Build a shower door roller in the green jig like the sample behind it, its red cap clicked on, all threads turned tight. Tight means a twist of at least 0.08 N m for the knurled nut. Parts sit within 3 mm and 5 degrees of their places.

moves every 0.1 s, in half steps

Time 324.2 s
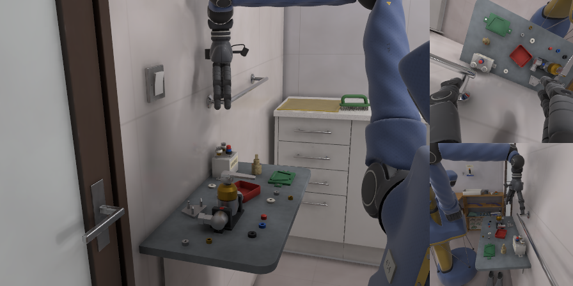C517 R503558579499600500501500400153t500408676i515590678m485590678e613480552

R503498500
R503494497
R503482497e498490506
R503470497e498476506
R503458497e498464506
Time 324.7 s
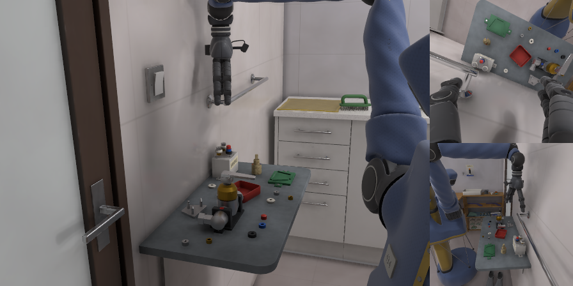C517 R503554579499600499501499400153t500408676i515590678m485590678e614477552

R503448497e494458500
R501444499e493456499
R501452499e495460503
R501454499e496460504
R503454497e498460506
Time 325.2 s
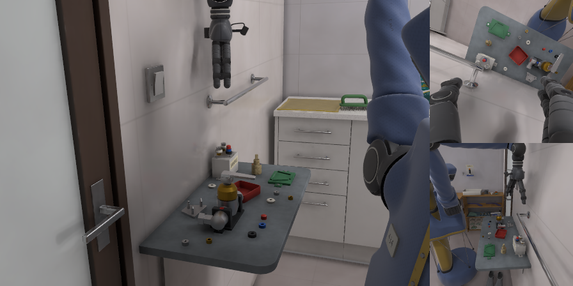C517 R503541579499600499501499400153t500408676i515590678m485590678e613465551

R503454497e498460506
R503456497e498462506
R503458497e498462506
R503456497e498462506
R503454497e498462506
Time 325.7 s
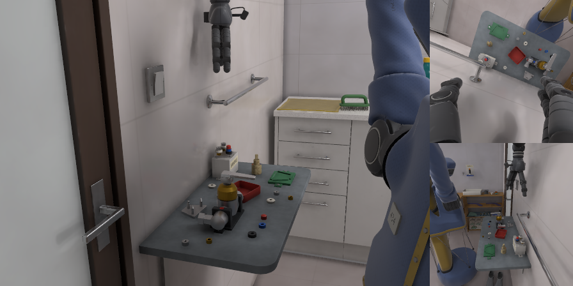C517 R503530579499600499501499400153t500408676i515590678m485590678e613453551

R503456497e498462506
R503456497e498462506
R501460499e498464509
R501472499e499472516
R503486497e499486513
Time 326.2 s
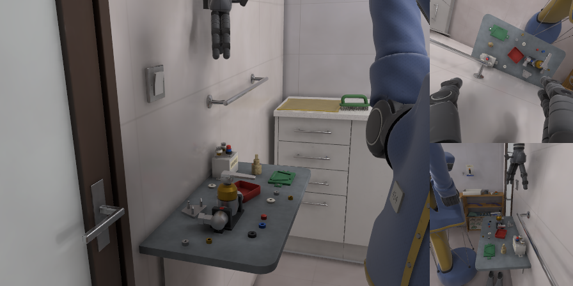C517 R503521579499600500501500400153t500408676i515590678m485590678e613443552

hold
hold
R503494497
hold
hold
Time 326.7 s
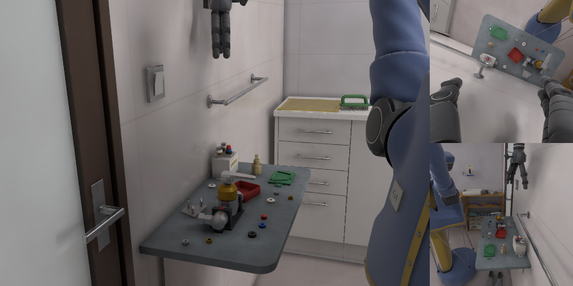C517 R503521579499600499501499400153t500408676i515590678m485590678e613442552

B496504500
B488513500
B478524500
B470533500
B464540500
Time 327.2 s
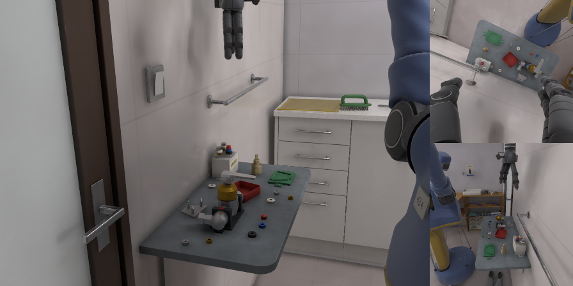C517 R514521567499600499501499400153t500408676i515590678m485590678e623442542

B461543500
B460543500
B463541499
B467536499
B475528500
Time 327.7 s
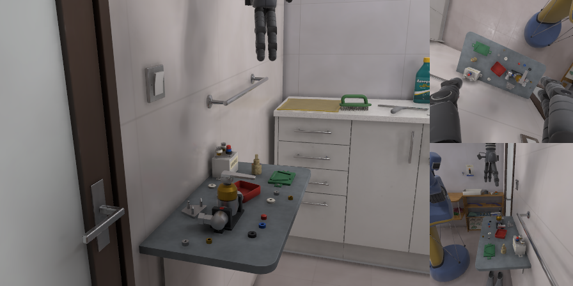C517 R534521546499600500501500400153t500408676i515590678m485590678e642442521

B483518500
hold
hold
hold
hold
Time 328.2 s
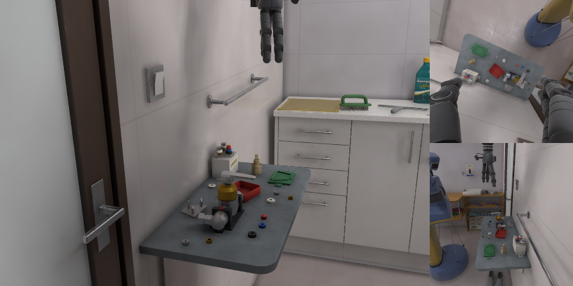C517 R536522545499600499501499400153t500408676i515590678m485590678e646443517

hold
hold
hold
hold
hold
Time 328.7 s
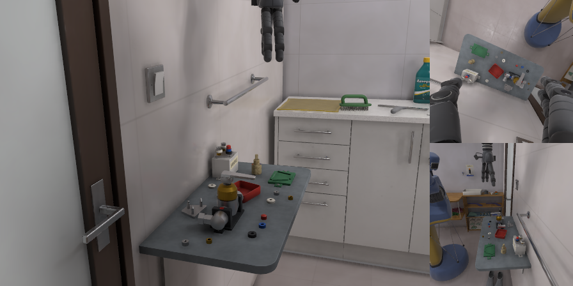C517 R536521544499600499501499400153t500408676i515590678m485590678e646442517

hold
R495512493500502500500t500505500i500495500m500495500e492502503
R482530490500504500500t500512500i500488500m500488500e486504506
R467556486500510500500t500512500i500489500m500489500e475520531
R455574481501514501500t500510499i500490499m500489499
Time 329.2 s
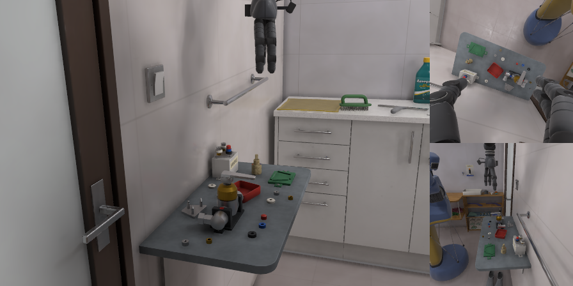C517 R531530542500600500495500400137t500420677i515579679m485579679e643443518

R449584482501518501500t500508500i500489500m500489500
R449584479500520503500t500506500i500489500m500489500
R450582477500522503500t500506500i500488500m500488500
R452584476500524503500t500506500i500489500m500489500
R449584476499526501500t500507500i500489500m500489500
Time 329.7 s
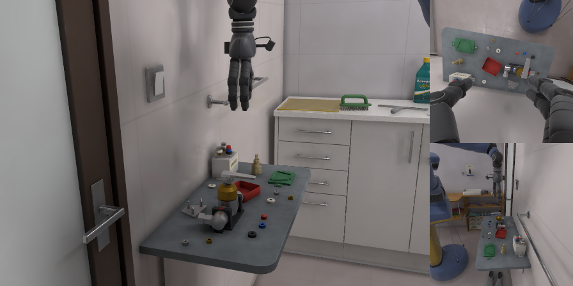C517 R517554537500600500475500403109t500430677i515562678m485561678e631454532

R449584479500526500500t500508500i500488500m500488500
R448584480501526501500t500509500i500488500m500488500
R449584479500526503500t500509500i500488500m500488500
R449584479500526503500t500509500i500495500m500495500
R451584480500526503500t500509500i500495500m500495500
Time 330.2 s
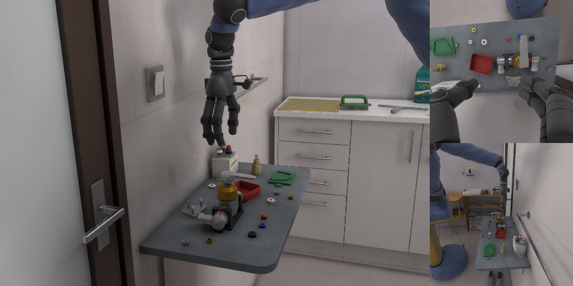C517 R502578532501600500452501412082t500443677i515547678m485547678e613465540

R449584479500524503500t500509500i500496500m500497500e434556532
R448584478500524503500t500511500m500497500e431560530
R448586480500522503500t500507499i500493499m500493499
R451584480500520503500t500502500i500499500m500499500
R455582481500518503500t500506499i500496499m500496499
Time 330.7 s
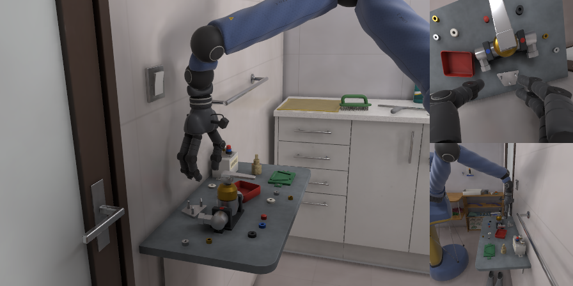C517 R488602527501600501435501424066t500453676i515541678m485542678e594477544

R461576484500514503500t500501500i500502500m500502500
R475558489499508501500t500501500
R491536495500504503500
R501514499500502503500
R503502497
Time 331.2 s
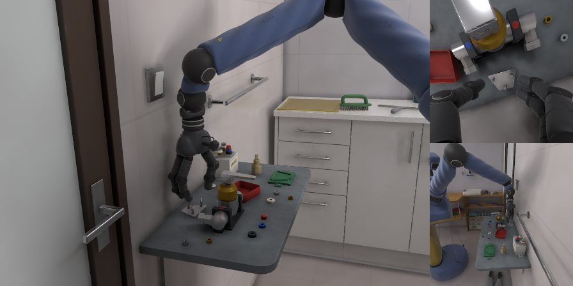C517 R484614525500600500430500429065t500455676i515543678m485543678e585483545

hold
hold
hold
hold
R504494498
R505492497
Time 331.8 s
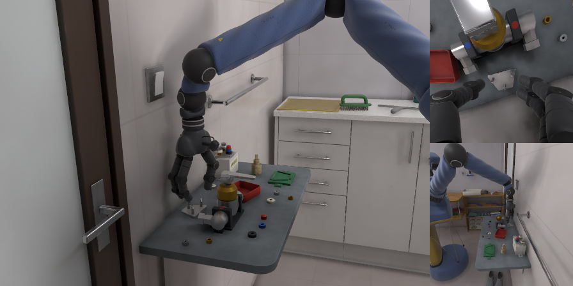C517 R484614525500600500430500428065t500455676i515543678m485543678e585483545

hold
hold
hold
Rm500485500
hold
Rm500486500
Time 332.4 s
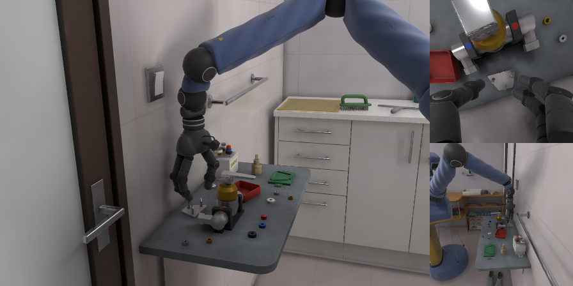C517 R484613525500600500430500428059t500455676i515543678m485531678e585483545

hold
hold
hold
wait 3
R497512500
R492528503
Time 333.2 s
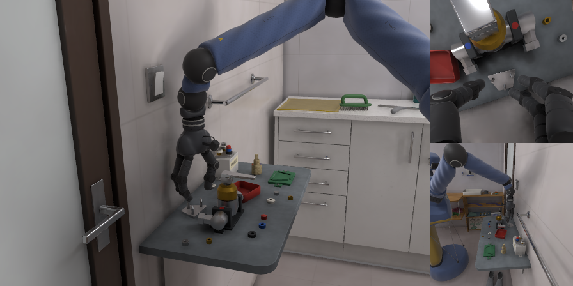C517 R484614525500600500430500428057t500455676i515543678m485527678e584484545

R492536503500502500500
R496532502
R501526499
R501518499
R503508497
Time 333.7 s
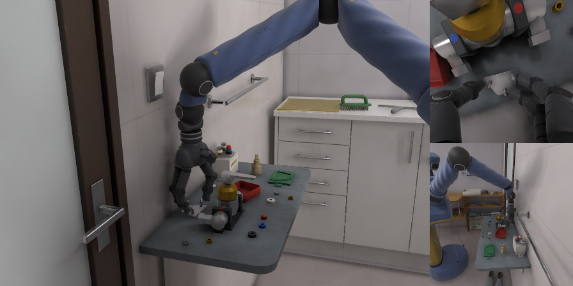C517 R482623526500600500429500429057t500455676i515543678m485527678e580488546

hold
hold
R501496499
Rt500504500i500496500m500496500
Rt500505500i500495500
Rm500496500
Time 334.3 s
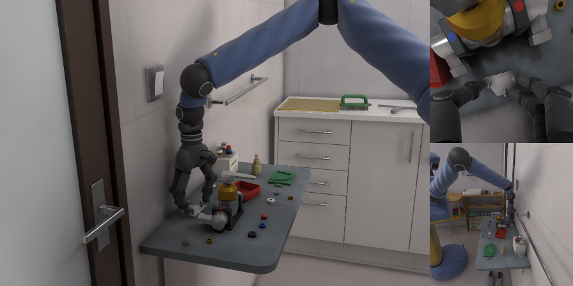C517 R482624526500600500430500429052t500458676i515540678m485524678e580488546

Rt500505500i500495500m500496500
Rt500505500i500495500m500496500
Rt500500501m500495500
Rt500503499i500498499m500498499
Rt500507498i500496499m500496498
R501496499t500511497i500494498m500494497
R503484497i500494499m500494498
R504468498500496500500t500510498i500493499m500493498
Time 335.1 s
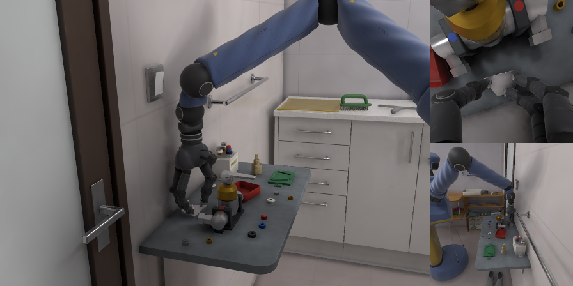C517 R482623526500600500430500429045t500462676i515537678m485521678e581488546

R507438501500478500500
R515412508500458500500
R534402525500438500500
R554412542500424500500
R566438556501418499500e569450489
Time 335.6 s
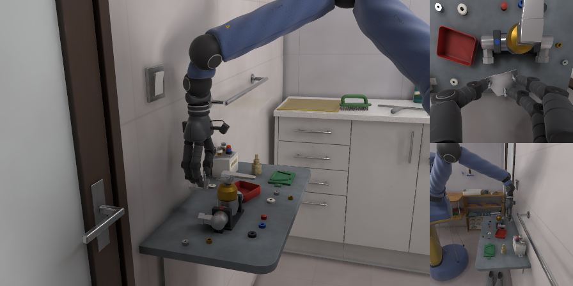C517 R489603531499600500467500406045t500462676i515537678m485521678e594476544

R572464561501416499500e563454486
R570480560500416497500e558468492
R570488557500414497500e554476497
R570492557501414499500e551478494
R570494557501412499500e548478491
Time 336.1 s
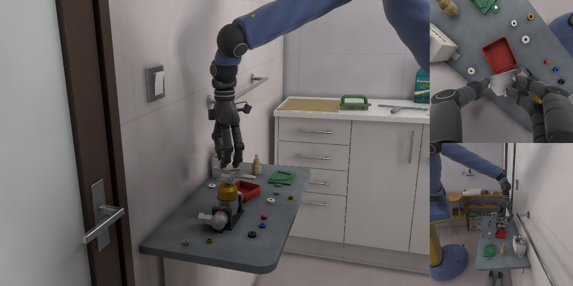C517 R505598546500600499537500407045t500462676i515537678m485521678e612467542

R570496554501412499500e542478489
R567496554501414499500e537476485
R566496553501416499500e534476482
R566496553501416499500e530478481
R567494554500416500500e527476479
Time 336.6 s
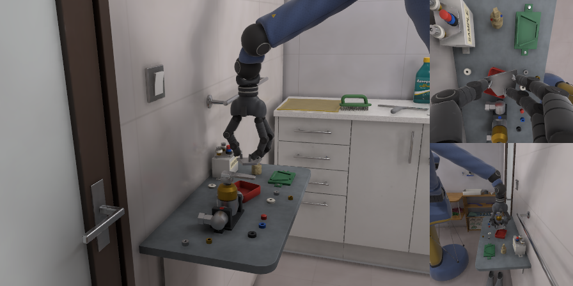C517 R523598562500600500593500462045t500462676i515537678m485521678e624460538

R568496555500416500500
R571500558501416499500
R574512561501414499500
R576524562500416500500
R566548553500422500500e511520523
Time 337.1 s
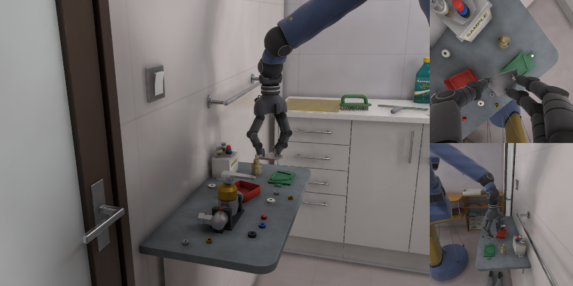C517 R544602580500600500589500546045t500462676i515537678m485521678e631454532

R549572538500430500500e522558562
R527574521501448499500e526574576
R512556508503470500500e512560556
R503524497503486500500e497530527
R501504493e492512512
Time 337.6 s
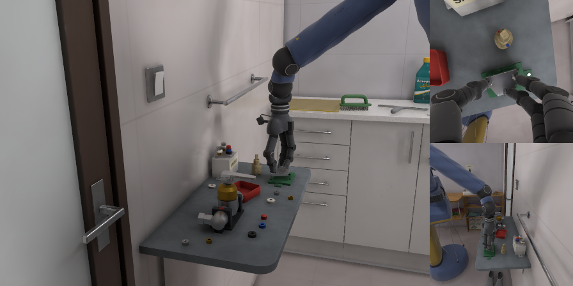C517 R551618586500600500563500578045t500462676i515537678m485521678e636466544

R501494496
hold
hold
hold
R506496500
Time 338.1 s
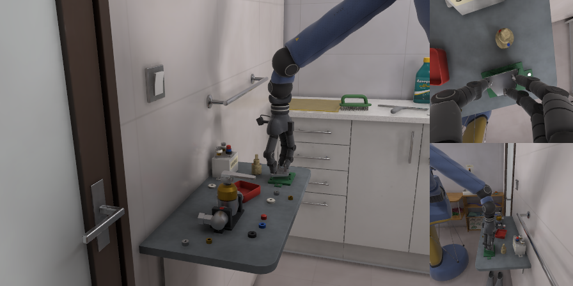C517 R551618586500600500563500578045t500462676i515537678m485521678e636466545

R510498501
R507502501
R503506500
R501508499
R503506497
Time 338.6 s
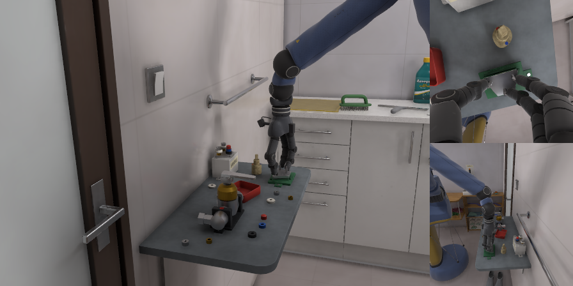C517 R552620586500600500563500578045t500462676i515537678m485521678e636467545

R503504497
R501504496
R501506496
R501506499
R503504497
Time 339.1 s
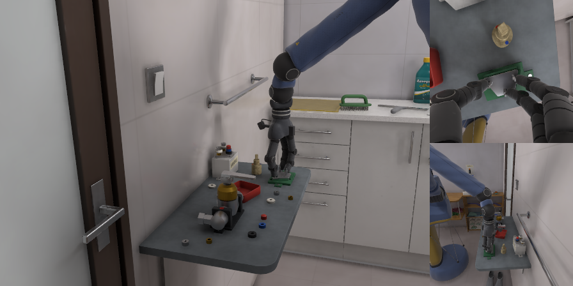C517 R552622586500600501563500578045t500462676i515537678m485522678e636468546

hold
hold
R503504497t500505500i500495500m500496499
Rt500491505i500505502m500510503
Rt500468506i500525505m500536507
Rt500453501i500545502m500557503
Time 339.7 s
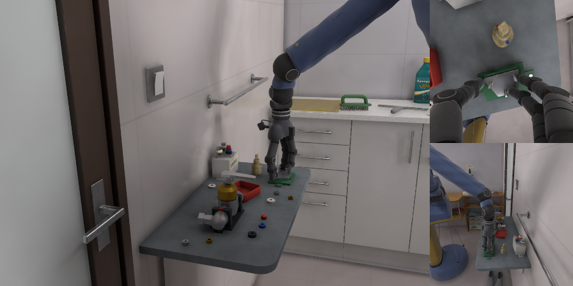C517 R552622586500600501563500578076t500443682i515551682m485532682e635468547

Rt500460497i500546497m500561499
Ri500530495m500539496
Rt500490497m500520494
Rt500494498m500509497
R501494496
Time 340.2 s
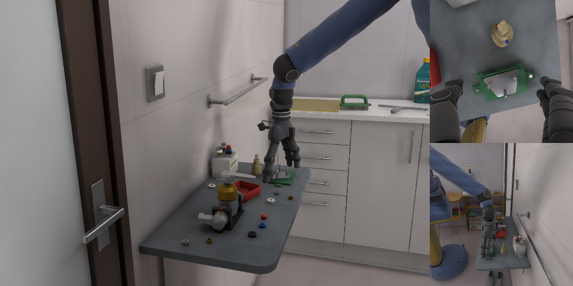C517 R552623586500600500563500578153t500410677i515590678m485589678e636468547

R500494497t500504499i500495500m500495499
R501488499t500511500i500489500m500488500
R503478497t500511500i500489500m500489500
R502470494500502500500t500510499i500490499m500489499
R504468490t500507499i500490499m500489499
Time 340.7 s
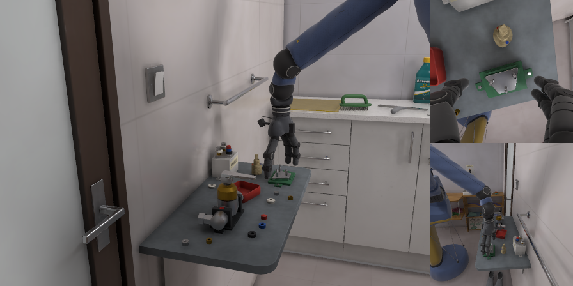C517 R552618586500600500563500577130t500423677i515575678m485574678e636467545

R503470484500502500500t500506500i500489500m500489500
R503474479500502500500t500506500i500488500m500488500
R503480473500504500500t500507500i500488500m500487500
R505486470t500508500i500488500m500488500
R504490469500502500500t500508500i500488500m500488500
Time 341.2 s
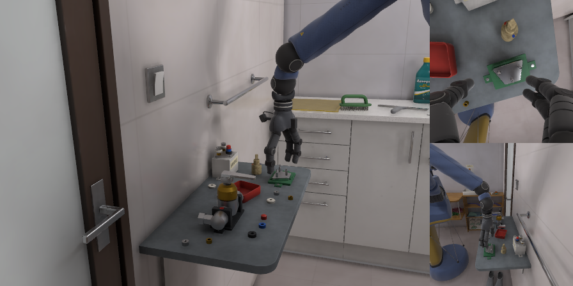C517 R552614579500600501565500576101t500433677i515558678m485556678e639463542

R504492469500504500500t500508500i500488500m500487498
R505492467t500509500i500488496m500488494e522520517
R505494467499504501500t500509500i500488491m500488488e531532528
R505496467t500510500i500487484m500487485e520524520
R504496466500504500500t500509500i500488486m500489488e505510510
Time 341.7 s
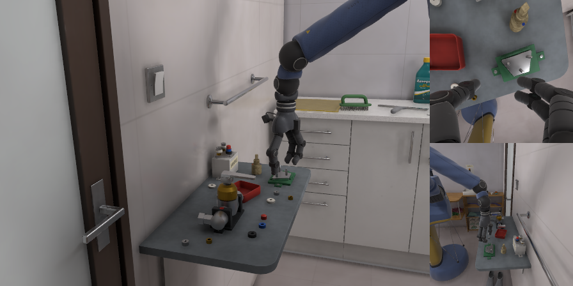C517 R553613572499600500567500574071t500445677i515539669m485537666e645465544

R502496464t500511493i500489491m500490494
R504496466500504500500t500512488i500490497m500491498
R505496467t500512484i500490499m500489499
R505498467499504499500t500512488i500494500m500495500
R504498469499504499500t500510493i500495500m500495500
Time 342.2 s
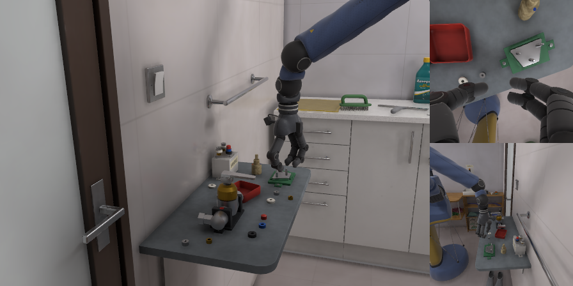C517 R554613563500600500570500571037t500464661i515524660m485522660e647465543

R504498469500504500500t500508497i500496500m500497500
R505498467500504500500t500506500
R505498467500504500500t500504500
R504500466500504500500t500506500i500499500
R504500466t500505500
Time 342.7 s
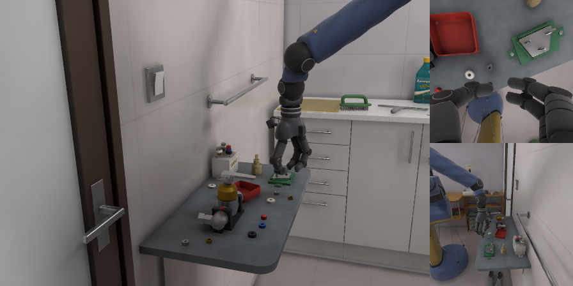C517 R554613554500600501573500568022t500475659i515520660m485520660e648465543

R505502467500502500500t500501500
R504504469499504501500t500501499i500498499m500498499
R504508469499504501500i500499500m500499500
R504510471t500503499i500498499m500498499
R504514474500502500500t500505499i500497499m500497499
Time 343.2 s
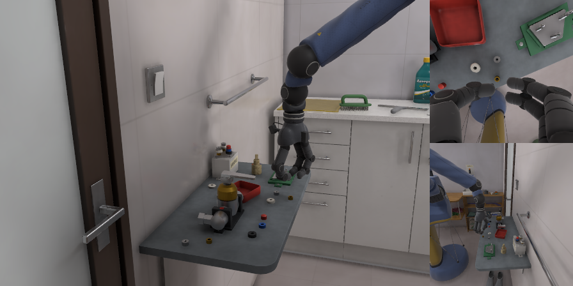C517 R555616546500600500574500567018t500478658i515518660m485518659e648466544

R503520479500504500500t500502501i500501501m500501501
R502524486i500502501m500502501
R502526491500502500500i500502501
R502522494i500501500
R502516494
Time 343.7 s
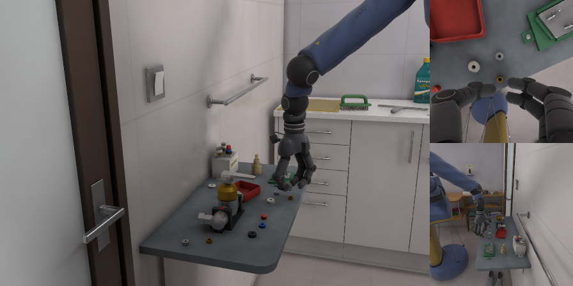C517 R555622544500600500576500565018t500479659i515519660m485519660e645470547

hold
R503500497
hold
hold
R500510497
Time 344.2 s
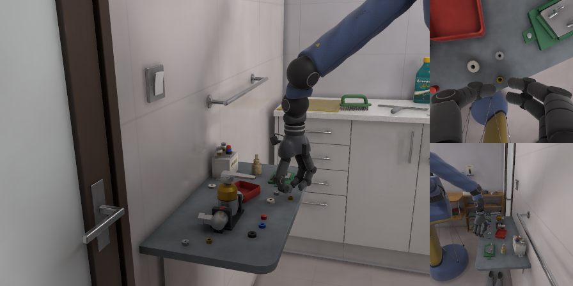C517 R555624543500600500576500565018t500479659i515519660m485519660e644470548

R498524496
R498528496
R500522497
R501514496
R503508497
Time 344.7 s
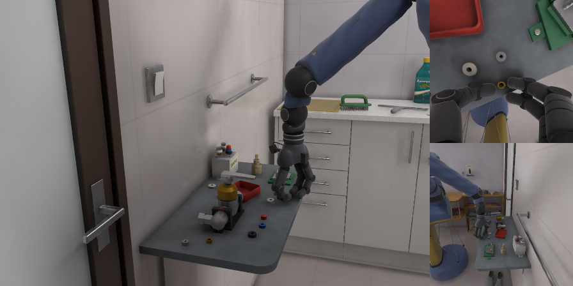C517 R555631543500600500576500565018t500479659i515519660m485519660e641474552

R503506497
R501506499
hold
hold
R501494499
R501490499t500499500
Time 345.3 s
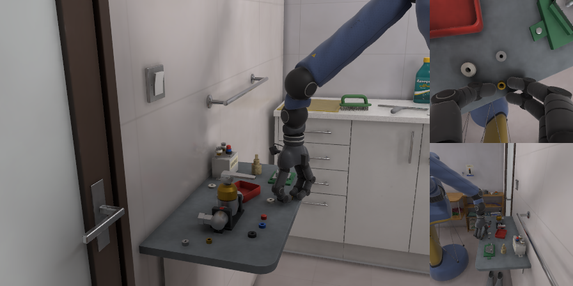C517 R555631543500600500576500565018t500479659i515519660m485519660e641475552

R501490499
hold
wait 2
Rt500505500i500495500m500495500
hold
Rt500505500i500495500m500495500
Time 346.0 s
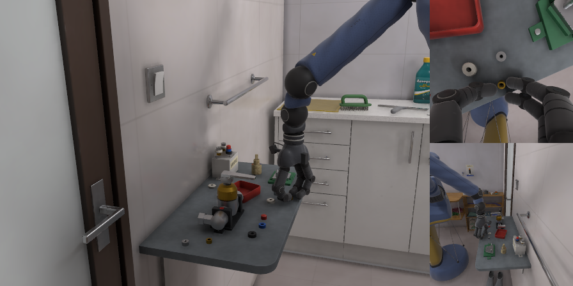C517 R555631543500600500576500565012t500482658i515516660m485516660e641475552

Rt500504500i500495500m500495500
Ri500495500m500495500
Rt500500501i500498500m500495500
Rt500498500i500500499m500495500
Rt500500499i500498499m500500499
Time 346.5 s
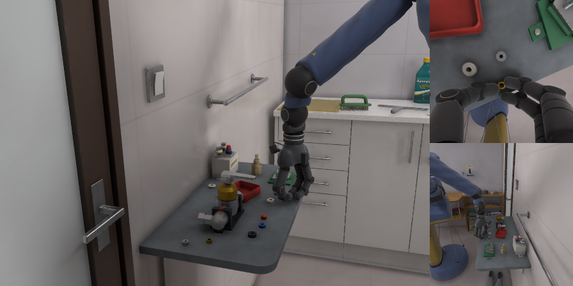C517 R555630543500600500576500565005t500484659i515513661m485509660e641475552

Rt500503498i500497498m500500499
Rt500504498i500496499m500500499
R501490499
R503480497e504490490
R502456504500514500500
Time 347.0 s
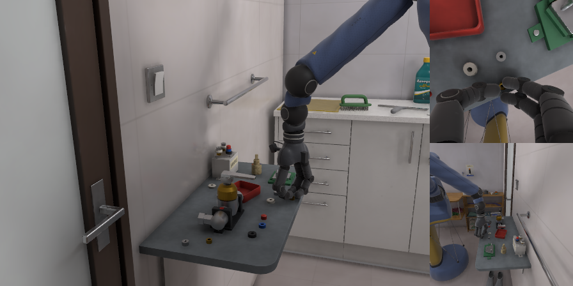C517 R555629543500600500576500565000t500487657i515510660m485509659e642473550

R499428513500536500500t500501500i500498499m500499500
R492422539500558500500t500503502i500497501m500497501
R487442569500578500500i500497501
R482468593500590500500t500504501m500498501
R479486602500592500500t500501499i500499499m500499499
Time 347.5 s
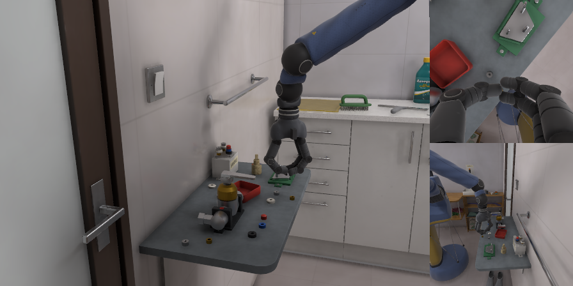C517 R552614557500600500599500513000t500490659i515507660m485507660e648470548

R483496589501578501500t500503498i500497498m500497498
R491498546503542500500
R499496510503512500500
Rt500501500i500499500m500499500
hold
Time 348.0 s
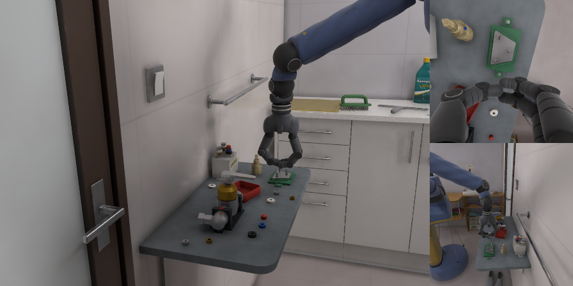C517 R549614569500600500597500477000t500492658i515505659m485505659e647474551

hold
R501498499500500500500t500500499m500499500
Rt500500499m500499500
Rm500499500
Rt500501500
R501494499
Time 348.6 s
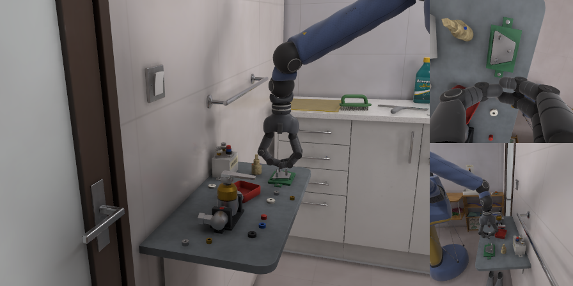C517 R549614569500600500597500477000t500491658i515505659m485505660e647474551

R503484497t500498500i500503500m500503500
R504470490500498500500t500493500i500509500m500509500
R509468460500492500500t500489501i500513500m500513500
R515474423500486500500t500490501i500511501m500512501
R520498402500480500500i500507501
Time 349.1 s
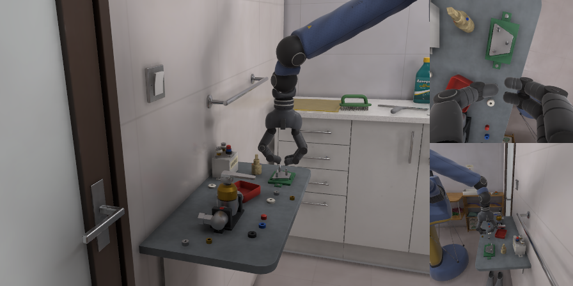C517 R551609561500600500598500483013t500481659i515516660m485516660e650470547

R517524405500478500500m500503500
R512552433499480499500
R506568466497484500500
R503560487497490500500
R504536496
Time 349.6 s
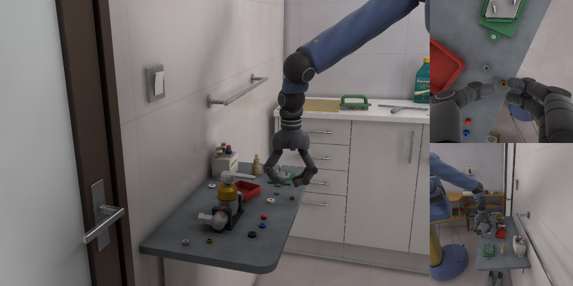C517 R553622546500600500600500498018t500479659i515519660m485519660e647476552

R504514496
hold
hold
hold
hold
hold
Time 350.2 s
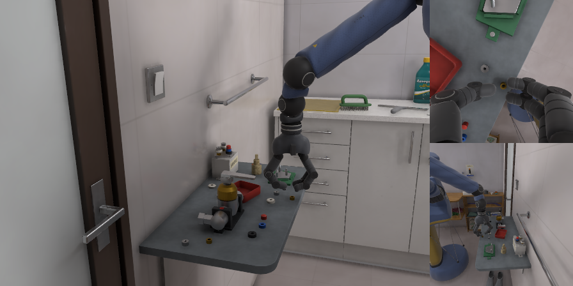C517 R553624546500600499600500498018t500479659i515519660m485519660e647477553

R503506497
R507516495
R508522497
R508520497
R505516497e491508508
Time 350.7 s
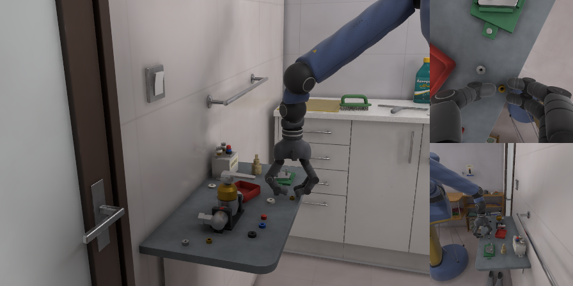C517 R555629546500600499600500498018t500479659i515519660m485519660e646480555

R503512497e490506505
R501504499e496508504
hold
hold
hold
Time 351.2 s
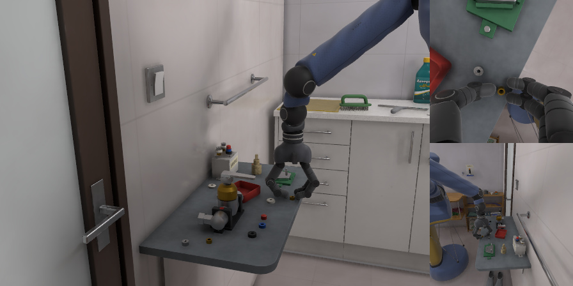C517 R555631546500600499600500498018t500479659i515519660m485519660e645480555

Rt500506500i500496500m500496500
Rt500507500i500495500m500495500
Ri500495500
Rt500504500i500495500m500495500
Rt500503500i500495500m500495500
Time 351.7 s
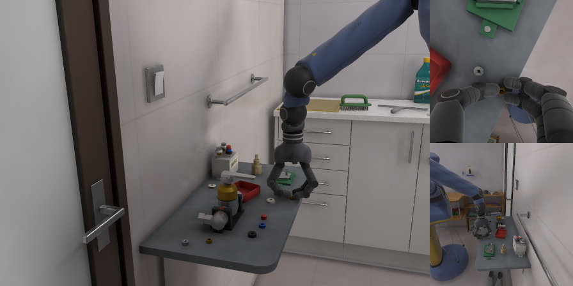C517 R555630546500600499600500498006t500485659i515513660m485515660e645480555

Rt500498500i500495500m500499500
Ri500495500m500500499
Rt500501498i500500499m500498498
Rt500504498i500499499m500497499
Rt500505498
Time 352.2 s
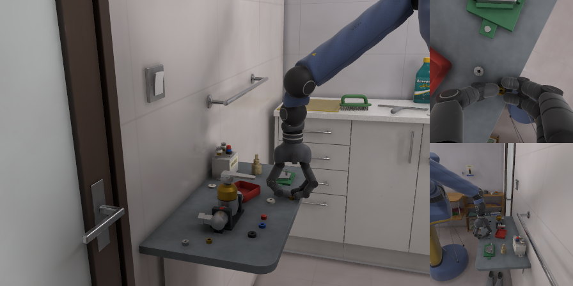C517 R555631546500600499600500498004t500485659i515509660m485514660e645480555

Ri500499499m500496499
Rm500495498
hold
hold
R501486499
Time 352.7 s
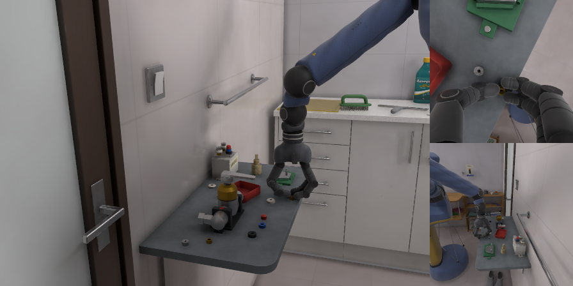C517 R555630546500600499600500498004t500486659i515508659m485514661e645480555

R501470499501504501500
R501442508501522501500
R499422523500544500500
R495430551500568500500
R489454579500584500500
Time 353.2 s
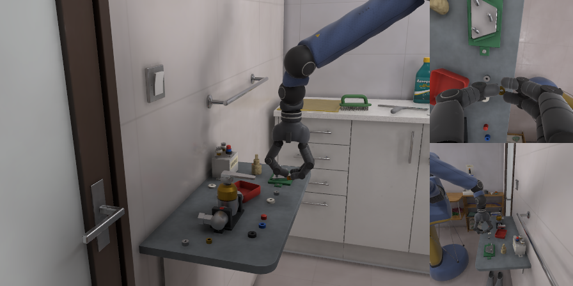C517 R554616551499600500595501468004t500486659i515508659m485514661e651475550

R486478597499590499500
R485492601500590500500
R486502600503582500500
R488508591503572500500
R492516560503548500500
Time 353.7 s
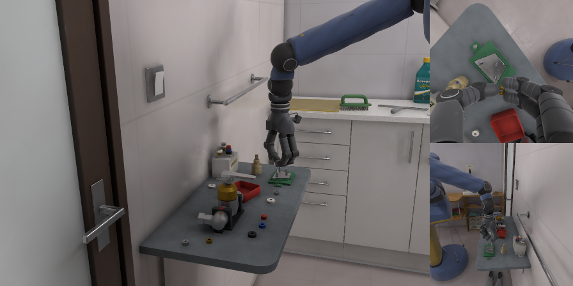C517 R550615580500600499540499408004t500486659i515508659m485514661e650482556

R497522527503524500500
R500514506503508500500
R501502499
hold
hold
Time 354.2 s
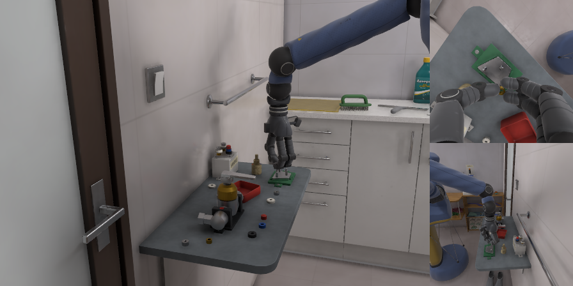C517 R549618582500600500534500406004t500486659i515508659m485514661e648485558

R506498500
R508498499t500503499m500494497
R506498500
R504500498
R501502499
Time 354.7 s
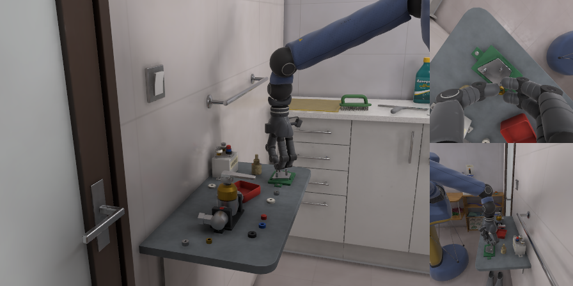C517 R550619582500600500535500406004t500485659i515508659m485514661e649485558

R501504499
R501508499
R503512497
R503512497
R503512497
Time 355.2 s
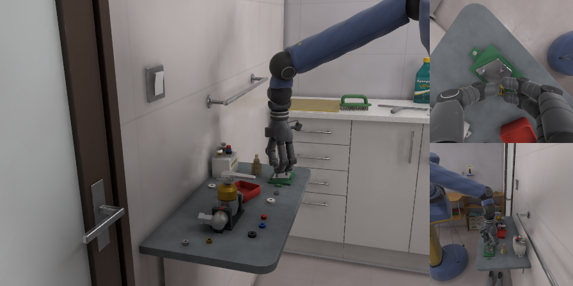C517 R550622582500600500535500406004t500485659i515508659m485514661e648487559

R501512499
R501514499
R501514499
R501512499
hold
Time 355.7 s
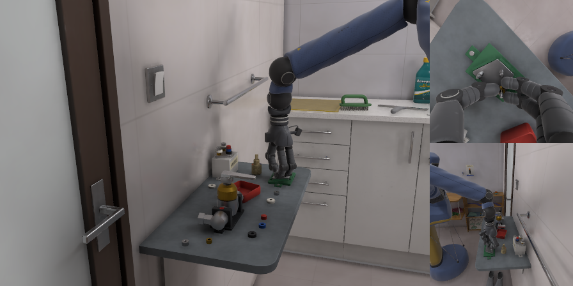C517 R550627582500600500535500406004t500485659i515508659m485514660e648490561

R503500497
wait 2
R500498497t500503499m500496498
Rt500501499m500499499
R501496499t500499500i500501500m500501500
Rt500497500i500503500m500502500
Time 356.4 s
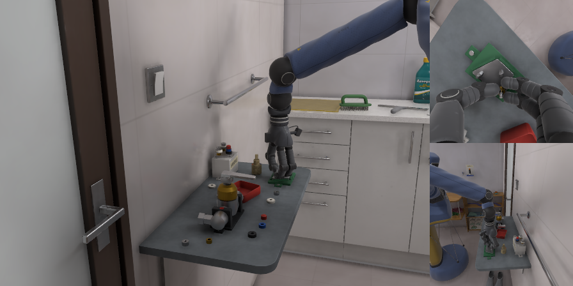C517 R550627582500600500535500406004t500485659i515508659m485514660e648490561

Rt500496500i500504500m500504500
R503492497t500495500i500505500m500505500
R503478497t500496500i500508501
R500460497i500507501
R501426496500498500500e501462477
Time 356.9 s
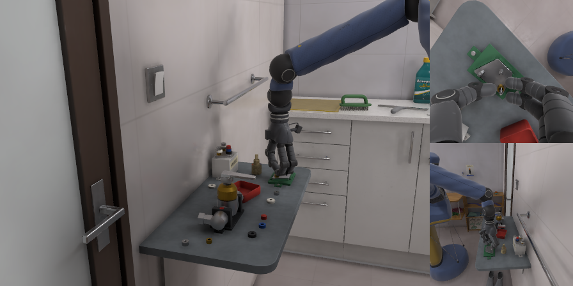C517 R550623582500600500535500406016t500479659i515517659m485519660e648488560

R499394492500494500500
R493380481501492499500t500500499
R484384467500490497500
R470400444500486497500
R457420422500484497500i500501500
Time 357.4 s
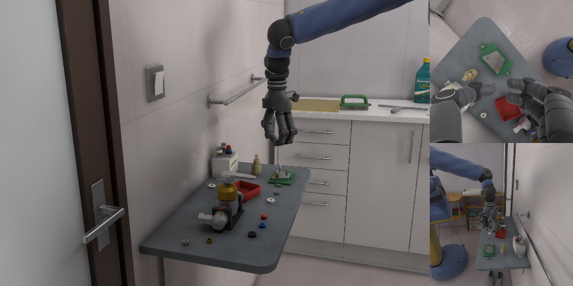C517 R546594575501600501543500410018t500479658i515519660m485520660e649472549

R449446407500484497500
R444466397500482500500
R443482393500482500500e444482485
R441488392500482497500e434482484
R440494390500480497500e427486486
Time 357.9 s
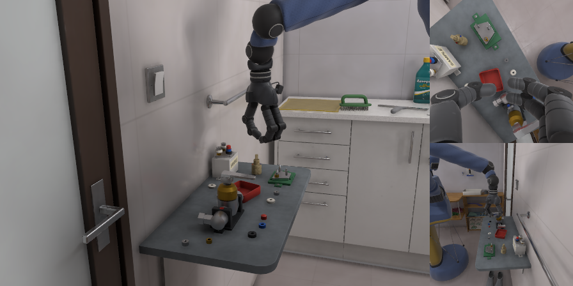C517 R531586548503600503557500418018t500479658i515520660m485520660e635463542

R441498392499480499500e431508503
R441498392500480500500e430520513
R443500393500480500500
R442502390500480500500e416502487
R441504389500480500500e412514491
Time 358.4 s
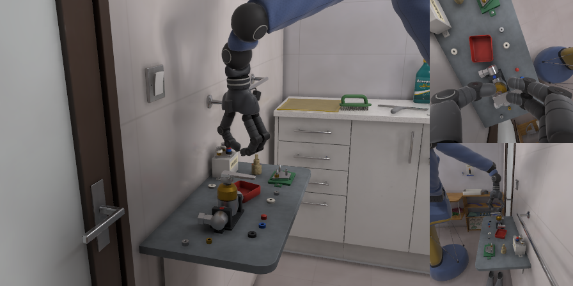C517 R514586519504600505571500430018t500479658i515520660m485520660e614462538

R443514393500482500500e410512484
R443524396499482499500e406502470
R447542403499482499500
R451562411499484501500
R462584431499486501500
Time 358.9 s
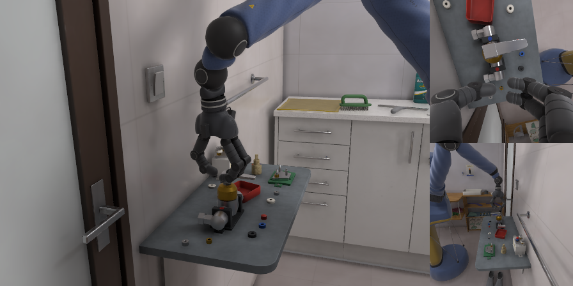C517 R501594495505600507581500441018t500479658i515520660m485520660e588462528

R474600451499486501500e416546495
R487606470499488501500e427580531
R495598485499492501500e441606560
R500572497499494501500e460584548
R501542499e479544524
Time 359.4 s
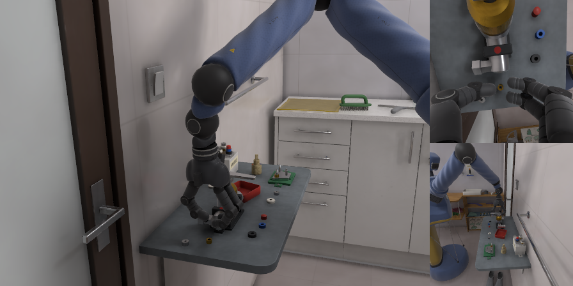C517 R495621485505600507587499450018t500479658i515520660m485520660e570480533

R502516494
hold
hold
hold
hold
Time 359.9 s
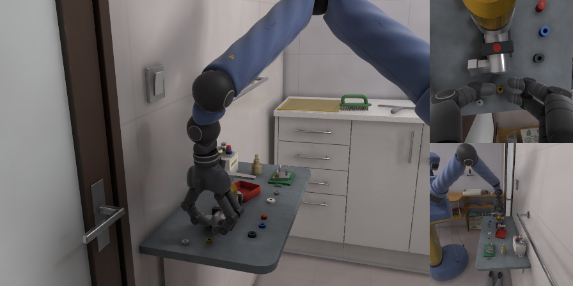C517 R495624485505600507587500451018t500479658i515520660m485520660e568482534

hold
R498510493
R495522488
R494528489
R497524492
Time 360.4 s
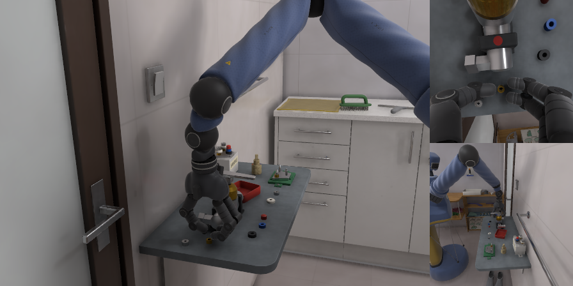C517 R494627484505600507587500451018t500479658i515520660m485520660e565483533

R501516496
R503508497
R503506500
R501504499
R501502499
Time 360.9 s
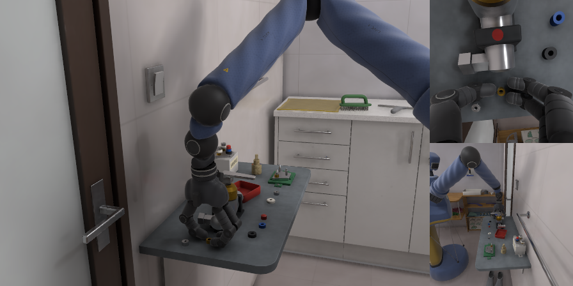C517 R494631483505600507587500451018t500479658i515520660m485519660e563485533

hold
hold
R501494499
R501490499
hold
hold
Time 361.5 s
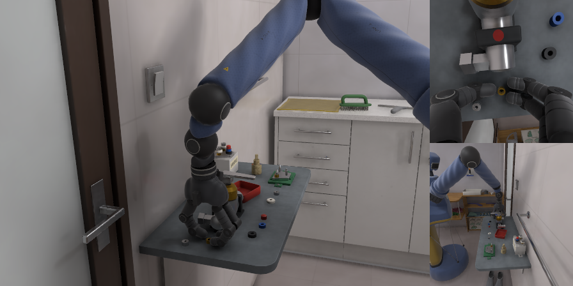C517 R494631483504600507587500451018t500479658i515520660m485520660e564484533

hold
Rt500505501i500495501m500495500
hold
Ri500495500m500495500
Rt500504500i500494500m500495500
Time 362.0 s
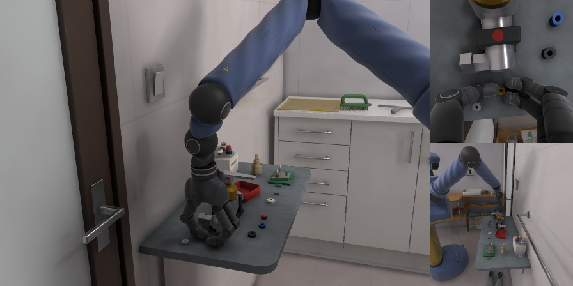C517 R494631483504600507587500451009t500484659i515515660m485515660e564484533

Rt500504500i500494500m500495500
Ri500495500m500495500
Rt500500499i500498499m500498499
Rt500502498m500497498
R501498499t500504496i500499498m500496497
Rt500504497
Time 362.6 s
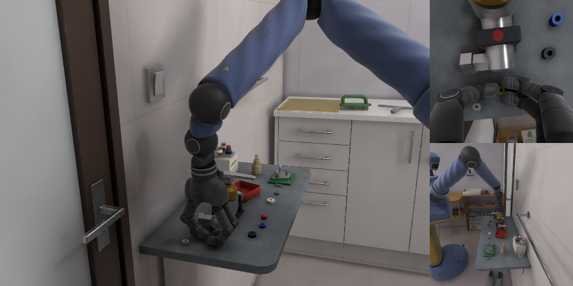C517 R494631483504600507587500451005t500485659i515510659m485514661e564484533

Ri500498499m500495497
Rt500504498
hold
hold
R503486497
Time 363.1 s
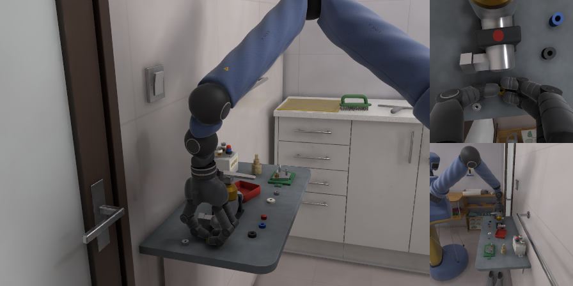C517 R494631483504600507587500451004t500485659i515508658m485514661e564484533

R503470497
R503440500501498501500
R504414504500494500500
R511392512500490500500e554462505
R515384522501488499500e566460507
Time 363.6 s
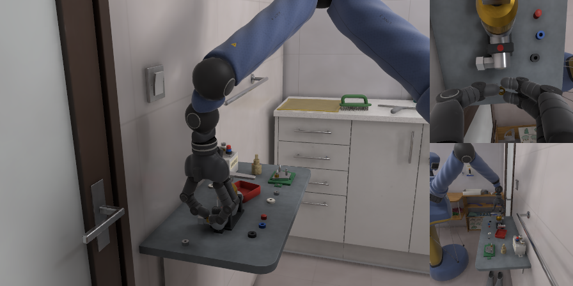C517 R494613485503600507589500455003t500485659i515508658m485514661e573476533

R524386540501488499500e574464513
R532396558501486499500
R543418578501484499500
R552438595501484499500
R557456604501482499500
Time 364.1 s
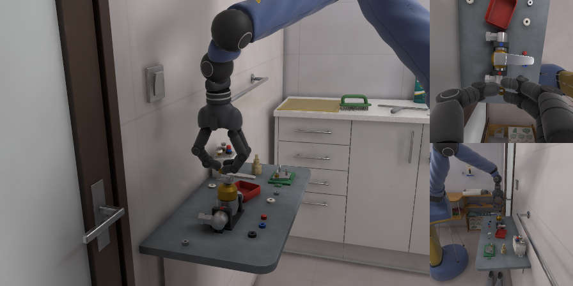C517 R504589502502600507595501467003t500485659i515508658m485514661e598470541

R559472608501480499500
R559484608503480497500
R560492610503482497500
R559496606504482498500e578514524
R556498603504480498500e574468486
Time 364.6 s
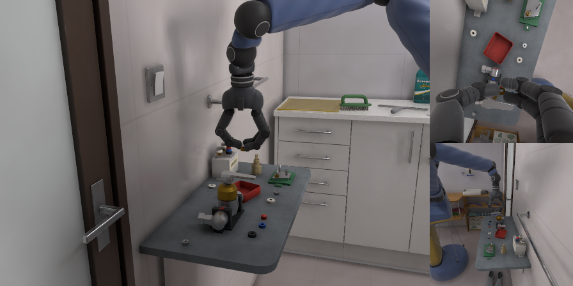C517 R519585532501600507599500485003t500485659i515508658m485514661e623476552

R559496603501480499500e569432452
R560494607503480500500e566452465
R562496611503480500500e563492495
R561500615501482499500e559512509
R559506614501482499500e550514510
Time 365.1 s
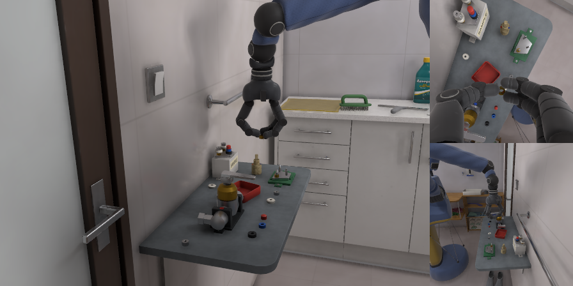C517 R534585561500600507600500503003t500485659i515508658m485514661e642468546

R559510608503482500500e546516511
R559522603503482500500e541536526
R556538600503484500500
R546566586503486500500
R537588567503486500500
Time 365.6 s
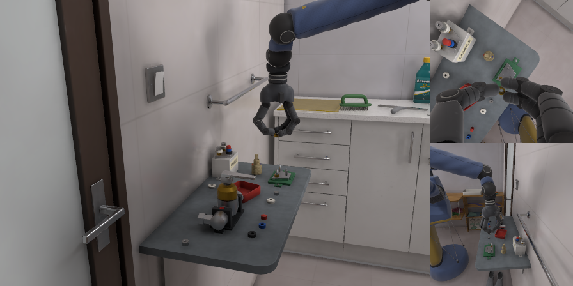C517 R548594589498600507598501519003t500485659i515508658m485514661e653476551

R524602542503488500500
R513602522503490500500
R506580505503492500500
R503550500
R503522497
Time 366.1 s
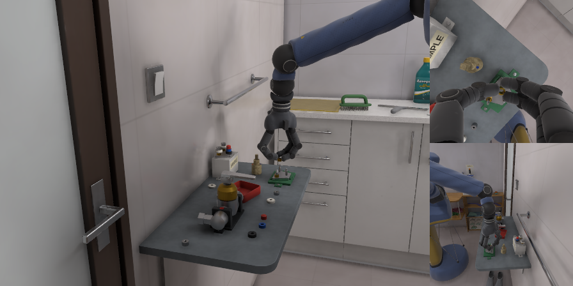C517 R552618596498600508596500527003t500485659i515508658m485514661e651486558

hold
R501498499500500500500m500493496
R501496499
hold
R501498499
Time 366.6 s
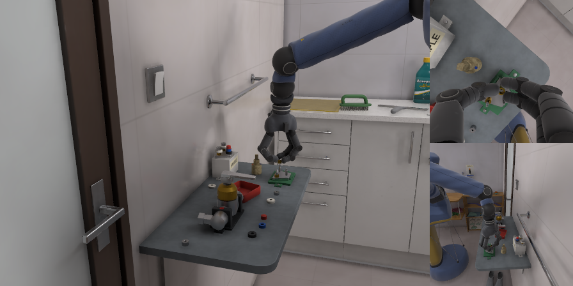C517 R552619596498600508596500527004t500485659i515508658m485514661e651486559

hold
R501500499
R500502497
R500506497
R503510497t500503498
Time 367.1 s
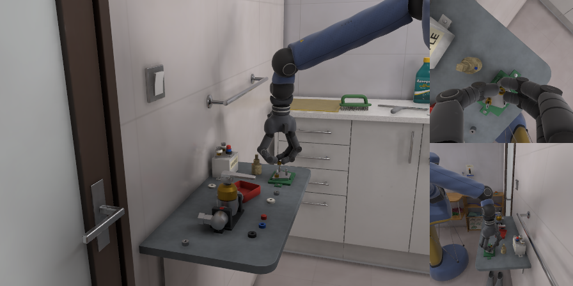C517 R552620596498600508596500527004t500485659i515508658m485514661e651487559

R503512497
R503514497
R501514499
R501512499
R501512499
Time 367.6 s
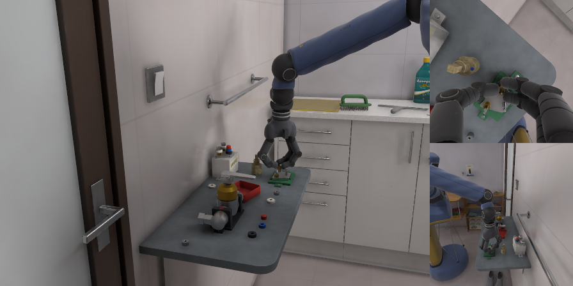C517 R552624596498600508596500527004t500485659i515508658m485514660e650489561

R501514499
R501508499
hold
hold
Rt500503499m500495497
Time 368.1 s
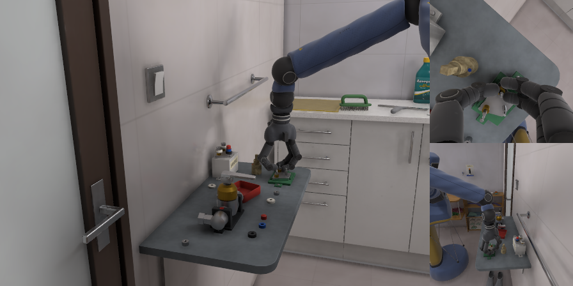C517 R552627596498600508596500527004t500485659i515508658m485514660e650491561

Rt500501500m500498499
R501494499t500499500m500501500
Rt500498500i500502500m500502500
Rt500496500i500504500m500503500
R503494497t500494500i500509501m500506500
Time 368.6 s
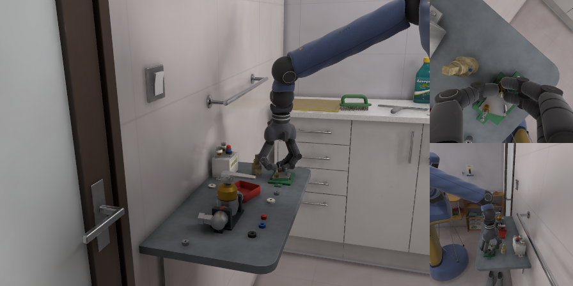C517 R552626596498600508596500527007t500483659i515509658m485516660e650490561

R503480497t500492500i500512501m500507500
R501462493i500511501
R499444467500496500500t500497500
R499438435500492500500
R497456404499488499500
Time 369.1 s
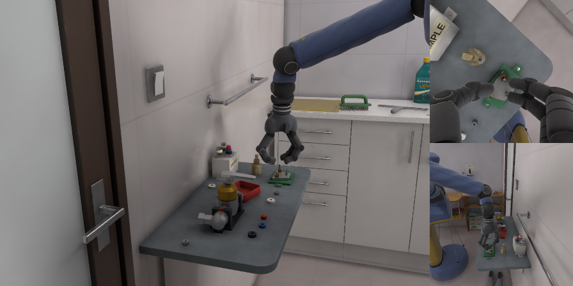C517 R551616589497600508596500530024t500476659i515522660m485522661e652484557

R496482384496486499500
R494498374496484499500
R492500373494480498500
R494498374494480498500
R495498373494480498500
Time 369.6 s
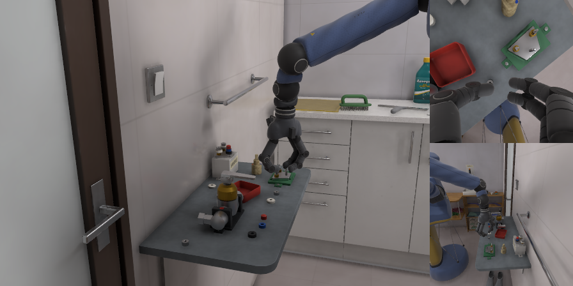C517 R549614557498600505590499544024t500476659i515522660m485522661e652482556

R495498373494478498500
R494498371494478498500
R492498373494480498500
R494500371494482498500
R492500373496484499500
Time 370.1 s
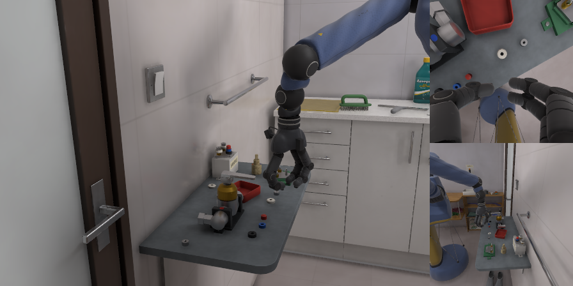C517 R548614523500600502580499560024t500476659i515522660m485522661e641482556

R492498373496488499500
R490498379496492499500e430490491
R485500385e422480482
R466502411e418482478
R443506441e417488480
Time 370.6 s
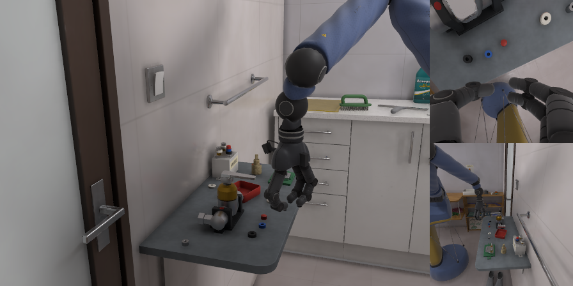C517 R543615493501600502576499565024t500476659i515522660m485522661e619475550

R428508460496500502500e419494479
R421518475
R411528488
R432532498
R465530501
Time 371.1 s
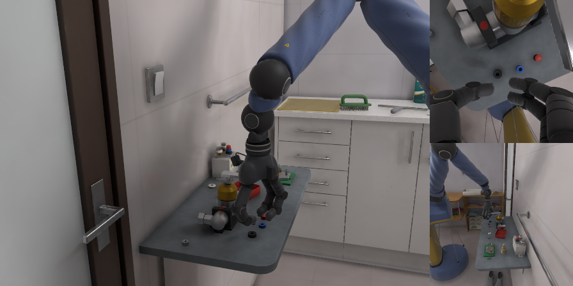C517 R523621487501600500576499565024t500476659i515522660m485523661e596474543

R490518499
hold
R501498499
hold
hold
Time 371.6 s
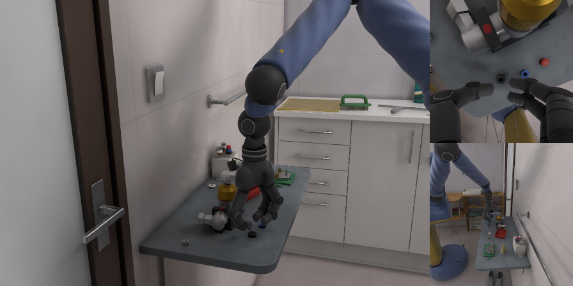C517 R521624488500600500576500565024t500476659i515522660m485523661e594476544

hold
R499508499
R496518499
R494522500
R496520502
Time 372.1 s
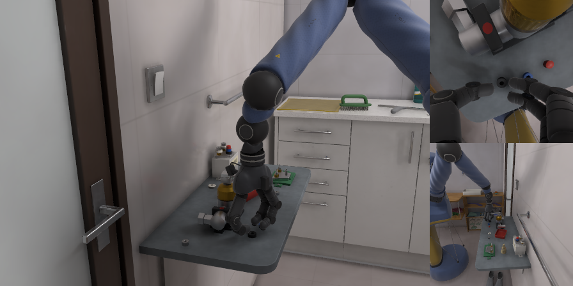C517 R520627488500600500576500565024t500476659i515522660m485523661e591477544

R499518499
R500512497
R501504499
hold
hold
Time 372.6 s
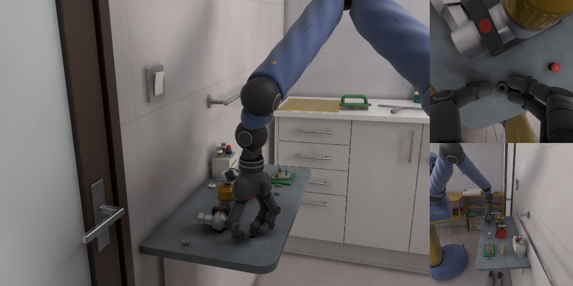C517 R520631488500600500576500565024t500476659i515522660m485523661e589479544

hold
Rt500508499i500496500m500494499
hold
Ri500496501
Rt500503500i500496500m500495500
Ri500495500m500496500
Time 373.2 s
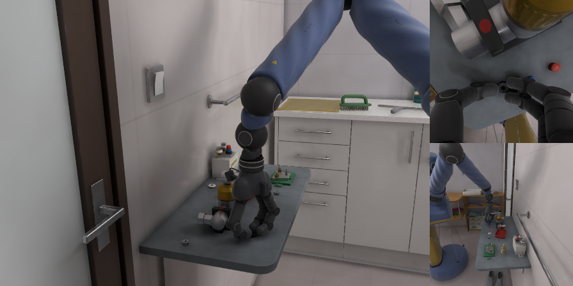C517 R520631488500600500576500565012t500483658i515518660m485516660e589479544

Rt500502500i500495500m500496500
Rt500499500i500499500m500500499
Rt500501499i500499499m500499499
Rt500502498i500498498m500498499
Rt500501499i500499499m500499500
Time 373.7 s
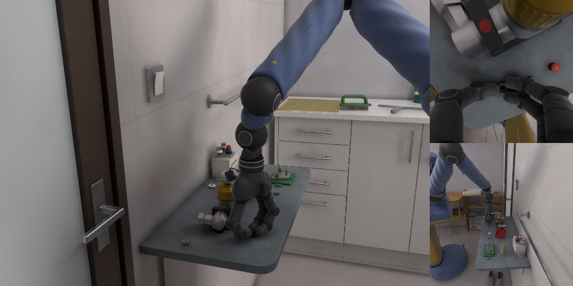C517 R520631488500600500576500565010t500483658i515517661m485515660e589479544

R501492499i500498499
R501480499t500502500i500497499m500499500
R504454498500504500500t500502499
R506424500500512500500
R512400505500520500500i500497498m500498499
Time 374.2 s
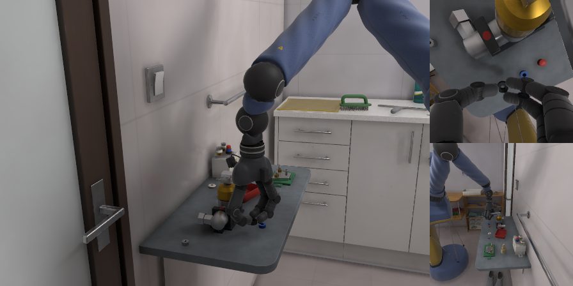C517 R521619489500600499580500561010t500484658i515517661m485514660e595475544

R519386514500526500500i500496498
R529388528501532499500t500503499
R539400543501536499500m500498499
R546416557501536499500
R550434576501538499500
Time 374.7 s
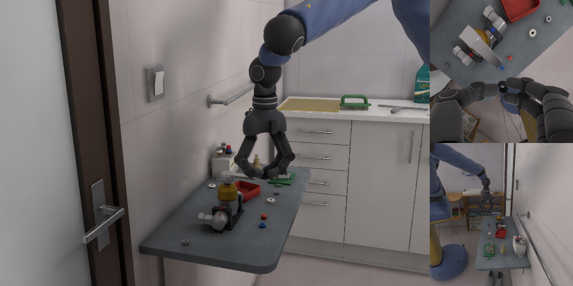C517 R530593500499600499594501534010t500483659i515517660m485514660e622469546

R552450589501542499500
R551466602501544499500
R548478612501544499500e582506504
R545488618503544497500e571482483
R541490622503542497500e560488484
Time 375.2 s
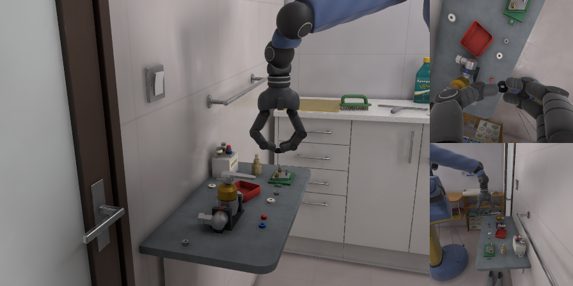C517 R542586529500600499600500494010t500483659i515517660m485514660e647472549

R537494624504540498500e549506498
R536500625503536500500e539514505
R536504625503530500500
R536510625504522498500
R534522621504514498500
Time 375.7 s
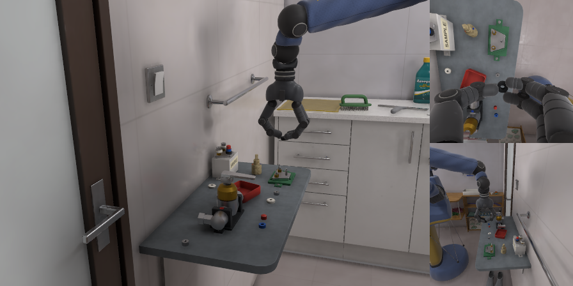C517 R551588563500600499595500468010t500483659i515517660m485514660e659475550

R532538614
R529566597
R525590581
R516604551
R509602526
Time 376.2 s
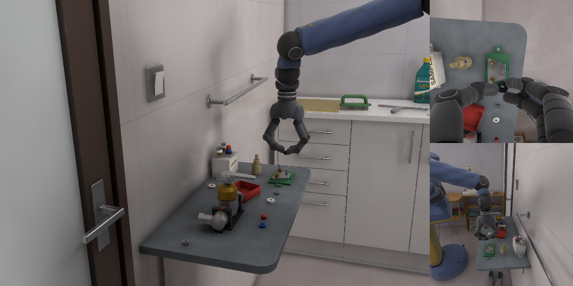C517 R556610584500600499594500466010t500483659i515517660m485514660e658484556

R505580510
R506550502
R504522498
hold
R501498499
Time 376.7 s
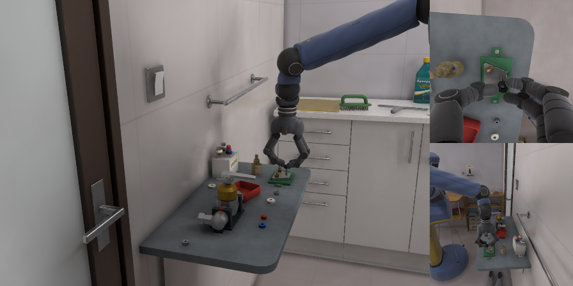C517 R557620585500600500594500466010t500483659i515517660m485514660e657490560

hold
hold
hold
R500496500
R499498501
R500500500
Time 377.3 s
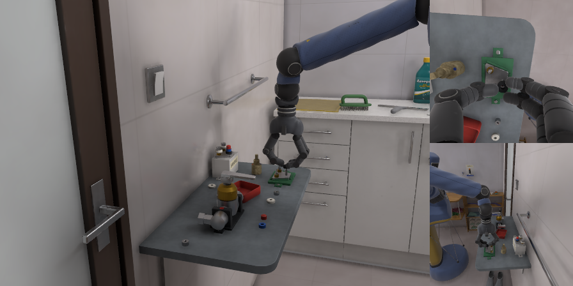C517 R556620586500600500594500466010t500483659i515517660m485514660e656490560

R501502499
R503506497
R503512497
R501516499
R501518499
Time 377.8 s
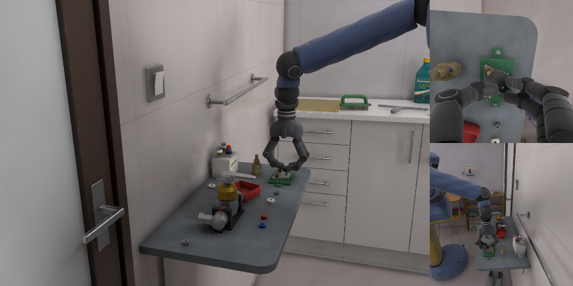C517 R556623586500600500594500466010t500483659i515517660m485514660e656492561

R501516499
R501514499
R501508499
hold
hold
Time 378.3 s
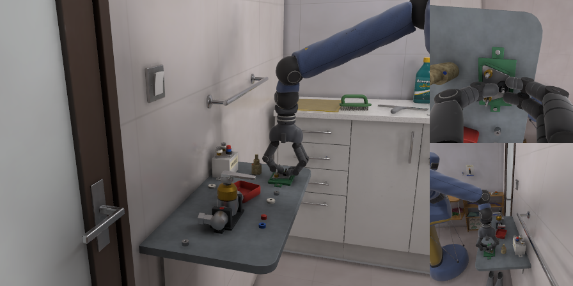C517 R556626586500600500594500466010t500484658i515517661m485514660e655494562

hold
R503496497t500501500i500499500m500499500
Rt500499500i500501500m500501500
R501496499t500498500i500502500m500503500
Rt500496500i500504500m500504500
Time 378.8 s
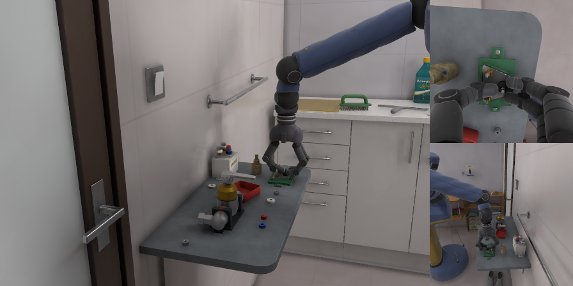C517 R556626586500600500594500466012t500482659i515518661m485515660e655494562

R501492499t500495500i500504500m500506500
R503480497
R501464493i500501499
R498446472499510501500t500499500
R492436445497524500500
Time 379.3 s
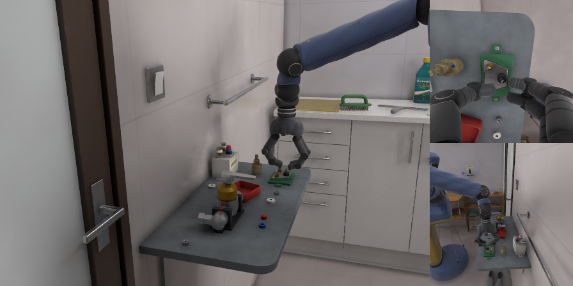C517 R556618582499600500592500461021t500478658i515521660m485521660e657491560

R488454414497540500500
R481482392496552502500
R480498386497562503500
R482500391496566504500
R485498393496566504500
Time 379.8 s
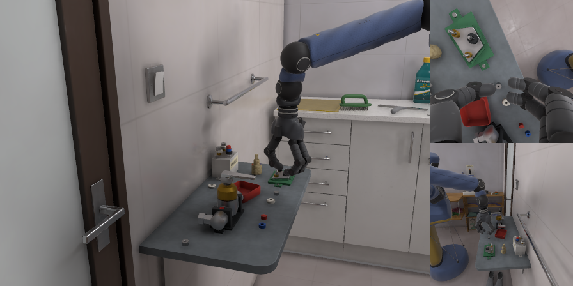C517 R551614554496600498560501420021t500478659i515521660m485521660e659494562

R485498396496568504500
R483498399496568504500
R483498402498568506500
R484498403498566506500
R486498410498560506500
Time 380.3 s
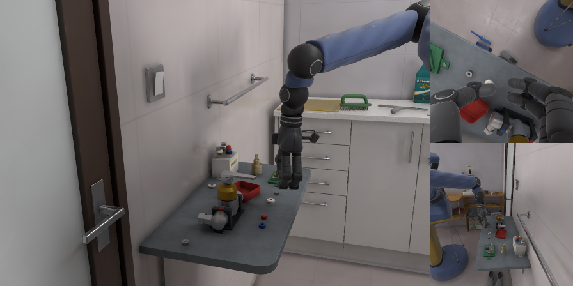C517 R546614528491600501502501400021t500478659i515521660m485521660e653503567

R486498416498554506500
R488498423499550504500
R485498436499540501500e443532516
R483500450499530501500e448528513
R483500458500524503500e456496498
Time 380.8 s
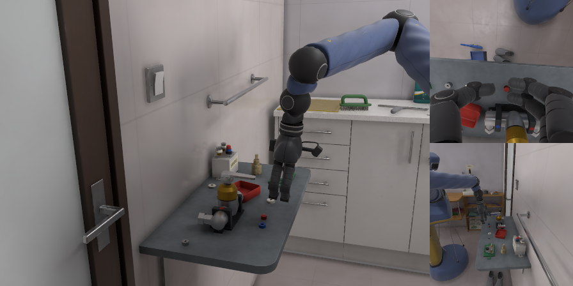C517 R542615511489599504464500407021t500478659i515521660m485521660e637509571

R482498460500524503500e459452480
R482498460500524503500e458430469
R478504462500522503500e455424460
R467514468500522503500e445424454
R459522474497524503500e436426446
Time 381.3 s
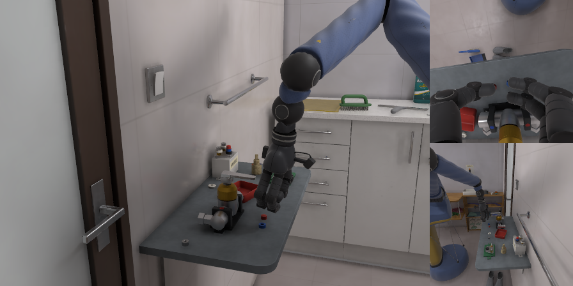C517 R534618502490599508445501417021t500478659i515521660m485521660e621488559

R459526480497522503500e438446456
R475526489500516503500e455496490
R491522498500508503500e482526514
R500512503
hold
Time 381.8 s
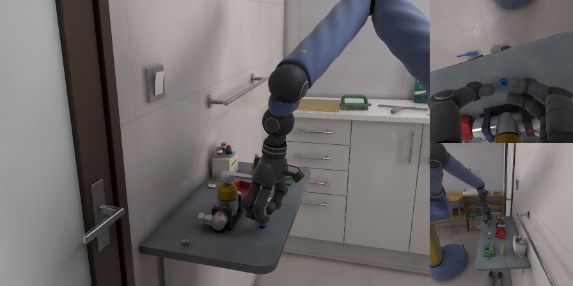C517 R530624500489599509437500423021t500478659i515521660m485521660e609483554

hold
R501496496
hold
hold
R500506500
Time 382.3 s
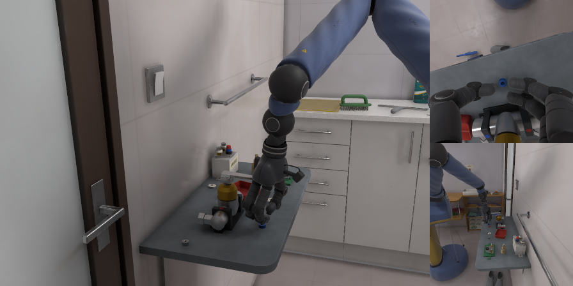C517 R530624500489599509437500422021t500478659i515521660m485521660e609483554

R494516500
R494522500
R494522500
R497518500
R499514499
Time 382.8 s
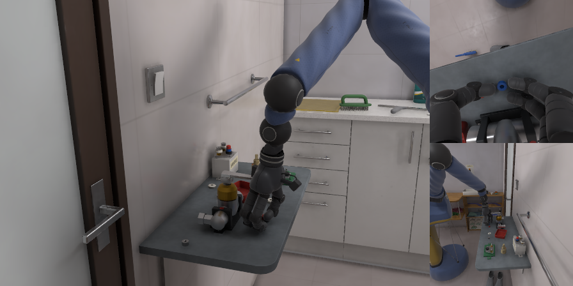C517 R528630501489599509437500423021t500478659i515521660m485521660e605485554

hold
R501500499
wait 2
Rt500502500i500499500m500498500
Rt500505500i500495500m500495500
Rt500505500
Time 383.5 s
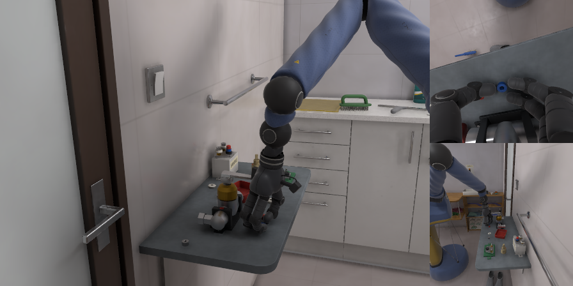C517 R528631501489599509437500423018t500480659i515520660m485519660e604486555

Rt500504500i500495500m500495500
Rt500503500i500495500m500495500
Rt500503500i500495500m500495500
Rt500503500i500495500m500495500
Rt500501500i500495500m500495500
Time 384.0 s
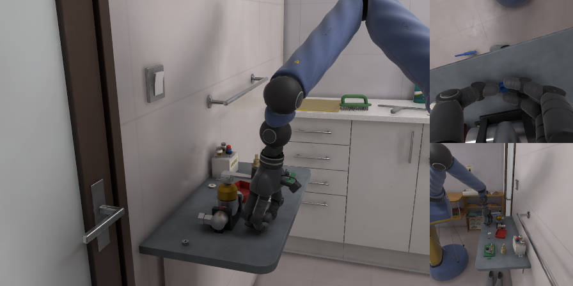C517 R528631501489599509437500423005t500485659i515512660m485512661e604486555

Rt500499500i500495500m500494500
Rt500501499i500499499m500499499
Rt500503498i500499498m500498498
Rt500504498i500499499
Rt500504498m500497498
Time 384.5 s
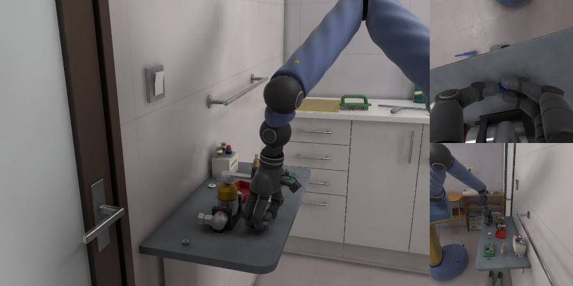C517 R528631501489599509437500423004t500484658i515510659m485512661e604486555

R503490497
R503480497t500504498i500498499
R510458501500498500500m500496498
R523436507500494500500
R537438519500492500500
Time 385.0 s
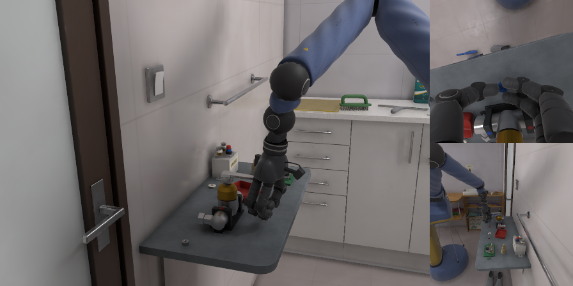C517 R531621502489599508439500421004t500485658i515510659m485512661e613483555

R544458531500490500500e587502516
R546474538501490499500e583478496
R545478545501490499500e581458478
R538484560501488499500e583480491
R531488576500484500500e587508505
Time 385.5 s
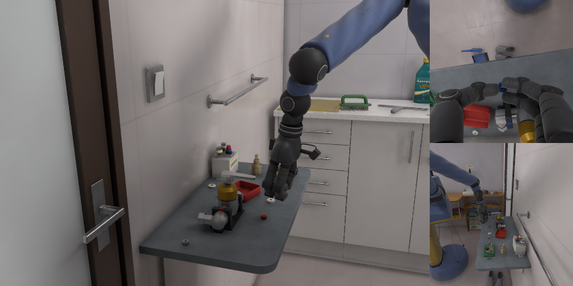C517 R542615516488599507448500414004t500485658i515510659m485512661e636478554

R529496590499482499500e586520509
R529498603501478499500e580514504
R527496612503476500500e569508497
R525496616503474500500e560502492
R527496617501474499500e549498490
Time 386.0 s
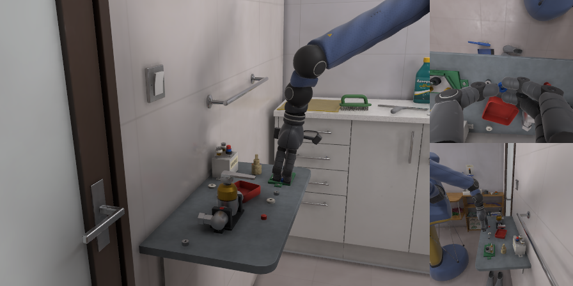C517 R549615546487599503469499405004t500485658i515510659m485512661e658481554

R527496615501476499500e538498491
R525496616503478500500e528498493
R526496619501478501500e518498495
R525500613501480501500
R525506602503484500500
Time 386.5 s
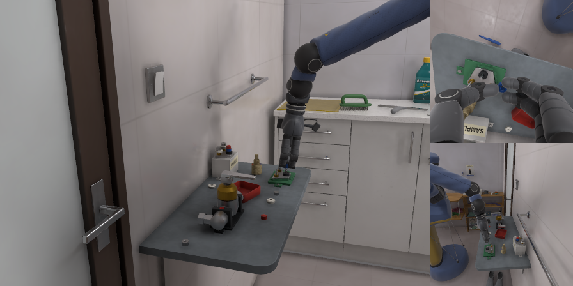C517 R555615577486599500488499401004t500485658i515510659m485512661e665480552

R517512577503490500500
R510520543503494500500
R505520515
hold
hold
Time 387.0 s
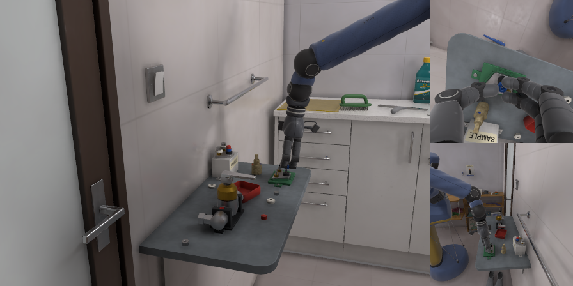C517 R557620586486599501492500400004t500485658i515510659m485512661e664482554

hold
hold
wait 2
R500498497
hold
hold
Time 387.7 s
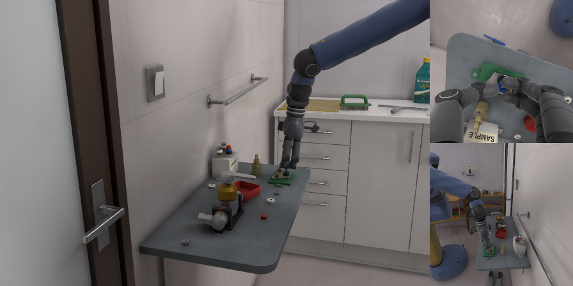C517 R557620586486599501492500400004t500485658i515510659m485512661e664482554

hold
R501496499
R500498500
hold
R501502499
R503506497
R503512497
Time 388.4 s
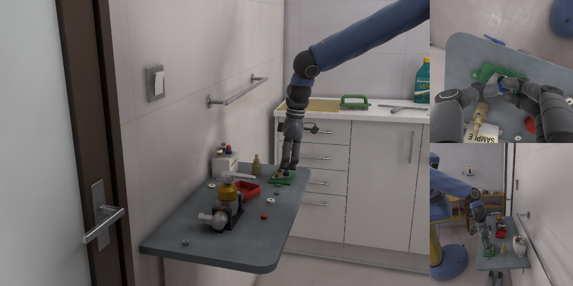C517 R557621586486599501492500400004t500485658i515510659m485512661e663483554

R501516499
R501516499
R501510499
hold
hold
Rt500503499i500501500m500498498
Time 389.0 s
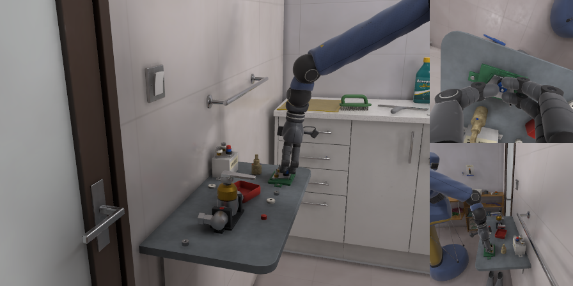C517 R557624586486599501492500400004t500485658i515510659m485512661e663485556

R501496499t500497500i500506501m500504499
Rt500491500i500513501m500511499
Rt500488502i500514502m500513500
R503494497t500491501i500511501m500510500
R503492497t500496500
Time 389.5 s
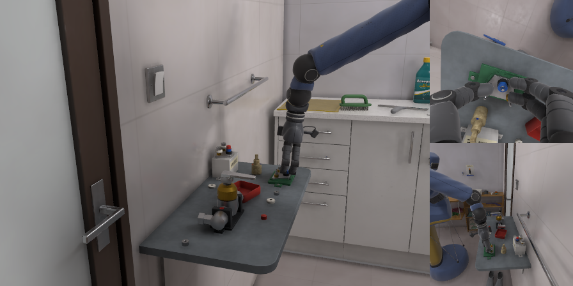C517 R557624586486599501492500400028t500474659i515524660m485524660e663484555

R501482499
R500470494500502500500
R493456472500510497500
R481448446500520497500
R470462420500534494500
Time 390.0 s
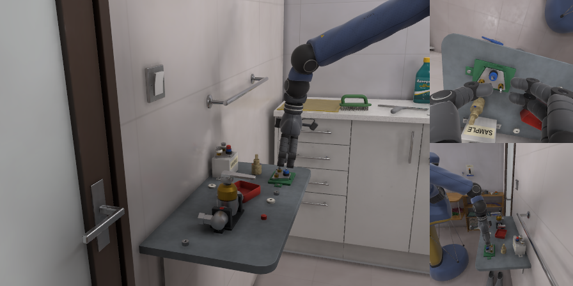C517 R554615579488599503481500402030t500473659i515525661m485525660e663481553

R462482402498544493500
R457498398497550492500e439514521
R458500396495552490500
R458502393494554492500
R459506399493550493500
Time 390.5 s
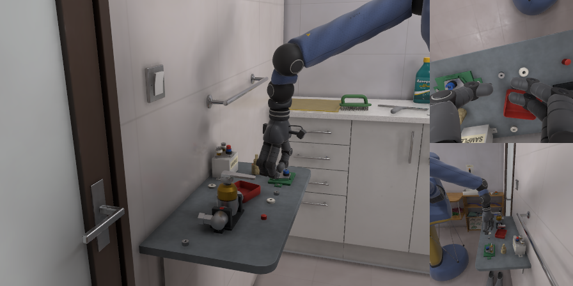C517 R542615551497600503438500421030t500473659i515525661m485525660e648484557

R468522416494540495500
R476538439496530496500
R488538465496518499500
R496528486497508500500
R502514494
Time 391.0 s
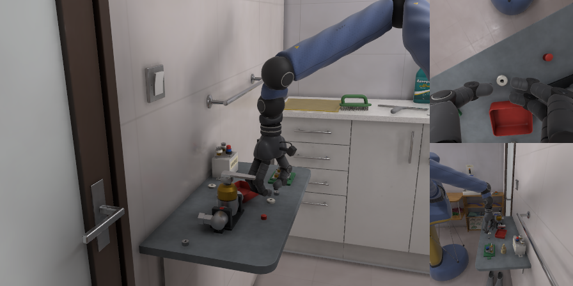C517 R538624540500600500424500435030t500473659i515525661m485525660e636492563

R503502497
hold
hold
R501508499
R501518499e492512506
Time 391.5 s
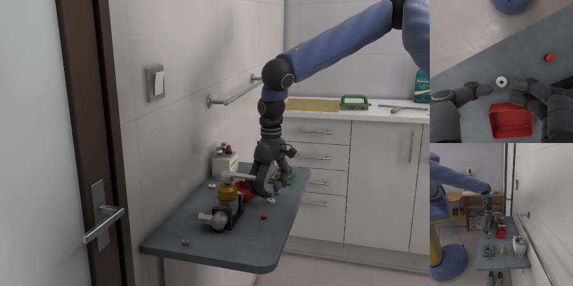C517 R538625540500600500424500435030t500473659i515525661m485525660e636493563

R501522499e491514508
R501520499e492518509
R503518497e495518509
R503512497
R503504497
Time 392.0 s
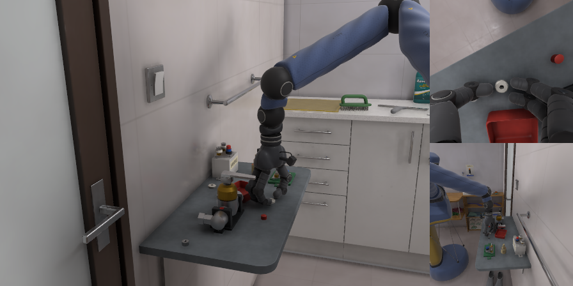C517 R538630540500600500424500435030t500473659i515525661m485525660e634496565

hold
hold
hold
Rt500506500i500494500m500495500
hold
Rm500495500
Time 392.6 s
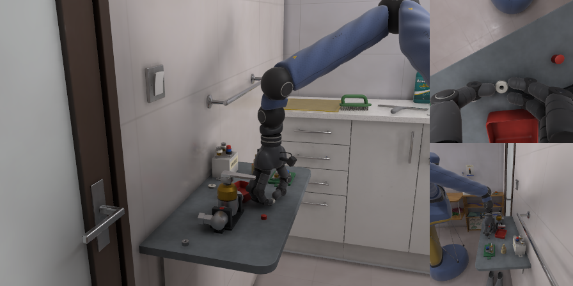C517 R538631540500600500424500435020t500478659i515521661m485521660e634496565

Rt500503500i500494500m500495500
Rt500502500i500494500m500495500
Rt500503500i500494500m500495500
Rt500503500i500494500m500495500
R501498499t500501498i500499498m500499499
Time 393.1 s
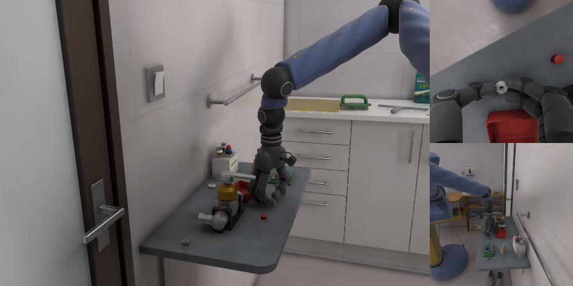C517 R538630539500600500424500435014t500480660i515515662m485517661e634496565

Rt500503497i500498497m500498498
Ri500498497
R501490499
R501478499
R504456504500490500500
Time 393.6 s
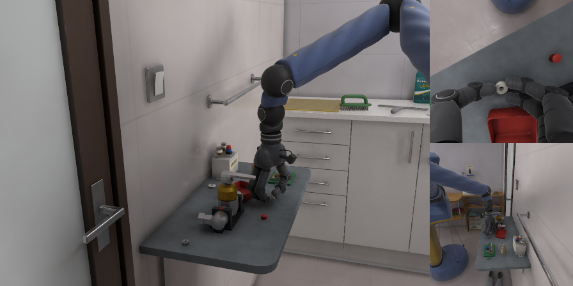C517 R538628540500600500425500434015t500480658i515516660m485517660e634495564

R508430515500474500500
R512424540500458500500
R518444570500442500500e535454472
R523466592499432499500
R525482602499428499500e515462474
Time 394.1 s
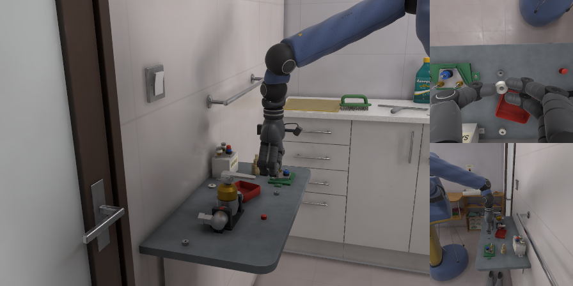C517 R542614557500600499465499406015t500480658i515516660m485517660e643483557

R525492602500428500500e501458472
R526498600503432500500e494468479
R526504600503440500500e490486491
R520514574501458501500e489502501
R512522540501476501500e489512509
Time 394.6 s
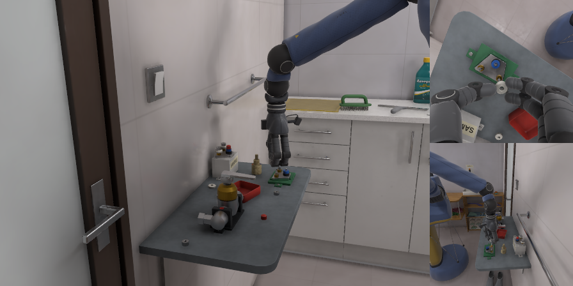C517 R548617581500600499516499401015t500480658i515516660m485517660e643476552

R505518512503490500500
hold
hold
R503496497
hold
hold
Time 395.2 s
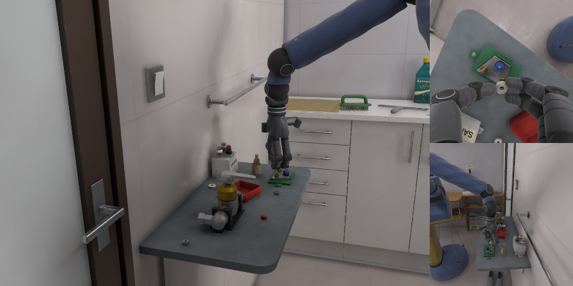C517 R548619582500600500518500402015t500480658i515516660m485517660e642477553

hold
hold
R504498496
R504498493
hold
R503498497
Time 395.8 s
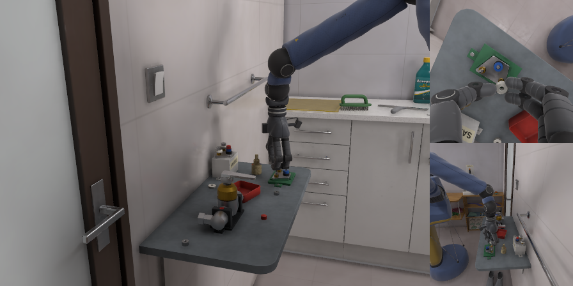C517 R548619582500600500518500402015t500480658i515516660m485517660e642477553

R501500499
R501504499
R501508499
R503510497
R503512497
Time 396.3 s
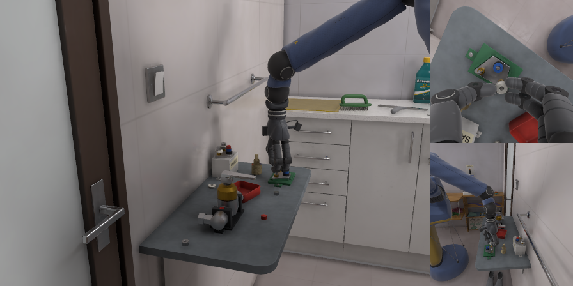C517 R548621582500600500518500402015t500480658i515516660m485517660e642478554

R501512499
R501512499
R501510499
R503504497
hold
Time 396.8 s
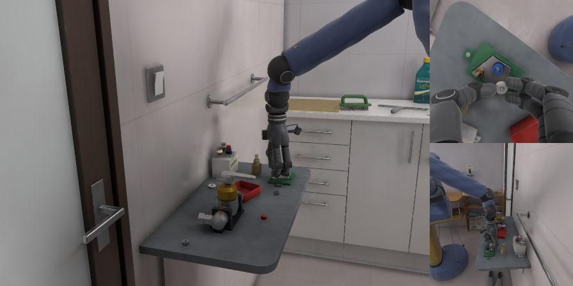C517 R548625582500600500518500402015t500480658i515516660m485517660e641480555

Ri500498500m500497498
R501498499
Rt500502499
R501496499t500501500i500499500m500499500
Rt500499500i500501499m500501500
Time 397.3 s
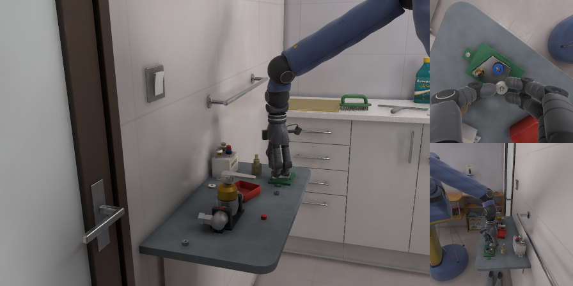C517 R548625582500600500518500402015t500480658i515516661m485517660e641480555

Rt500498500i500503499m500502500
R501494499t500496500i500504500m500504500
Rt500494500i500508500m500507500
R503492497
R503482497
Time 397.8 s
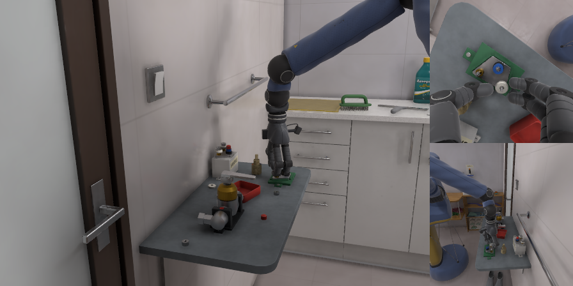C517 R548624582500600500518500402028t500474658i515524660m485524660e641480555

R500466497
R491436495
R477416490500504503500
R445424478500506503500
R416452468499508501500e442498499
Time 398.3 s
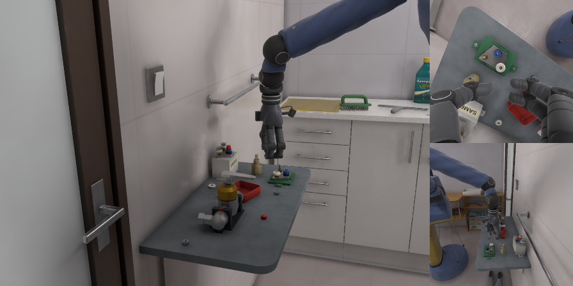C517 R539607578499600500515500401030t500473658i515525660m485525660e641473550

R396480464499508501500e421512508
R393494464499508504500e420520512
R393502470500510506500e419526513
R394508475500510506500e414528512
R398522482500510506500e410536511
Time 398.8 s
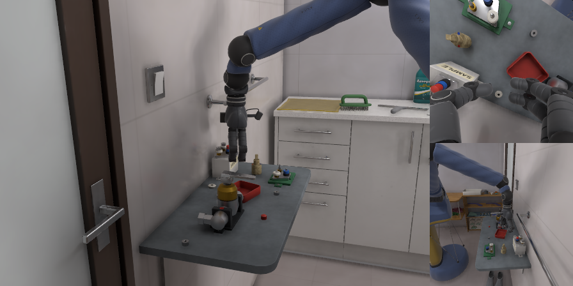C517 R510608571496600500506500400030t500473658i515525660m485525660e618476551

R404536490500508506500e419552519
R425554497500506506500e435562525
R451564502500506506500
R476552500
R494534498
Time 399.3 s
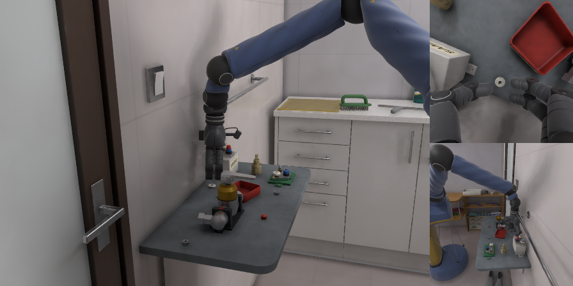C517 R495623571494600500501500400030t500473658i515525660m485525660e602488555

R500514497
hold
hold
hold
R500512503
R496524504
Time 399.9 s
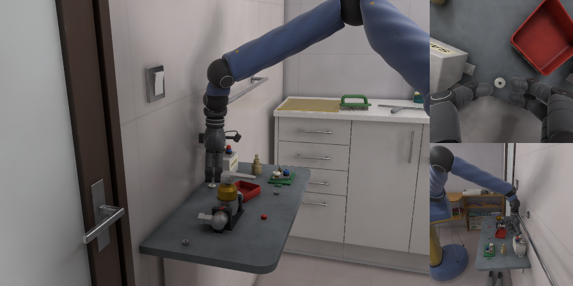C517 R495624571493600500501500400030t500473658i515525660m485525660e601490556

R496528504
R497522503
R500514500
R501506499
R503502497
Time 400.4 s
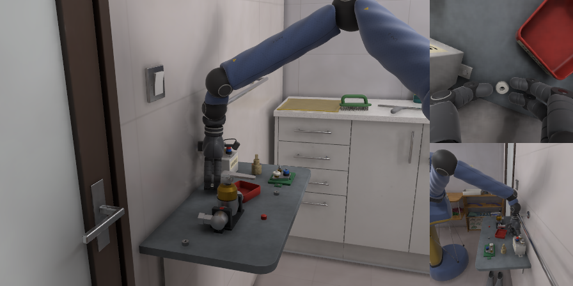C517 R494631572493600500501500400030t500473658i515525660m485525660e599493557

R503502497
R501502499
R501500499i500501501
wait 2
R501502499i500502502
R501506499
Ri500502503
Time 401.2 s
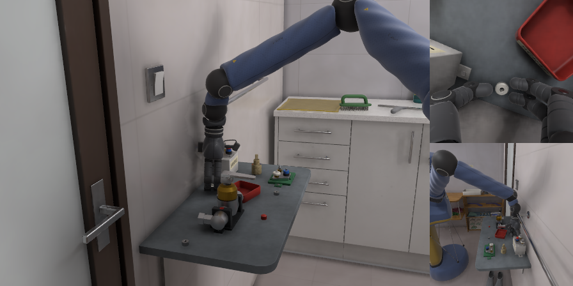C517 R494632572494600500501500400029t500473658i515524658m485525660e598494557

hold
Rt500501501
Ri500503504
R501504499
R501498499i500503504
R501494499i500503504
R503494497
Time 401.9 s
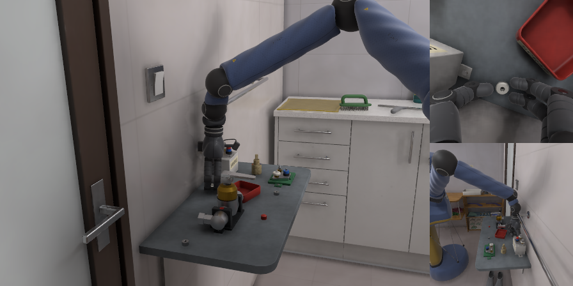C517 R494631572494600500501500400029t500474659i515525661m485525660e598493557

hold
R503496497
hold
Rt500504499i500496500m500496500
Rt500505499i500494499m500495500
Rt500505500i500493499
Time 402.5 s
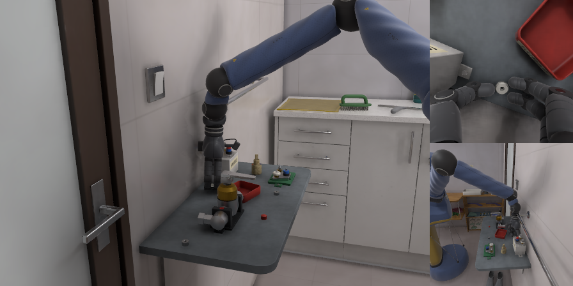C517 R494631572493600500501500400021t500478658i515521661m485521660e599493557

Ri500494499m500495500
Rt500502500i500494499m500495500
Rt500503500i500495500m500495500
Rt500499500i500495500m500499500
Ri500494500m500501500
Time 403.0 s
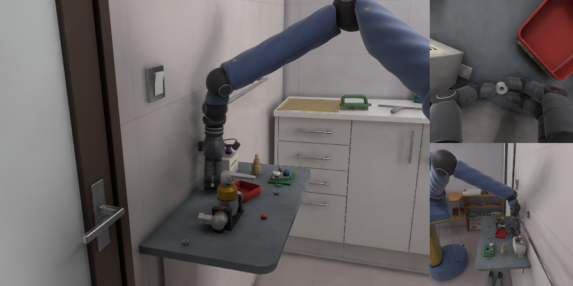C517 R494631572493600500501500400015t500479659i515515661m485517660e599493557

Rt500501499i500499499m500499499
Rt500504498i500499498m500497499
Rt500503499i500501499m500498499
R501486499m500497499
R504472498499498501500i500499499
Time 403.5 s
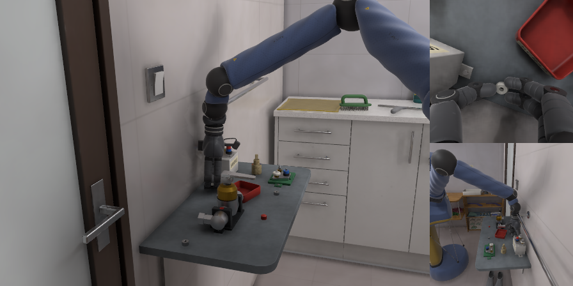C517 R494630572493600500501500400014t500480659i515514660m485517660e599493557

R517450496499484501500t500503499i500498499
R534432495500466500500m500497499e526452480
R561428495501444499500e539430468
R586438493501428499500t500504498m500496498e558432468
R598454498499418499500i500497499e564444474
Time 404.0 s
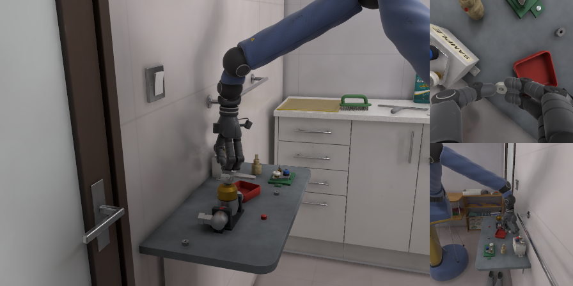C517 R508614571493600497546501411014t500480659i515514660m485517660e612478551

R597468506499416499500e554452473
R593480516499414499500e539454471
R591486522500414497500
R586488533500414497500
R583492545499412499500
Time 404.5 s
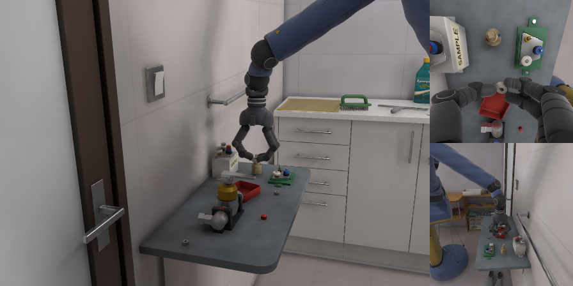C517 R532610577498600493596500471013t500480659i515513660m485517660e624465542

R583496557499412499500
R583502566500414500500
R573516562500426500500e500508506
R563530553500440500500e510530531
R539538532501460499500e501532533
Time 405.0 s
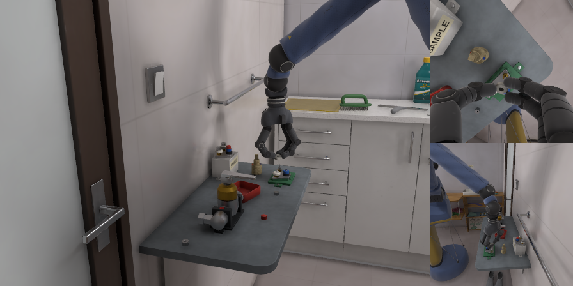C517 R551615594502600492593501538013t500480659i515513660m485517660e626462540

R516532512503480500500e487522521
R504518498501492499500e484516512
hold
hold
hold
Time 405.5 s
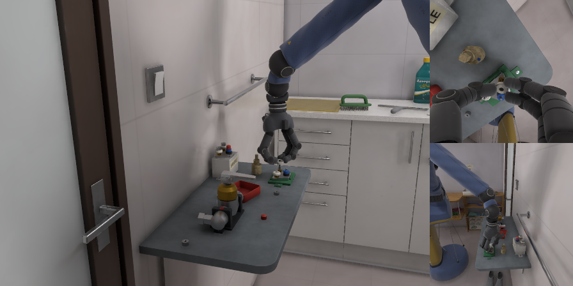C517 R552619594503600493590500543013t500480659i515513660m485517660e625464542

R501498499i500499500m500495498
hold
R501500499
R501502499
R501504499
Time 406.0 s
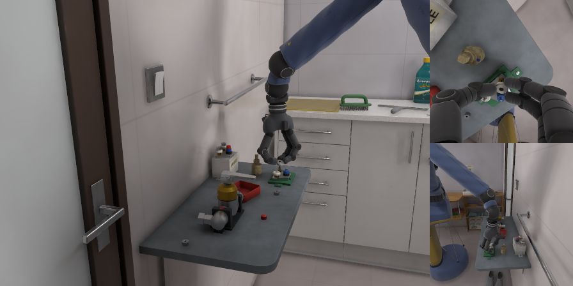C517 R552620594503600493590500543013t500480659i515513660m485517660e625465542

R501506499
hold
hold
hold
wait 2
R503506497
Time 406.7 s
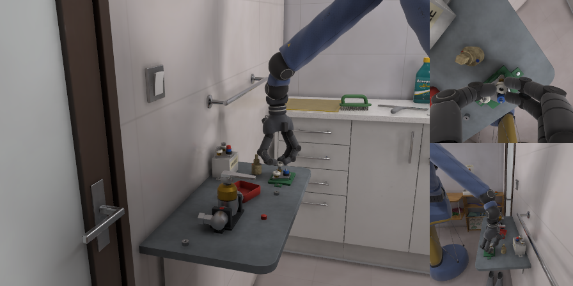C517 R552621594503600493590500543013t500480659i515513660m485517660e625465543

R503512497
R501514499
R501512499
R501506499
hold
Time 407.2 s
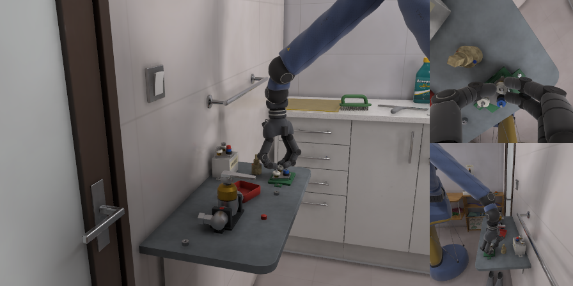C517 R552624594503600493590500543013t500480658i515514660m485517660e624467545

hold
Rt500502500i500499500m500497499
R501496499t500499500i500499500m500499500
Rt500498500i500502500m500502500
Rt500497500i500503500m500503500
Rt500497500i500503500m500504500
R503492497t500499500i500503500m500502500
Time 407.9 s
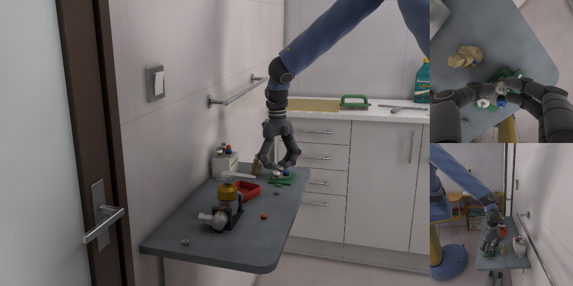C517 R552625594503600493590500543018t500477659i515516661m485519661e624467545

R503478497t500501500i500504500
R501466493
R495454466501496501500
R489450434503490503500e532486491
R483464405504484501500e553508512
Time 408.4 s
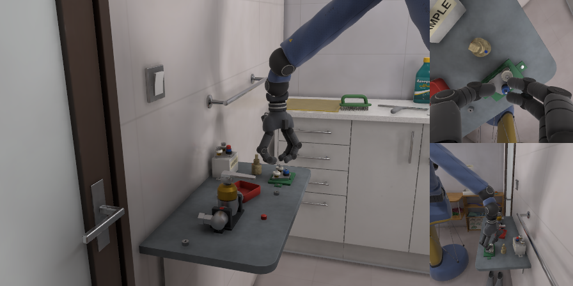C517 R551616587503600495589500546020t500478659i515520661m485520661e629462540

R481486389504480501500e539518519
R478500387503478503500e527526524
R475504387503478503500e516526525
R480522402503482503500
R485536423503486503500
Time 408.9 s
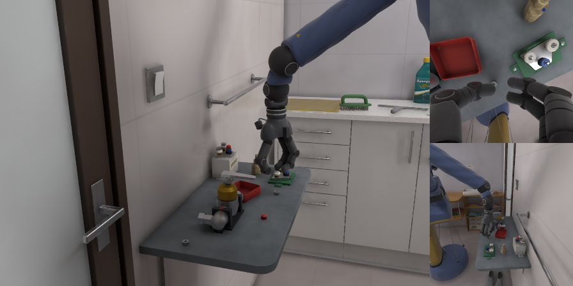C517 R544617559501600500579500562020t500478659i515520661m485520661e636466545

R493538454
R497530482499496501500
R503516497
hold
hold
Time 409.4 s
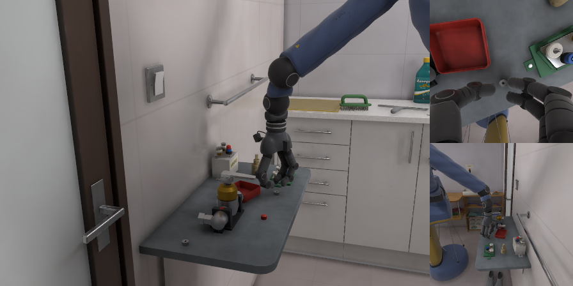C517 R543624553500600500576500565020t500478659i515520661m485520661e633469547

hold
hold
hold
R500506503
R501516508
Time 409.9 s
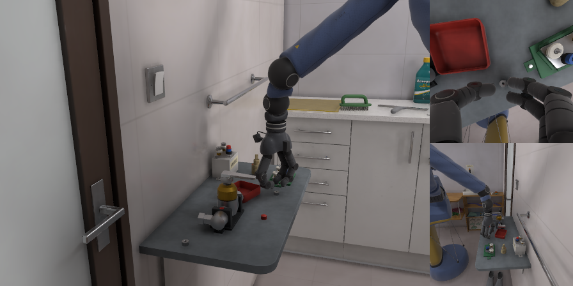C517 R543625553500600500576500565020t500478659i515520661m485520661e633470548

R501522508
R500522506
R500516503
R501510501
R501504499
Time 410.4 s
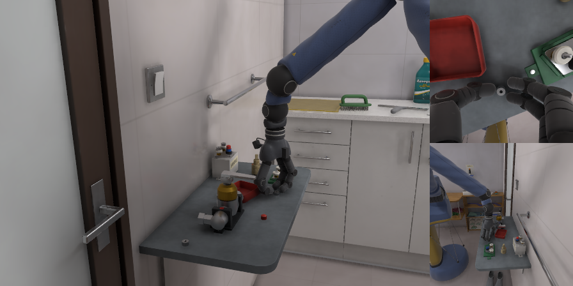C517 R543630555500600500576500565020t500478659i515520661m485520661e631473550

hold
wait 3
Rt500505500i500495500m500495500
Rt500506500i500494500m500494500
hold
Rt500504500i500494499m500494499
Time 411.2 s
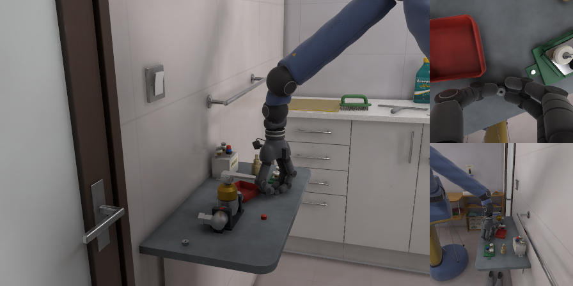C517 R543630555500600500576500565011t500483659i515516661m485516661e630474551

Rt500498500i500494500m500499500
Rm500499499
Ri500495500
Rt500503499i500500499m500497499
Rt500505498i500499498m500496498
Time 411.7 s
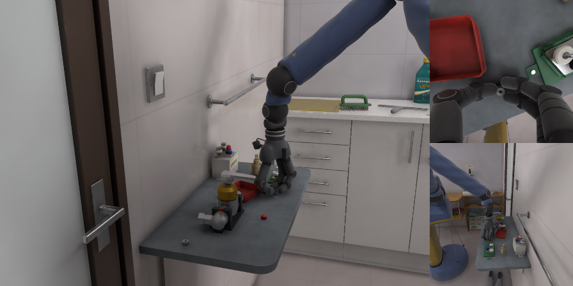C517 R543630555500600500576500565007t500482659i515508660m485514660e630474551

Rt500503500i500498500m500498500
Rt500502499i500498500m500498499
Rt500503498i500497499m500496498
Rt500504498
Ri500497499m500495498
hold
Ri500499500
hold
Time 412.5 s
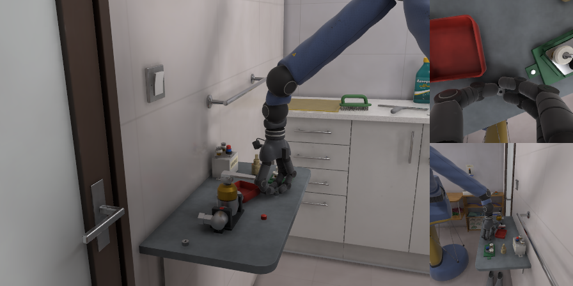C517 R543630555500600500576500565004t500483659i515504658m485515661e630474551

R503496500
R503486500
R503470500
R503440505500506500500
R506420521500514500500
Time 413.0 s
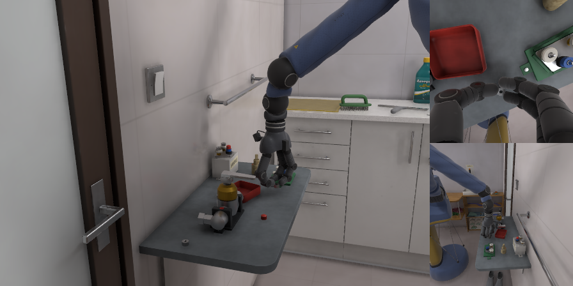C517 R543622557500600500578500562004t500483659i515504658m485515661e633470548

R511428560500522500500
R517454595500526500500
R518484609500526500500
R516506602500522500500
R511518566501514499500
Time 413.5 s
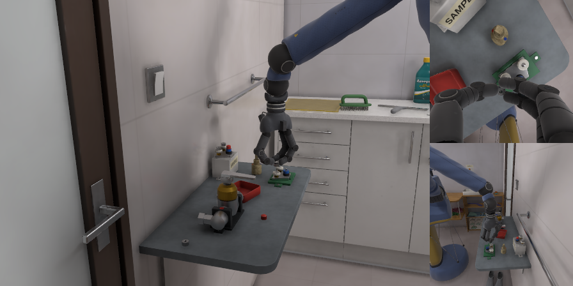C517 R547616581500600499589501545004t500483659i515504658m485515661e639470548

R506520529
R503514505503502500500
hold
hold
R503496497
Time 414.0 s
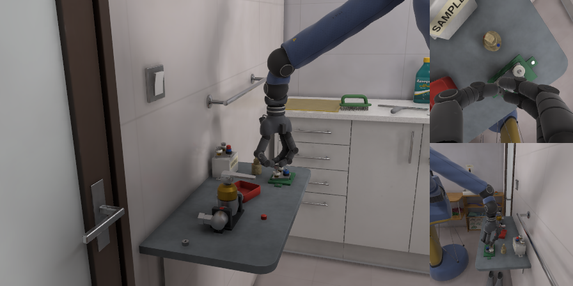C517 R547618583500600500590500543004t500483659i515504658m485515661e638472549

hold
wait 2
R503500497
R503502497
R501502499
R501502499
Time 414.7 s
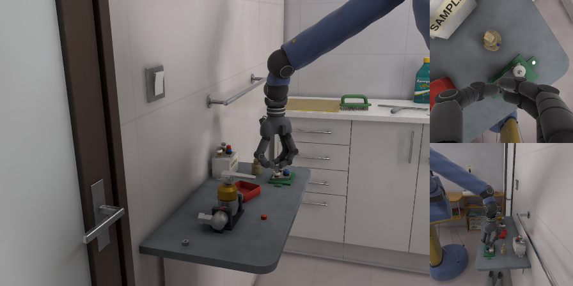C517 R547620583500600500590500543004t500483659i515504658m485515661e638472550

R501504499
R503506497
R503504497
Rt500504498i500499500m500494497
hold
R501500499
hold
R503500497500504500500m500493497
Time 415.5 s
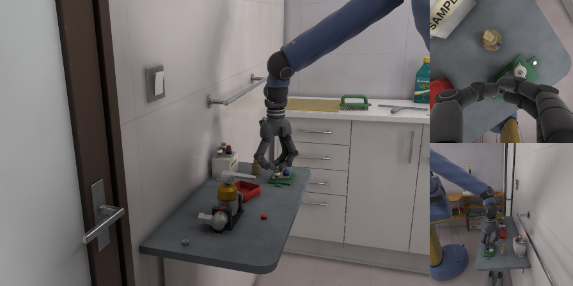C517 R547621583500600500590500543003t500484659i515503658m485515661e637473550

R504500498500522500500t500505498i500499499m500492496
R504498498500546500500
R507498498500572500500
R508498497501592501500
R508498497501600501500
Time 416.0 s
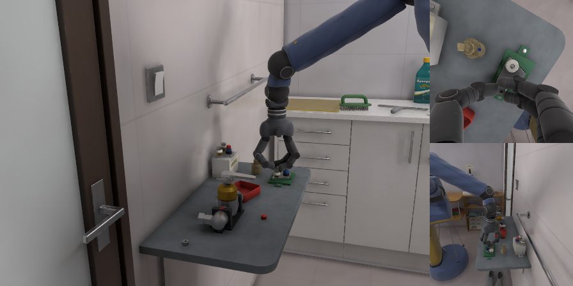C517 R548621584500600500600500494002t500484659i515503658m485515661e642478554

R508500494500600500500
R508500494500602500500
R507500493500602500500
R505498491501600499500
R505500491499600499500
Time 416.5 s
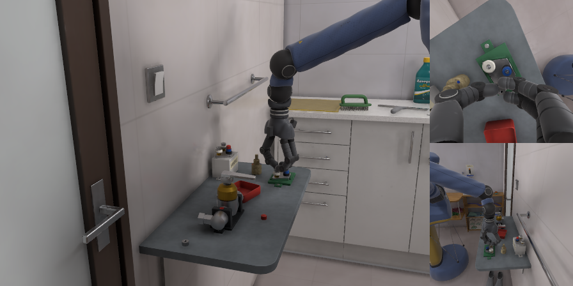C517 R550621583500600500555501417002t500484659i515503658m485515661e649487560

R504500490500600500500
R502500491500600500500
R501500490500600500500e503534518
R499500492500596500500
R497500492500596500500
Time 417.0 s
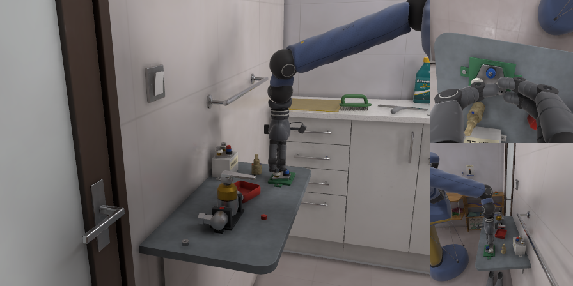C517 R550621581500600500467500406002t500484659i515503658m485515661e653495564

R497498492500596500500
R495500493500596500500
R495500493500596500500
R494498495500596500500
R494498498500596500500
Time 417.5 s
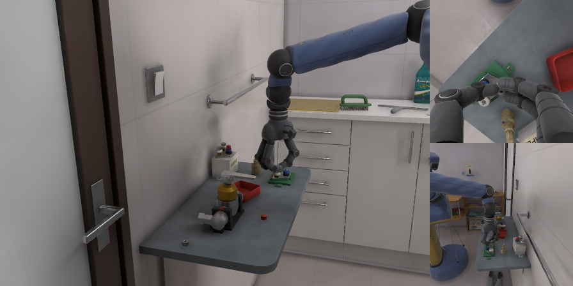C517 R548621580500600500406500467002t500484659i515503658m485515661e653504568

R494500498500596500500
R496500499500598500500
R494498500501600501500
R496498502501600501500
R495498503501600501500
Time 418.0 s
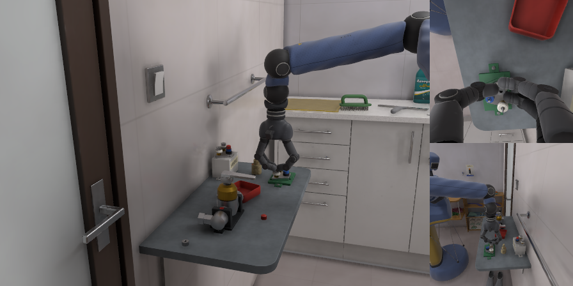C517 R547621580500600500416500555002t500484659i515503658m485515661e653511571

R496498504500600500500
R497498503499574501500
R500500500501534501500
R501500499501508501500
hold
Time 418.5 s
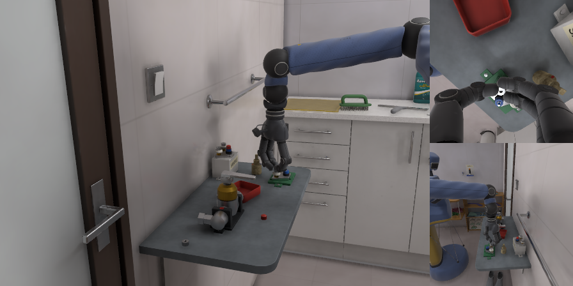C517 R546621581500600500455500590003t500484659i515503658m485514661e653515572

hold
R500498500t500502499m500496498
R501496499t500499500m500501500e493488496
R501496499t500498500i500502500m500502500e494484495
R501496499500498500500t500497500i500503500m500504500e494492498
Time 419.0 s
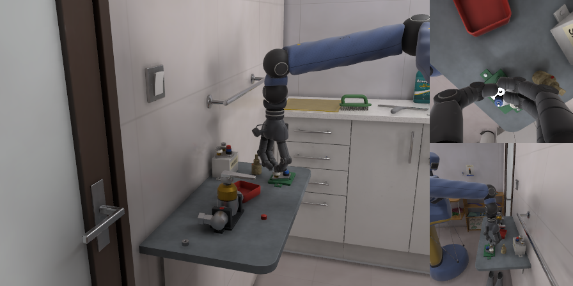C517 R546621581500600500455500589005t500482659i515503658m485515661e653513571

R503494497500484500500t500496500i500505500m500505500e494484495
R504492496500462500500t500496500i500512501m500504500e498490496
R504490493500438500500t500499500i500512502m500502500
R504492493499418501500i500510502
R505492494500408500500m500499499
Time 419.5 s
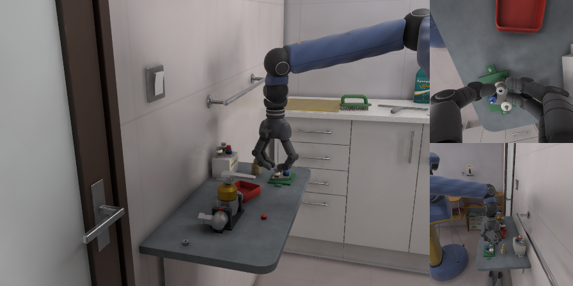C517 R547620580500600500417500555016t500479659i515517659m485519661e653509569

R507494495500404500500
R507496495500404500500
R508498497500404500500
R510496498500404500500
R510498498499404499500
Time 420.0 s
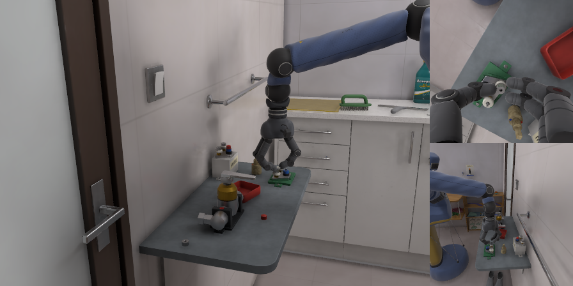C517 R548620580500600500405500469016t500480659i515518660m485519660e653501566

R508498499499404499500
R506496502500404500500e492470488
R506496502499404501500
R507496504499404501500
R506498502500404500500
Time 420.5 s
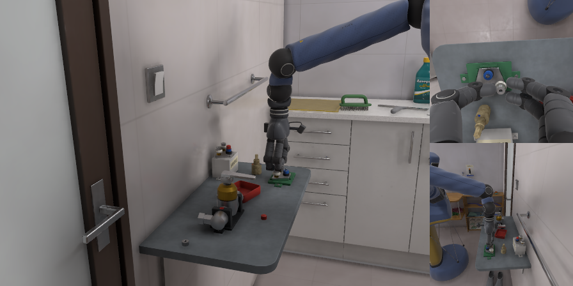C517 R550620581500600500464500407016t500480659i515518660m485519660e652493563

R504496504500404500500
R502496504500402500500e482470484
R502496504499402501500
R502496504500400500500
R499496504500400500500
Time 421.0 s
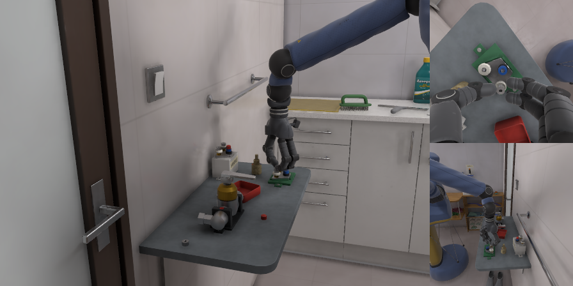C517 R550620582500600500545500411016t500480659i515518660m485519660e647484558

R497496503499400501500
R497496503499398501500e472468480
R497496503501398501500
R497496500501400501500
R496496499499398501500
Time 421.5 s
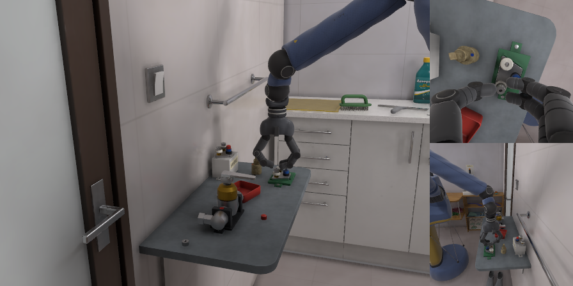C517 R548620583500600500600500493016t500480659i515518660m485519660e640474551

R496496499499398501500
R494496498500400500500
R497498495500398500500
R495500493499398501500
R497502495499400501500e457476476
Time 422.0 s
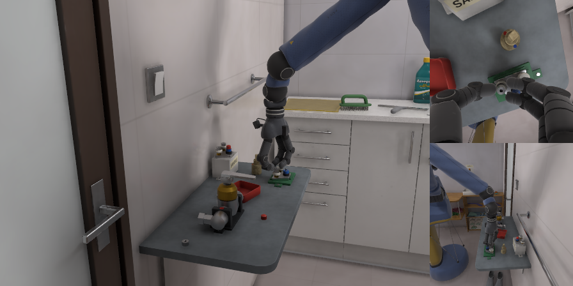C517 R546620583500600500564500577016t500480659i515518660m485519660e631466544

R498500496500404500500
R500498494500436500500
hold
hold
hold
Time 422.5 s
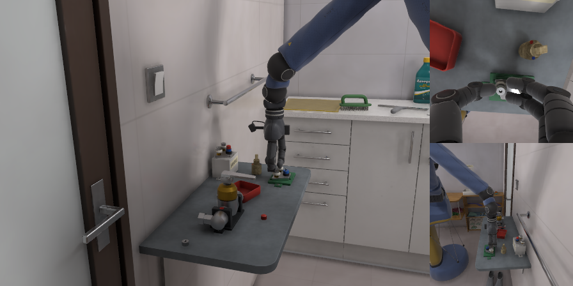C517 R546621582500600500531500595016t500480659i515518660m485519660e625462540

Rt500504500i500497501m500497500
Rt500506500i500496501m500495500
R501498496i500495500
Rt500504500i500495500m500495500
Rt500499500i500495500m500499500
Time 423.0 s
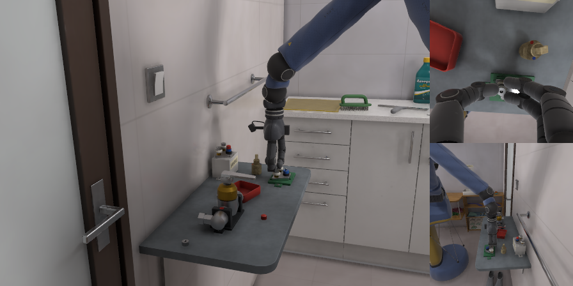C517 R546621582500600500531500595007t500484659i515512660m485515661e625462540

Ri500495500
R501498499t500500499i500498500
Rt500503498i500499499m500497499
Rt500505497i500499498m500496498
hold
R501496499500502500500t500505498i500498499m500495498
R503496500500520500500t500506497
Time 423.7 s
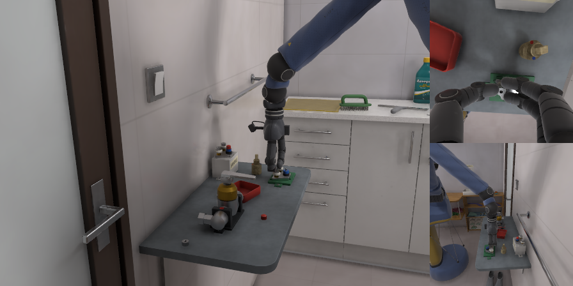C517 R546621582500600500532500595005t500484659i515508658m485515660e625462540

R503496500501544501500m500494497
R504498501501570501500t500506497i500499500m500493497
R506498502500588500500
R507498504500598500500
R507498501500600500500
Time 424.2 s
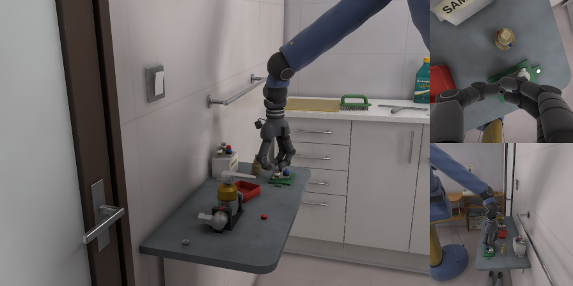C517 R547621583500600500584500555004t500485659i515507658m485516661e632468546

R508498499500598500500
R510498498501600499500
R508498497501600499500
R507498495503600500500
R508498494501600501500
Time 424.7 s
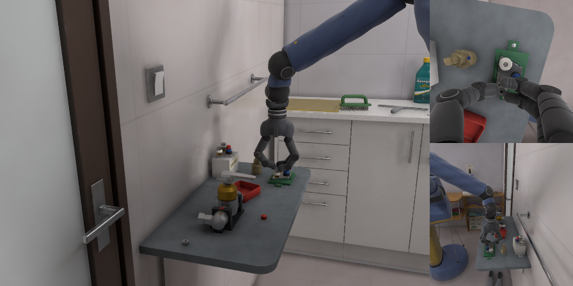C517 R549621583500600500594500466004t500485659i515507658m485516661e642477553

R507498493500600500500
R507498493500598500500
R505498491500598500500
R505498491500600500500
R502498491501600499500
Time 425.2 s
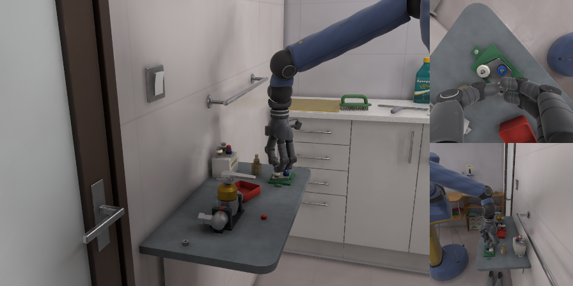C517 R550621582499600500528500404004t500485659i515507658m485516661e649487559

R501498490501600499500
R499498492500600500500
R499498492500598500500
R499498492500598500500
R497498492500598500500
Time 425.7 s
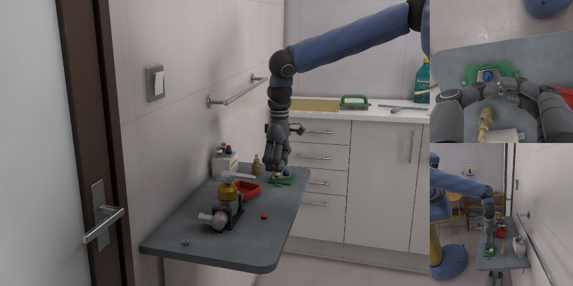C517 R550621581500600500448500415004t500485659i515507658m485515661e652496564

R495498493500598500500e500532516
R494498495500596500500
R496498496500596500500
R494498498500596500500
R494498498500598500500
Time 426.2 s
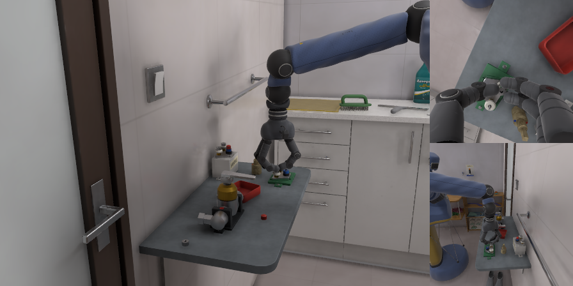C517 R548621580500600500401500488004t500485659i515507658m485515661e653504568

R494498500500600500500
R494498500501600501500
R496498502503598500500
R496498504500598500500
R497498503500570500500
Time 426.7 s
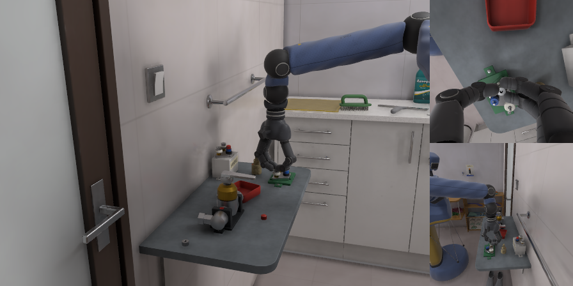C517 R546621580500600500437500578004t500485659i515507658m485515661e653512571

R500498500500532500500
hold
hold
Rt500504498m500495498e497490497
R501496499t500501500m500499500e493480493
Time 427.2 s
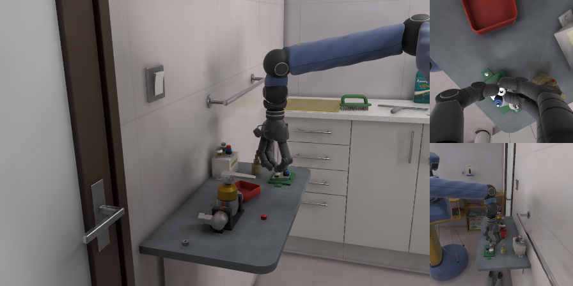C517 R546621580500600500449500586004t500485659i515507658m485515661e653512571

Rt500499500i500501500m500501500
R501496499500496500500t500497500i500503500m500503500
R503494497500476500500t500496500i500504500m500504500e498488496
R504492496500452500500t500495500i500509501m500505500
R505490494500428500500t500497499i500509501m500502499
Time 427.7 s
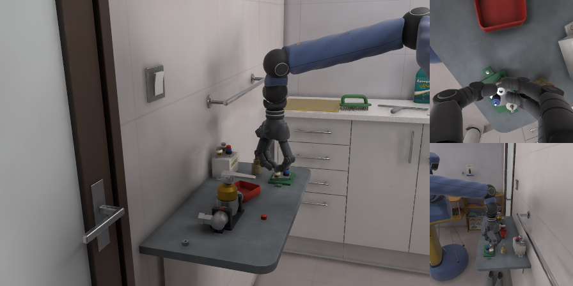C517 R547621580501600500434501575012t500481659i515511659m485519661e652507569

R505492494499412501500t500499499i500507501m500500499
R508494494499406501500i500504501
R508496497500404500500
R508496497500404500500
R507496498500404500500
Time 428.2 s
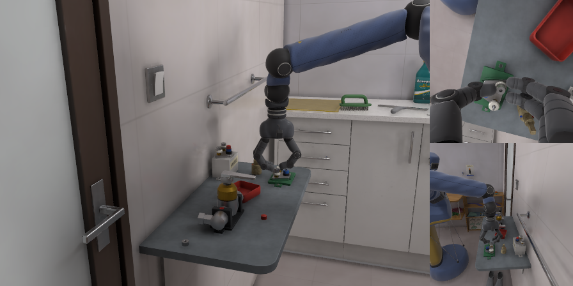C517 R548620580500600500400500499017t500480658i515518660m485519660e652500566

R508496499500404500500
R508498499500402500500
R509498502500404500500
R507496504499404501500
R506496502499404501500
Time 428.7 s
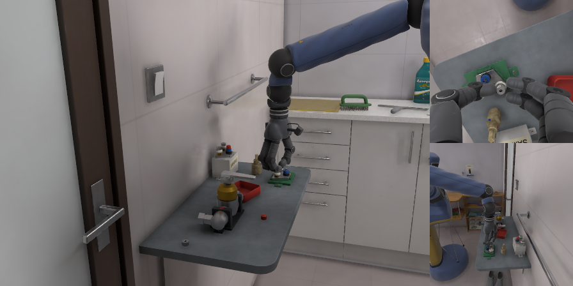C517 R549620580500600500438500421017t500480658i515518660m485519660e651492562

R504496504500404500500e482468484
R503496503500404500500
R502496504500404500500
R502496504500402500500
R500496506500402500500
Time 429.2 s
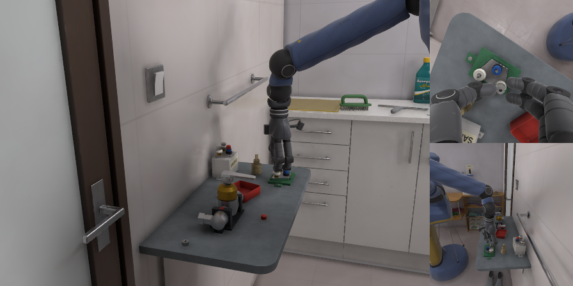C517 R550620582500600500523500403017t500480658i515518660m485519660e647483557

R499496504499400501500
R497498503499400501500e471470482
R497496503500398500500
R497496500500398500500
R497496500499398501500
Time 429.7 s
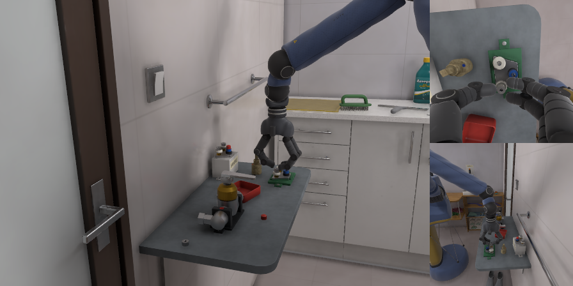C517 R549620583501600500593499462017t500480658i515518660m485519660e639473551

R496496499500400503500
R496496499500400503500
R496496496500400500500
R496496496500400500500e454474473
R497500495500400500500
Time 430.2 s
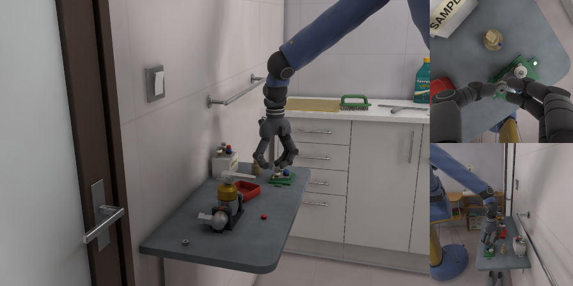C517 R547620583500600500585500552017t500480658i515518660m485519660e629465543

R498500493499400501500
R498500493499400501500
R500500494499414501500
R501498496500452500500
hold
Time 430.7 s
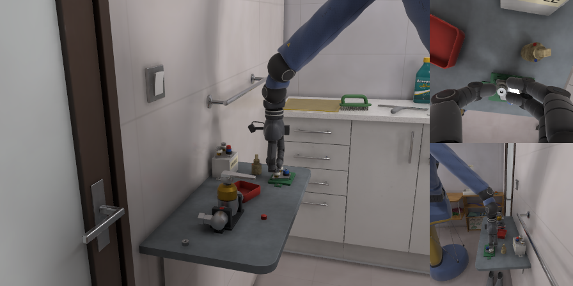C517 R546621582501600500524500597017t500480658i515518660m485519660e621459536

hold
Rt500503500i500498500m500498500
Rt500505500i500495500m500495500
Rt500505500e508516518
Rt500504500i500495500m500495500
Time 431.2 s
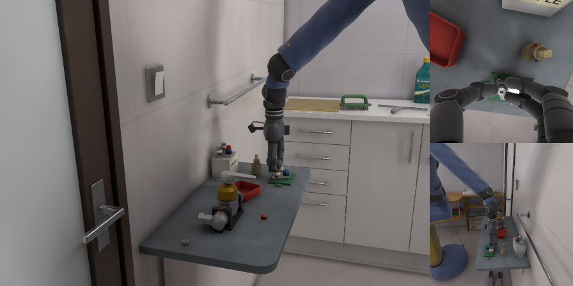C517 R546621582500600500524500597009t500484658i515515660m485516660e622460537

R503498500t500503500i500495500m500499500
Rt500498500i500495500
Ri500495500m500500499
Rt500501499i500500499m500498499
Rt500504498i500500499m500497499
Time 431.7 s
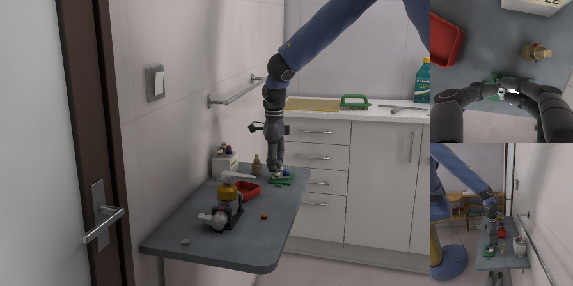C517 R546621582500600500524500597006t500484659i515509659m485515660e622460538

hold
R503496497501502501500t500504498m500497499
R503496497501518501500t500505498i500499500m500496499e519524527
R503496500500542500500i500498499m500495498
R504498504500568500500t500505497m500494497
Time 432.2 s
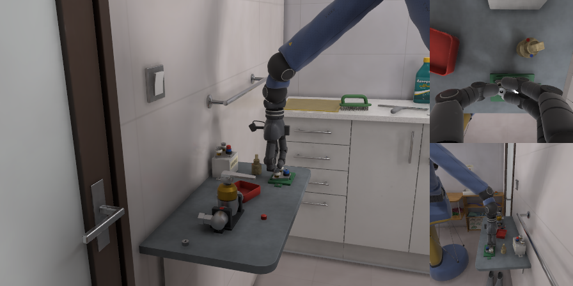C517 R546621583500600500544500590005t500485659i515508659m485515660e626463541

R504498504500588500500t500506497i500498499m500493497
R506498502500598500500
R507498501500600500500
R508498499500602500500
R508498499501602499500
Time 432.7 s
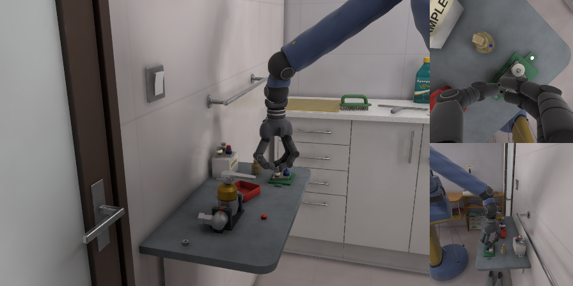C517 R548621584500600499598500520004t500485659i515507658m485516661e636471549

R508498497501600499500
R508498497503602500500
R508498494501600501500
R508498494500600500500
R505498494500596500500
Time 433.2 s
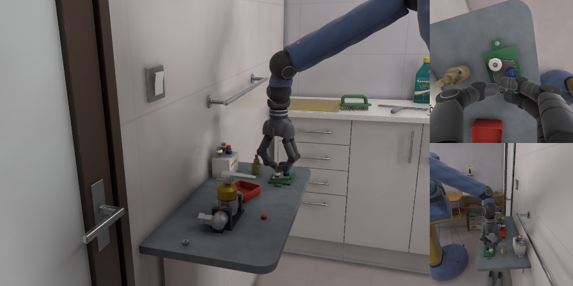C517 R549621583500600500574500433004t500485659i515507658m485516661e645481556

R504498493501588499500
R504498493500588500500e502520513
R505500491500594500500e504518511
R504498490500598500500
R502498491500596500500
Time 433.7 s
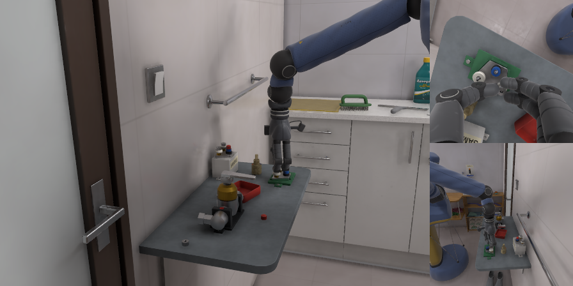C517 R550621582500600500497500400004t500485659i515507658m485515661e649487559

R499500492500596500500
R499498492500596500500
R498498493500596500500
R497500495501596499500
R497498495500596500500
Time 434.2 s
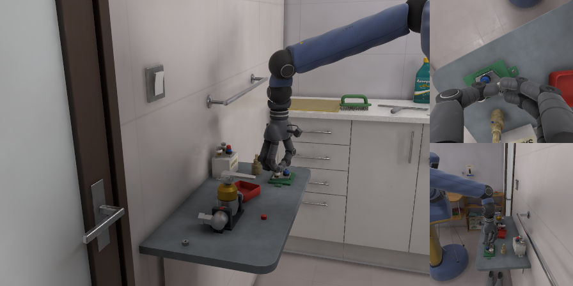C517 R549621580500600500420500440004t500485659i515507658m485515661e652496564

R496498496500596500500
R494500498500596500500
R494498498500594500500
R494498498500596500500
R494500500500598500500
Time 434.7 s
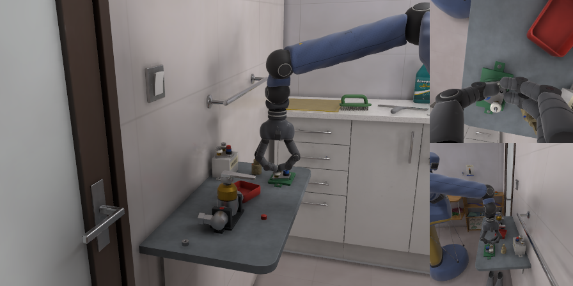C517 R548621580500600500403500526004t500485659i515507658m485515661e653505568

R494498500500600500500
R495498503500600500500
R496498504500596500500
R499498501501562501500
R500500500501524501500
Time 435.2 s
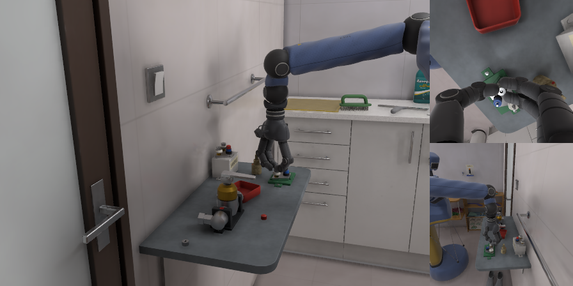C517 R546621581500600500446500584004t500485659i515507658m485515661e653511571

R501498499500504500500
hold
Rt500504497m500494497e493498499
Rt500502499m500498499e493488496
R501496499t500499500i500501500m500501500e493482493
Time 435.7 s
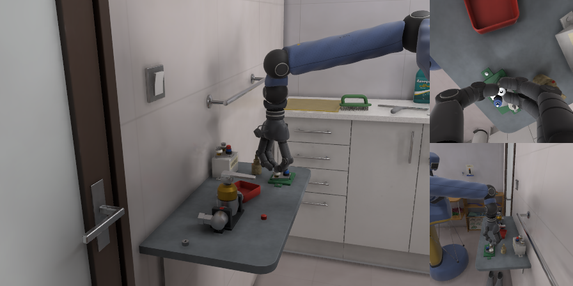C517 R546621581500600500447500585004t500485659i515507658m485515661e653510570

Rt500498500i500502500m500502500e496488496
R501496499500498500500t500496500i500504500m500504500
R503494497500478500500t500495500i500506500m500505500
R504492496500456500500i500509501m500502500
R505490494500432500500t500499500
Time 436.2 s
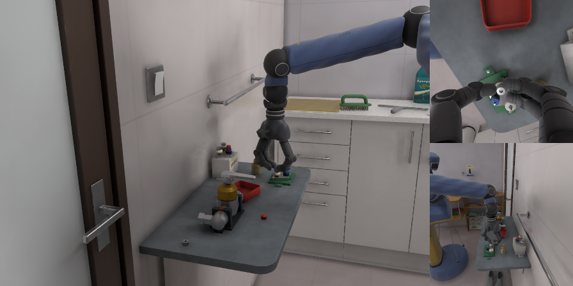C517 R547621580500600500429501571015t500480659i515514659m485520661e652507569

R507492493500414500500i500506502
R507494495500406500500i500503501
R508496497500404500500
R508496497499404501500e496470486
R508498497499404501500
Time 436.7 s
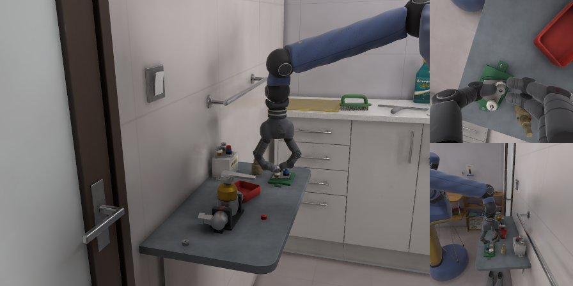C517 R548620580500600500400500490016t500480659i515518660m485519660e652499565

R508496499500404500500
R507496501500404500500t500500499
R509496502500404500500
R506498502500404500500
R507496504500404500500e485470484
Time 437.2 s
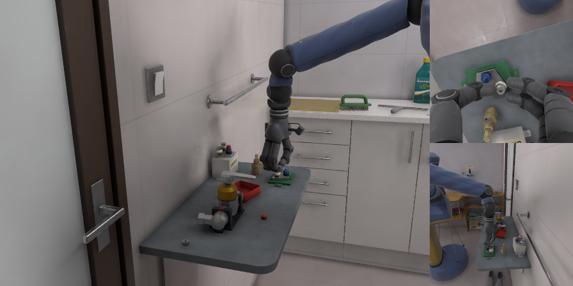C517 R550620581500600500446500416016t500480658i515518660m485519660e650490561

R504496504500404500500e482468484
R503496503499404501500
R502496504499404501500
R502498507500404500500
R500496506500402500500e472470480
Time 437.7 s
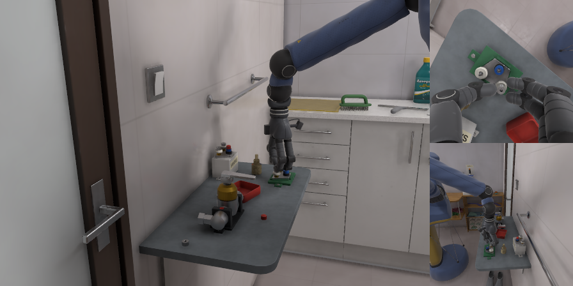C517 R550620582500600500532500405016t500480658i515518660m485519660e646481556

R499496501500400500500
R499496501500398500500
R497496503499400501500
R497496503499400501500
R497496500500398500500e462470477
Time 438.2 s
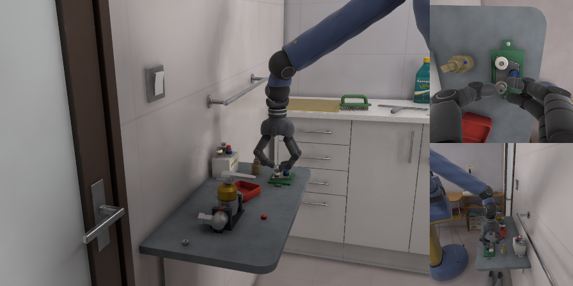C517 R549620584500600500596499471016t500480658i515518660m485519660e638472550

R496496499501400501500
R494496498499400501500
R496496496499398501500
R496498496500398500500e454474473
R497498495500400500500
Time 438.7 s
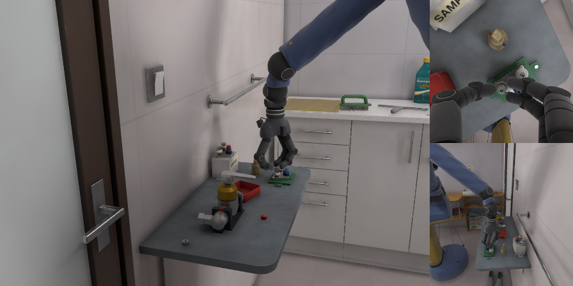C517 R547621583501600500579499561016t500480658i515518660m485519660e627463541

R498500493499400501500
R498500493499400501500
R500500494500412500500
R500498494500448500500
hold
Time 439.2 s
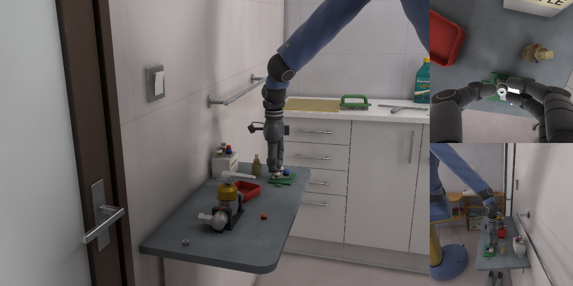C517 R546621582501600500522500598016t500480658i515518660m485519660e618458534

hold
Rt500501500i500499500m500498499
Rt500505500i500495500m500494499
R501498499e508514518
Ri500495500m500495500e511516521
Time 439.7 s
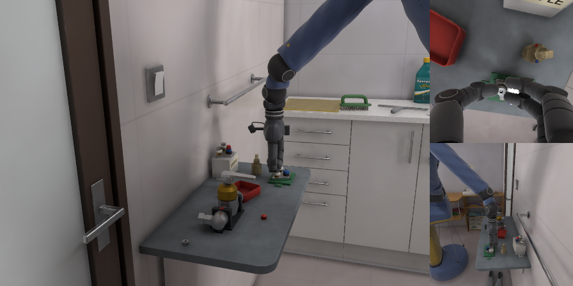C517 R546621582500600500522500597009t500484658i515514660m485515660e619458535

Rt500503500i500495500m500501500
Rt500499500i500495500
Ri500495500
Rt500500499i500501500m500499500
Rt500503498i500500499m500497499
Rt500505498i500499499m500496499
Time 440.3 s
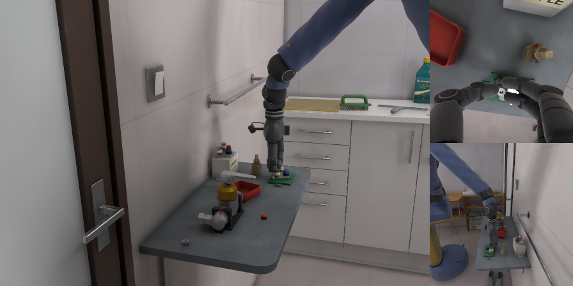C517 R546621582500600500522500597006t500484658i515510659m485515660e620459536

Rt500503499i500499499m500497499
Rt500504499i500498500
Rt500504498i500498499m500495498
R503496500500516500500t500505498e517520523
R504496501501540501500i500498499m500494498
R504498504501566501500t500506497
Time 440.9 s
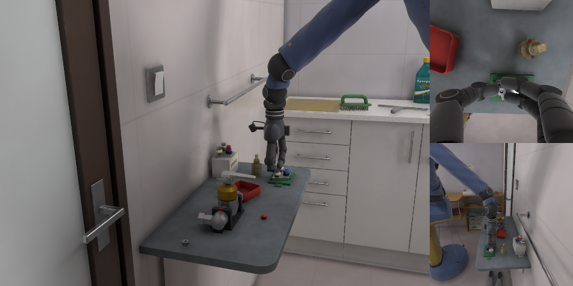C517 R546621582500600500541500591004t500485659i515507658m485515661e624461539

R504498504500586500500
R506498502500598500500m500494497
R507498504500600500500i500499500
R509498502500600500500
R508498499501600501500
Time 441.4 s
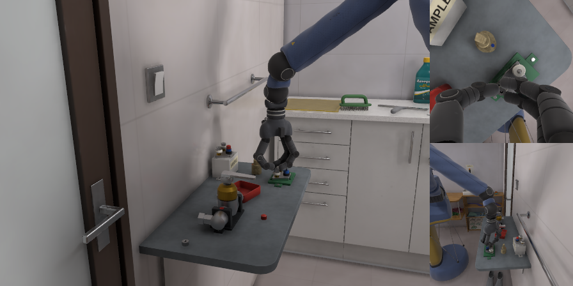C517 R547621584500600499597500524004t500485659i515506658m485516661e634469547

R510498498501600499500
R508498497501602499500
R507498495500602500500
R508498494500600500500
R508498494500600500500
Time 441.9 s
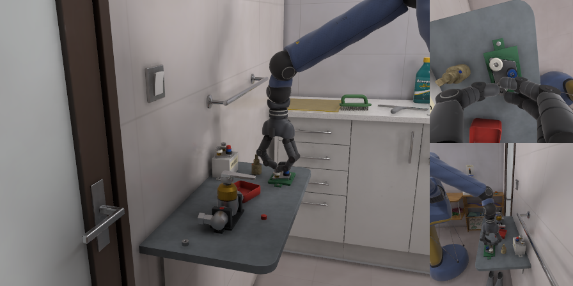C517 R549621583500600499576500435003t500485659i515506658m485516661e643479554

R507498493501600499500
R505498491501594499500
R502498491500588500500e505524515
R502498491500588500500e502514510
R502498491500590500500e504524514
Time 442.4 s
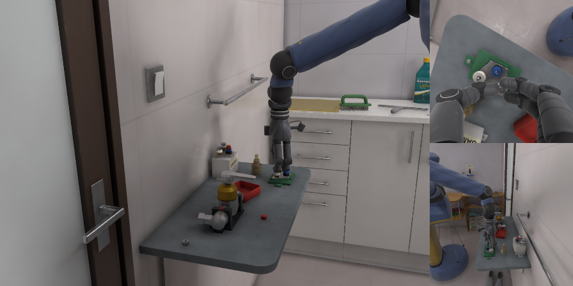C517 R550621582500600500500500400003t500485659i515506658m485516661e648485558

R499498492500594500500e508536521
R499498492500596500500
R498498493500596500500
R497498495501596499500
R497498495501596499500
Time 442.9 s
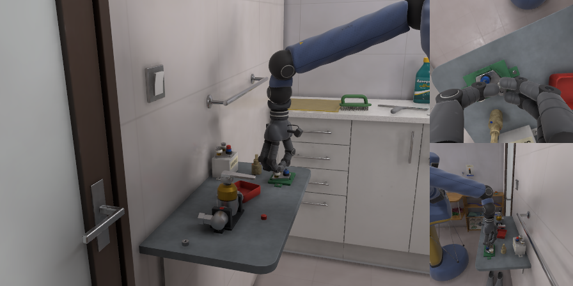C517 R549621580500600500422500437003t500485659i515506658m485516661e651494563

R494498495500596500500
R494498498501596501500
R494498498501598501500
R494498498500600500500
R494498500500600500500
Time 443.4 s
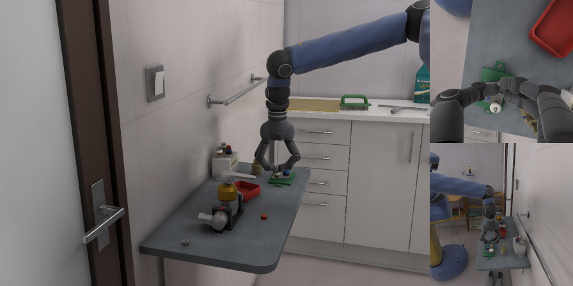C517 R548621580500600500403500523003t500485659i515506658m485516661e653503567

R494498500500600500500
R495498503500602500500
R496498504500596500500
R497498503501564501500
R500498500501524501500
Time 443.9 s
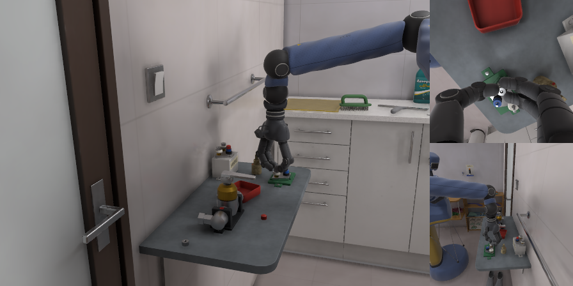C517 R546621580500600500445500584003t500485659i515506658m485516661e653510570

hold
hold
Rt500503498m500496498e493488496
R501496499t500501500m500499500e491478492
Rt500499500i500501500m500501500e494486495
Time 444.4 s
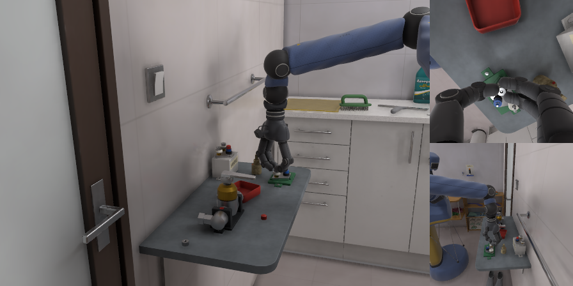C517 R546621581500600500445500584004t500485659i515506658m485516661e652508569

R501496499500496500500t500497500i500503500m500503500
R503494497500476500500t500496500i500505500m500505500
R504492496500452500500t500495500i500509501m500505500
R507490495500430500500t500497500i500509502m500501500
R507492495500412500500i500508502
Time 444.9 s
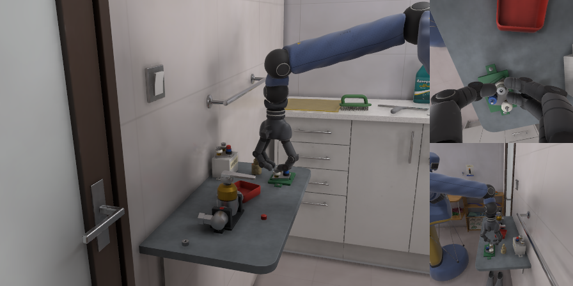C517 R547621580500600500422500562015t500480659i515514659m485520661e652504568

R507494495500402500500
R507496495499400501500e494470486
R510496498499400499500
R510496498500404500500
R508496499499404501500
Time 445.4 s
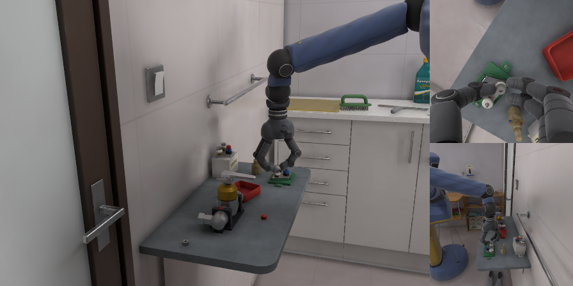C517 R549620580500600500405500468017t500480659i515518660m485519660e651495564

R507496501499404501500
R506496502500404500500e486470485
R506496502500404500500
R506496502500404500500
R504496504500404500500
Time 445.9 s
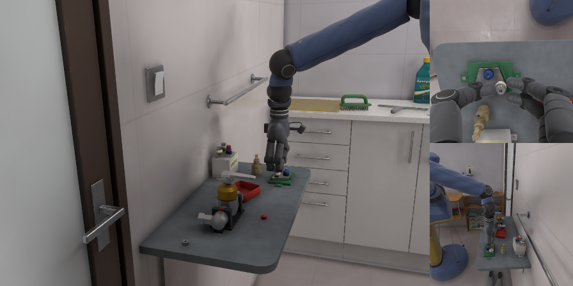C517 R550620581500600500459500409017t500480659i515518660m485519660e649486559

R503496505500404500500e478470483
R503498505500400500500
R502496504499400501500
R499496504499398501500
R499496504500400500500e468470479
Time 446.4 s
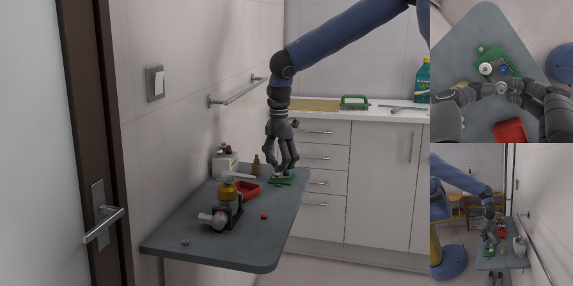C517 R550620583500600500556499417017t500480659i515518660m485519660e643477553

R497498503500400500500
R496496502499400501500
R496496502499398501500
R497496500500398503500e462472477
R497496497501400501500
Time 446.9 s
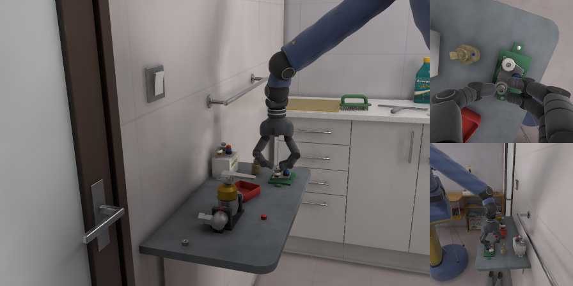C517 R548621584500600500600500497017t500480659i515518660m485519660e633468546

R496496496500400500500
R496496496500400500500
R496498496499398501500
R497498495499398501500
R498500493499400501500
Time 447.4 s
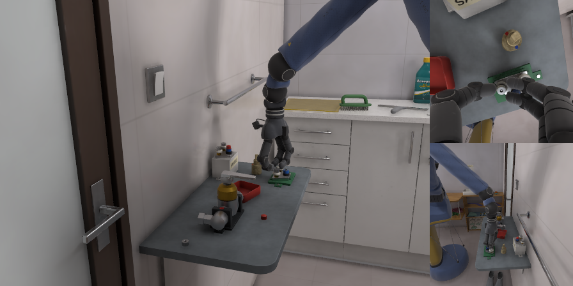C517 R546621583500600500561500579017t500480659i515518660m485519660e623460538

R498500493500400500500e449482473
R500500494500422500500
R501498496500462500500
hold
hold
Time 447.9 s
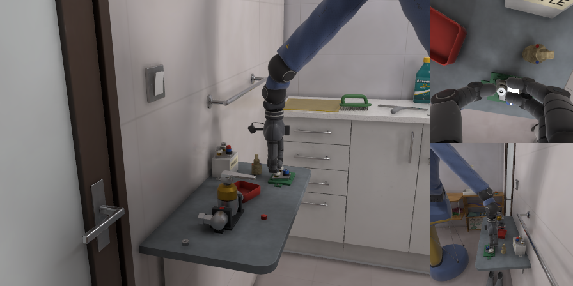C517 R546622582501600500520500598017t500480659i515518660m485519660e615456533

hold
hold
hold
R500494497
hold
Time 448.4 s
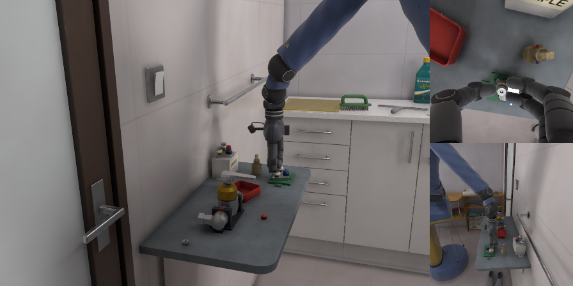C517 R546621582501600500521500598017t500480659i515518660m485519660e616456533

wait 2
R503498497t500507500i500495500m500495500
Re509514516
Ri500495500m500494500
Rt500504500i500495500m500499500
Rt500499499i500495500m500500499
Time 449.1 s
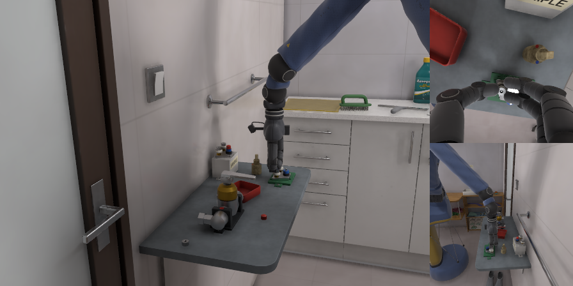C517 R546621582500600500521500598007t500485660i515513660m485516661e617457534

Ri500495500
R503498500t500501499i500500499m500497499
Rt500503499i500500499m500496499
Rt500504498i500500498m500496498
Rt500505497i500499499m500496498
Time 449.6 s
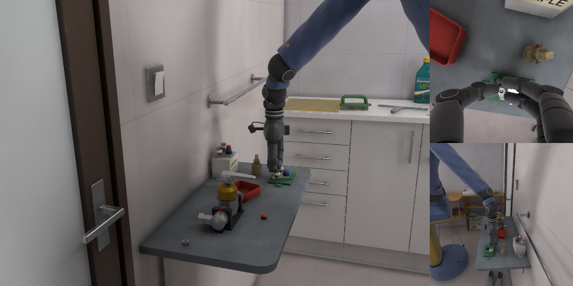C517 R546621582501600500521500598006t500485659i515509659m485515661e617457534

R501498499501510501500t500505497i500498499m500495497e519522527
R503498500501532501500t500506497e550542552
R504496501499558501500m500494497e559552560
R504498504500578500500i500499500
R504498504500592500500
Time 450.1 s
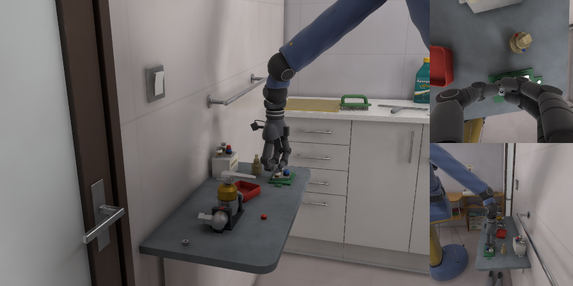C517 R546621583500600500563500577004t500485659i515508658m485516660e628465543

R506498502500596500500
R507498501500596500500
R508498499501596499500
R508498499501596499500
R508498497501596499500
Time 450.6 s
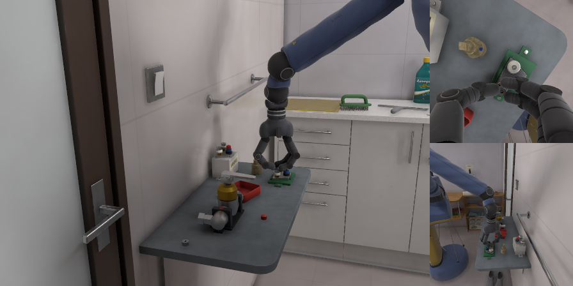C517 R548621584500600500600500507004t500485659i515507658m485516660e638473550

R508498497501596501500
R508498494501596501500
R508498494500596500500
R507498493499596499500
R505498491500594500500
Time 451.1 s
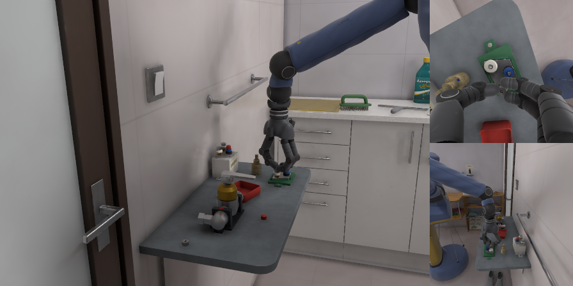C517 R550621583500600499561500421004t500485659i515507658m485516660e646482557

R505498491501596499500
R504498490501596499500
R501498490500596500500
R501498490500596500500
R499498492500596500500
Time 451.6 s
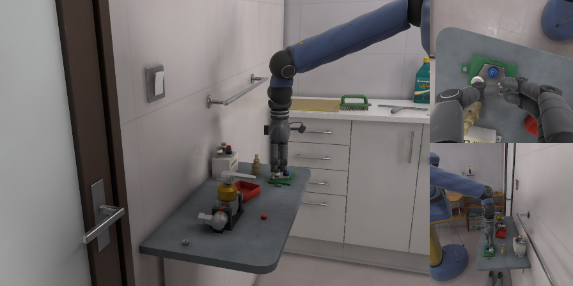C517 R550621581500600500476500403004t500485659i515507658m485516660e651492562

R499498492500592500500e499518510
R498498493500588500500
R497498492500586500500
R495498493500590500500
R496498496500594500500
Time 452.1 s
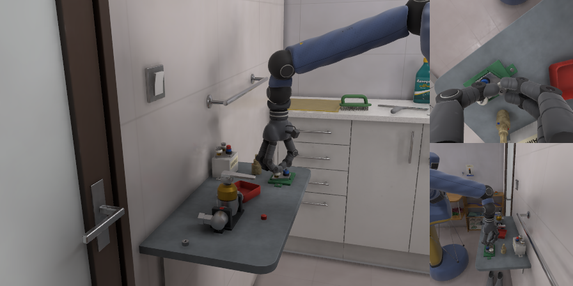C517 R549621580500600500416500446004t500485659i515507658m485516661e652498565

R494498495500596500500
R494498495500596500500e498530514
R494496495501594501500
R494496498501582501500
R496498499500548500500
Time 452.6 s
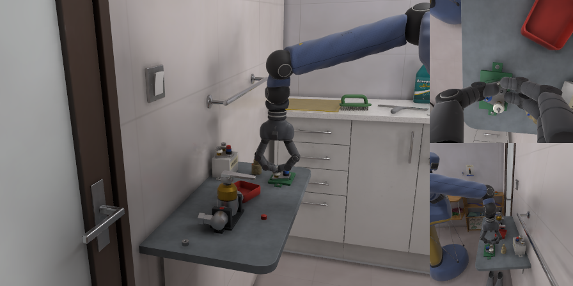C517 R548621580500600500405500532005t500485659i515507658m485516661e653505568

R500498500500516500500m500493497
hold
hold
Rt500504498m500496498
R500496497t500501500m500499500e491492498
Rt500499500i500501500m500501500e490484494
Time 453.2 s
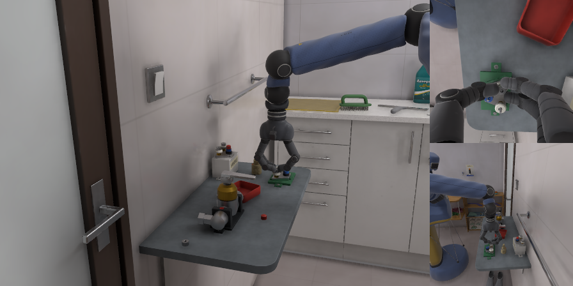C517 R548621580500600500406500535005t500485659i515507658m485516661e653505568

Rt500497500i500503500m500503500
Rt500496500i500504500m500505500
Rt500495500i500509501m500506500
Ri500509501m500502499
Rt500498499
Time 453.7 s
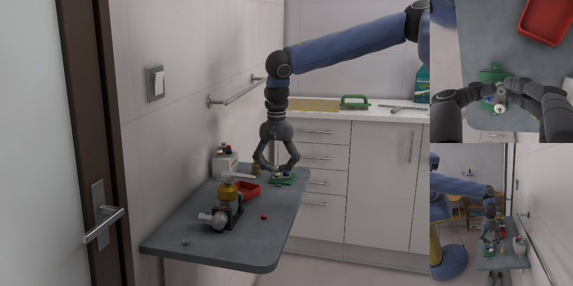C517 R547621580500600500406500535016t500480659i515515659m485521660e652503567

R501496499i500504501
Rm500499500
R501496499500494500500e491492498
R503494497500478500500e490476491
R505492497500458500500
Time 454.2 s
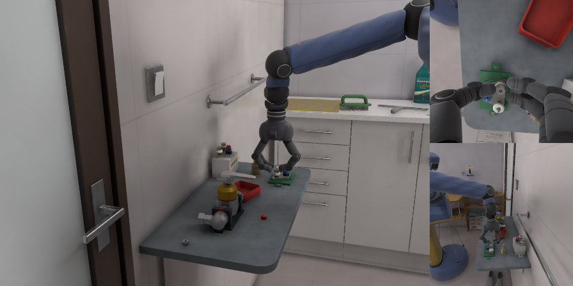C517 R547621580500600500404500528018t500479658i515519660m485520660e651500566

R507492498500438500500
R507496498500424500500
R507500498500418500500i500501500
R508502499500428500500e491478489
R506500500500458500500
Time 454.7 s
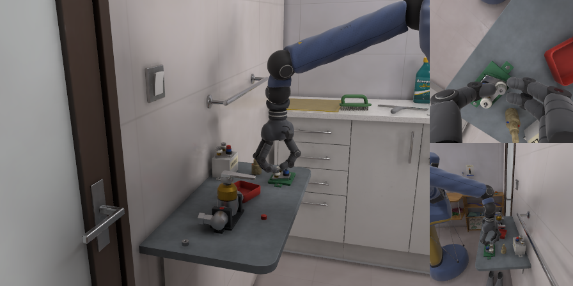C517 R549621580500600500407500464018t500479658i515519660m485520660e650493563

hold
hold
hold
hold
R503496497
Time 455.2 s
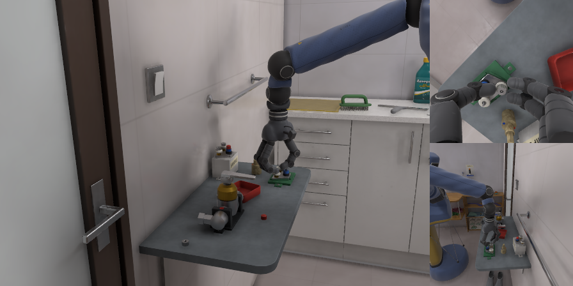C517 R549622580500600500409500458019t500479658i515520660m485520660e650492562

R504496496
hold
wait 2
Rt500505500i500495500m500495500
hold
Rt500505500m500495500
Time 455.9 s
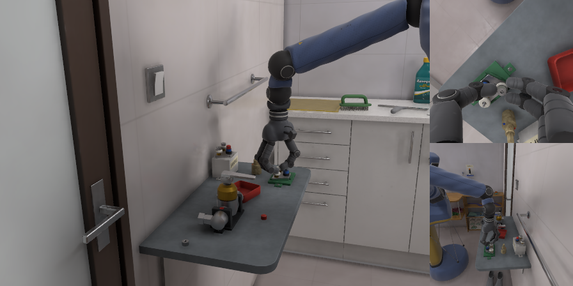C517 R549621580500600500409500459014t500481658i515518660m485518660e650492562

Rt500504500i500495500m500500499
Ri500495500m500501500
Rt500498500i500495500
Ri500495500
Rt500500499i500501500
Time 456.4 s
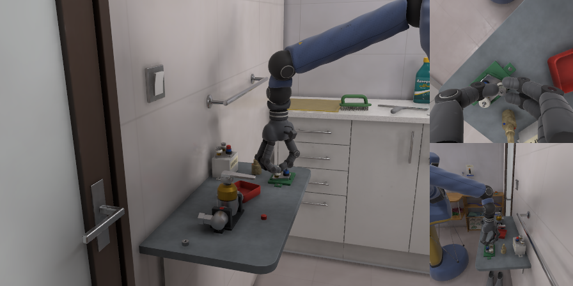C517 R549621580500600500409500459008t500483659i515509660m485517660e650492562

Rt500507497i500497498m500495498
Rt500504500i500497500m500497500
Rt500500501i500499500m500499499
Rt500506497i500497498m500494497
Rt500511492i500493495m500489494
Rt500515489i500490493m500486492
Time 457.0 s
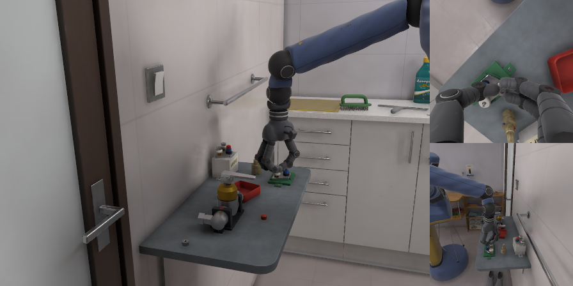C517 R549621580500600500409500459003t500486658i515504656m485517660e650492562

R501496499500512500500t500515490i500492495
R500496497500534500500t500516490i500494498m500484492
R497498495500558500500m500483492
R496498496501580501500m500482491
R494498498501592501500t500515491i500495498m500481491
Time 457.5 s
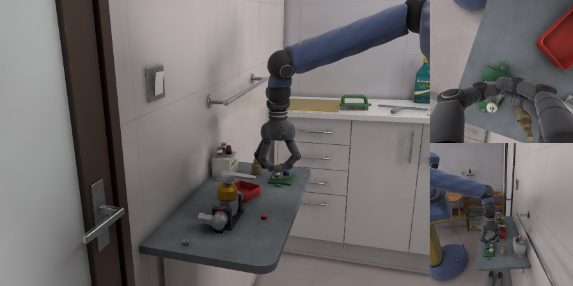C517 R548621579500600500400500506000t500488658i515500655m485518661e651496564

R494498500500596500500
R496500499500582500500
R499500499500546500500t500516489i500495497m500480490
hold
hold
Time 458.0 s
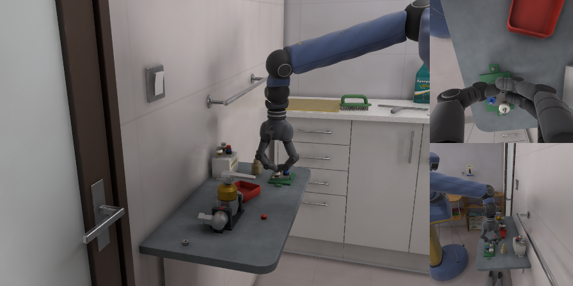C517 R547621580500600500414500550000t500487659i515499656m485518662e652502567

R500500497500524500500e485480492
R497500497500544500500e482474490
R497500497500532500500
R498500496500512500500
hold
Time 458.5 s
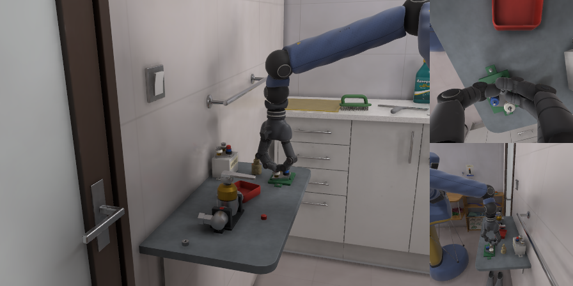C517 R547621580500600500426500568000t500488659i515499656m485518662e650498565

hold
R498500496499514501500
R497500497499532501500
R496500499500548500500
R496500499500554500500
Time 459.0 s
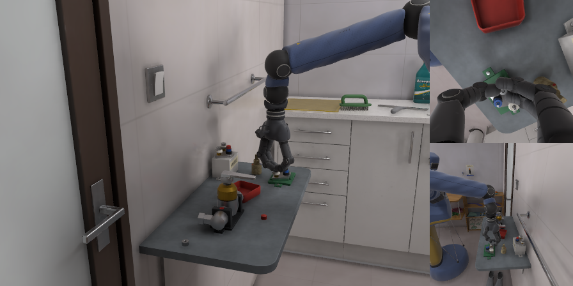C517 R547621580500600500442500582000t500488658i515499656m485518662e651500566

R497500497500538500500
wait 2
Rt500516490i500495497m500479488
Rt500512493i500496498m500484492
Rt500504498i500499500m500494498
R501498499t500499500i500501500m500501500
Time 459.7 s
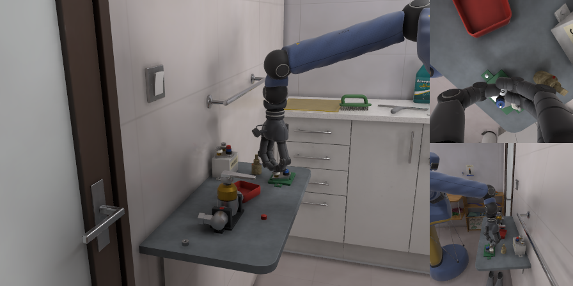C517 R546621580500600500457500590000t500487659i515499656m485518662e651502567

Rt500498500i500502500m500502500
Rt500496500i500504500m500504500
Rt500496499i500505500m500505500
Rt500493499i500516502m500506499
Ri500516503m500502499
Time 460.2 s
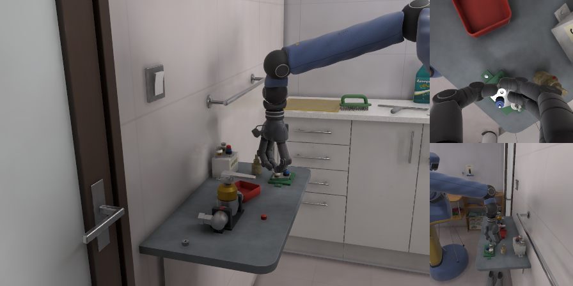C517 R546621580500600500457500590013t500481658i515509657m485523662e651502567

Rt500496500i500513503m500498498
Ri500507502
R503494497m500497499
R501478496i500502501
R501456496
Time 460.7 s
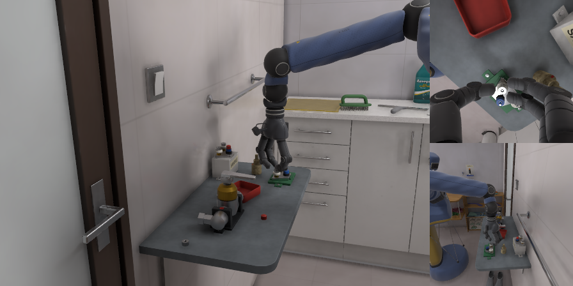C517 R546619580500600499457500590020t500478658i515519660m485520660e651501567

R498420493500494500500
R492390485500488500500e498450475
R481384464500486500500e487444472
R467392444500484500500
R450418424500480500500
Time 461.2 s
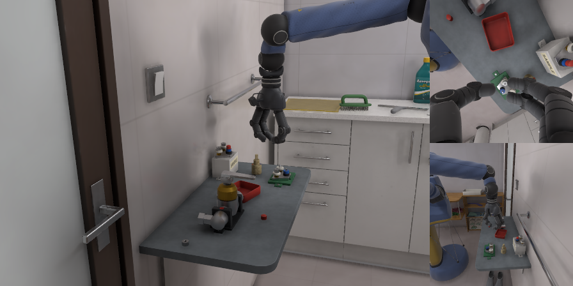C517 R540592571500600500446500584020t500478658i515520660m485520660e650488560

R439446409500478500500
R433468401499478499500e431474487
R431480394499476499500e425472485
R430488392500476500500e424476483
R431494391499476501500e422480482
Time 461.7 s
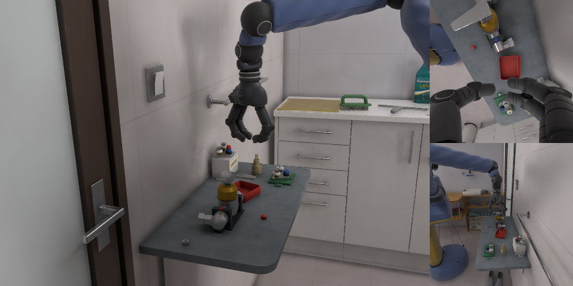C517 R522586544501600501429500571020t500478658i515520660m485520660e632479555

R431498391499474501500e419478477
R431498394499474501500e418478472
R430500389496474502500e416476465
R430500389496474502500e416476463
R430500392497474503500
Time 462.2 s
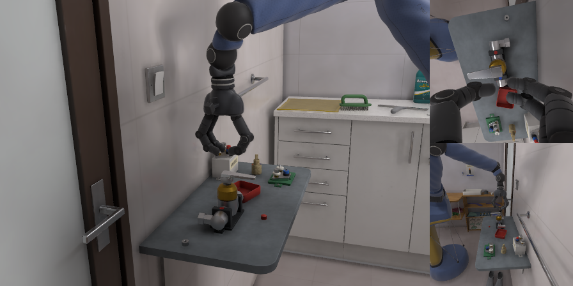C517 R503586515501600501414500552020t500478658i515520660m485520660e608470544

R431502394497474503500
R431510394499474501500
R433520395499476501500
R436538400497478503500
R441558410497478503500
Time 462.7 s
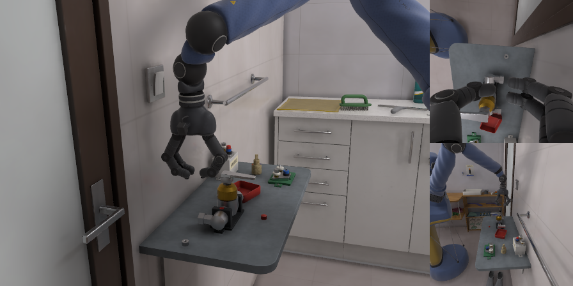C517 R484592488501600501405500531020t500478658i515520660m485520660e583465528

R453584429496480502500
R464602447497482500500
R481610467499486501500e428580524
R492602482499488504500e445610559
R498576496497492503500e467602562
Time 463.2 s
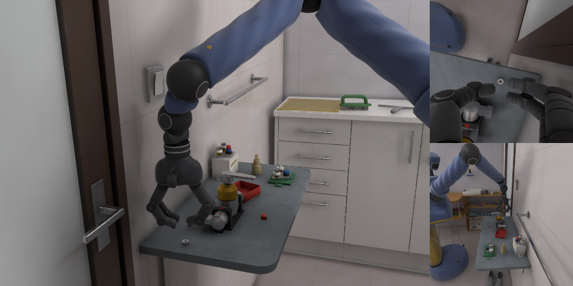C517 R477619477501600500401501517020t500478658i515520660m485520660e562480528

R501546499e478574542
R501518496e490540523
Re496518510
hold
hold
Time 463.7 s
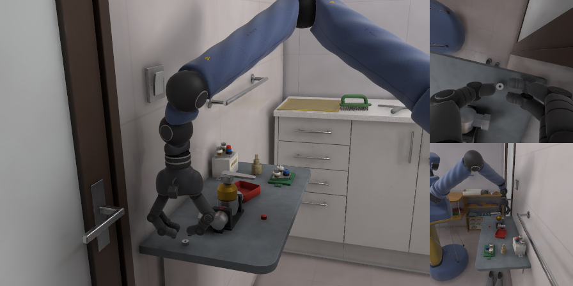C517 R477623477500600500401500517020t500478658i515520660m485520660e560489534

hold
hold
R503498500
hold
hold
hold
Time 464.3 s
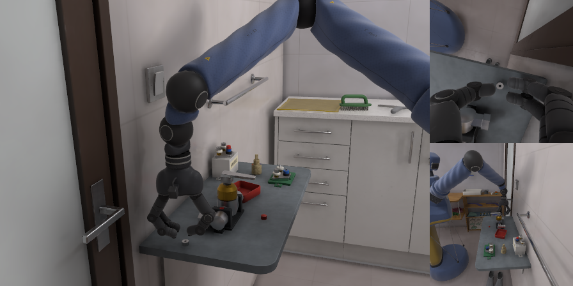C517 R477623478500600500401500517020t500478658i515520660m485520660e560490534

R504508498
R506520500
R504524501
R503520500
R504516498
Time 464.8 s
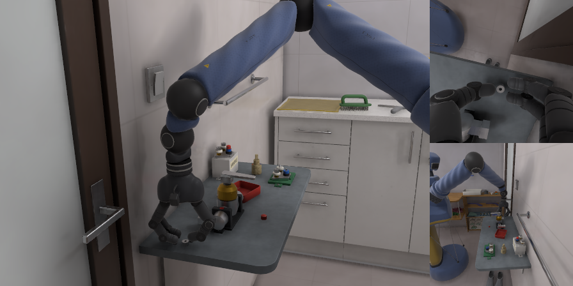C517 R478628478500600500401500517020t500478658i515520660m485520660e558492534

R504512498
R501506499
hold
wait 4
R503496497
hold
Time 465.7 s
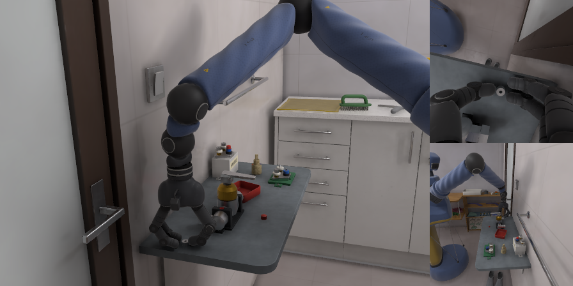C517 R478631478500600500401500517020t500478658i515520660m485520660e558493534

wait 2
Rt500505500i500495500m500495500
hold
Rt500505500i500495500m500495500
Rt500503500i500495500m500495500
Rt500503500i500495500m500495500
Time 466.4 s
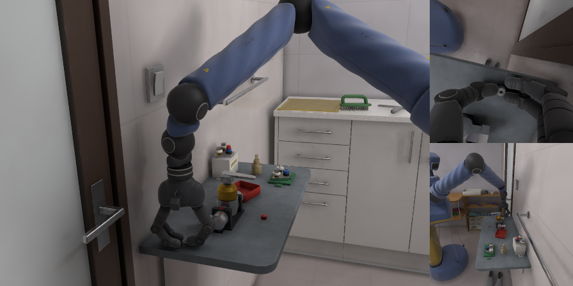C517 R478631478500600500401500517009t500483658i515514660m485515660e558493534

Rt500498500i500495500m500500499
Ri500495500m500500499
Rt500501499i500500499m500499499
Rt500503499i500500499m500497499
Rt500505498i500499499m500496499
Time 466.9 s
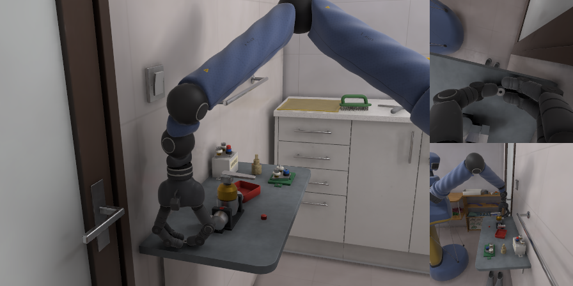C517 R478631478500600500401500517007t500483658i515510659m485514660e558493534

Rt500501500i500500501m500499500
Rt500502499i500499500m500498499
Rt500504498i500498499m500497498
hold
Rm500496498
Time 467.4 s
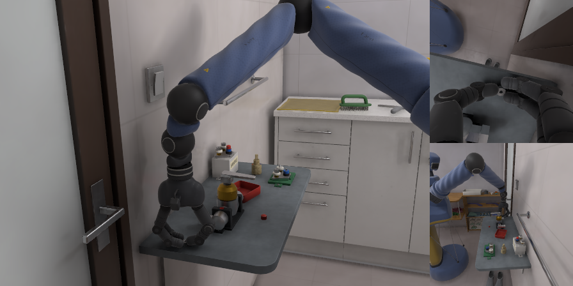C517 R478631478500600500401500517006t500484658i515508659m485515660e558493534

hold
Ri500499500
Rm500495498
hold
R501490499
R503478497
R503454500500494500500
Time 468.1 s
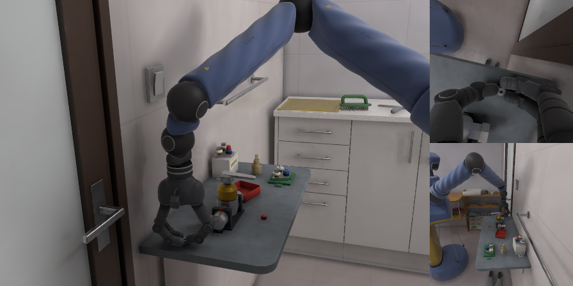C517 R478629478500600500401500517005t500484658i515507658m485515660e558492534

R503426503500486500500
R502400513500478500500
R506384527500470500500
R514390550501464499500e559460512
R524406575501460499500
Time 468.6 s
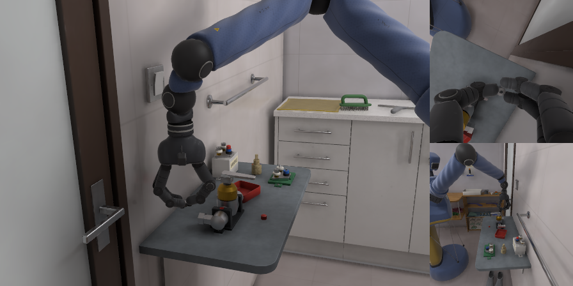C517 R479604484500600499400500494005t500484658i515507658m485515660e572480535

R540432594501456499500
R553454603501452499500
R563472607501450499500
R570486605501446499500
R574494603503444500500
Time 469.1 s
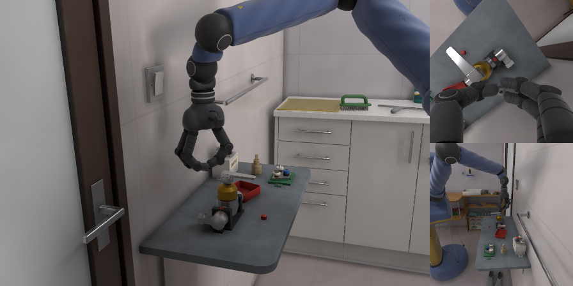C517 R493593512499600499413499451005t500484658i515507658m485515660e596480547

R579496604504444498500
R580498600503444497500
R577498597503444497500
R575498596501444499500
R574498592503446497500e575508515
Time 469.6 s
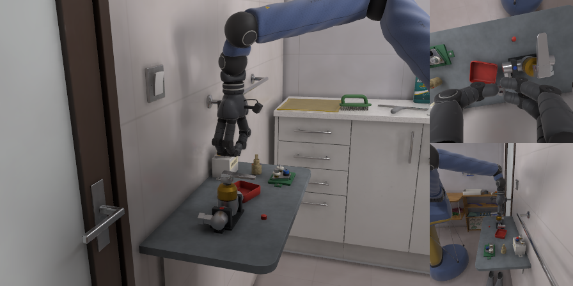C517 R511592537499600499445498416005t500484658i515507658m485515660e621487559

R572500591504448498500e567456479
R575498593504448498500e566438465
R579494597503446500500e567462476
R580498603501446499500
R580502606501448499500
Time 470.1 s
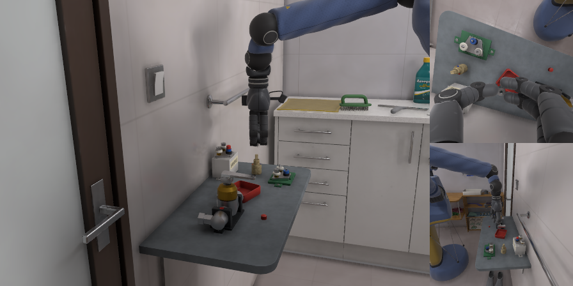C517 R533593565500600499497499400005t500484658i515507658m485515660e641478554

R578508602501452499500
R575518596503454500500
R569540588503458500500
R560566574503462500500
R540588551503466500500
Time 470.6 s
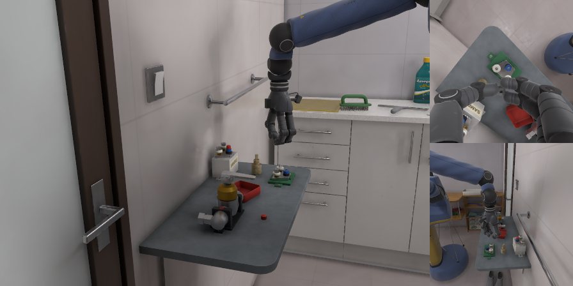C517 R552602591499600499538499408005t500484658i515507658m485515660e652479554

R521592527503474500500
R509572508501484499500
R504542498501492499500
R503516497503496500500
hold
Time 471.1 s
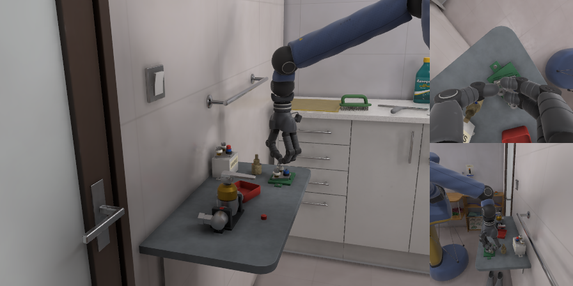C517 R555619595500600499551499414005t500484658i515507658m485515660e650486558

hold
hold
R499496499
R496496499t500503499m500494497
R497498500
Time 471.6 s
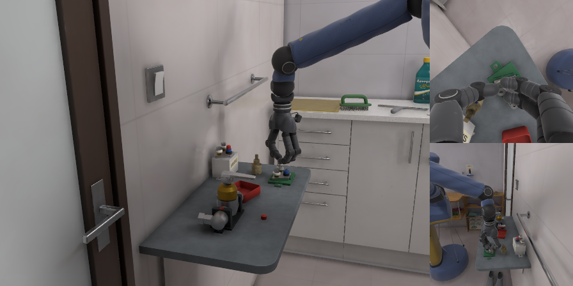C517 R554619595500600500551500414005t500484659i515507658m485515660e650486558

hold
R503500497
R503502497
R501504499
R501504499
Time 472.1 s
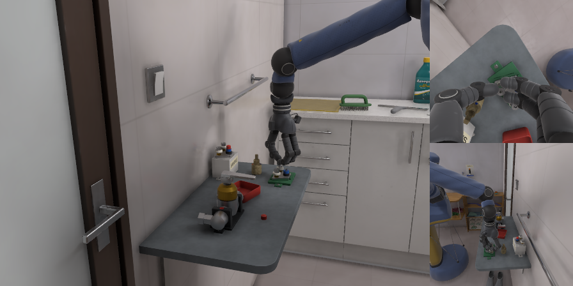C517 R554620595500600500551500414005t500483659i515507658m485515660e649486559

R503506497
R503506497
hold
R500500497
hold
hold
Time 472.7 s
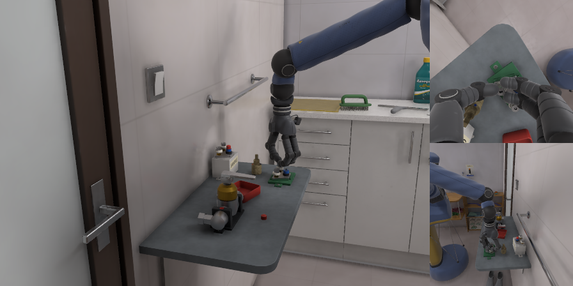C517 R554621595500600500551500414005t500484659i515507658m485514660e649487559

R501500496500522500500t500505498i500498500m500494498
R501498496500546500500i500498499m500493497
R502498494500568500500t500506497
R502498491500586500500
R501500490501594501500
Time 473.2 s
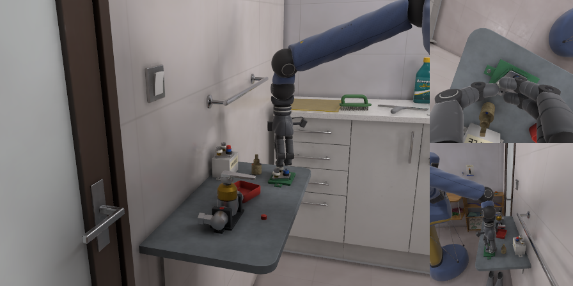C517 R554621594500600500497500400003t500484659i515505658m485515660e653492562

R499498492500596500500
R498498490500596500500
R497500492500596500500
R497500492500594500500
R495498493500594500500
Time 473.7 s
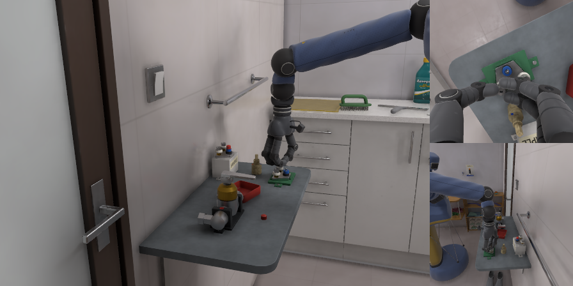C517 R553621592500600500421500439004t500484659i515505658m485515660e656501566

R494498495500594500500
R494500495500594500500
R494498498500596500500
R494498498500596500500
R493498499500596500500
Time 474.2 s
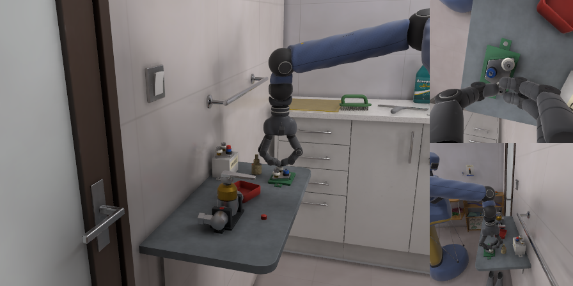C517 R552621592500600500403500523004t500484659i515505658m485515660e657509569

R494498500500594500500
R494498500500594500500
R495498503500594500500
R496498504500594500500
R497500503501588501500
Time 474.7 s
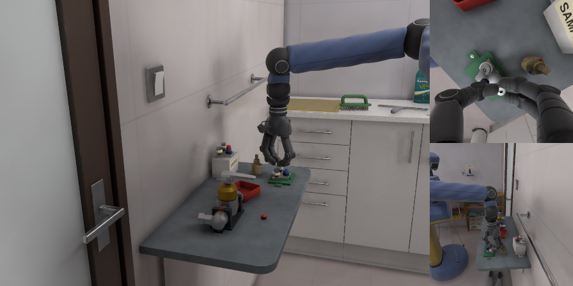C517 R551621593500600499448501585004t500484659i515505658m485515660e656516572

R499500501501556501500
hold
R499498499500502500500
hold
hold
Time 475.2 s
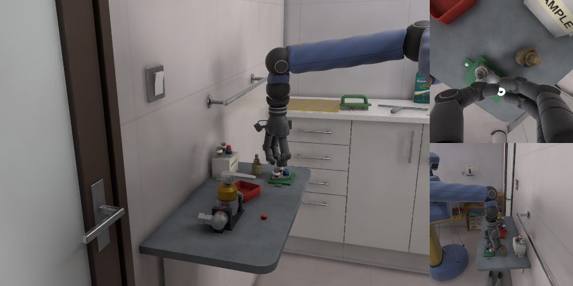C517 R550621593500600500471500596004t500484659i515505658m485515660e656517572

Rt500504498m500495498e494492498
R501496499t500501499m500498499e494482495
Rt500499500i500501500m500501500
R501496499500496500500t500498500i500502500m500502500
R501494496500476500500t500496500i500504500m500504500e494490498
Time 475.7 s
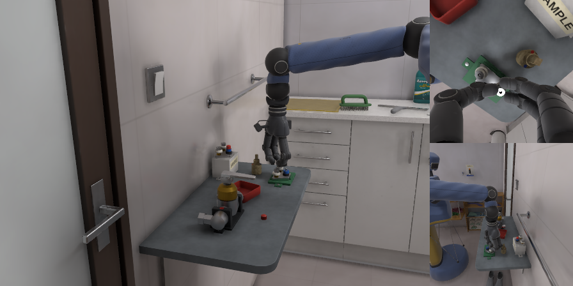C517 R550621593500600500468500595006t500483659i515506658m485516660e655515571

R502492494500452500500t500495500i500508501m500505500
R505490494500428500500t500497500i500510502m500502500
R507490493499412501500t500499500i500509502
R507494493499404501500t500501500
R507496495500402500500
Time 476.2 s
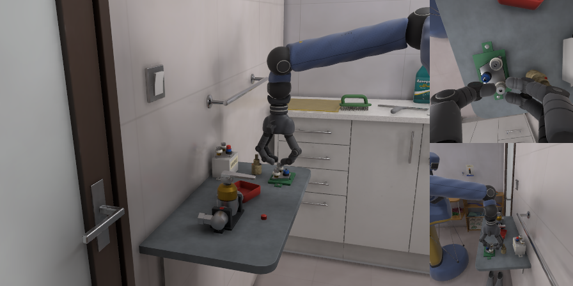C517 R551620592500600500412500547016t500480659i515517660m485518660e656508569

R508496497500402500500i500502500
R508496497500402500500
R508496497500402500500i500501500
R510498498500404500500
R507496501499404501500
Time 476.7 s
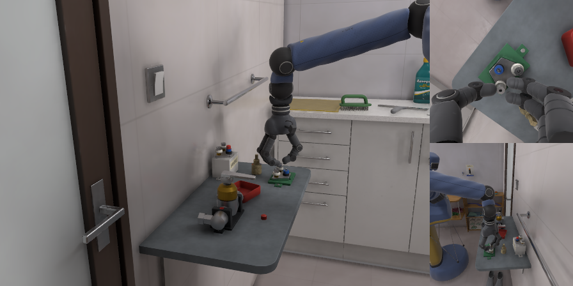C517 R553620592500600500408500460016t500480659i515519660m485518660e655500566

R509496502499404501500
R509496502500404500500
R506496502500406500500
R503496503500404500500
R503496505500402500500
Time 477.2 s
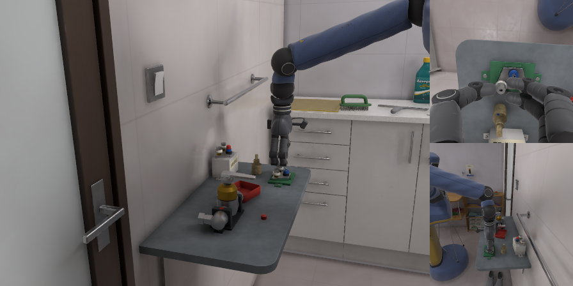C517 R554620593500600500475500403016t500480659i515519660m485518660e652492562

R503496505500402500500
R502496504499402501500
R502496504499400501500e473468482
R500498503500400500500
R499496504500400500500
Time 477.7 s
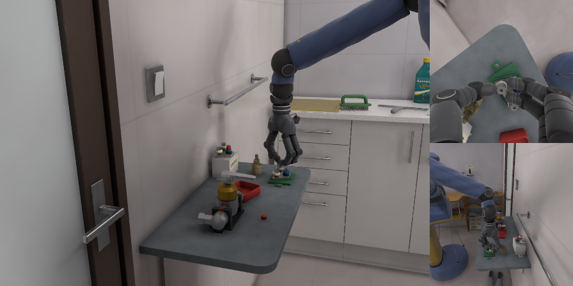C517 R554620595501600500562499422016t500480659i515519660m485518660e646482556

R497496503499400501500
R497496503500398503500
R497496500500398503500
R494494500500400500500
R494496498500400500500
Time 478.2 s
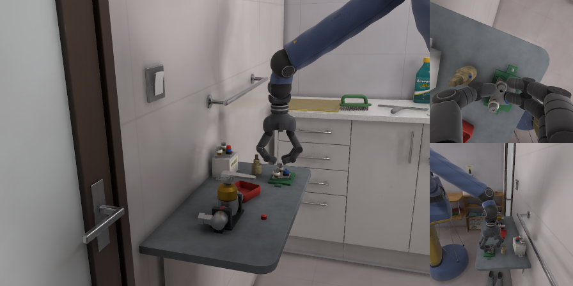C517 R552620596501600500600499505016t500480659i515519660m485518660e637472550

R493498496499398501500
R496500496499398501500e453474477
R498500496501398501500
R498500493501400501500
R498500493499420501500
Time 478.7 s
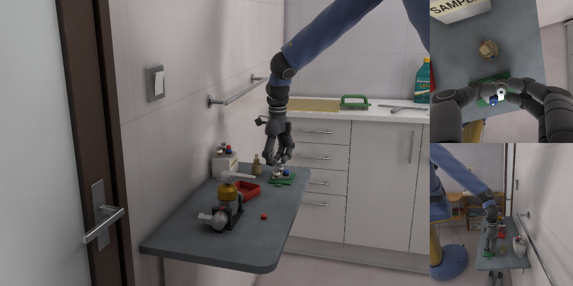C517 R550621595500600500556500583016t500480659i515519660m485518660e625463541

R501498496499458501500
hold
R501496499
hold
hold
Rt500504499i500497500m500497500
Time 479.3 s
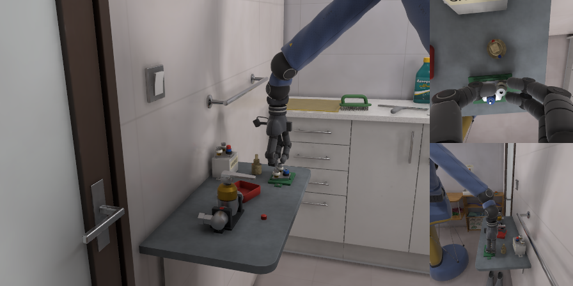C517 R550621595500600500546500589016t500480659i515519660m485518660e624462540

Rt500505499i500495500m500495500
R504498498t500505500m500495500
Rt500504500i500495500m500495500
Rt500498500i500495500m500501500
hold
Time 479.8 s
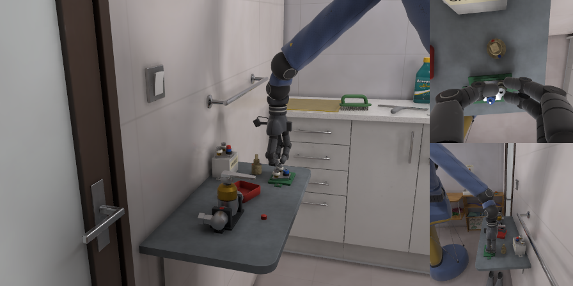C517 R550621595500600500547500589007t500484659i515512660m485515661e624462540

Ri500495500m500501499
Rt500501500i500501500m500499500
Rt500504499i500500499m500497499
Rt500505498i500499499m500495499
Rm500496498
Rt500504498
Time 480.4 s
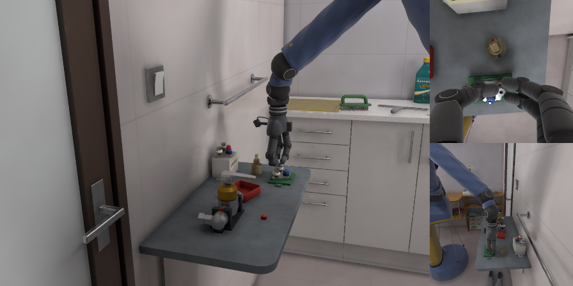C517 R550621595500600500547500588005t500484659i515509659m485515660e624462540

R501496499500502500500t500505498i500498499m500495498
R501496499500520500500
R503496500500542500500t500506497i500498499m500494497
R507498501500568500500m500493497
R507498501500588500500
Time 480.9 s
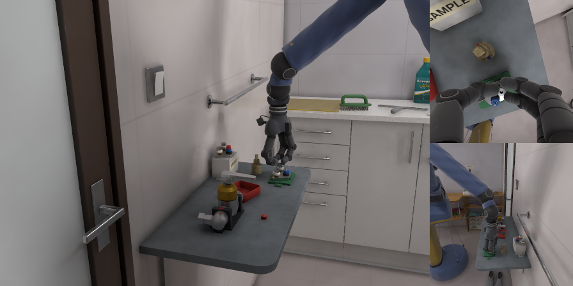C517 R551621595500600500576500565004t500485659i515507658m485515661e628465543

R507498501500598500500i500499500
R507498498501598499500
R507498498501598499500
R508498497500598500500
R508498497500598500500
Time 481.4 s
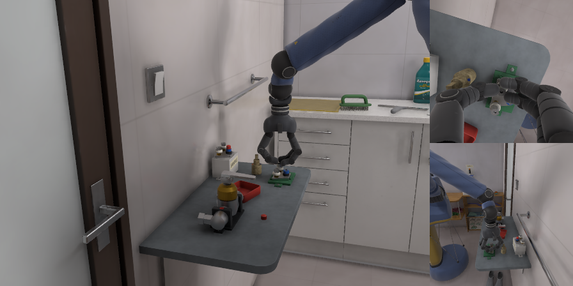C517 R553621596500600499598500479003t500485659i515506658m485515661e639474551

R508498494501598499500
R507498493501598499500
R505498491500596500500
R505498491500596500500
R504498490501598499500
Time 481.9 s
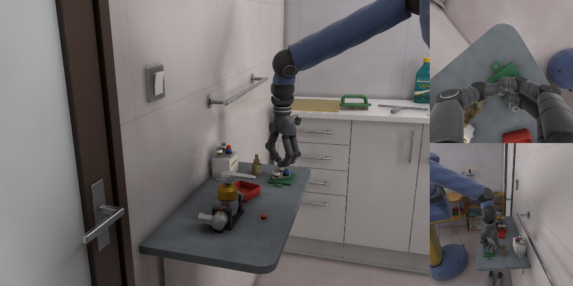C517 R554621595500600500543500410003t500485659i515506658m485515661e648483557

R502498491501598499500
R501498490500598500500
R499498492500596500500
R499498492500596500500
R497498492500598500500
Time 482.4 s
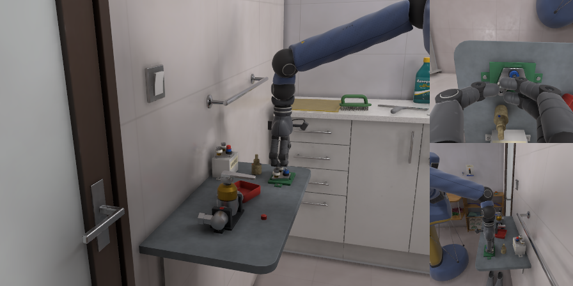C517 R554621593500600500455500411004t500485659i515506658m485515661e654493562

R497498492500598500500
R495498493501598499500
R494498495501598499500
R494498498500598500500
R494498498500598500500
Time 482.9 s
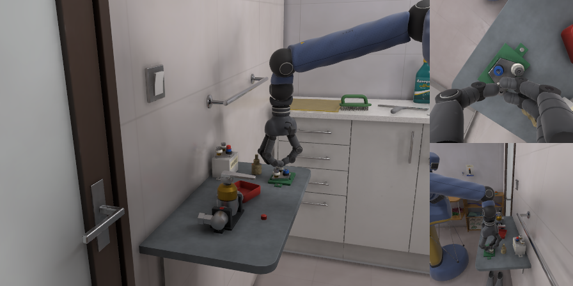C517 R553621592500600500402500482004t500485659i515506658m485515661e656503567

R496498499500598500500
R493498499501598501500
R494498500501598501500
R496498502500596500500
R495498503500598500500
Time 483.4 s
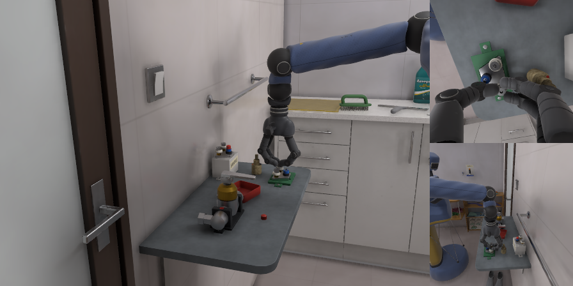C517 R551621592500600500425500566004t500485659i515506658m485515661e656511570

R496498504500594500500
R499498501500562500500
hold
hold
hold
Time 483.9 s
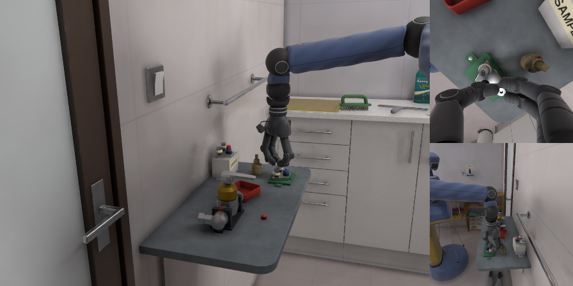C517 R551621593500600499454501589004t500485659i515506658m485515661e656514571

R501496499t500503498m500496498e496488496
Rt500501500m500499500e494482495
Rt500499500i500502500m500501500
R501494499501496501500t500497500i500503500m500503500e496494499
R503494497500478500500t500495500i500505500m500505500e496488496
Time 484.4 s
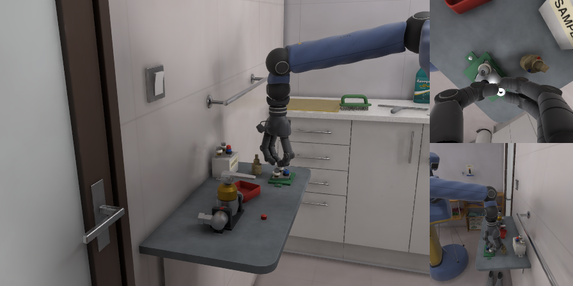C517 R550621593500600500453500588006t500484659i515507658m485516661e655511570

R505492494500454500500i500509501
R505492494500430500500i500509502m500501500
R505492494500412500500
R507494495499402501500i500504501m500499499
R508494497499400501500
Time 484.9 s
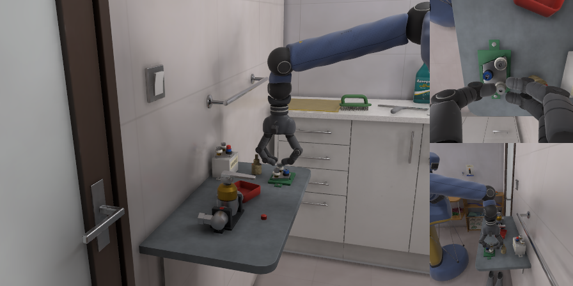C517 R551620592500600500405500531016t500479659i515517660m485519660e655504567

R508496497500402500500
R508498497500402500500
R508496499500404500500
R508496499500404500500
R507496501500404500500
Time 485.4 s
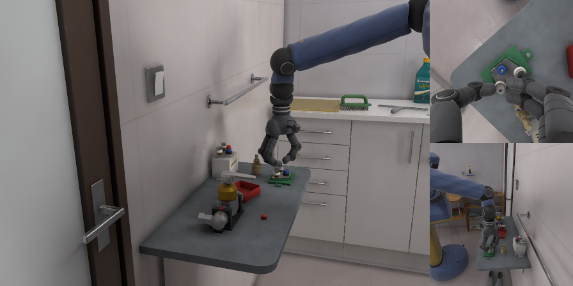C517 R553620592500600500417500444017t500479659i515518660m485518660e654496564

R506496502500404500500
R506496502499404501500
R506496502499402501500
R504496504500398500500e475466483
R503496505500398500500
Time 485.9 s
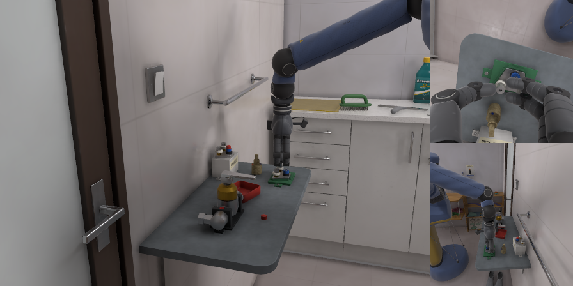C517 R554620594500600500495500400017t500479659i515518660m485518660e650486559

R502496504500398500500
R500498506500400500500
R499496504500400500500
R499496504499400501500e465468479
R497496503499400501500
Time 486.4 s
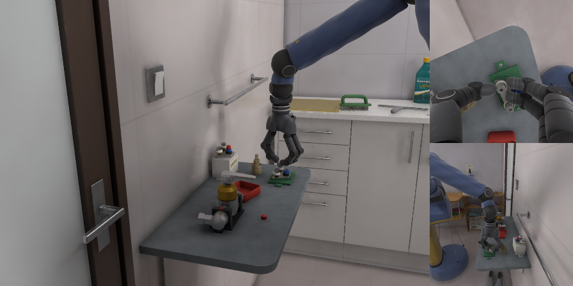C517 R553620595501600499578499437017t500479659i515518660m485518660e642476553

R496496502500398503500
R496496499500400503500
R497496500500398500500
R496496499500400500500
R494496498500400500500
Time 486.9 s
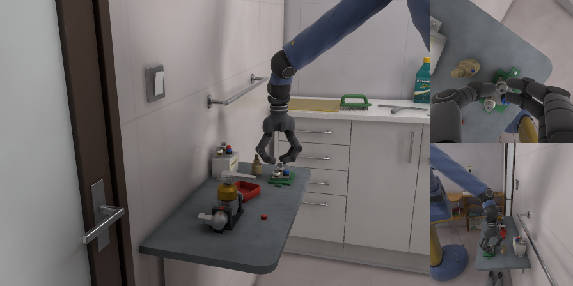C517 R552620596501600500597499526017t500479659i515518660m485518660e631467545

R497498495499400501500
R497498495499400501500
R498500493499400501500
R498500493500400503500
R500500494500424503500
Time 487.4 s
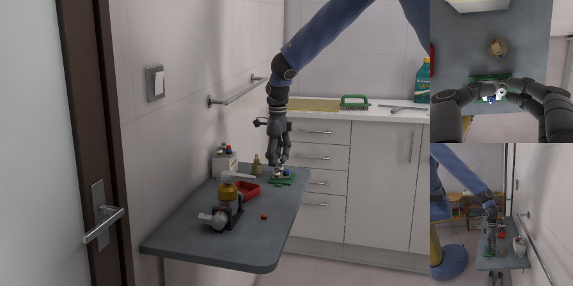C517 R550621595500600500538500593017t500479659i515518660m485518660e620460537

R501498496500466500500
hold
R503496497500500500500
R503496497
Rt500502499i500499500m500499500
Rt500506499i500495500m500495500
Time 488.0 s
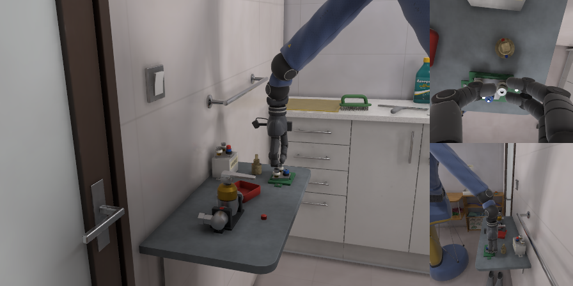C517 R550621594500600500530500595015t500480659i515518660m485518660e618459536

R503498500
Ri500495500m500495500
Rt500503500i500495500m500501500
Rt500498500i500495500
R503498497i500495500
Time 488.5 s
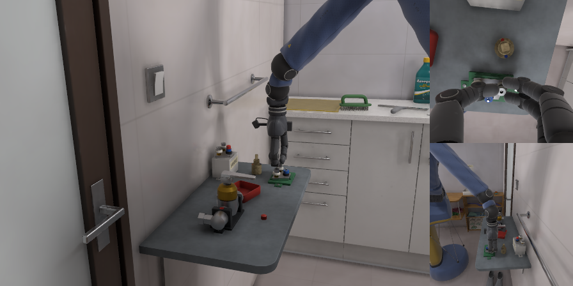C517 R550621595500600500530500595007t500484658i515510660m485516660e618459536

Rt500500499i500500499m500499500
Rt500504499i500500499m500496499
Rt500506498i500499498m500495498
hold
Rt500505498i500498499m500495498
Rt500505497m500494497
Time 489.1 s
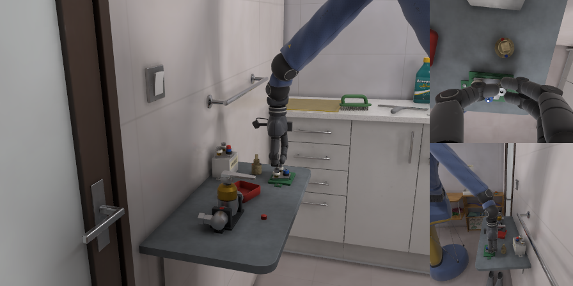C517 R550621594500600500530500595004t500485658i515508658m485516660e618459536

R503496500500514500500i500498500
R503496500501536501500e532528534
R504496501501562501500e551542548
R506496502500586500500
R506498502500598500500
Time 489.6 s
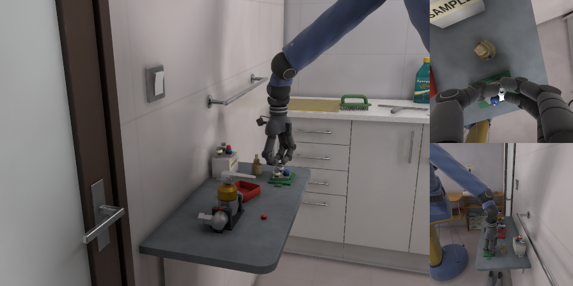C517 R551621595500600500574500567004t500485658i515506658m485516660e627465543

R506498502500600500500
R507496501500600500500
R508496499501600499500
R508496497501600499500
R508498497500600500500
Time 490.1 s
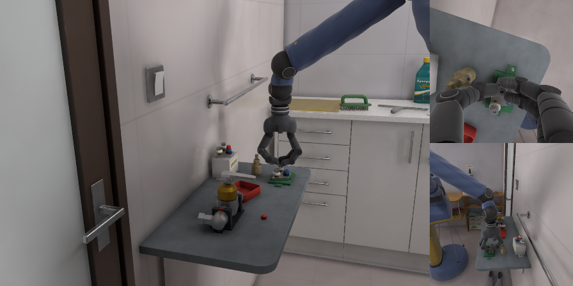C517 R553621596500600500598500480004t500485658i515506658m485516660e638474551

R508498497500600500500
R508498494501600499500
R507498493501596499500
R504498493500590500500
R504498493500586500500e508524515
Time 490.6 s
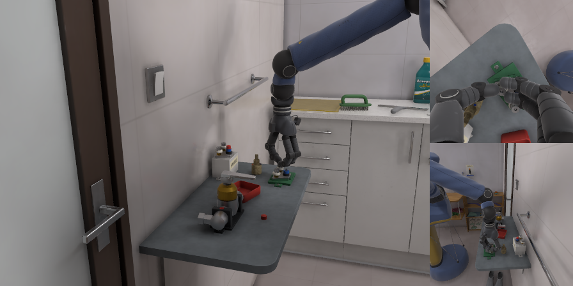C517 R554621595499600500547500411004t500485658i515506658m485516660e648483557

R504498490500592500500e504522514
R502496489501598499500
R501498490500600500500t500506497
R501498490500600500500m500494498
R499498492500600500500
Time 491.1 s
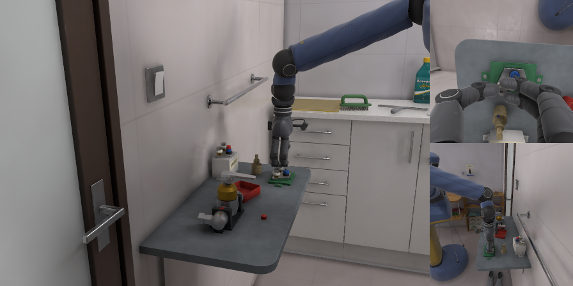C517 R554621593500600500458500409004t500485658i515506658m485516660e652490561

R498498493500600500500
R497498492500600500500
R495498493500598500500
R494498495500600500500
R494498498500600500500
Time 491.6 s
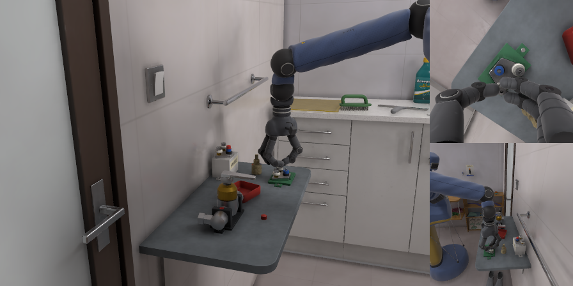C517 R553621592500600500404500471003t500485659i515506658m485516661e656500566

R494498498500600500500
R494498500500600500500
R493498502500602500500
R495498503500602500500
R495498503500600500500
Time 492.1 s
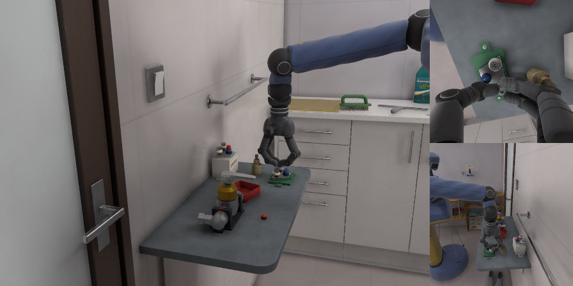C517 R551621592500600500420500560003t500485659i515506658m485516661e656509569

R497498503500586500500
R499498501500552500500
hold
hold
Rt500505497e491490498
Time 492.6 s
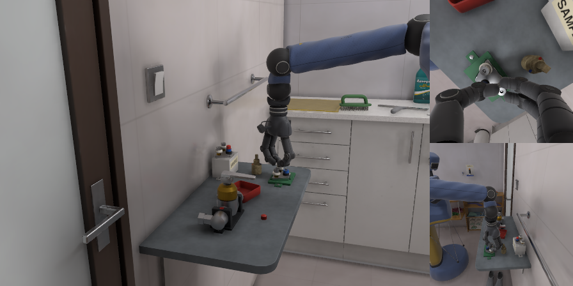C517 R551621593500600499451500587003t500485659i515506658m485516661e656513571

R501496499t500502499m500497499e490480494
Rt500499500m500501500
R501496499500496500500t500498500i500502500m500502500
R503494497500476500500t500497500i500504500m500504500
R504492496500452500500t500496500i500505500m500505500
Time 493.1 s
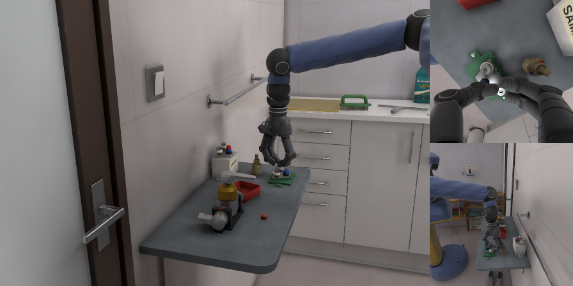C517 R551621593500600499440501580008t500483659i515508658m485518661e655509569

R505492494500428500500t500496500i500509501m500503500
R508492494500408500500i500509502m500500499
R510494495500400500500t500499500
R508494497499400501500
R508498497499400501500m500499500e492470488
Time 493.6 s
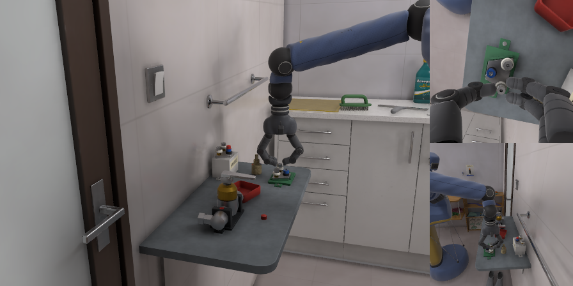C517 R552620592500600499400500507017t500480659i515518660m485519660e655502566

R507496498500402500500e489466485
R508496499500402500500
R507496501500402500500
R509496502499402501500
R507496501499402501500
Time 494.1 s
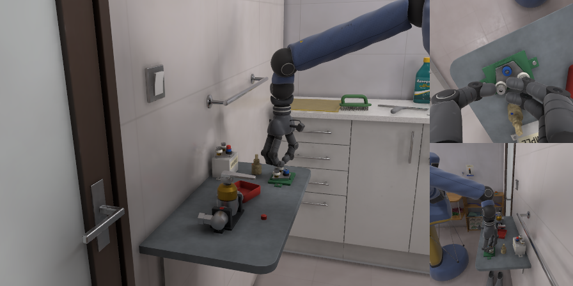C517 R554620593500600499434500425016t500480659i515518660m485519660e652492562

R504496504500402500500e479466484
R504498504500400500500
R502496504500398500500
R502496504499400501500
R503496505499400501500
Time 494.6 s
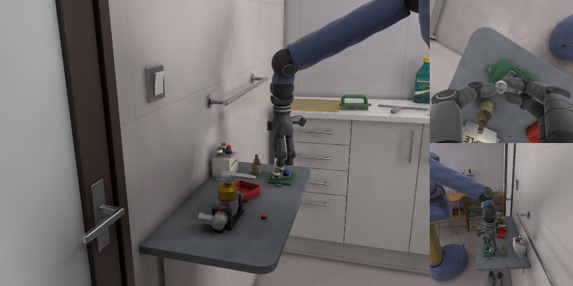C517 R554620594501600499521499402016t500480659i515518660m485519660e647482556

R502496504499400501500e468468479
R499496504501398501500
R496496502501400501500
R496496502499400501500
R496496502499398501500
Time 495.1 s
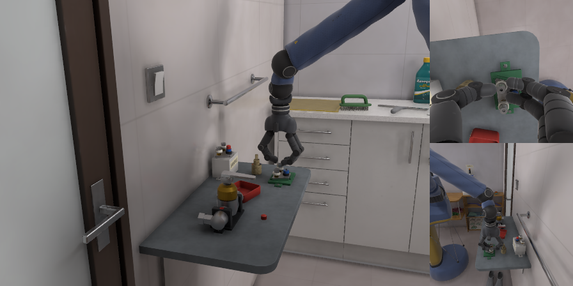C517 R553620596501600499592499460016t500480659i515518660m485519660e638472550

R497496500500398500500
R496496499501400501500
R494496498500400503500e453476477
R496496496499400501500
R497498495500400500500
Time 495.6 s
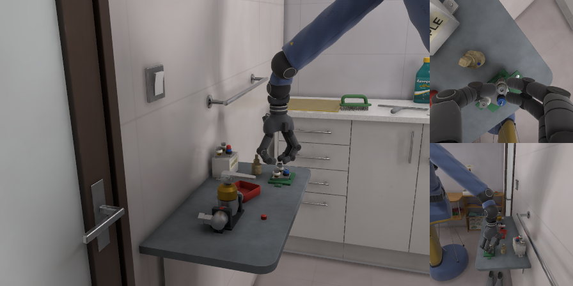C517 R551620596500600500586500551016t500480659i515518660m485519660e626463541

R497500495500400500500
R498500493499400501500
R499500492499402501500
R502500494499434501500
R503498497500474500500
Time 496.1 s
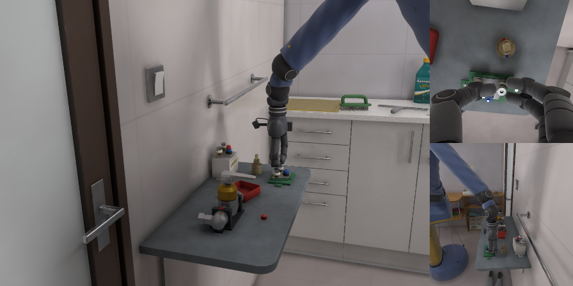C517 R550621594500600500527500596016t500480659i515518660m485519660e615458534

hold
R501496499
Rt500503500i500498500m500498500
Rt500505500i500495500m500495500
Rt500505500
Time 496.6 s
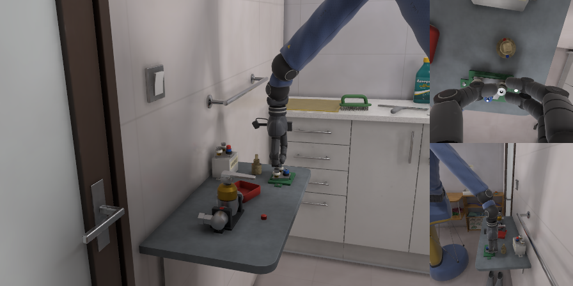C517 R550621594500600500527500596010t500483659i515515660m485516660e614458534

R501498499t500504500i500495500m500495500
Rt500504500i500495500m500500499
Rt500499499i500495500
Ri500495500m500500499
Rt500501499i500500499m500498500
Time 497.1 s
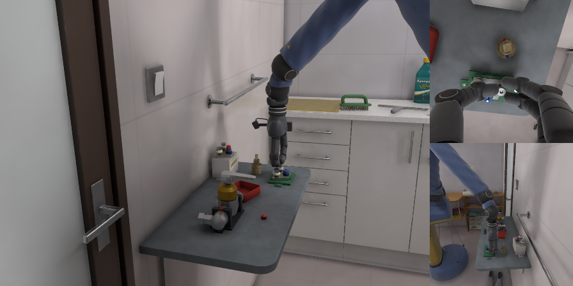C517 R550621595500600500527500596006t500484658i515508660m485516660e614458534

Rt500504499i500500499m500497500
R503496497501518501500t500504499m500497499e524520527
R503496500501542501500t500504498m500496498e547534544
R506498502500568500500t500504498i500499500m500495498
R504498504500588500500t500505497i500498499m500494498
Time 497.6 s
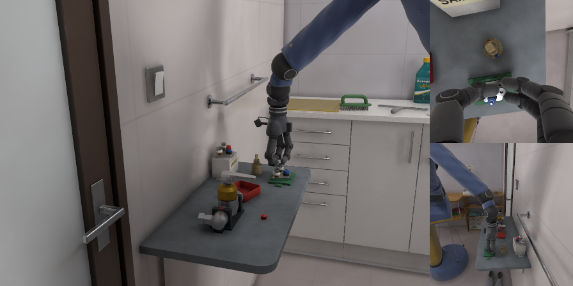C517 R551621595500600500560500580005t500485659i515509659m485516660e623462540

R506498502500598500500
R507498501500600500500t500506497i500498499m500493497
R508498499500600500500
R508498499501602499500
R507498498501600499500
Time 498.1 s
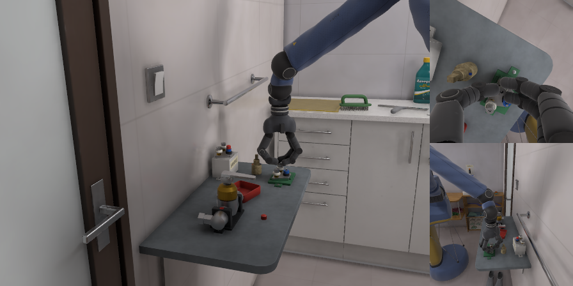C517 R552621596500600500600500498004t500485659i515507658m485516660e635470548

R508498497501600499500
R508498494500600500500
R508498494501600501500
R507498493501600499500
R505498491501600499500
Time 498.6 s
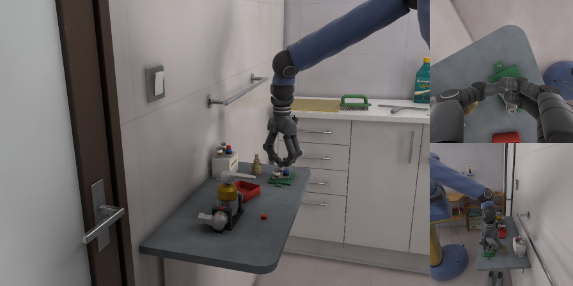C517 R554621595500600500558500418004t500485659i515506658m485516660e645480555

R502498491500594500500
R502498491500588500500e508524515
R502498491500588500500e502520513
R501498490501594499500
R499498492500598500500
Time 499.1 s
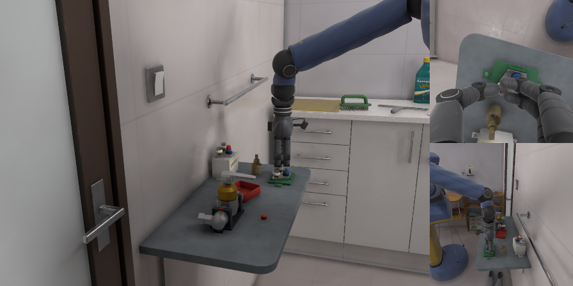C517 R554621594500600500475500403004t500485659i515506658m485516660e650487559

R499498492500600500500
R497498492500600500500
R495498493500600500500
R494498495500600500500
R496498496500600500500
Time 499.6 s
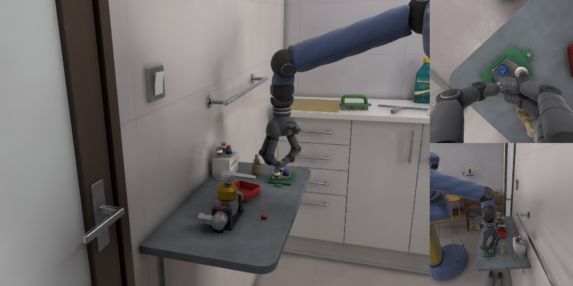C517 R553621592500600500407500462004t500485659i515506658m485516661e654497564

R494498498500600500500
R493498499500602500500
R494498500500602500500
R493500502500600500500
R495498503500598500500
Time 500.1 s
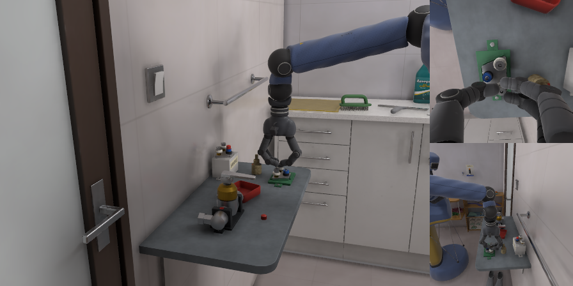C517 R551621592500600499415500552004t500485659i515506658m485516660e655507568

R495498503500600500500
R497498503501582499500
R499498501503542500500
R500498500501514501500
hold
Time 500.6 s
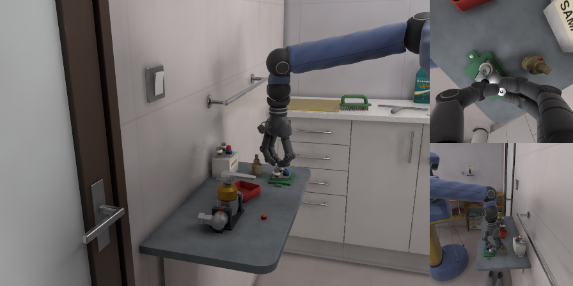C517 R551621593500600500449500586004t500485659i515506658m485516660e656511570

hold
R501498499500498500500t500503498m500496498e493490496
R501496499t500501500m500499500e490480494
Rt500499500i500501500m500501500e493488496
R501496499500496500500t500497500i500503500m500503500
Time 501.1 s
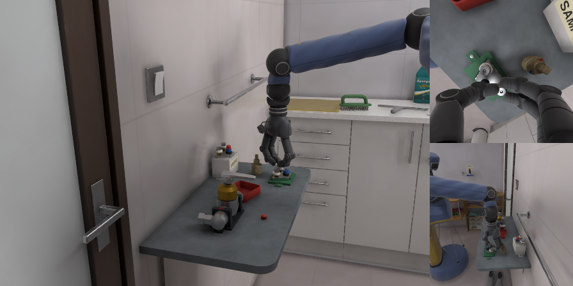C517 R551621593500600500448500586005t500485659i515507658m485516660e655508569

R503494497500476500500t500496500i500505500m500505500
R504492496500452500500t500495500i500509501m500505500
R505492494500426500500i500509502m500501500
R508492494499408501500t500499499
R508492494499400501500
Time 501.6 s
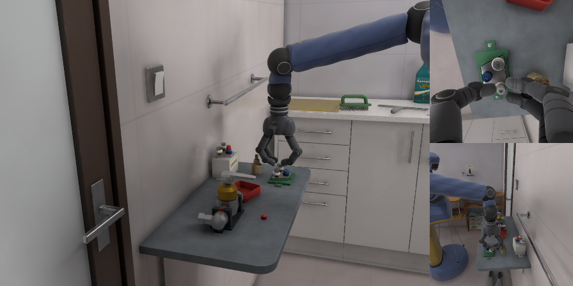C517 R552620592500600500409500541016t500480659i515517660m485519660e655504567

R508496497500400500500e491468486
R508498497500398500500i500501500e488466487
R510496498500398500500e489468485
R510496501500400500500e489470485
R509496502499400501500e486470485
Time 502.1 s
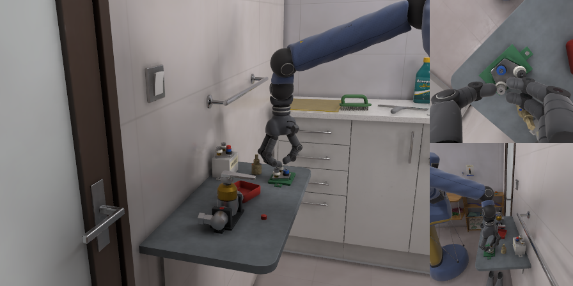C517 R553620592500600500414500450016t500480658i515518660m485519660e653493562

R506496502499400501500
R506496502500400500500
R506496502500400500500
R504496504500398500500
R503496505499398501500
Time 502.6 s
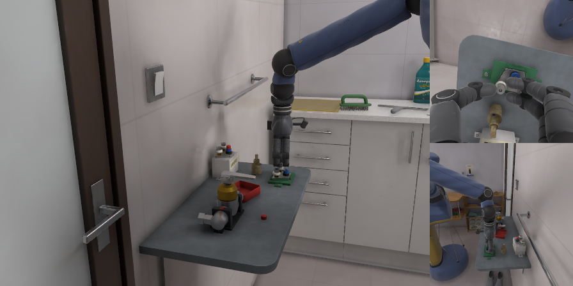C517 R554620594500600500490500400016t500480658i515518660m485519660e648484557

R502496504499400501500e469468481
R499496504500400500500
R499496504501400501500
R497496503499400501500
R497496503499400501500
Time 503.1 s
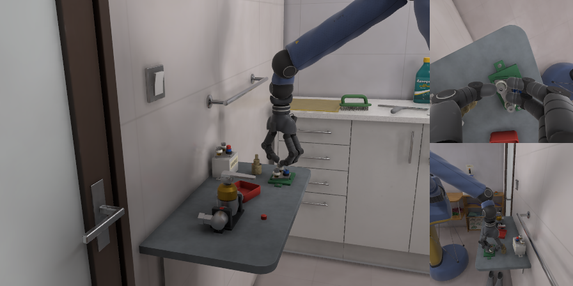C517 R554620595500600499568499426016t500480658i515518660m485519660e640474551

R497496503501398501500
R497496500501398501500e455472476
R496496499499398501500
R496496499499400501500
R496496499500400500500
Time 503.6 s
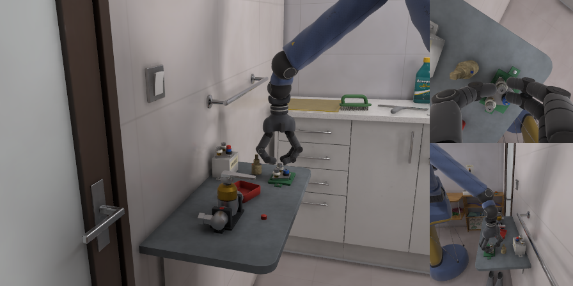C517 R552620596500600500598500522016t500480658i515518660m485519660e629465543

R496496496500400500500
R497498495499400501500
R498500493499398501500
R498500493499400501500e445484475
R499502492499406501500
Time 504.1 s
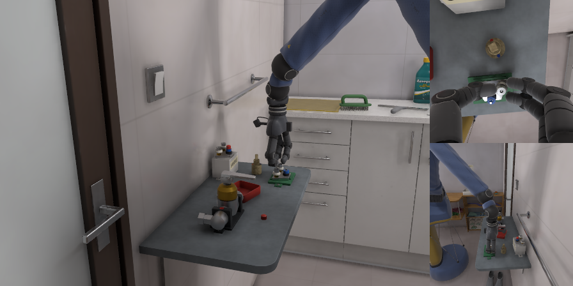C517 R550621595501600499540500591016t500480658i515518660m485519660e615458534

R500500494501442501500
R503498497501478501500
hold
hold
Rt500504500i500496500m500495500
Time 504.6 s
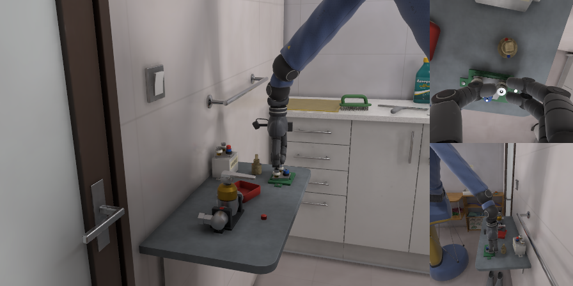C517 R551621594500600500523500597016t500480658i515518660m485519660e612457532

Rt500505500i500495500e505514515
Rm500494499
Rt500504500i500495500m500499499e507514517
Rt500499500i500495500
Ri500495500
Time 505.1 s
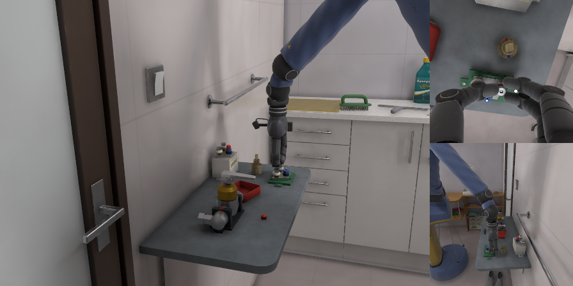C517 R550621594500600500524500597007t500484659i515511660m485515660e614457533

Ri500495500
Rt500502499i500500499m500499499
Rt500505498i500500499m500497499
Rt500506497i500499498m500495498
hold
Rt500506497i500498499
R503498500500504500500
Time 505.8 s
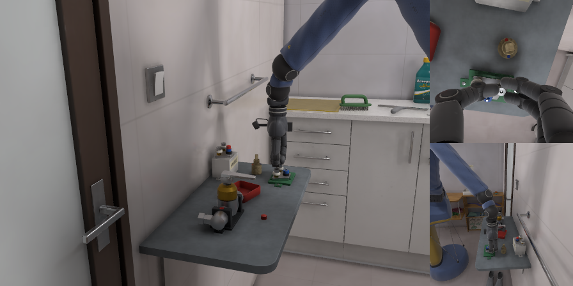C517 R550621594500600500524500597004t500485658i515507658m485516660e614457533

R503498500500524500500m500494498e521522527
R503498503500548500500e523522528
R504498504500572500500
R506498502500592500500
R507498504500600500500
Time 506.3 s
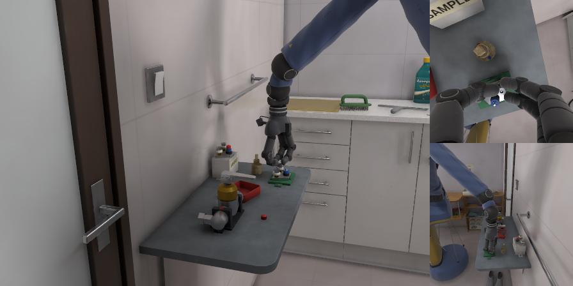C517 R551621596500600499575500566004t500485659i515507658m485516660e622461539

R509498502500600500500
R508498499503600500500
R508498499503600500500
R508498497500602500500
R508498497500602500500e532538534
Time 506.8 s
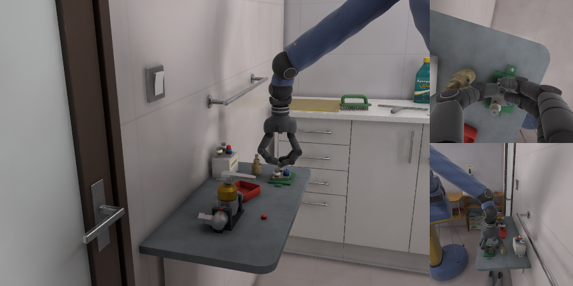C517 R553621596500600500598500478004t500485659i515507658m485516660e635470548

R507498495500600500500
R508498494501600499500
R507498493501600499500
R505498491500600500500
R505498491500600500500
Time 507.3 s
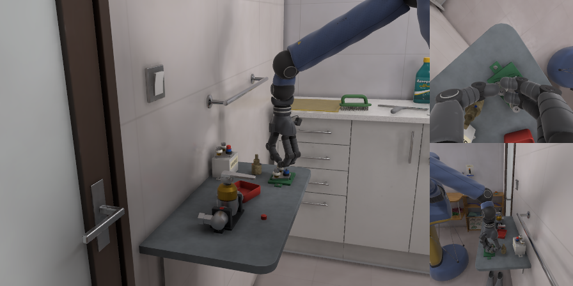C517 R554621595500600500540500408004t500485659i515507658m485516660e644479554

R504498493500602500500
R501498490501600499500
R501498490501600499500
R499498492500600500500
R498498493500602500500
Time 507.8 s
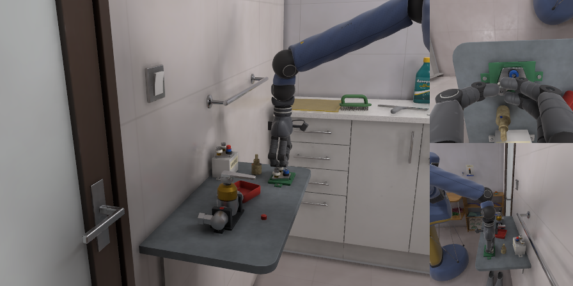C517 R554621593500600500450499414004t500485659i515507658m485516660e652489560

R498498493500600500500e504540520
R495498493500600500500
R494498495500600500500
R494498498500600500500
R494498498501600499500
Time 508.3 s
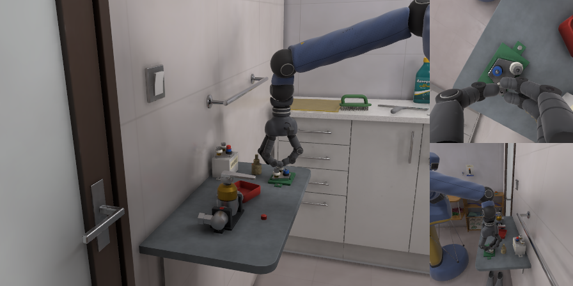C517 R553621592500600500401500489004t500485659i515507658m485516661e655499565

R493498499501600499500
R494498500500602500500
R496498502500600500500
R496500502500600500500
R497498503501594501500
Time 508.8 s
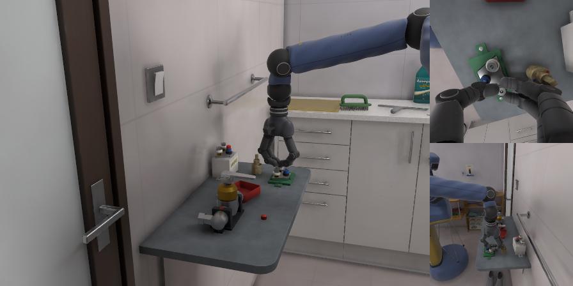C517 R551621593500600500426500568004t500485659i515507658m485516660e655508569

R499498501501560501500
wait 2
R501498499500500500500
hold
Rt500504498m500495497
Rt500501499m500498499e491490498
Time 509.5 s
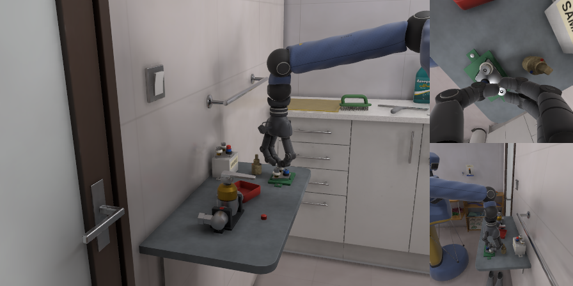C517 R551621593500600500447500585004t500485659i515507658m485516661e656510570

Rt500499500i500501500m500501500e488482495
Rt500498500i500502500m500502500
R501496499t500496500i500504500m500504500
Rt500495500i500505500m500505500
Ri500510501m500503500
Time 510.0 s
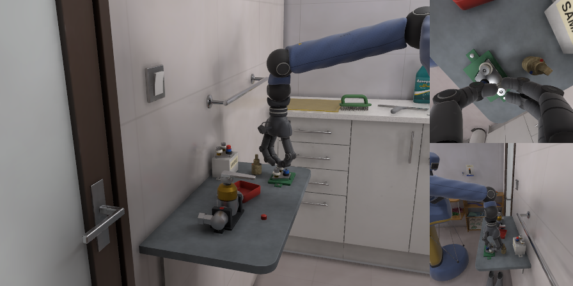C517 R551622593500600500447500585011t500481659i515510658m485519660e655507569

Ri500509502m500501500
hold
hold
R501496499500496500500
R503494497500478500500e484466488
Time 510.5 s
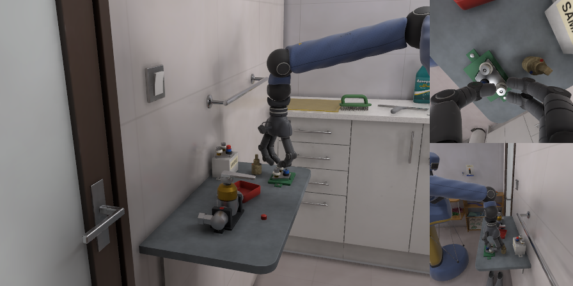C517 R551621593500600500446500584018t500479659i515519660m485520660e655507569

R504492496500458500500e476432473
R505490494500434500500e479436473
R507492493500416500500e485460481
R508494497499410501500e489470485
R508496497499408501500
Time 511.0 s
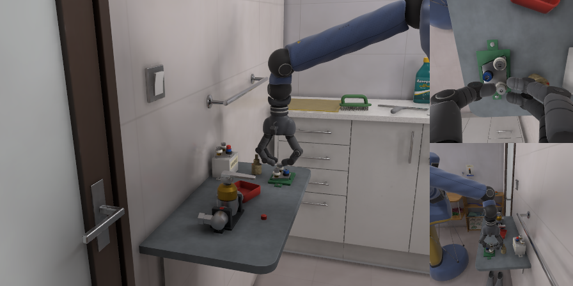C517 R552621592500600500407500537018t500479659i515519660m485520660e651492562

R508498497499408501500
R507500498500408500500
R507502498500408500500e478472486
R507500498500412500500
R506498500500446500500
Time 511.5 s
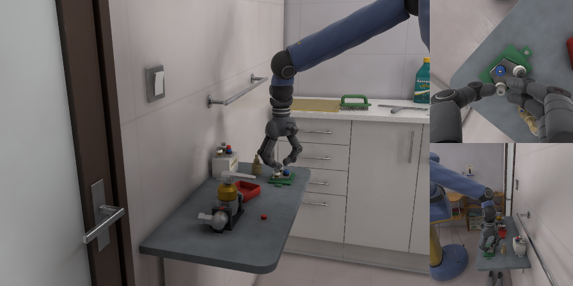C517 R553622592500600500411500454018t500479659i515519660m485520660e647483557

R504496498500482500500
hold
R501498499
hold
hold
R504496498
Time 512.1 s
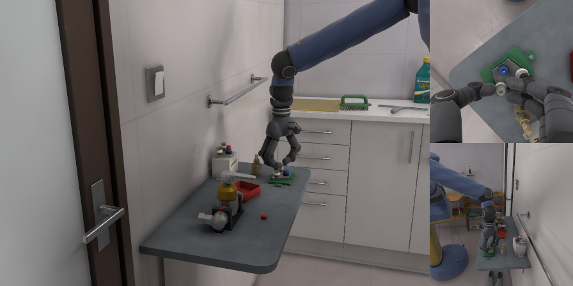C517 R553622592501600500415500447018t500479659i515519660m485520660e646483557

R506496500
hold
hold
hold
Rt500507500i500495501m500494500
hold
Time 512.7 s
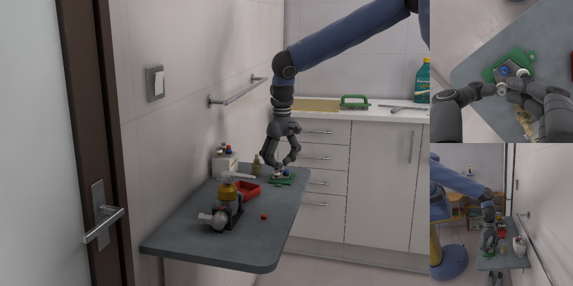C517 R554621593501600500415500447013t500482659i515517660m485518661e647482557

R504498498i500495500
Rt500504500i500494500m500499500
Rt500498500i500494500m500499499
R501498499i500495500
Rt500502498i500498498m500496498
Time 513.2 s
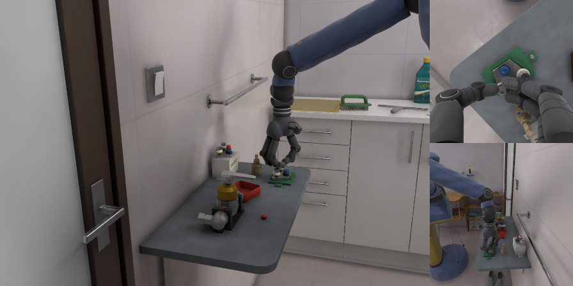C517 R554622593500600500415500447007t500484659i515509660m485517660e647483557

Rt500505497i500498497m500495497
Rt500505498i500499498m500495498
hold
R503496497500508500500t500505498i500499500m500494498
R501498496501526501500t500505497m500493497
R498498496501548501500t500506497i500498500
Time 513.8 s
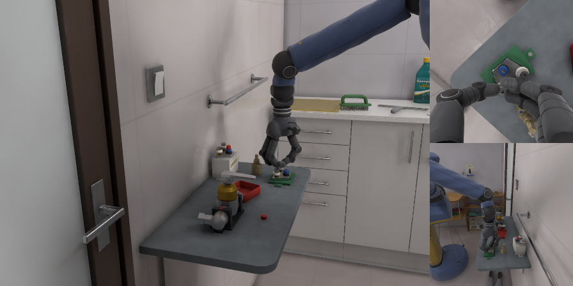C517 R554622593500600500409500459004t500486659i515507658m485517661e648483557

R497498495500568500500i500498499m500492496
R496498496500578500500t500507496m500491496
R496498496500582500500t500507496i500498499m500490496e506536521
R494496495500582500500t500508496
R496496496500582500500i500498499m500489495
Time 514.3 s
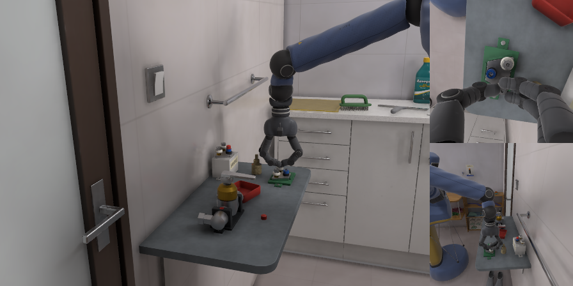C517 R552622592500600500405500530002t500487659i515505657m485517662e651491562

R496498499501562501500t500509495i500498499
R499498499500530500500m500488494
R497498497500508500500t500510494i500498499m500488493
Rm500487493
Ri500498499
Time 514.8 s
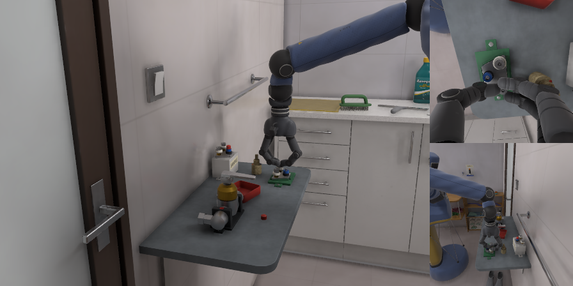C517 R552622592500600500413500550000t500487659i515503656m485517662e652495563

R499498499500506500500t500511494m500486493
R497498497500526500500t500511493i500498499
R496498499500538500500t500512493m500486492
R496498499501526501500i500498499m500485492
R497498497501510501500t500512492
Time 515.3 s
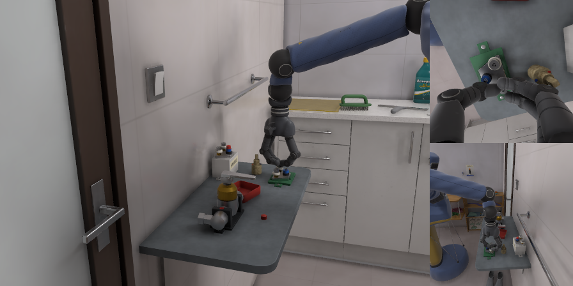C517 R552621592500600500425500566000t500487658i515501656m485517662e652497565

Rt500513492i500498499
Rt500514492i500497499m500483491
R497498497500504500500
R494498498500518500500t500514491i500496498m500482490
R494498498500534500500
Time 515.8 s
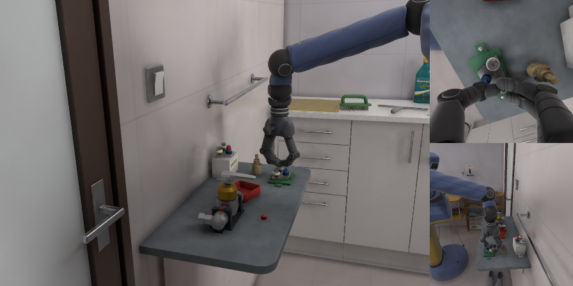C517 R552621593501600500432500573000t500488658i515500656m485517662e652498565

R493500499499550501500t500515490
R494500500499552501500t500516490i500495497m500480489e496522510
R497500500500532500500
hold
hold
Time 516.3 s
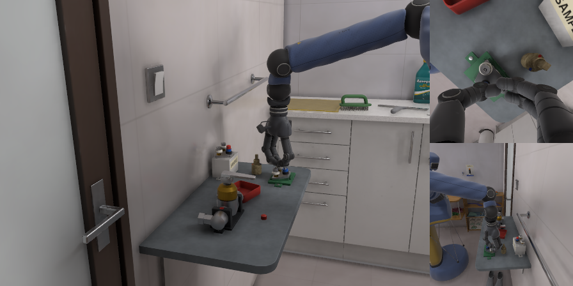C517 R551621593500600500456500590000t500488658i515500656m485517662e653500566

Rt500514492i500496497m500482490
R499500499t500506497i500498499m500492496
Rt500499500i500501500m500501500
Rt500498500i500502500m500502500
Rt500497500i500503500m500504500
Rt500496500i500504500m500505500
Rt500492500i500514502m500507499
Rt500492501i500515503m500502499
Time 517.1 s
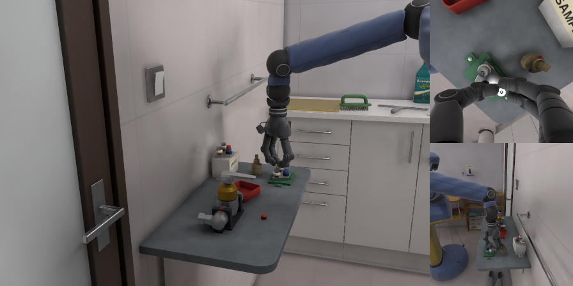C517 R551622593500600500455501589009t500483658i515506656m485522661e652501566

Rt500496500m500498499
Ri500507502
hold
R503494497500486500500i500502501
R504492496500464500500
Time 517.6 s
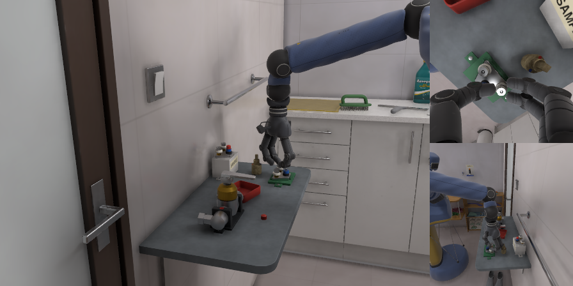C517 R551622593500600499454501589018t500479658i515519659m485520660e652500566

R505490494500440500500
R508492494500420500500
R507494495500410500500
R508496497500408500500e489468485
R508498497499408501500e488468484
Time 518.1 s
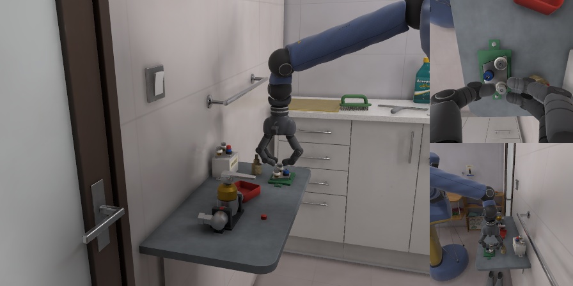C517 R552621592501600500406501534019t500479658i515519660m485520660e651492562

R510500498499408501500e486470485
R510502501499408501500
R509500502500410500500
R506500500500436500500
R504498498500472500500
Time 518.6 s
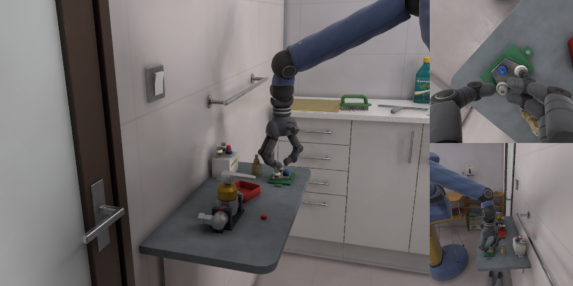C517 R554622592501600500409500458019t500479658i515519660m485520660e648484558

hold
hold
Rt500502500i500499500m500498499
Rt500505500i500496500m500495499
Rm500495500
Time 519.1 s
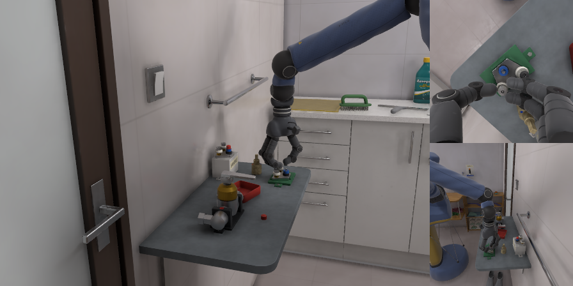C517 R554622593500600500410500455013t500482658i515517660m485517660e648484558

Rt500504500i500496500m500495500
Rt500503500i500496500m500501500
R503498497t500503500i500496500
Rt500503500i500496500
Rt500504500i500496500
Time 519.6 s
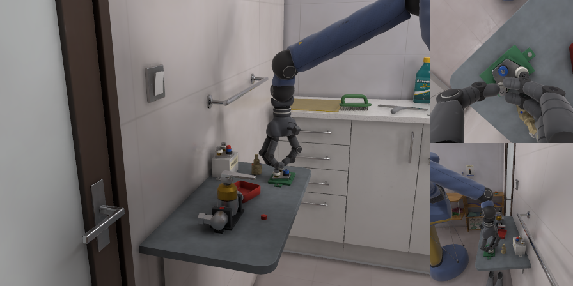C517 R554622592500600500410500456006t500486659i515511660m485518660e648484558

Rt500499500i500496500
Rt500500499i500498500
Rt500506496i500496497m500494497
Rt500513493i500492495m500489495
Rt500516490i500489493m500486493
R500496497500512500500i500492496
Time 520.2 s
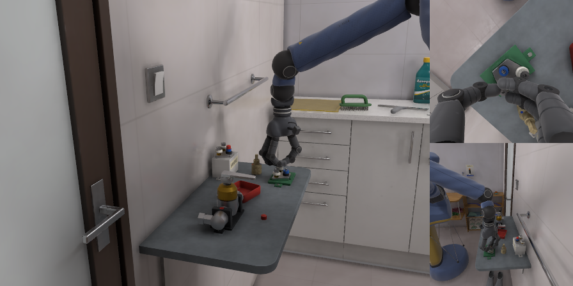C517 R554622592500600500410500457000t500488658i515502655m485518660e648484558

R498498496500532500500t500516490i500495498m500483492
R496498496501554501500
R496498496501572501500i500495498
R494498495500580500500t500516489m500482491e504536520
R493498493500582500500t500516489m500482491e500534518
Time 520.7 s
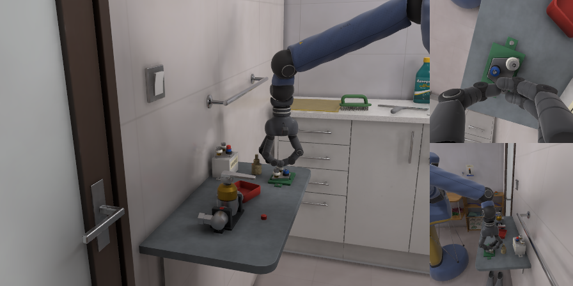C517 R553621593500600500401500513000t500489659i515501656m485518661e651490561

R493498493500560500500i500495497
hold
R497498495500506500500
Rm500481490
hold
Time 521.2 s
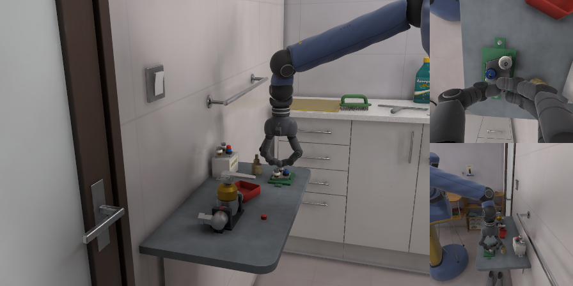C517 R553621592500600500405500532000t500488659i515500656m485518661e651492562

R496498496500516500500
R494498495500538500500
R496500496500536500500
R497500497499518501500
hold
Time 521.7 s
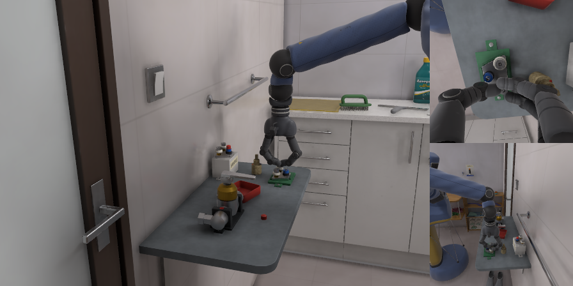C517 R552621592500600500414500550000t500489659i515500656m485519662e652495563

R497500497500502500500
hold
hold
R497500497500510500500
R496500499500526500500
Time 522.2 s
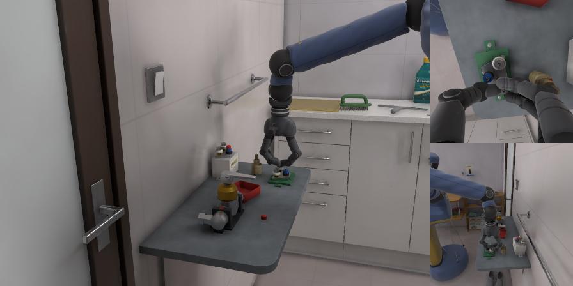C517 R552621592500600500415500553000t500489659i515500656m485518662e652495563

R493500499500544500500
R493500499501556501500
R494500498501544501500
R494500498499522501500
hold
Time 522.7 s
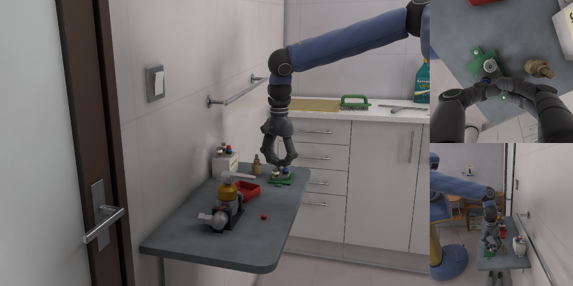C517 R551621593500600500439500579000t500489658i515500656m485518662e653499565

R498502496
Rt500514492m500482490
Rt500506497i500498499m500491496
Rt500499500i500501500m500500501
R498500496500500500500t500498500i500502500m500502500
Rt500496500i500503500m500504500
Rt500496500i500504500m500506500
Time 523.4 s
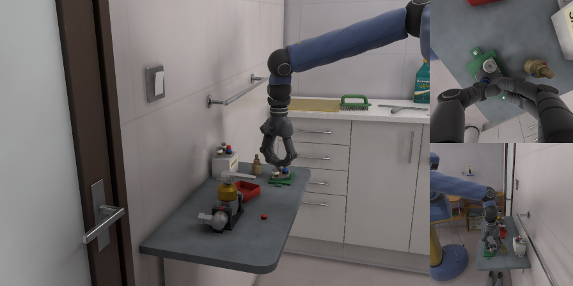C517 R551621593500600500439500579001t500487658i515502656m485519662e653499565

R501498496t500491501i500514502m500508500
Rt500493500i500514503m500502499
Rt500495500i500512503m500497498
Rt500499500m500495499
Ri500504502m500496499
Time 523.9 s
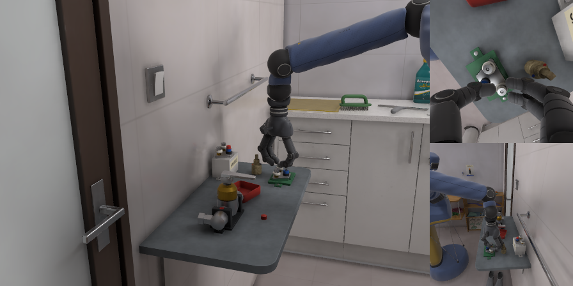C517 R551621592500600500439500579019t500479659i515517659m485522660e653499566

R503496497500484500500
R504494496500464500500
R505492497500440500500e490478491
R508490497500420500500e489468485
R508492497500412500500e488468484
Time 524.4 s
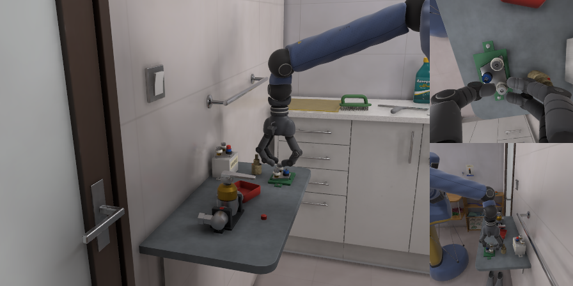C517 R552621592500600500416500555018t500479659i515519660m485520660e652494563

R508496497500410500500e488472487
R508498499500408500500e486472485
R510500501499406501500
R509502502499406501500
R507500501500410500500
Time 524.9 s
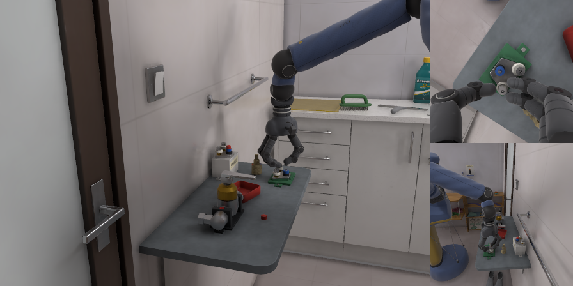C517 R553621592500600500407500464018t500479659i515519660m485520660e649485558

R507500501500436500500e480480490
R503498500500472500500
R501496499
hold
Rt500502500i500498500m500498500
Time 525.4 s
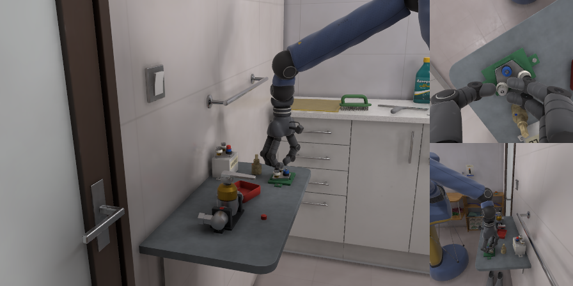C517 R554622593500600500421500439018t500479659i515519660m485520660e646482556

Rt500505500i500495500m500495500
R503498497i500495500m500495500
Rt500504500i500495500m500495500
Rt500503500i500495500m500501500
Rt500503500i500495500m500501500
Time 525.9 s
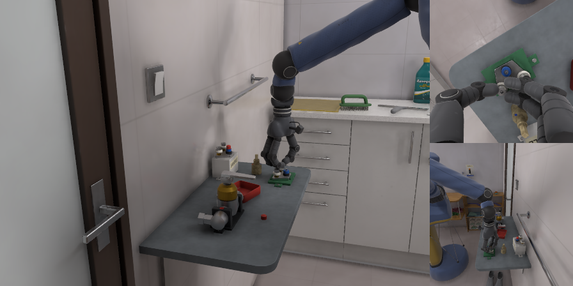C517 R554622593500600500421500439008t500485659i515513660m485516660e647482556

Rt500504500i500495500
Rt500504500i500495500
Rt500503497i500497498m500496498
Rt500508493i500494495m500490495
Rt500513489i500491493m500485492
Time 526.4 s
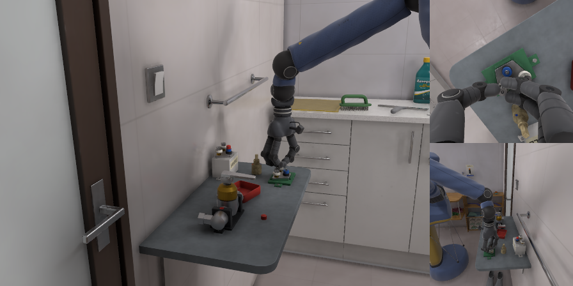C517 R554622593500600500421500439003t500487659i515506658m485518660e647482556

R500496497500512500500t500514490
R501496496500532500500t500513491i500495498m500485493
R498496496501554501500t500510494i500500501m500487495
R497496495501572501500t500507496i500502502m500490496
R495496493500580500500t500508495m500489495
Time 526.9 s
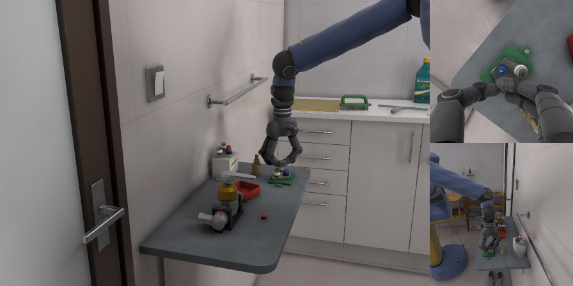C517 R554622592500600500404500472000t500487659i515502656m485518661e650486559

R494498495500580500500t500510494i500499500m500488494
R496498496500558500500t500512493i500498499m500486493
R498498496500526500500t500513491i500496498m500485492
Rt500514490i500496497m500483491
Rt500515490
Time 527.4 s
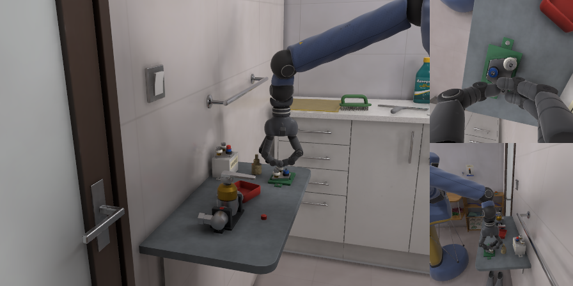C517 R553622592500600500401500513000t500487659i515501656m485518661e651491561

hold
R497498495500516500500t500516489i500495497m500481490
R497498495500538500500e495516509
R497498495500534500500
R498498496500516500500
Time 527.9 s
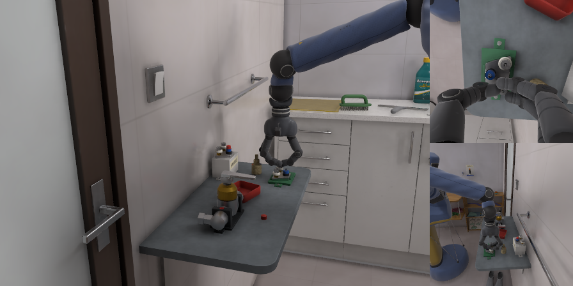C517 R553622592500600500405500533000t500488659i515500655m485518661e651492562

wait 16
Rt500516490m500480489
hold
hold
hold
hold
hold
Rt500513492i500496498m500483491
Rt500506497i500498499m500492497
Rt500499500i500501500m500501500
R500496497t500498500i500502500m500502500
Rt500497500i500504500m500504500
Rt500496500i500505500m500505500
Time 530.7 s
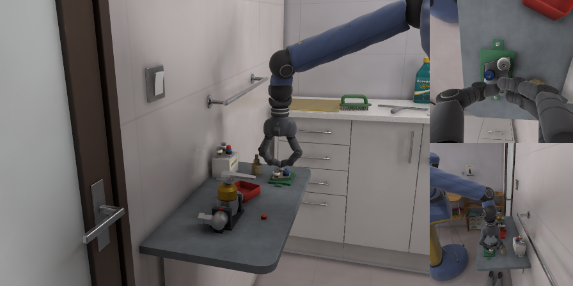C517 R552622592500600500406500533004t500485659i515503656m485520661e651493562

Rt500493499i500514502m500505499
Rt500495500i500514503m500501499
Rt500497500i500511503m500497499
Ri500506502
hold
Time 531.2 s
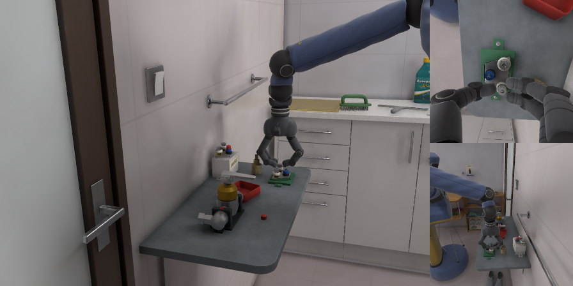C517 R552621592500600500406500533017t500479659i515518659m485520660e651493562

Ri500502501
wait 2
R500498497
R498498496
hold
R503496497
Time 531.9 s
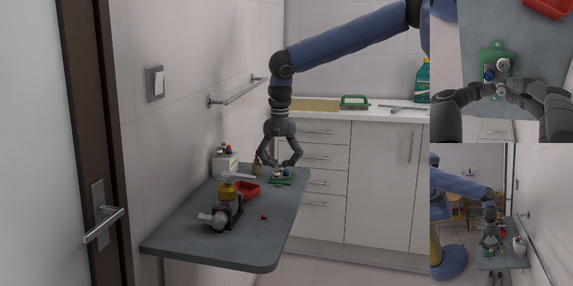C517 R552622592500600500406500533017t500479659i515519660m485519660e651493562

hold
hold
Rt500505500i500496500m500496500
Rm500495500
Rt500505500i500495500m500495500
Rt500504500i500495500m500499500
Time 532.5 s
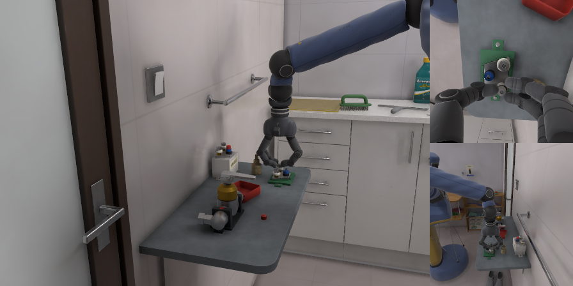C517 R552622592500600500406500533009t500484659i515515660m485516660e651493562

Rt500503500i500495500m500501500
Rt500498500i500495501
Ri500495500
Rt500502498i500499499m500497499
Rt500504498i500500499
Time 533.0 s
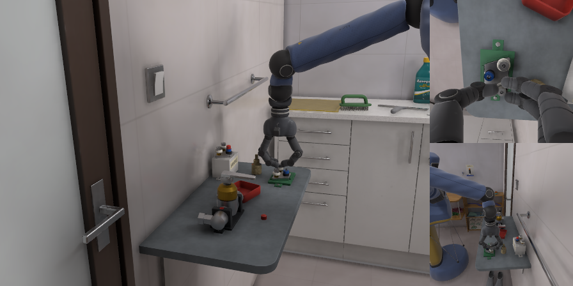C517 R552622592500600500406500533005t500485658i515509660m485516660e651493562

Ri500500499m500497499
Rt500504499
Rt500504498i500499499m500496498
R501498499500502500500
R500498497500510500500t500505498i500498499m500495498
R499498499500520500500t500505497
R499498499501530501500t500506497i500498499m500494497
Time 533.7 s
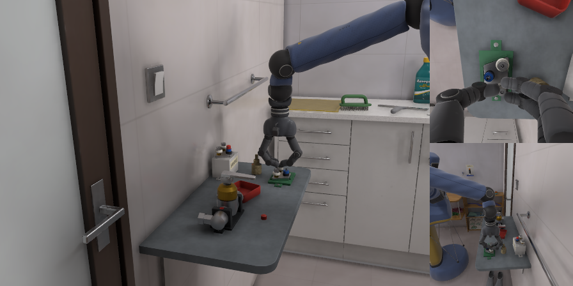C517 R552622592500600500408501540004t500486659i515507658m485517660e651494563

R499498499501536501500i500498499
R499498499500524500500t500507496m500493497
hold
R500498497500502500500
Rt500508495i500498499m500491496
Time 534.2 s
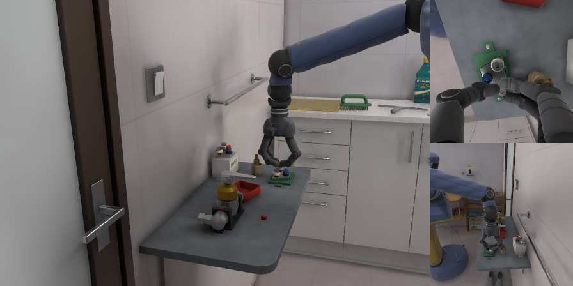C517 R552622592500600500417500555003t500486659i515506658m485517660e652496564

hold
Rt500510495i500498499m500490496
R500498497500508500500
R499498499500514500500t500511494i500498499m500489495
hold
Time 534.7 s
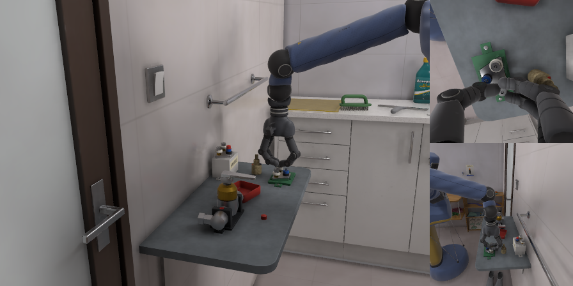C517 R551621592500600500420501560001t500487659i515503656m485518661e652496564

Rt500512493i500497499m500487494
hold
hold
R500498500501508501500t500513491i500498499m500485493
R500500500501514501500
R500500500500512500500
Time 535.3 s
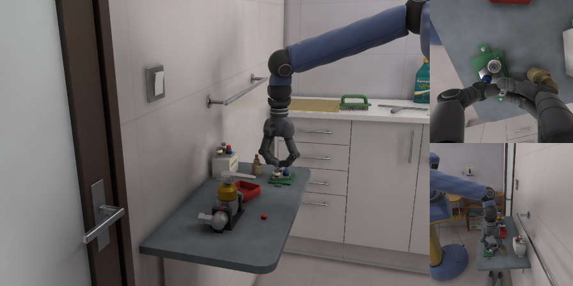C517 R551621592500600500424500565000t500487659i515501656m485517661e652497564

Rt500514491i500497499m500484493
R501498499
Rt500516490i500497498m500483492
hold
R500498500500506500500t500517489i500496497m500482491
R500500500500514500500
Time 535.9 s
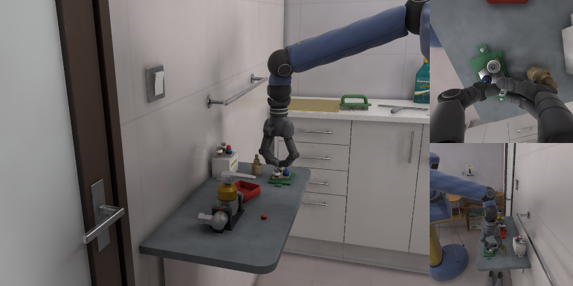C517 R551621592500600500426500567000t500487659i515501656m485518661e652498565

hold
hold
hold
R501500499499504501500
R501500499499508501500
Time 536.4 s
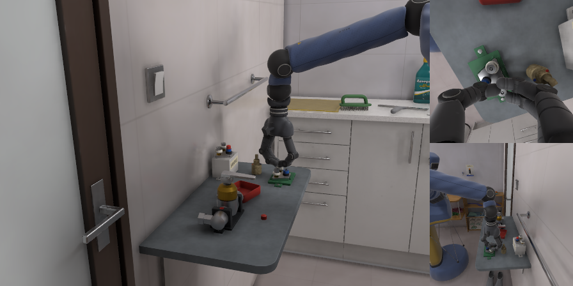C517 R551621592500600500431500572000t500488659i515501656m485518661e652498565

R503500500500506500500
Rt500517488i500495497m500481491
R501500499
hold
hold
R501500499500504500500
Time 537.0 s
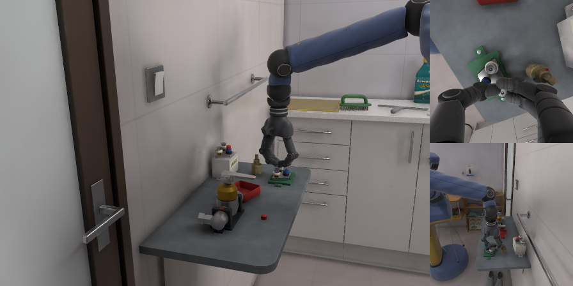C517 R551621592500600500432500573000t500488659i515500656m485518661e652498565

R500500500500508500500
hold
hold
R503500500499504501500
R503500500500508500500
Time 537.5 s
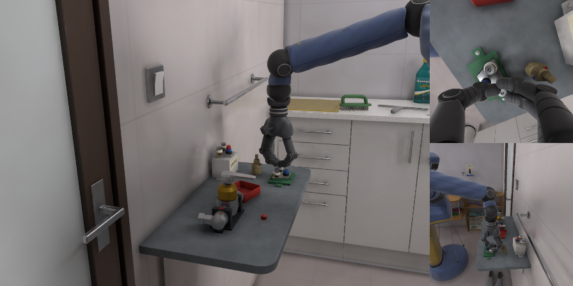C517 R551621592500600500436500577000t500488659i515500656m485518661e652499565

R503500500500506500500
hold
hold
R503500500500504500500
R503500500500508500500
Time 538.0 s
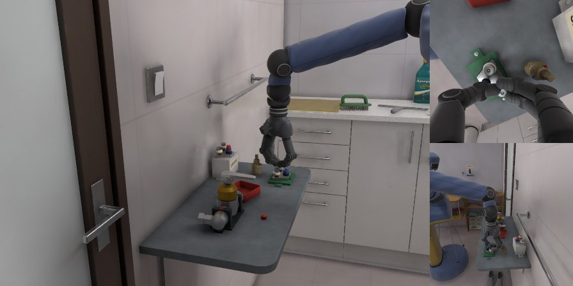C517 R551621592500600500439500579000t500488659i515500656m485518661e652499566

hold
R503500500
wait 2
Rt500509495i500497499m500490496
R503498500t500499500i500499500m500499500
Rt500498500i500502500m500501500
Rt500497500i500503500m500503500
Rt500496500i500505500m500505500
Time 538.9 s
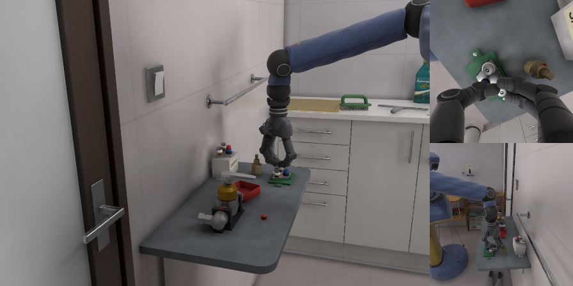C517 R551622592500600500440500580002t500486660i515501656m485518661e652500566

Rt500492500i500513501m500508500
Rt500494499i500515502m500504499
Ri500513503m500500499
Rm500496499
hold
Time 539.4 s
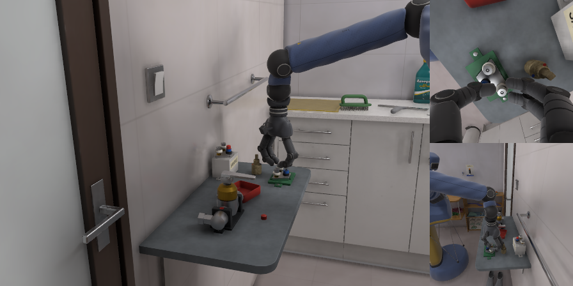C517 R551622592500600500440500580019t500479659i515518659m485522660e653500566

R503488497500498500500i500502501
R501470496500494500500
R497462476501474499500m500499500
R490466445503444497500e488468487
R484478427504422498500e482466484
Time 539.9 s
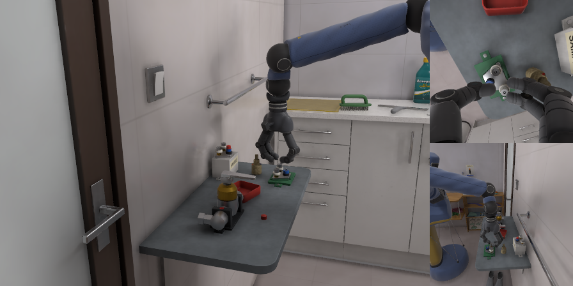C517 R549616587501600501424500566019t500479659i515519660m485520660e652495563

R486488426504414498500e482470487
R489496434501412499500e485478490
R491496438501412499500e488478489
R491498441503412500500e491482489
R488496441504412501500e496482489
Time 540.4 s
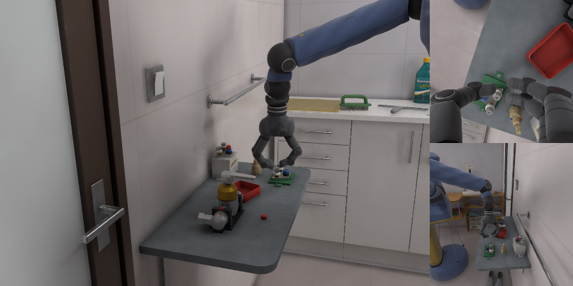C517 R546615569500600506401500489019t500479659i515519660m485519660e648486559

R489496443503412503500e498486490
R492496442503412503500
R492496442503412503500
R491498441502412504500
R489498440502412504500
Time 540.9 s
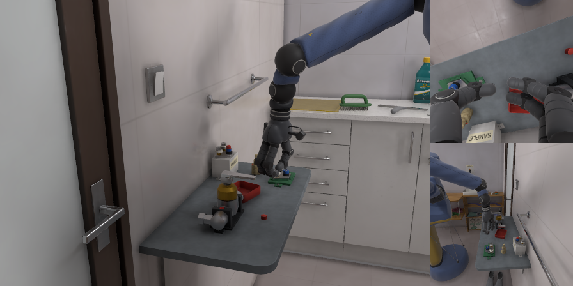C517 R542614554492600506440500420019t500479659i515519660m485519660e649482556

R488498436500412503500e500496497
R486496426500412503500e496496499
R484496416499412504500e493500502
R481498403499430504500e479506506
R478500389499464501500e457508510
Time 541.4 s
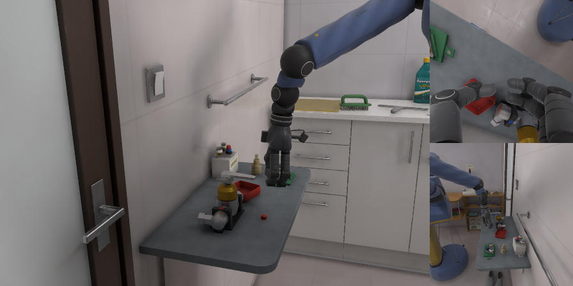C517 R538614533487599499514501401019t500479659i515519660m485519660e646480555

R478510389499490501500e441512512
R480528402e434520514
R486538431
R494536468
R501524490
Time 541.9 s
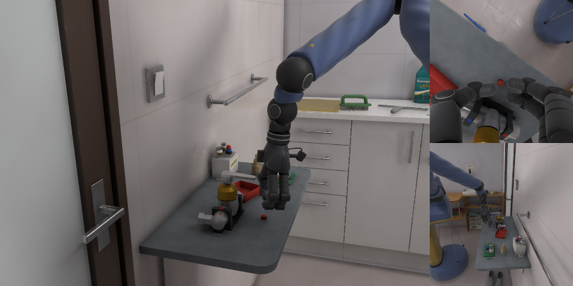C517 R533622512487599498518500402019t500479659i515519660m485519660e630483557

hold
hold
hold
hold
R499508501
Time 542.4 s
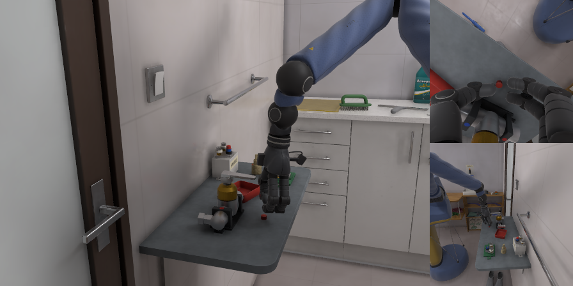C517 R533623512486599497518500402019t500479659i515519660m485519660e630484558

R496520502
R496524502
R497520500
R499516499
R500512497
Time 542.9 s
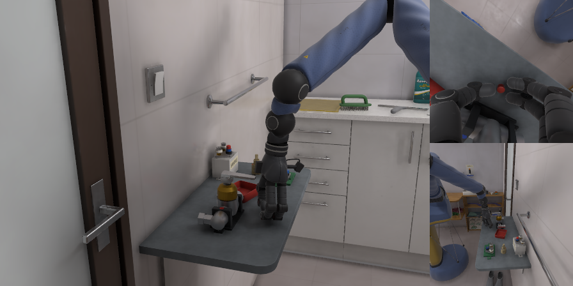C517 R532629513487599497518500402019t500479659i515519660m485519660e626488560

hold
hold
hold
Rt500504500i500496500m500496500
Rt500505500i500495500m500495500
Rt500505500m500495500
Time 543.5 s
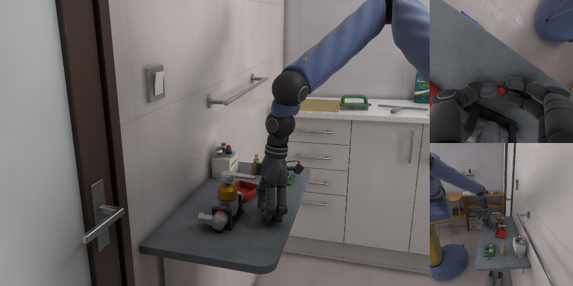C517 R532630512486599497518500402013t500482659i515517660m485517660e626489560

Rt500504500i500495500m500495500
Rt500503500i500495500m500495500
Rt500499500i500495500m500499500
Ri500495500m500500499
Rt500500499i500501500m500498499
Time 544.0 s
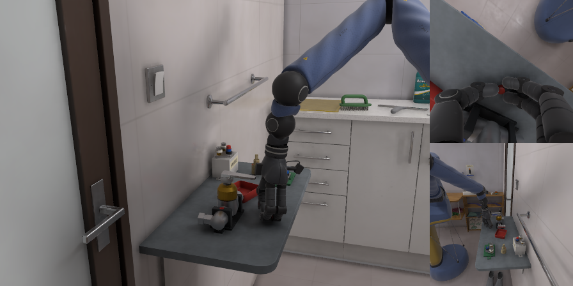C517 R532630512486599497518500402006t500483659i515510660m485514660e626489560

Rt500503499i500500499m500497499
Rt500505498i500499499m500496499
Rm500496498
Rm500495498
hold
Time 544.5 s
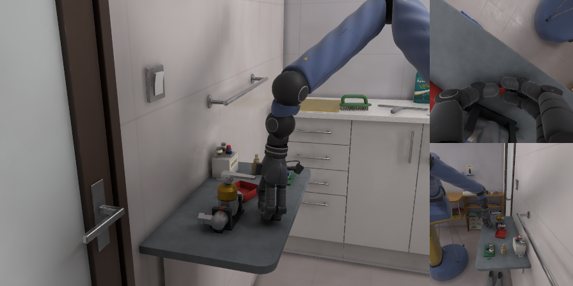C517 R532630512486599497518500402005t500484659i515508659m485514661e626489560

hold
R503488497
R503474500
R505448507500502500500
R510432519500504500500e548466481
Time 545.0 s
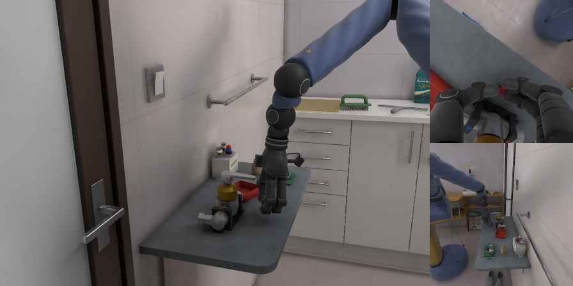C517 R532623514486599497517500401004t500485659i515508659m485514661e629486559

R521436548500506500500e568470483
R533452577500508500500e580482488
R539472598500510500500
R542486607501512499500
R542496609501514499500i500499500m500493497
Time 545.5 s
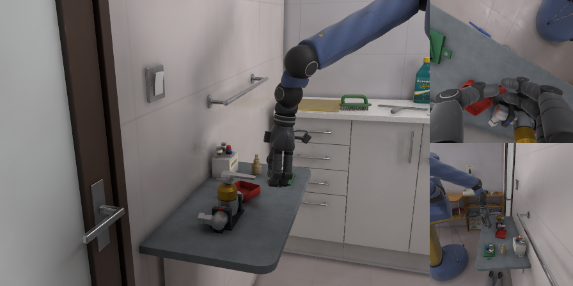C517 R541614537486599498508499400004t500485659i515508659m485514661e650481555

R542498609501514499500e553494488
R545496609501512499500e544492486
R545496609503512500500e539494489
R543498611503512500500e531498492
R543498611503512500500e522500496
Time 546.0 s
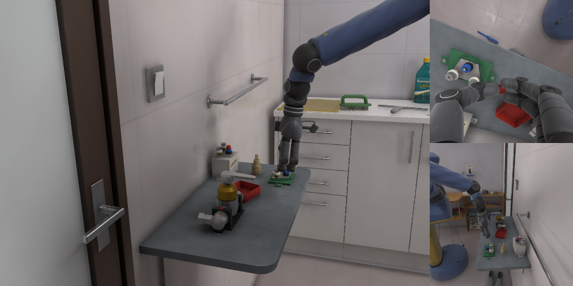C517 R552615568486599500497499400004t500485659i515508659m485514662e663479552

R539502601501510499500
R535508587501508499500
R525516559503506500500
R511520526
R503516505
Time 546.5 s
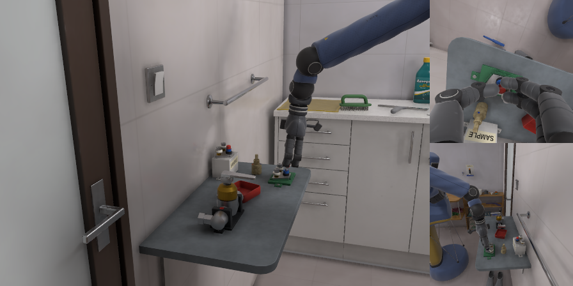C517 R559619585486599500492499400004t500485659i515507659m485514662e666481553

hold
hold
Rt500503499m500493496
hold
R499496499
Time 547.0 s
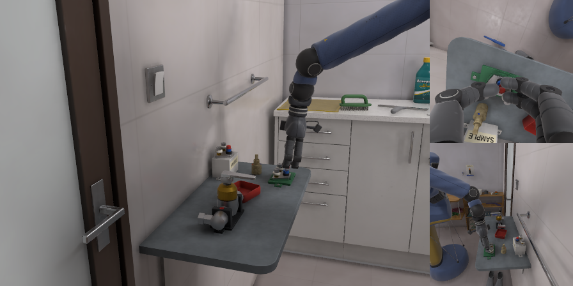C517 R559619585486599501492500400004t500484659i515507659m485513661e665481553

R496496502
R497498500
hold
R501500499
R501500499
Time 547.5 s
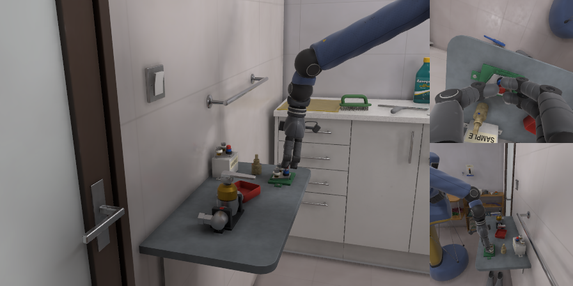C517 R558620586486599501492500400004t500484659i515507659m485513661e664482553

R501502499
R501504499
R503506497
R503504497
R503502497
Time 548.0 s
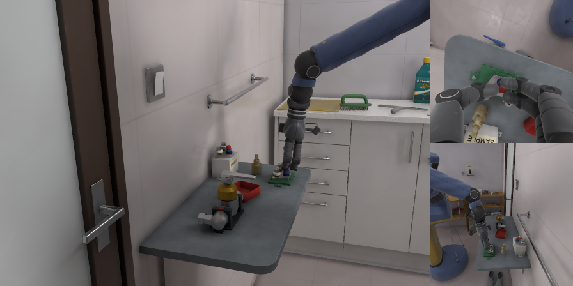C517 R558621586486599501492500400003t500485659i515507659m485513661e664482554

hold
hold
R501500499m500496498
R501498499t500501500m500499500
Rt500499500i500501500m500501500
Rt500497500i500503500m500503500
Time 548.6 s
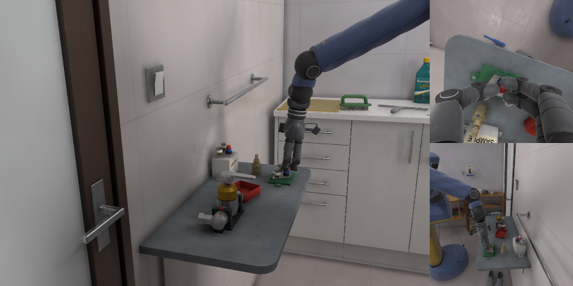C517 R558621586486599501492500400004t500485659i515508659m485513661e664483554

Rt500495500i500504500m500504500
R501496499t500494500i500508500m500506500
R501490499t500497500i500508501m500504500
R503488497m500502499
R503486497t500501500i500504501
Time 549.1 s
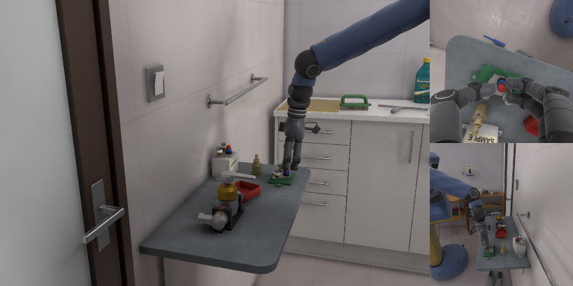C517 R558620585486599501492500400016t500479659i515517659m485519660e664482554

R501484499
hold
hold
hold
R496496489498500493500
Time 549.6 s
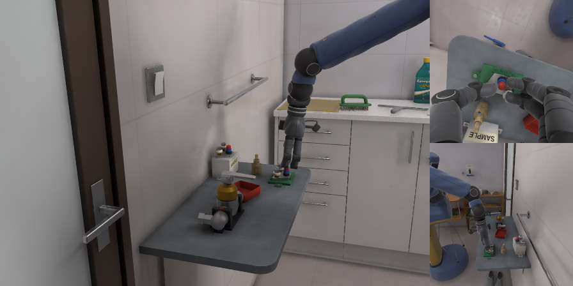C517 R558619585487599501492500400016t500480659i515518660m485519660e665481553

R494496479499500486500
R492496476500500482500
R492498476500500482500
R495502485498500487500
R501506493
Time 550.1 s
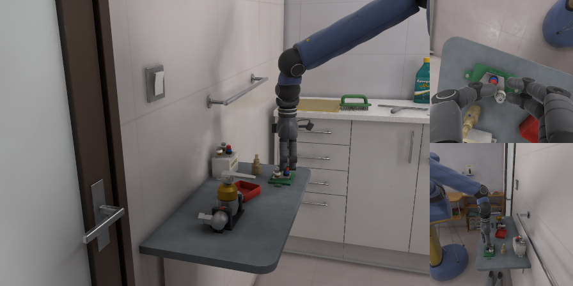C517 R556620581500600500492500400016t500480659i515518660m485519660e652480554

R504508498
R503510497
R501514496
R501518496t500499502
R501522496
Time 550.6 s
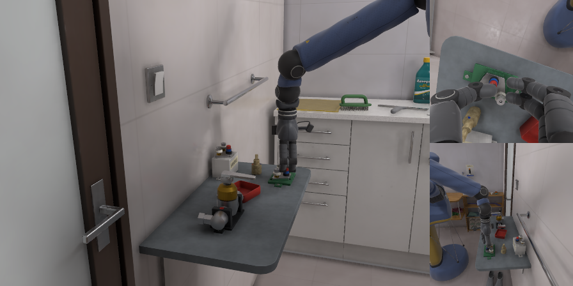C517 R556621581500600501492501400015t500481656i515518660m485519660e651480555

R501526496t500498504
R502526494t500498505
R501528493t500497507
R502528491
R502528491t500496509
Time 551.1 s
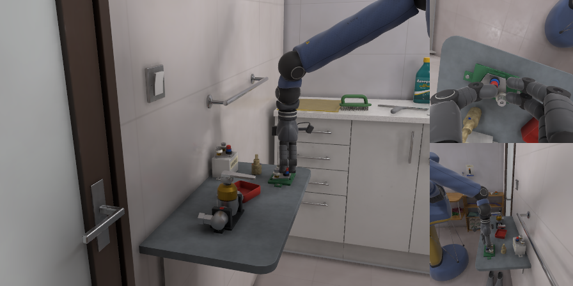C517 R556622582500600502492502400014t500482653i515518660m485519660e651481556

hold
Rt500495510
R502524491t500488512i500506500m500506500
R502510491t500477513i500513500m500513500
R502492491t500474513
R501476496t500472511
R503464500t500477507
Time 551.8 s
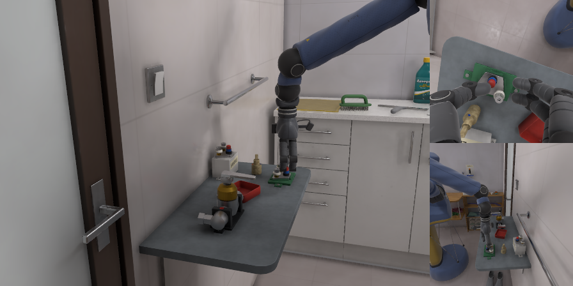C517 R556619581500600501492501400045t500463664i515530660m485531660e651479554

R507454498t500494500
R512440492t500509494i500501500
R521436489t500513493e520468472
R523440489
R524448491t500505497
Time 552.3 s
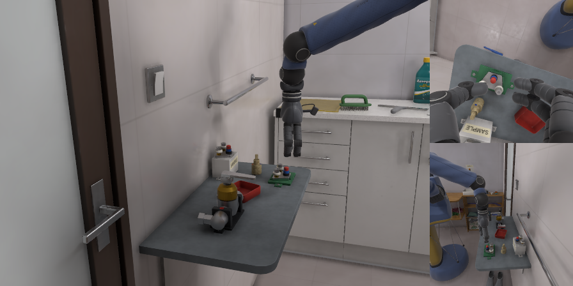C517 R560605579500600500492500400045t500465660i515532660m485532660e657471547

R521458492
R512476495
hold
R501498499
hold
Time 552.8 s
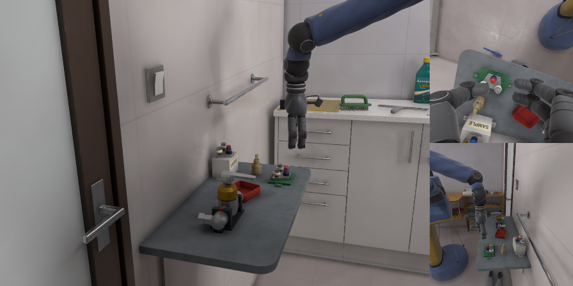C517 R562600579500600500492500400043t500467658i515532660m485532660e660469544

hold
hold
hold
hold
hold
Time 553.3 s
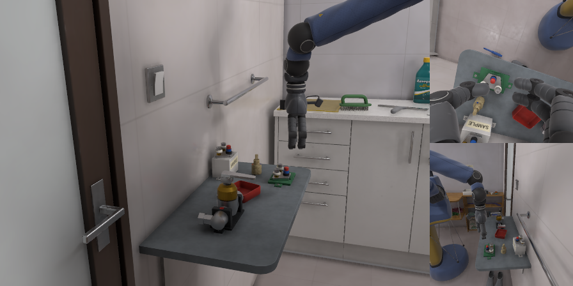C517 R562600579500600500492500400043t500467658i515532660m485532660e660469544

hold
hold
hold
hold
hold
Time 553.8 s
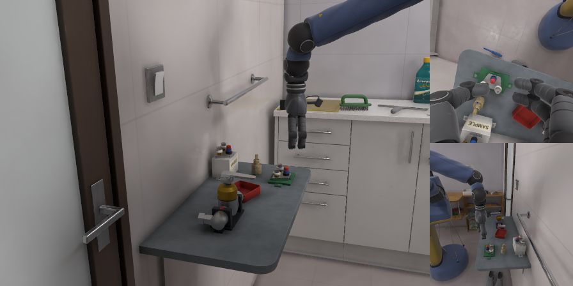C517 R562600579500600500492500400043t500467658i515532660m485532660e660469544

done
